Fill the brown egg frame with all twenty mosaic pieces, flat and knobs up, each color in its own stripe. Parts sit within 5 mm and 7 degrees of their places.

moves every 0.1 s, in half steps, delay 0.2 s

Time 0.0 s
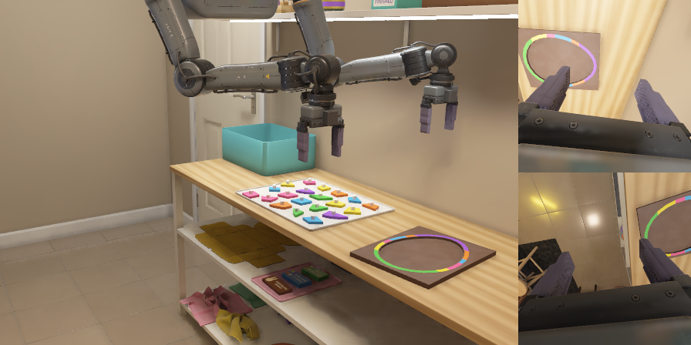C515 R541581574500600500585500553094e460535613 L634576637500600500585500553094e559538684

hold
R496500498500502500500 L497502500
R493500495500506500500 L492506496
R477500485500516500500 L475518492
R457498473500530500500 L453532486
R434500463500544500500 L429548482
R419500457500554500500 L414556479500498500500
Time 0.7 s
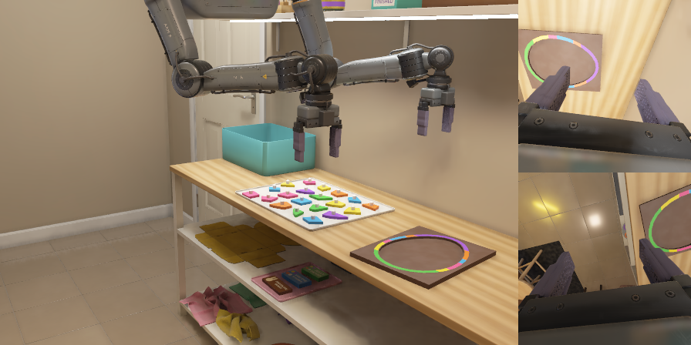C515 R536581570500600500591500542094e456536613 L628580635500600500585500553094e555539686

R411498456500560500500 L408556484500492500500
R409498460500562500500 L406548488500484500500
R410498467500562500500 L408532494500476500500
R409498473501562502500 L411516497500466500500
R410498477501562502500 L412506502500460500500
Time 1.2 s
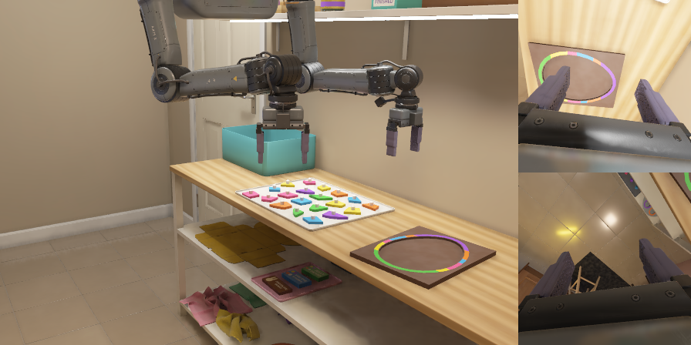C515 R512581559501600500599499486094e441540613 L603593631500600500578500563094e540542695

R411498482498562501500 L414502508498458501500
R410498487498562501500 L414502515498458501500
R413498493500562500500 L418500520500458500500
R423498497500556500500 L429500521500462500500
R439500501501546502500 L443500518501468502500
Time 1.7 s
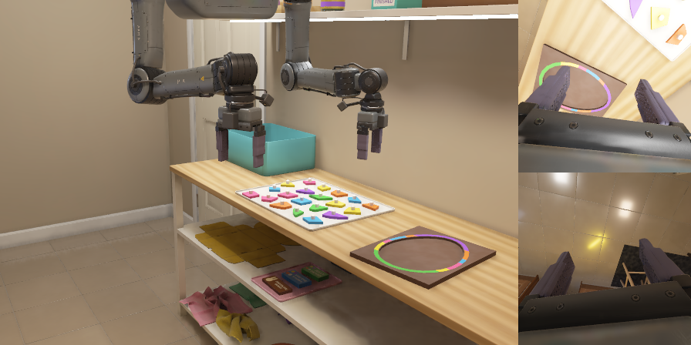C515 R487580555501600500574499432094e425541615 L579593634501600500547500588094e534541710

R457500501501532502500 L460500514501478502500
R477500500500518500500 L481500508500488500500
R490500500 L493500503
hold
hold
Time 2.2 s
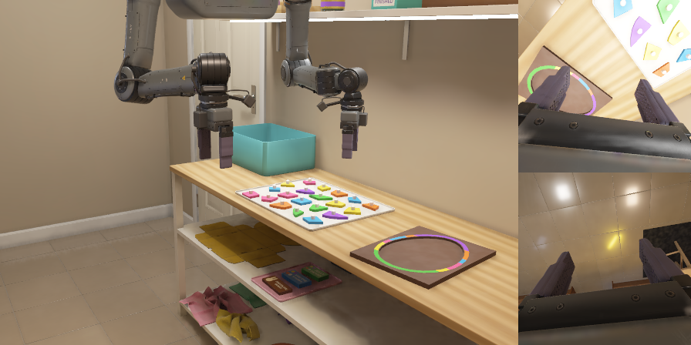C515 R476580555501600500553500415094e418540617 L570594637501600500531500595094e534539717

L500500500
B500500502
B499500506
B498499511
B497498517
B497498523
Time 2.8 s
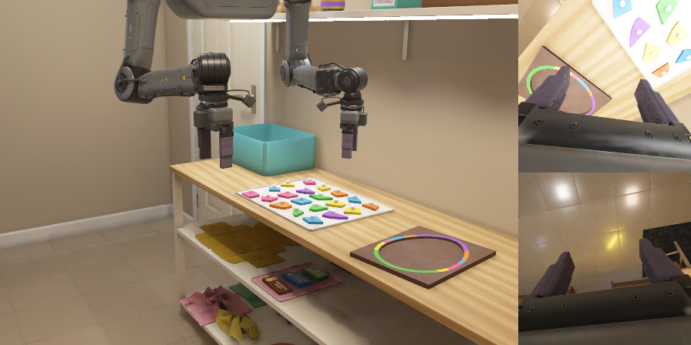C515 R478580555500600500555500416094e418540616 L570593638500600500530500596094e533539718

B496498528
B495498534
B494497539
B494497544
B493496548
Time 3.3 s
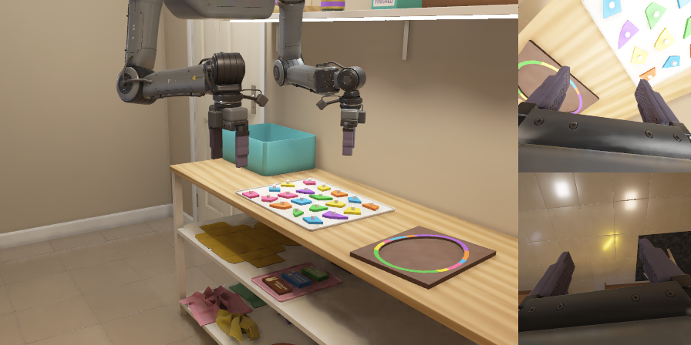C515 R487580557500600500563500422094e423540611 L571593650500600500519500598094e524539725

B492496553
B492495558
L500500500 B491495562
B490495565
B490495568
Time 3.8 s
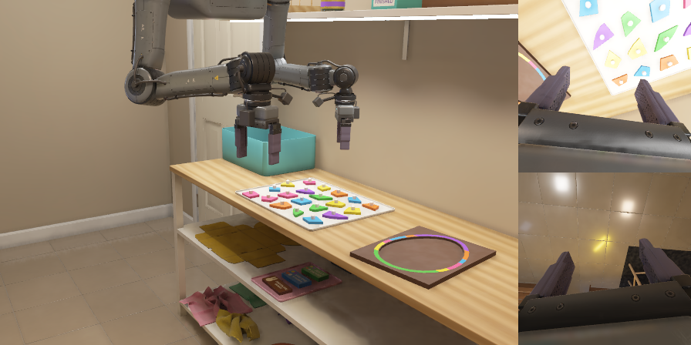C515 R506580563500600500578500437094e432540603 L569593671500600500499500600094e507539736

B490494572
B490494575
B489494577
B488494579
B488493581
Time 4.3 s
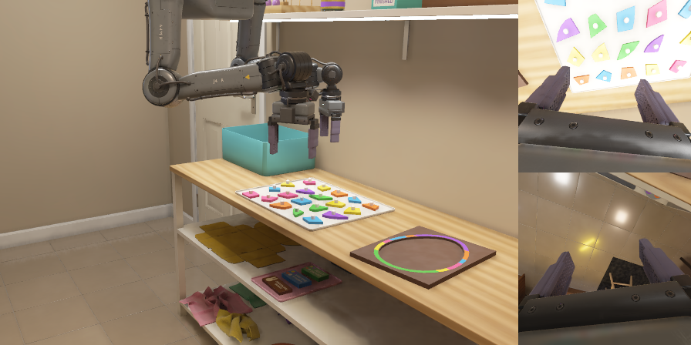C515 R528580578500600500592500460094e446540596 L559593699500600500472500596094e482539745

B488493583
B488493583
B488493584
B488493584
B488493584
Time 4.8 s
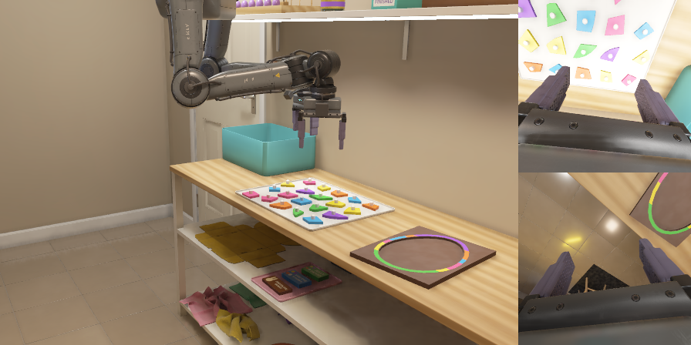C515 R547580602500600500600500491094e464540593 L539593726500600500443500582094e451539746

B488493583
B489493582
B489494581
B489494580
B489494578
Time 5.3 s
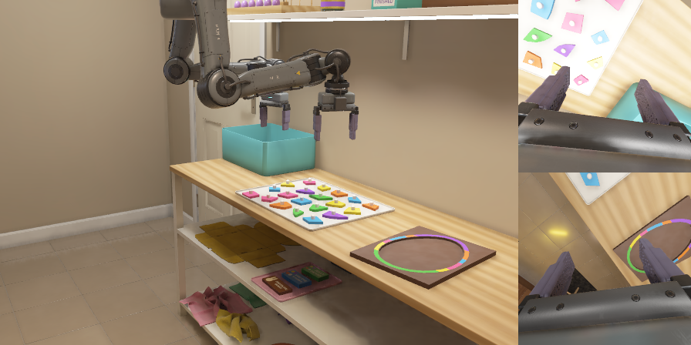C515 R558580631500600500597500523094e482540596 L511593746500600500420500560094e421539737

B489494575
B489494571
B490494568
B491495565
B491495562
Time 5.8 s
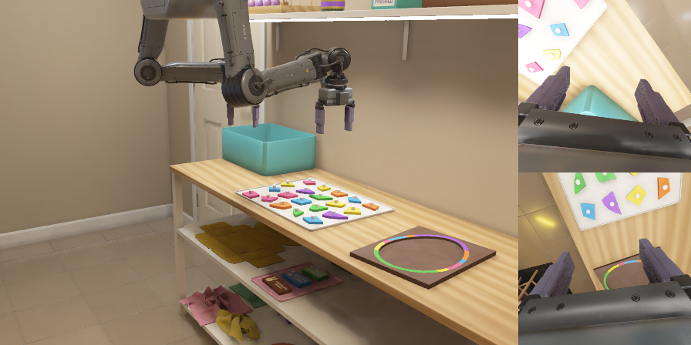C515 R560580659500600500586500550094e496540603 L481593756500600500406500534094e398539721

B491496558
B492496553
B493496549
B494496544
B495497539
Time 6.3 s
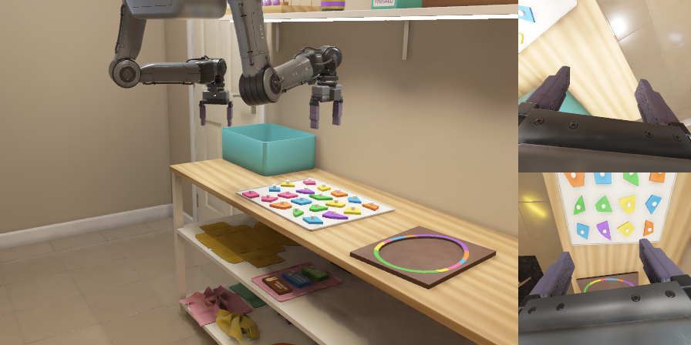C515 R555580680500600500573500568094e506540612 L457593757500600500401500513094e384539705

B495498534
B496498529
B496498523
B497499517
B498499512
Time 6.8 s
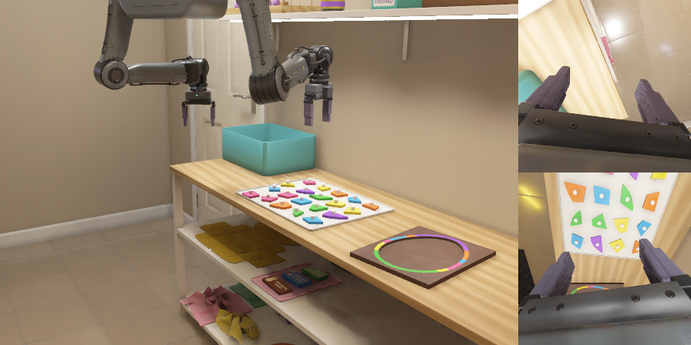C515 R550580692500600500563500578094e510540617 L443593755500600500400500499094e378539695

B499500506
hold
hold
hold
hold
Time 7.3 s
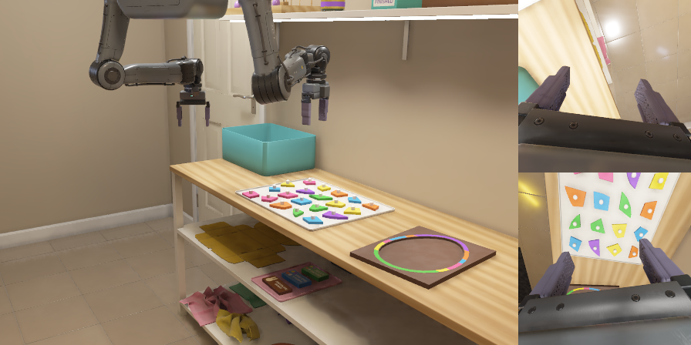C515 R549580695500600500561500579094e511540618 L439593754500600500400500496094e377539693

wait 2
R500506500 L500506500
R500516500e500516500 L500516500e500516500
R500528500e502530499 L500528500e497530503
R500536500e502538499 L500536500e498538501
R500544500e497540500 L500544500e503540495
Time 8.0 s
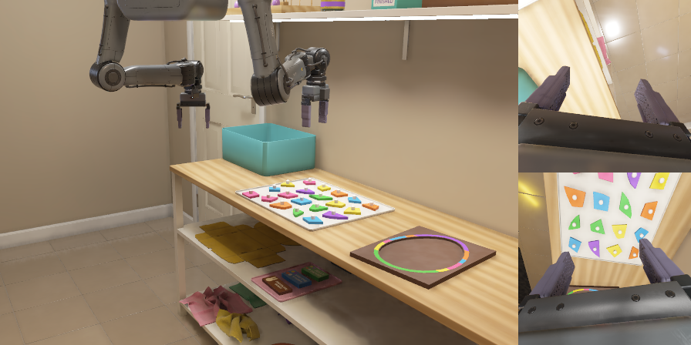C515 R549584695500600500561500579094e510544618 L439597754500600500400500496094e377542693

R500550500e494542502 L500552500e507542492
R500546500e497542500 L500546500e503542497
R500540500e502540499 L500538500e498540501
R500538500e502540499 L500538500e498540501
R500540500e500540500 L500540500e500540500
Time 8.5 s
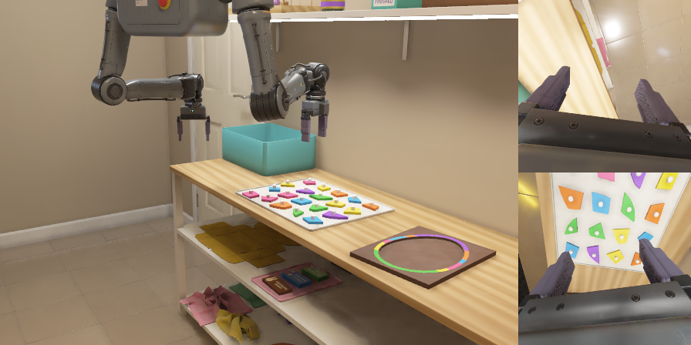C515 R549596695500600500561500579094e510555618 L439610754500600500400500496094e378554692

R500542500e498540501 L500542500e500540500
R500540500e500540500 L500538500e498540501
R500540500e500540500 L500538500e500540500
R500540500e500540500 L498540501e502540499
R500538500e502540499 L500538500e498540501
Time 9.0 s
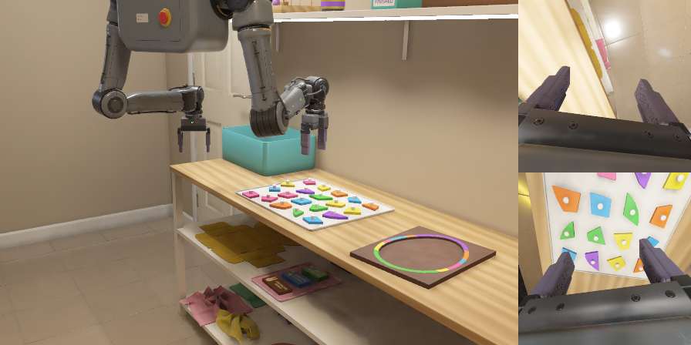C515 R549607695500600500561500579094e510566619 L439621754500600500400500496094e378565692

R500540500e500540500 L500540500e498540501
R500538500e500540500 L500540500e500540500
R500538500e500540500 L500540500e500540500
R502538499e502540499 L500538500e498540501
R500540500e502540499 L500538500e498540501
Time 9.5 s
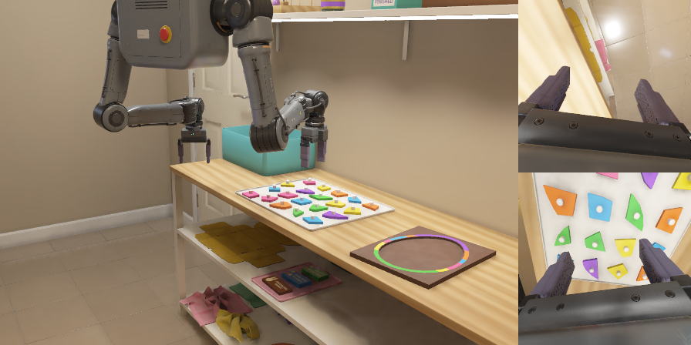C515 R549618695500600500561500579094e510577618 L439632754500600500400500496094e378576692

R500538500e502540499 L500538500e498540501
R500532500e504540499 L500534500e497540505
R500522500e506532498 L500522500e493534508
R500510500e504518499 L501510502e497518505
hold
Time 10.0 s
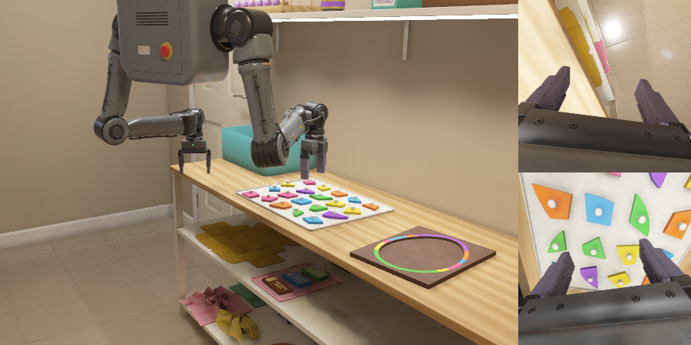C515 R549627695500600500561500579094e511588618 L439641754500600500400500496094e377587693

hold
hold
hold
R496502495500500500460 L495500504
R491502489500500500460 L486500511500498500500
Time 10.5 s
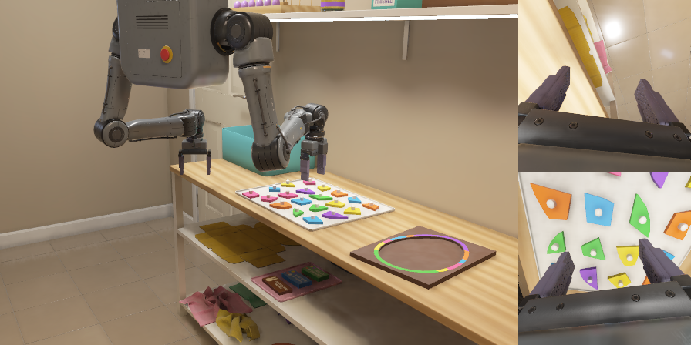C515 R549628695500600500561500579094e511589618 L439641754500600500400500496094e377587693

R481504469500500500460 L466502528500496500500
R470508450 L444502542500494500500
R458524431500500500460 L419500552500490500500
R450542422500500500460 L398500559500488500500
R452556428498500501467 L385500554500488500500
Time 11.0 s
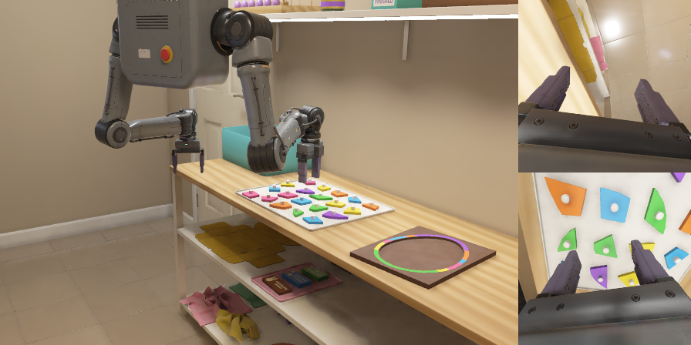C515 R543630684500600500561500579058e505588607 L427641763500600500400500491094e380588689

R461560442 L378500547500488500500
R477548465 L374500535501488502500
R489534483 L373500520501488502500
R498518494 L388500508501490502500
R500506497 L410500500501492502500
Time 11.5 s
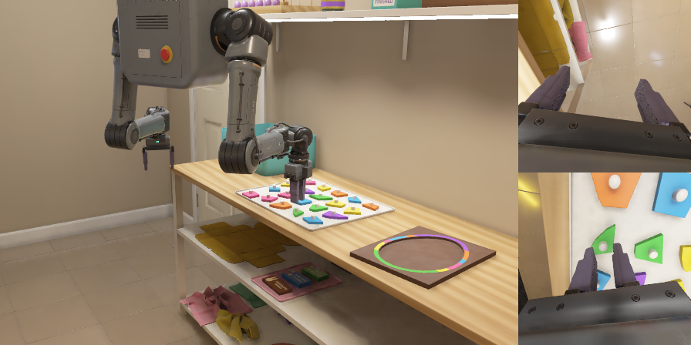C515 R534643671499600500561500579025e487585599 L393641773501600500402501480094e390589686

L442500498500494503500
L472500500
L488500502
hold
hold
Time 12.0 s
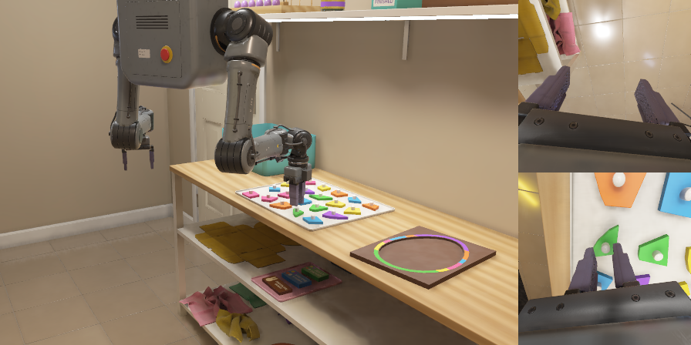C515 R534644670499600500561501579025e487585599 L379642773500600500403500475094e392589686

R501508502
R501516502500500497500
R501522502
R500524500
R501518502
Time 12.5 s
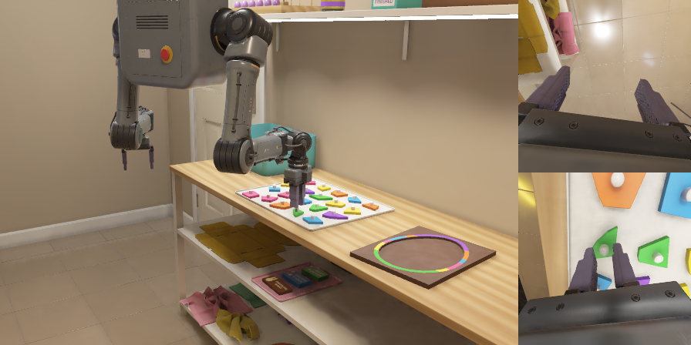C515 R534647671501600500561500579025e485586600 L379642773500600500403500475094e391589686

R500510500500500500482
R500504500
hold
hold
hold
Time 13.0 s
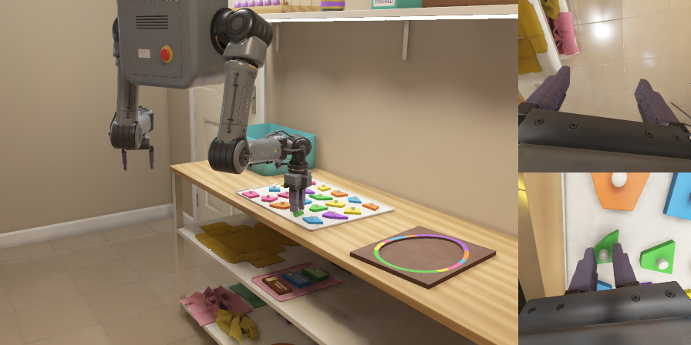C515 R534650671500600500561500579025e482586602 L379642773500600500403500475094e391589686

hold
hold
R500490500
R502480499
R507468497
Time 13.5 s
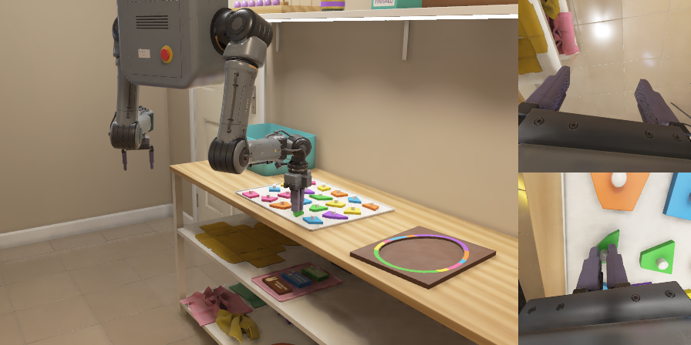C515 R534649671500600500561500580012e483586602 L379642773500600500403500475094e391589686

R518462493
R546466484
R573476469500498500500
R596486456
R607496445500498500500
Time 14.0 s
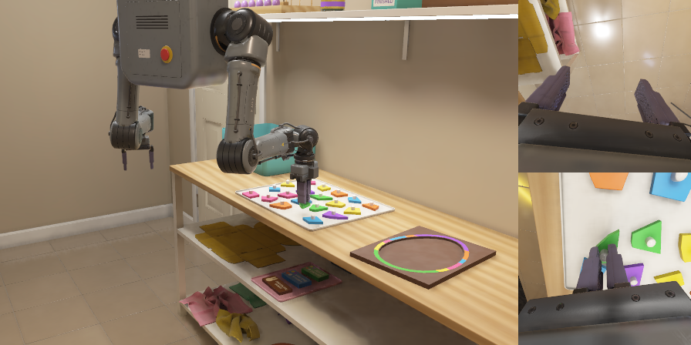C515 R544641667500600500560500580012e488586601 L379642773500600500403500475094e391589686

R605500433
R598500427499496498500
R590500420
R580500415499498498500
R569500411499498498500
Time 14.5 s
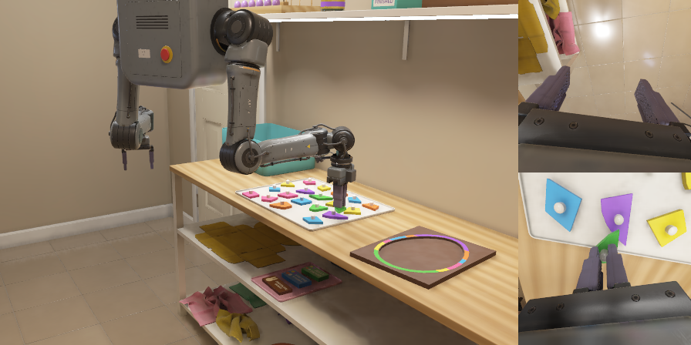C515 R571640649500600501558500581012e491589614 L379642773500600500403500475094e391589686

R560502405499496498500
R551502397
R542500392499498498500
R532498387497498500500
R523500382498496501500
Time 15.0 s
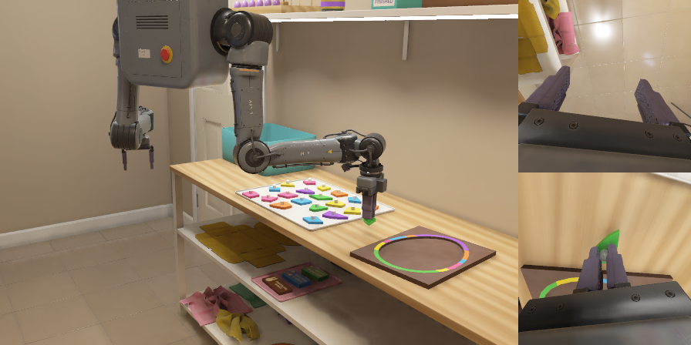C515 R587640622501600501556499583012e499590620 L379642773500600500403500475094e391589686

R512502378
R502502378499498498500
R495504389499498498500
R493506408
R495506443
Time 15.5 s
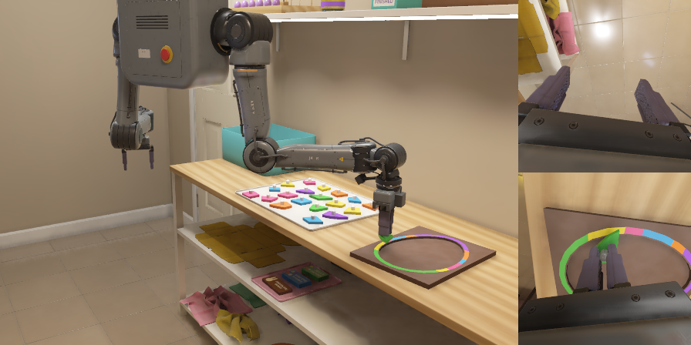C515 R590641589500600501554499584012e506589619 L379642773500600500403500475094e391589687

R497504471
R500504490
hold
hold
R500498500
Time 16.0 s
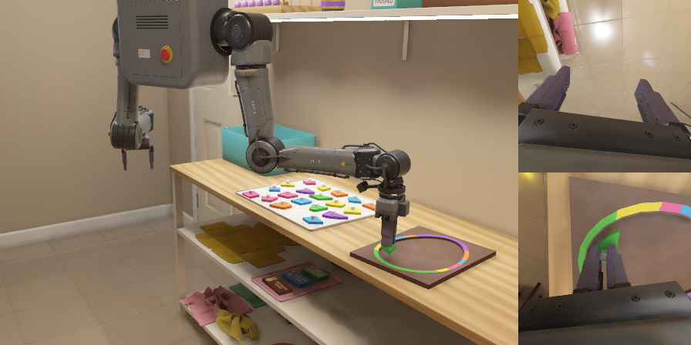C515 R589642581500600500554500584012e507589617 L379642773500600500403500475094e391589686

R500500500
R498508501500498500500
R498518501
R498524501
R500524500
R500518500
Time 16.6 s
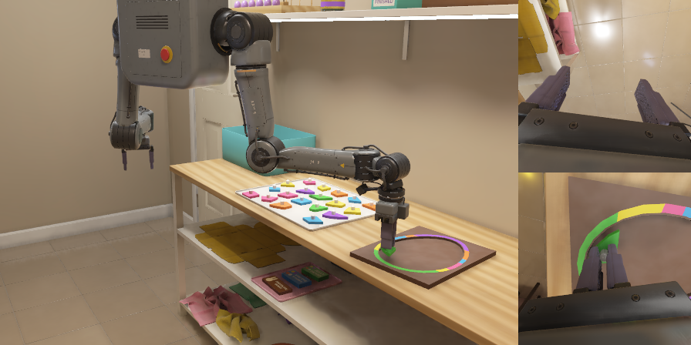C515 R589645581500600500553500585012e508589619 L379642773500600500403500475094e391589686

R499514498
R497510497
R496506498
R497504500
R498504501
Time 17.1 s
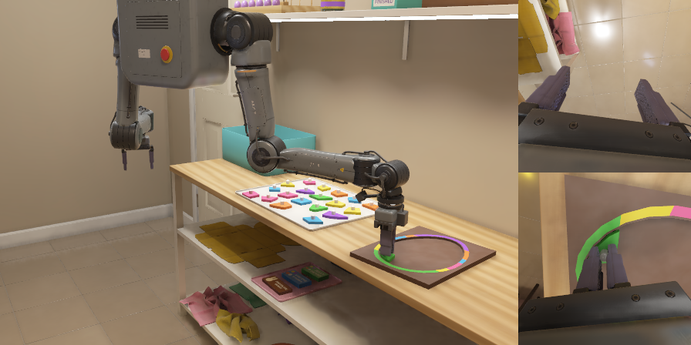C515 R588649580500600500553500585012e508589620 L379642773500600500403500475094e391589686

hold
hold
R500500500500500500513
hold
hold
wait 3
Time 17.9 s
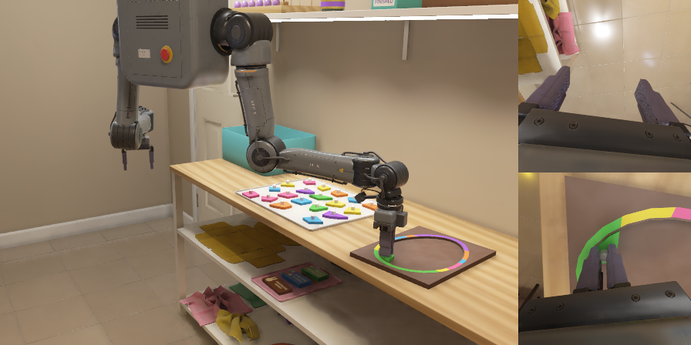C515 R588649580501600500553500585020e508589620 L379642773500600500403500475094e391589686

R500498500
R500490500
R498482501
R499472506
R495466517
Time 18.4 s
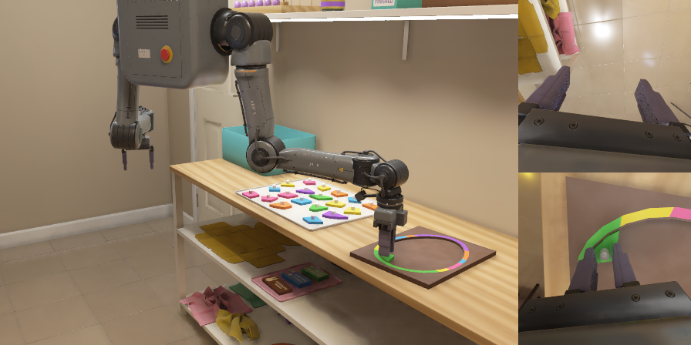C515 R588647581501600500553500585025e507589619 L379642773500600500403500475094e391589686

R491468543500504500500
R486476573500506500500
R479488599501508502500
R475498615501508502500
R474500624500508500500
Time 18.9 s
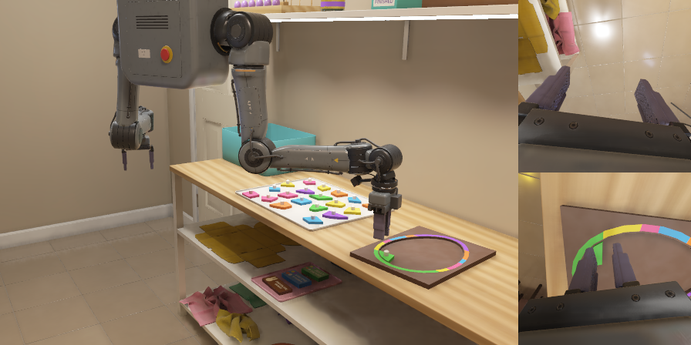C515 R585640596500600500557500582025e499590619 L379642773500600500403500475094e391589686

R472500625500510500500
R474500624501510502500
R474500624501510502500
R475500625502510499500
R474500624502510499500
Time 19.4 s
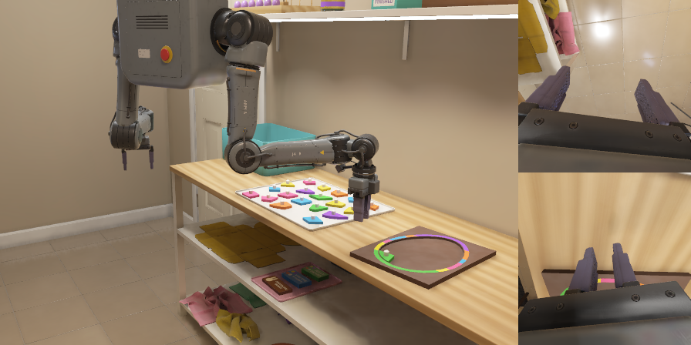C515 R577640630500600499564501577025e491590616 L379642773500600500403499475094e391589686

R474500624500508500500
R474500624500508500500
R475498625503510500500
R475498625503510500500
R475500625500510500500
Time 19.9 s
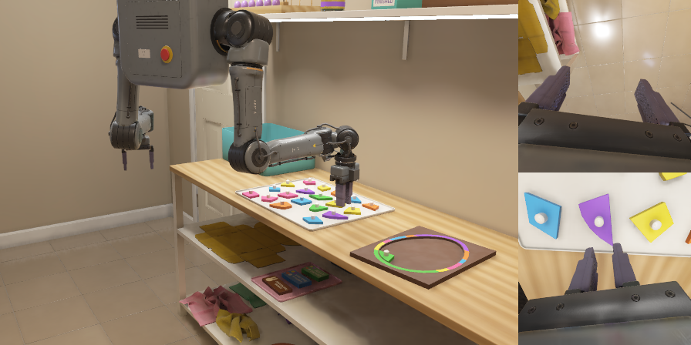C515 R569640665500600500570500571025e498590615 L379642773500600500403499475094e391589686

R472500625500510500500
R471502623503510500500
R473508619503508500500
R476512604500506500500
R481512582500506500500
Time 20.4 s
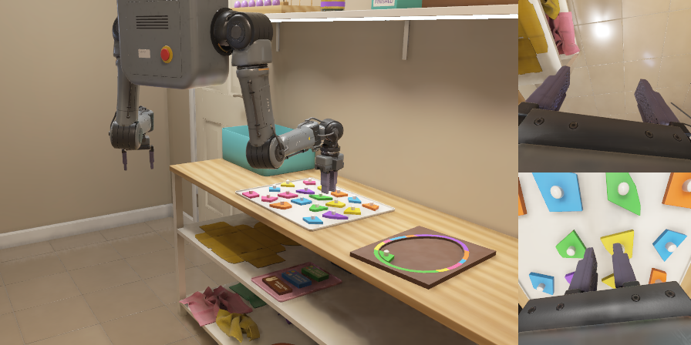C515 R561641699500600500577500564025e508589631 L379642773500600500403499475094e391589686

R487512551
R493510526
hold
R501500502500502500500
hold
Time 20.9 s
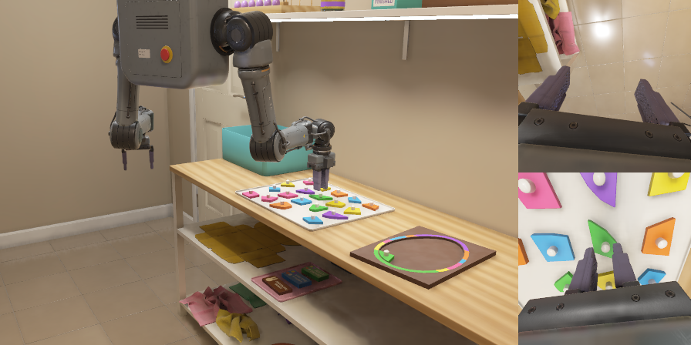C515 R558644712500600500578500562025e509588641 L379642773500600500403500475094e391589686

hold
R500508500
R502518499
R502522499
R500524500
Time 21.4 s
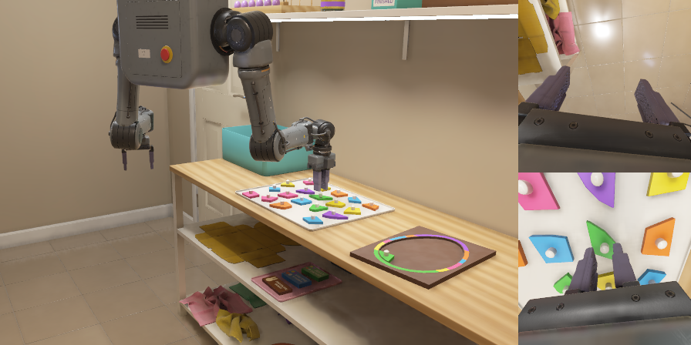C515 R558646712500600500579500561025e508588642 L379642773500600500403500475094e391589686

R500520500
R500512500502500499482
hold
hold
hold
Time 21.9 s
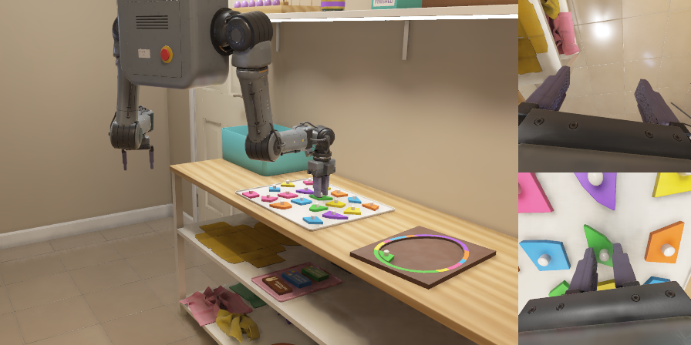C515 R558650712500600500579500561025e506588643 L379642773500600500403500475094e391589686

hold
hold
hold
R501490502
R502480499
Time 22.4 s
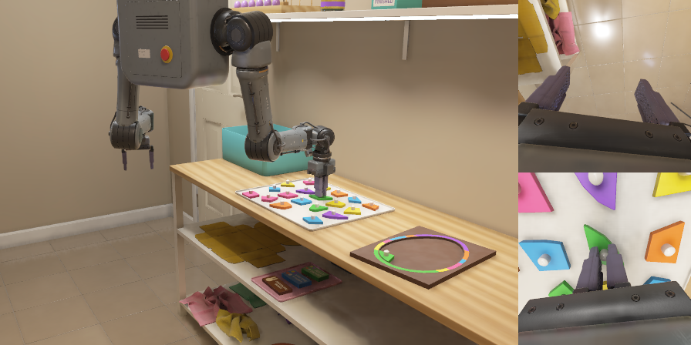C515 R558650712500600500579500561012e506588643 L379642773500600500403500475094e391589686

R502468493500496500500
R503462485498490501500
R511466460498474501500
R521476434501458502500
R526490407501442502500
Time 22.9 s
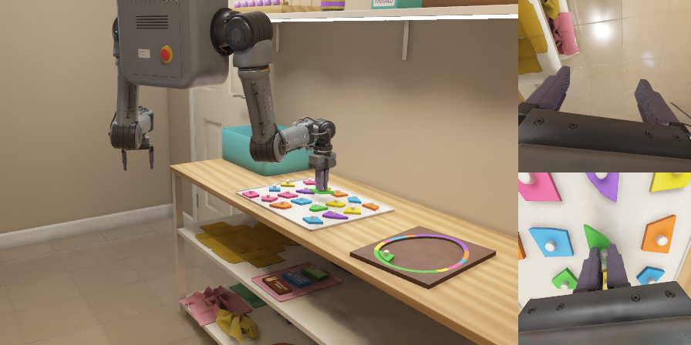C515 R560642708500600500572500569012e510588637 L379641773500600500403500475094e391589686

R532498392500432500500
R534500386499428498500
R535500384499426498500
R535500384500424500500
R534500386498424501500
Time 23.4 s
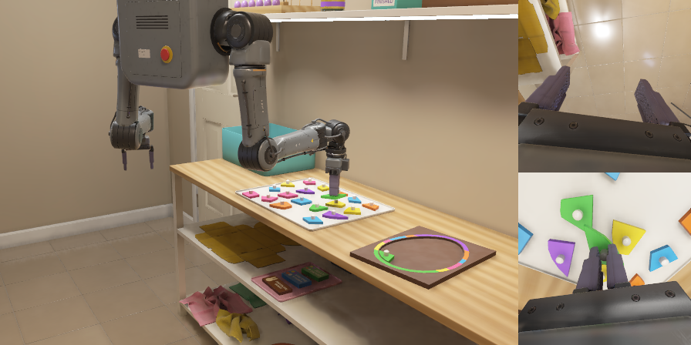C515 R568640679500600501517499599012e499590622 L379642773500600500403500475094e391589687

R534502386499426498500
R535502384499426498500
R534500386499426498500
R536498386499424498500
R536500386498424501500
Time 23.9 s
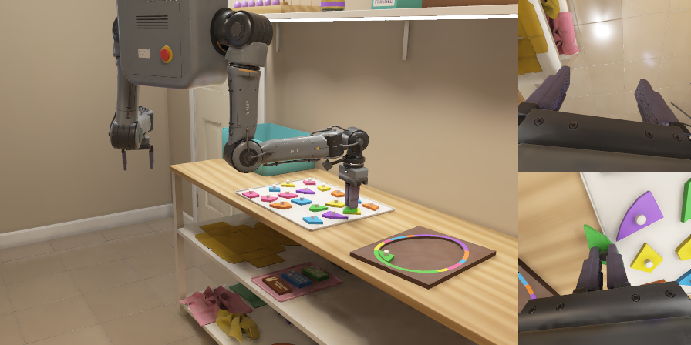C515 R578640647500600501448499585012e490590624 L379642773500600500403500475094e391589686

R536500386498426501500
R537498383499426498500
R535498384499426498500
R535500384500426500500
R537500383500424500500
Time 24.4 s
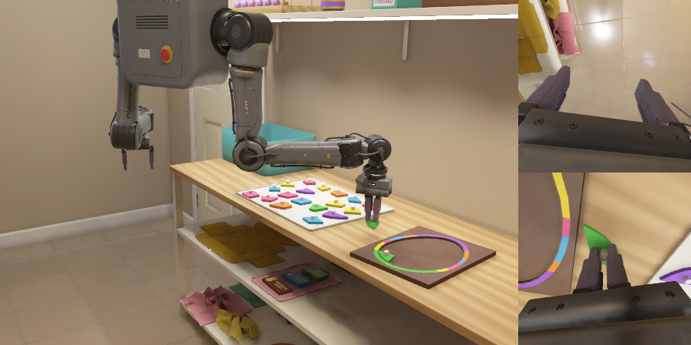C515 R588640615500600500405500530012e499590629 L379642773500600500403500475094e391589686

R535500384499424498500
R532500384499426498500
R534500386499426498500
R535502390499428498500
R529504402500438500500
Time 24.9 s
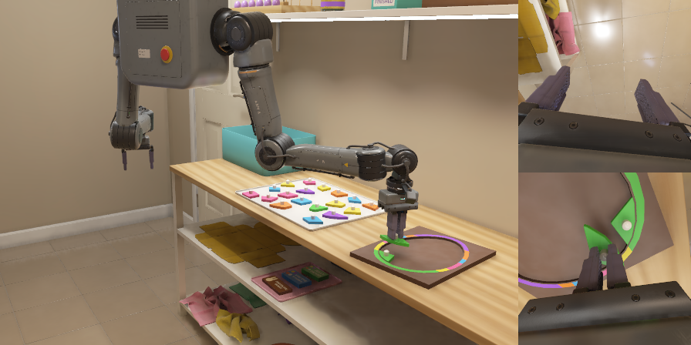C515 R598641583500600500408500460012e518587619 L379642773500600500403500475094e391589686

R523504423500450500500
R515504452499468498500
R507504477499486498500
R502504493500494500500
hold
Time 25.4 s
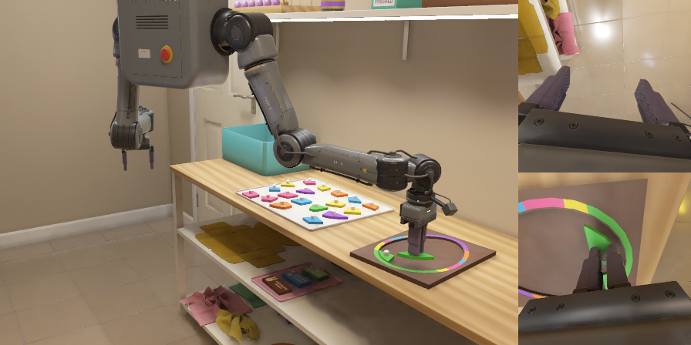C515 R603642565500600500431500427012e527581604 L379642773500600500403500475094e391589686

R500500500
hold
hold
hold
R498510501500502500500
R497520500500504500500
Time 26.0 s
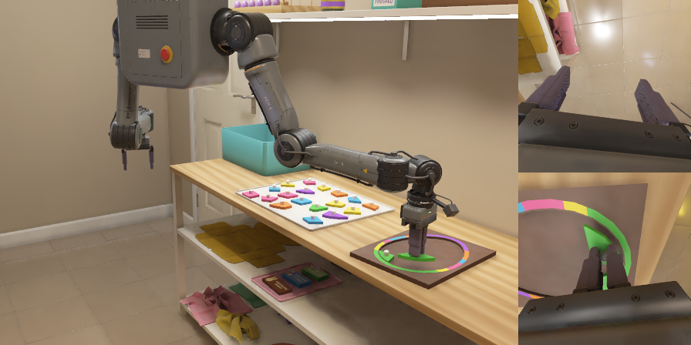C515 R603642564500600500432500427012e527581604 L379642773500600500403500475094e391589686

R497524500
R502522499
R502518499
R499514498
R499510498
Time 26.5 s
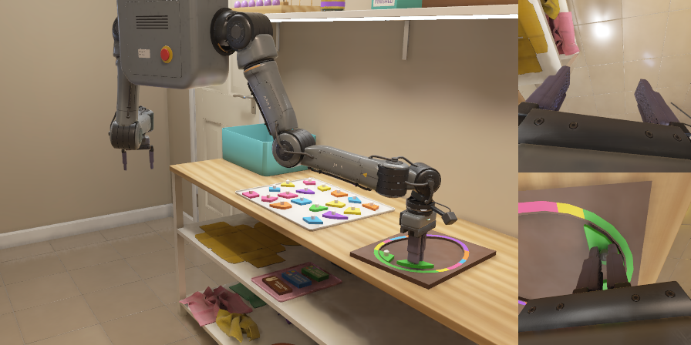C515 R603648564500600500431500428012e526581601 L379642773500600500403500475094e391589686

R500506497
R500502497
R500502497
hold
hold
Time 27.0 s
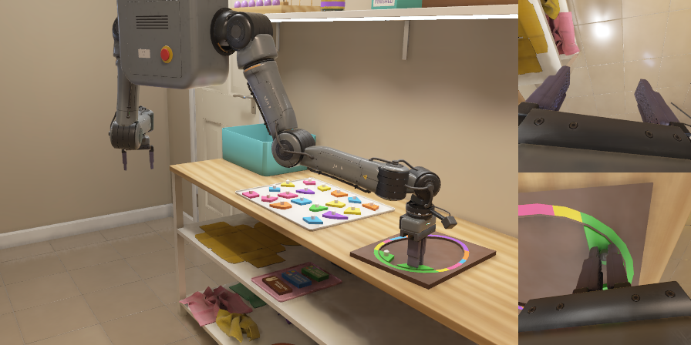C515 R603649564500600500431500428012e526580600 L379642773500600500403500475094e391589686

hold
R499502498500502500513
hold
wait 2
R500500500
hold
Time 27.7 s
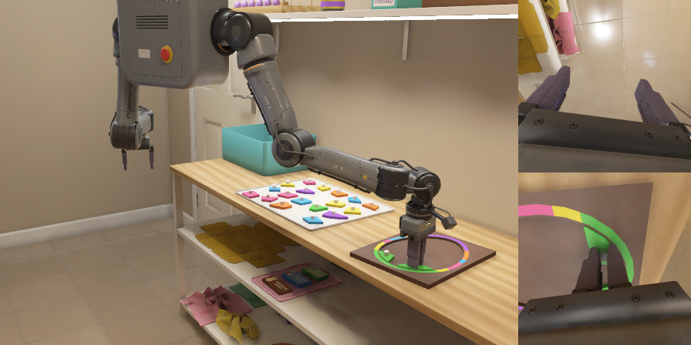C515 R603650564500600500430500428026e526580600 L379642773500600500403500475094e391589686

R501494502
R500486500
R498476501498502501500
R498466510500506500500
R493466529500520500500
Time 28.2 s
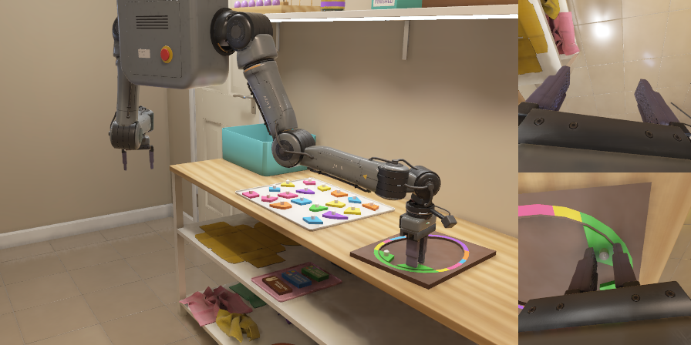C515 R603647564500600500430500429025e526581601 L379642773500600500403500475094e391589686

R484474557500538500500
R477484583500558500500
R470494603500574500500
R465500613501582502500
R460502617501584502500
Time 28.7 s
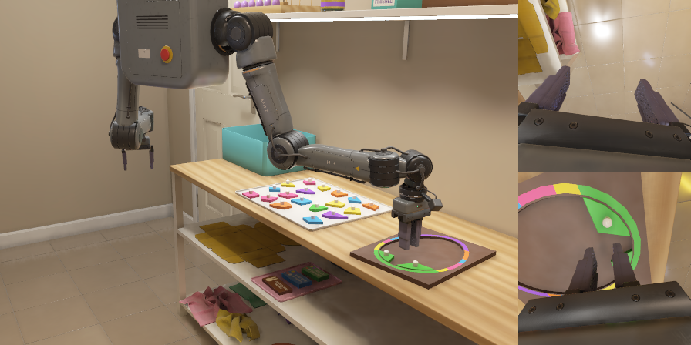C515 R599640578500600500409500458025e518587618 L379642773500600500403500475094e391589686

R460502617500586500500
R459502615500586500500
R457500612501586502500e427504505
R455500613501586502500e433500493
R454502612500586500500
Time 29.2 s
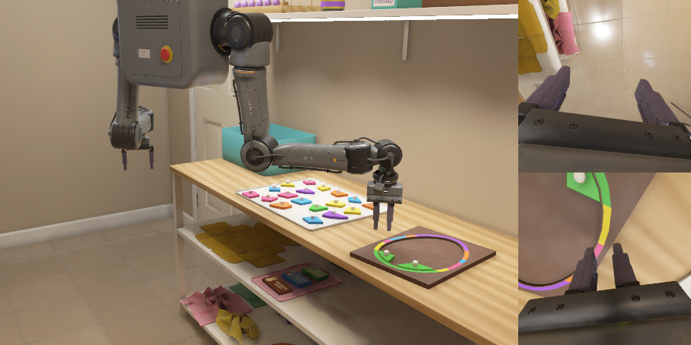C515 R588640610500600500407500537025e497590627 L379642773500600500403499475094e391589686

R453502610500586500500
R451500611501586502500
R450500610503586500500
R450500610502586499500
R447500609500586500500
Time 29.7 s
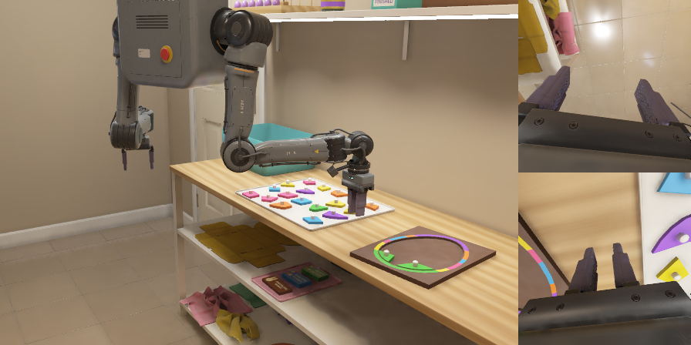C515 R574640641500600500464500593025e486589620 L379642773500600500403499475094e391589686

R446502608501586502500
R444506606501586502500
R447510597500578500500
R454514580500566500500
R470514558502548499500
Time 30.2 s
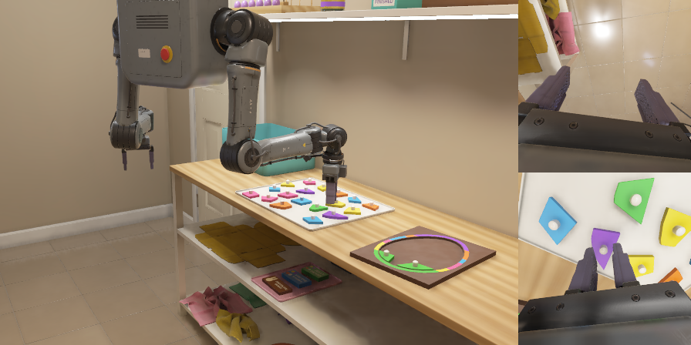C515 R558641671500600500544500590025e494589612 L379642773500600500403499475094e391589686

R484510534502528499500
R493506513501512502500
hold
R500500500500500500500
R500500500
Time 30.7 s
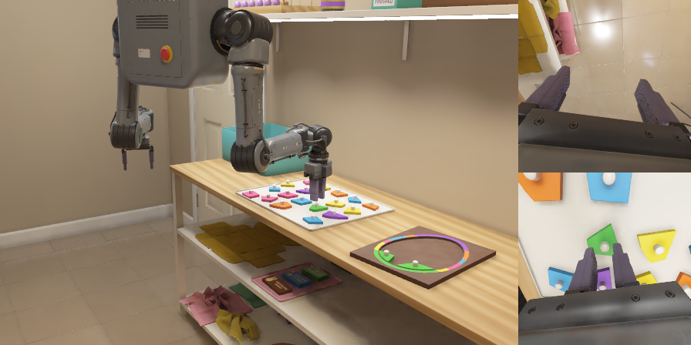C515 R552644682500600500570500572025e496589615 L379642773500600500403500475094e391589686

hold
R500504500
R500512500
R500520500
R501524502
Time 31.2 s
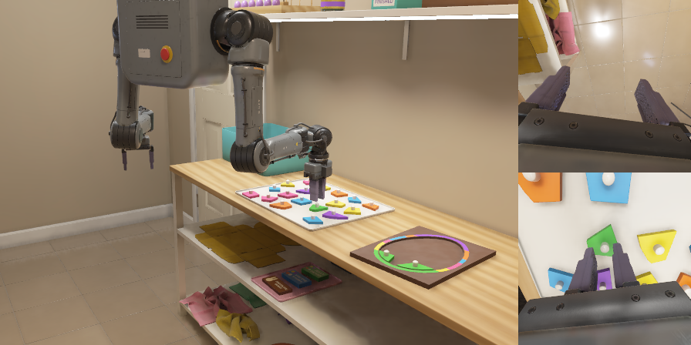C515 R552645682500600500570500572025e496589616 L379642773500600500403500475094e391589687

R501522502
R500514500
R500508500500500500482
hold
hold
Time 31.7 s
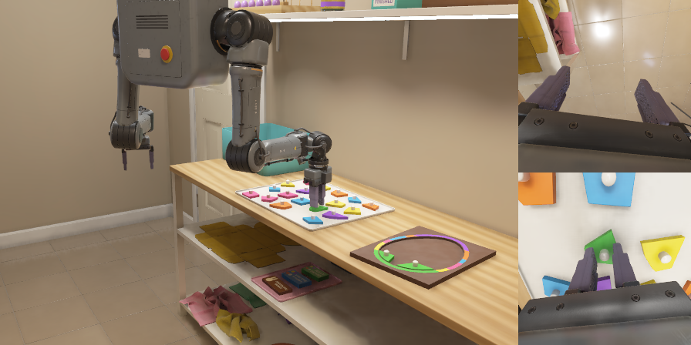C515 R552650682500600500570500572025e493590618 L379642773500600500403500475094e391589686

hold
hold
hold
R500494500
R500484500
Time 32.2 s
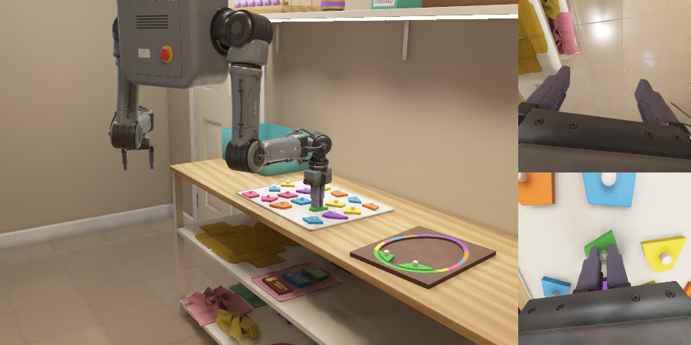C515 R552650682500600500570500572012e493590618 L379642773500600500403500475094e391589686

R502474496
R505466491
R516464475500502500500
R531470449
R545482425500504500500
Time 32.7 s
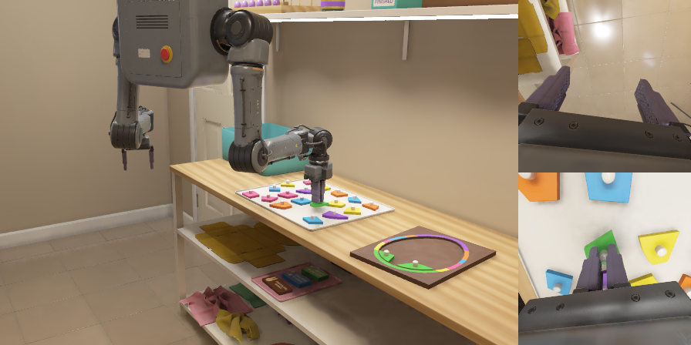C515 R553644681500600500570500572012e496589614 L379642773500600500403500475094e391589687

R554492405500506500500
R557498392498508501500
R557500390500508500500
R556500388499506498500
R555502386499506498500
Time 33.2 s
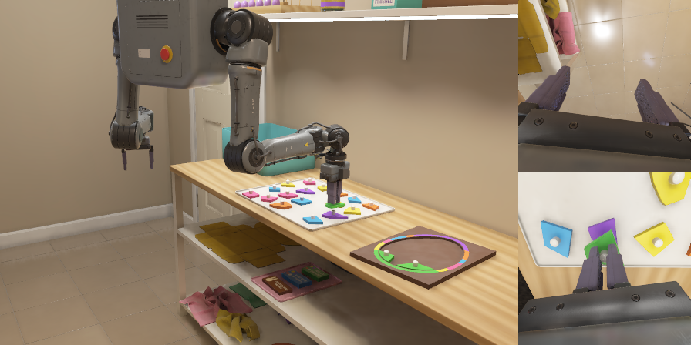C515 R566640657499600501574500568012e491589613 L379642773500600500403500475094e392589686

R554500385499506498500
R548500384497506500500
R545500384497506500500
R544500382500508500500
R541500382500508500500
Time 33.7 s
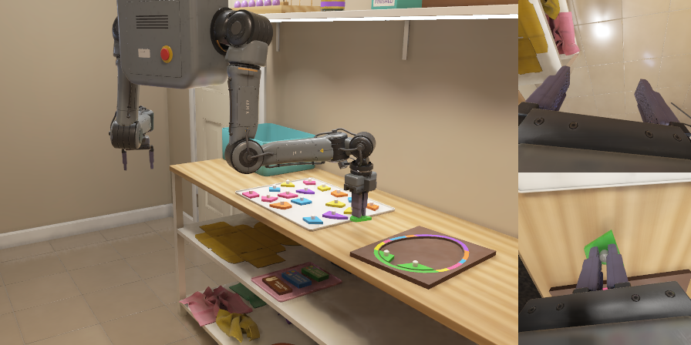C515 R580640625500600500577500563012e494590617 L379642773500600500403500475094e392589687

R540500381499506498500
R536500379499506498500
R533502378497506500500
R529504389497506500500
R522504406500506500500
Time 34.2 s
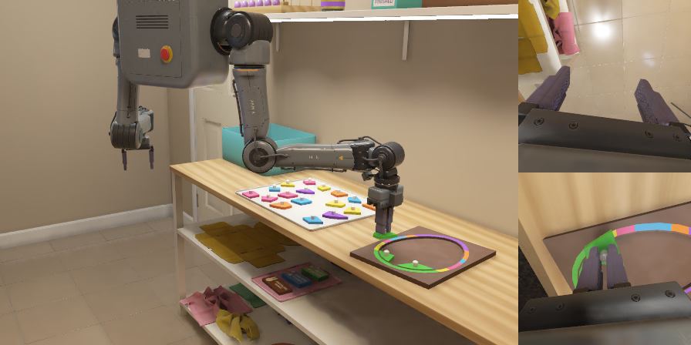C515 R591641592500600501581500558012e509589617 L379642773500600500403500475094e392589687

R514506432
R508506462499502498500
R503504485
hold
hold
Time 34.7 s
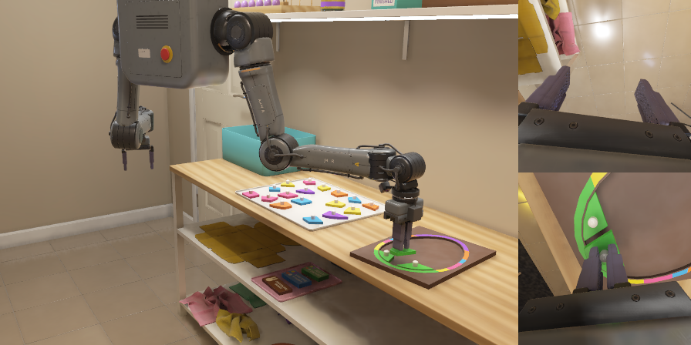C515 R596642573500600501583499555012e517586614 L379642773500600500403500475094e392589686

hold
R500508503
R500516503
R500522503
R498524501
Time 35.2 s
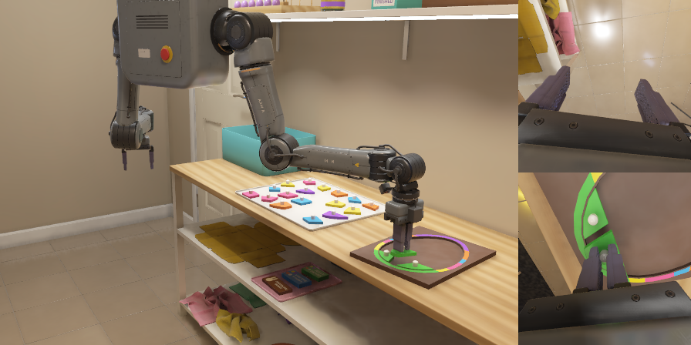C515 R596643573500600500583499555012e517586614 L379642773500600500403500475094e391589686

R500520500
R500514500
R499508498
R496506498
R496504498
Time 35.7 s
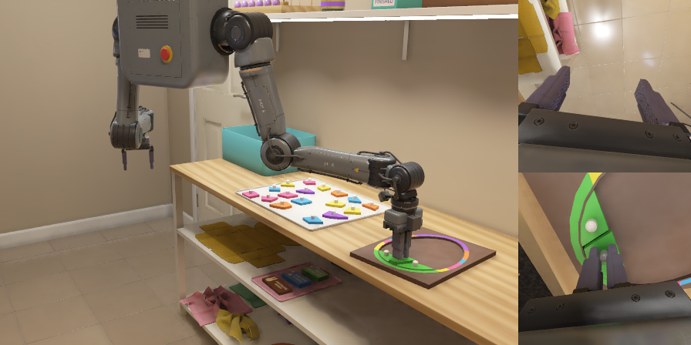C515 R596648573500600500584499555012e518586616 L379642773500600500403500475094e391589686

R499504498
hold
R500500500
hold
hold
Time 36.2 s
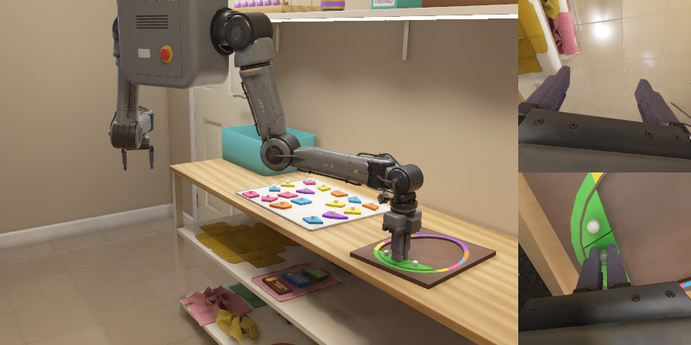C515 R595649572500600500583499555012e518587616 L379642773500600500403500475094e391589686

R500500500498500501513
hold
hold
hold
hold
hold
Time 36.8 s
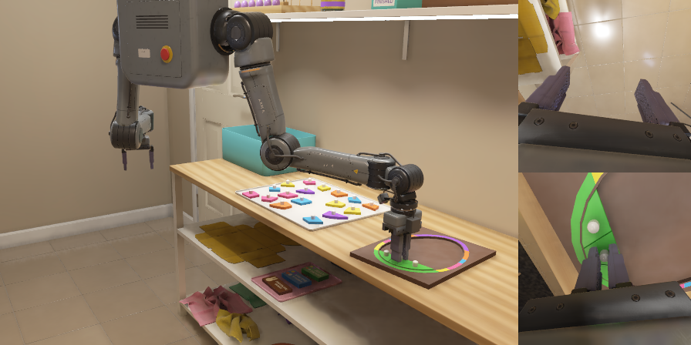C515 R595649572500600500583500555025e518587616 L379642773500600500403500475094e391589686

R500498500
R500490500
R498482501
R499472506500498500500
R497464515500494500500
R491468540500486500500
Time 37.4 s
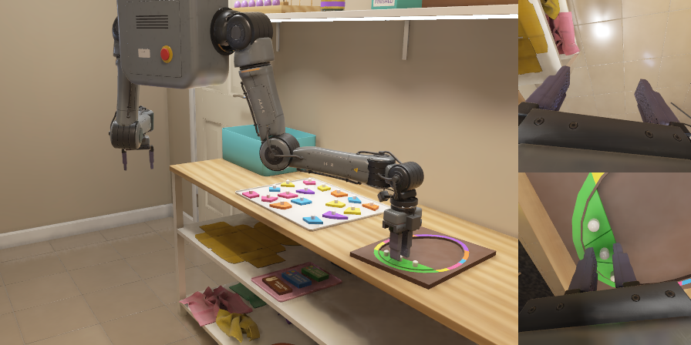C515 R595646573500600500583500555025e516587615 L379642773500600500403500475094e391589686

R486478565501478502500
R480490590501470502500
R480496606502466499500
R478500613502464499500
R476500614500462500500
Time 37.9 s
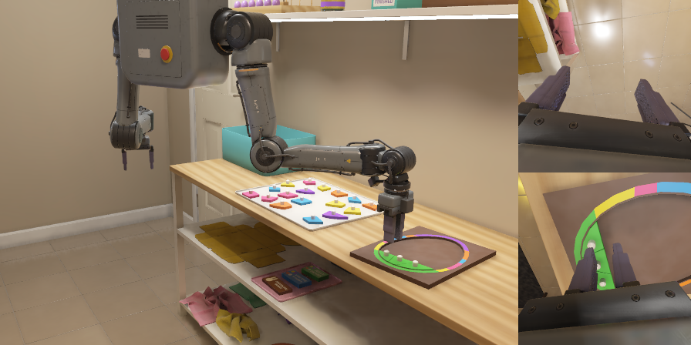C515 R591640590500600500571500571025e505589618 L379642773500600500403500475094e391589686

R478500616500462500500
R478500616501462502500
R476500614501462502500
R478500613500462500500
R478502613502462499500
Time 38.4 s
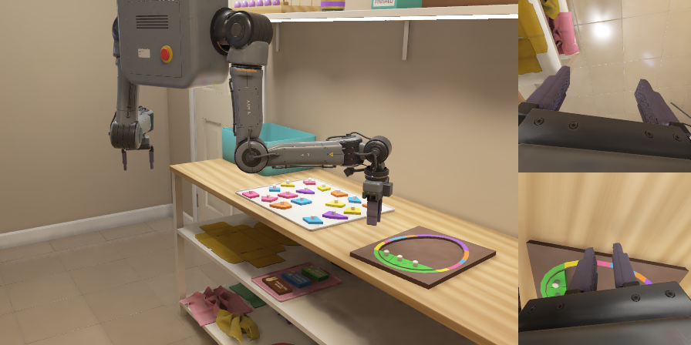C515 R585640622500600500541501591025e495590620 L379642773500600500403499475094e391589686

R478500616503462500500
R478500616501462502500
R479500614500462500500
R479500614500462500500
R478500616501464502500
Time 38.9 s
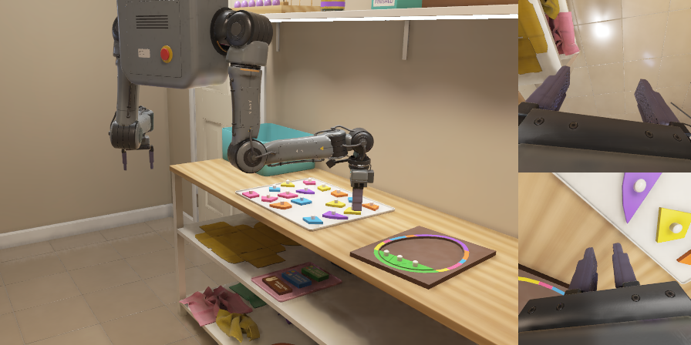C515 R578640653500600499505501600025e495590621 L379642773500600500403499475094e391589686

R476502614503462500500
R478506610503464500500
R481512595500468500500
R486514578500474500500
R490514549503484500500
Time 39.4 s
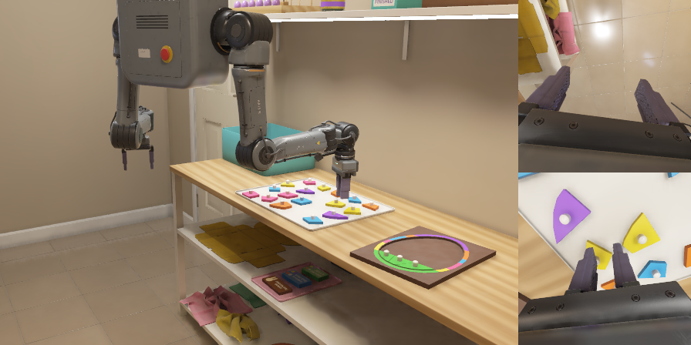C515 R572641684500600500470500596025e503590628 L379642773500600500403499475094e391589686

R495510522503492500500
R498506507
R501500502500500500500
R500500500
hold
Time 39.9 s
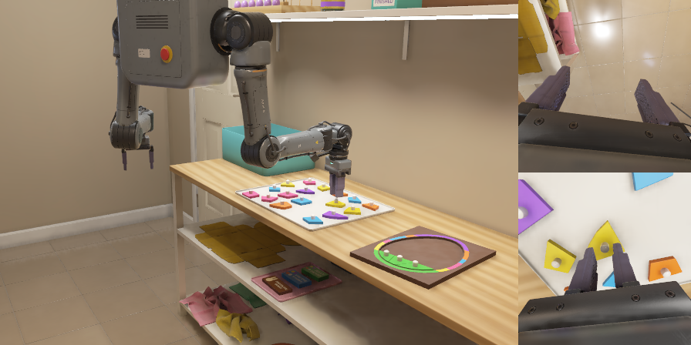C515 R570644694500600500460500592025e504589632 L379642773500600500403500475094e391589686

hold
hold
R500506500
R500516500
R499522498
R499524498
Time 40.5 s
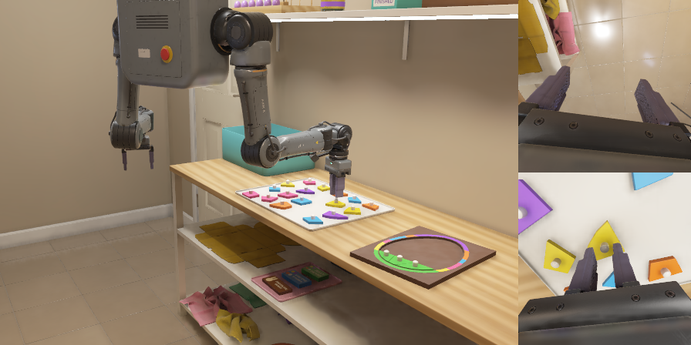C515 R570645694500600500460500592025e504589632 L379642773500600500403500475094e391589687

R500518500
R500512500500500500482
hold
hold
hold
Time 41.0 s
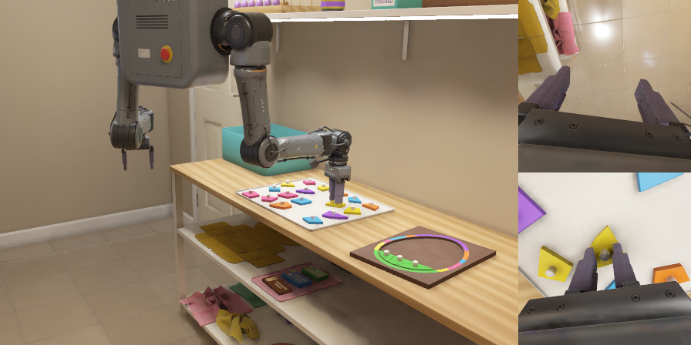C515 R570650693500600500460500592025e503589633 L379642773500600500403500475094e391589686

hold
hold
hold
R500490500
R500480500
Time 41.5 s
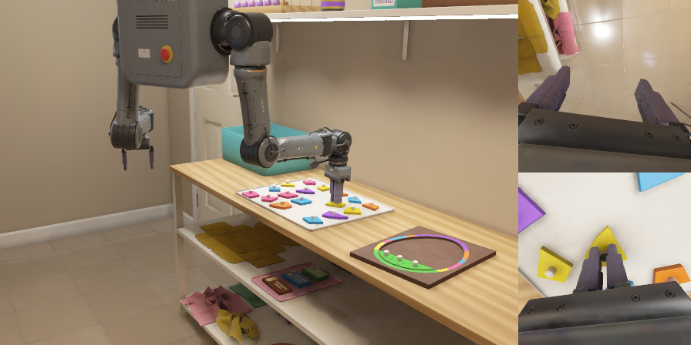C515 R570650693500600500460500592012e503589633 L379642773500600500403500475094e391589686

R502468493500504500500
R505462483500508500500
R510466458500520500500
R516476431500534500500
R520488404498546501500
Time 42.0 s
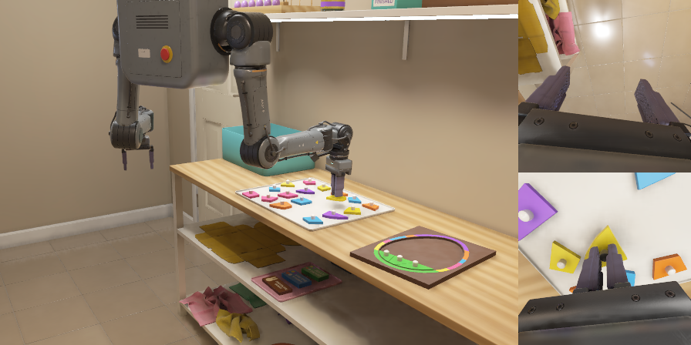C515 R571642689500600500468500595012e503590630 L379642773500600500403500475094e391589687

R525496387498554501500
R528500382500558500500
R529500379499560498500
R527500378497560500500
R529500379500560500500
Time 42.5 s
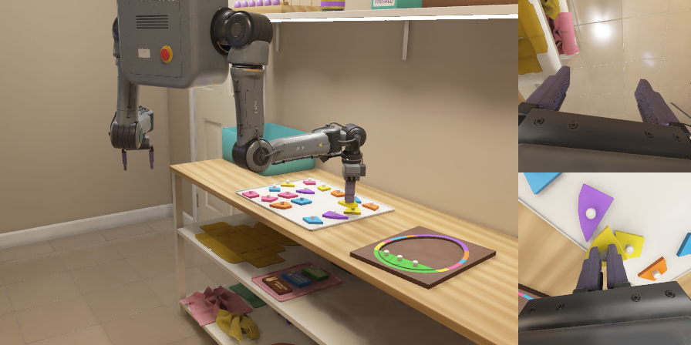C515 R578640659500600501518499598012e497590621 L379642773500600500403500475094e392589686

R529500379500558500500
R527500381497558500500
R529500379497560500500
R530502378500560500500
R530502381500558500500
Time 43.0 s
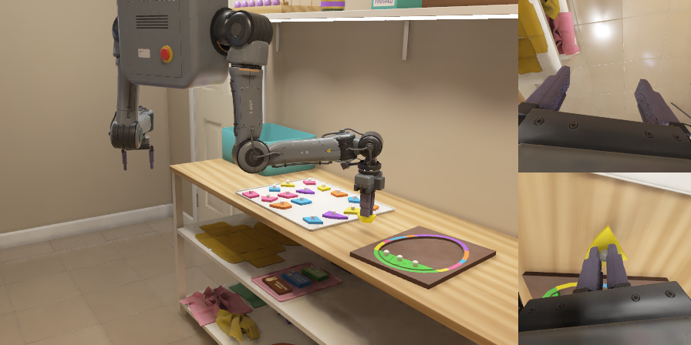C515 R586640625500600500569500573012e498590619 L379642773500600500403500475094e392589687

R528502385497556500500
R524504399497550500500
R519506418500540500500
R511508450500524500500
R507506477499512498500
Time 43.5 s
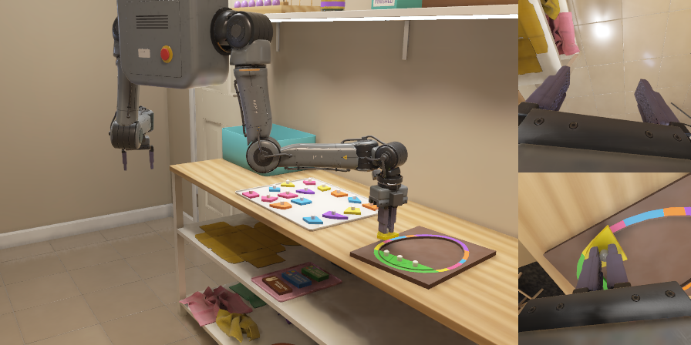C515 R593641596500600501595500531012e508589617 L379642773500600500403500475094e392589687

hold
hold
hold
R500508500
R500518500501502502500
R501522502
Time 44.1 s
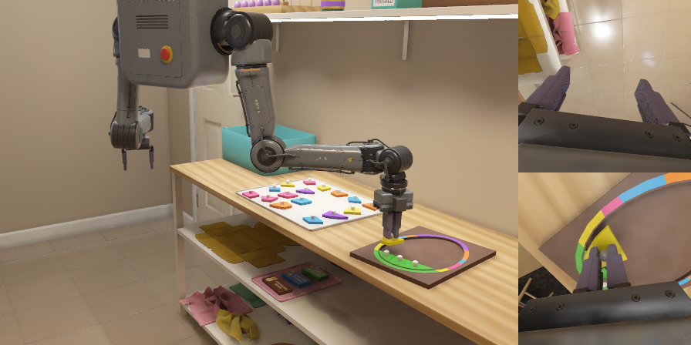C515 R594642593501600500597499526012e510588618 L379642773500600500403500475094e391589686

R501522502
R500520500
R499516498
R498510501
R497506503
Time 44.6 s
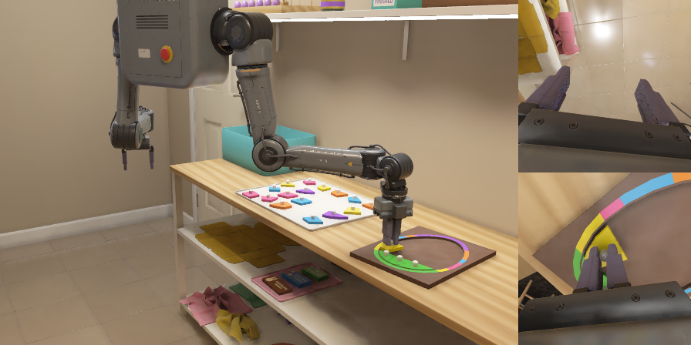C515 R594648593500600501597500525012e511588621 L379642773500600500403500475094e391589686

R496504501
R497502500
hold
hold
R500500500500500500513
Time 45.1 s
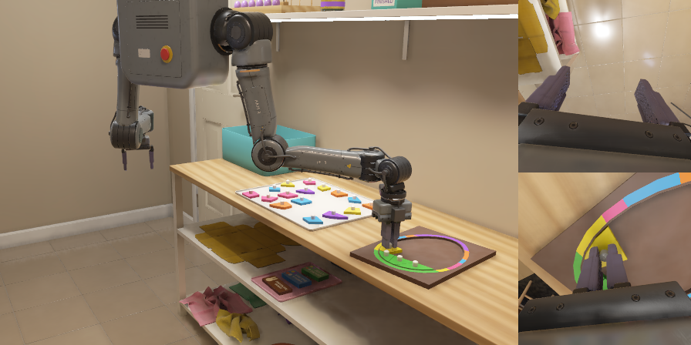C515 R593649593500600501597500525012e511589621 L379642773500600500403500475094e391589686

hold
hold
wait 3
R500496500
R500488500
R498476504500498500500
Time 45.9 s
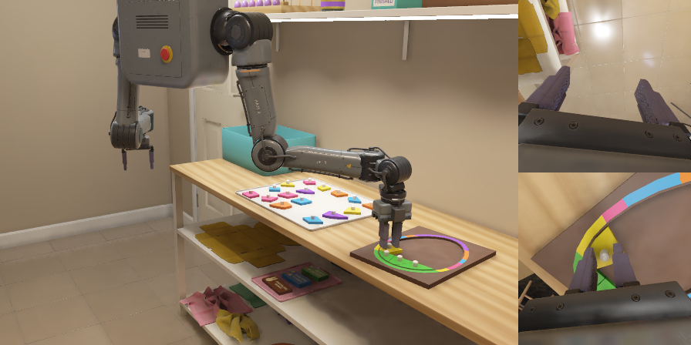C515 R593649593500600501597500525025e510589621 L379642773500600500403500475094e391589686

R498466510500494500500
R490466526500480500500
R480472552500460500500
R467484580500440500500
R461494601500424500500
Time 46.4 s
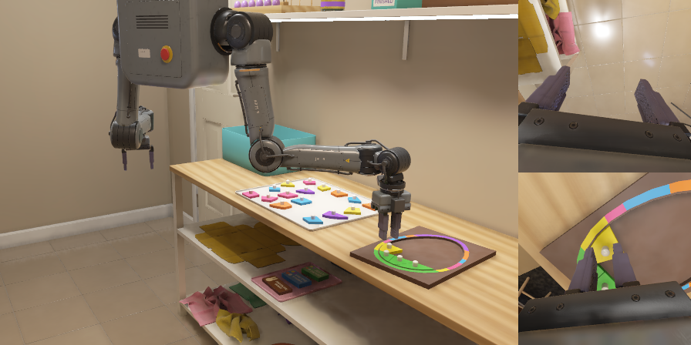C515 R591641597500600500593500536025e505589618 L380642773500600500403500475094e391589686

R457498612500416500500
R456500615500414500500
R456500615500414500500
R456500615501414502500
R456500615501414502500
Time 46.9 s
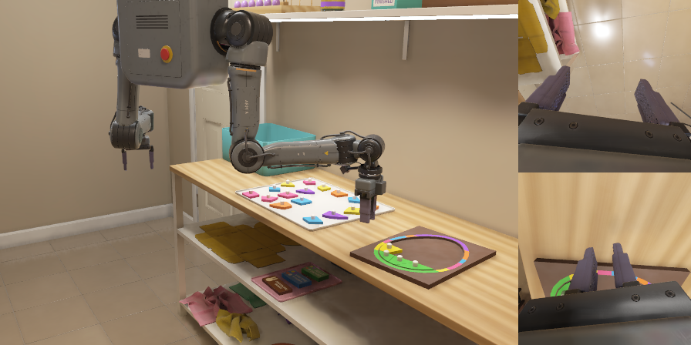C515 R580640626500600499543500590025e490590619 L379642773500600500403499475094e391589686

R456500615500414500500
R456500615500414500500
R458500614501412502500
R458500616503412500500
R458500616503414500500
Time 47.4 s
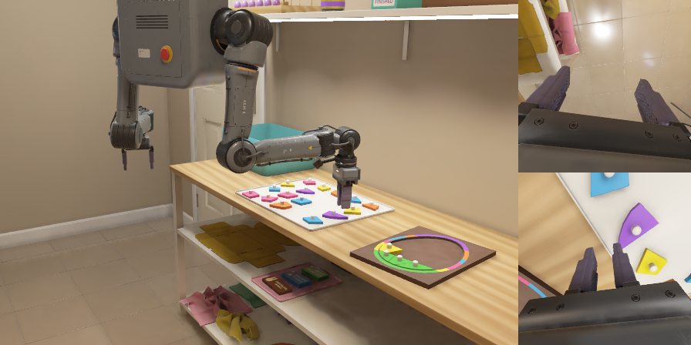C515 R567640658500600499463501593025e487589618 L379642773500600500403499475094e391589686

R456502615501414502500
R458500616500414500500
R458500616500414500500
R456500615501414502500
R456500615501414502500
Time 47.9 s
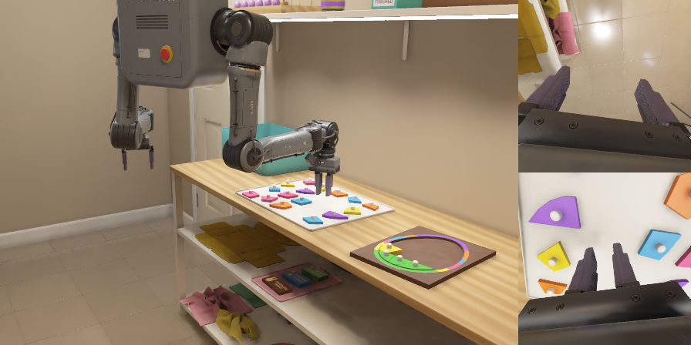C515 R555640690500600499406501534025e494590626 L379642773500600500403500475094e391589686

R456498615501414502500
R456498615501414502500
R456500615502414499500
R456502615502414499500
R456506615501416502500
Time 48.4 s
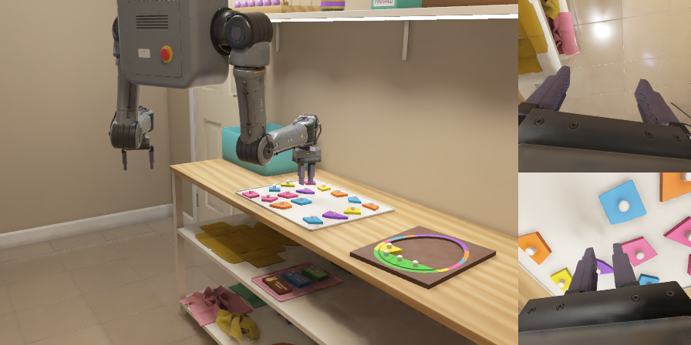C515 R542640722500600499412500453025e502588645 L379642773500600500403499475094e391589686

R460508607501422502500
R466512589501434502500
R475514561500454500500
R488512533500474500500
R494508512501490502500
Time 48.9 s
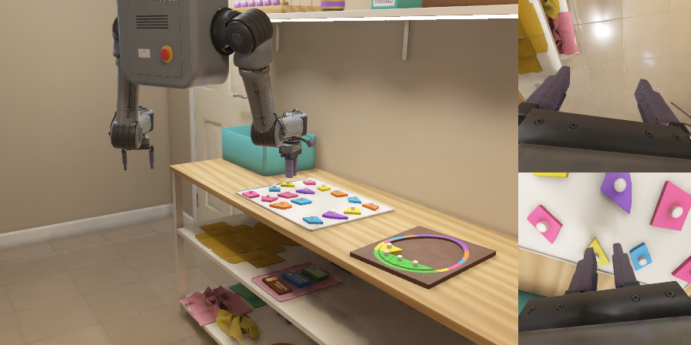C515 R531642750500600499466499406025e511578666 L379642773500600500403500475094e391589686

R497504503503498500500
hold
hold
R503500500
R503504500
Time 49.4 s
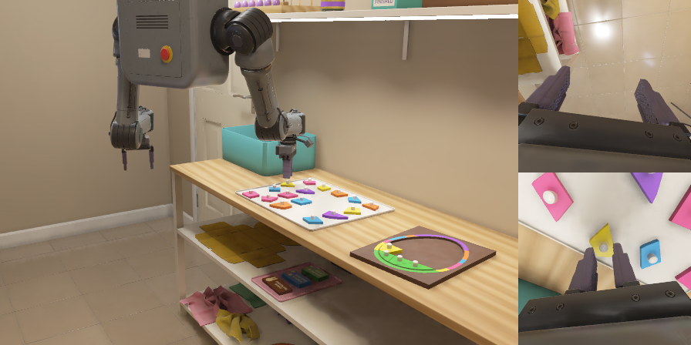C515 R530644752500600500473500404025e512577667 L379642773500600500403500475094e391589686

R502512499
R500518500
R500524500
R501522502
R502514499
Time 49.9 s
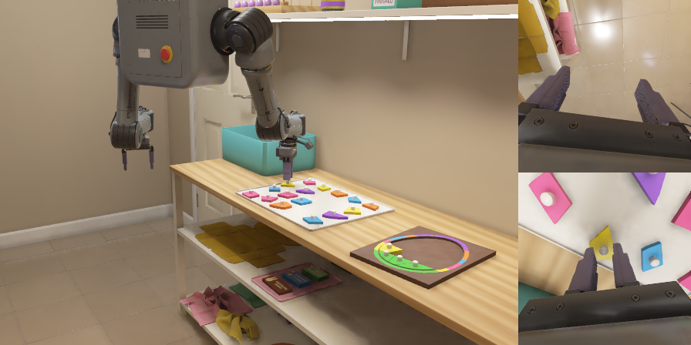C515 R530647753500600500473500404025e514577668 L379642773500600500403500475094e391589686

R500508500500500500482
hold
R500500500
hold
hold
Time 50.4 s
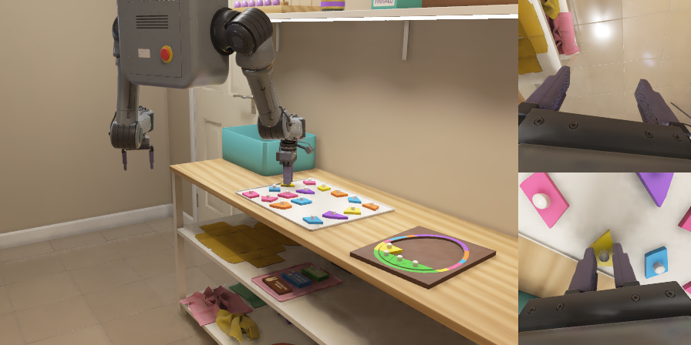C515 R530650753500600500473500404025e514576668 L379642773500600500403500475094e391589686

hold
hold
hold
R500494500
R500486500
R500474497
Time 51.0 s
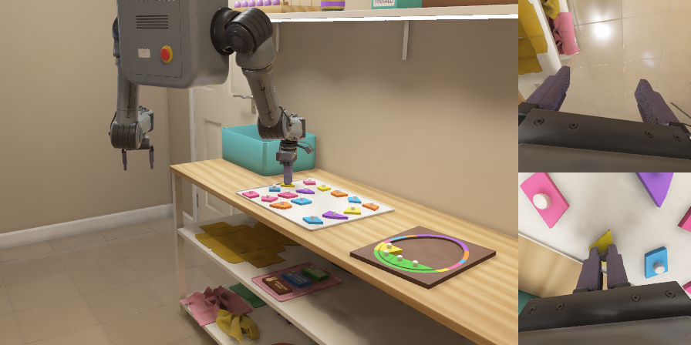C515 R531649752500600500473500404012e514576668 L379642773500600500403500475094e391589686

R504464492500504500500
R511464473500518500500
R523472446498532501500
R537482419498548501500
R547494398500560500500
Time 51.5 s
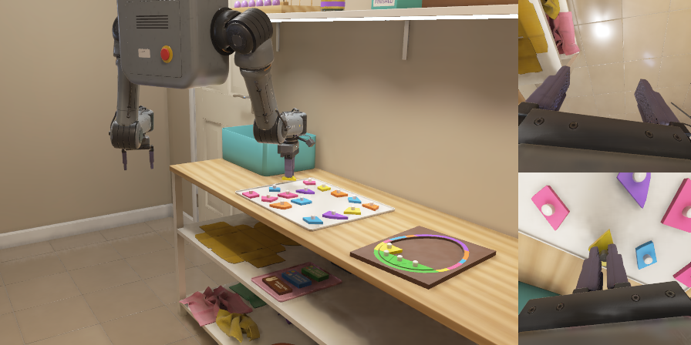C515 R533641746500600500461500408012e509581662 L379641773500600500403500475094e392589687

R551500387500568500500
R551502385497570500500
R551500385497570500500
R554500385500570500500
R552502383500570500500
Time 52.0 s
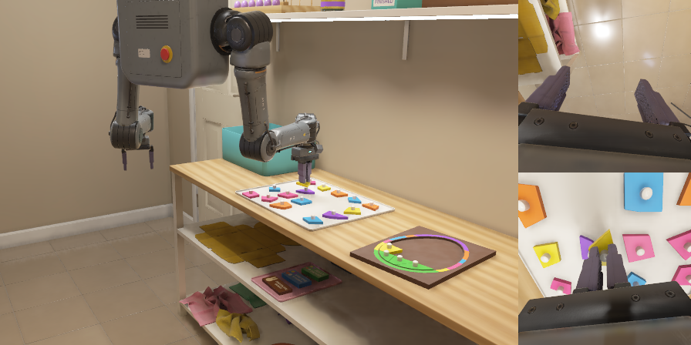C515 R547640716500600500414500449012e500589641 L379642773500600500403500475094e392589687

R551502385499570498500
R552500386499570498500
R552500386498568501500
R551500385498568501500
R551500385499570498500
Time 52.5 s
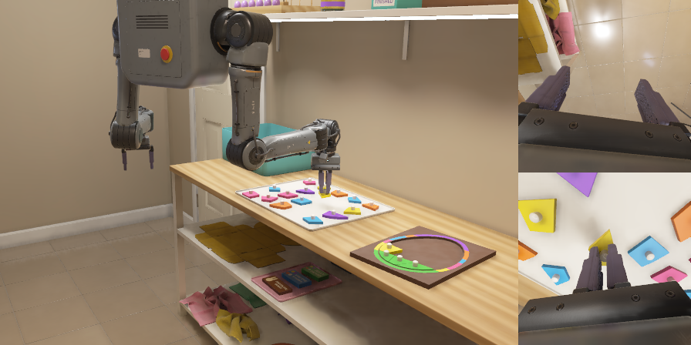C515 R562640684500600500401500514012e492590628 L379642773500600500403500475094e392589687

R552500386499570498500
R552502386500568500500
R552502386500568500500
R552500386497570500500
R554500385497570500500
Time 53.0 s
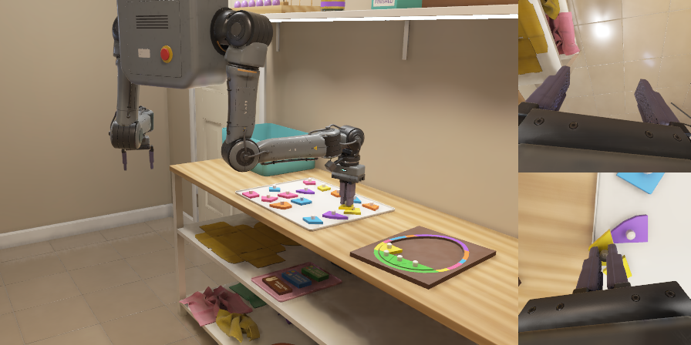C515 R576640652500600501432499573012e489590626 L379642773500600500403500475094e392589687

R555500386500570500500
R553500388500570500500
R552500386499568498500
R552500383499568498500
R552500386500570500500
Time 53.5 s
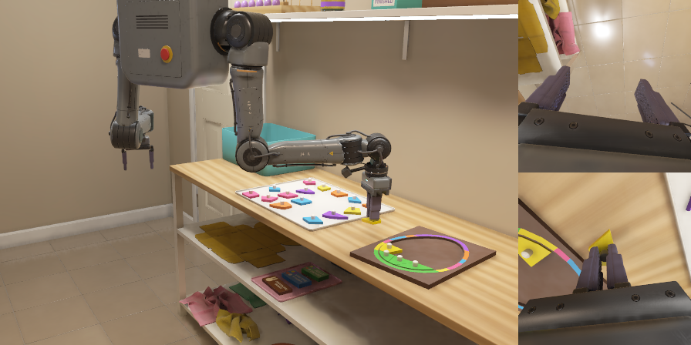C515 R591640620500600500492500600012e500590624 L379642773500600500403500475094e392589687

R553498388498570501500
R554498385498568501500
R552500383499568498500
R552502386499570498500
R548504397498564501500
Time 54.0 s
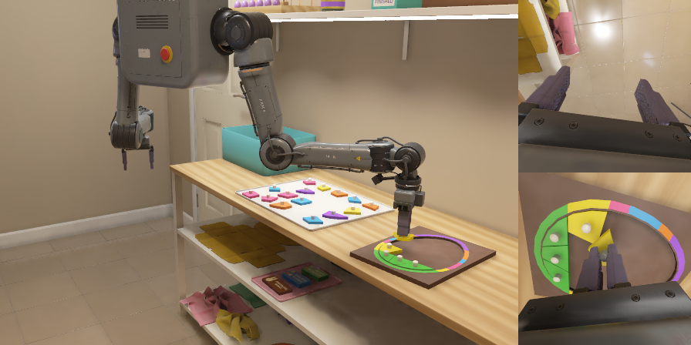C515 R605640588500600501556500583012e520586617 L379642773500600500403500475094e392589687

R541506413498552501500
R528506436499536498500
R514506466499520498500
R506506488499510498500
hold
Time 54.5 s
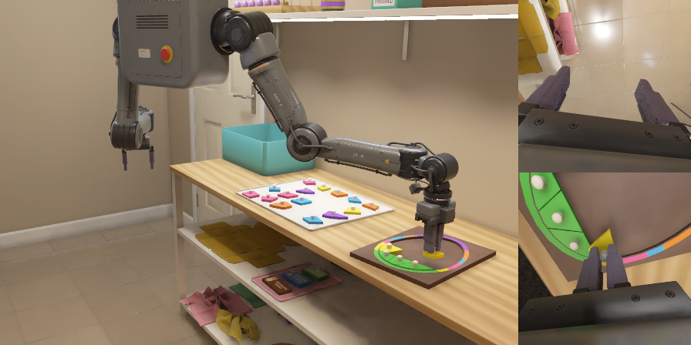C515 R615641567500600500586500551012e536578609 L380642773500600500403500475094e392589687

R500500500
hold
hold
R498510501
R500518503500498500500
R500524503
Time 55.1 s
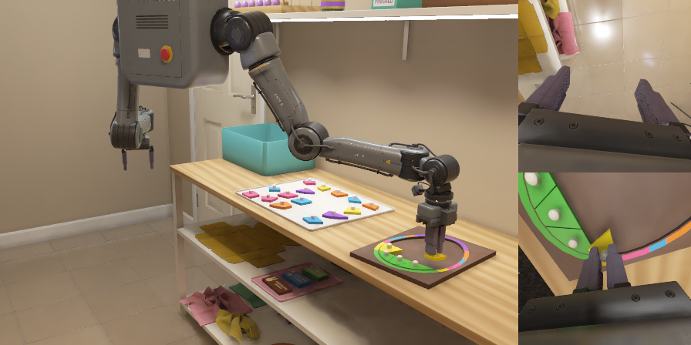C515 R615642567500600500587500550012e537578609 L379642773500600500403500475094e391589686

R500524500
R500518500
R500512500
R500510497
R501508494
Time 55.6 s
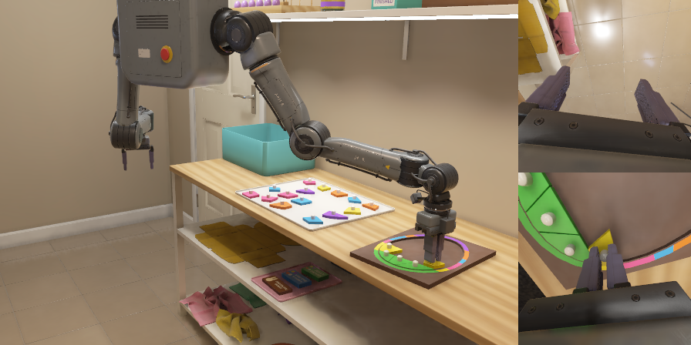C515 R615648567500600500586500550012e538577610 L379642773500600500403500475094e391589686

hold
R499502498
hold
hold
R500500500498500501513
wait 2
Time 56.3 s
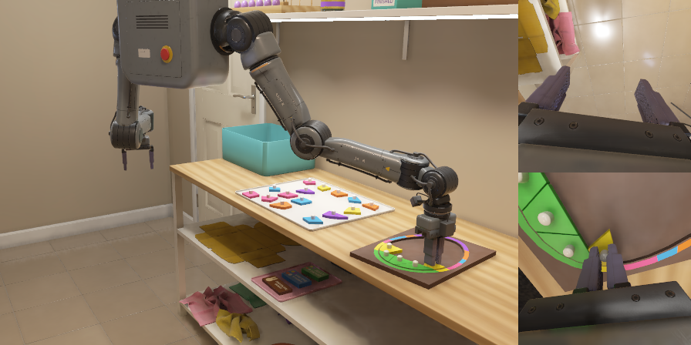C515 R615649566500600500586500551012e538577609 L379642773500600500403500475094e391589687

hold
hold
R500492500
R500480500
R499470506
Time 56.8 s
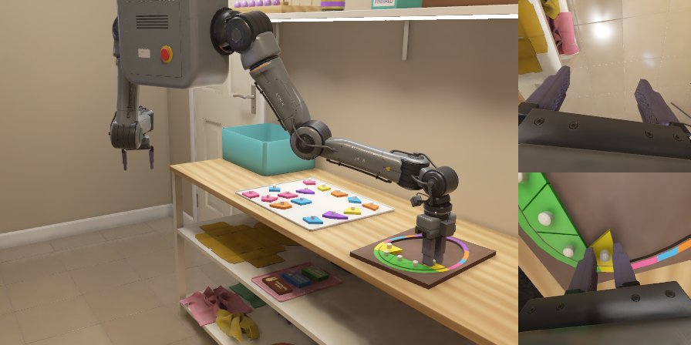C515 R615649566500600499586500551025e538577609 L379642773500600500403500475094e391589686

R495466517
R487470541503496500500
R480478568501494502500
R474490593500492500500
R470498609500490500500
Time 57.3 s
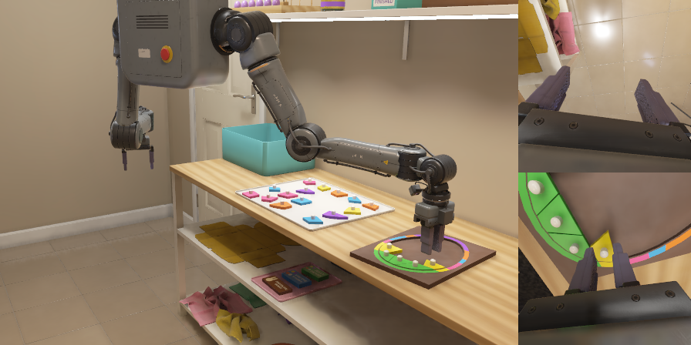C515 R613641573500600500585500552025e531581612 L380642773500600500403500475094e391589686

R465500616501490502500
R466500617501490502500
R468502616500490500500
R469502618500490500500
R469500618501490502500
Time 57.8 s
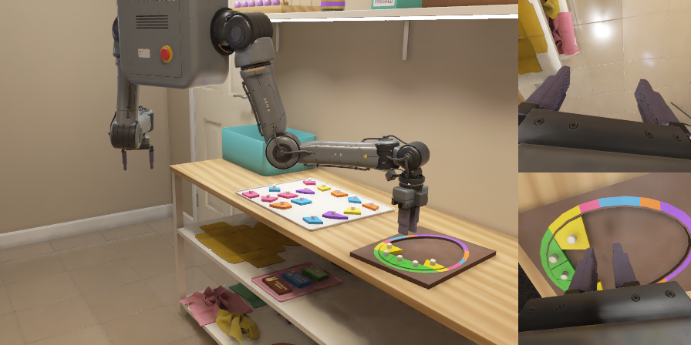C515 R604640603500600500580500560025e516587619 L379642773500600500403499475094e391589686

R468500616503490500500
R468500616502490499500
R466500617500490500500
R468500616501490502500
R468500616501490502500
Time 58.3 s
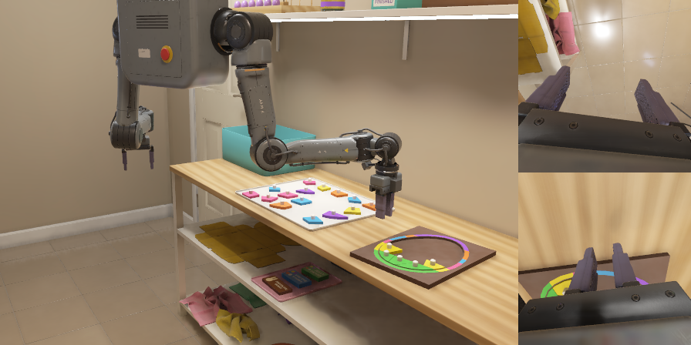C515 R595640636500600500574500567025e508589621 L379642773500600500403499475094e391589686

R469500618500490500500
R469500618500490500500
R469500618503490500500
R468500616503490500500
R466498617500490500500
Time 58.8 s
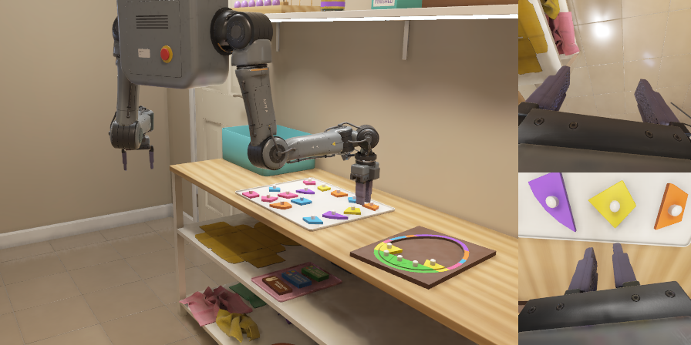C515 R585640668500600499567501574025e510589627 L379642773500600500403499475094e391589686

R468498616500490500500
R468500616501490502500
R467500619501490502500
R467500619502490499500
R468500616502490499500
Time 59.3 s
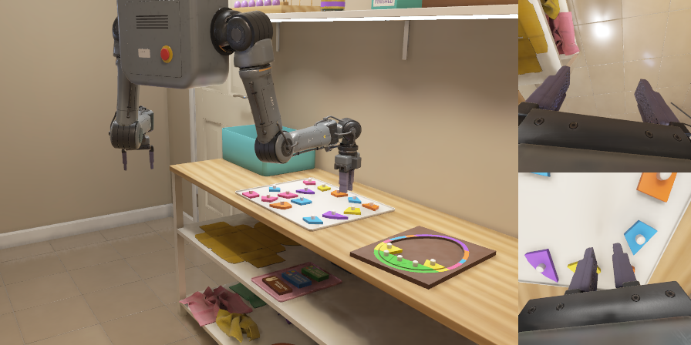C515 R576640701499600499560501580025e515586642 L379642773500600500403499475094e391589686

R466502614500490500500
R468506613500490500500
R472510599503492500500
R476514578503494500500
R485514548500496500500
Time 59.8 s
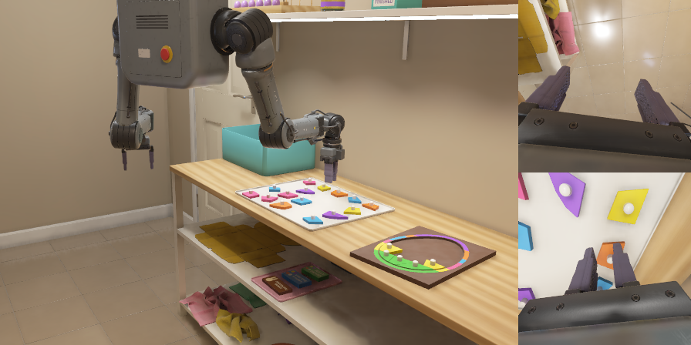C515 R567641732500600499552501585025e516578664 L379642773500600500403500475094e391589686

R493510523
hold
R500502500
R500500500
hold
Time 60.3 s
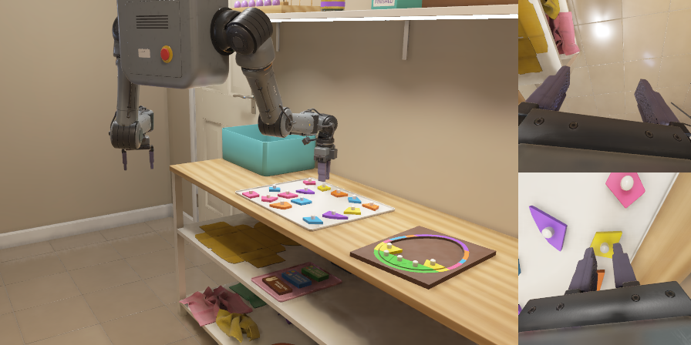C515 R564644742500600499550501587025e515574670 L379642773500600500403500475094e391589686

R500500500
R500508500
R500516500
R500522500
R500524500
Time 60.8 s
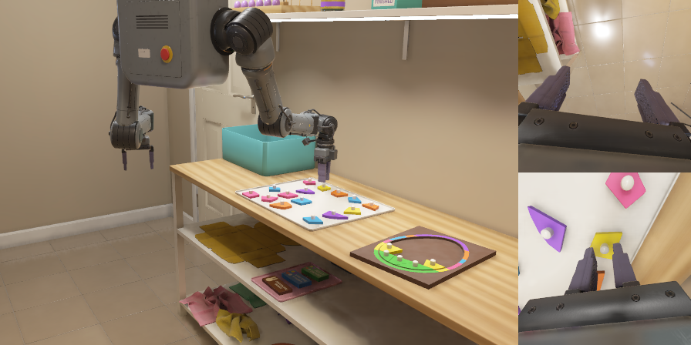C515 R564646742500600500550500587025e515574671 L379642773500600500403500475094e391589687

R501518502
R501510502502500499482
R502506499
hold
R500500500
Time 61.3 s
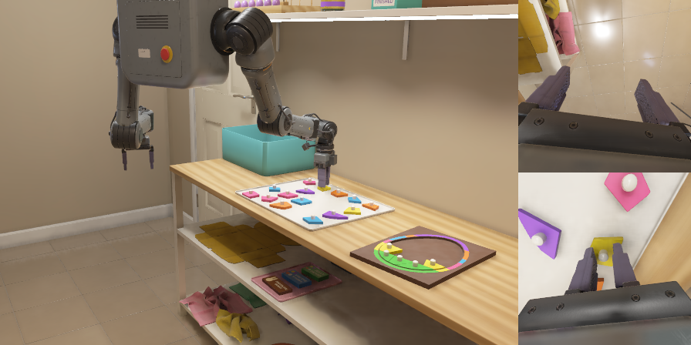C515 R564650742500600500550500587021e515574672 L379642773500600500403500475094e391589687

hold
hold
R500498500
R500490500
R502480499500498500500
R502470493498496501500
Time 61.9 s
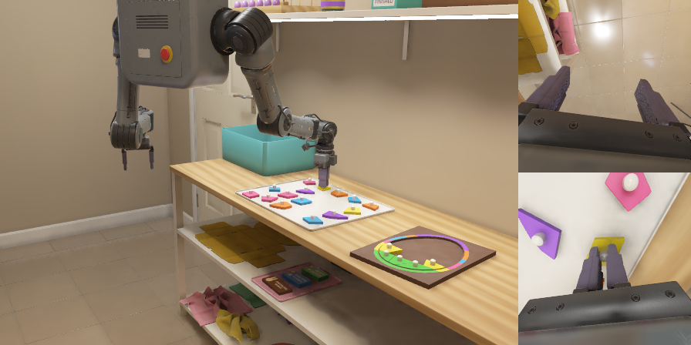C515 R564649742500600500550500587012e515574672 L379642773500600500403500475094e391589686

R505462483498490501500
R510466458500476500500
R518476429500462500500
R523490402500446500500
R528498388500436500500
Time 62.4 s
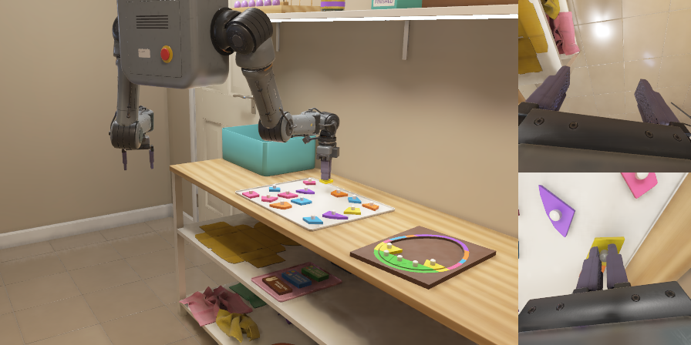C515 R567640733500600500533500594012e516580661 L379641773500600500403500475094e392589687

R529502379498432501500
R530500378498432501500
R531500380500432500500
R531502380500430500500
R530502381500430500500
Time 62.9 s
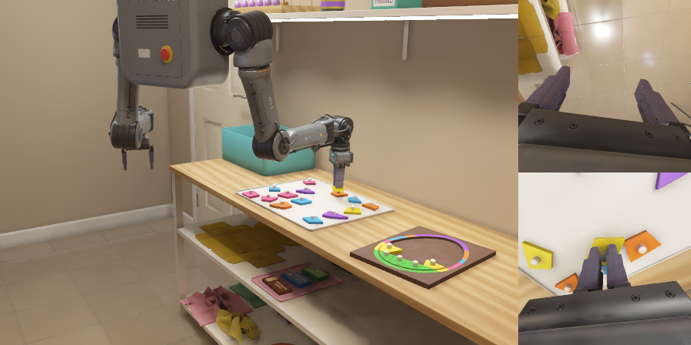C515 R575640701500600501470499596012e510588638 L379642773500600500403500475094e392589687

R530500381499432498500
R531500380499432498500
R531500380498430501500
R530500381498430501500
R530500381499430498500
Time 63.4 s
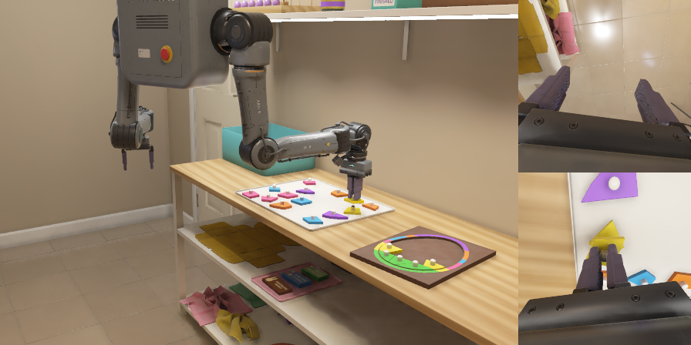C515 R584640667500600501418499557012e501590630 L379642773500600500403500475094e392589686

R530502381499430498500
R531500380499432498500
R531498380500432500500
R531500380498430501500
R531500380497430500500
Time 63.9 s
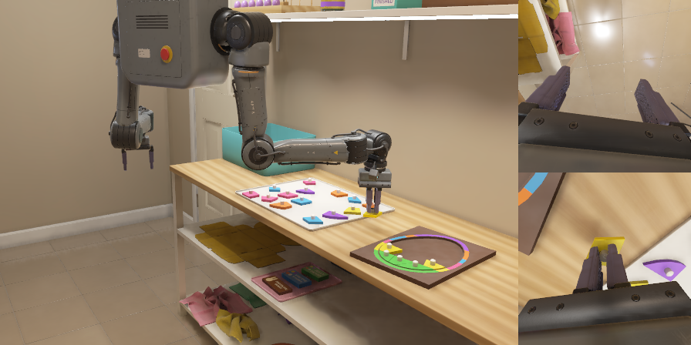C515 R592640634500600501400500494012e503589631 L379642773500600500403500475094e392589687

R530500378499432498500
R529500379500432500500
R530500381500430500500
R531500380500430500500
R530502384500434500500
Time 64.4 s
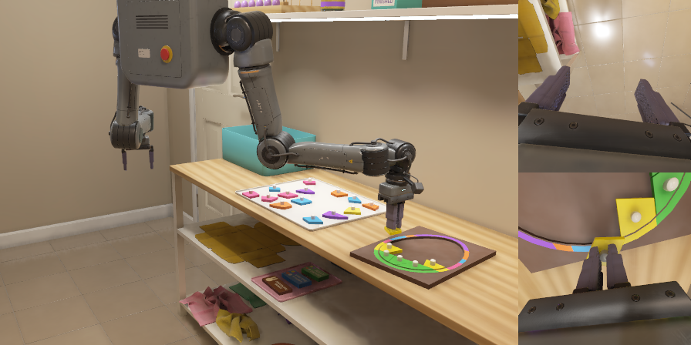C515 R601640601500600500425500433012e519587624 L379642773500600500403500475094e392589686

R527504399499442498500
R520506420499454498500
R511506450500472500500
R505504478500486500500
R502502493e497500497
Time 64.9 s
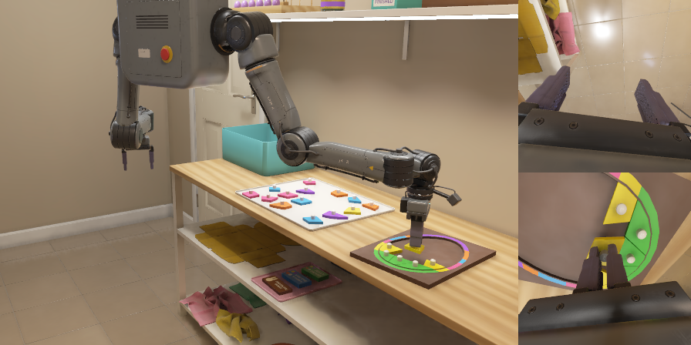C515 R607642576500600500465500406012e530580605 L379642773500600500403500475094e392589687

hold
hold
hold
R503508500
R503518500
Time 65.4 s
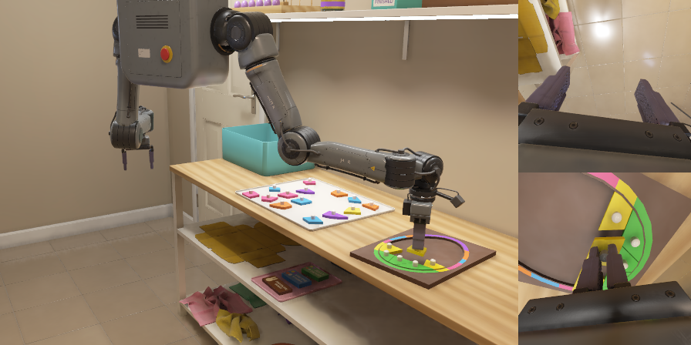C515 R607642575500600500467500406012e530580605 L379642773500600500403500475094e392589687

R501522502
R500524500
R500520500
R499514498
R499510496
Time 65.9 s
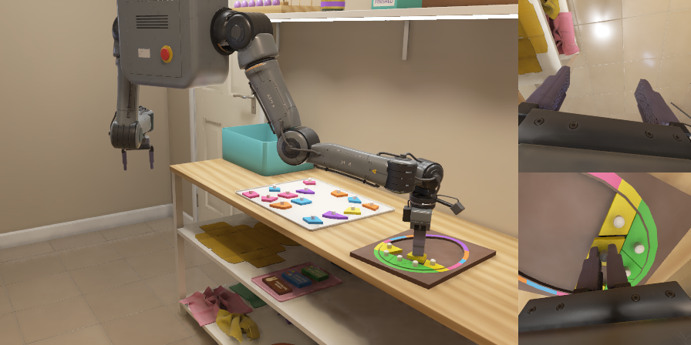C515 R608647575500600500467500406012e529579601 L379642773500600500403500475094e392589686

R501506494
R502504496
hold
hold
R500500500
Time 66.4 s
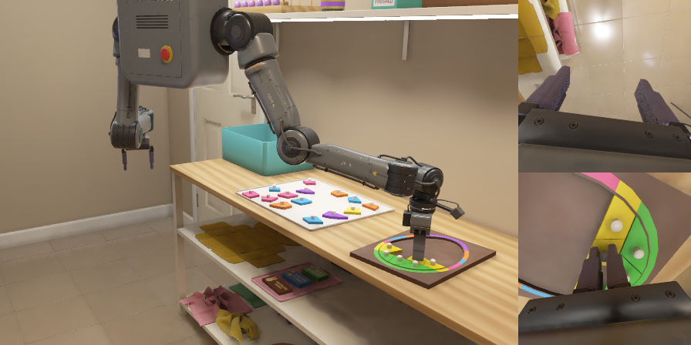C515 R608649574500600500467500406012e529579600 L379642773500600500403500475094e392589686

hold
hold
R500500500500500500513
hold
hold
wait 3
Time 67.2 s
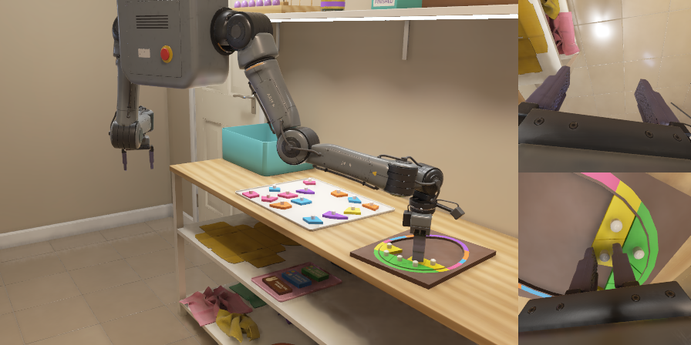C515 R608649574500600500467500406025e529579600 L379642773500600500403500475094e392589686

R500494500
R500486500
R501476504
R498468510500502500500
R493466529500506500500
R484472557500510500500
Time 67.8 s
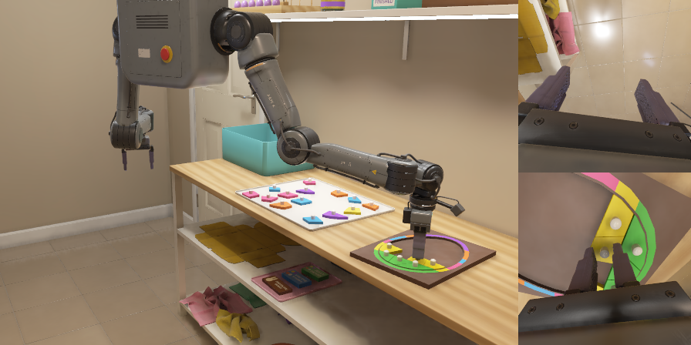C515 R608645575500600500467500406025e529580603 L379642773500600500403500475094e392589686

R478484584500516500500
R473494607498522501500
R470500619500524503500
R470502622501524502500
R470500622500524500500
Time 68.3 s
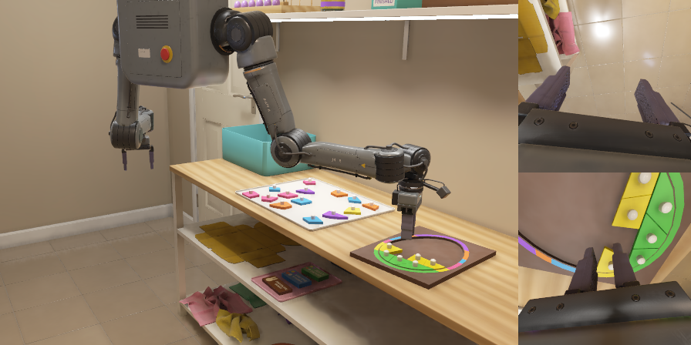C515 R602640596500600499453500412025e521586623 L379642773500600500403499475094e391589686

R469500620500524500500
R469502620500524500500
R470502622501524502500
R470500622503524500500
R471500621502524499500
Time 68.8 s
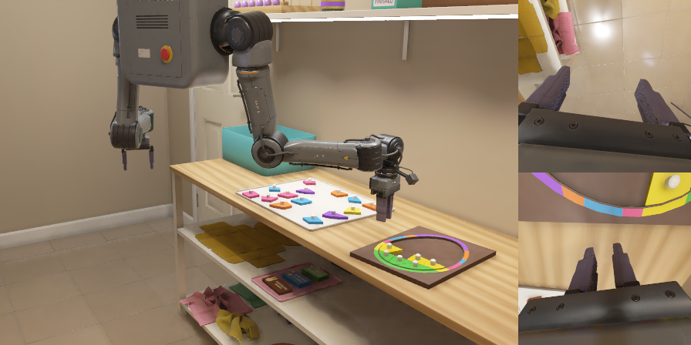C515 R593640629500600499434499425025e507589634 L379642773500600500403499475094e391589686

R470502619500524500500
R470508619501524502500
R473510609501522502500
R477514593500518500500
R483514565502512499500
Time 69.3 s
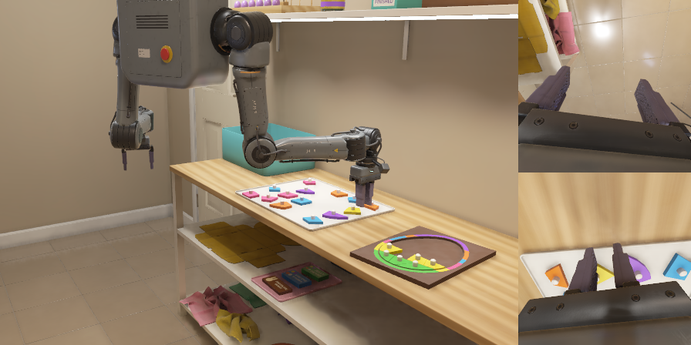C515 R585641663500600500419500442025e503589635 L379642773500600500403499475094e391589686

R490512536502506499500
R497508515
R498504504501502502500
R500500500
R500500500500500500500
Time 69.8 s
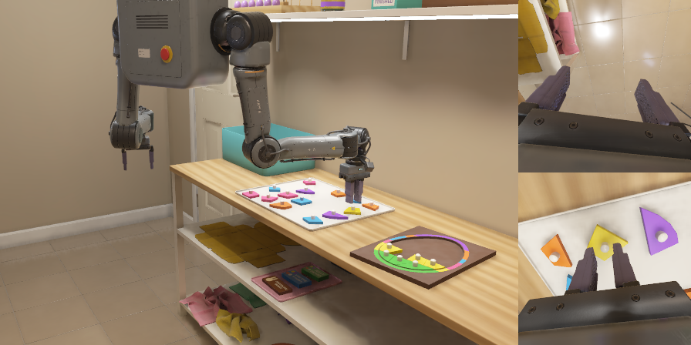C515 R582644675500600500414500449025e504589634 L379642773500600500403500475094e391589687

hold
hold
R502506499
R502514499
R502522499
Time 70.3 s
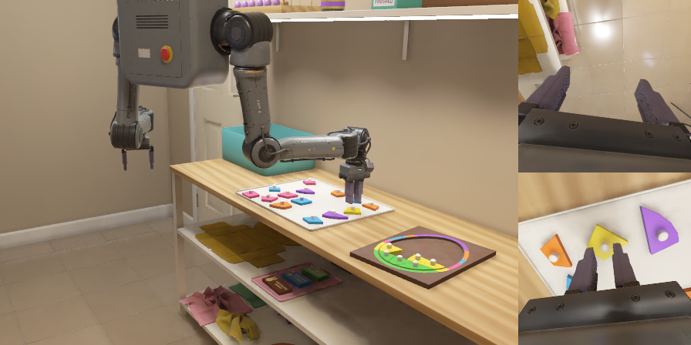C515 R582644675500600500414500449025e504589634 L379642773500600500403500475094e392589686

R500524497
R500520500
R500512500500500500482
hold
R500500500
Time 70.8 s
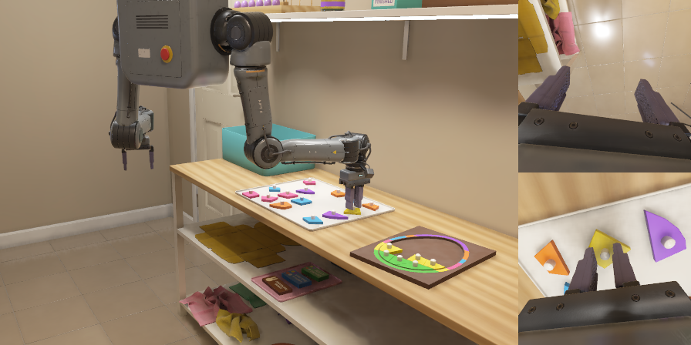C515 R582650675500600500414500449025e506589631 L379642773500600500403500475094e392589686

hold
hold
hold
R500498500
R500490500
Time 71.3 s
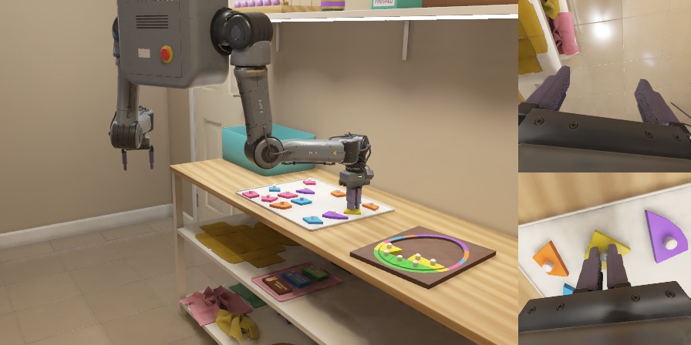C515 R582650675500600500414500449012e506589631 L379642773500600500403500475094e392589686

R502480499
R502470493
R503462485500502500500
R509466457500510500500
R514476427500516500500
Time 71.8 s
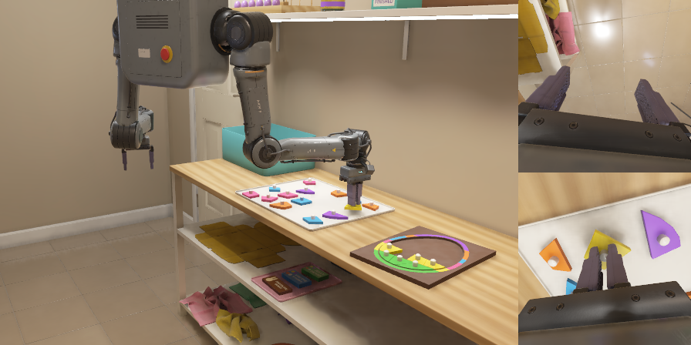C515 R582643673500600500414500450012e504589634 L379642773500600500403500475094e392589686

R518488398500520500500
R523496382498524501500
R525500375498526501500
R526500373499526498500
R525500372499526498500
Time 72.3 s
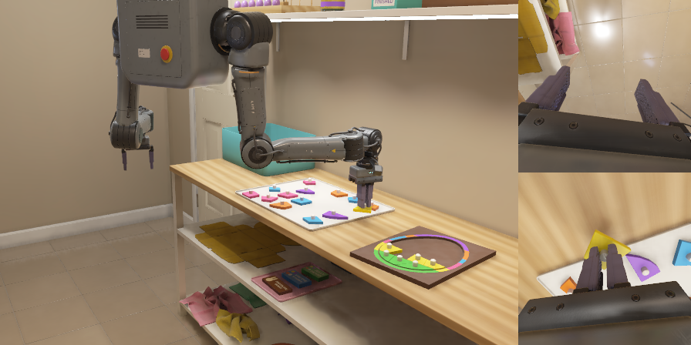C515 R588640646499600500405500468012e501589634 L379642773500600500403500475094e392589686

R524500370500526500500
R525500372500526500500
R526500373497526500500
R525500375497526500500
R522502377500524500500
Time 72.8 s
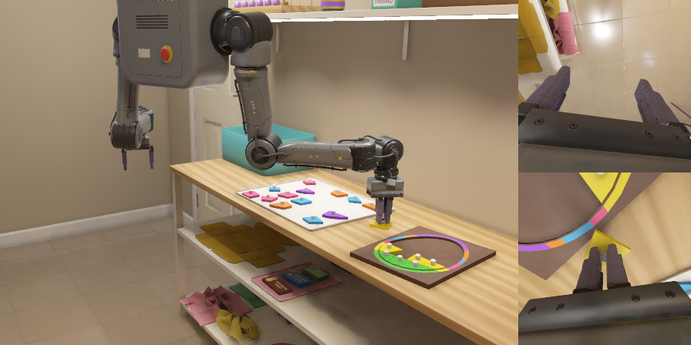C515 R595640610500600500400500493012e509589628 L379642773500600500403500475094e392589687

R520504394500522500500
R518506417497518500500
R511506447497510500500
R504504473500506500500
R501502492
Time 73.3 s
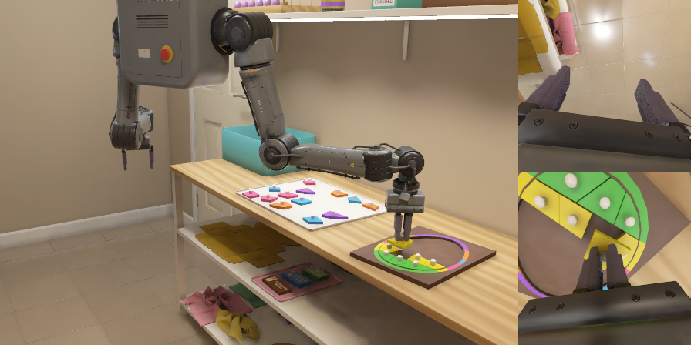C515 R600642584500600500401500511012e518587618 L379642773500600500403500475094e392589687

hold
hold
R500510500
R500520497
R499524496
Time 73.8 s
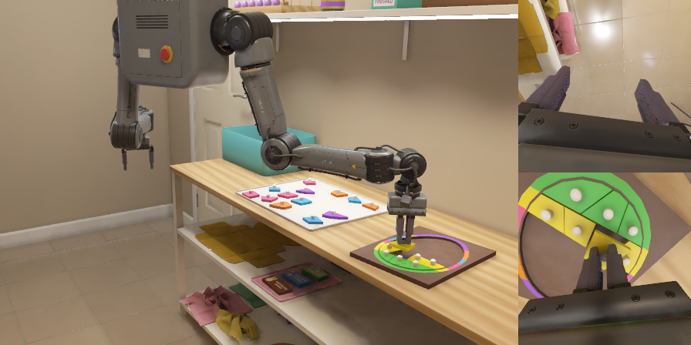C515 R600643583500600500401500512012e518586617 L379642773500600500403500475094e392589686

R499524498
R500518500
R501514502
R500508500
R497506500
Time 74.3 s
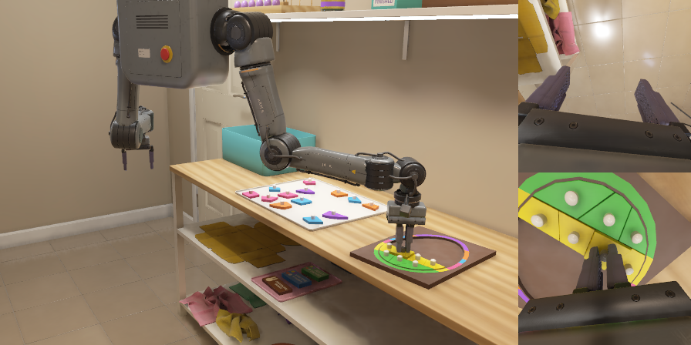C515 R600648583500600500401500512012e518586615 L379642773500600500403500475094e391589687

R497506500
R497504500
hold
hold
hold
R500500500500500500513
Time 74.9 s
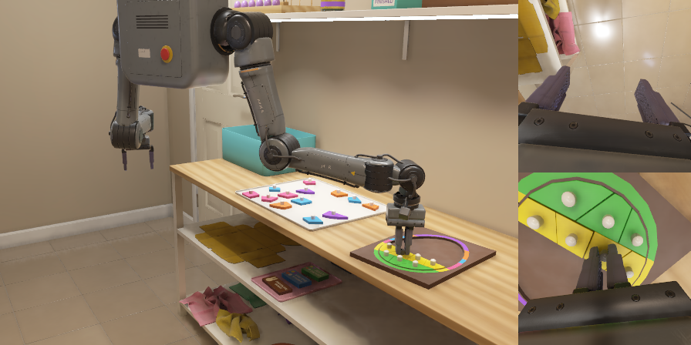C515 R599649583500600500401500512012e517586615 L379642773500600500403500475094e392589686

hold
hold
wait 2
R500492500
R498480501
R498470507
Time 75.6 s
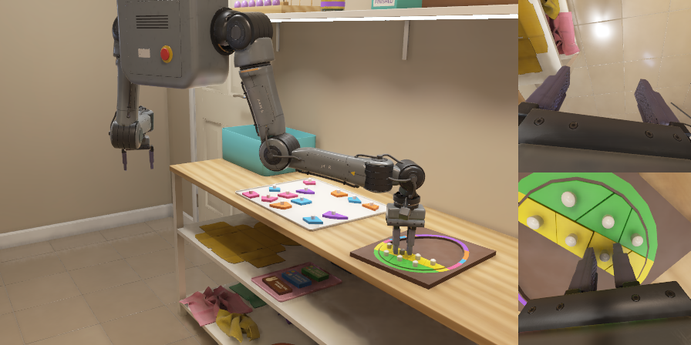C515 R599649583500600500401500512025e517586615 L379642773500600500403500475094e392589686

R495466517500498500500
R490468542500496500500
R483476568500492500500
R476490594500488500500
R473498609500488500500
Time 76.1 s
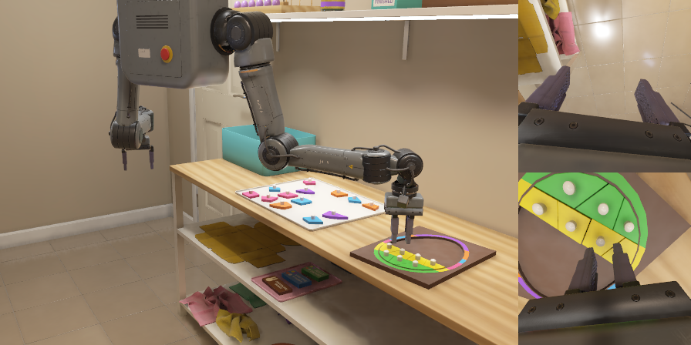C515 R598641589500600500400500510025e514588622 L380642773500600500403500475094e392589686

R470500616500488500500
R469500618500486500500
R469500618501486502500
R469502618501488502500
R470500619500488500500
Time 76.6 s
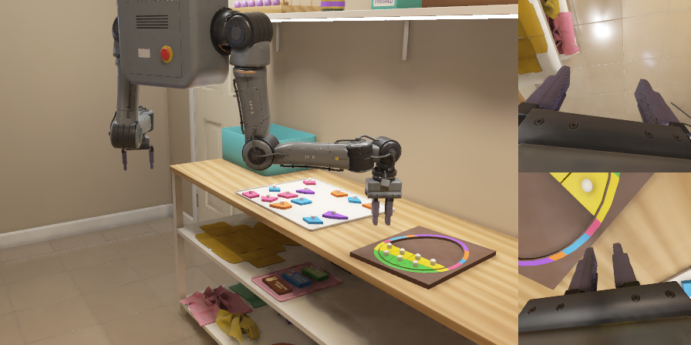C515 R589640620500600499400500497025e501590631 L379642773500600500403499475094e391589686

R470500619500486500500
R472502618501486502500
R470500616501486502500
R472500618503486500500
R470500619502486499500
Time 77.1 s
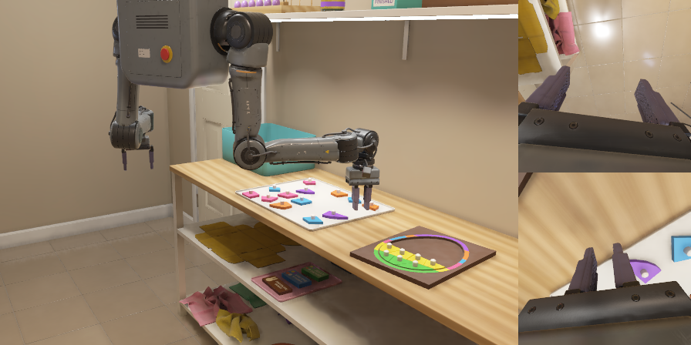C515 R581640653500600499401500485025e495590632 L379642773500600500403499475094e391589686

R470500619500488500500
R470500616501488502500
R472500618501486502500
R470500619502486499500
R470500619502486499500
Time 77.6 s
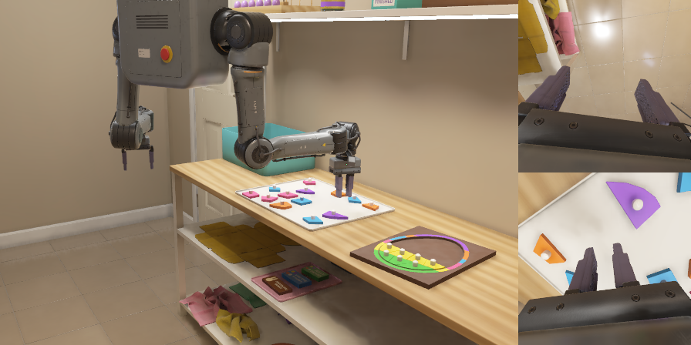C515 R572640686500600499404500472025e501589636 L379642773500600500403499475094e391589686

R469500618501486502500
R470498619501488502500
R470498619500488500500
R470500616500486500500
R469500618503486500500
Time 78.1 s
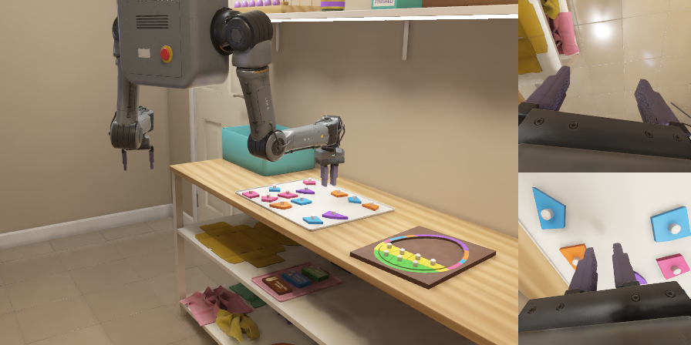C515 R564640719500600499408500460025e512585649 L379642773500600500403500475094e391589686

R469502618503486500500
R469506615501486502500
R475510600500490500500
R480512580502492499500
R488512548
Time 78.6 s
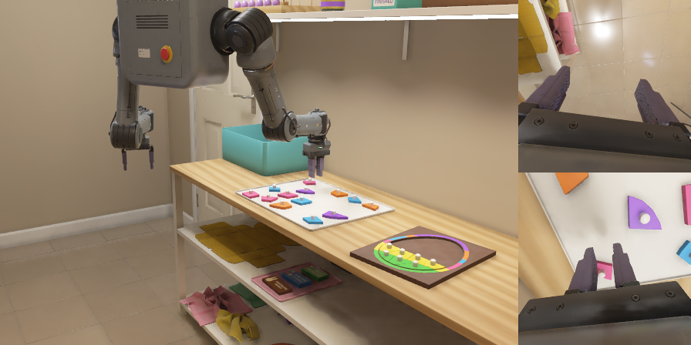C515 R555641751500600499414499448025e521572672 L379642773500600500403499475094e391589686

R495510522501496502500
R498506507
hold
hold
hold
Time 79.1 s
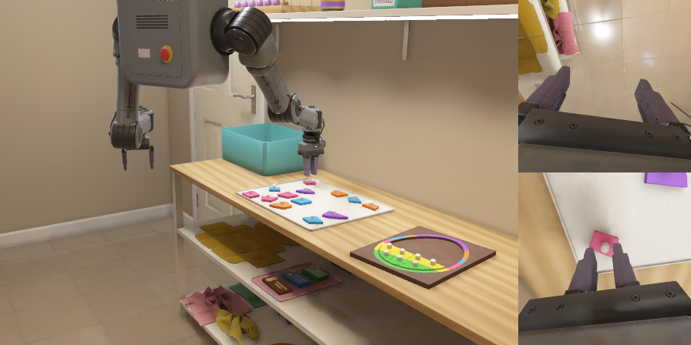C515 R553644760500600500416500445025e523565679 L379642773500600500403500475094e392589686

R502508499
R500516500
R500522500
R500524500
R500520500
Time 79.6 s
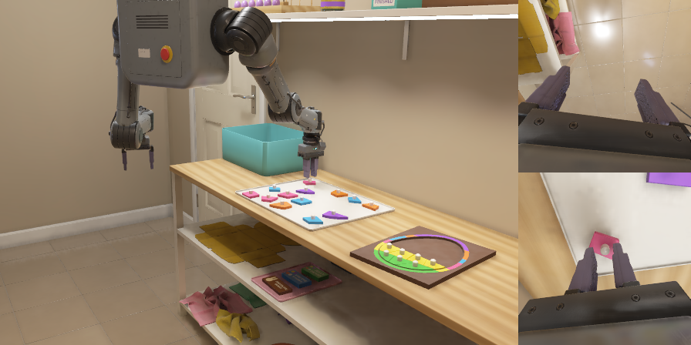C515 R553647760500600500416500445025e523564680 L379642773500600500403500475094e392589686

R500510500502500499482
R500504500
hold
hold
hold
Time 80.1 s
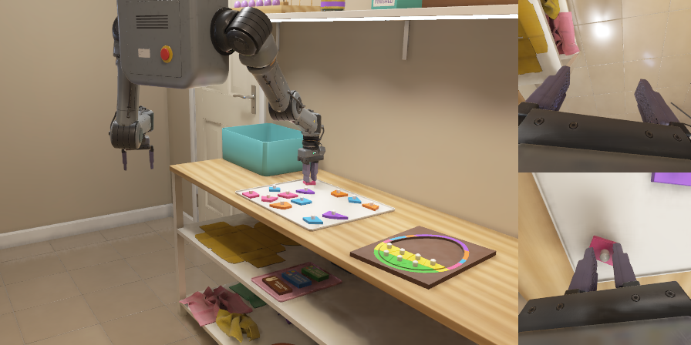C515 R553650760500600500416500445025e523563681 L379642773500600500403500475094e392589686

hold
hold
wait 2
R500490500
R500480500500502500500
R501470494500506500500
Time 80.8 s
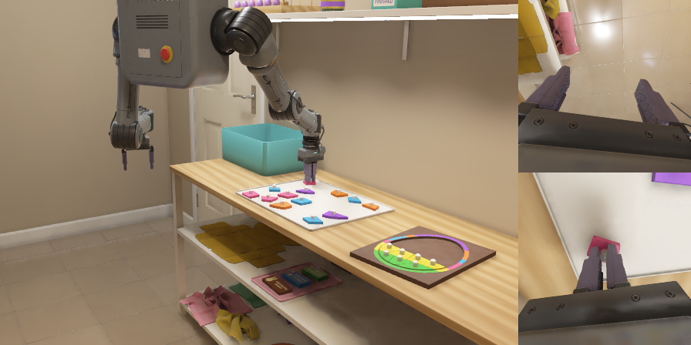C515 R553650760500600500416500445012e523564680 L379642773500600500403500475094e392589686

R505464483498512501500
R513468459498528501500
R519476434500546500500
R526488407500564500500
R530498391500578500500
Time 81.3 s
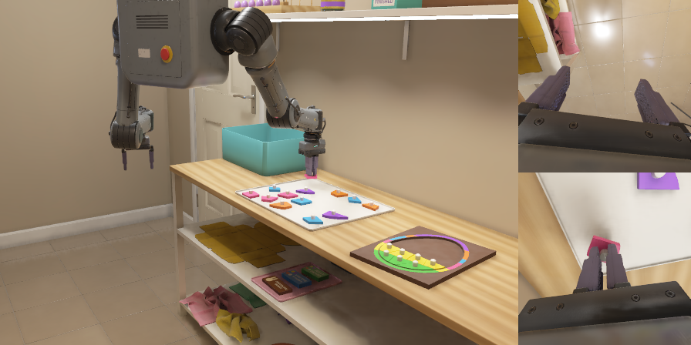C515 R555641754500600500409500460012e519574670 L379641774500600500403500475094e392589687

R535502384498584501500
R534502383498586501500
R535500384497584500500
R534502386497584500500
R534502386500584500500
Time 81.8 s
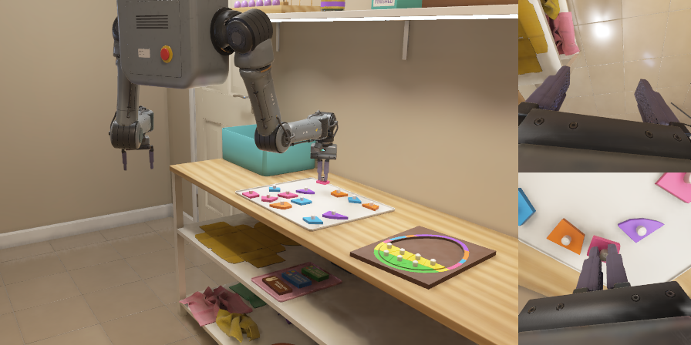C515 R564640724500600501406500533012e511586647 L379642773500600500403500475094e392589687

R534500386500584500500
R535500384497584500500
R535500384497582500500
R534502386500582500500
R532502387500582500500
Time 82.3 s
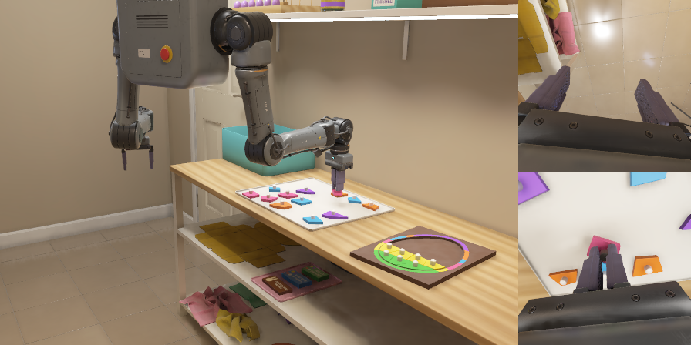C515 R573640692500600500459500591012e505589631 L379642773500600500403500475094e392589687

R532500387500582500500
R535500384499584498500
R535500384497584500500
R534500386498582501500
R535500387500582500500
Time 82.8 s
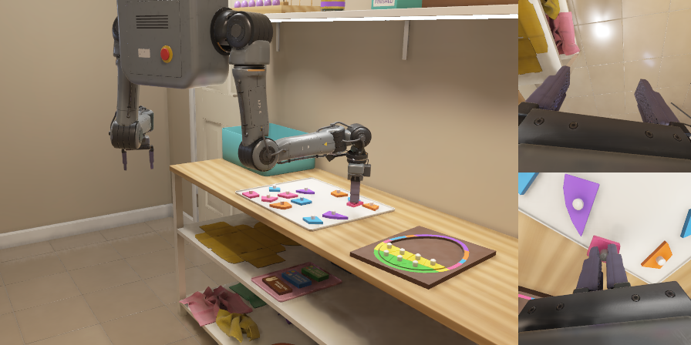C515 R583640660500600500538500593012e502590622 L379642773500600500403500475094e392589687

R535502387500584500500
R534500386498584501500
R534500386497582500500
R536502386497582500500
R535504390500580500500
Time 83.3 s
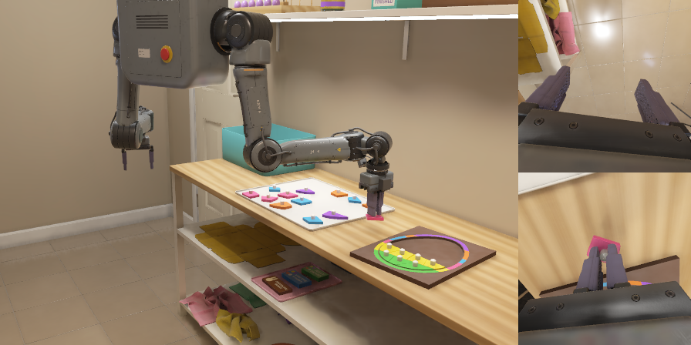C515 R592640628500600501593500536012e508589619 L379642773500600500403500475094e392589687

R529504405500568500500
R521506424497554500500
R512506452497536500500
R507504477500518500500
hold
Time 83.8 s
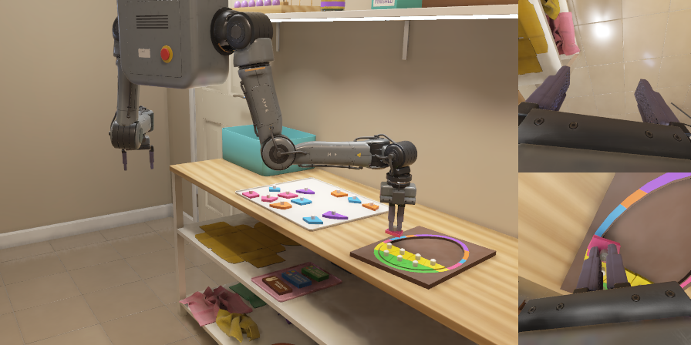C515 R600641602500600500596500473012e518587617 L379642773500600500403500475094e392589687

R502502499
hold
hold
R498508501500498500500
R498520501500496500500
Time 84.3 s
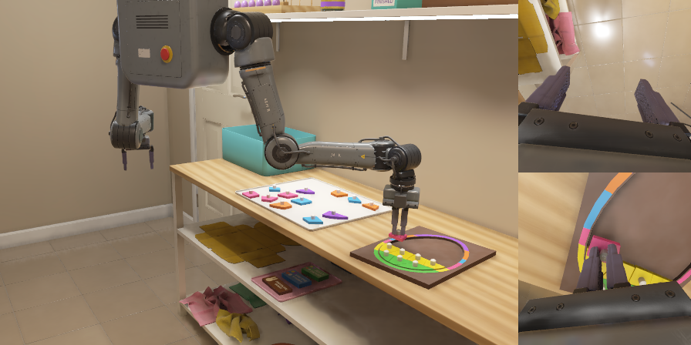C515 R601642600500600500595500469012e518586617 L379642773500600500403500475094e392589686

R498524501
R501524502
R500520500
R498514501
R497510500
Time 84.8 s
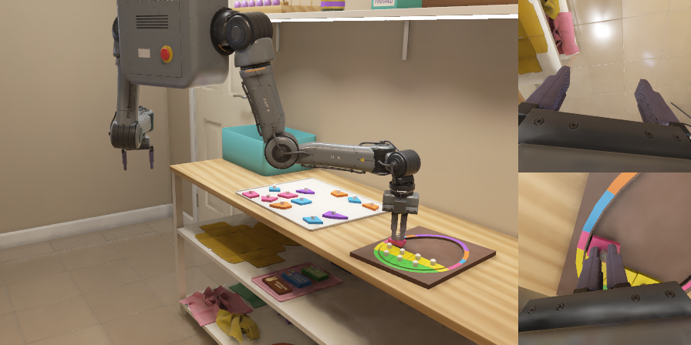C515 R601647600500600500595500470012e519587622 L379642773500600500403500475094e392589686

R494506499
R496504501
hold
hold
R498504501500500500513
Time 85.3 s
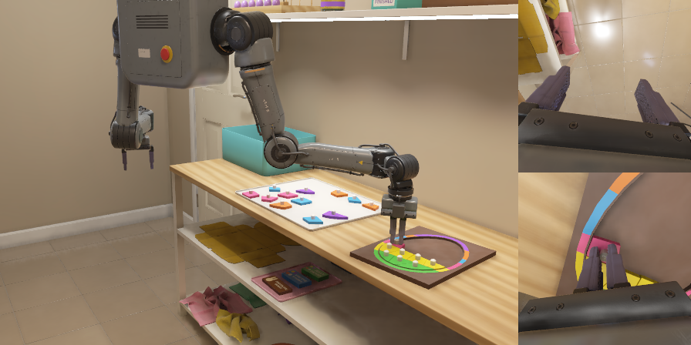C515 R600649601500600500596500470012e519587623 L379642773500600500403500475094e392589686

hold
hold
hold
R500500500
hold
R502494499
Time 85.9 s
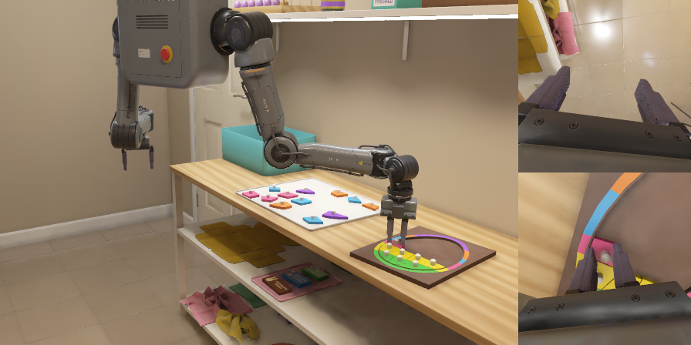C515 R600650601500600500596500470025e519587623 L379642773500600500403500475094e392589686

R500486500
R498474501
R496466508500498500500
R486466527500492500500
R473472553500486500500
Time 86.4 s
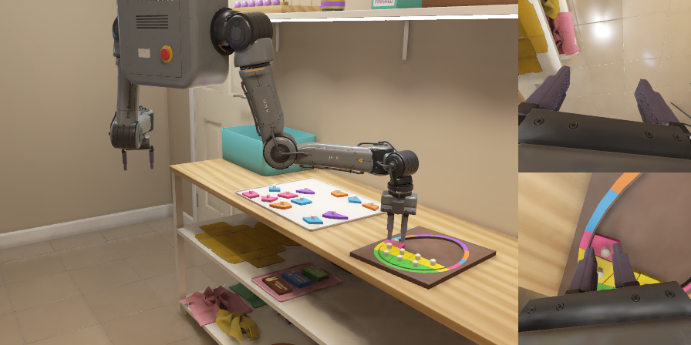C515 R599644601500600500596500471025e517587619 L379642773500600500403500475094e391589687

R457484578500478500500e458508477
R445494598500472500500
R438500609501470502500
R436502608501470502500
R434500607500468500500
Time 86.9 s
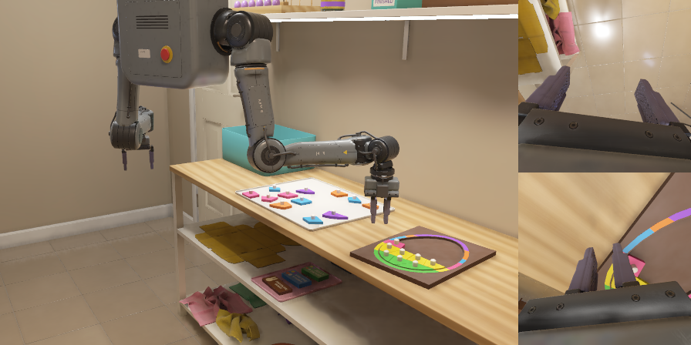C515 R587640623500600500600500492025e505589613 L379642773500600500403499475094e391589686

R432500604500468500500
R428500602501468502500
R428500602503468500500
R428500599502470499500
R424500597500468500500
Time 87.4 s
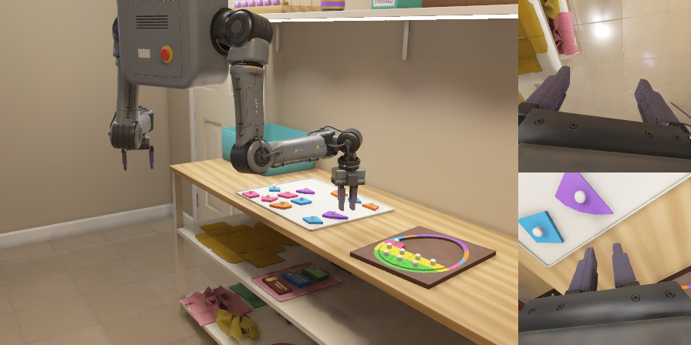C515 R567640652500600500597500523025e496588608 L379642773500600500403499475094e391589686

R420500595501468502500
R419498594501468502500
R418498592500468500500
R416500591500470500500
R415500589501470502500
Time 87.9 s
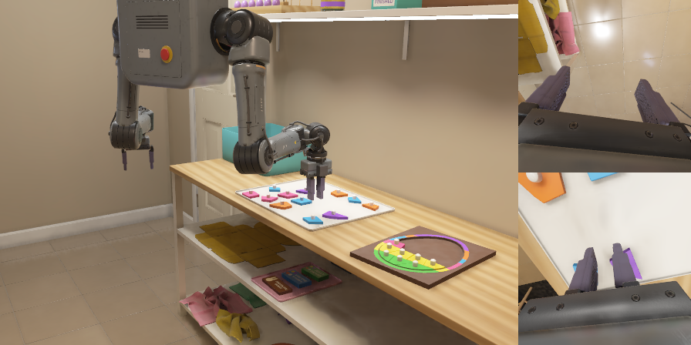C515 R544640678500600499586500551025e501588606 L379642773500600500403499475094e391589686

R411498587501468502500
R410500586503468500500
R408500584502468499500
R406502581500468500500
R405504579501470502500
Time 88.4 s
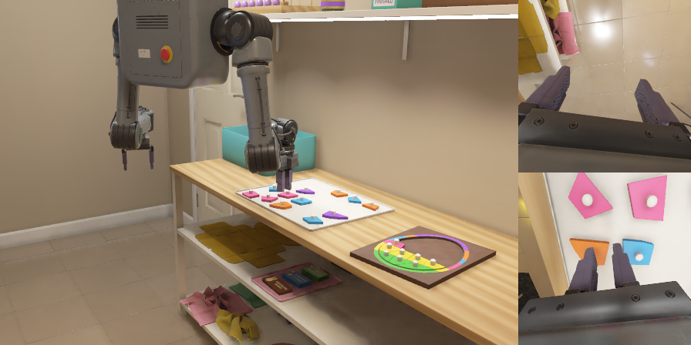C515 R519641701500600500567500574025e506589617 L379642773500600500403499475094e391589686

R408508571501472502500
R421512558500476500500
R446512541500482500500
R470510524501490502500
R488506510
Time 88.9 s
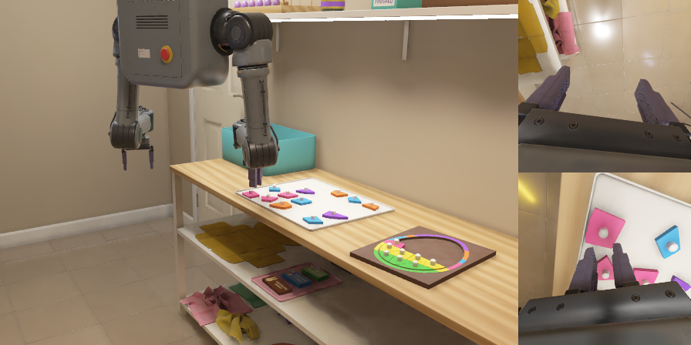C515 R496643719500600499547500588025e502590632 L379641773500600500403499475094e391589686

hold
hold
hold
R500508500
R500516500
R500522500
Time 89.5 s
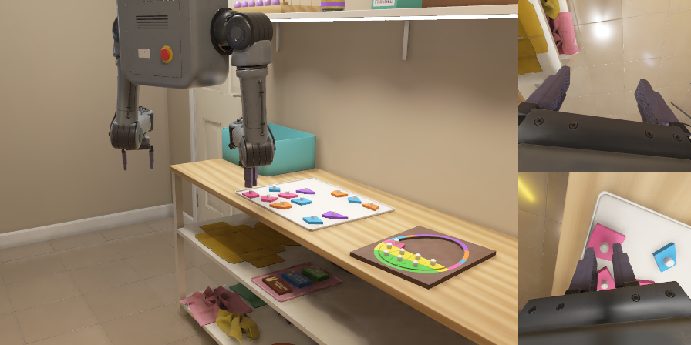C515 R495644720500600500546500589025e500590633 L379642773500600500403500475094e391589686

R500524500
R500520500
R500512500500500500482
R500506500
hold
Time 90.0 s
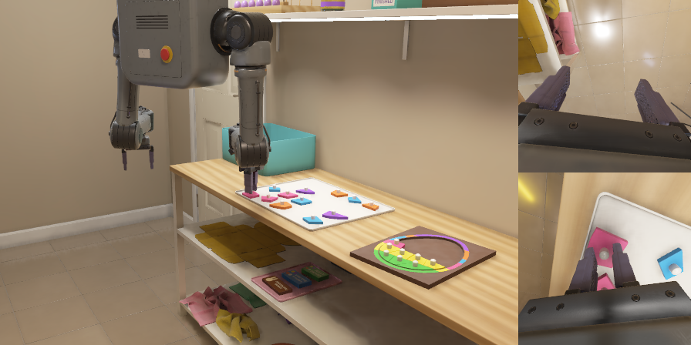C515 R495650720500600500546500589025e496590633 L379642773500600500403500475094e391589686

hold
hold
hold
R500498500
R500490500
R500480500
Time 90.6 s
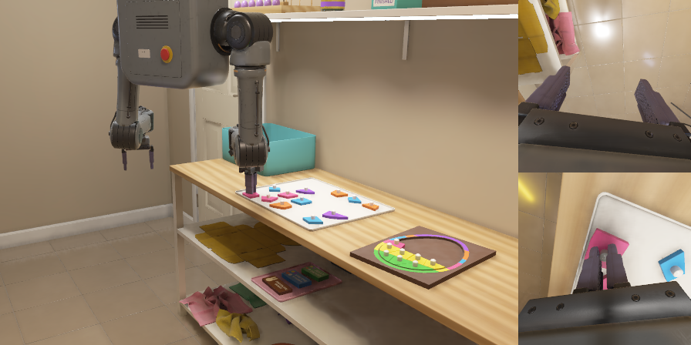C515 R495650720500600500546500589012e496590633 L379642773500600500403500475094e391589686

R505470496500498500500
R515464490500496500500
R534466472500488500500
R553476455500482500500
R574488435500476500500
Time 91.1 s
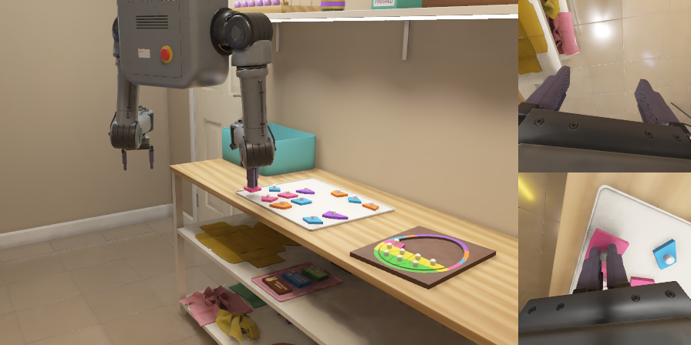C515 R498642717500600500542500591012e502590630 L379641773500600500403500475094e391589687

R586496425500472500500
R591500422499470498500
R591502419499470498500
R590502417499470498500
R589500416500468500500
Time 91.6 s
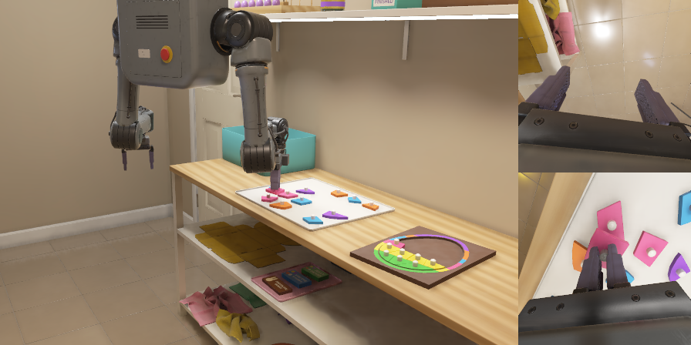C515 R522640697500600500517500599012e500589612 L379642773500600500403500475094e391589687

R589500416500468500500
R587500417499470498500
R586500415499470498500
R585502414499470498500
R585502414499470498500
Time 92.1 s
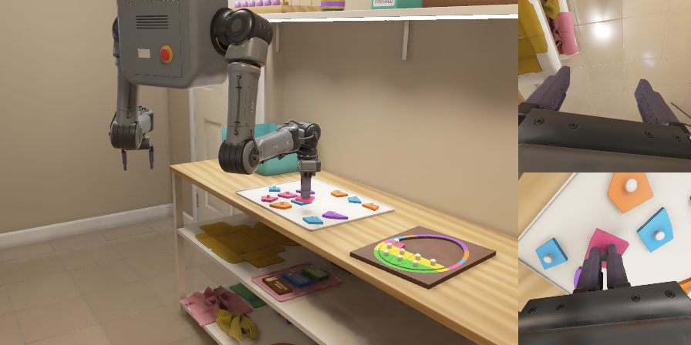C515 R546640673499600500487500599012e487588607 L379642773500600500403500475094e391589686

R585500414500468500500
R583500412500468500500
R581500412499470498500
R579500410499470498500
R578500409500468500500
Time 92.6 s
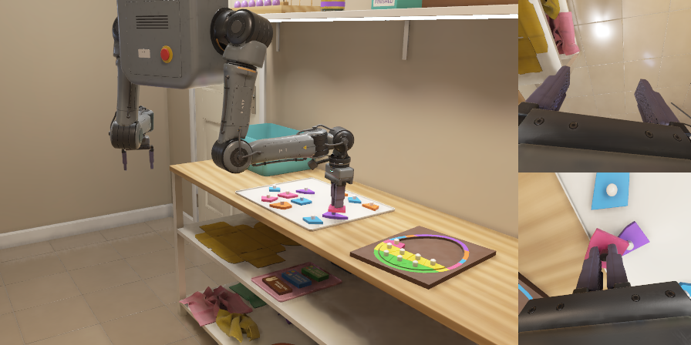C515 R569640648500600500459500591012e485589618 L379642773500600500403500475094e391589686

R578500409500468500500
R578500409500470500500
R577500407499470498500
R576500406499470498500
R574500404500468500500
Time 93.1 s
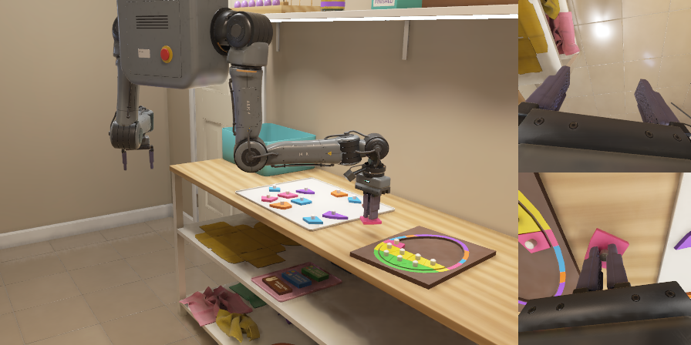C515 R590640622500600500434500575012e500590625 L379642773500600500403500475094e391589686

R573498403500468500500
R572498401499470498500
R568500399499470498500
R566502400500470500500
R565502402500470500500
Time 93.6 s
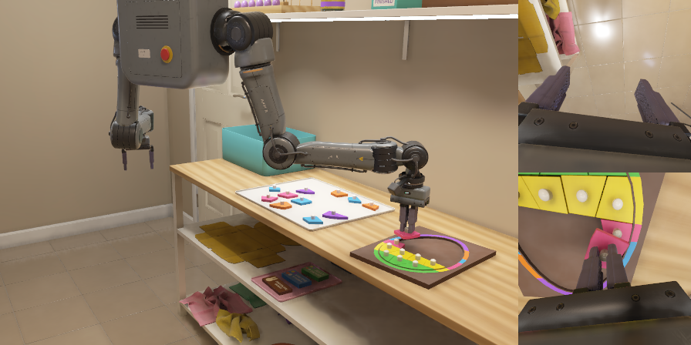C515 R610641595499600500415500552012e523585618 L379642773500600500403500475094e391589687

R556502414500474497500
R543504429500480497500
R526508456499488498500
R514506479
R502504493500498500500
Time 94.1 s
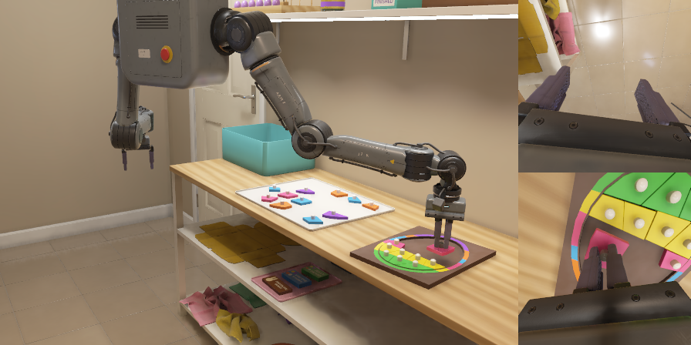C515 R624642574500600500405500533012e540574605 L379642773500600500403500475094e391589687

hold
R500500500
hold
hold
R499508498
R497516497
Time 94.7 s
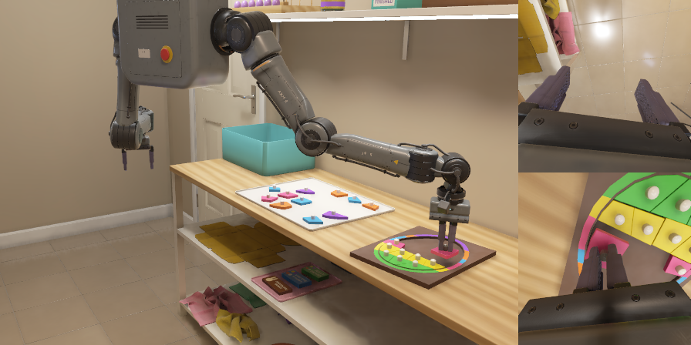C515 R625642573500600500405500532012e541574604 L379642773500600500403500475094e391589686

R499522498
R500522500
R500518500
R500514500
R500510497
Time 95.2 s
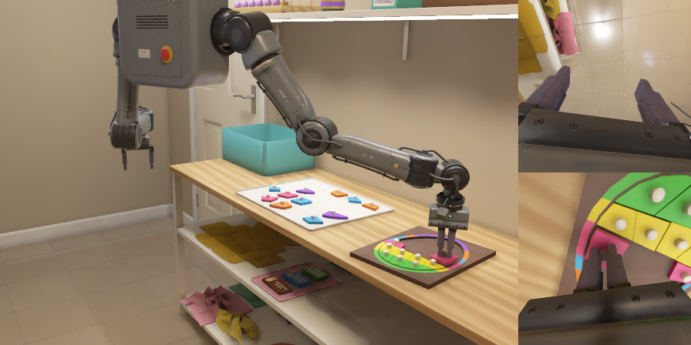C515 R624647572500600501405500532012e542573603 L379642773500600500403500475094e391589686

R501506494
R501504494
hold
hold
hold
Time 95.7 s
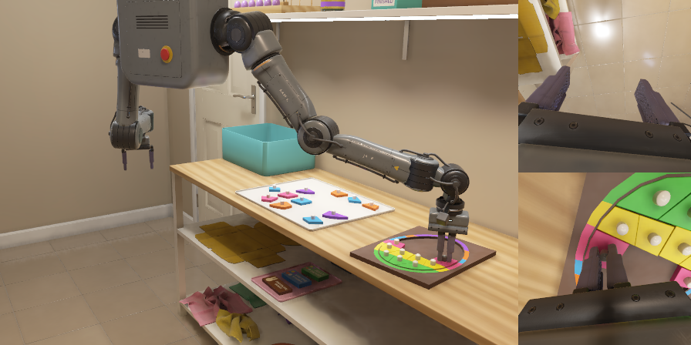C515 R624649572500600501405500532012e543572602 L379642773500600500403500475094e391589687

R500500497497500500513
hold
R500500497500500500500
hold
hold
hold
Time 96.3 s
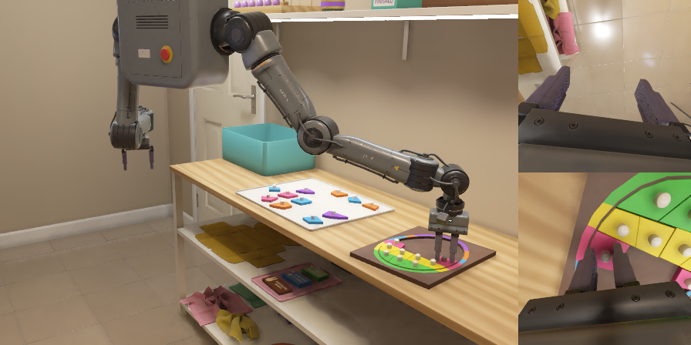C515 R624649571500600500405500532025e542572602 L379642773500600500403500475094e391589686

R498496501
R500486500
R500476503
R498466510
R487466528
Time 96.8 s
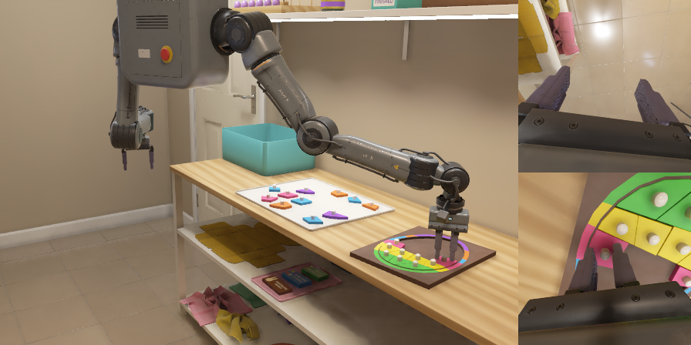C515 R624646572500600500405500532025e542573603 L379642773500600500403500475094e391589686

R474474554
R462484580
R452494600
R444500612
R441502615
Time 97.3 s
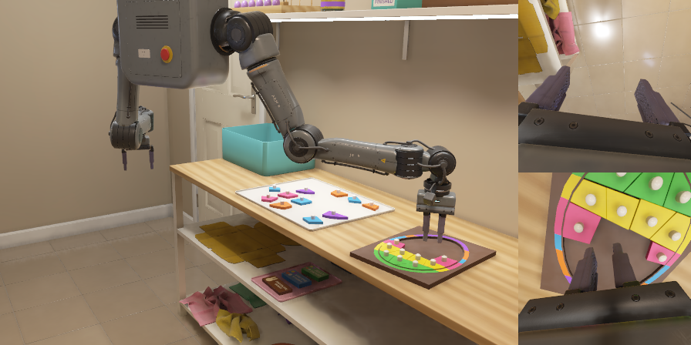C515 R616640588500600500405500532025e530582614 L379642773500600500403499475094e391589686

R441502615
R439502613
R438502611
R437502610
R436500608
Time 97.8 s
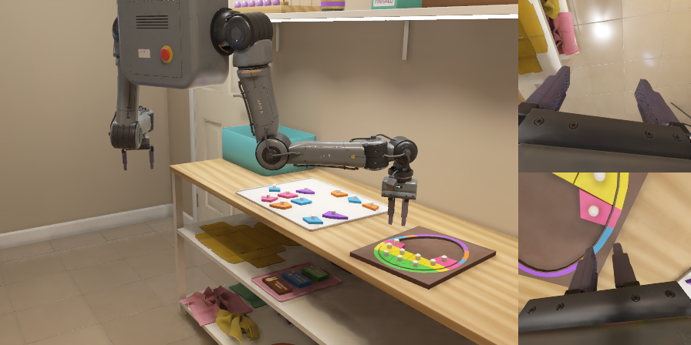C515 R599640620500600500405500532025e509589626 L379642773500600500403499475094e391589686

R436500608e440504499
R434502607e447502491
R433502605
R432500606
R432500606
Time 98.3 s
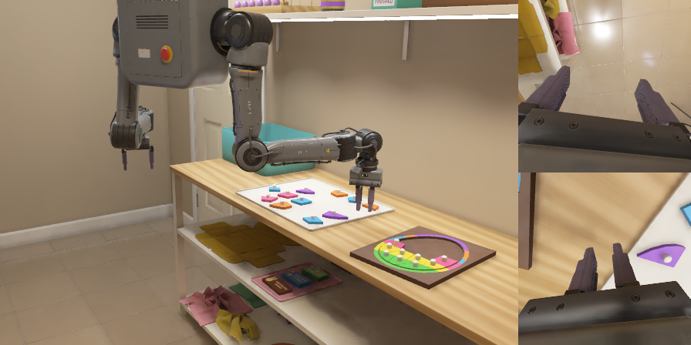C515 R581640650500600500405500532025e494590626 L379642773500600500403499475094e391589686

R430500605
R431500602
R429500600
R427500600
R425500601
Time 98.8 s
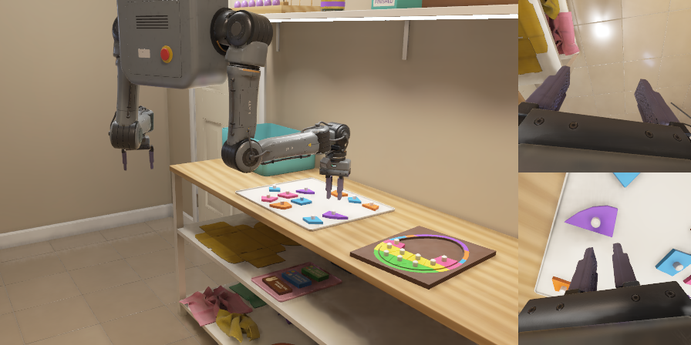C515 R561640678500600500405500532025e491590622 L379642773500600500403499475094e391589686

R425500601
R424502600
R423506598
R429510590
R441514576
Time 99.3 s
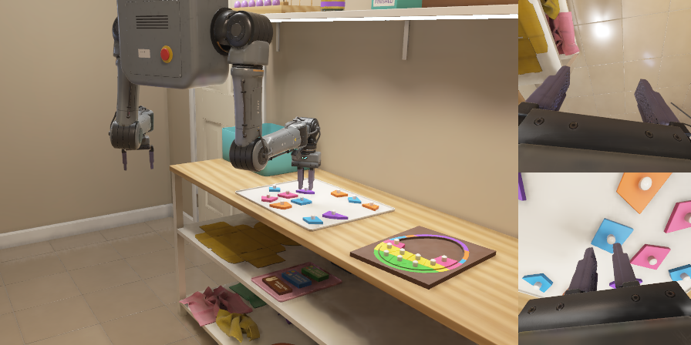C515 R539641706500600500405500532025e497590626 L379642773500600500403499475094e391589686

R457514552
R476512527
R489506512
R498502504
hold
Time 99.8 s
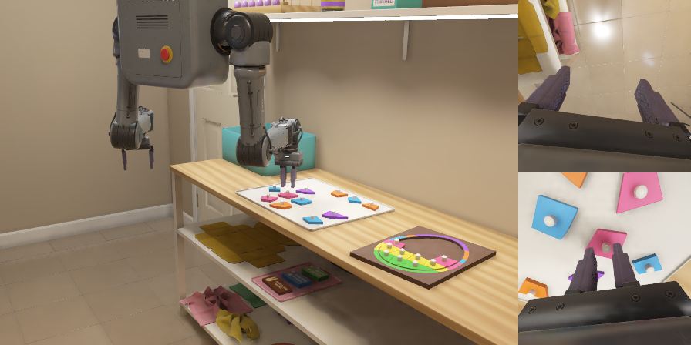C515 R529644719500600500405500532025e499590633 L379642773500600500403500475094e391589686

hold
hold
R500508500
R500516500
R500522500
R500524500
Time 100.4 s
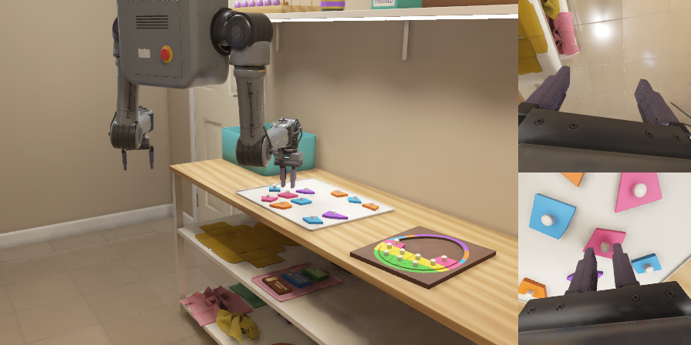C515 R529645719500600500405500532025e498590633 L379642773500600500403500475094e391589686

R500518500
R500512500500500500482
hold
hold
hold
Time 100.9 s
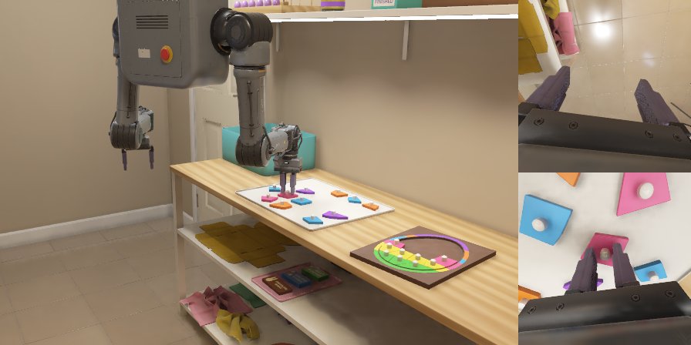C515 R529650719500600500405500532025e498590634 L379642773500600500403500475094e391589686

hold
hold
hold
R500490500
R502480499
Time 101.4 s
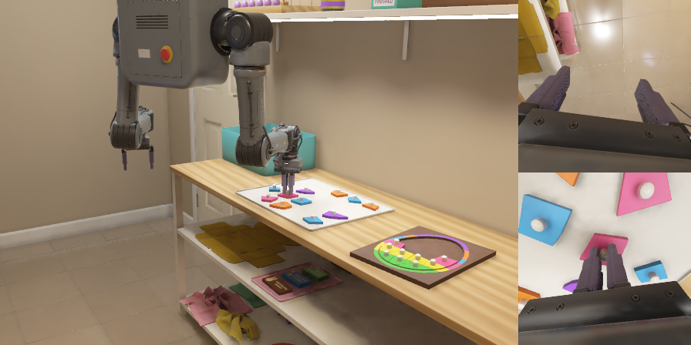C515 R529650719500600500405500532012e498590634 L379642773500600500403500475094e391589686

R503468495500504500500
R509462485500510500500
R524468463500526500500
R539476437500542500500
R553486413500558500500
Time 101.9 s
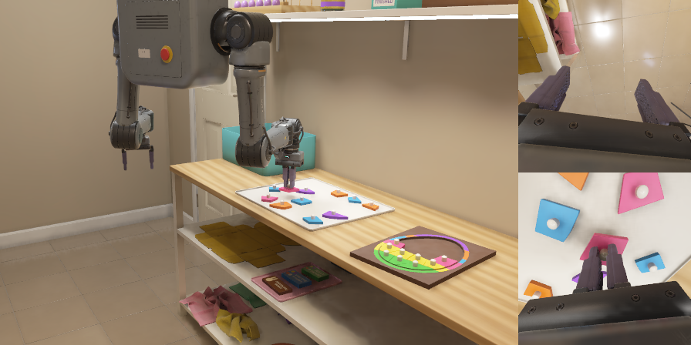C515 R531642715500600500409500541012e498590630 L379641773500600500403500475094e391589687

R563496400500568500500
R567500395498574501500
R568502394497574500500
R568502394499574498500
R570500392499574498500
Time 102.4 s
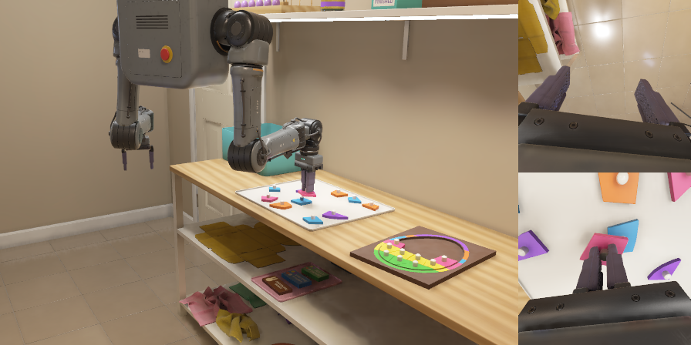C515 R548640688499600500452499588012e493590617 L379642773500600500403500475094e391589687

R568500394500574500500
R568500394500574500500
R568500394497574500500
R568500394497574500500
R570500395499574498500
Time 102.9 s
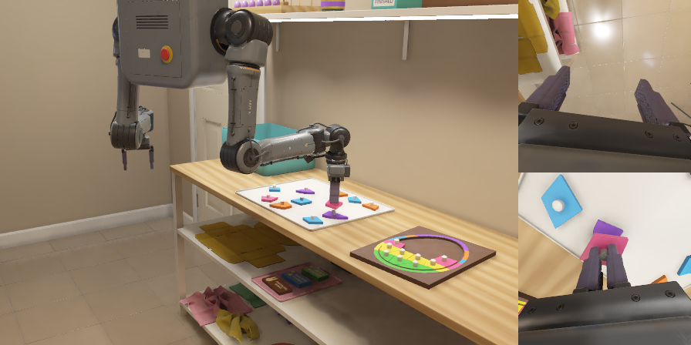C515 R567640658500600500521500598012e490589615 L379642773500600500403500475094e391589687

R568502394500574500500
R568500394500574500500
R568500394499574498500
R570500392497574500500
R570500395498574501500
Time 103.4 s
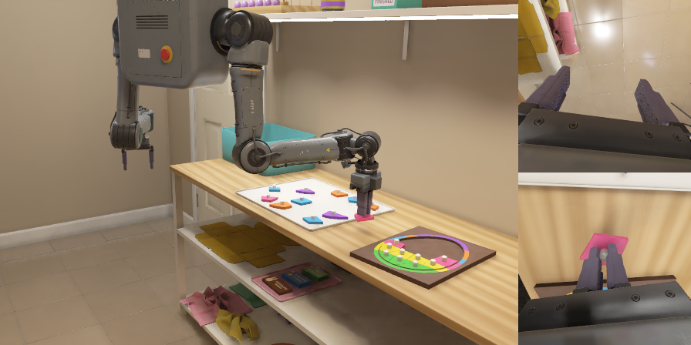C515 R586640628500600501580500560012e500590618 L379642773500600500403500475094e391589686

R570500395500574500500
R568500394499574498500
R568500394497574500500
R568502396497572500500
R558504410499562498500
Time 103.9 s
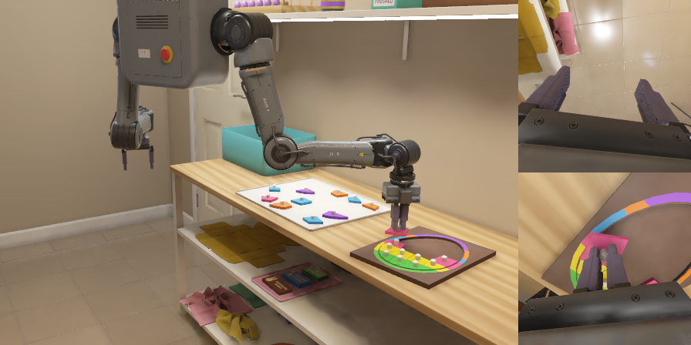C515 R605640599500600500600500492012e523585617 L379642773500600500403500475094e391589687

R546506430499548498500
R527508457500530500500
R515506480500514500500
R505502493
hold
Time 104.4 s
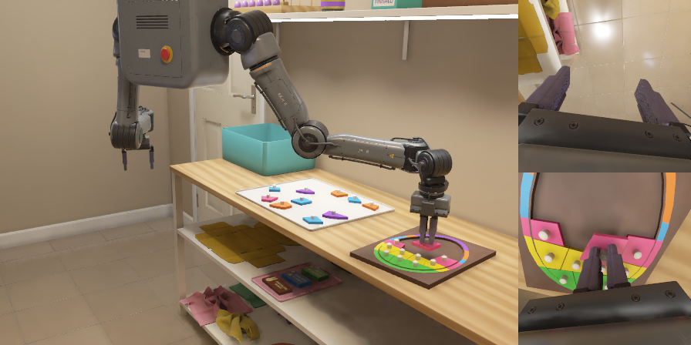C515 R616642582500600501589500454012e540577617 L380642773500600500403500475094e391589686

R500500500500500500500
hold
R500502500
R499510498
R499518498498502501500
R500522500
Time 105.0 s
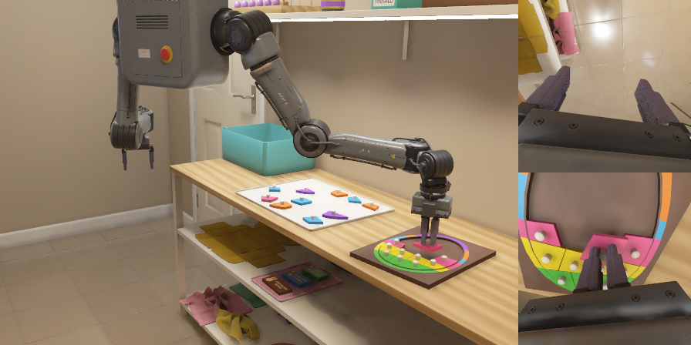C515 R616643582500600501589500454012e540577617 L379642773500600500403500475094e391589686

R503524500499500498500
R501520502
R498514501
R499510498
R499506496
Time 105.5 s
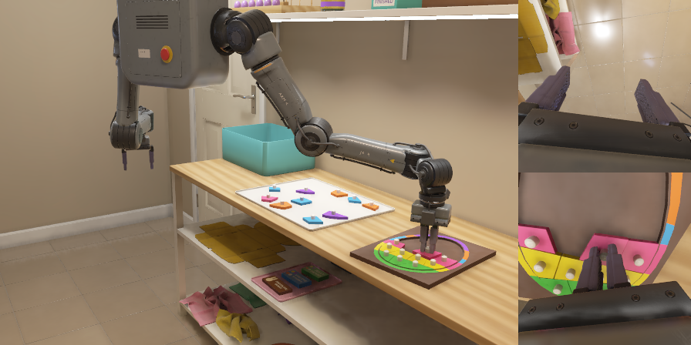C515 R616648582500600500588500453012e541577619 L379642773500600500403500475094e391589686

R497504497
R499502498
hold
hold
R500502500500500500513
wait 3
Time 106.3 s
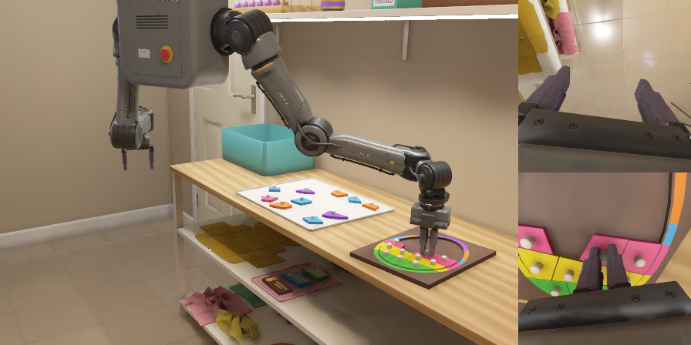C515 R616649581500600500588500453012e541576619 L379642773500600500403500475094e391589686

hold
hold
R500494500
R500486500
R498476501500498500500
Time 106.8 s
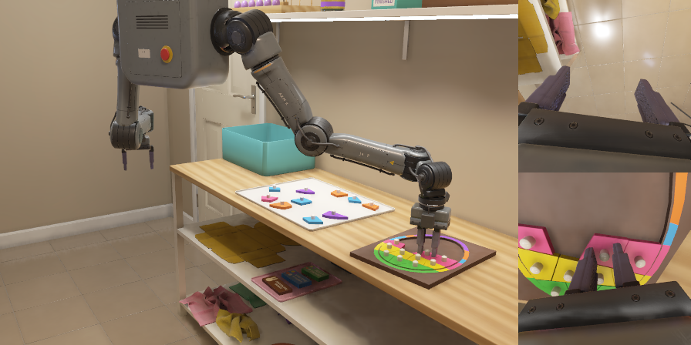C515 R616649582500600500588500453025e541576619 L379642773500600500403500475094e391589686

R496466508500494500500
R484466525500482500500
R470472552500466500500
R453484579501450502500
R441494599501436502500
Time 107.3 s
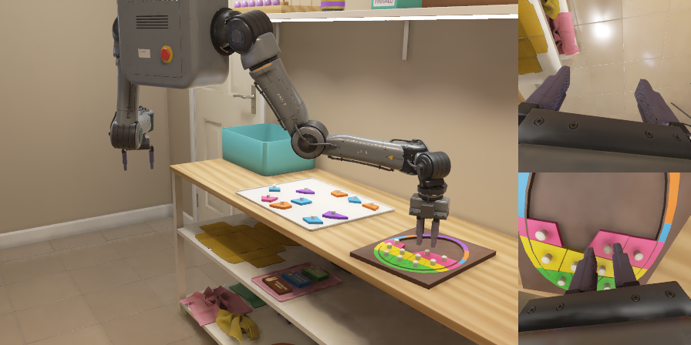C515 R614641585501600499593499462025e533581617 L380642773500600500403500475094e391589686

R434500610500426500500
R431502612501424502500
R429502609501424502500
R427500607500424500500
R424502607500424500500
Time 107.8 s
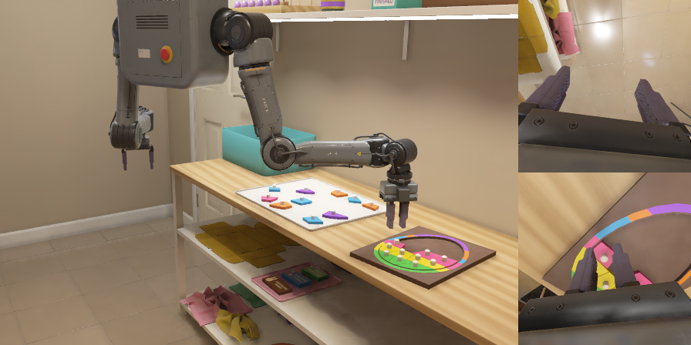C515 R597640613500600500597500525025e509589617 L379642773499600500403499475094e391589686

R425502604501424502500
R423500603501424502500
R422500601501426502500
R419500601501426502500
R418500599502424499500
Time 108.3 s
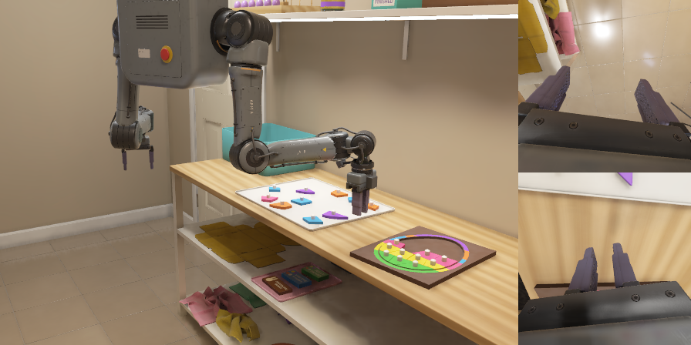C515 R575640642500600499556500583025e491589614 L379642773500600500403499475094e391589686

R417500598502424499500
R416500596501426502500
R416500596501424502500
R413500593500424500500
R409502591500426500500
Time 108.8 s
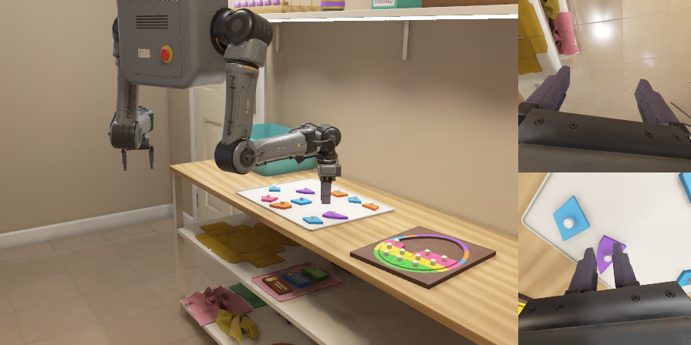C515 R552640669500600500487500599025e487588608 L379642773500600500403499475094e391589686

R409502591501424502500
R408502590501424502500
R407506588501426502500
R413510580500432500500
R426514567500442500500
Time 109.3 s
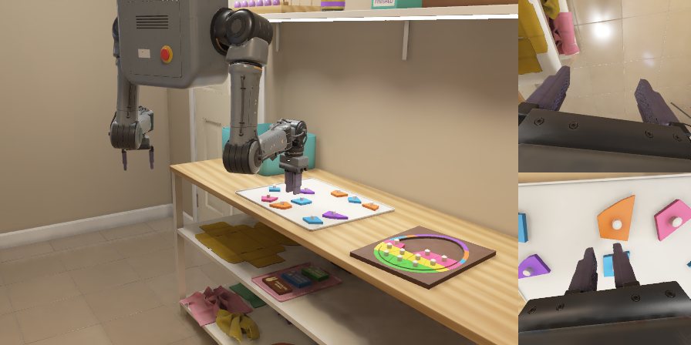C515 R526640694500600500425500566025e493589611 L379642773500600500403499475094e391589686

R448516547501458502500
R472512525501476502500
R489508512500490500500
hold
hold
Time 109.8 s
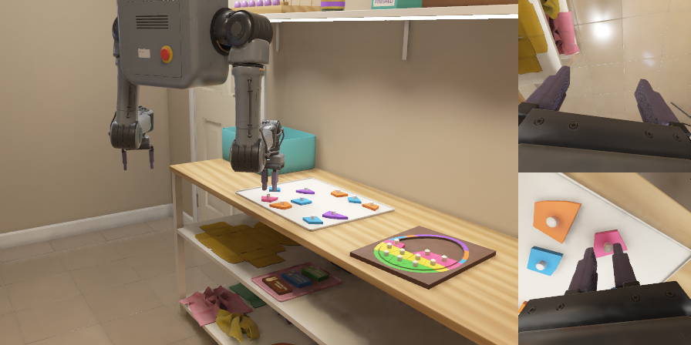C515 R511644707500600500405500531025e495590618 L379642773500600500403499475094e391589686

hold
R500508500
R500516500
R500522500
R500524500
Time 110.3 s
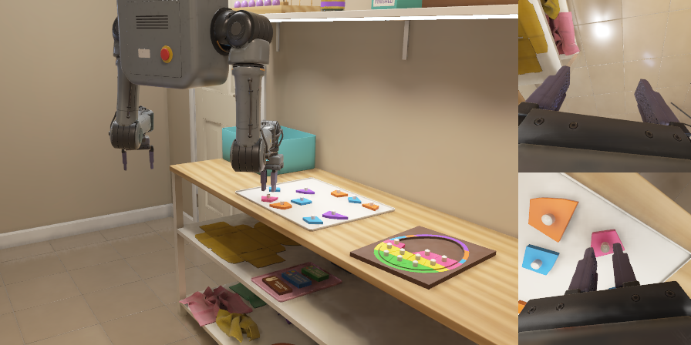C515 R511645707500600500405500531025e495590618 L379642773500600500403500475094e391589686

R500520500
R502512499502500499482
hold
hold
hold
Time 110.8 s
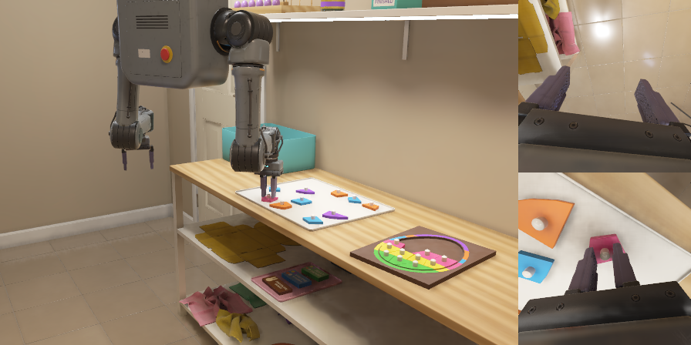C515 R511650707500600500405500531025e495590618 L379642773500600500403500475094e391589686

hold
hold
hold
hold
R498498501
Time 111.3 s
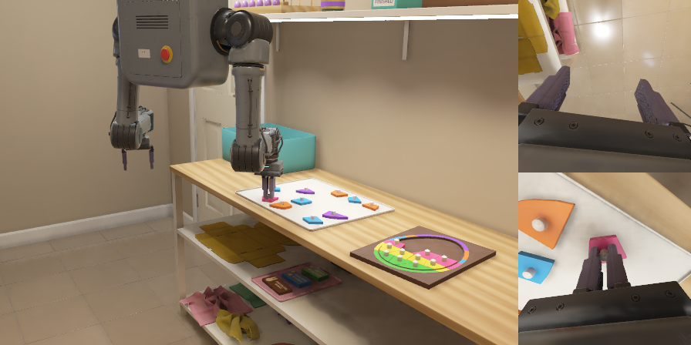C515 R511650707500600500405500531012e495590618 L379642773500600500403500475094e391589686

R500490500
R503480500
R506470498
R514462492498502501500
R535466477498504501500
R560476462500508500500
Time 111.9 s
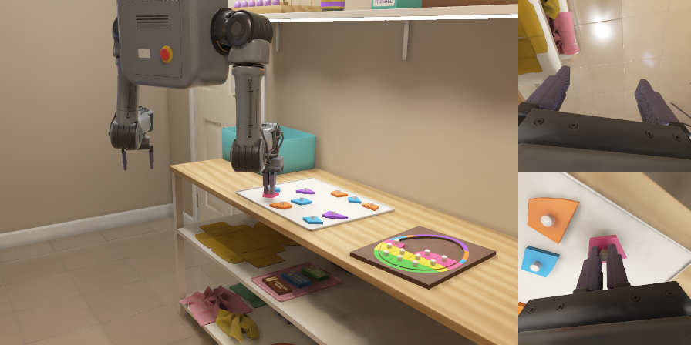C515 R513643706500600500405500531012e495590618 L379642773500600500403500475094e391589686

R583488446500510500500
R594496435500512500500
R597500429500514500500
R596500428499514498500
R595500423499514498500
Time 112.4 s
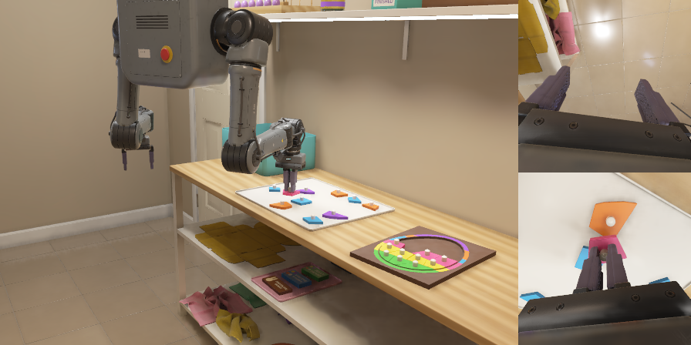C515 R535640691499600500409499541012e488589614 L379642773500600500403500475094e391589687

R594500422500512497500
R588500421500512497500
R586500418499514498500
R585500414499514498500
R582500414500514500500
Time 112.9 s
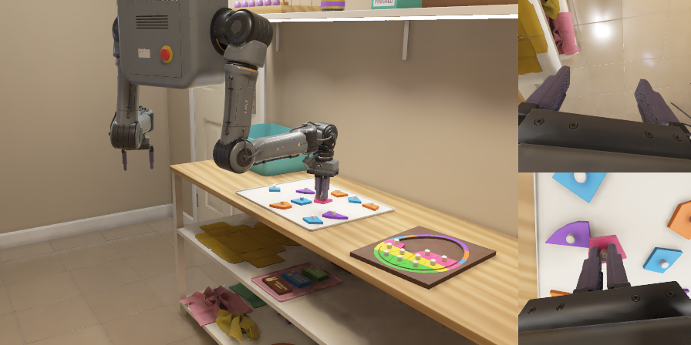C515 R559640669500600500415500552012e485589618 L379642773500600500403500475094e391589686

R578500412500514500500
R574500410499512498500
R573500405499512498500
R572498404499514498500
R567498402499514498500
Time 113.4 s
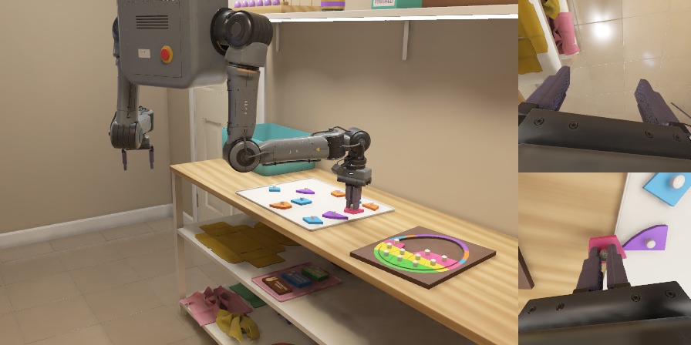C515 R581640644500600501422499562012e492590625 L379642773500600500403500475094e391589686

R565500399499512498500
R562500396500512500500
R560500395498514501500
R556500394497514500500
R550502393499512498500
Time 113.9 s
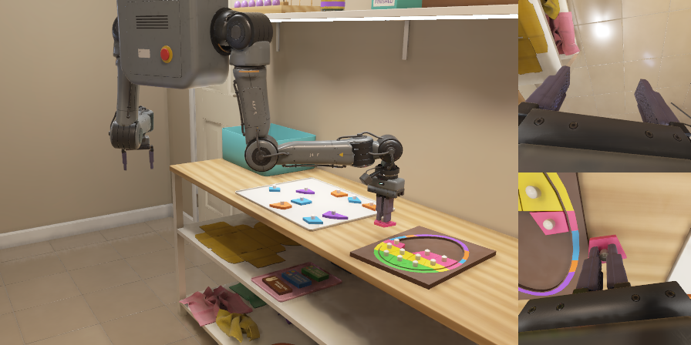C515 R598640616499600501430499572012e508589625 L379642773500600500403500475094e391589686

R542504405499512498500
R532506425499510498500
R519506454
R508504478500502500500
R502502490
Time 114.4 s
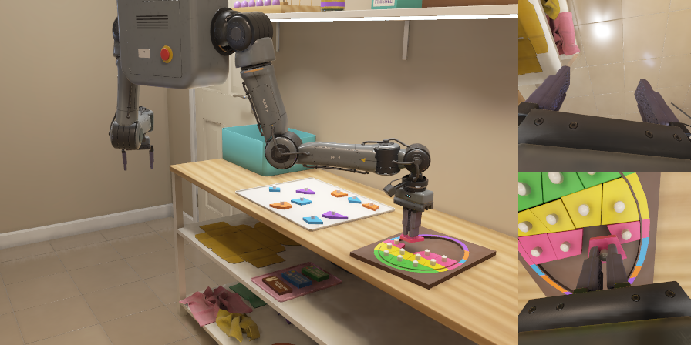C515 R609642593500600500437500578012e521586618 L380642773500600500403500475094e391589686

hold
hold
hold
R500510500
R500518500
R500522500
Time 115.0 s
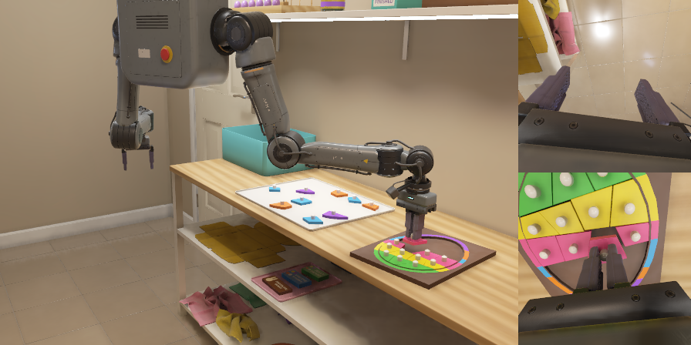C515 R609642592500600500438500578012e522585618 L379642773500600500403500475094e391589686

R500522500
R500520500
R500514500
R499510498
R496506498
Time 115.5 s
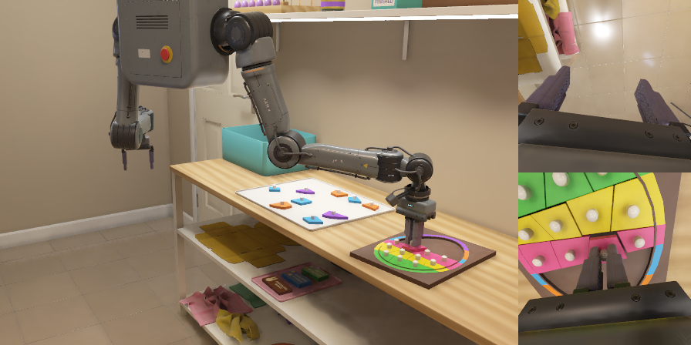C515 R609648592500600500438500578012e522585618 L379642773500600500403500475094e391589686

R495504497
hold
hold
hold
R500500500500500500513
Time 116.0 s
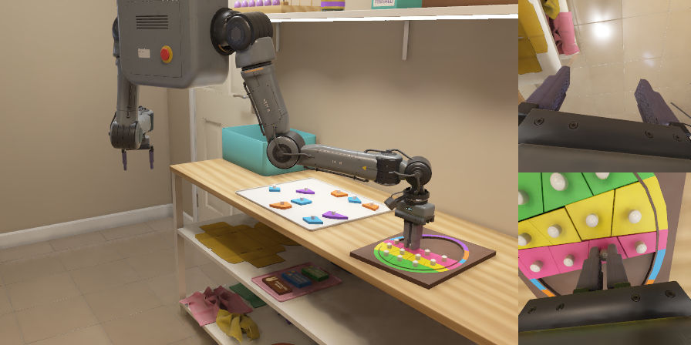C515 R608649592500600500438500578012e522586618 L379642773500600500403500475094e391589686

hold
hold
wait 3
R500496500
R500486500
R498476504
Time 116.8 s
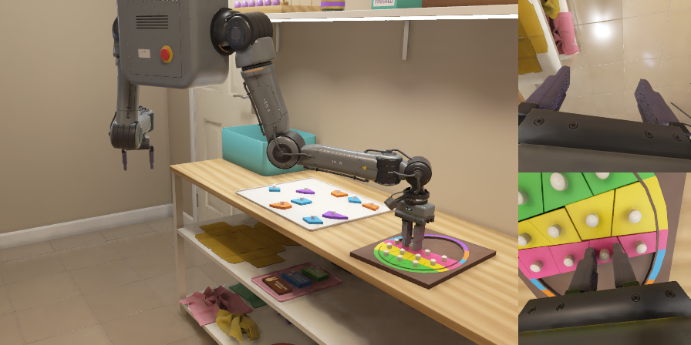C515 R608649592500600500438500578025e522586618 L379642773500600500403500475094e391589686

R495468509
R484466525500498500500
R471472547500496500500
R457484571500494500500
R443494589500492500500
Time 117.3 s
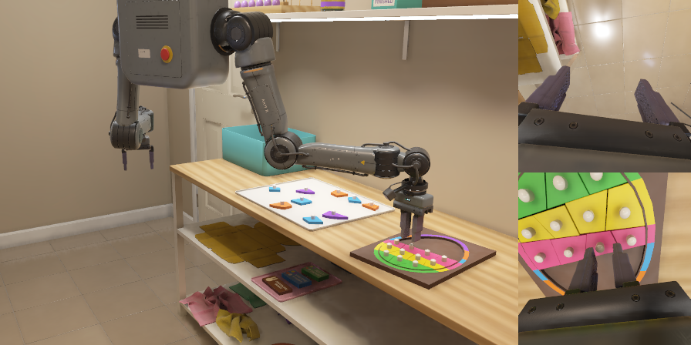C515 R606641596501600500437500578025e517587620 L380642773500600500403500475094e391589686

R437500600501490502500
R436500603501490502500
R439500603500490500500
R436502603500490500500e438502493
R436502603501492502500
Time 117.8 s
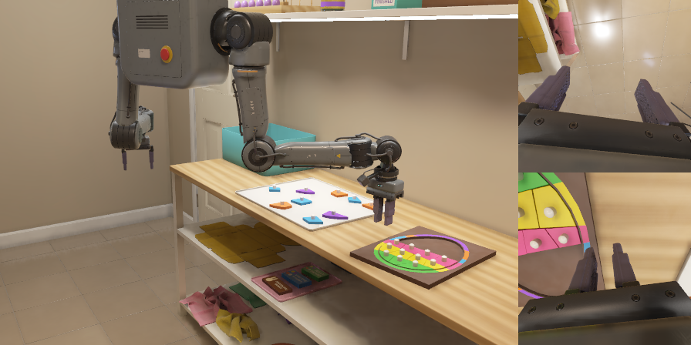C515 R590640621500600500431500572025e497590625 L379642773500600500403499475094e391589686

R436500603501492502500
R438500604500490500500
R438500604500490500500
R438500604501490502500
R439500603501490502500
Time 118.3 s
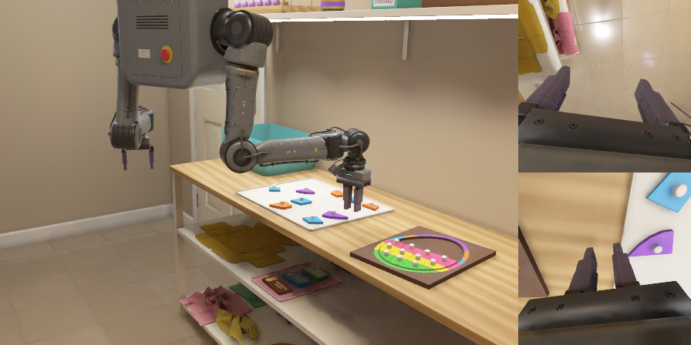C515 R572640650500600499424501565025e486589619 L379642773500600500403499475094e391589686

R439500603501490502500
R439500603502490499500
R439502603502490499500
R439506603501490502500
R446510595501492502500
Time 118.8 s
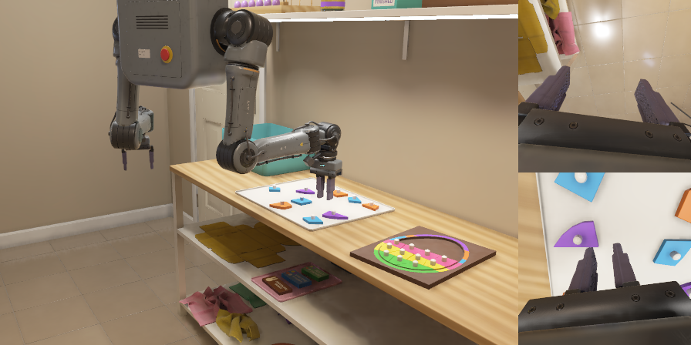C515 R554640679501600500419501558025e489590616 L379642773500600500403499475094e391589686

R454514580500494500500
R467516555500494500500
R483512529
R493506513
hold
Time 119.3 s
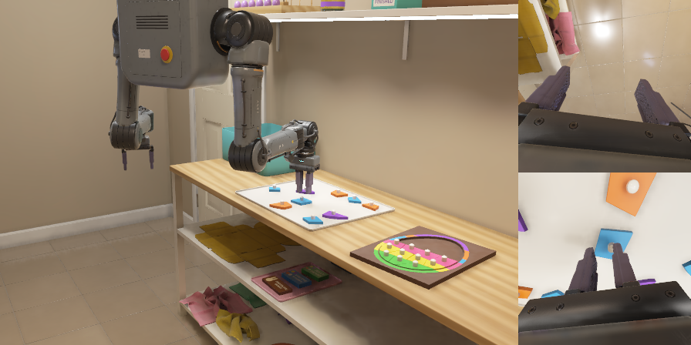C515 R541643699500600500415500552025e495590622 L379642773500600500403500475094e391589686

hold
hold
R500508500
R500518500
R500522500
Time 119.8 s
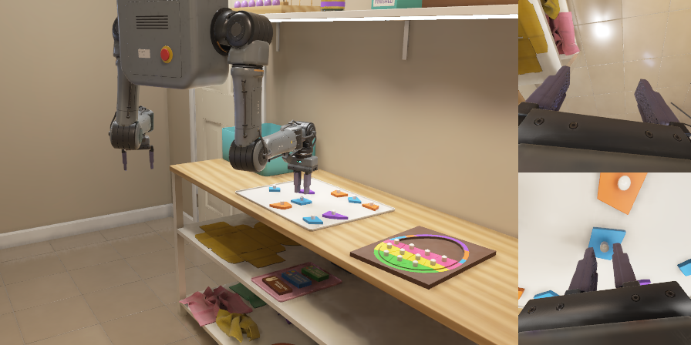C515 R540644700500600500415500552025e495590622 L379642773500600500403500475094e391589686

R500524500
R500520500
R502512499500500500482
hold
hold
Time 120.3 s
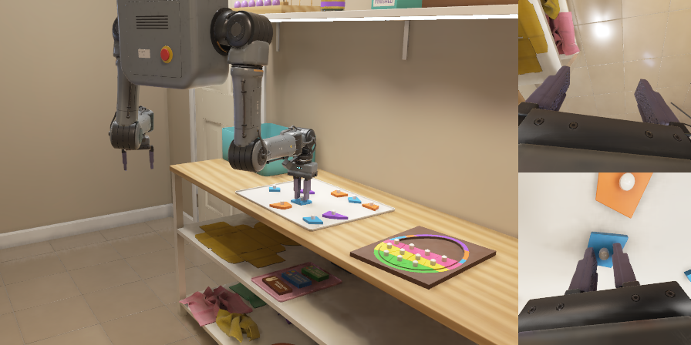C515 R540650700500600500415500552025e494590623 L379642773500600500403500475094e391589686

hold
hold
R500500500
R500498500
R500490500
R500480500
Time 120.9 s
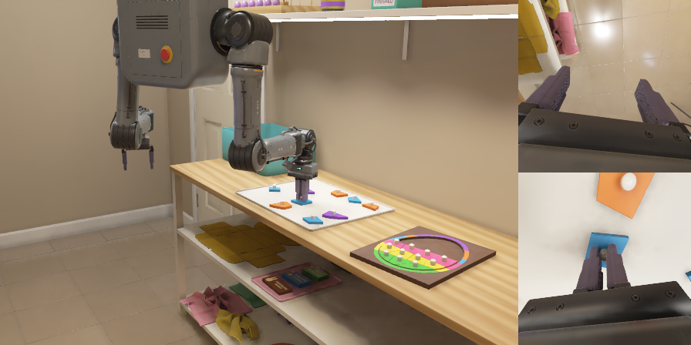C515 R540650700500600500415500552012e494590623 L379642773500600500403500475094e391589686

R503470495
R510462487
R525466464
R543476442
R557488421
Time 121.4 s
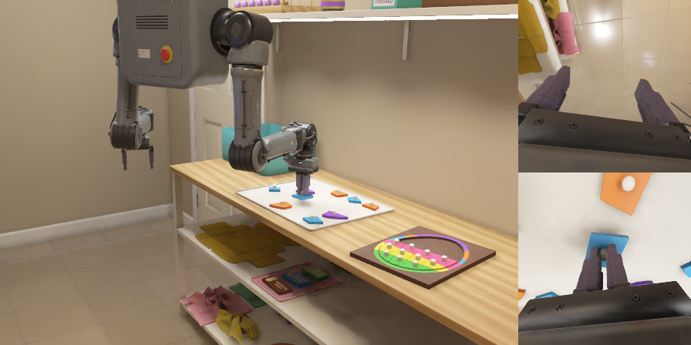C515 R542642698500600500415500552012e494590621 L379642773500600500403500475094e391589686

R567496408
R573498403500498500500
R573500400
R573500400
R576500400
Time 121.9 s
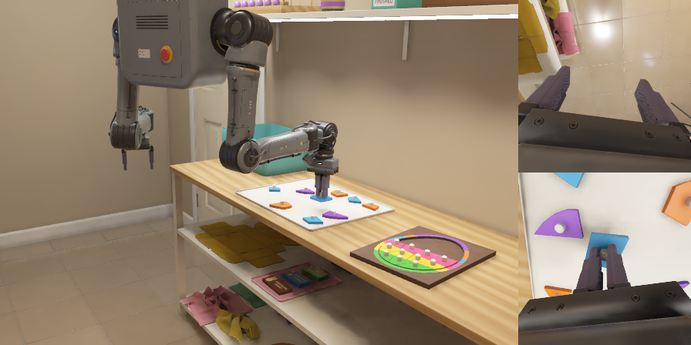C515 R559640675499600501414499552012e487590620 L379642773500600500403500475094e391589686

R576500400
R575500401
R575500401499498498500
R576500400
R576498400
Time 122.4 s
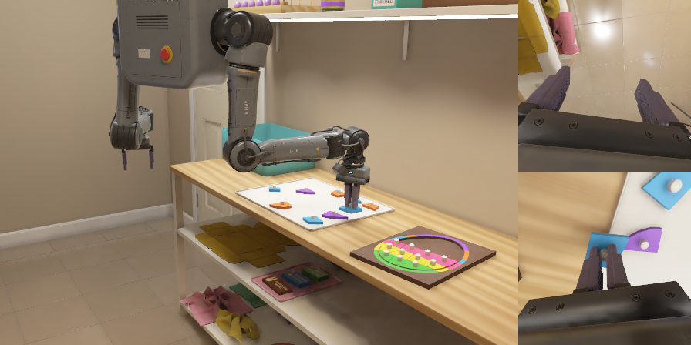C515 R580640647499600501414499551012e494590626 L379642773500600500403500475094e391589686

R576498400
R575500401
R572502404
R560504415
R549506433
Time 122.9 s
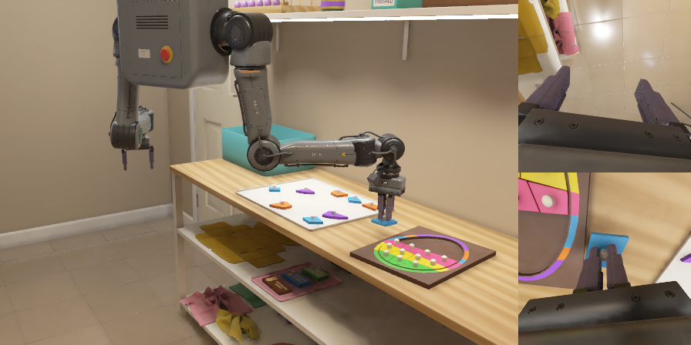C515 R600640619499600501414499551012e513589625 L379642773500600500403500475094e391589686

R531506459
R516504479
hold
hold
R498502501500498500500
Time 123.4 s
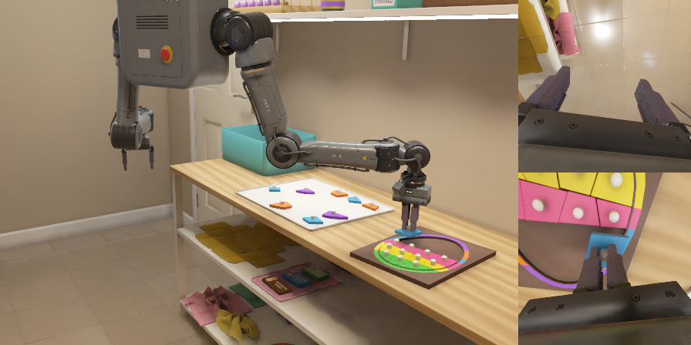C515 R610642606500600500414500551012e521586621 L379642773500600500403500475094e391589687

hold
R500500500
R500500500
R501510502
R500520503
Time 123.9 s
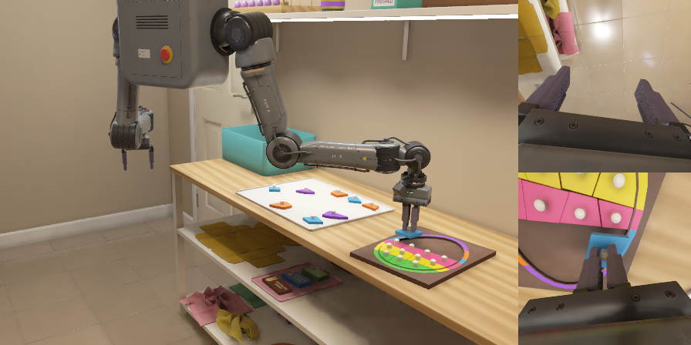C515 R610642606500600500414500550012e521586621 L379642773500600500403500475094e391589686

R501524502
R500524500
R500518500
R500514500
R497510500
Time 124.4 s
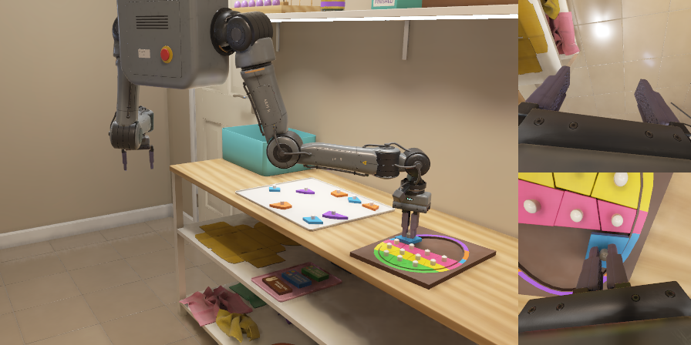C515 R610648606500600500414500550012e521586621 L379642773500600500403500475094e391589686

R496506501
R496504501
R498504501500498500500
R498502501
R498502501500500500500
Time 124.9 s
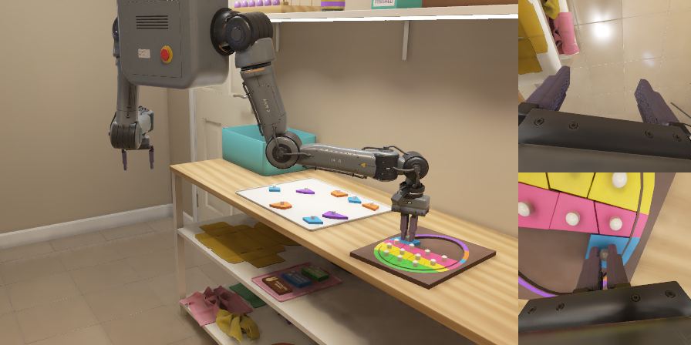C515 R609649607500600500413500550012e520586621 L379642773500600500403500475094e391589686

hold
hold
R498502501500500500513
hold
hold
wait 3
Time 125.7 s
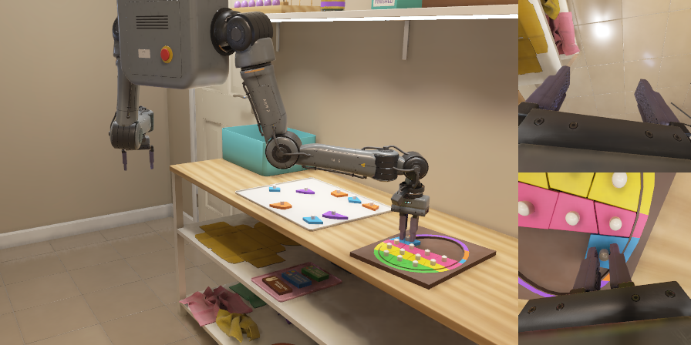C515 R609650607500600500413500550025e520586621 L379642773500600500403500475094e391589686

R502494499
R502486499
R500476503
R493466508
R482464525500496500500
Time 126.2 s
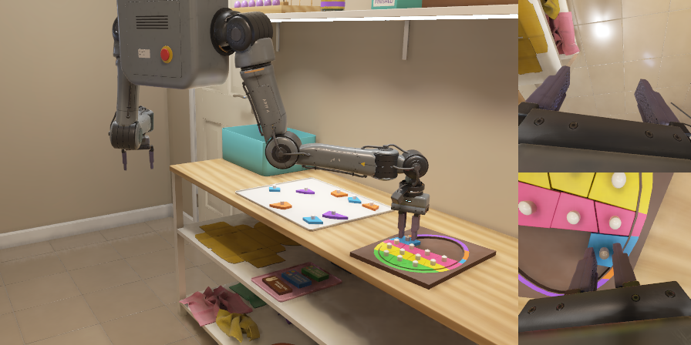C515 R609647607500600500413500550025e520587621 L379642773500600500403500475094e391589686

R466472548500492500500
R451484570500490500500
R438494589500486500500
R430500598501484502500
R428502602501484502500
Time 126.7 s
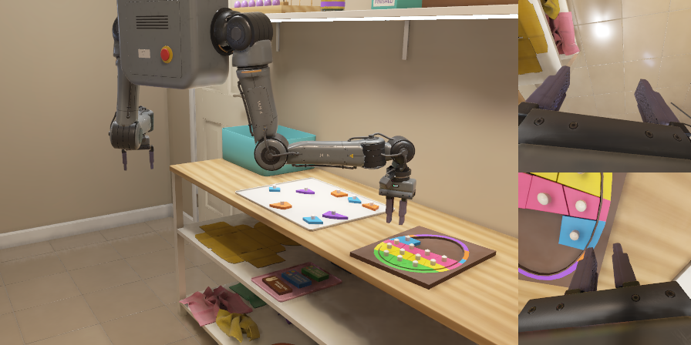C515 R599640622501600500409501542025e508589626 L379642773500600500403500475094e391589686

R429500603500484500500
R429500603500484500500
R428502602501484502500
R429502600501484502500
R429500603501484502500
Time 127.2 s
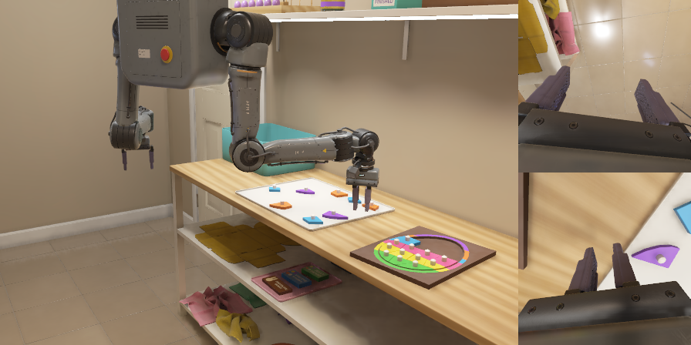C515 R578640650500600500404500528025e491590626 L379642773500600500403499475094e391589686

R429500603500486500500
R431500602500484500500
R429500600501484502500
R431500602501484502500
R429502603500484500500
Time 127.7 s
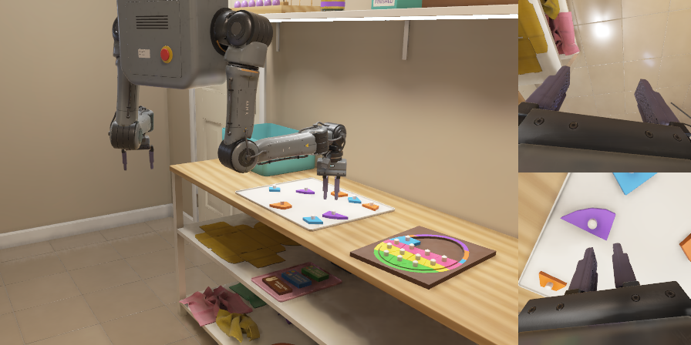C515 R558640679500600500401500514025e488590622 L379642773500600500403499475094e391589686

R429500603500484500500
R431500602501484502500
R430500605501484502500
R429500603501484502500
R431502602500484500500
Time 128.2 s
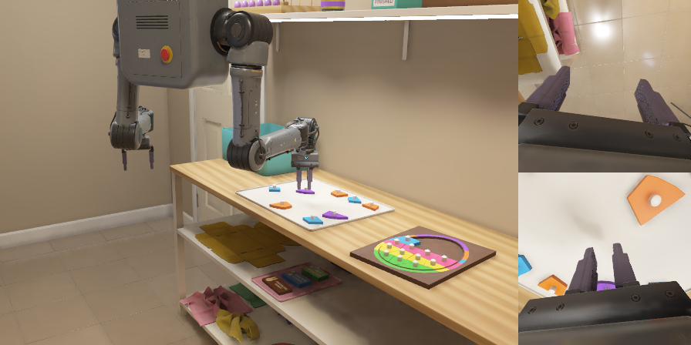C515 R538640707500600500400500498025e495590628 L379642773500600500403499475094e391589686

R431506602500486500500
R436508593501486502500
R445512578503488500500
R461514554503492500500
R478510530501496502500
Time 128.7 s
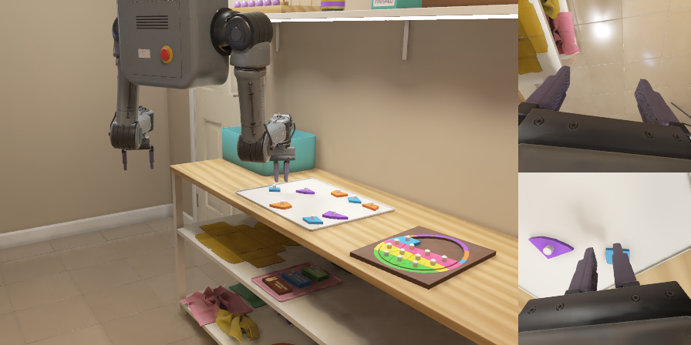C515 R520642733500600500401500485025e500588645 L379641773500600500403499475094e391589686

R492506512500498500500
R498504504
hold
hold
R502506499
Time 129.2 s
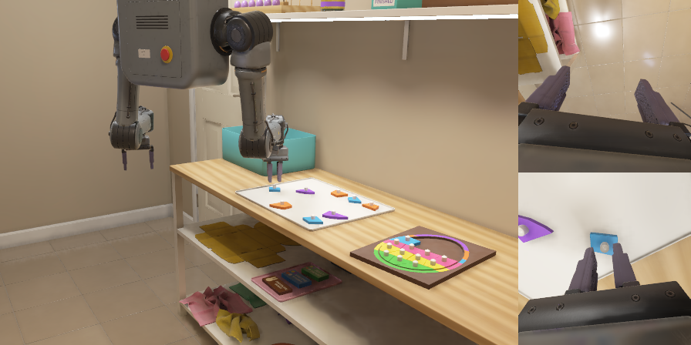C515 R517644737500600500402500482025e500587648 L379642773500600500403500475094e391589686

R502516499
R500522497
R500524497
R500520500
R500512500500500500482
hold
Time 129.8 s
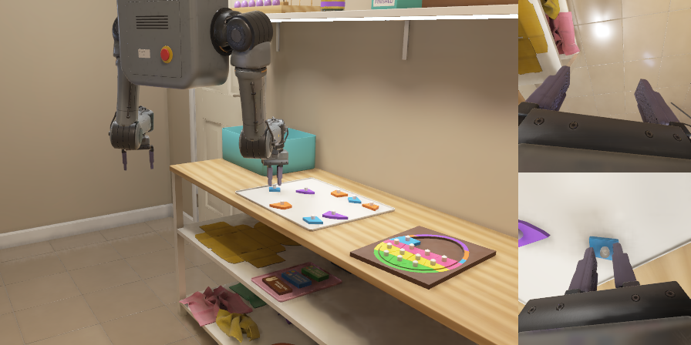C515 R517649737500600500402500483025e500587648 L379642773500600500403500475094e391589686

hold
hold
hold
hold
hold
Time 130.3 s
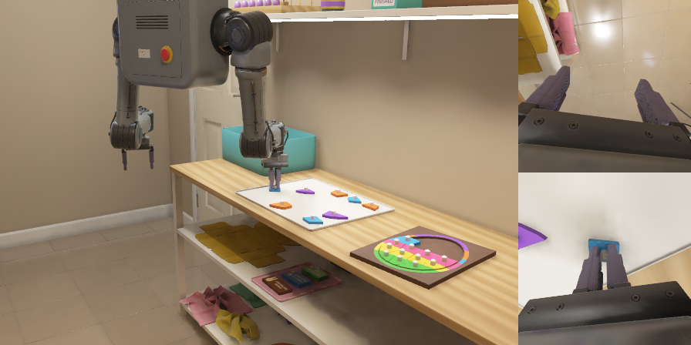C515 R517650737500600500402500483012e500587648 L379642773500600500403500475094e391589686

R501490502
R500480500
R503470495
R509464485
R526466466500504500500
R543476445500508500500
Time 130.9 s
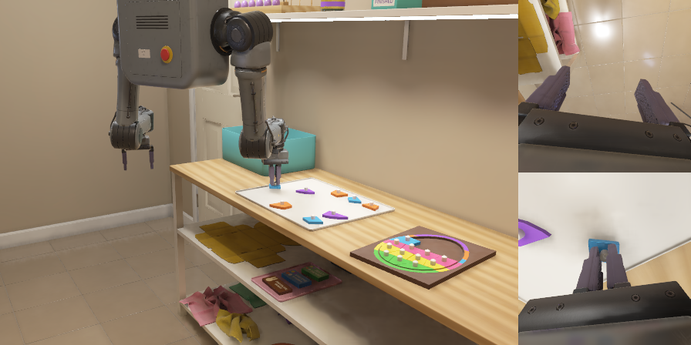C515 R517645736500600500402500483012e500587647 L379642773500600500403500475094e391589686

R555488422498510501500
R565496409498512501500
R570502402500512500500
R570502402499512498500
R570500402499512498500
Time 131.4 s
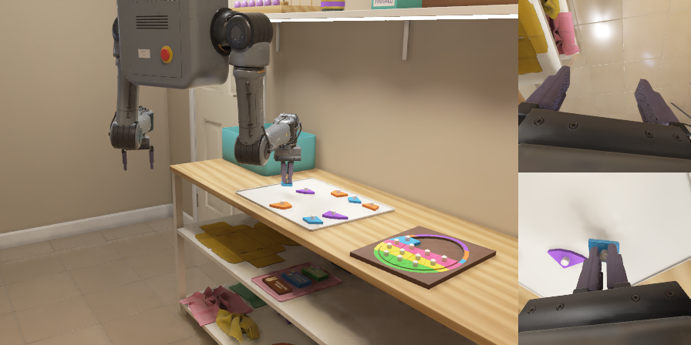C515 R532640717499600500400499491012e496590632 L379642773500600500403500475094e391589687

R572500404500512500500e482500458
R570500402500512500500e482498468
R570500402499512498500e482498481
R572500404499512498500
R572500404499512498500
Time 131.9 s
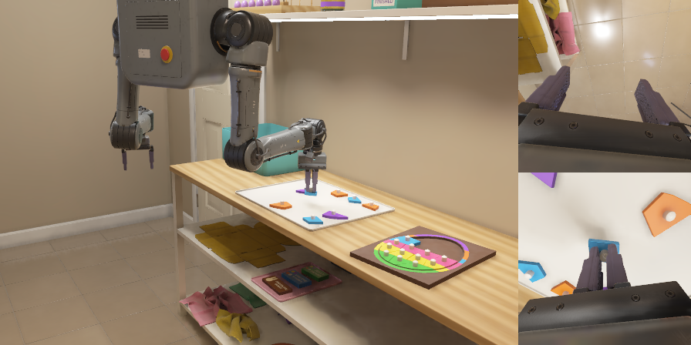C515 R551640690499600501400499503012e490590623 L379642773500600500403500475094e391589687

R572500404500514500500
R572500404500512500500
R572500404499512498500
R572500404499512498500
R573500403497512500500
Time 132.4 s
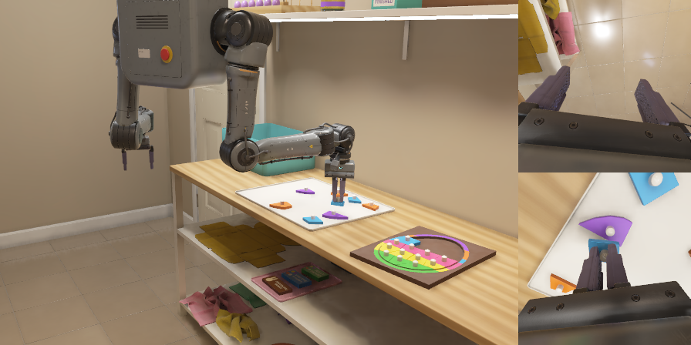C515 R571640663500600501401499514012e490590626 L379642773500600500403500475094e391589686

R572500404498512501500
R572500404500512500500
R573500403499514498500
R573498403499514498500
R573498403499512498500
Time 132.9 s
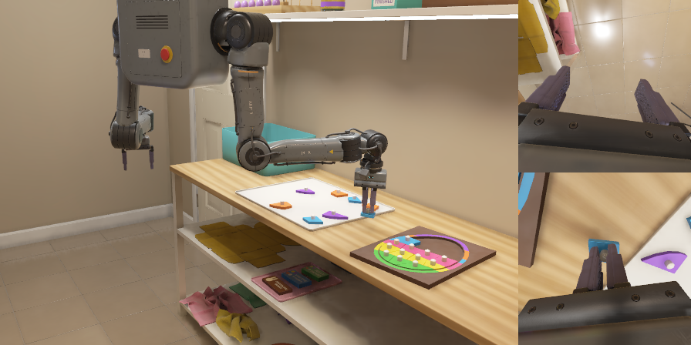C515 R591640636499600501403499526012e503590628 L379642773500600500403500475094e391589686

R572500404499512498500
R570500402500512500500
R570498402500512500500
R570498402499512498500
R570500402499512498500
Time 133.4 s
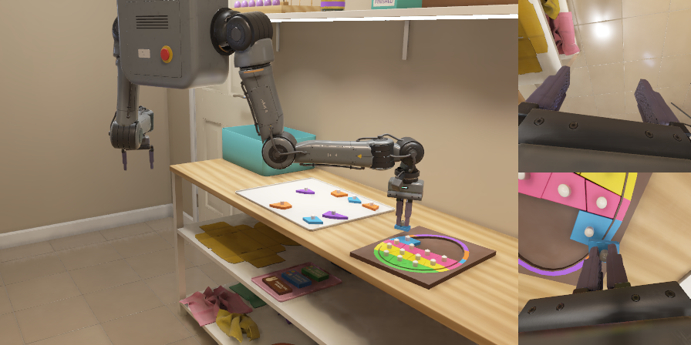C515 R611640609499600501407499538012e524585621 L379642773500600500403500475094e391589687

R568502406499512498500
R560504418499510498500
R548506436499508498500
R529506459499506498500
R515504480
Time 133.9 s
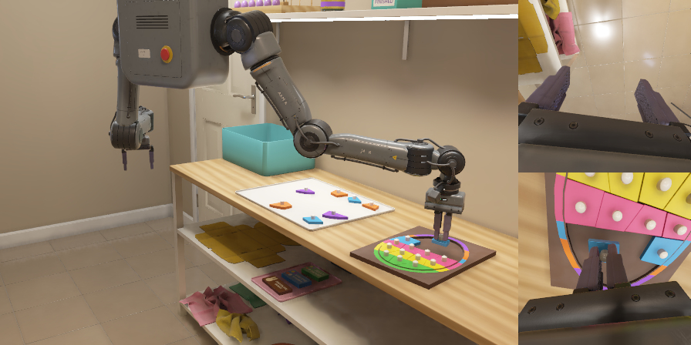C515 R629641584500600501412499547012e545572608 L380642773500600500403500475094e391589686

R505504493
hold
hold
hold
R499510498
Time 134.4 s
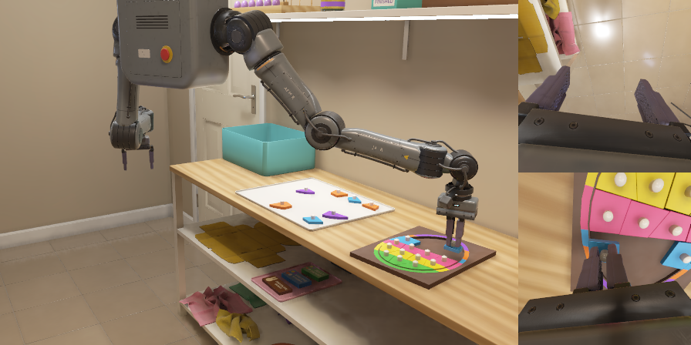C515 R632642580500600500413500549012e547570606 L379642773500600500403500475094e391589686

R499518498
R499522498500502500500
R500522500
R500520500
R500514500
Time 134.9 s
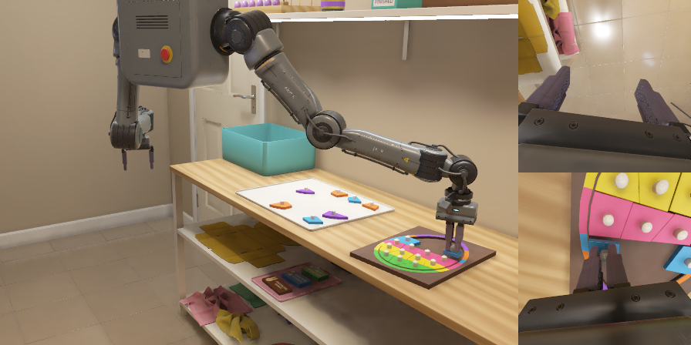C515 R632646579500600500413500550012e548569606 L379642773500600500403500475094e391589686

R500508497
R502506496
R500504497
R500502497
hold
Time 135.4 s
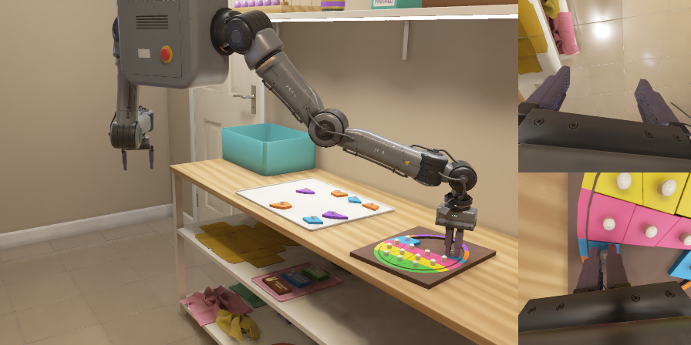C515 R632649579500600500413500550012e550567605 L379642773500600500403500475094e391589686

hold
R502500499500500500513
hold
hold
hold
hold
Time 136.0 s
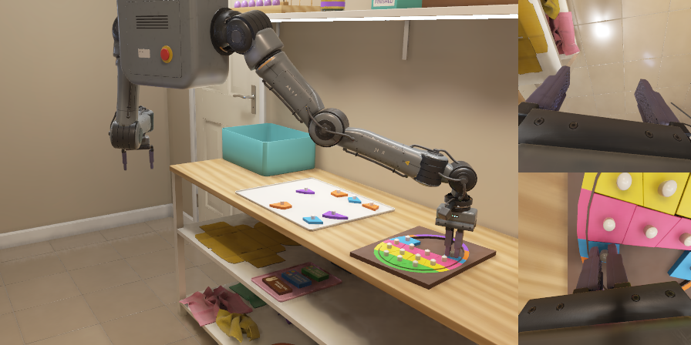C515 R632649579500600500413500549022e550567605 L379642773500600500403500475094e391589686

hold
hold
R500492500
R500480500
R497470505500496500500
R493466516500492500500
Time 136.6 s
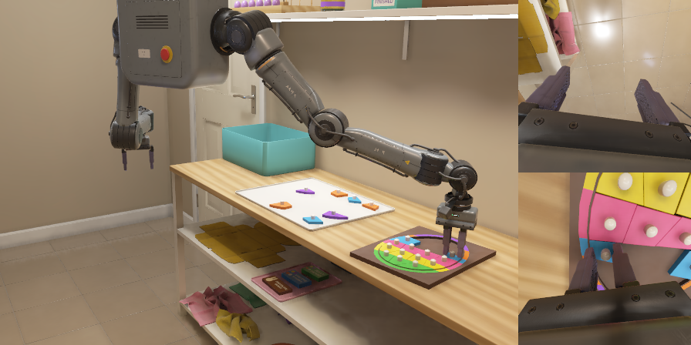C515 R632647579500600500413500549025e549568605 L379642773500600500403500475094e391589686

R485470543500484500500
R477478570500474500500
R467490596500464503500
R461498611500456503500
R460500619500452500500
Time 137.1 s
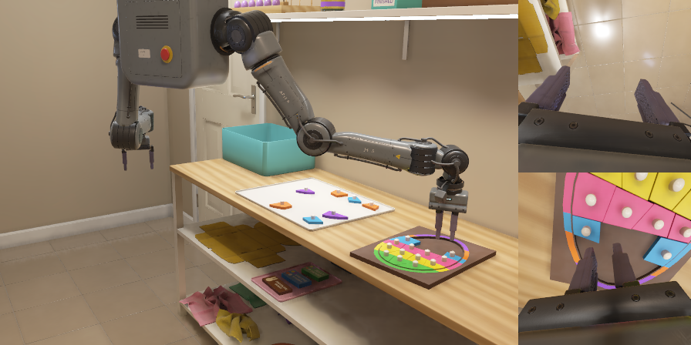C515 R627640593500600500405500531025e539577613 L379642773500600500403499475094e391589686

R459502621500452500500
R459502621501452502500
R460500619501452502500
R460500619503452500500
R459500621503454500500
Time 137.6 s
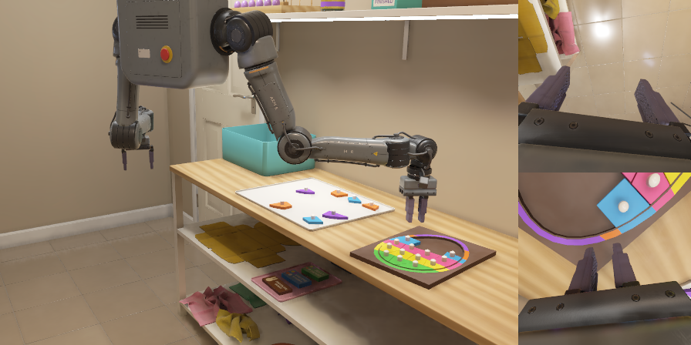C515 R615640626500600499401500485025e526584625 L379642773500600500403499475094e391589686

R459500621500454500500
R460500619500452500500
R459502618501452502500
R459500621501452502500
R459500621500454500500
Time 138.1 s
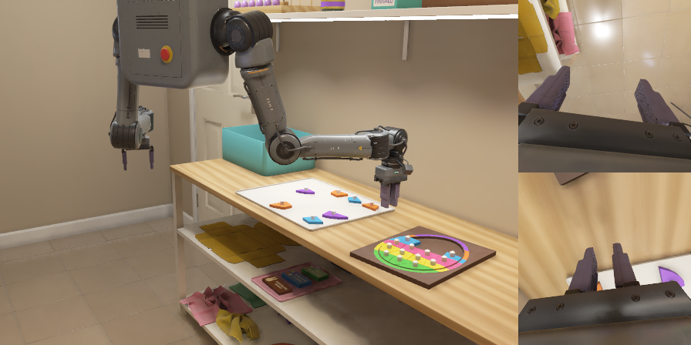C515 R604640660500600500418500443025e519586635 L379642773500600500403499475094e391589686

R460502619500454500500
R460504617501452502500
R461506614501454502500
R465512600502460499500e510492525
R472516579502468499500e511492520
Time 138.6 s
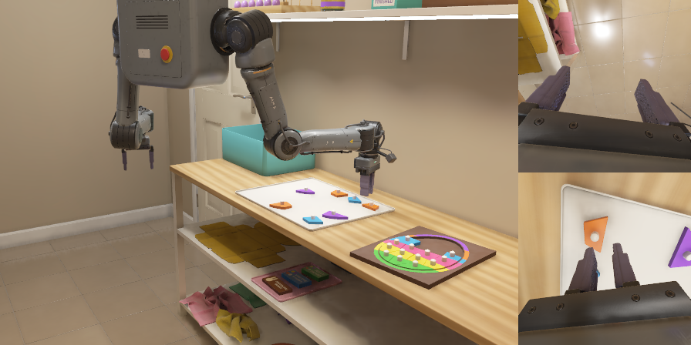C515 R592641693500600499451499413025e521584643 L379642773500600500403499475094e391589686

R482514548501480502500e510492515
R493508523501492502500
R499504508
hold
R500500500500500500500
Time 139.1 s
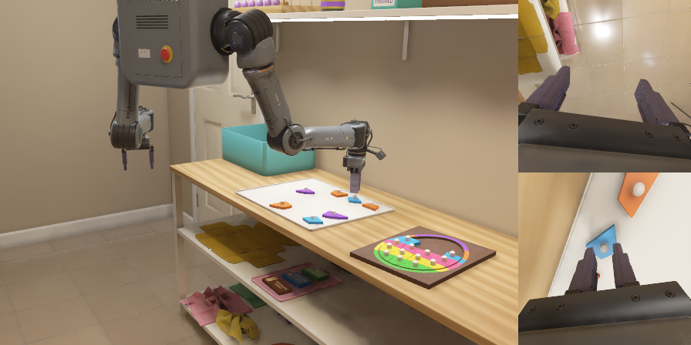C515 R588644705500600500466500406025e523583646 L379642773500600500403500475094e391589686

hold
R500502500
R502508499
R502516499
R502520499
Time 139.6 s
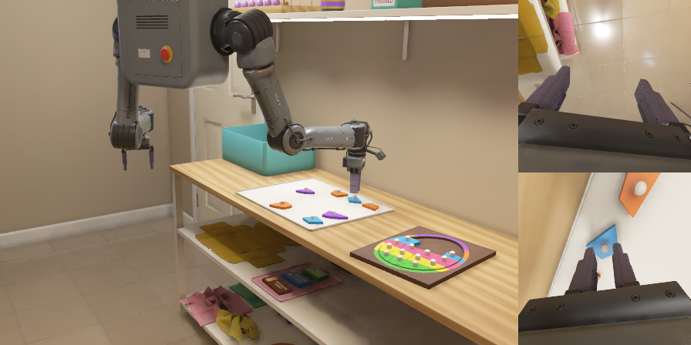C515 R588645705500600500467500406025e523583646 L379642773500600500403500475094e391589686

R500524500
R500520500
R502512499502500499482
hold
hold
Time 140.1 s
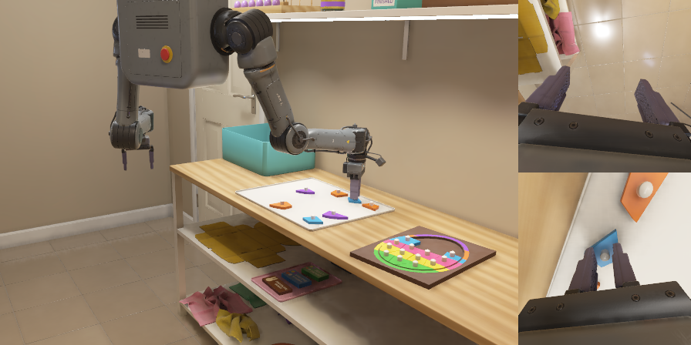C515 R588650705500600500466500406025e525582645 L379642773500600500403500475094e391589686

R498500501
hold
hold
R500498500
R500490500
R502480499
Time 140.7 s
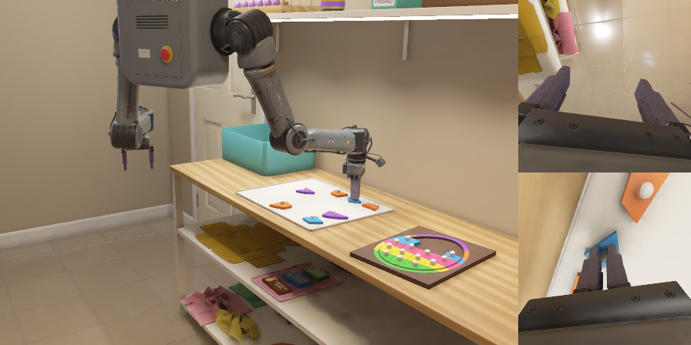C515 R588650705500600500467500406012e525583645 L379642773500600500403500475094e391589686

R502470493498504501500
R505464483498510501500
R512466457500526500500
R522476428500544500500
R531488401500560500500
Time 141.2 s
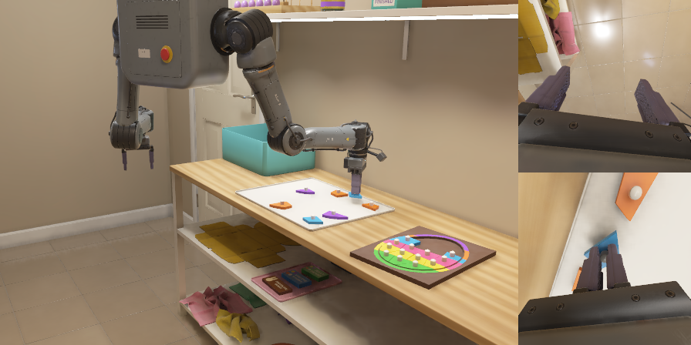C515 R589642702500600500461500408012e521584645 L379642773500600500403500475094e391589687

R535496384500570500500
R537500377498574501500
R537500377497576500500
R539500376499576498500
R538500375500576500500
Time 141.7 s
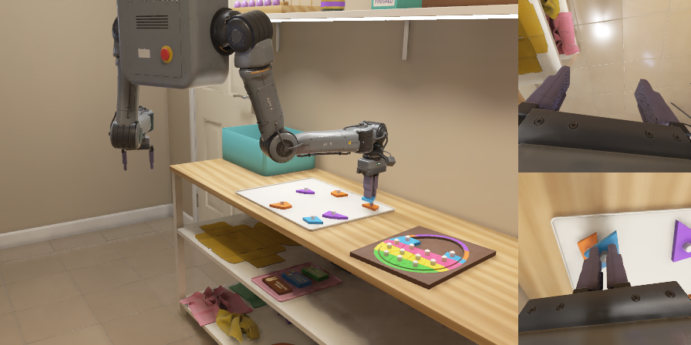C515 R598640673499600500414500448012e517587636 L379642773500600500403500475094e391589686

R537500377498576501500
R540500378497576500500
R539500376499576498500
R539500376500576500500
R537500377500576500500
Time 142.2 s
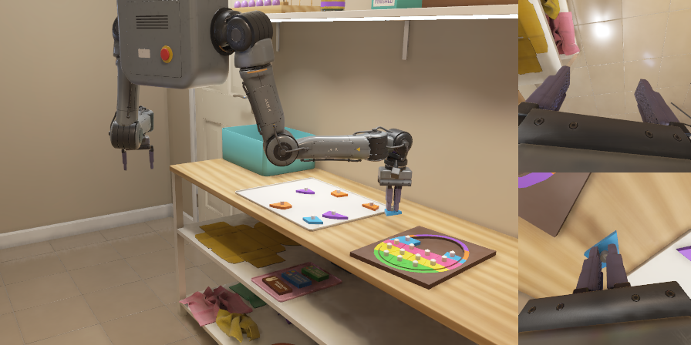C515 R609640638500600500402500519012e520586628 L379642773500600500403500475094e391589687

R540498378499576498500
R537500377497574500500
R536502382498572501500
R532504397500562500500
R526506417499550498500
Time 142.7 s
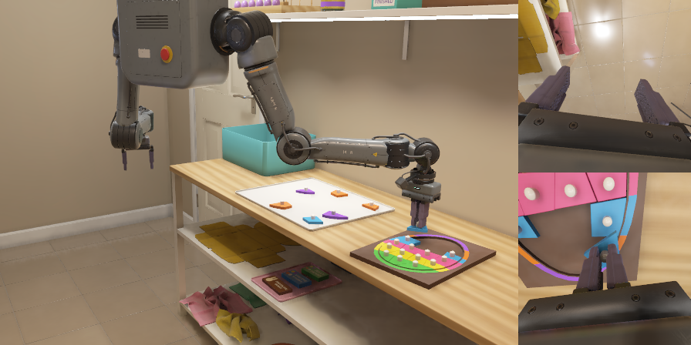C515 R620640604500600500440499580012e532582619 L379642773500600500403500475094e391589687

R515506449497532500500
R507506477498516501500
R502504493500506500500
hold
hold
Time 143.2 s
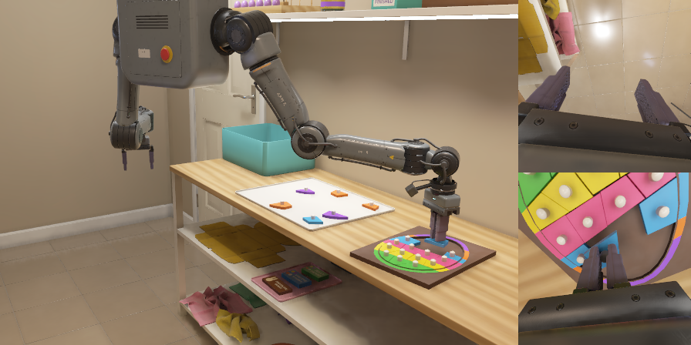C515 R625642588499600500471500596012e539577614 L379642773500600500403500475094e391589687

R499510498
R499518498
R499522498
R500522500
R500520500
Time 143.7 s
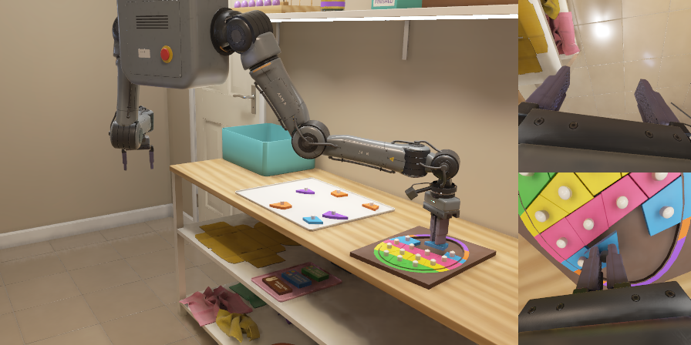C515 R624645588500600500471500596012e539577614 L379642773500600500403500475094e391589686

R500514500
R500510497
R501506494
R501504494
R502502496
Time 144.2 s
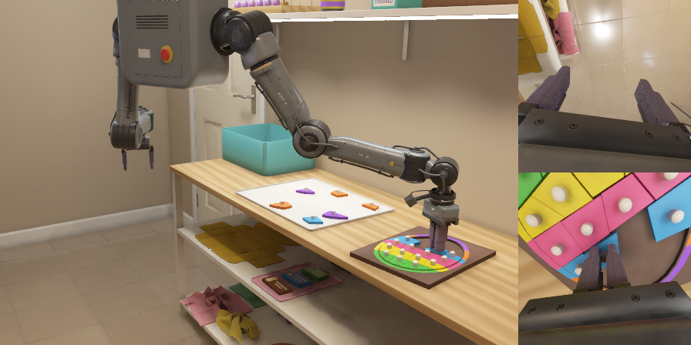C515 R624649588500600500471500596012e540577614 L379642773500600500403500475094e391589686

hold
hold
R502500499
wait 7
R502500499500500500513
hold
hold
hold
R500500500
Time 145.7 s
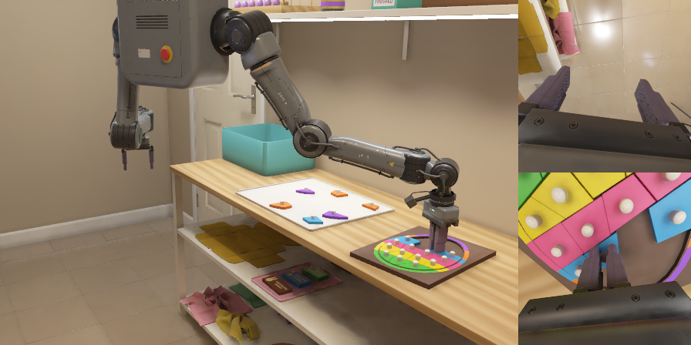C515 R624649588499600501471499596013e540577614 L379642773500600500403500475094e391589686

hold
R498498501
R499490498
R502482499
R501472507
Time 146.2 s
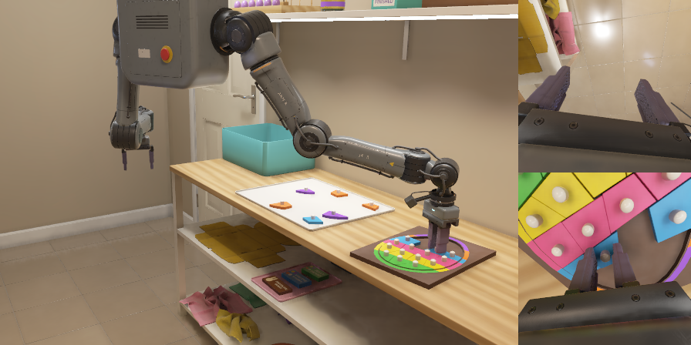C515 R624649587500600500471499596025e539577614 L379642773500600500403500475094e391589686

R499464524499502498500
R495470555499506498500
R488480587500510500500
R479490612501514502500
R471496623501514502500
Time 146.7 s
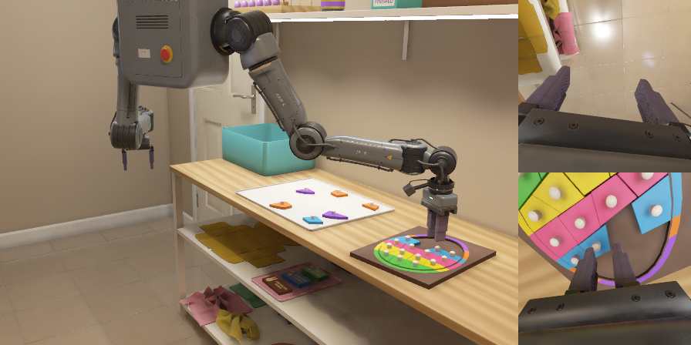C515 R624641596500600500474500597025e535580618 L379642773500600500403500475094e391589686

R463500623500516500500
R454502612500516500500
R445502601501516502500
R435500591501516502500
R426500580500516500500
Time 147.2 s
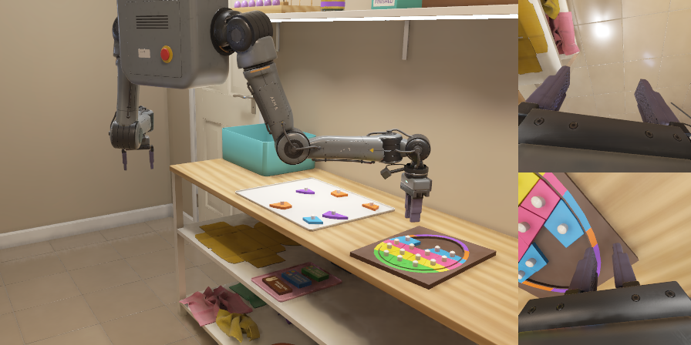C515 R613640628500600500488500599025e522586626 L379642773500600500403499475094e391589686

R418502571500516500500
R411502559501516502500
R402500548501514502500
R391500537500514500500
R382502528500516500500
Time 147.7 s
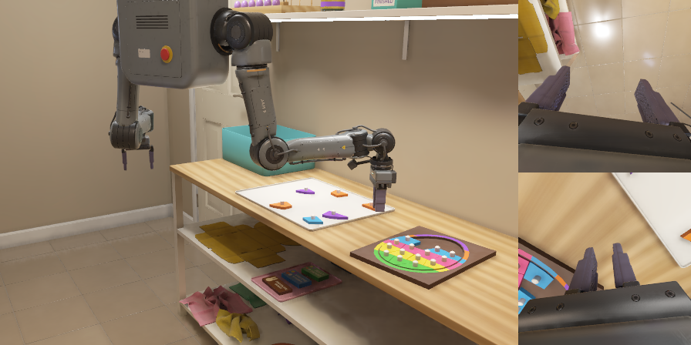C515 R591640648500600500504500600025e504590622 L379642773500600500403500475094e391589686

R376506518501516502500
R374510509501514502500
R385512500500512500500
R405514494500510500500
R442512495501508502500
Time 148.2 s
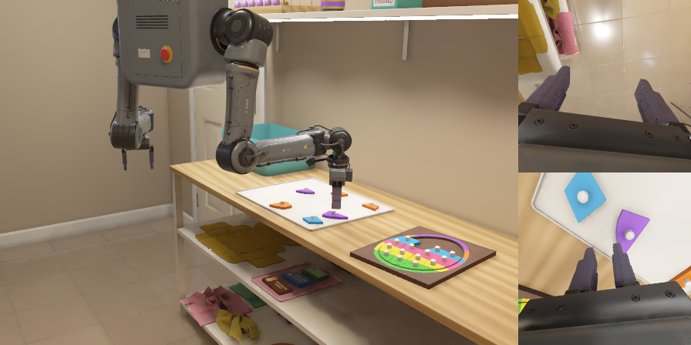C515 R557641653500600500518500598025e481587606 L379642773500600500403500475094e391589686

R473510499
hold
R499502498
hold
hold
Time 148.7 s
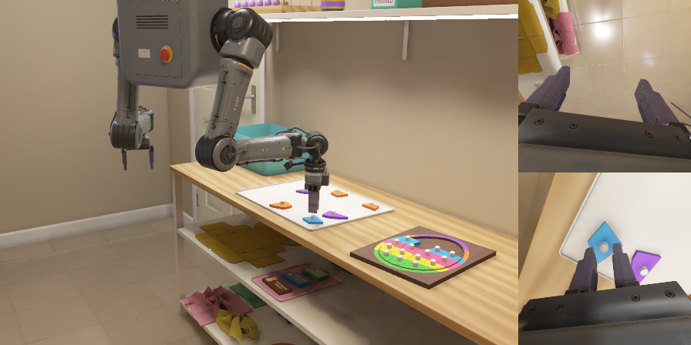C515 R546644652500600500523500597025e474584603 L379642773500600500403500475094e391589686

R500508500
R500516500
R498522501
R500524500
R500518500
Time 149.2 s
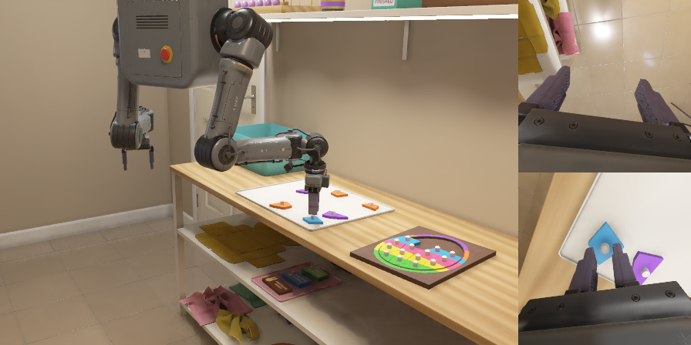C515 R546646652500600500523500597025e472585606 L379642773500600500403500475094e391589686

R500510500499500498482
hold
R499502498500500500500
hold
hold
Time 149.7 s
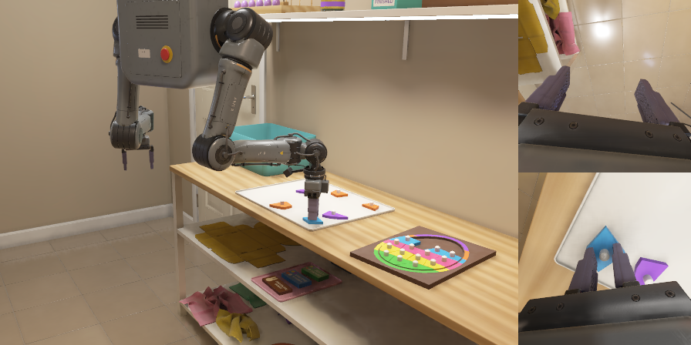C515 R546650652500600500522500597020e471585608 L379642773500600500403500475094e391589686

hold
hold
R502490499
R503480500
R508468501
R519462505
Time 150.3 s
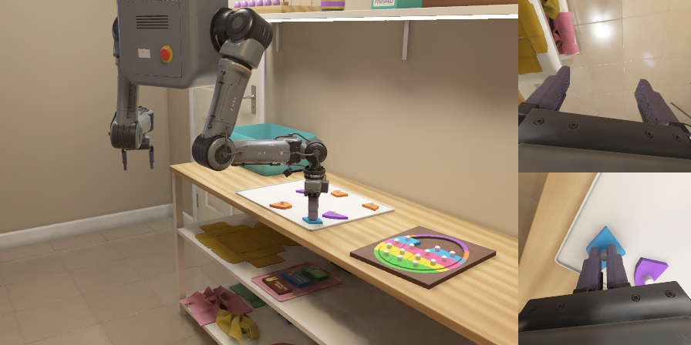C515 R546648652500600500522500597012e472585606 L379642773500600500403500475094e391589687

R549466510500496500500
R580474513500494500500
R605486513500492500500
R617496506500490500500
R617500496500490500500
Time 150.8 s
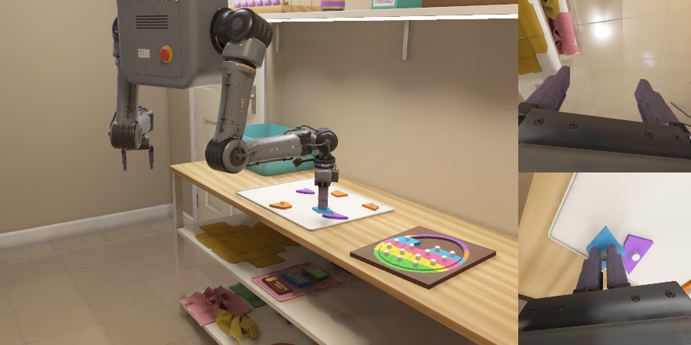C515 R559640654500600500519500598012e487588610 L379642773500600500403500475094e391589687

R611500488500490500500
R602500477499490498500
R595498465500490497500
R585498452502490499500
R577500443500490500500
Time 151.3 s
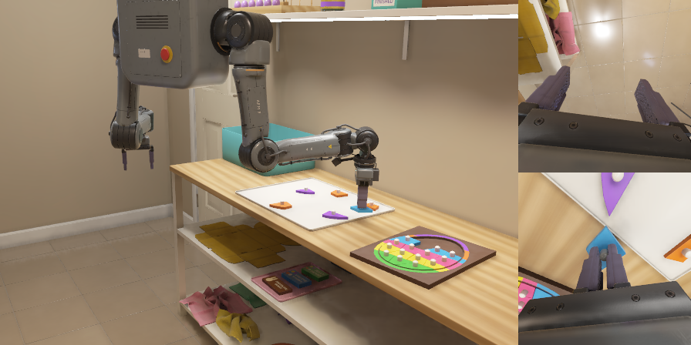C515 R590640651500600500510500600012e507589624 L379642773500600500403500475094e391589686

R569500432499490498500
R563500421499492498500
R552500412499490498500
R546500401499490498500
R536502389500490500500
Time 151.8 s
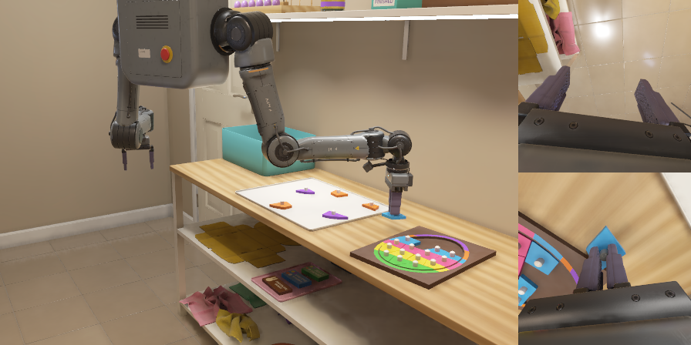C515 R609640633500600500501500600012e521586626 L379642773500600500403500475094e391589686

R528502385500492500500
R519504392499492498500
R511506409499494498500
R505506442500496500500
R500504472
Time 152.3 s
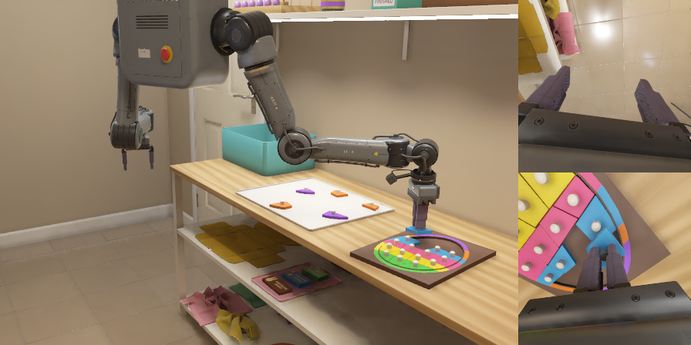C515 R618641603500600501492499600012e530583620 L379642773500600500403500475094e391589687

R500502490
hold
hold
hold
R500508500
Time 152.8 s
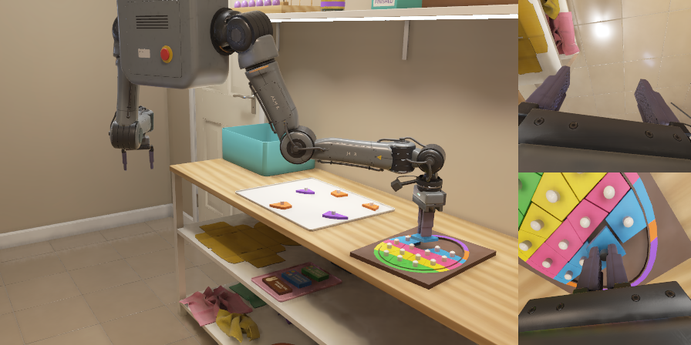C515 R618642597500600501490499600012e530582618 L379642773500600500403500475094e391589686

R499518498
R499524498
R500524500
R501518502497498500500
R500514500
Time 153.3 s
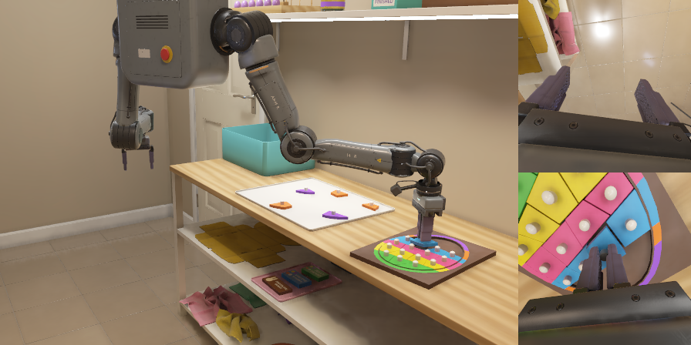C515 R618647597500600501490499600012e531582619 L379642773500600500403500475094e391589686

R496510498500500500500
R495506497
R496504498
hold
R499502498
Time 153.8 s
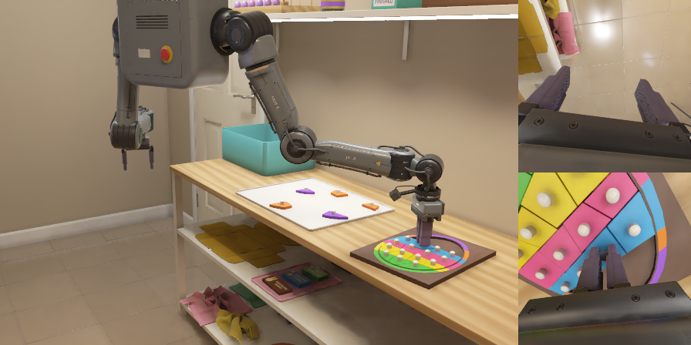C515 R617649597500600500490500599012e530582619 L379642773500600500403500475094e391589686

hold
hold
R500500500500500500513
hold
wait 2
R500498500
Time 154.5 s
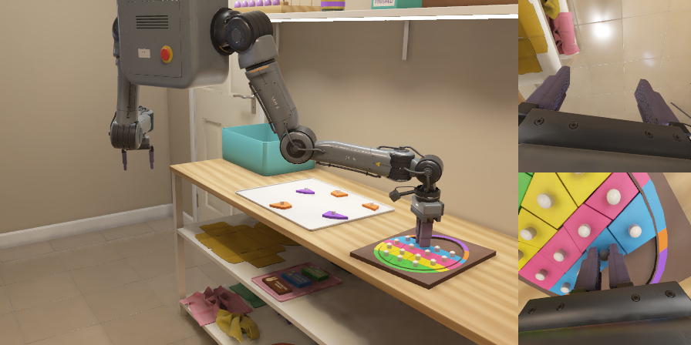C515 R617649597500600500490500599025e530582619 L379642773500600500403500475094e391589686

R500490500
R498482501
R498472507
R498464517500502500500
R494468543
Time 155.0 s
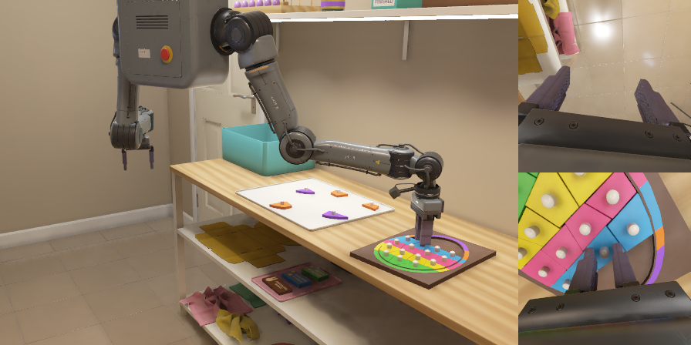C515 R617645597500600500490500599025e529583619 L379642773500600500403500475094e391589686

R486478573500504500500
R479490599500506500500
R478496616500506500500
R477500624501506502500
R477500624501508502500
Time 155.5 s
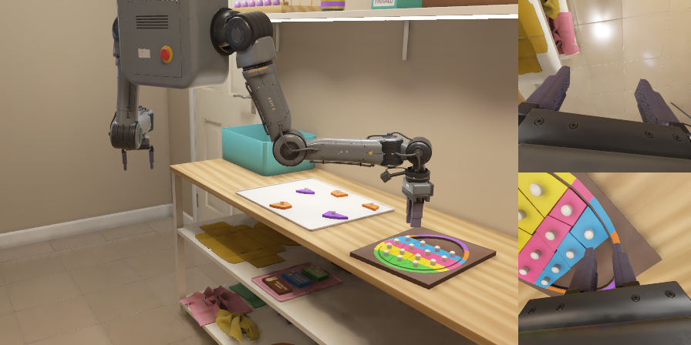C515 R613640619500600500494500600025e523586623 L379642773500600500403499475094e391589686

R477500624500508500500
R477500624500506500500
R477500624501506502500
R477502624503506500500
R477504624502508499500
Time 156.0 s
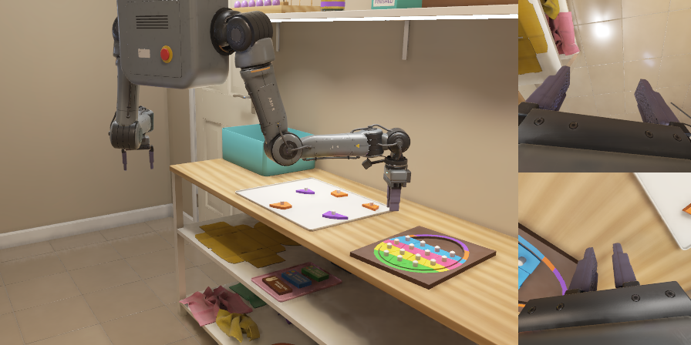C515 R606640653500600499501501600025e520586630 L379642773500600500403499475094e391589686

R476508620500508500500
R482510605500506500500
R485514584
R490514552
R494510525500502500500
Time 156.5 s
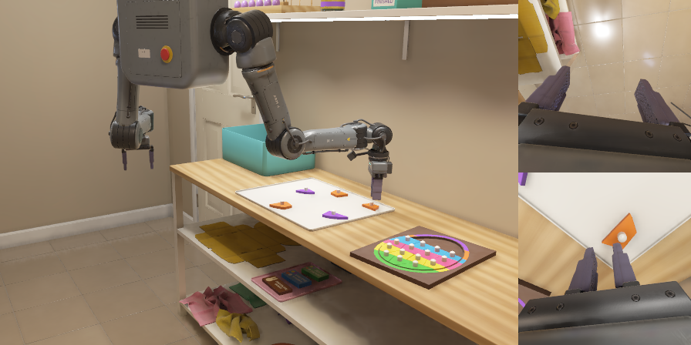C515 R600642683500600499507501600025e522584641 L379642773500600500403500475094e391589686

R499504508
hold
hold
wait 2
R499508498
R499516498
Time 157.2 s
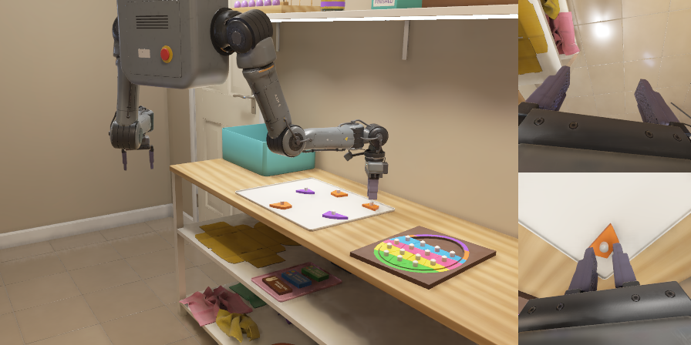C515 R600644687500600499508501600025e523584643 L379642773500600500403500475094e391589686

R500522500
R501524502
R500520500
R499512498502500499482
hold
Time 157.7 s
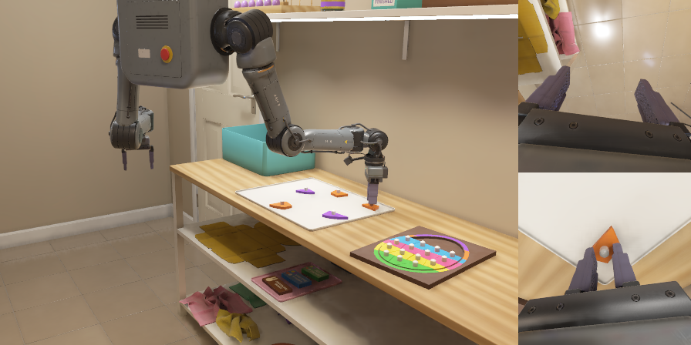C515 R600649687500600499507501600025e522583645 L379642773500600500403500475094e391589687

hold
hold
hold
hold
R500498500
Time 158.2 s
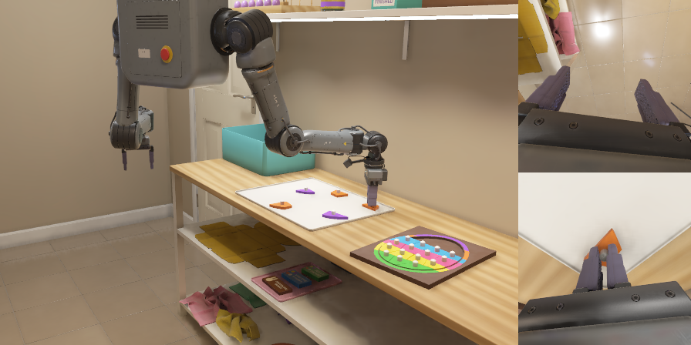C515 R599650687501600500507500600012e521584645 L379642773500600500403500475094e391589686

R500490500
R500480500
R502470493
R506462482
R513466456
R519476428
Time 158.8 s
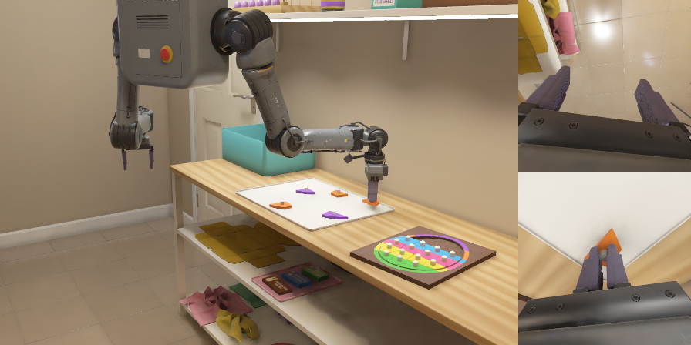C515 R600643685501600500507500600012e522584642 L379642773500600500403500475094e391589686

R527488399500498503500
R531496382
R533500376
R535500374
R534500373499498498500
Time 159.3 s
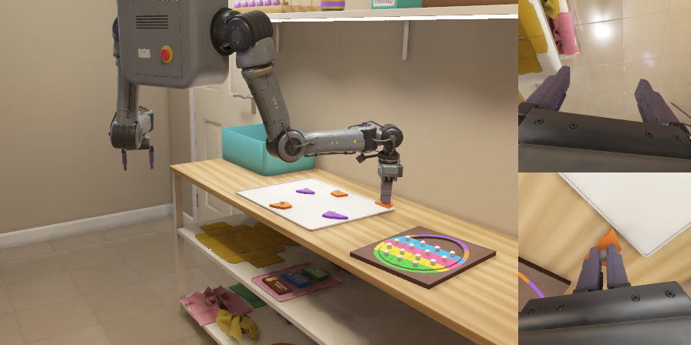C515 R608640657499600500507500600012e522586633 L379642773500600500403500475094e391589686

R534500373
R535502374
R533504378
R528504395
R522506416500498500500
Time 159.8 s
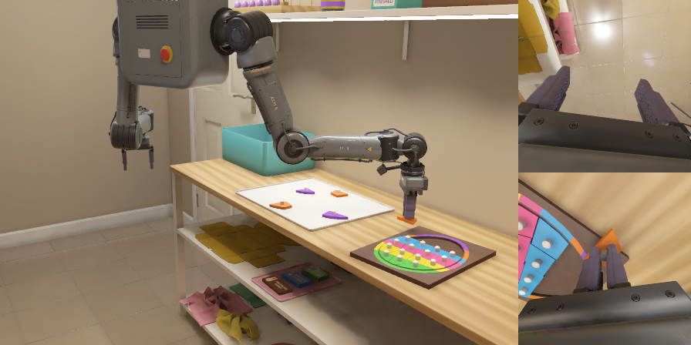C515 R617641622500600500506500600012e527584625 L379642773500600500403500475094e391589687

R514506447
R508504475
R502502493
hold
hold
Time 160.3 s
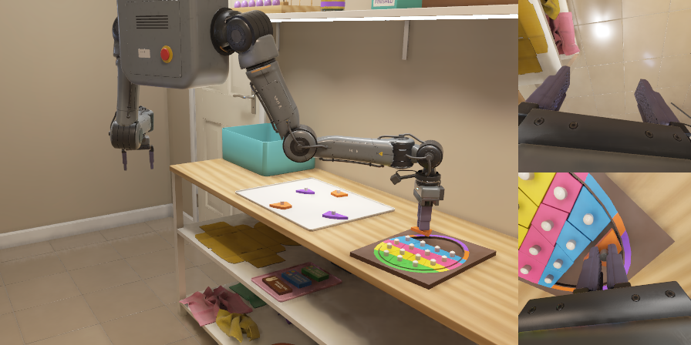C515 R621642609500600500505500600012e532582622 L379642773500600500403500475094e391589686

hold
R498510501
R498518501500498500500
R498522501
R500522500
R502520499
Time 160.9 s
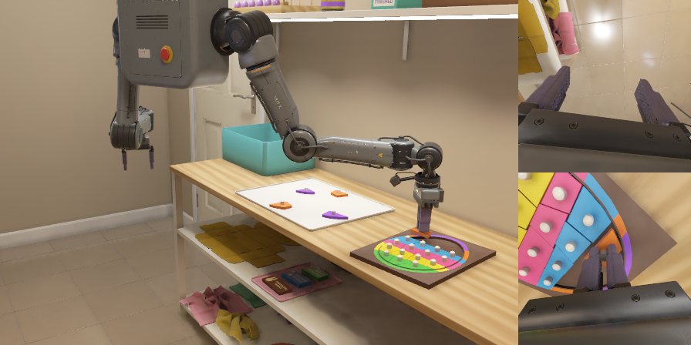C515 R620644610500600500504500600012e532582622 L379642773500600500403500475094e391589686

R500514500
R498508501
R494506502
R496506501
R497504500
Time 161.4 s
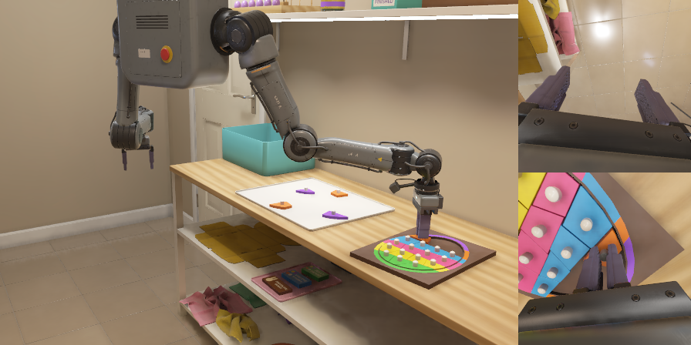C515 R620648610500600500504500600012e532582623 L379642773500600500403500475094e391589686

hold
hold
R498500501500500500513
hold
hold
hold
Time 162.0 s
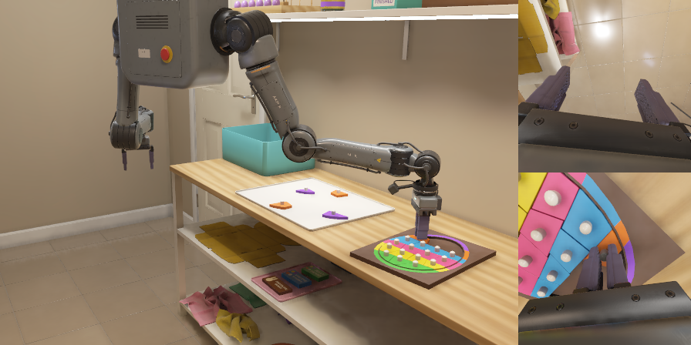C515 R620649610500600500504500600012e531582623 L379642773500600500403500475094e391589686

hold
hold
R500496500
R500486500
R500476503
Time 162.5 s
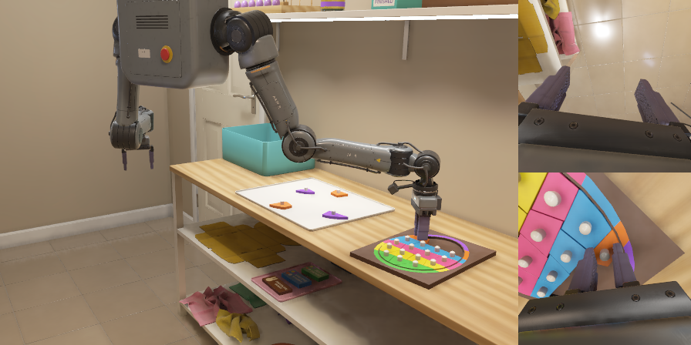C515 R620649610500600500504500600025e531582623 L379642773500600500403500475094e391589686

R495466507
R482466522500502500500
R463472543
R445484562500504500500
R431494576
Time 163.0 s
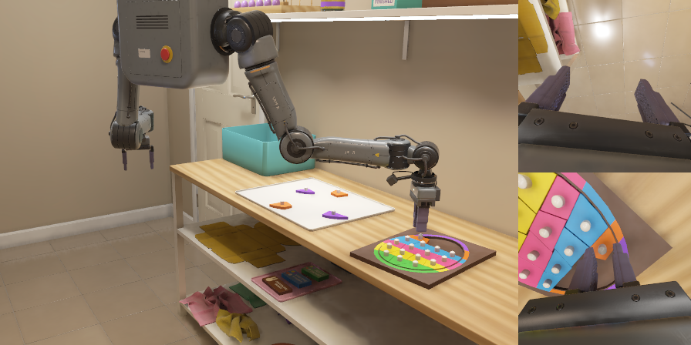C515 R617641613500600500505500600025e526585623 L380642773500600500403500475094e391589686

R422500586500504500500
R418502586500506500500e433514493
R414502585501506502500
R414500582501504502500
R413500580501504502500
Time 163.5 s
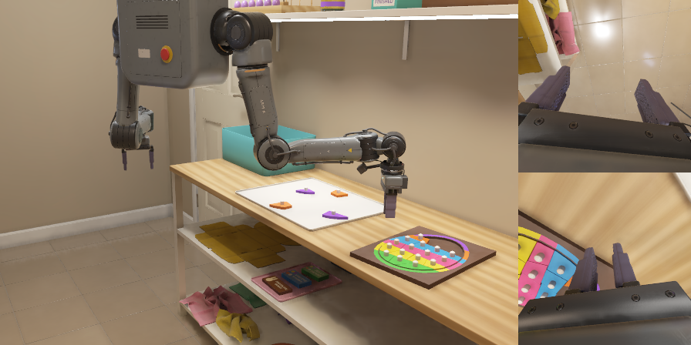C515 R596640635501600500509500600025e506589622 L379641773500600500403499475094e391589686

R412502579500504500500
R409500576500504500500
R408500574501504502500
R407500572501506502500
R406500571
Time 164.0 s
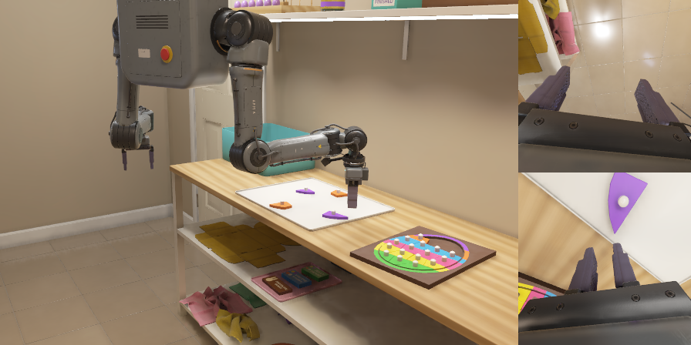C515 R571640657501600500513500599025e493589614 L379642773500600500403499475094e391589686

R406500568500504500500
R405500567500506500500
R402502563501506502500
R402506563501504502500
R410512557500504500500
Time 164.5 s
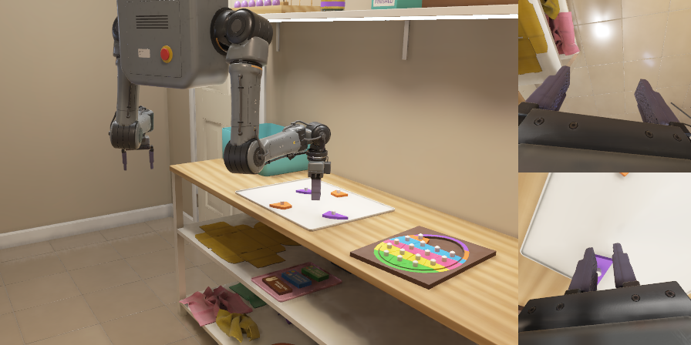C515 R544640676501600500518500598025e494587604 L379642773500600500403499475094e391589687

R424514546
R445514531501502502500
R469512519
R488508510
R498504504500500500500
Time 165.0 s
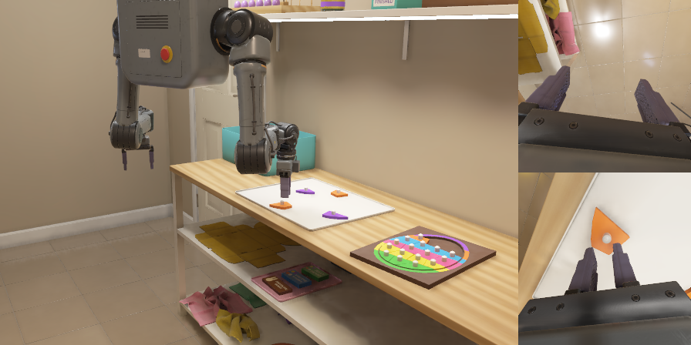C515 R523643688500600500521500598025e498588605 L379642773500600500403499475094e391589686

hold
R502500499
hold
R500504500
R501512502
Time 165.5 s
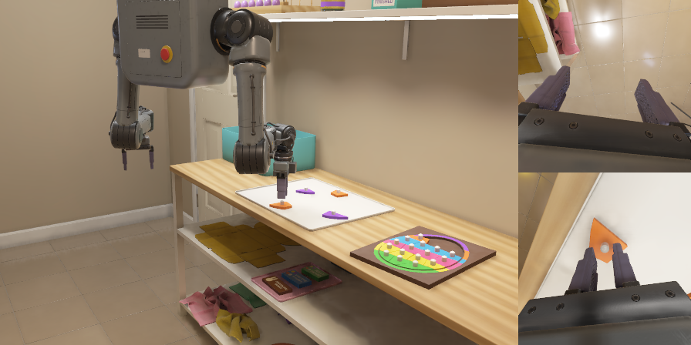C515 R522644689500600500521500598025e498588606 L379642773500600500403500475094e391589686

R501518502
R500522500
R500522500
R500516500
R500508500500500500482
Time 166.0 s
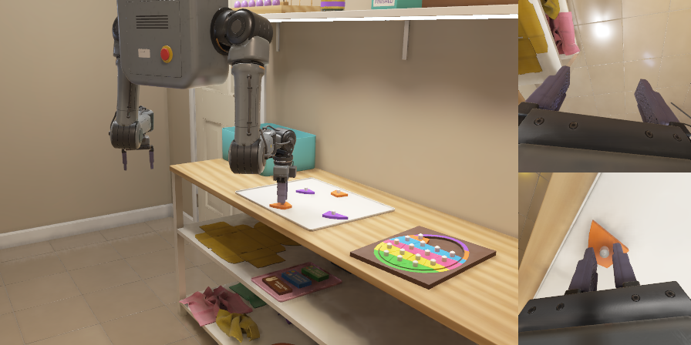C515 R522649689500600500521500598025e493588607 L379642773500600500403500475094e391589686

hold
hold
hold
hold
hold
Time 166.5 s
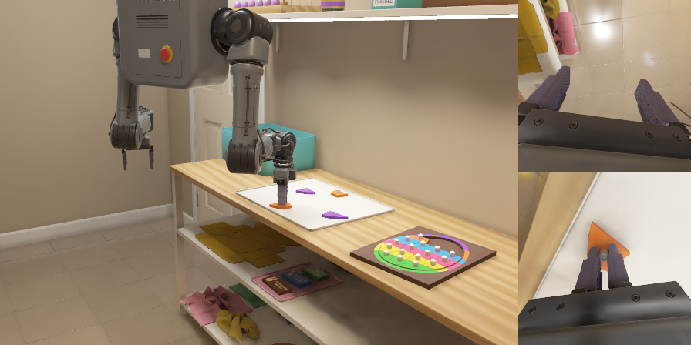C515 R522650689500600500521500598013e492588608 L379642773500600500403500475094e391589686

R500496500
R500486500
R503474497
R508464494500496500500
R523462481500490500500
R547468462500482500500
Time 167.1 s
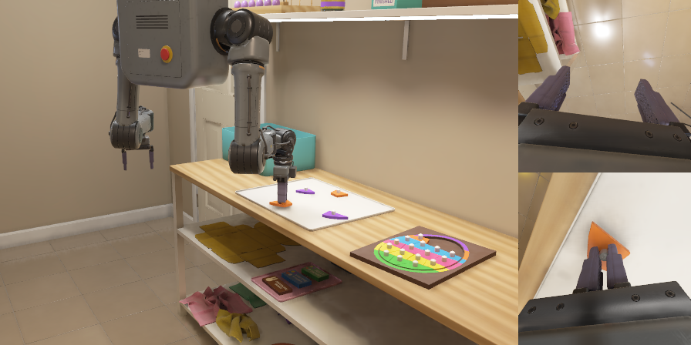C515 R523646688500600500521500598012e497588605 L379642773500600500403500475094e391589687

R569480445500472500500
R584492429500464500500
R595500421499460498500
R599502415499458498500
R600500414499458498500
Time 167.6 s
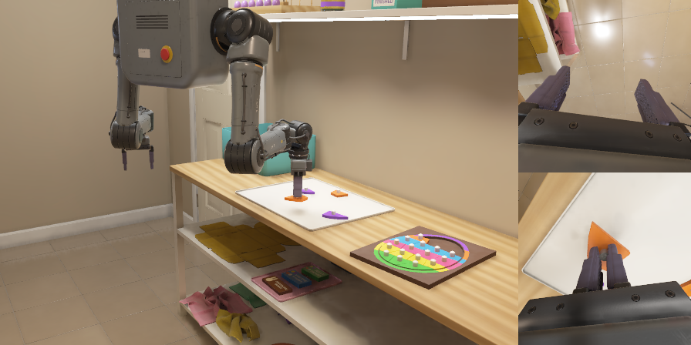C515 R540640675500600501496499600012e488587603 L379642773500600500403500475094e392589686

R600500414499458498500
R600500414499456498500
R602500416499456498500
R600500417499458498500
R600500417499458498500
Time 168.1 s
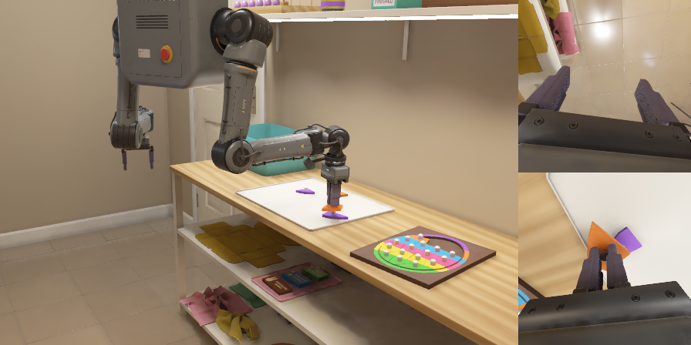C515 R567640651500600501457499590012e486589617 L379642773500600500403500475094e392589686

R600500414499458498500
R600500414499458498500
R600500414499458498500
R600498414499458498500
R600498414500458500500
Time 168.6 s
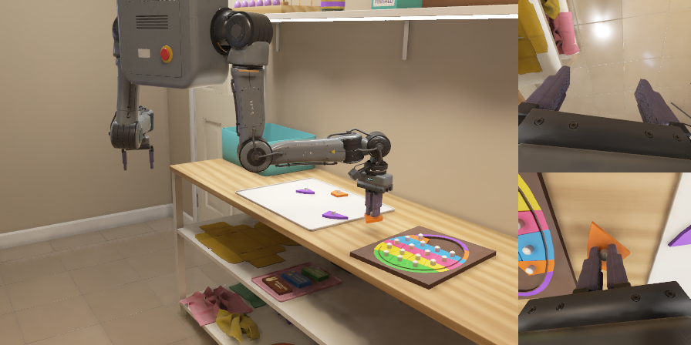C515 R594640627500600500425500566012e507589625 L379642773500600500403500475094e392589686

R600498414500458500500
R599498415500458497500
R597500414500458497500
R588504421499462498500
R577504433499468498500
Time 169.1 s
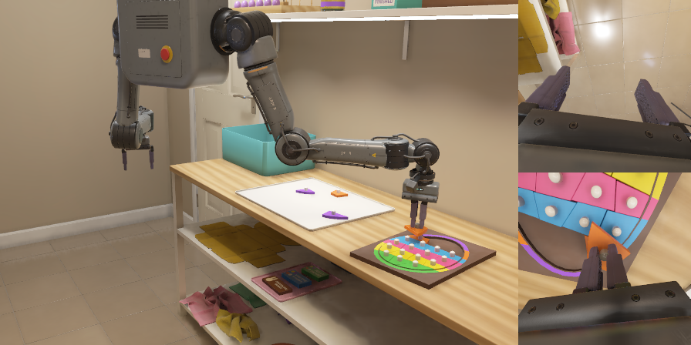C515 R621640604499600501405499531012e535580617 L379642773500600500403500475094e392589687

R554504452499476498500
R530504473499488498500
R512504490499496498500
hold
hold
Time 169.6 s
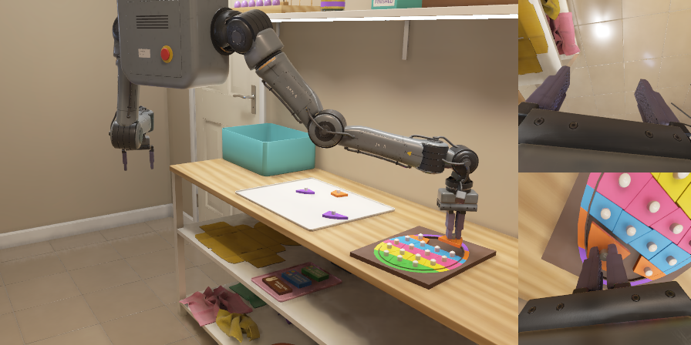C515 R636641590500600500400500509012e550568609 L380642773500600500403500475094e391589687

R500500500500500500500
hold
R500506500
R503516500500498500500
R503524500
R502524499
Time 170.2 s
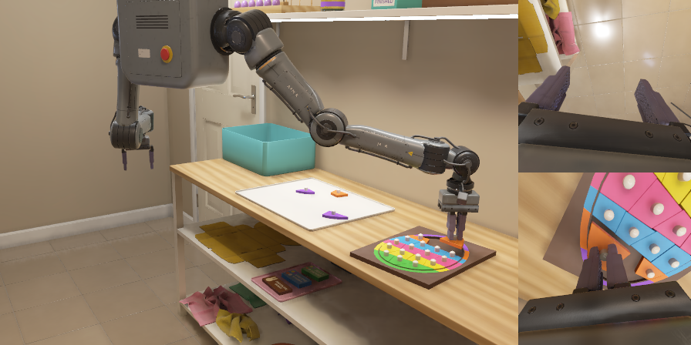C515 R636643590500600500400500508012e551567609 L379642773500600500403500475094e391589686

R500520500
R498516501
R502512499
R501508494
R502504493
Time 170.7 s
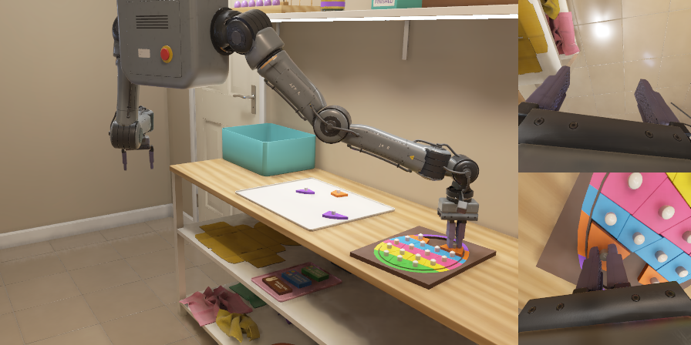C515 R637648590500600500400500508012e553565608 L379642773500600500403500475094e391589686

R500504497
hold
R500502500
hold
hold
R500502500500500500513
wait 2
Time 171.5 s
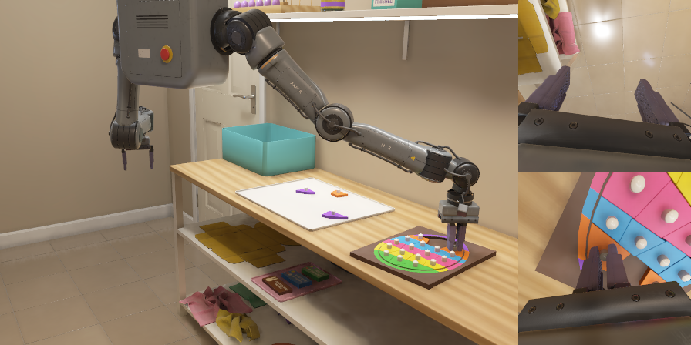C515 R637649589500600500400500508012e554564607 L379642773500600500403500475094e391589687

hold
hold
hold
R500494500
R500486500
R500476503
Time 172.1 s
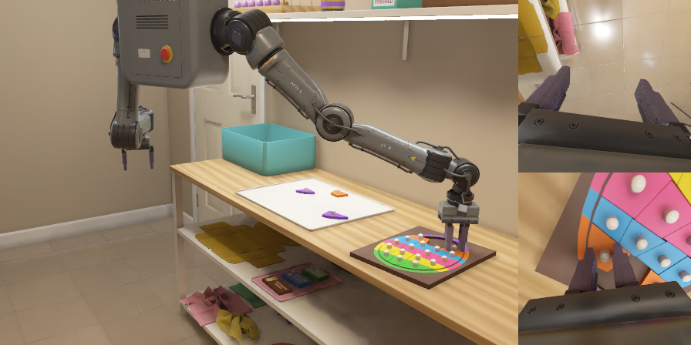C515 R637649589500600500400500508025e554564607 L379642773500600500403500475094e391589686

R496466508
R489466527
R474474554
R462484580
R453494602
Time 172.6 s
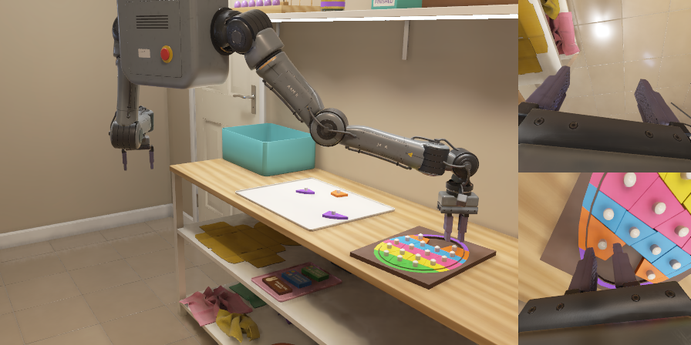C515 R635642593500600500400500508025e547572612 L380642773500600500403500475094e391589686

R451500614
R448502617
R449502615
R449500615
R449500615
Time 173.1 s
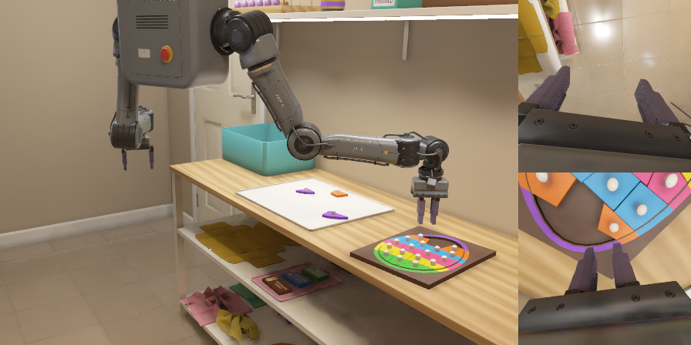C515 R622640622500600500400500508025e530583625 L379642773500600500403499475094e391589686

R449502615
R448502614
R449500615
R449500615
R449500615
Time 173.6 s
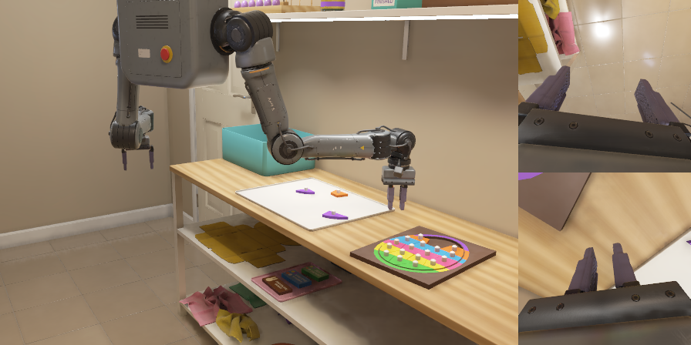C515 R607640654500600500400500508025e519586632 L379642773500600500403499475094e391589686

R448500614
R449500615
R449500615
R449500615
R449502615
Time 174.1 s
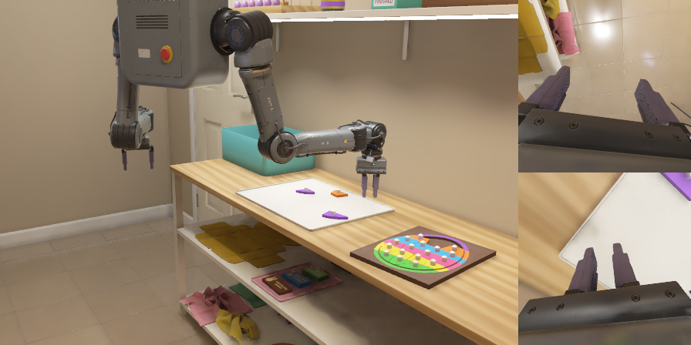C515 R593640686500600500400500508025e516586639 L379642773500600500403499475094e391589686

R449504615
R453510604
R461514585
R472514561
R485510535
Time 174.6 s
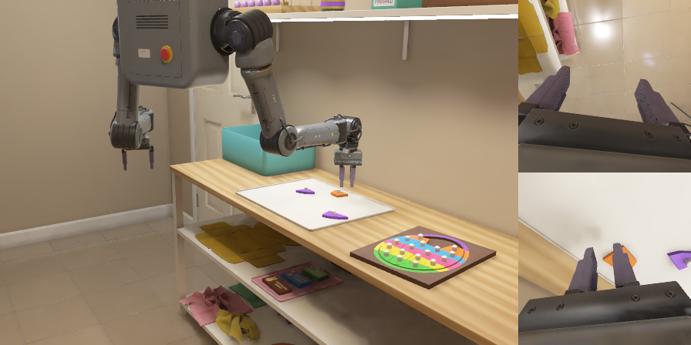C515 R579642716500600500400500508025e518583651 L379642773500600500403499475094e391589686

R494506515
hold
hold
hold
R500508500
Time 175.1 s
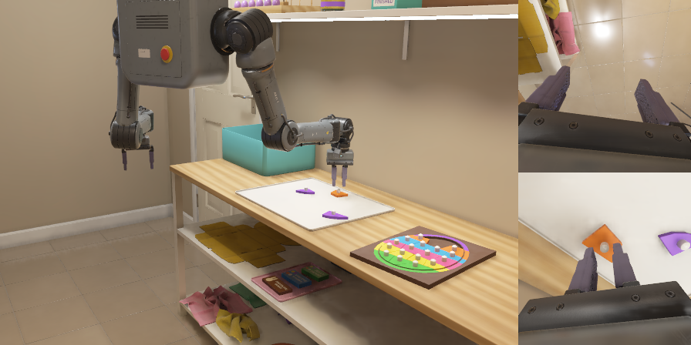C515 R576644723500600500400500508025e519582654 L379642773500600500403500475094e391589686

R500516497
R500522497
R499526498
R500518500
R500510500500500500482
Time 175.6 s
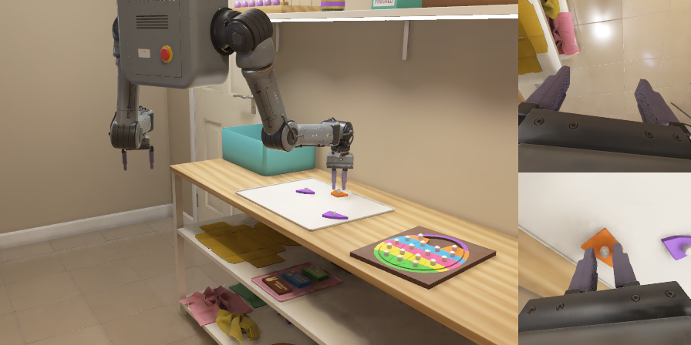C515 R576648723500600500400500508025e519582654 L379642773500600500403500475094e391589686

R501504502
hold
R500500500
hold
hold
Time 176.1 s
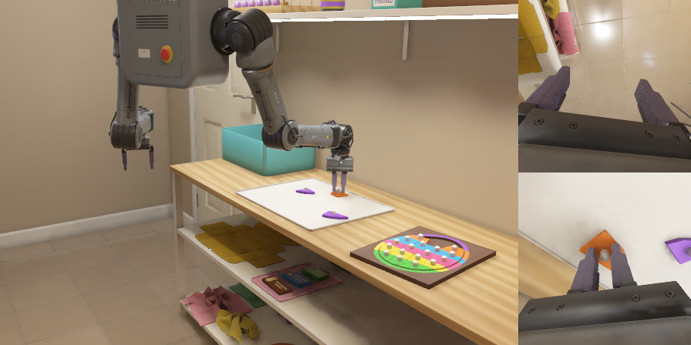C515 R576650723500600500400500508013e519582654 L379642773500600500403500475094e391589686

hold
R500492500
R502480499
R502468493
R507462484
R519468459500498500500
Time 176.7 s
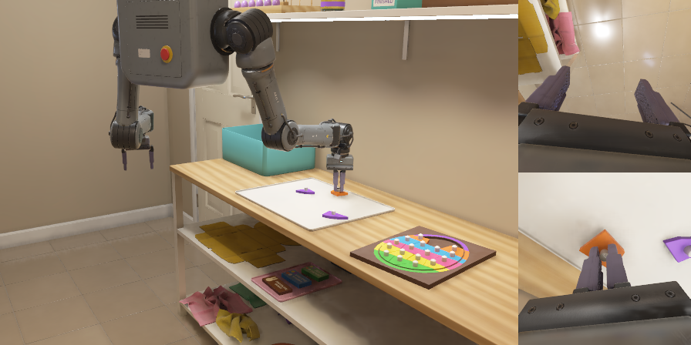C515 R576647723500600500400500508012e518582653 L379642773500600500403500475094e391589686

R529476433
R538488407500496500500
R546496391500496500500
R549500386500496500500
R551500385
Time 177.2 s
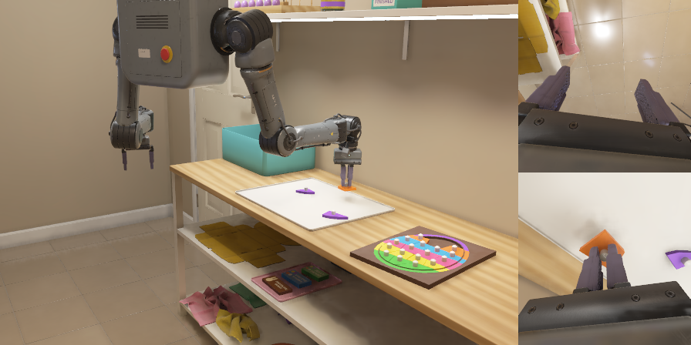C515 R584640706500600501400500505012e516586643 L379642773500600500403500475094e391589687

R551500385499496498500
R551500385
R551500385498496501500
R550500383498496501500
R551500385500496500500
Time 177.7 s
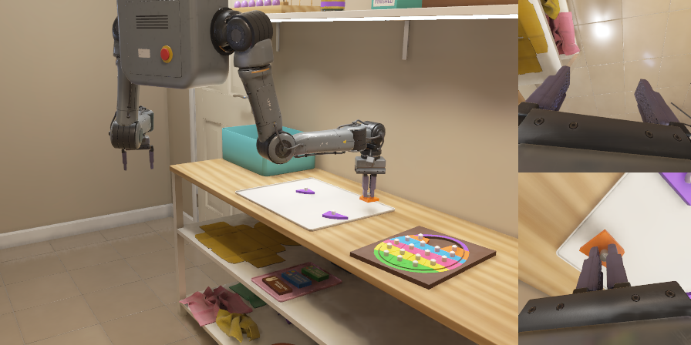C515 R598640673500600500400500502012e516587635 L379642773500600500403500475094e392589687

R550500383499496498500
R549500386499496498500
R551500385
R551498385500496500500
R551498385500496500500
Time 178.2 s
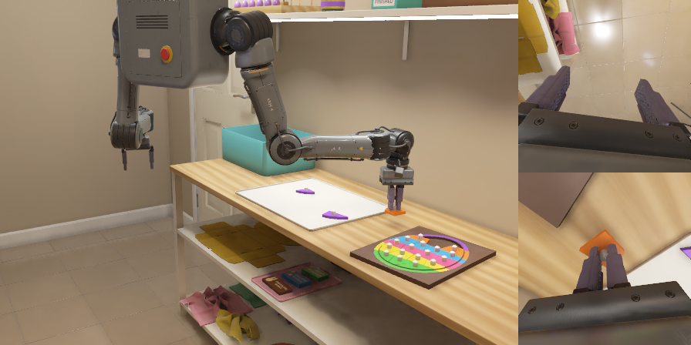C515 R612640641500600500400500498012e524585629 L379642773500600500403500475094e392589686

R549502386499496498500
R547504390499496498500
R540504403
R534504421500498500500
R521506452
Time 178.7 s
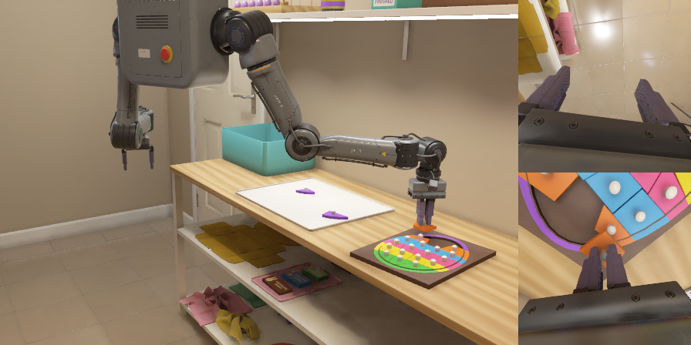C515 R625641610500600500400500494012e538578617 L379642773500600500403500475094e392589687

R510504477
R502504493
hold
R500500500
hold
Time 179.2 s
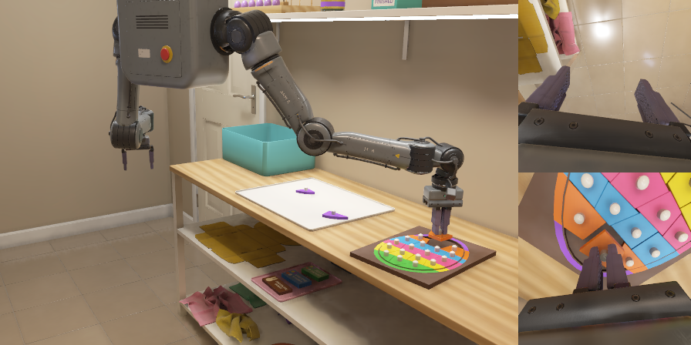C515 R629642601500600501400500494012e542575613 L379642773500600500403500475094e391589687

hold
R499508498
R499518498
R499524498
R500524500
R500518500
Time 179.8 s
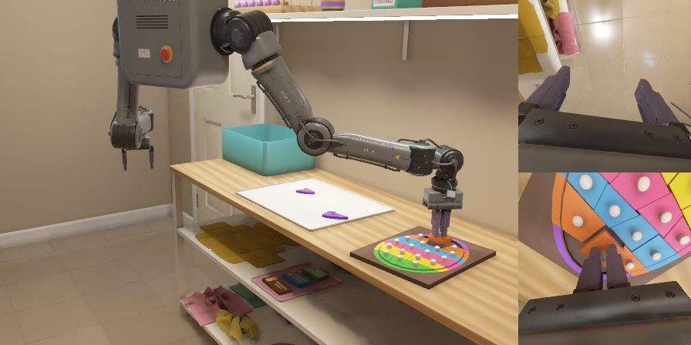C515 R629645600500600500400500494012e542575613 L379642773500600500403500475094e391589686

R500512500
R499510498
R497508497
R497504497
R499502498
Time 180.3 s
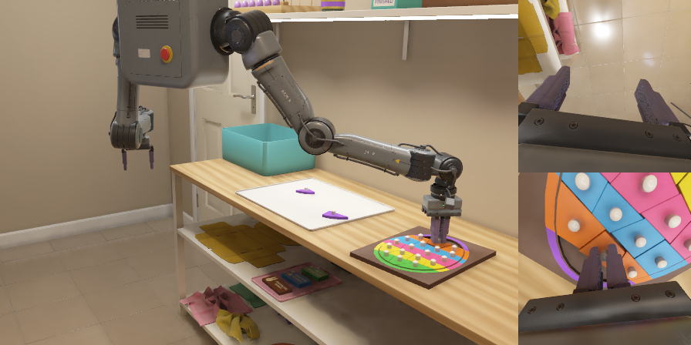C515 R629649600500600500400500494012e543574612 L379642773500600500403500475094e391589686

hold
hold
R499502498500500500513
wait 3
R500500500
hold
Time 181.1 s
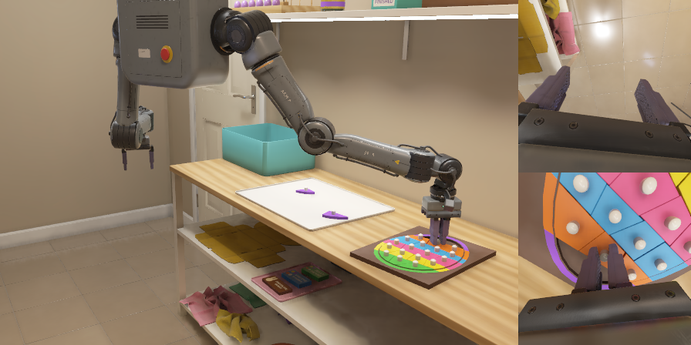C515 R629650600500600500400500494025e542575612 L379642773500600500403500475094e391589687

R501494502
R500486500
R498476504
R496468508
R491466528
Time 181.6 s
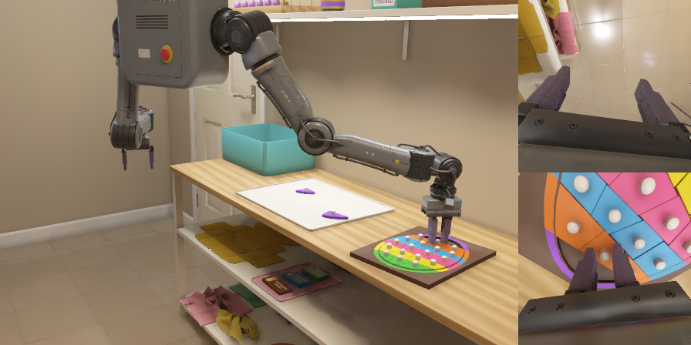C515 R629647600500600500400500494025e542575612 L379642773500600500403500475094e391589686

R481472553500502500500
R469484579500504500500
R458494595500506500500
R449500600500506500500
R444502596500506500500
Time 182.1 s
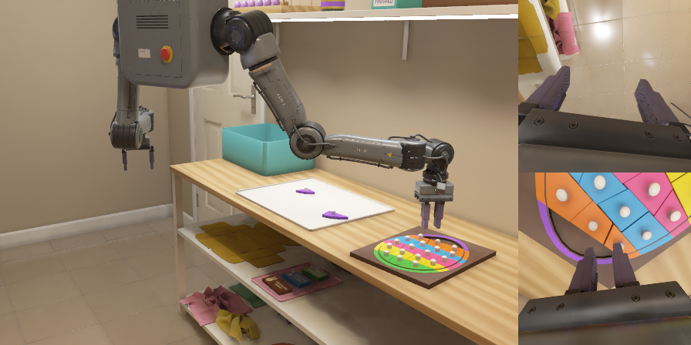C515 R623640614500600500400500496025e533581622 L379642773500600500403500475094e391589686

R438502591500506503500
R431500586501506502500
R426500580500506500500
R419502575500506500500
R414502569501506502500
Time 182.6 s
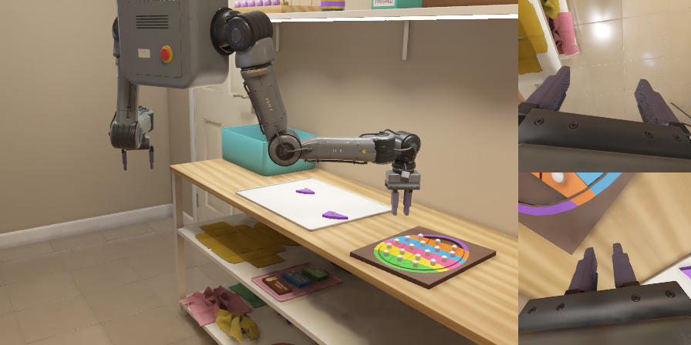C515 R606640639501600500400501502025e515588630 L380642773500600500403500475094e391589686

R411502564501506502500
R406502558500506500500e422506483
R399506550500506500500e422502473
R403512542501504502500e429500472
R417514534501504502500e442496472
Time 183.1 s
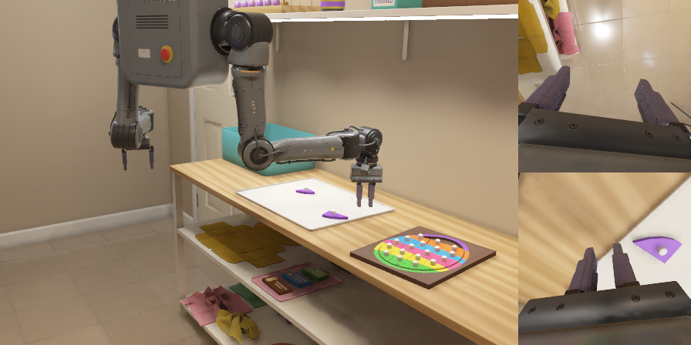C515 R581640657501600500400501508025e493590627 L379642773500600500403500475094e391589686

R438514522
R465512510
R487508503
R497502503
hold
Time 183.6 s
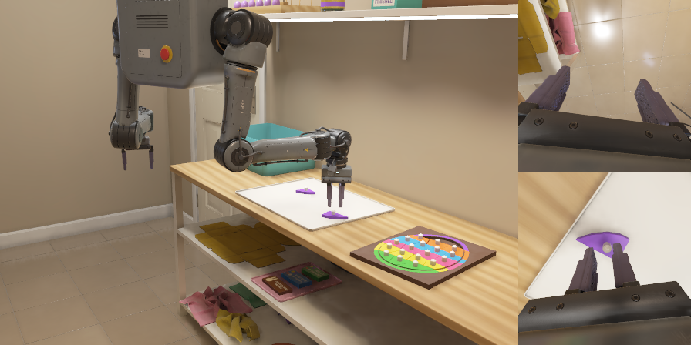C515 R564644663500600500401500510025e484589621 L379642773500600500403500475094e392589686

R500500500
hold
R500504500
R500512500500502500500
R500520500
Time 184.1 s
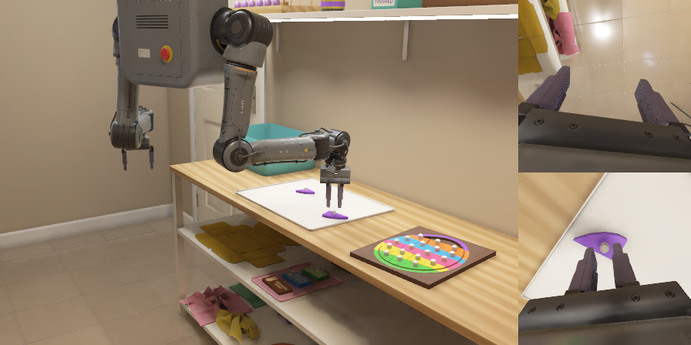C515 R564644664500600500401500510025e484589621 L379642773500600500403500475094e392589687

R500524500
R500522500
R500514500
R500508500500500500482
hold
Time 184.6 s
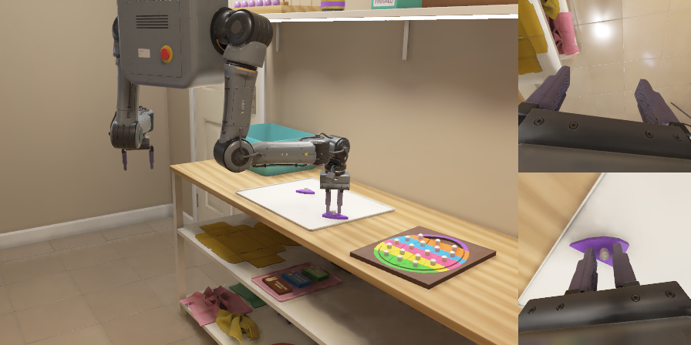C515 R564650664500600500401500511025e484589621 L379642773500600500403500475094e392589687

hold
hold
hold
hold
R500494500
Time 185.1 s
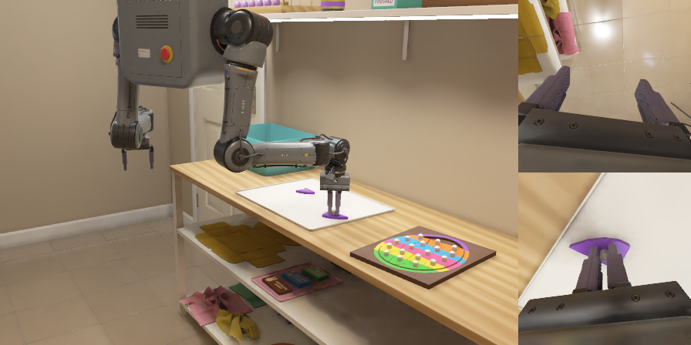C515 R564650664500600500401500511012e484589620 L379642773500600500403500475094e392589686

R500486500
R502474499500502500500
R506464495500506500500
R516464487500520500500
R530472476500538500500
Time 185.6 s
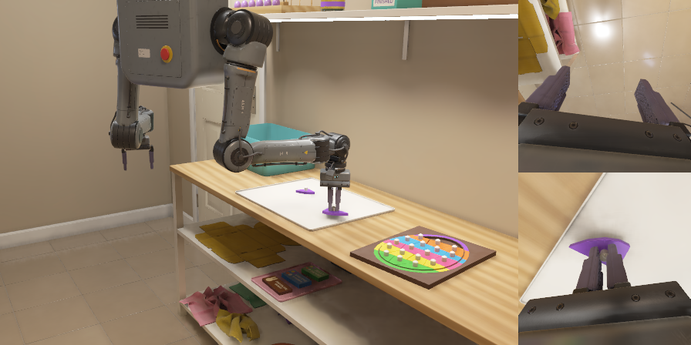C515 R564645663500600500401500513012e484589621 L379642773500600500403500475094e392589686

R545482466500556500500
R557492456498572501500
R564498451500582500500
R565498447499584498500
R564500449499584498500
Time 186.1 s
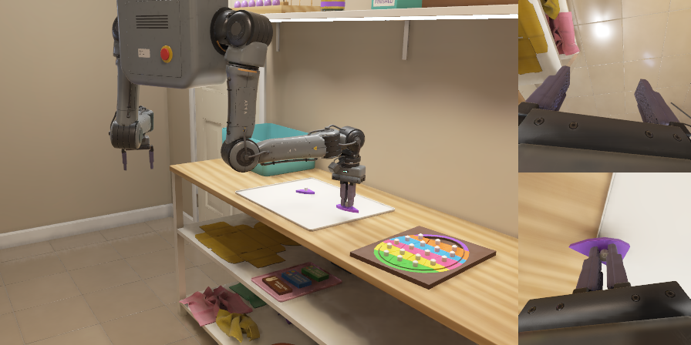C515 R577640653500600501424499565012e491590624 L379642773500600500403500475094e392589687

R565500450500584500500
R565500450500584500500
R565498447500584500500
R564498449499584498500
R565500450499584498500
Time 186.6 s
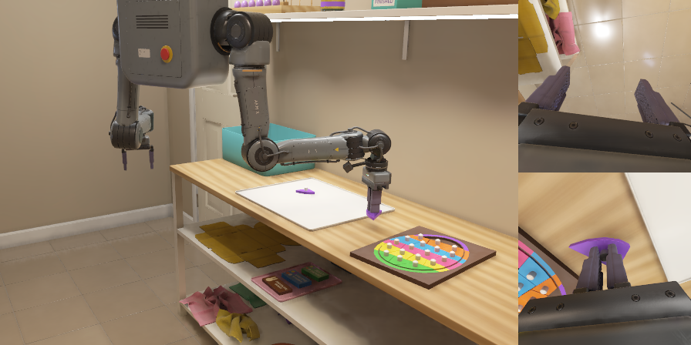C515 R595640639500600501496499600012e506589625 L379642773500600500403500475094e392589687

R565500450500584500500
R564498449500584500500
R564498449498584501500
R564500449498582501500
R565500450499582498500
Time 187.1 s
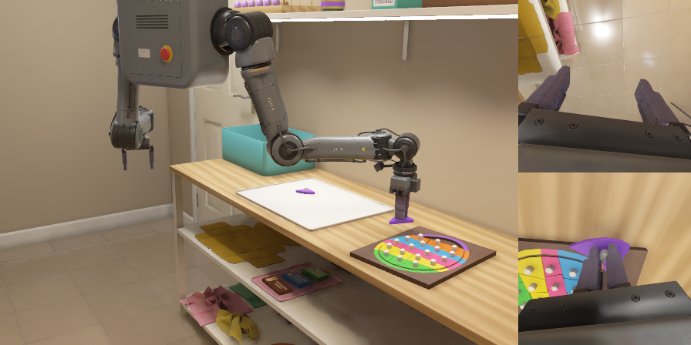C515 R613640625499600500570500572012e525585625 L379642773500600500403500475094e392589687

R565502450499584498500
R558504454499576498500
R548504461499564498500
R534506472500546500500
R520506487500524500500
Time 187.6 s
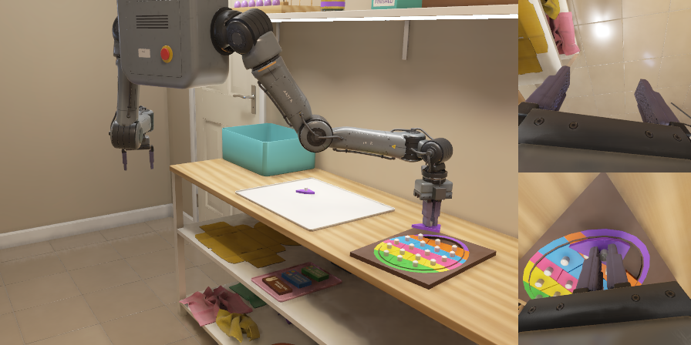C515 R629641612500600500600500506012e546573628 L380642773500600500403500475094e392589687

R508504494500510500500
hold
R500500500
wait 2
R500510500
R501518502
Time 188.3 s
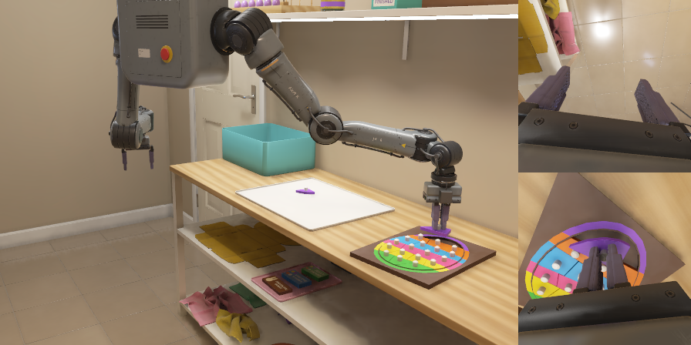C515 R632642610500600500600500494012e550570628 L379642773500600500403500475094e392589687

R501522502499500498500
R500522500
R498520501
R498514501
R498510501
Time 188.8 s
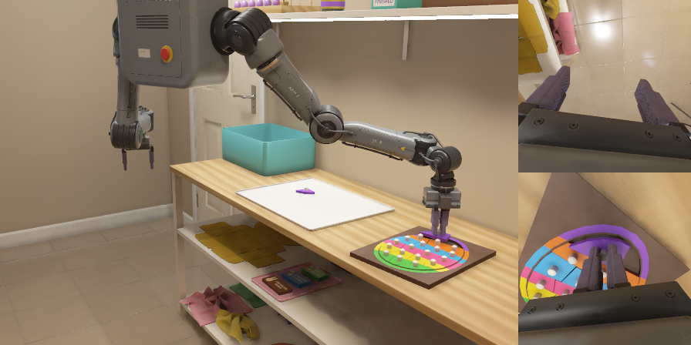C515 R632647610500600500600500494012e551569629 L379642773500600500403500475094e392589686

R497506500
R499504498
hold
R500502500
hold
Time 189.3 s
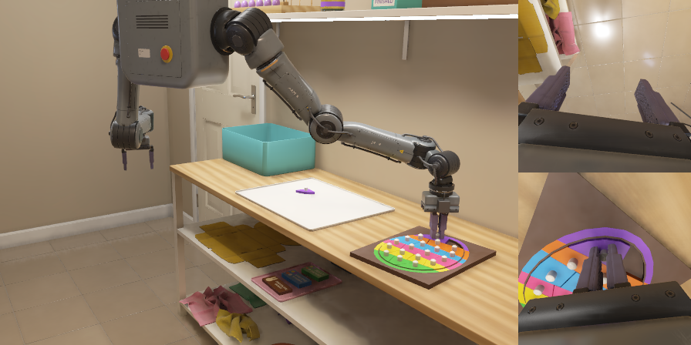C515 R632649610500600500600500494012e551569630 L379642773500600500403500475094e392589687

hold
R500500500500500500513
hold
hold
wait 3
R500496500
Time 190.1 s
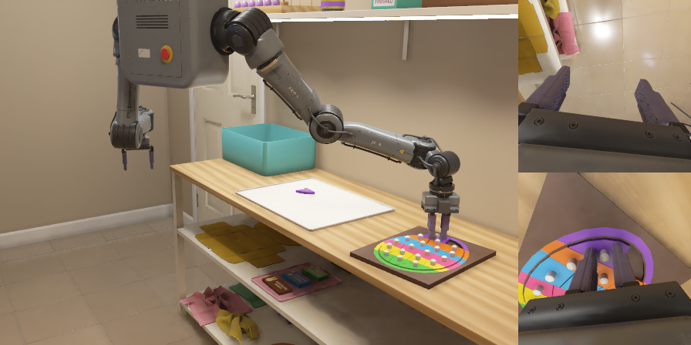C515 R632649610500600500600500494025e551569630 L379642773500600500403500475094e392589687

R500486500
R498476504
R493466508500498500500
R483466524500492500500
R468472546501484502500
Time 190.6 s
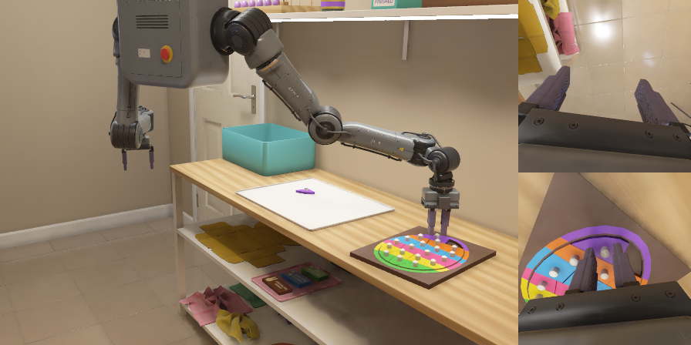C515 R631644611501600500600499494025e549571629 L379642773500600500403500475094e392589686

R450484571501476502500
R435494591500470500500
R428502602500468500500
R425502604501466502500
R426500603500464503500
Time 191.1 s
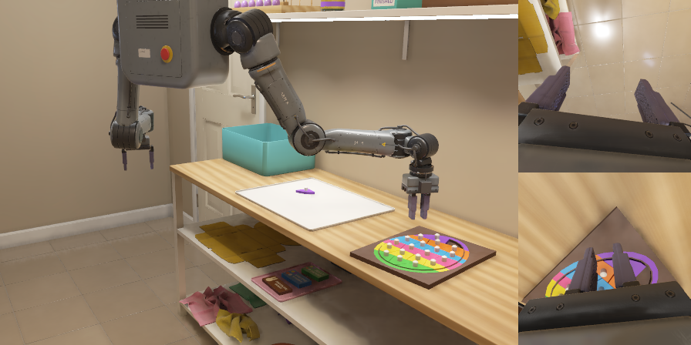C515 R617640631501600500598499517025e533581630 L379642773499600500403499475094e391589686

R426502603498464501500
R428502605500466500500
R428502605501466502500
R428500602501466502500
R428500602501466502500
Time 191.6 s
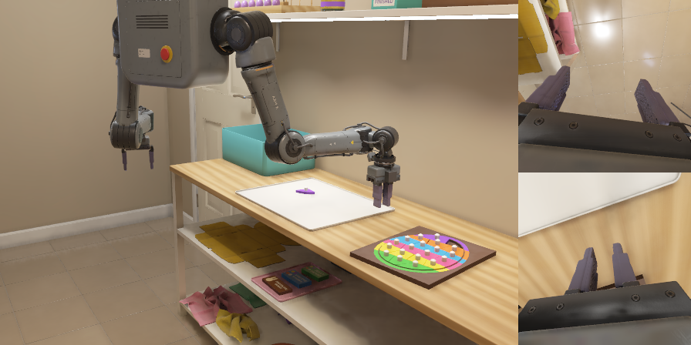C515 R596640660500600499587500549025e519586628 L379642773500600500403499475094e391589686

R426500603501466502500
R428500605500466500500
R429500603500466500500
R428500602503466500500
R428500602503464500500
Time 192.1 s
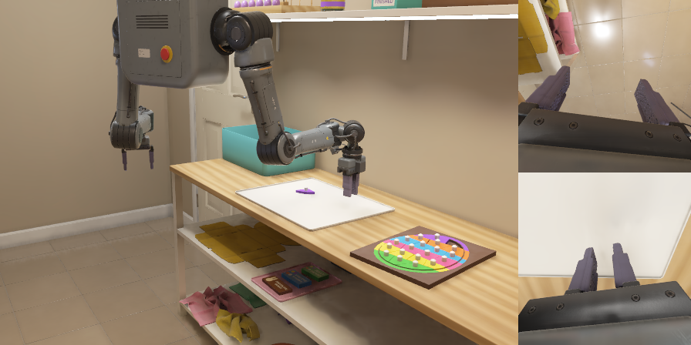C515 R576640688500600499567500575025e515588631 L379642773500600500403499475094e391589686

R429500603501466502500
R429502603500466500500
R428504602500466500500
R433510592501470502500
R445512578501474502500
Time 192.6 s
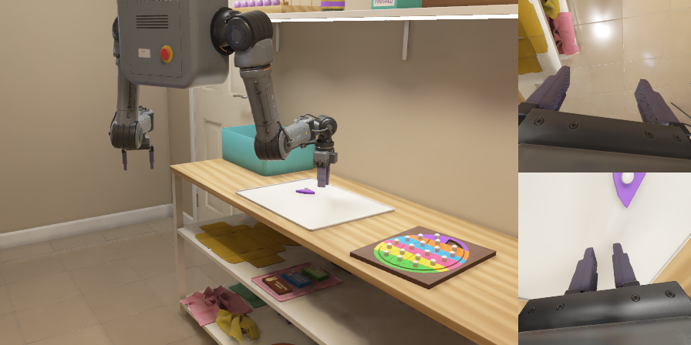C515 R556641717500600499538500592025e512586644 L379642773500600500403500475094e392589686

R460512555500480500500
R478510530502490499500
R492508512
R500504503500498500500
hold
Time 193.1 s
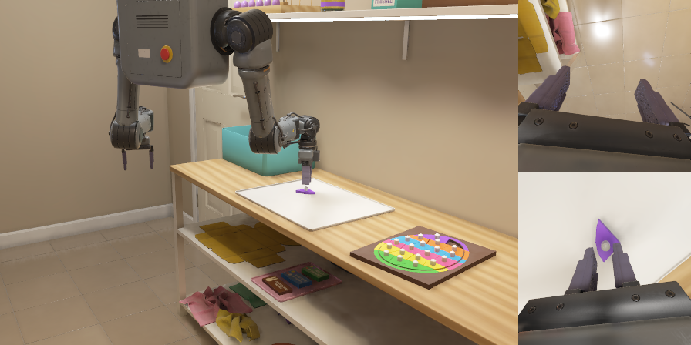C515 R546644730500600500524500597025e507584653 L379642773500600500403499475094e392589686

R500500500
hold
R500504500
R501510502
R501518502
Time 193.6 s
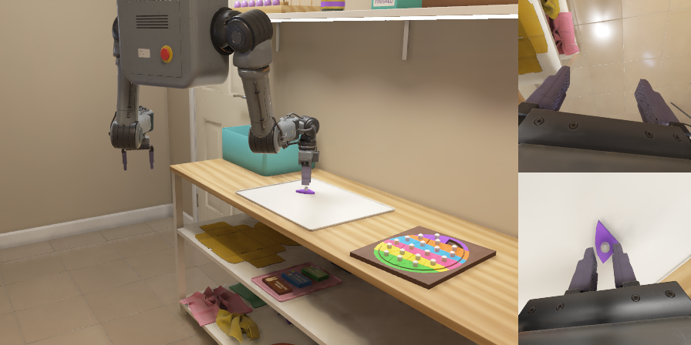C515 R546644730500600500524500597025e507584653 L379642773500600500403500475094e392589687

R500524500
R500522500
R500516500
R500508500500500500482
hold
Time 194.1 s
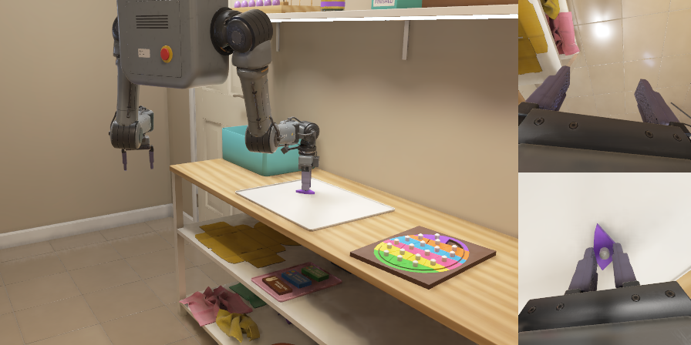C515 R547650730500600500524500597025e505584655 L379642773500600500403500475094e392589686

hold
hold
hold
hold
R500496500
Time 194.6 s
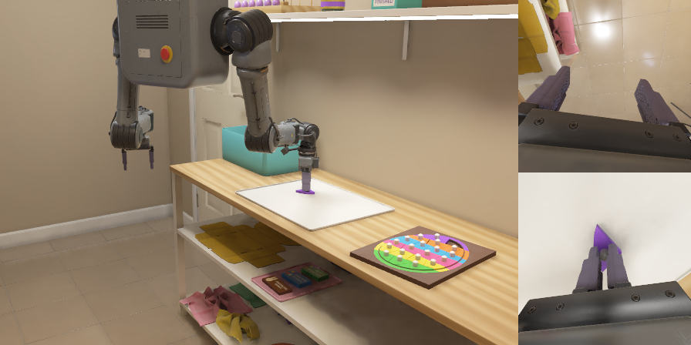C515 R547650730500600500523500597013e505584655 L379642773500600500403500475094e392589686

R500486500
R503474497
R507464492500498500500
R517464476500490500500
R534470452501478502500
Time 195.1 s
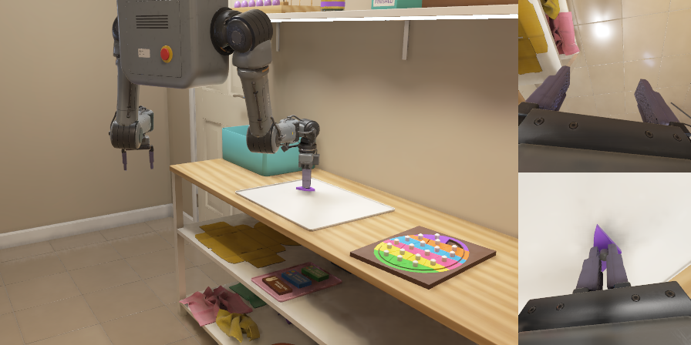C515 R547645729500600500523500597012e507584653 L379642773500600500403500475094e392589687

R552482430501468502500
R565494412500460500500
R570500402499456498500
R573500400499454498500
R575500399500454500500
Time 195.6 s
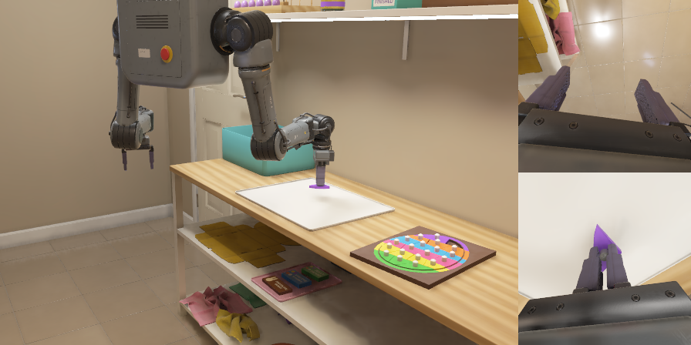C515 R562640710500600501491500600012e509588639 L379642773500600500403500475094e392589687

R573500400500454500500
R572500401499454498500
R573500400499454498500
R575500399500454500500
R575500399500454500500
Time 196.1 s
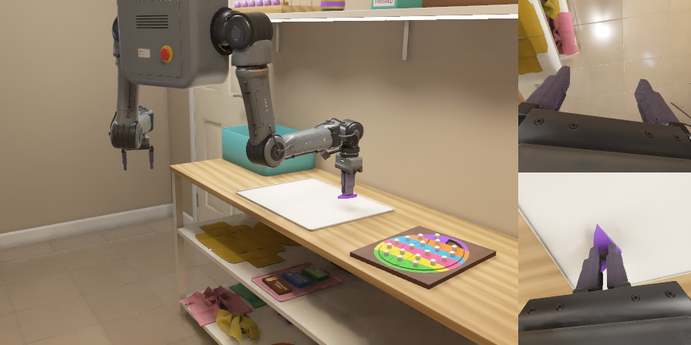C515 R582640682500600501449500586012e508589631 L379642773500600500403500475094e392589687

R573500400499454498500
R573500400499454498500
R573500400499454498500
R573500400499454498500
R575498399499454498500
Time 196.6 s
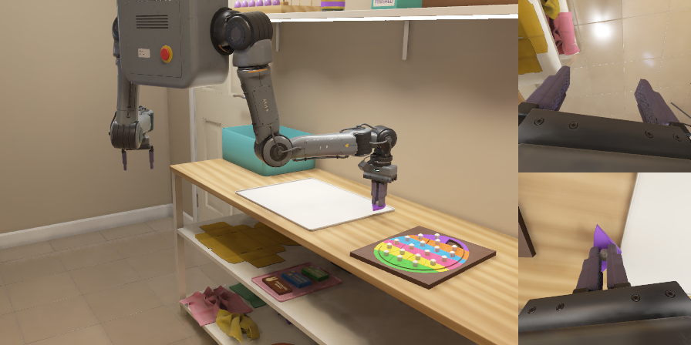C515 R603640654500600501417500556012e515587631 L379642773500600500403500475094e392589686

R575498399500454500500
R573500400500454500500
R573500400499454498500
R572500398499454498500
R572500398499456498500
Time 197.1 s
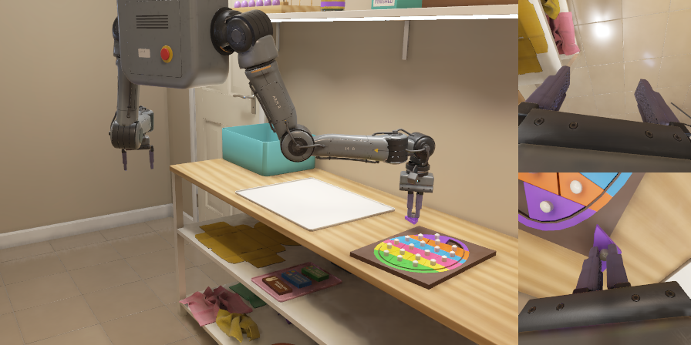C515 R624640626500600500401500514012e534581625 L379642773500600500403500475094e392589687

R568502409500460500500
R557506424500464500500e569440455
R539506446499474498500
R519506469499486498500
R507506487
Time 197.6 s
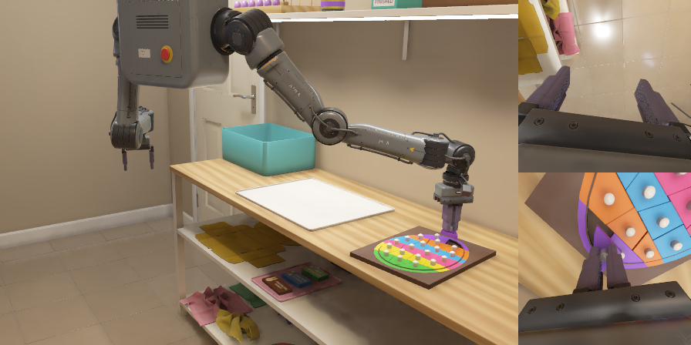C515 R640641603500600500402500479012e554566612 L380642773500600500403500475094e391589687

hold
R501500502500500500500
hold
hold
R498510501
R498518501500498500500
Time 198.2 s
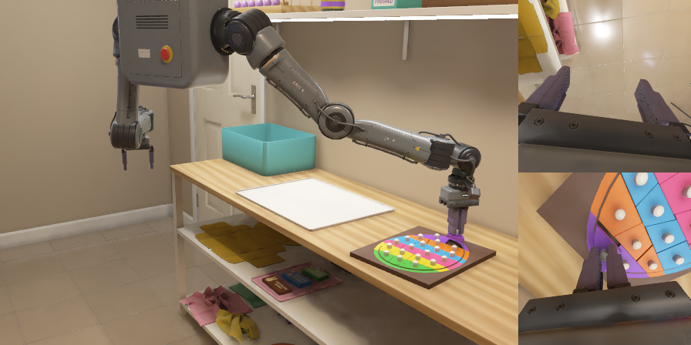C515 R641642601500600500403500476012e555564611 L379642773500600500403500475094e391589687

R500520500
R500518500
R500514500
R500510500
R500508500
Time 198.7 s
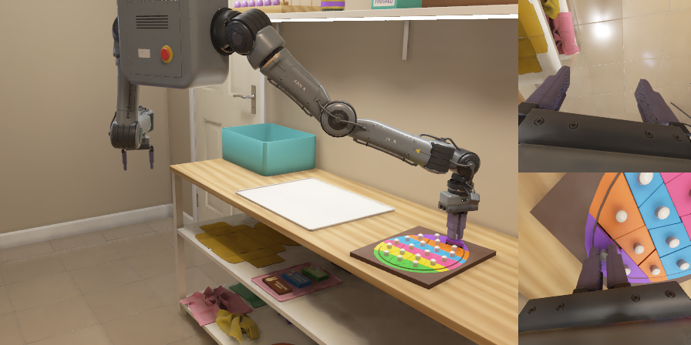C515 R641646602500600500403500476012e557562611 L379642773500600500403500475094e391589686

R502508499
R500508500
R501506502
R501506502
hold
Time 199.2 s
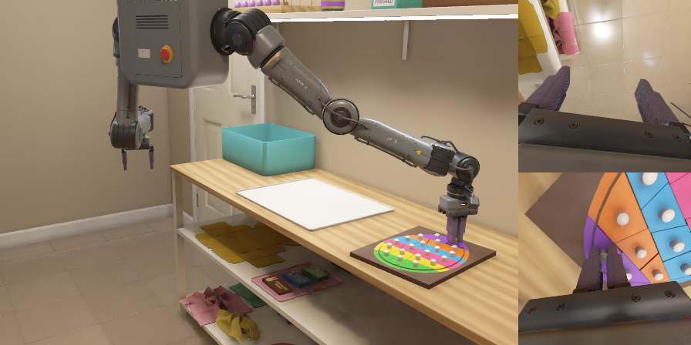C515 R641649602500600500403500476012e559560611 L379642773500600500403500475094e391589687

R500502500
hold
hold
R500500500
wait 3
R500500500500500500513
hold
hold
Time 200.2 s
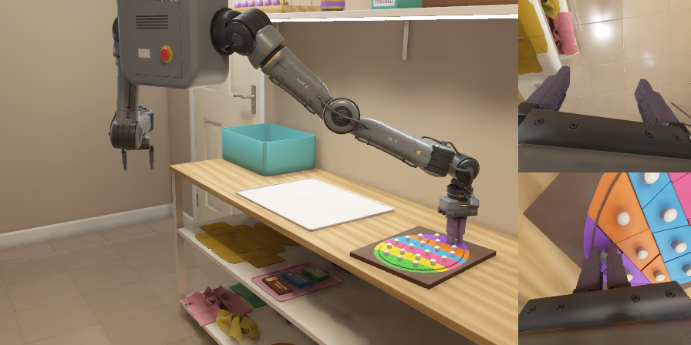C515 R641649602500600500403500476012e559560611 L379642773500600500403500475094e391589686

hold
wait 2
R500498500
R500496500
R500488500
R500472500
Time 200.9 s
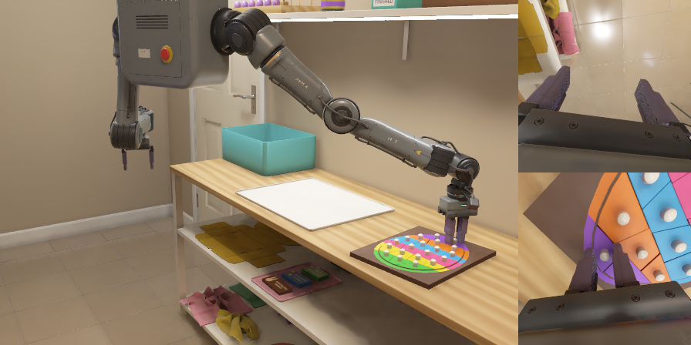C515 R641649602500600500403500476025e559560611 L379642773500600500403500475094e391589687

R494456502
R478442505
R458434508
R436432510
R425436512
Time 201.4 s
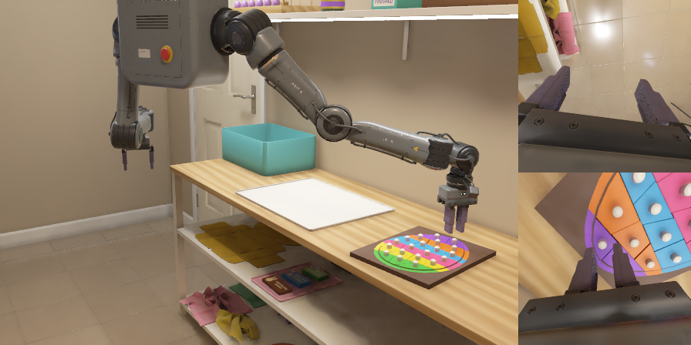C515 R638637602500600500403500475025e549570613 L380642773500600500403500475094e391589686

R425446512
R438460509
R461476506
R483488504
hold
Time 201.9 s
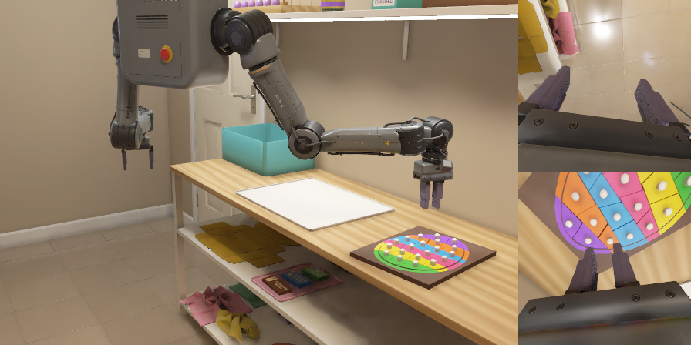C515 R620623605501600500403501476025e535580624 L379642773500600500403499475094e391589686

hold
hold
hold
hold
hold
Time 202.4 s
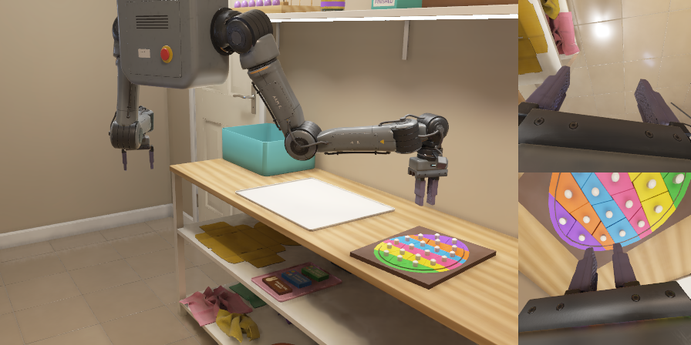C515 R619622605500600500403500476025e535580625 L379642773500600500403500475094e391589686

hold
hold
hold
hold
hold
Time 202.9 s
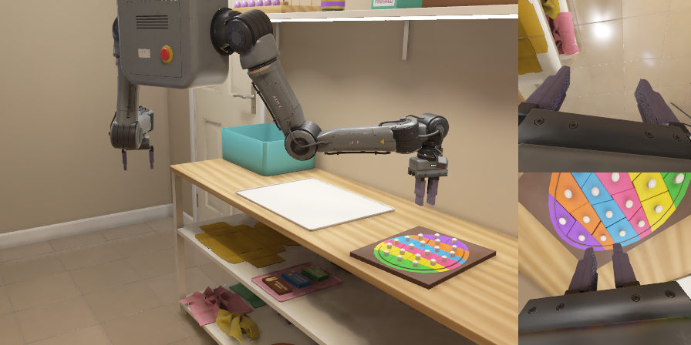C515 R619622605500600500403500476025e535580625 L379642773500600500403500475094e391589687

done
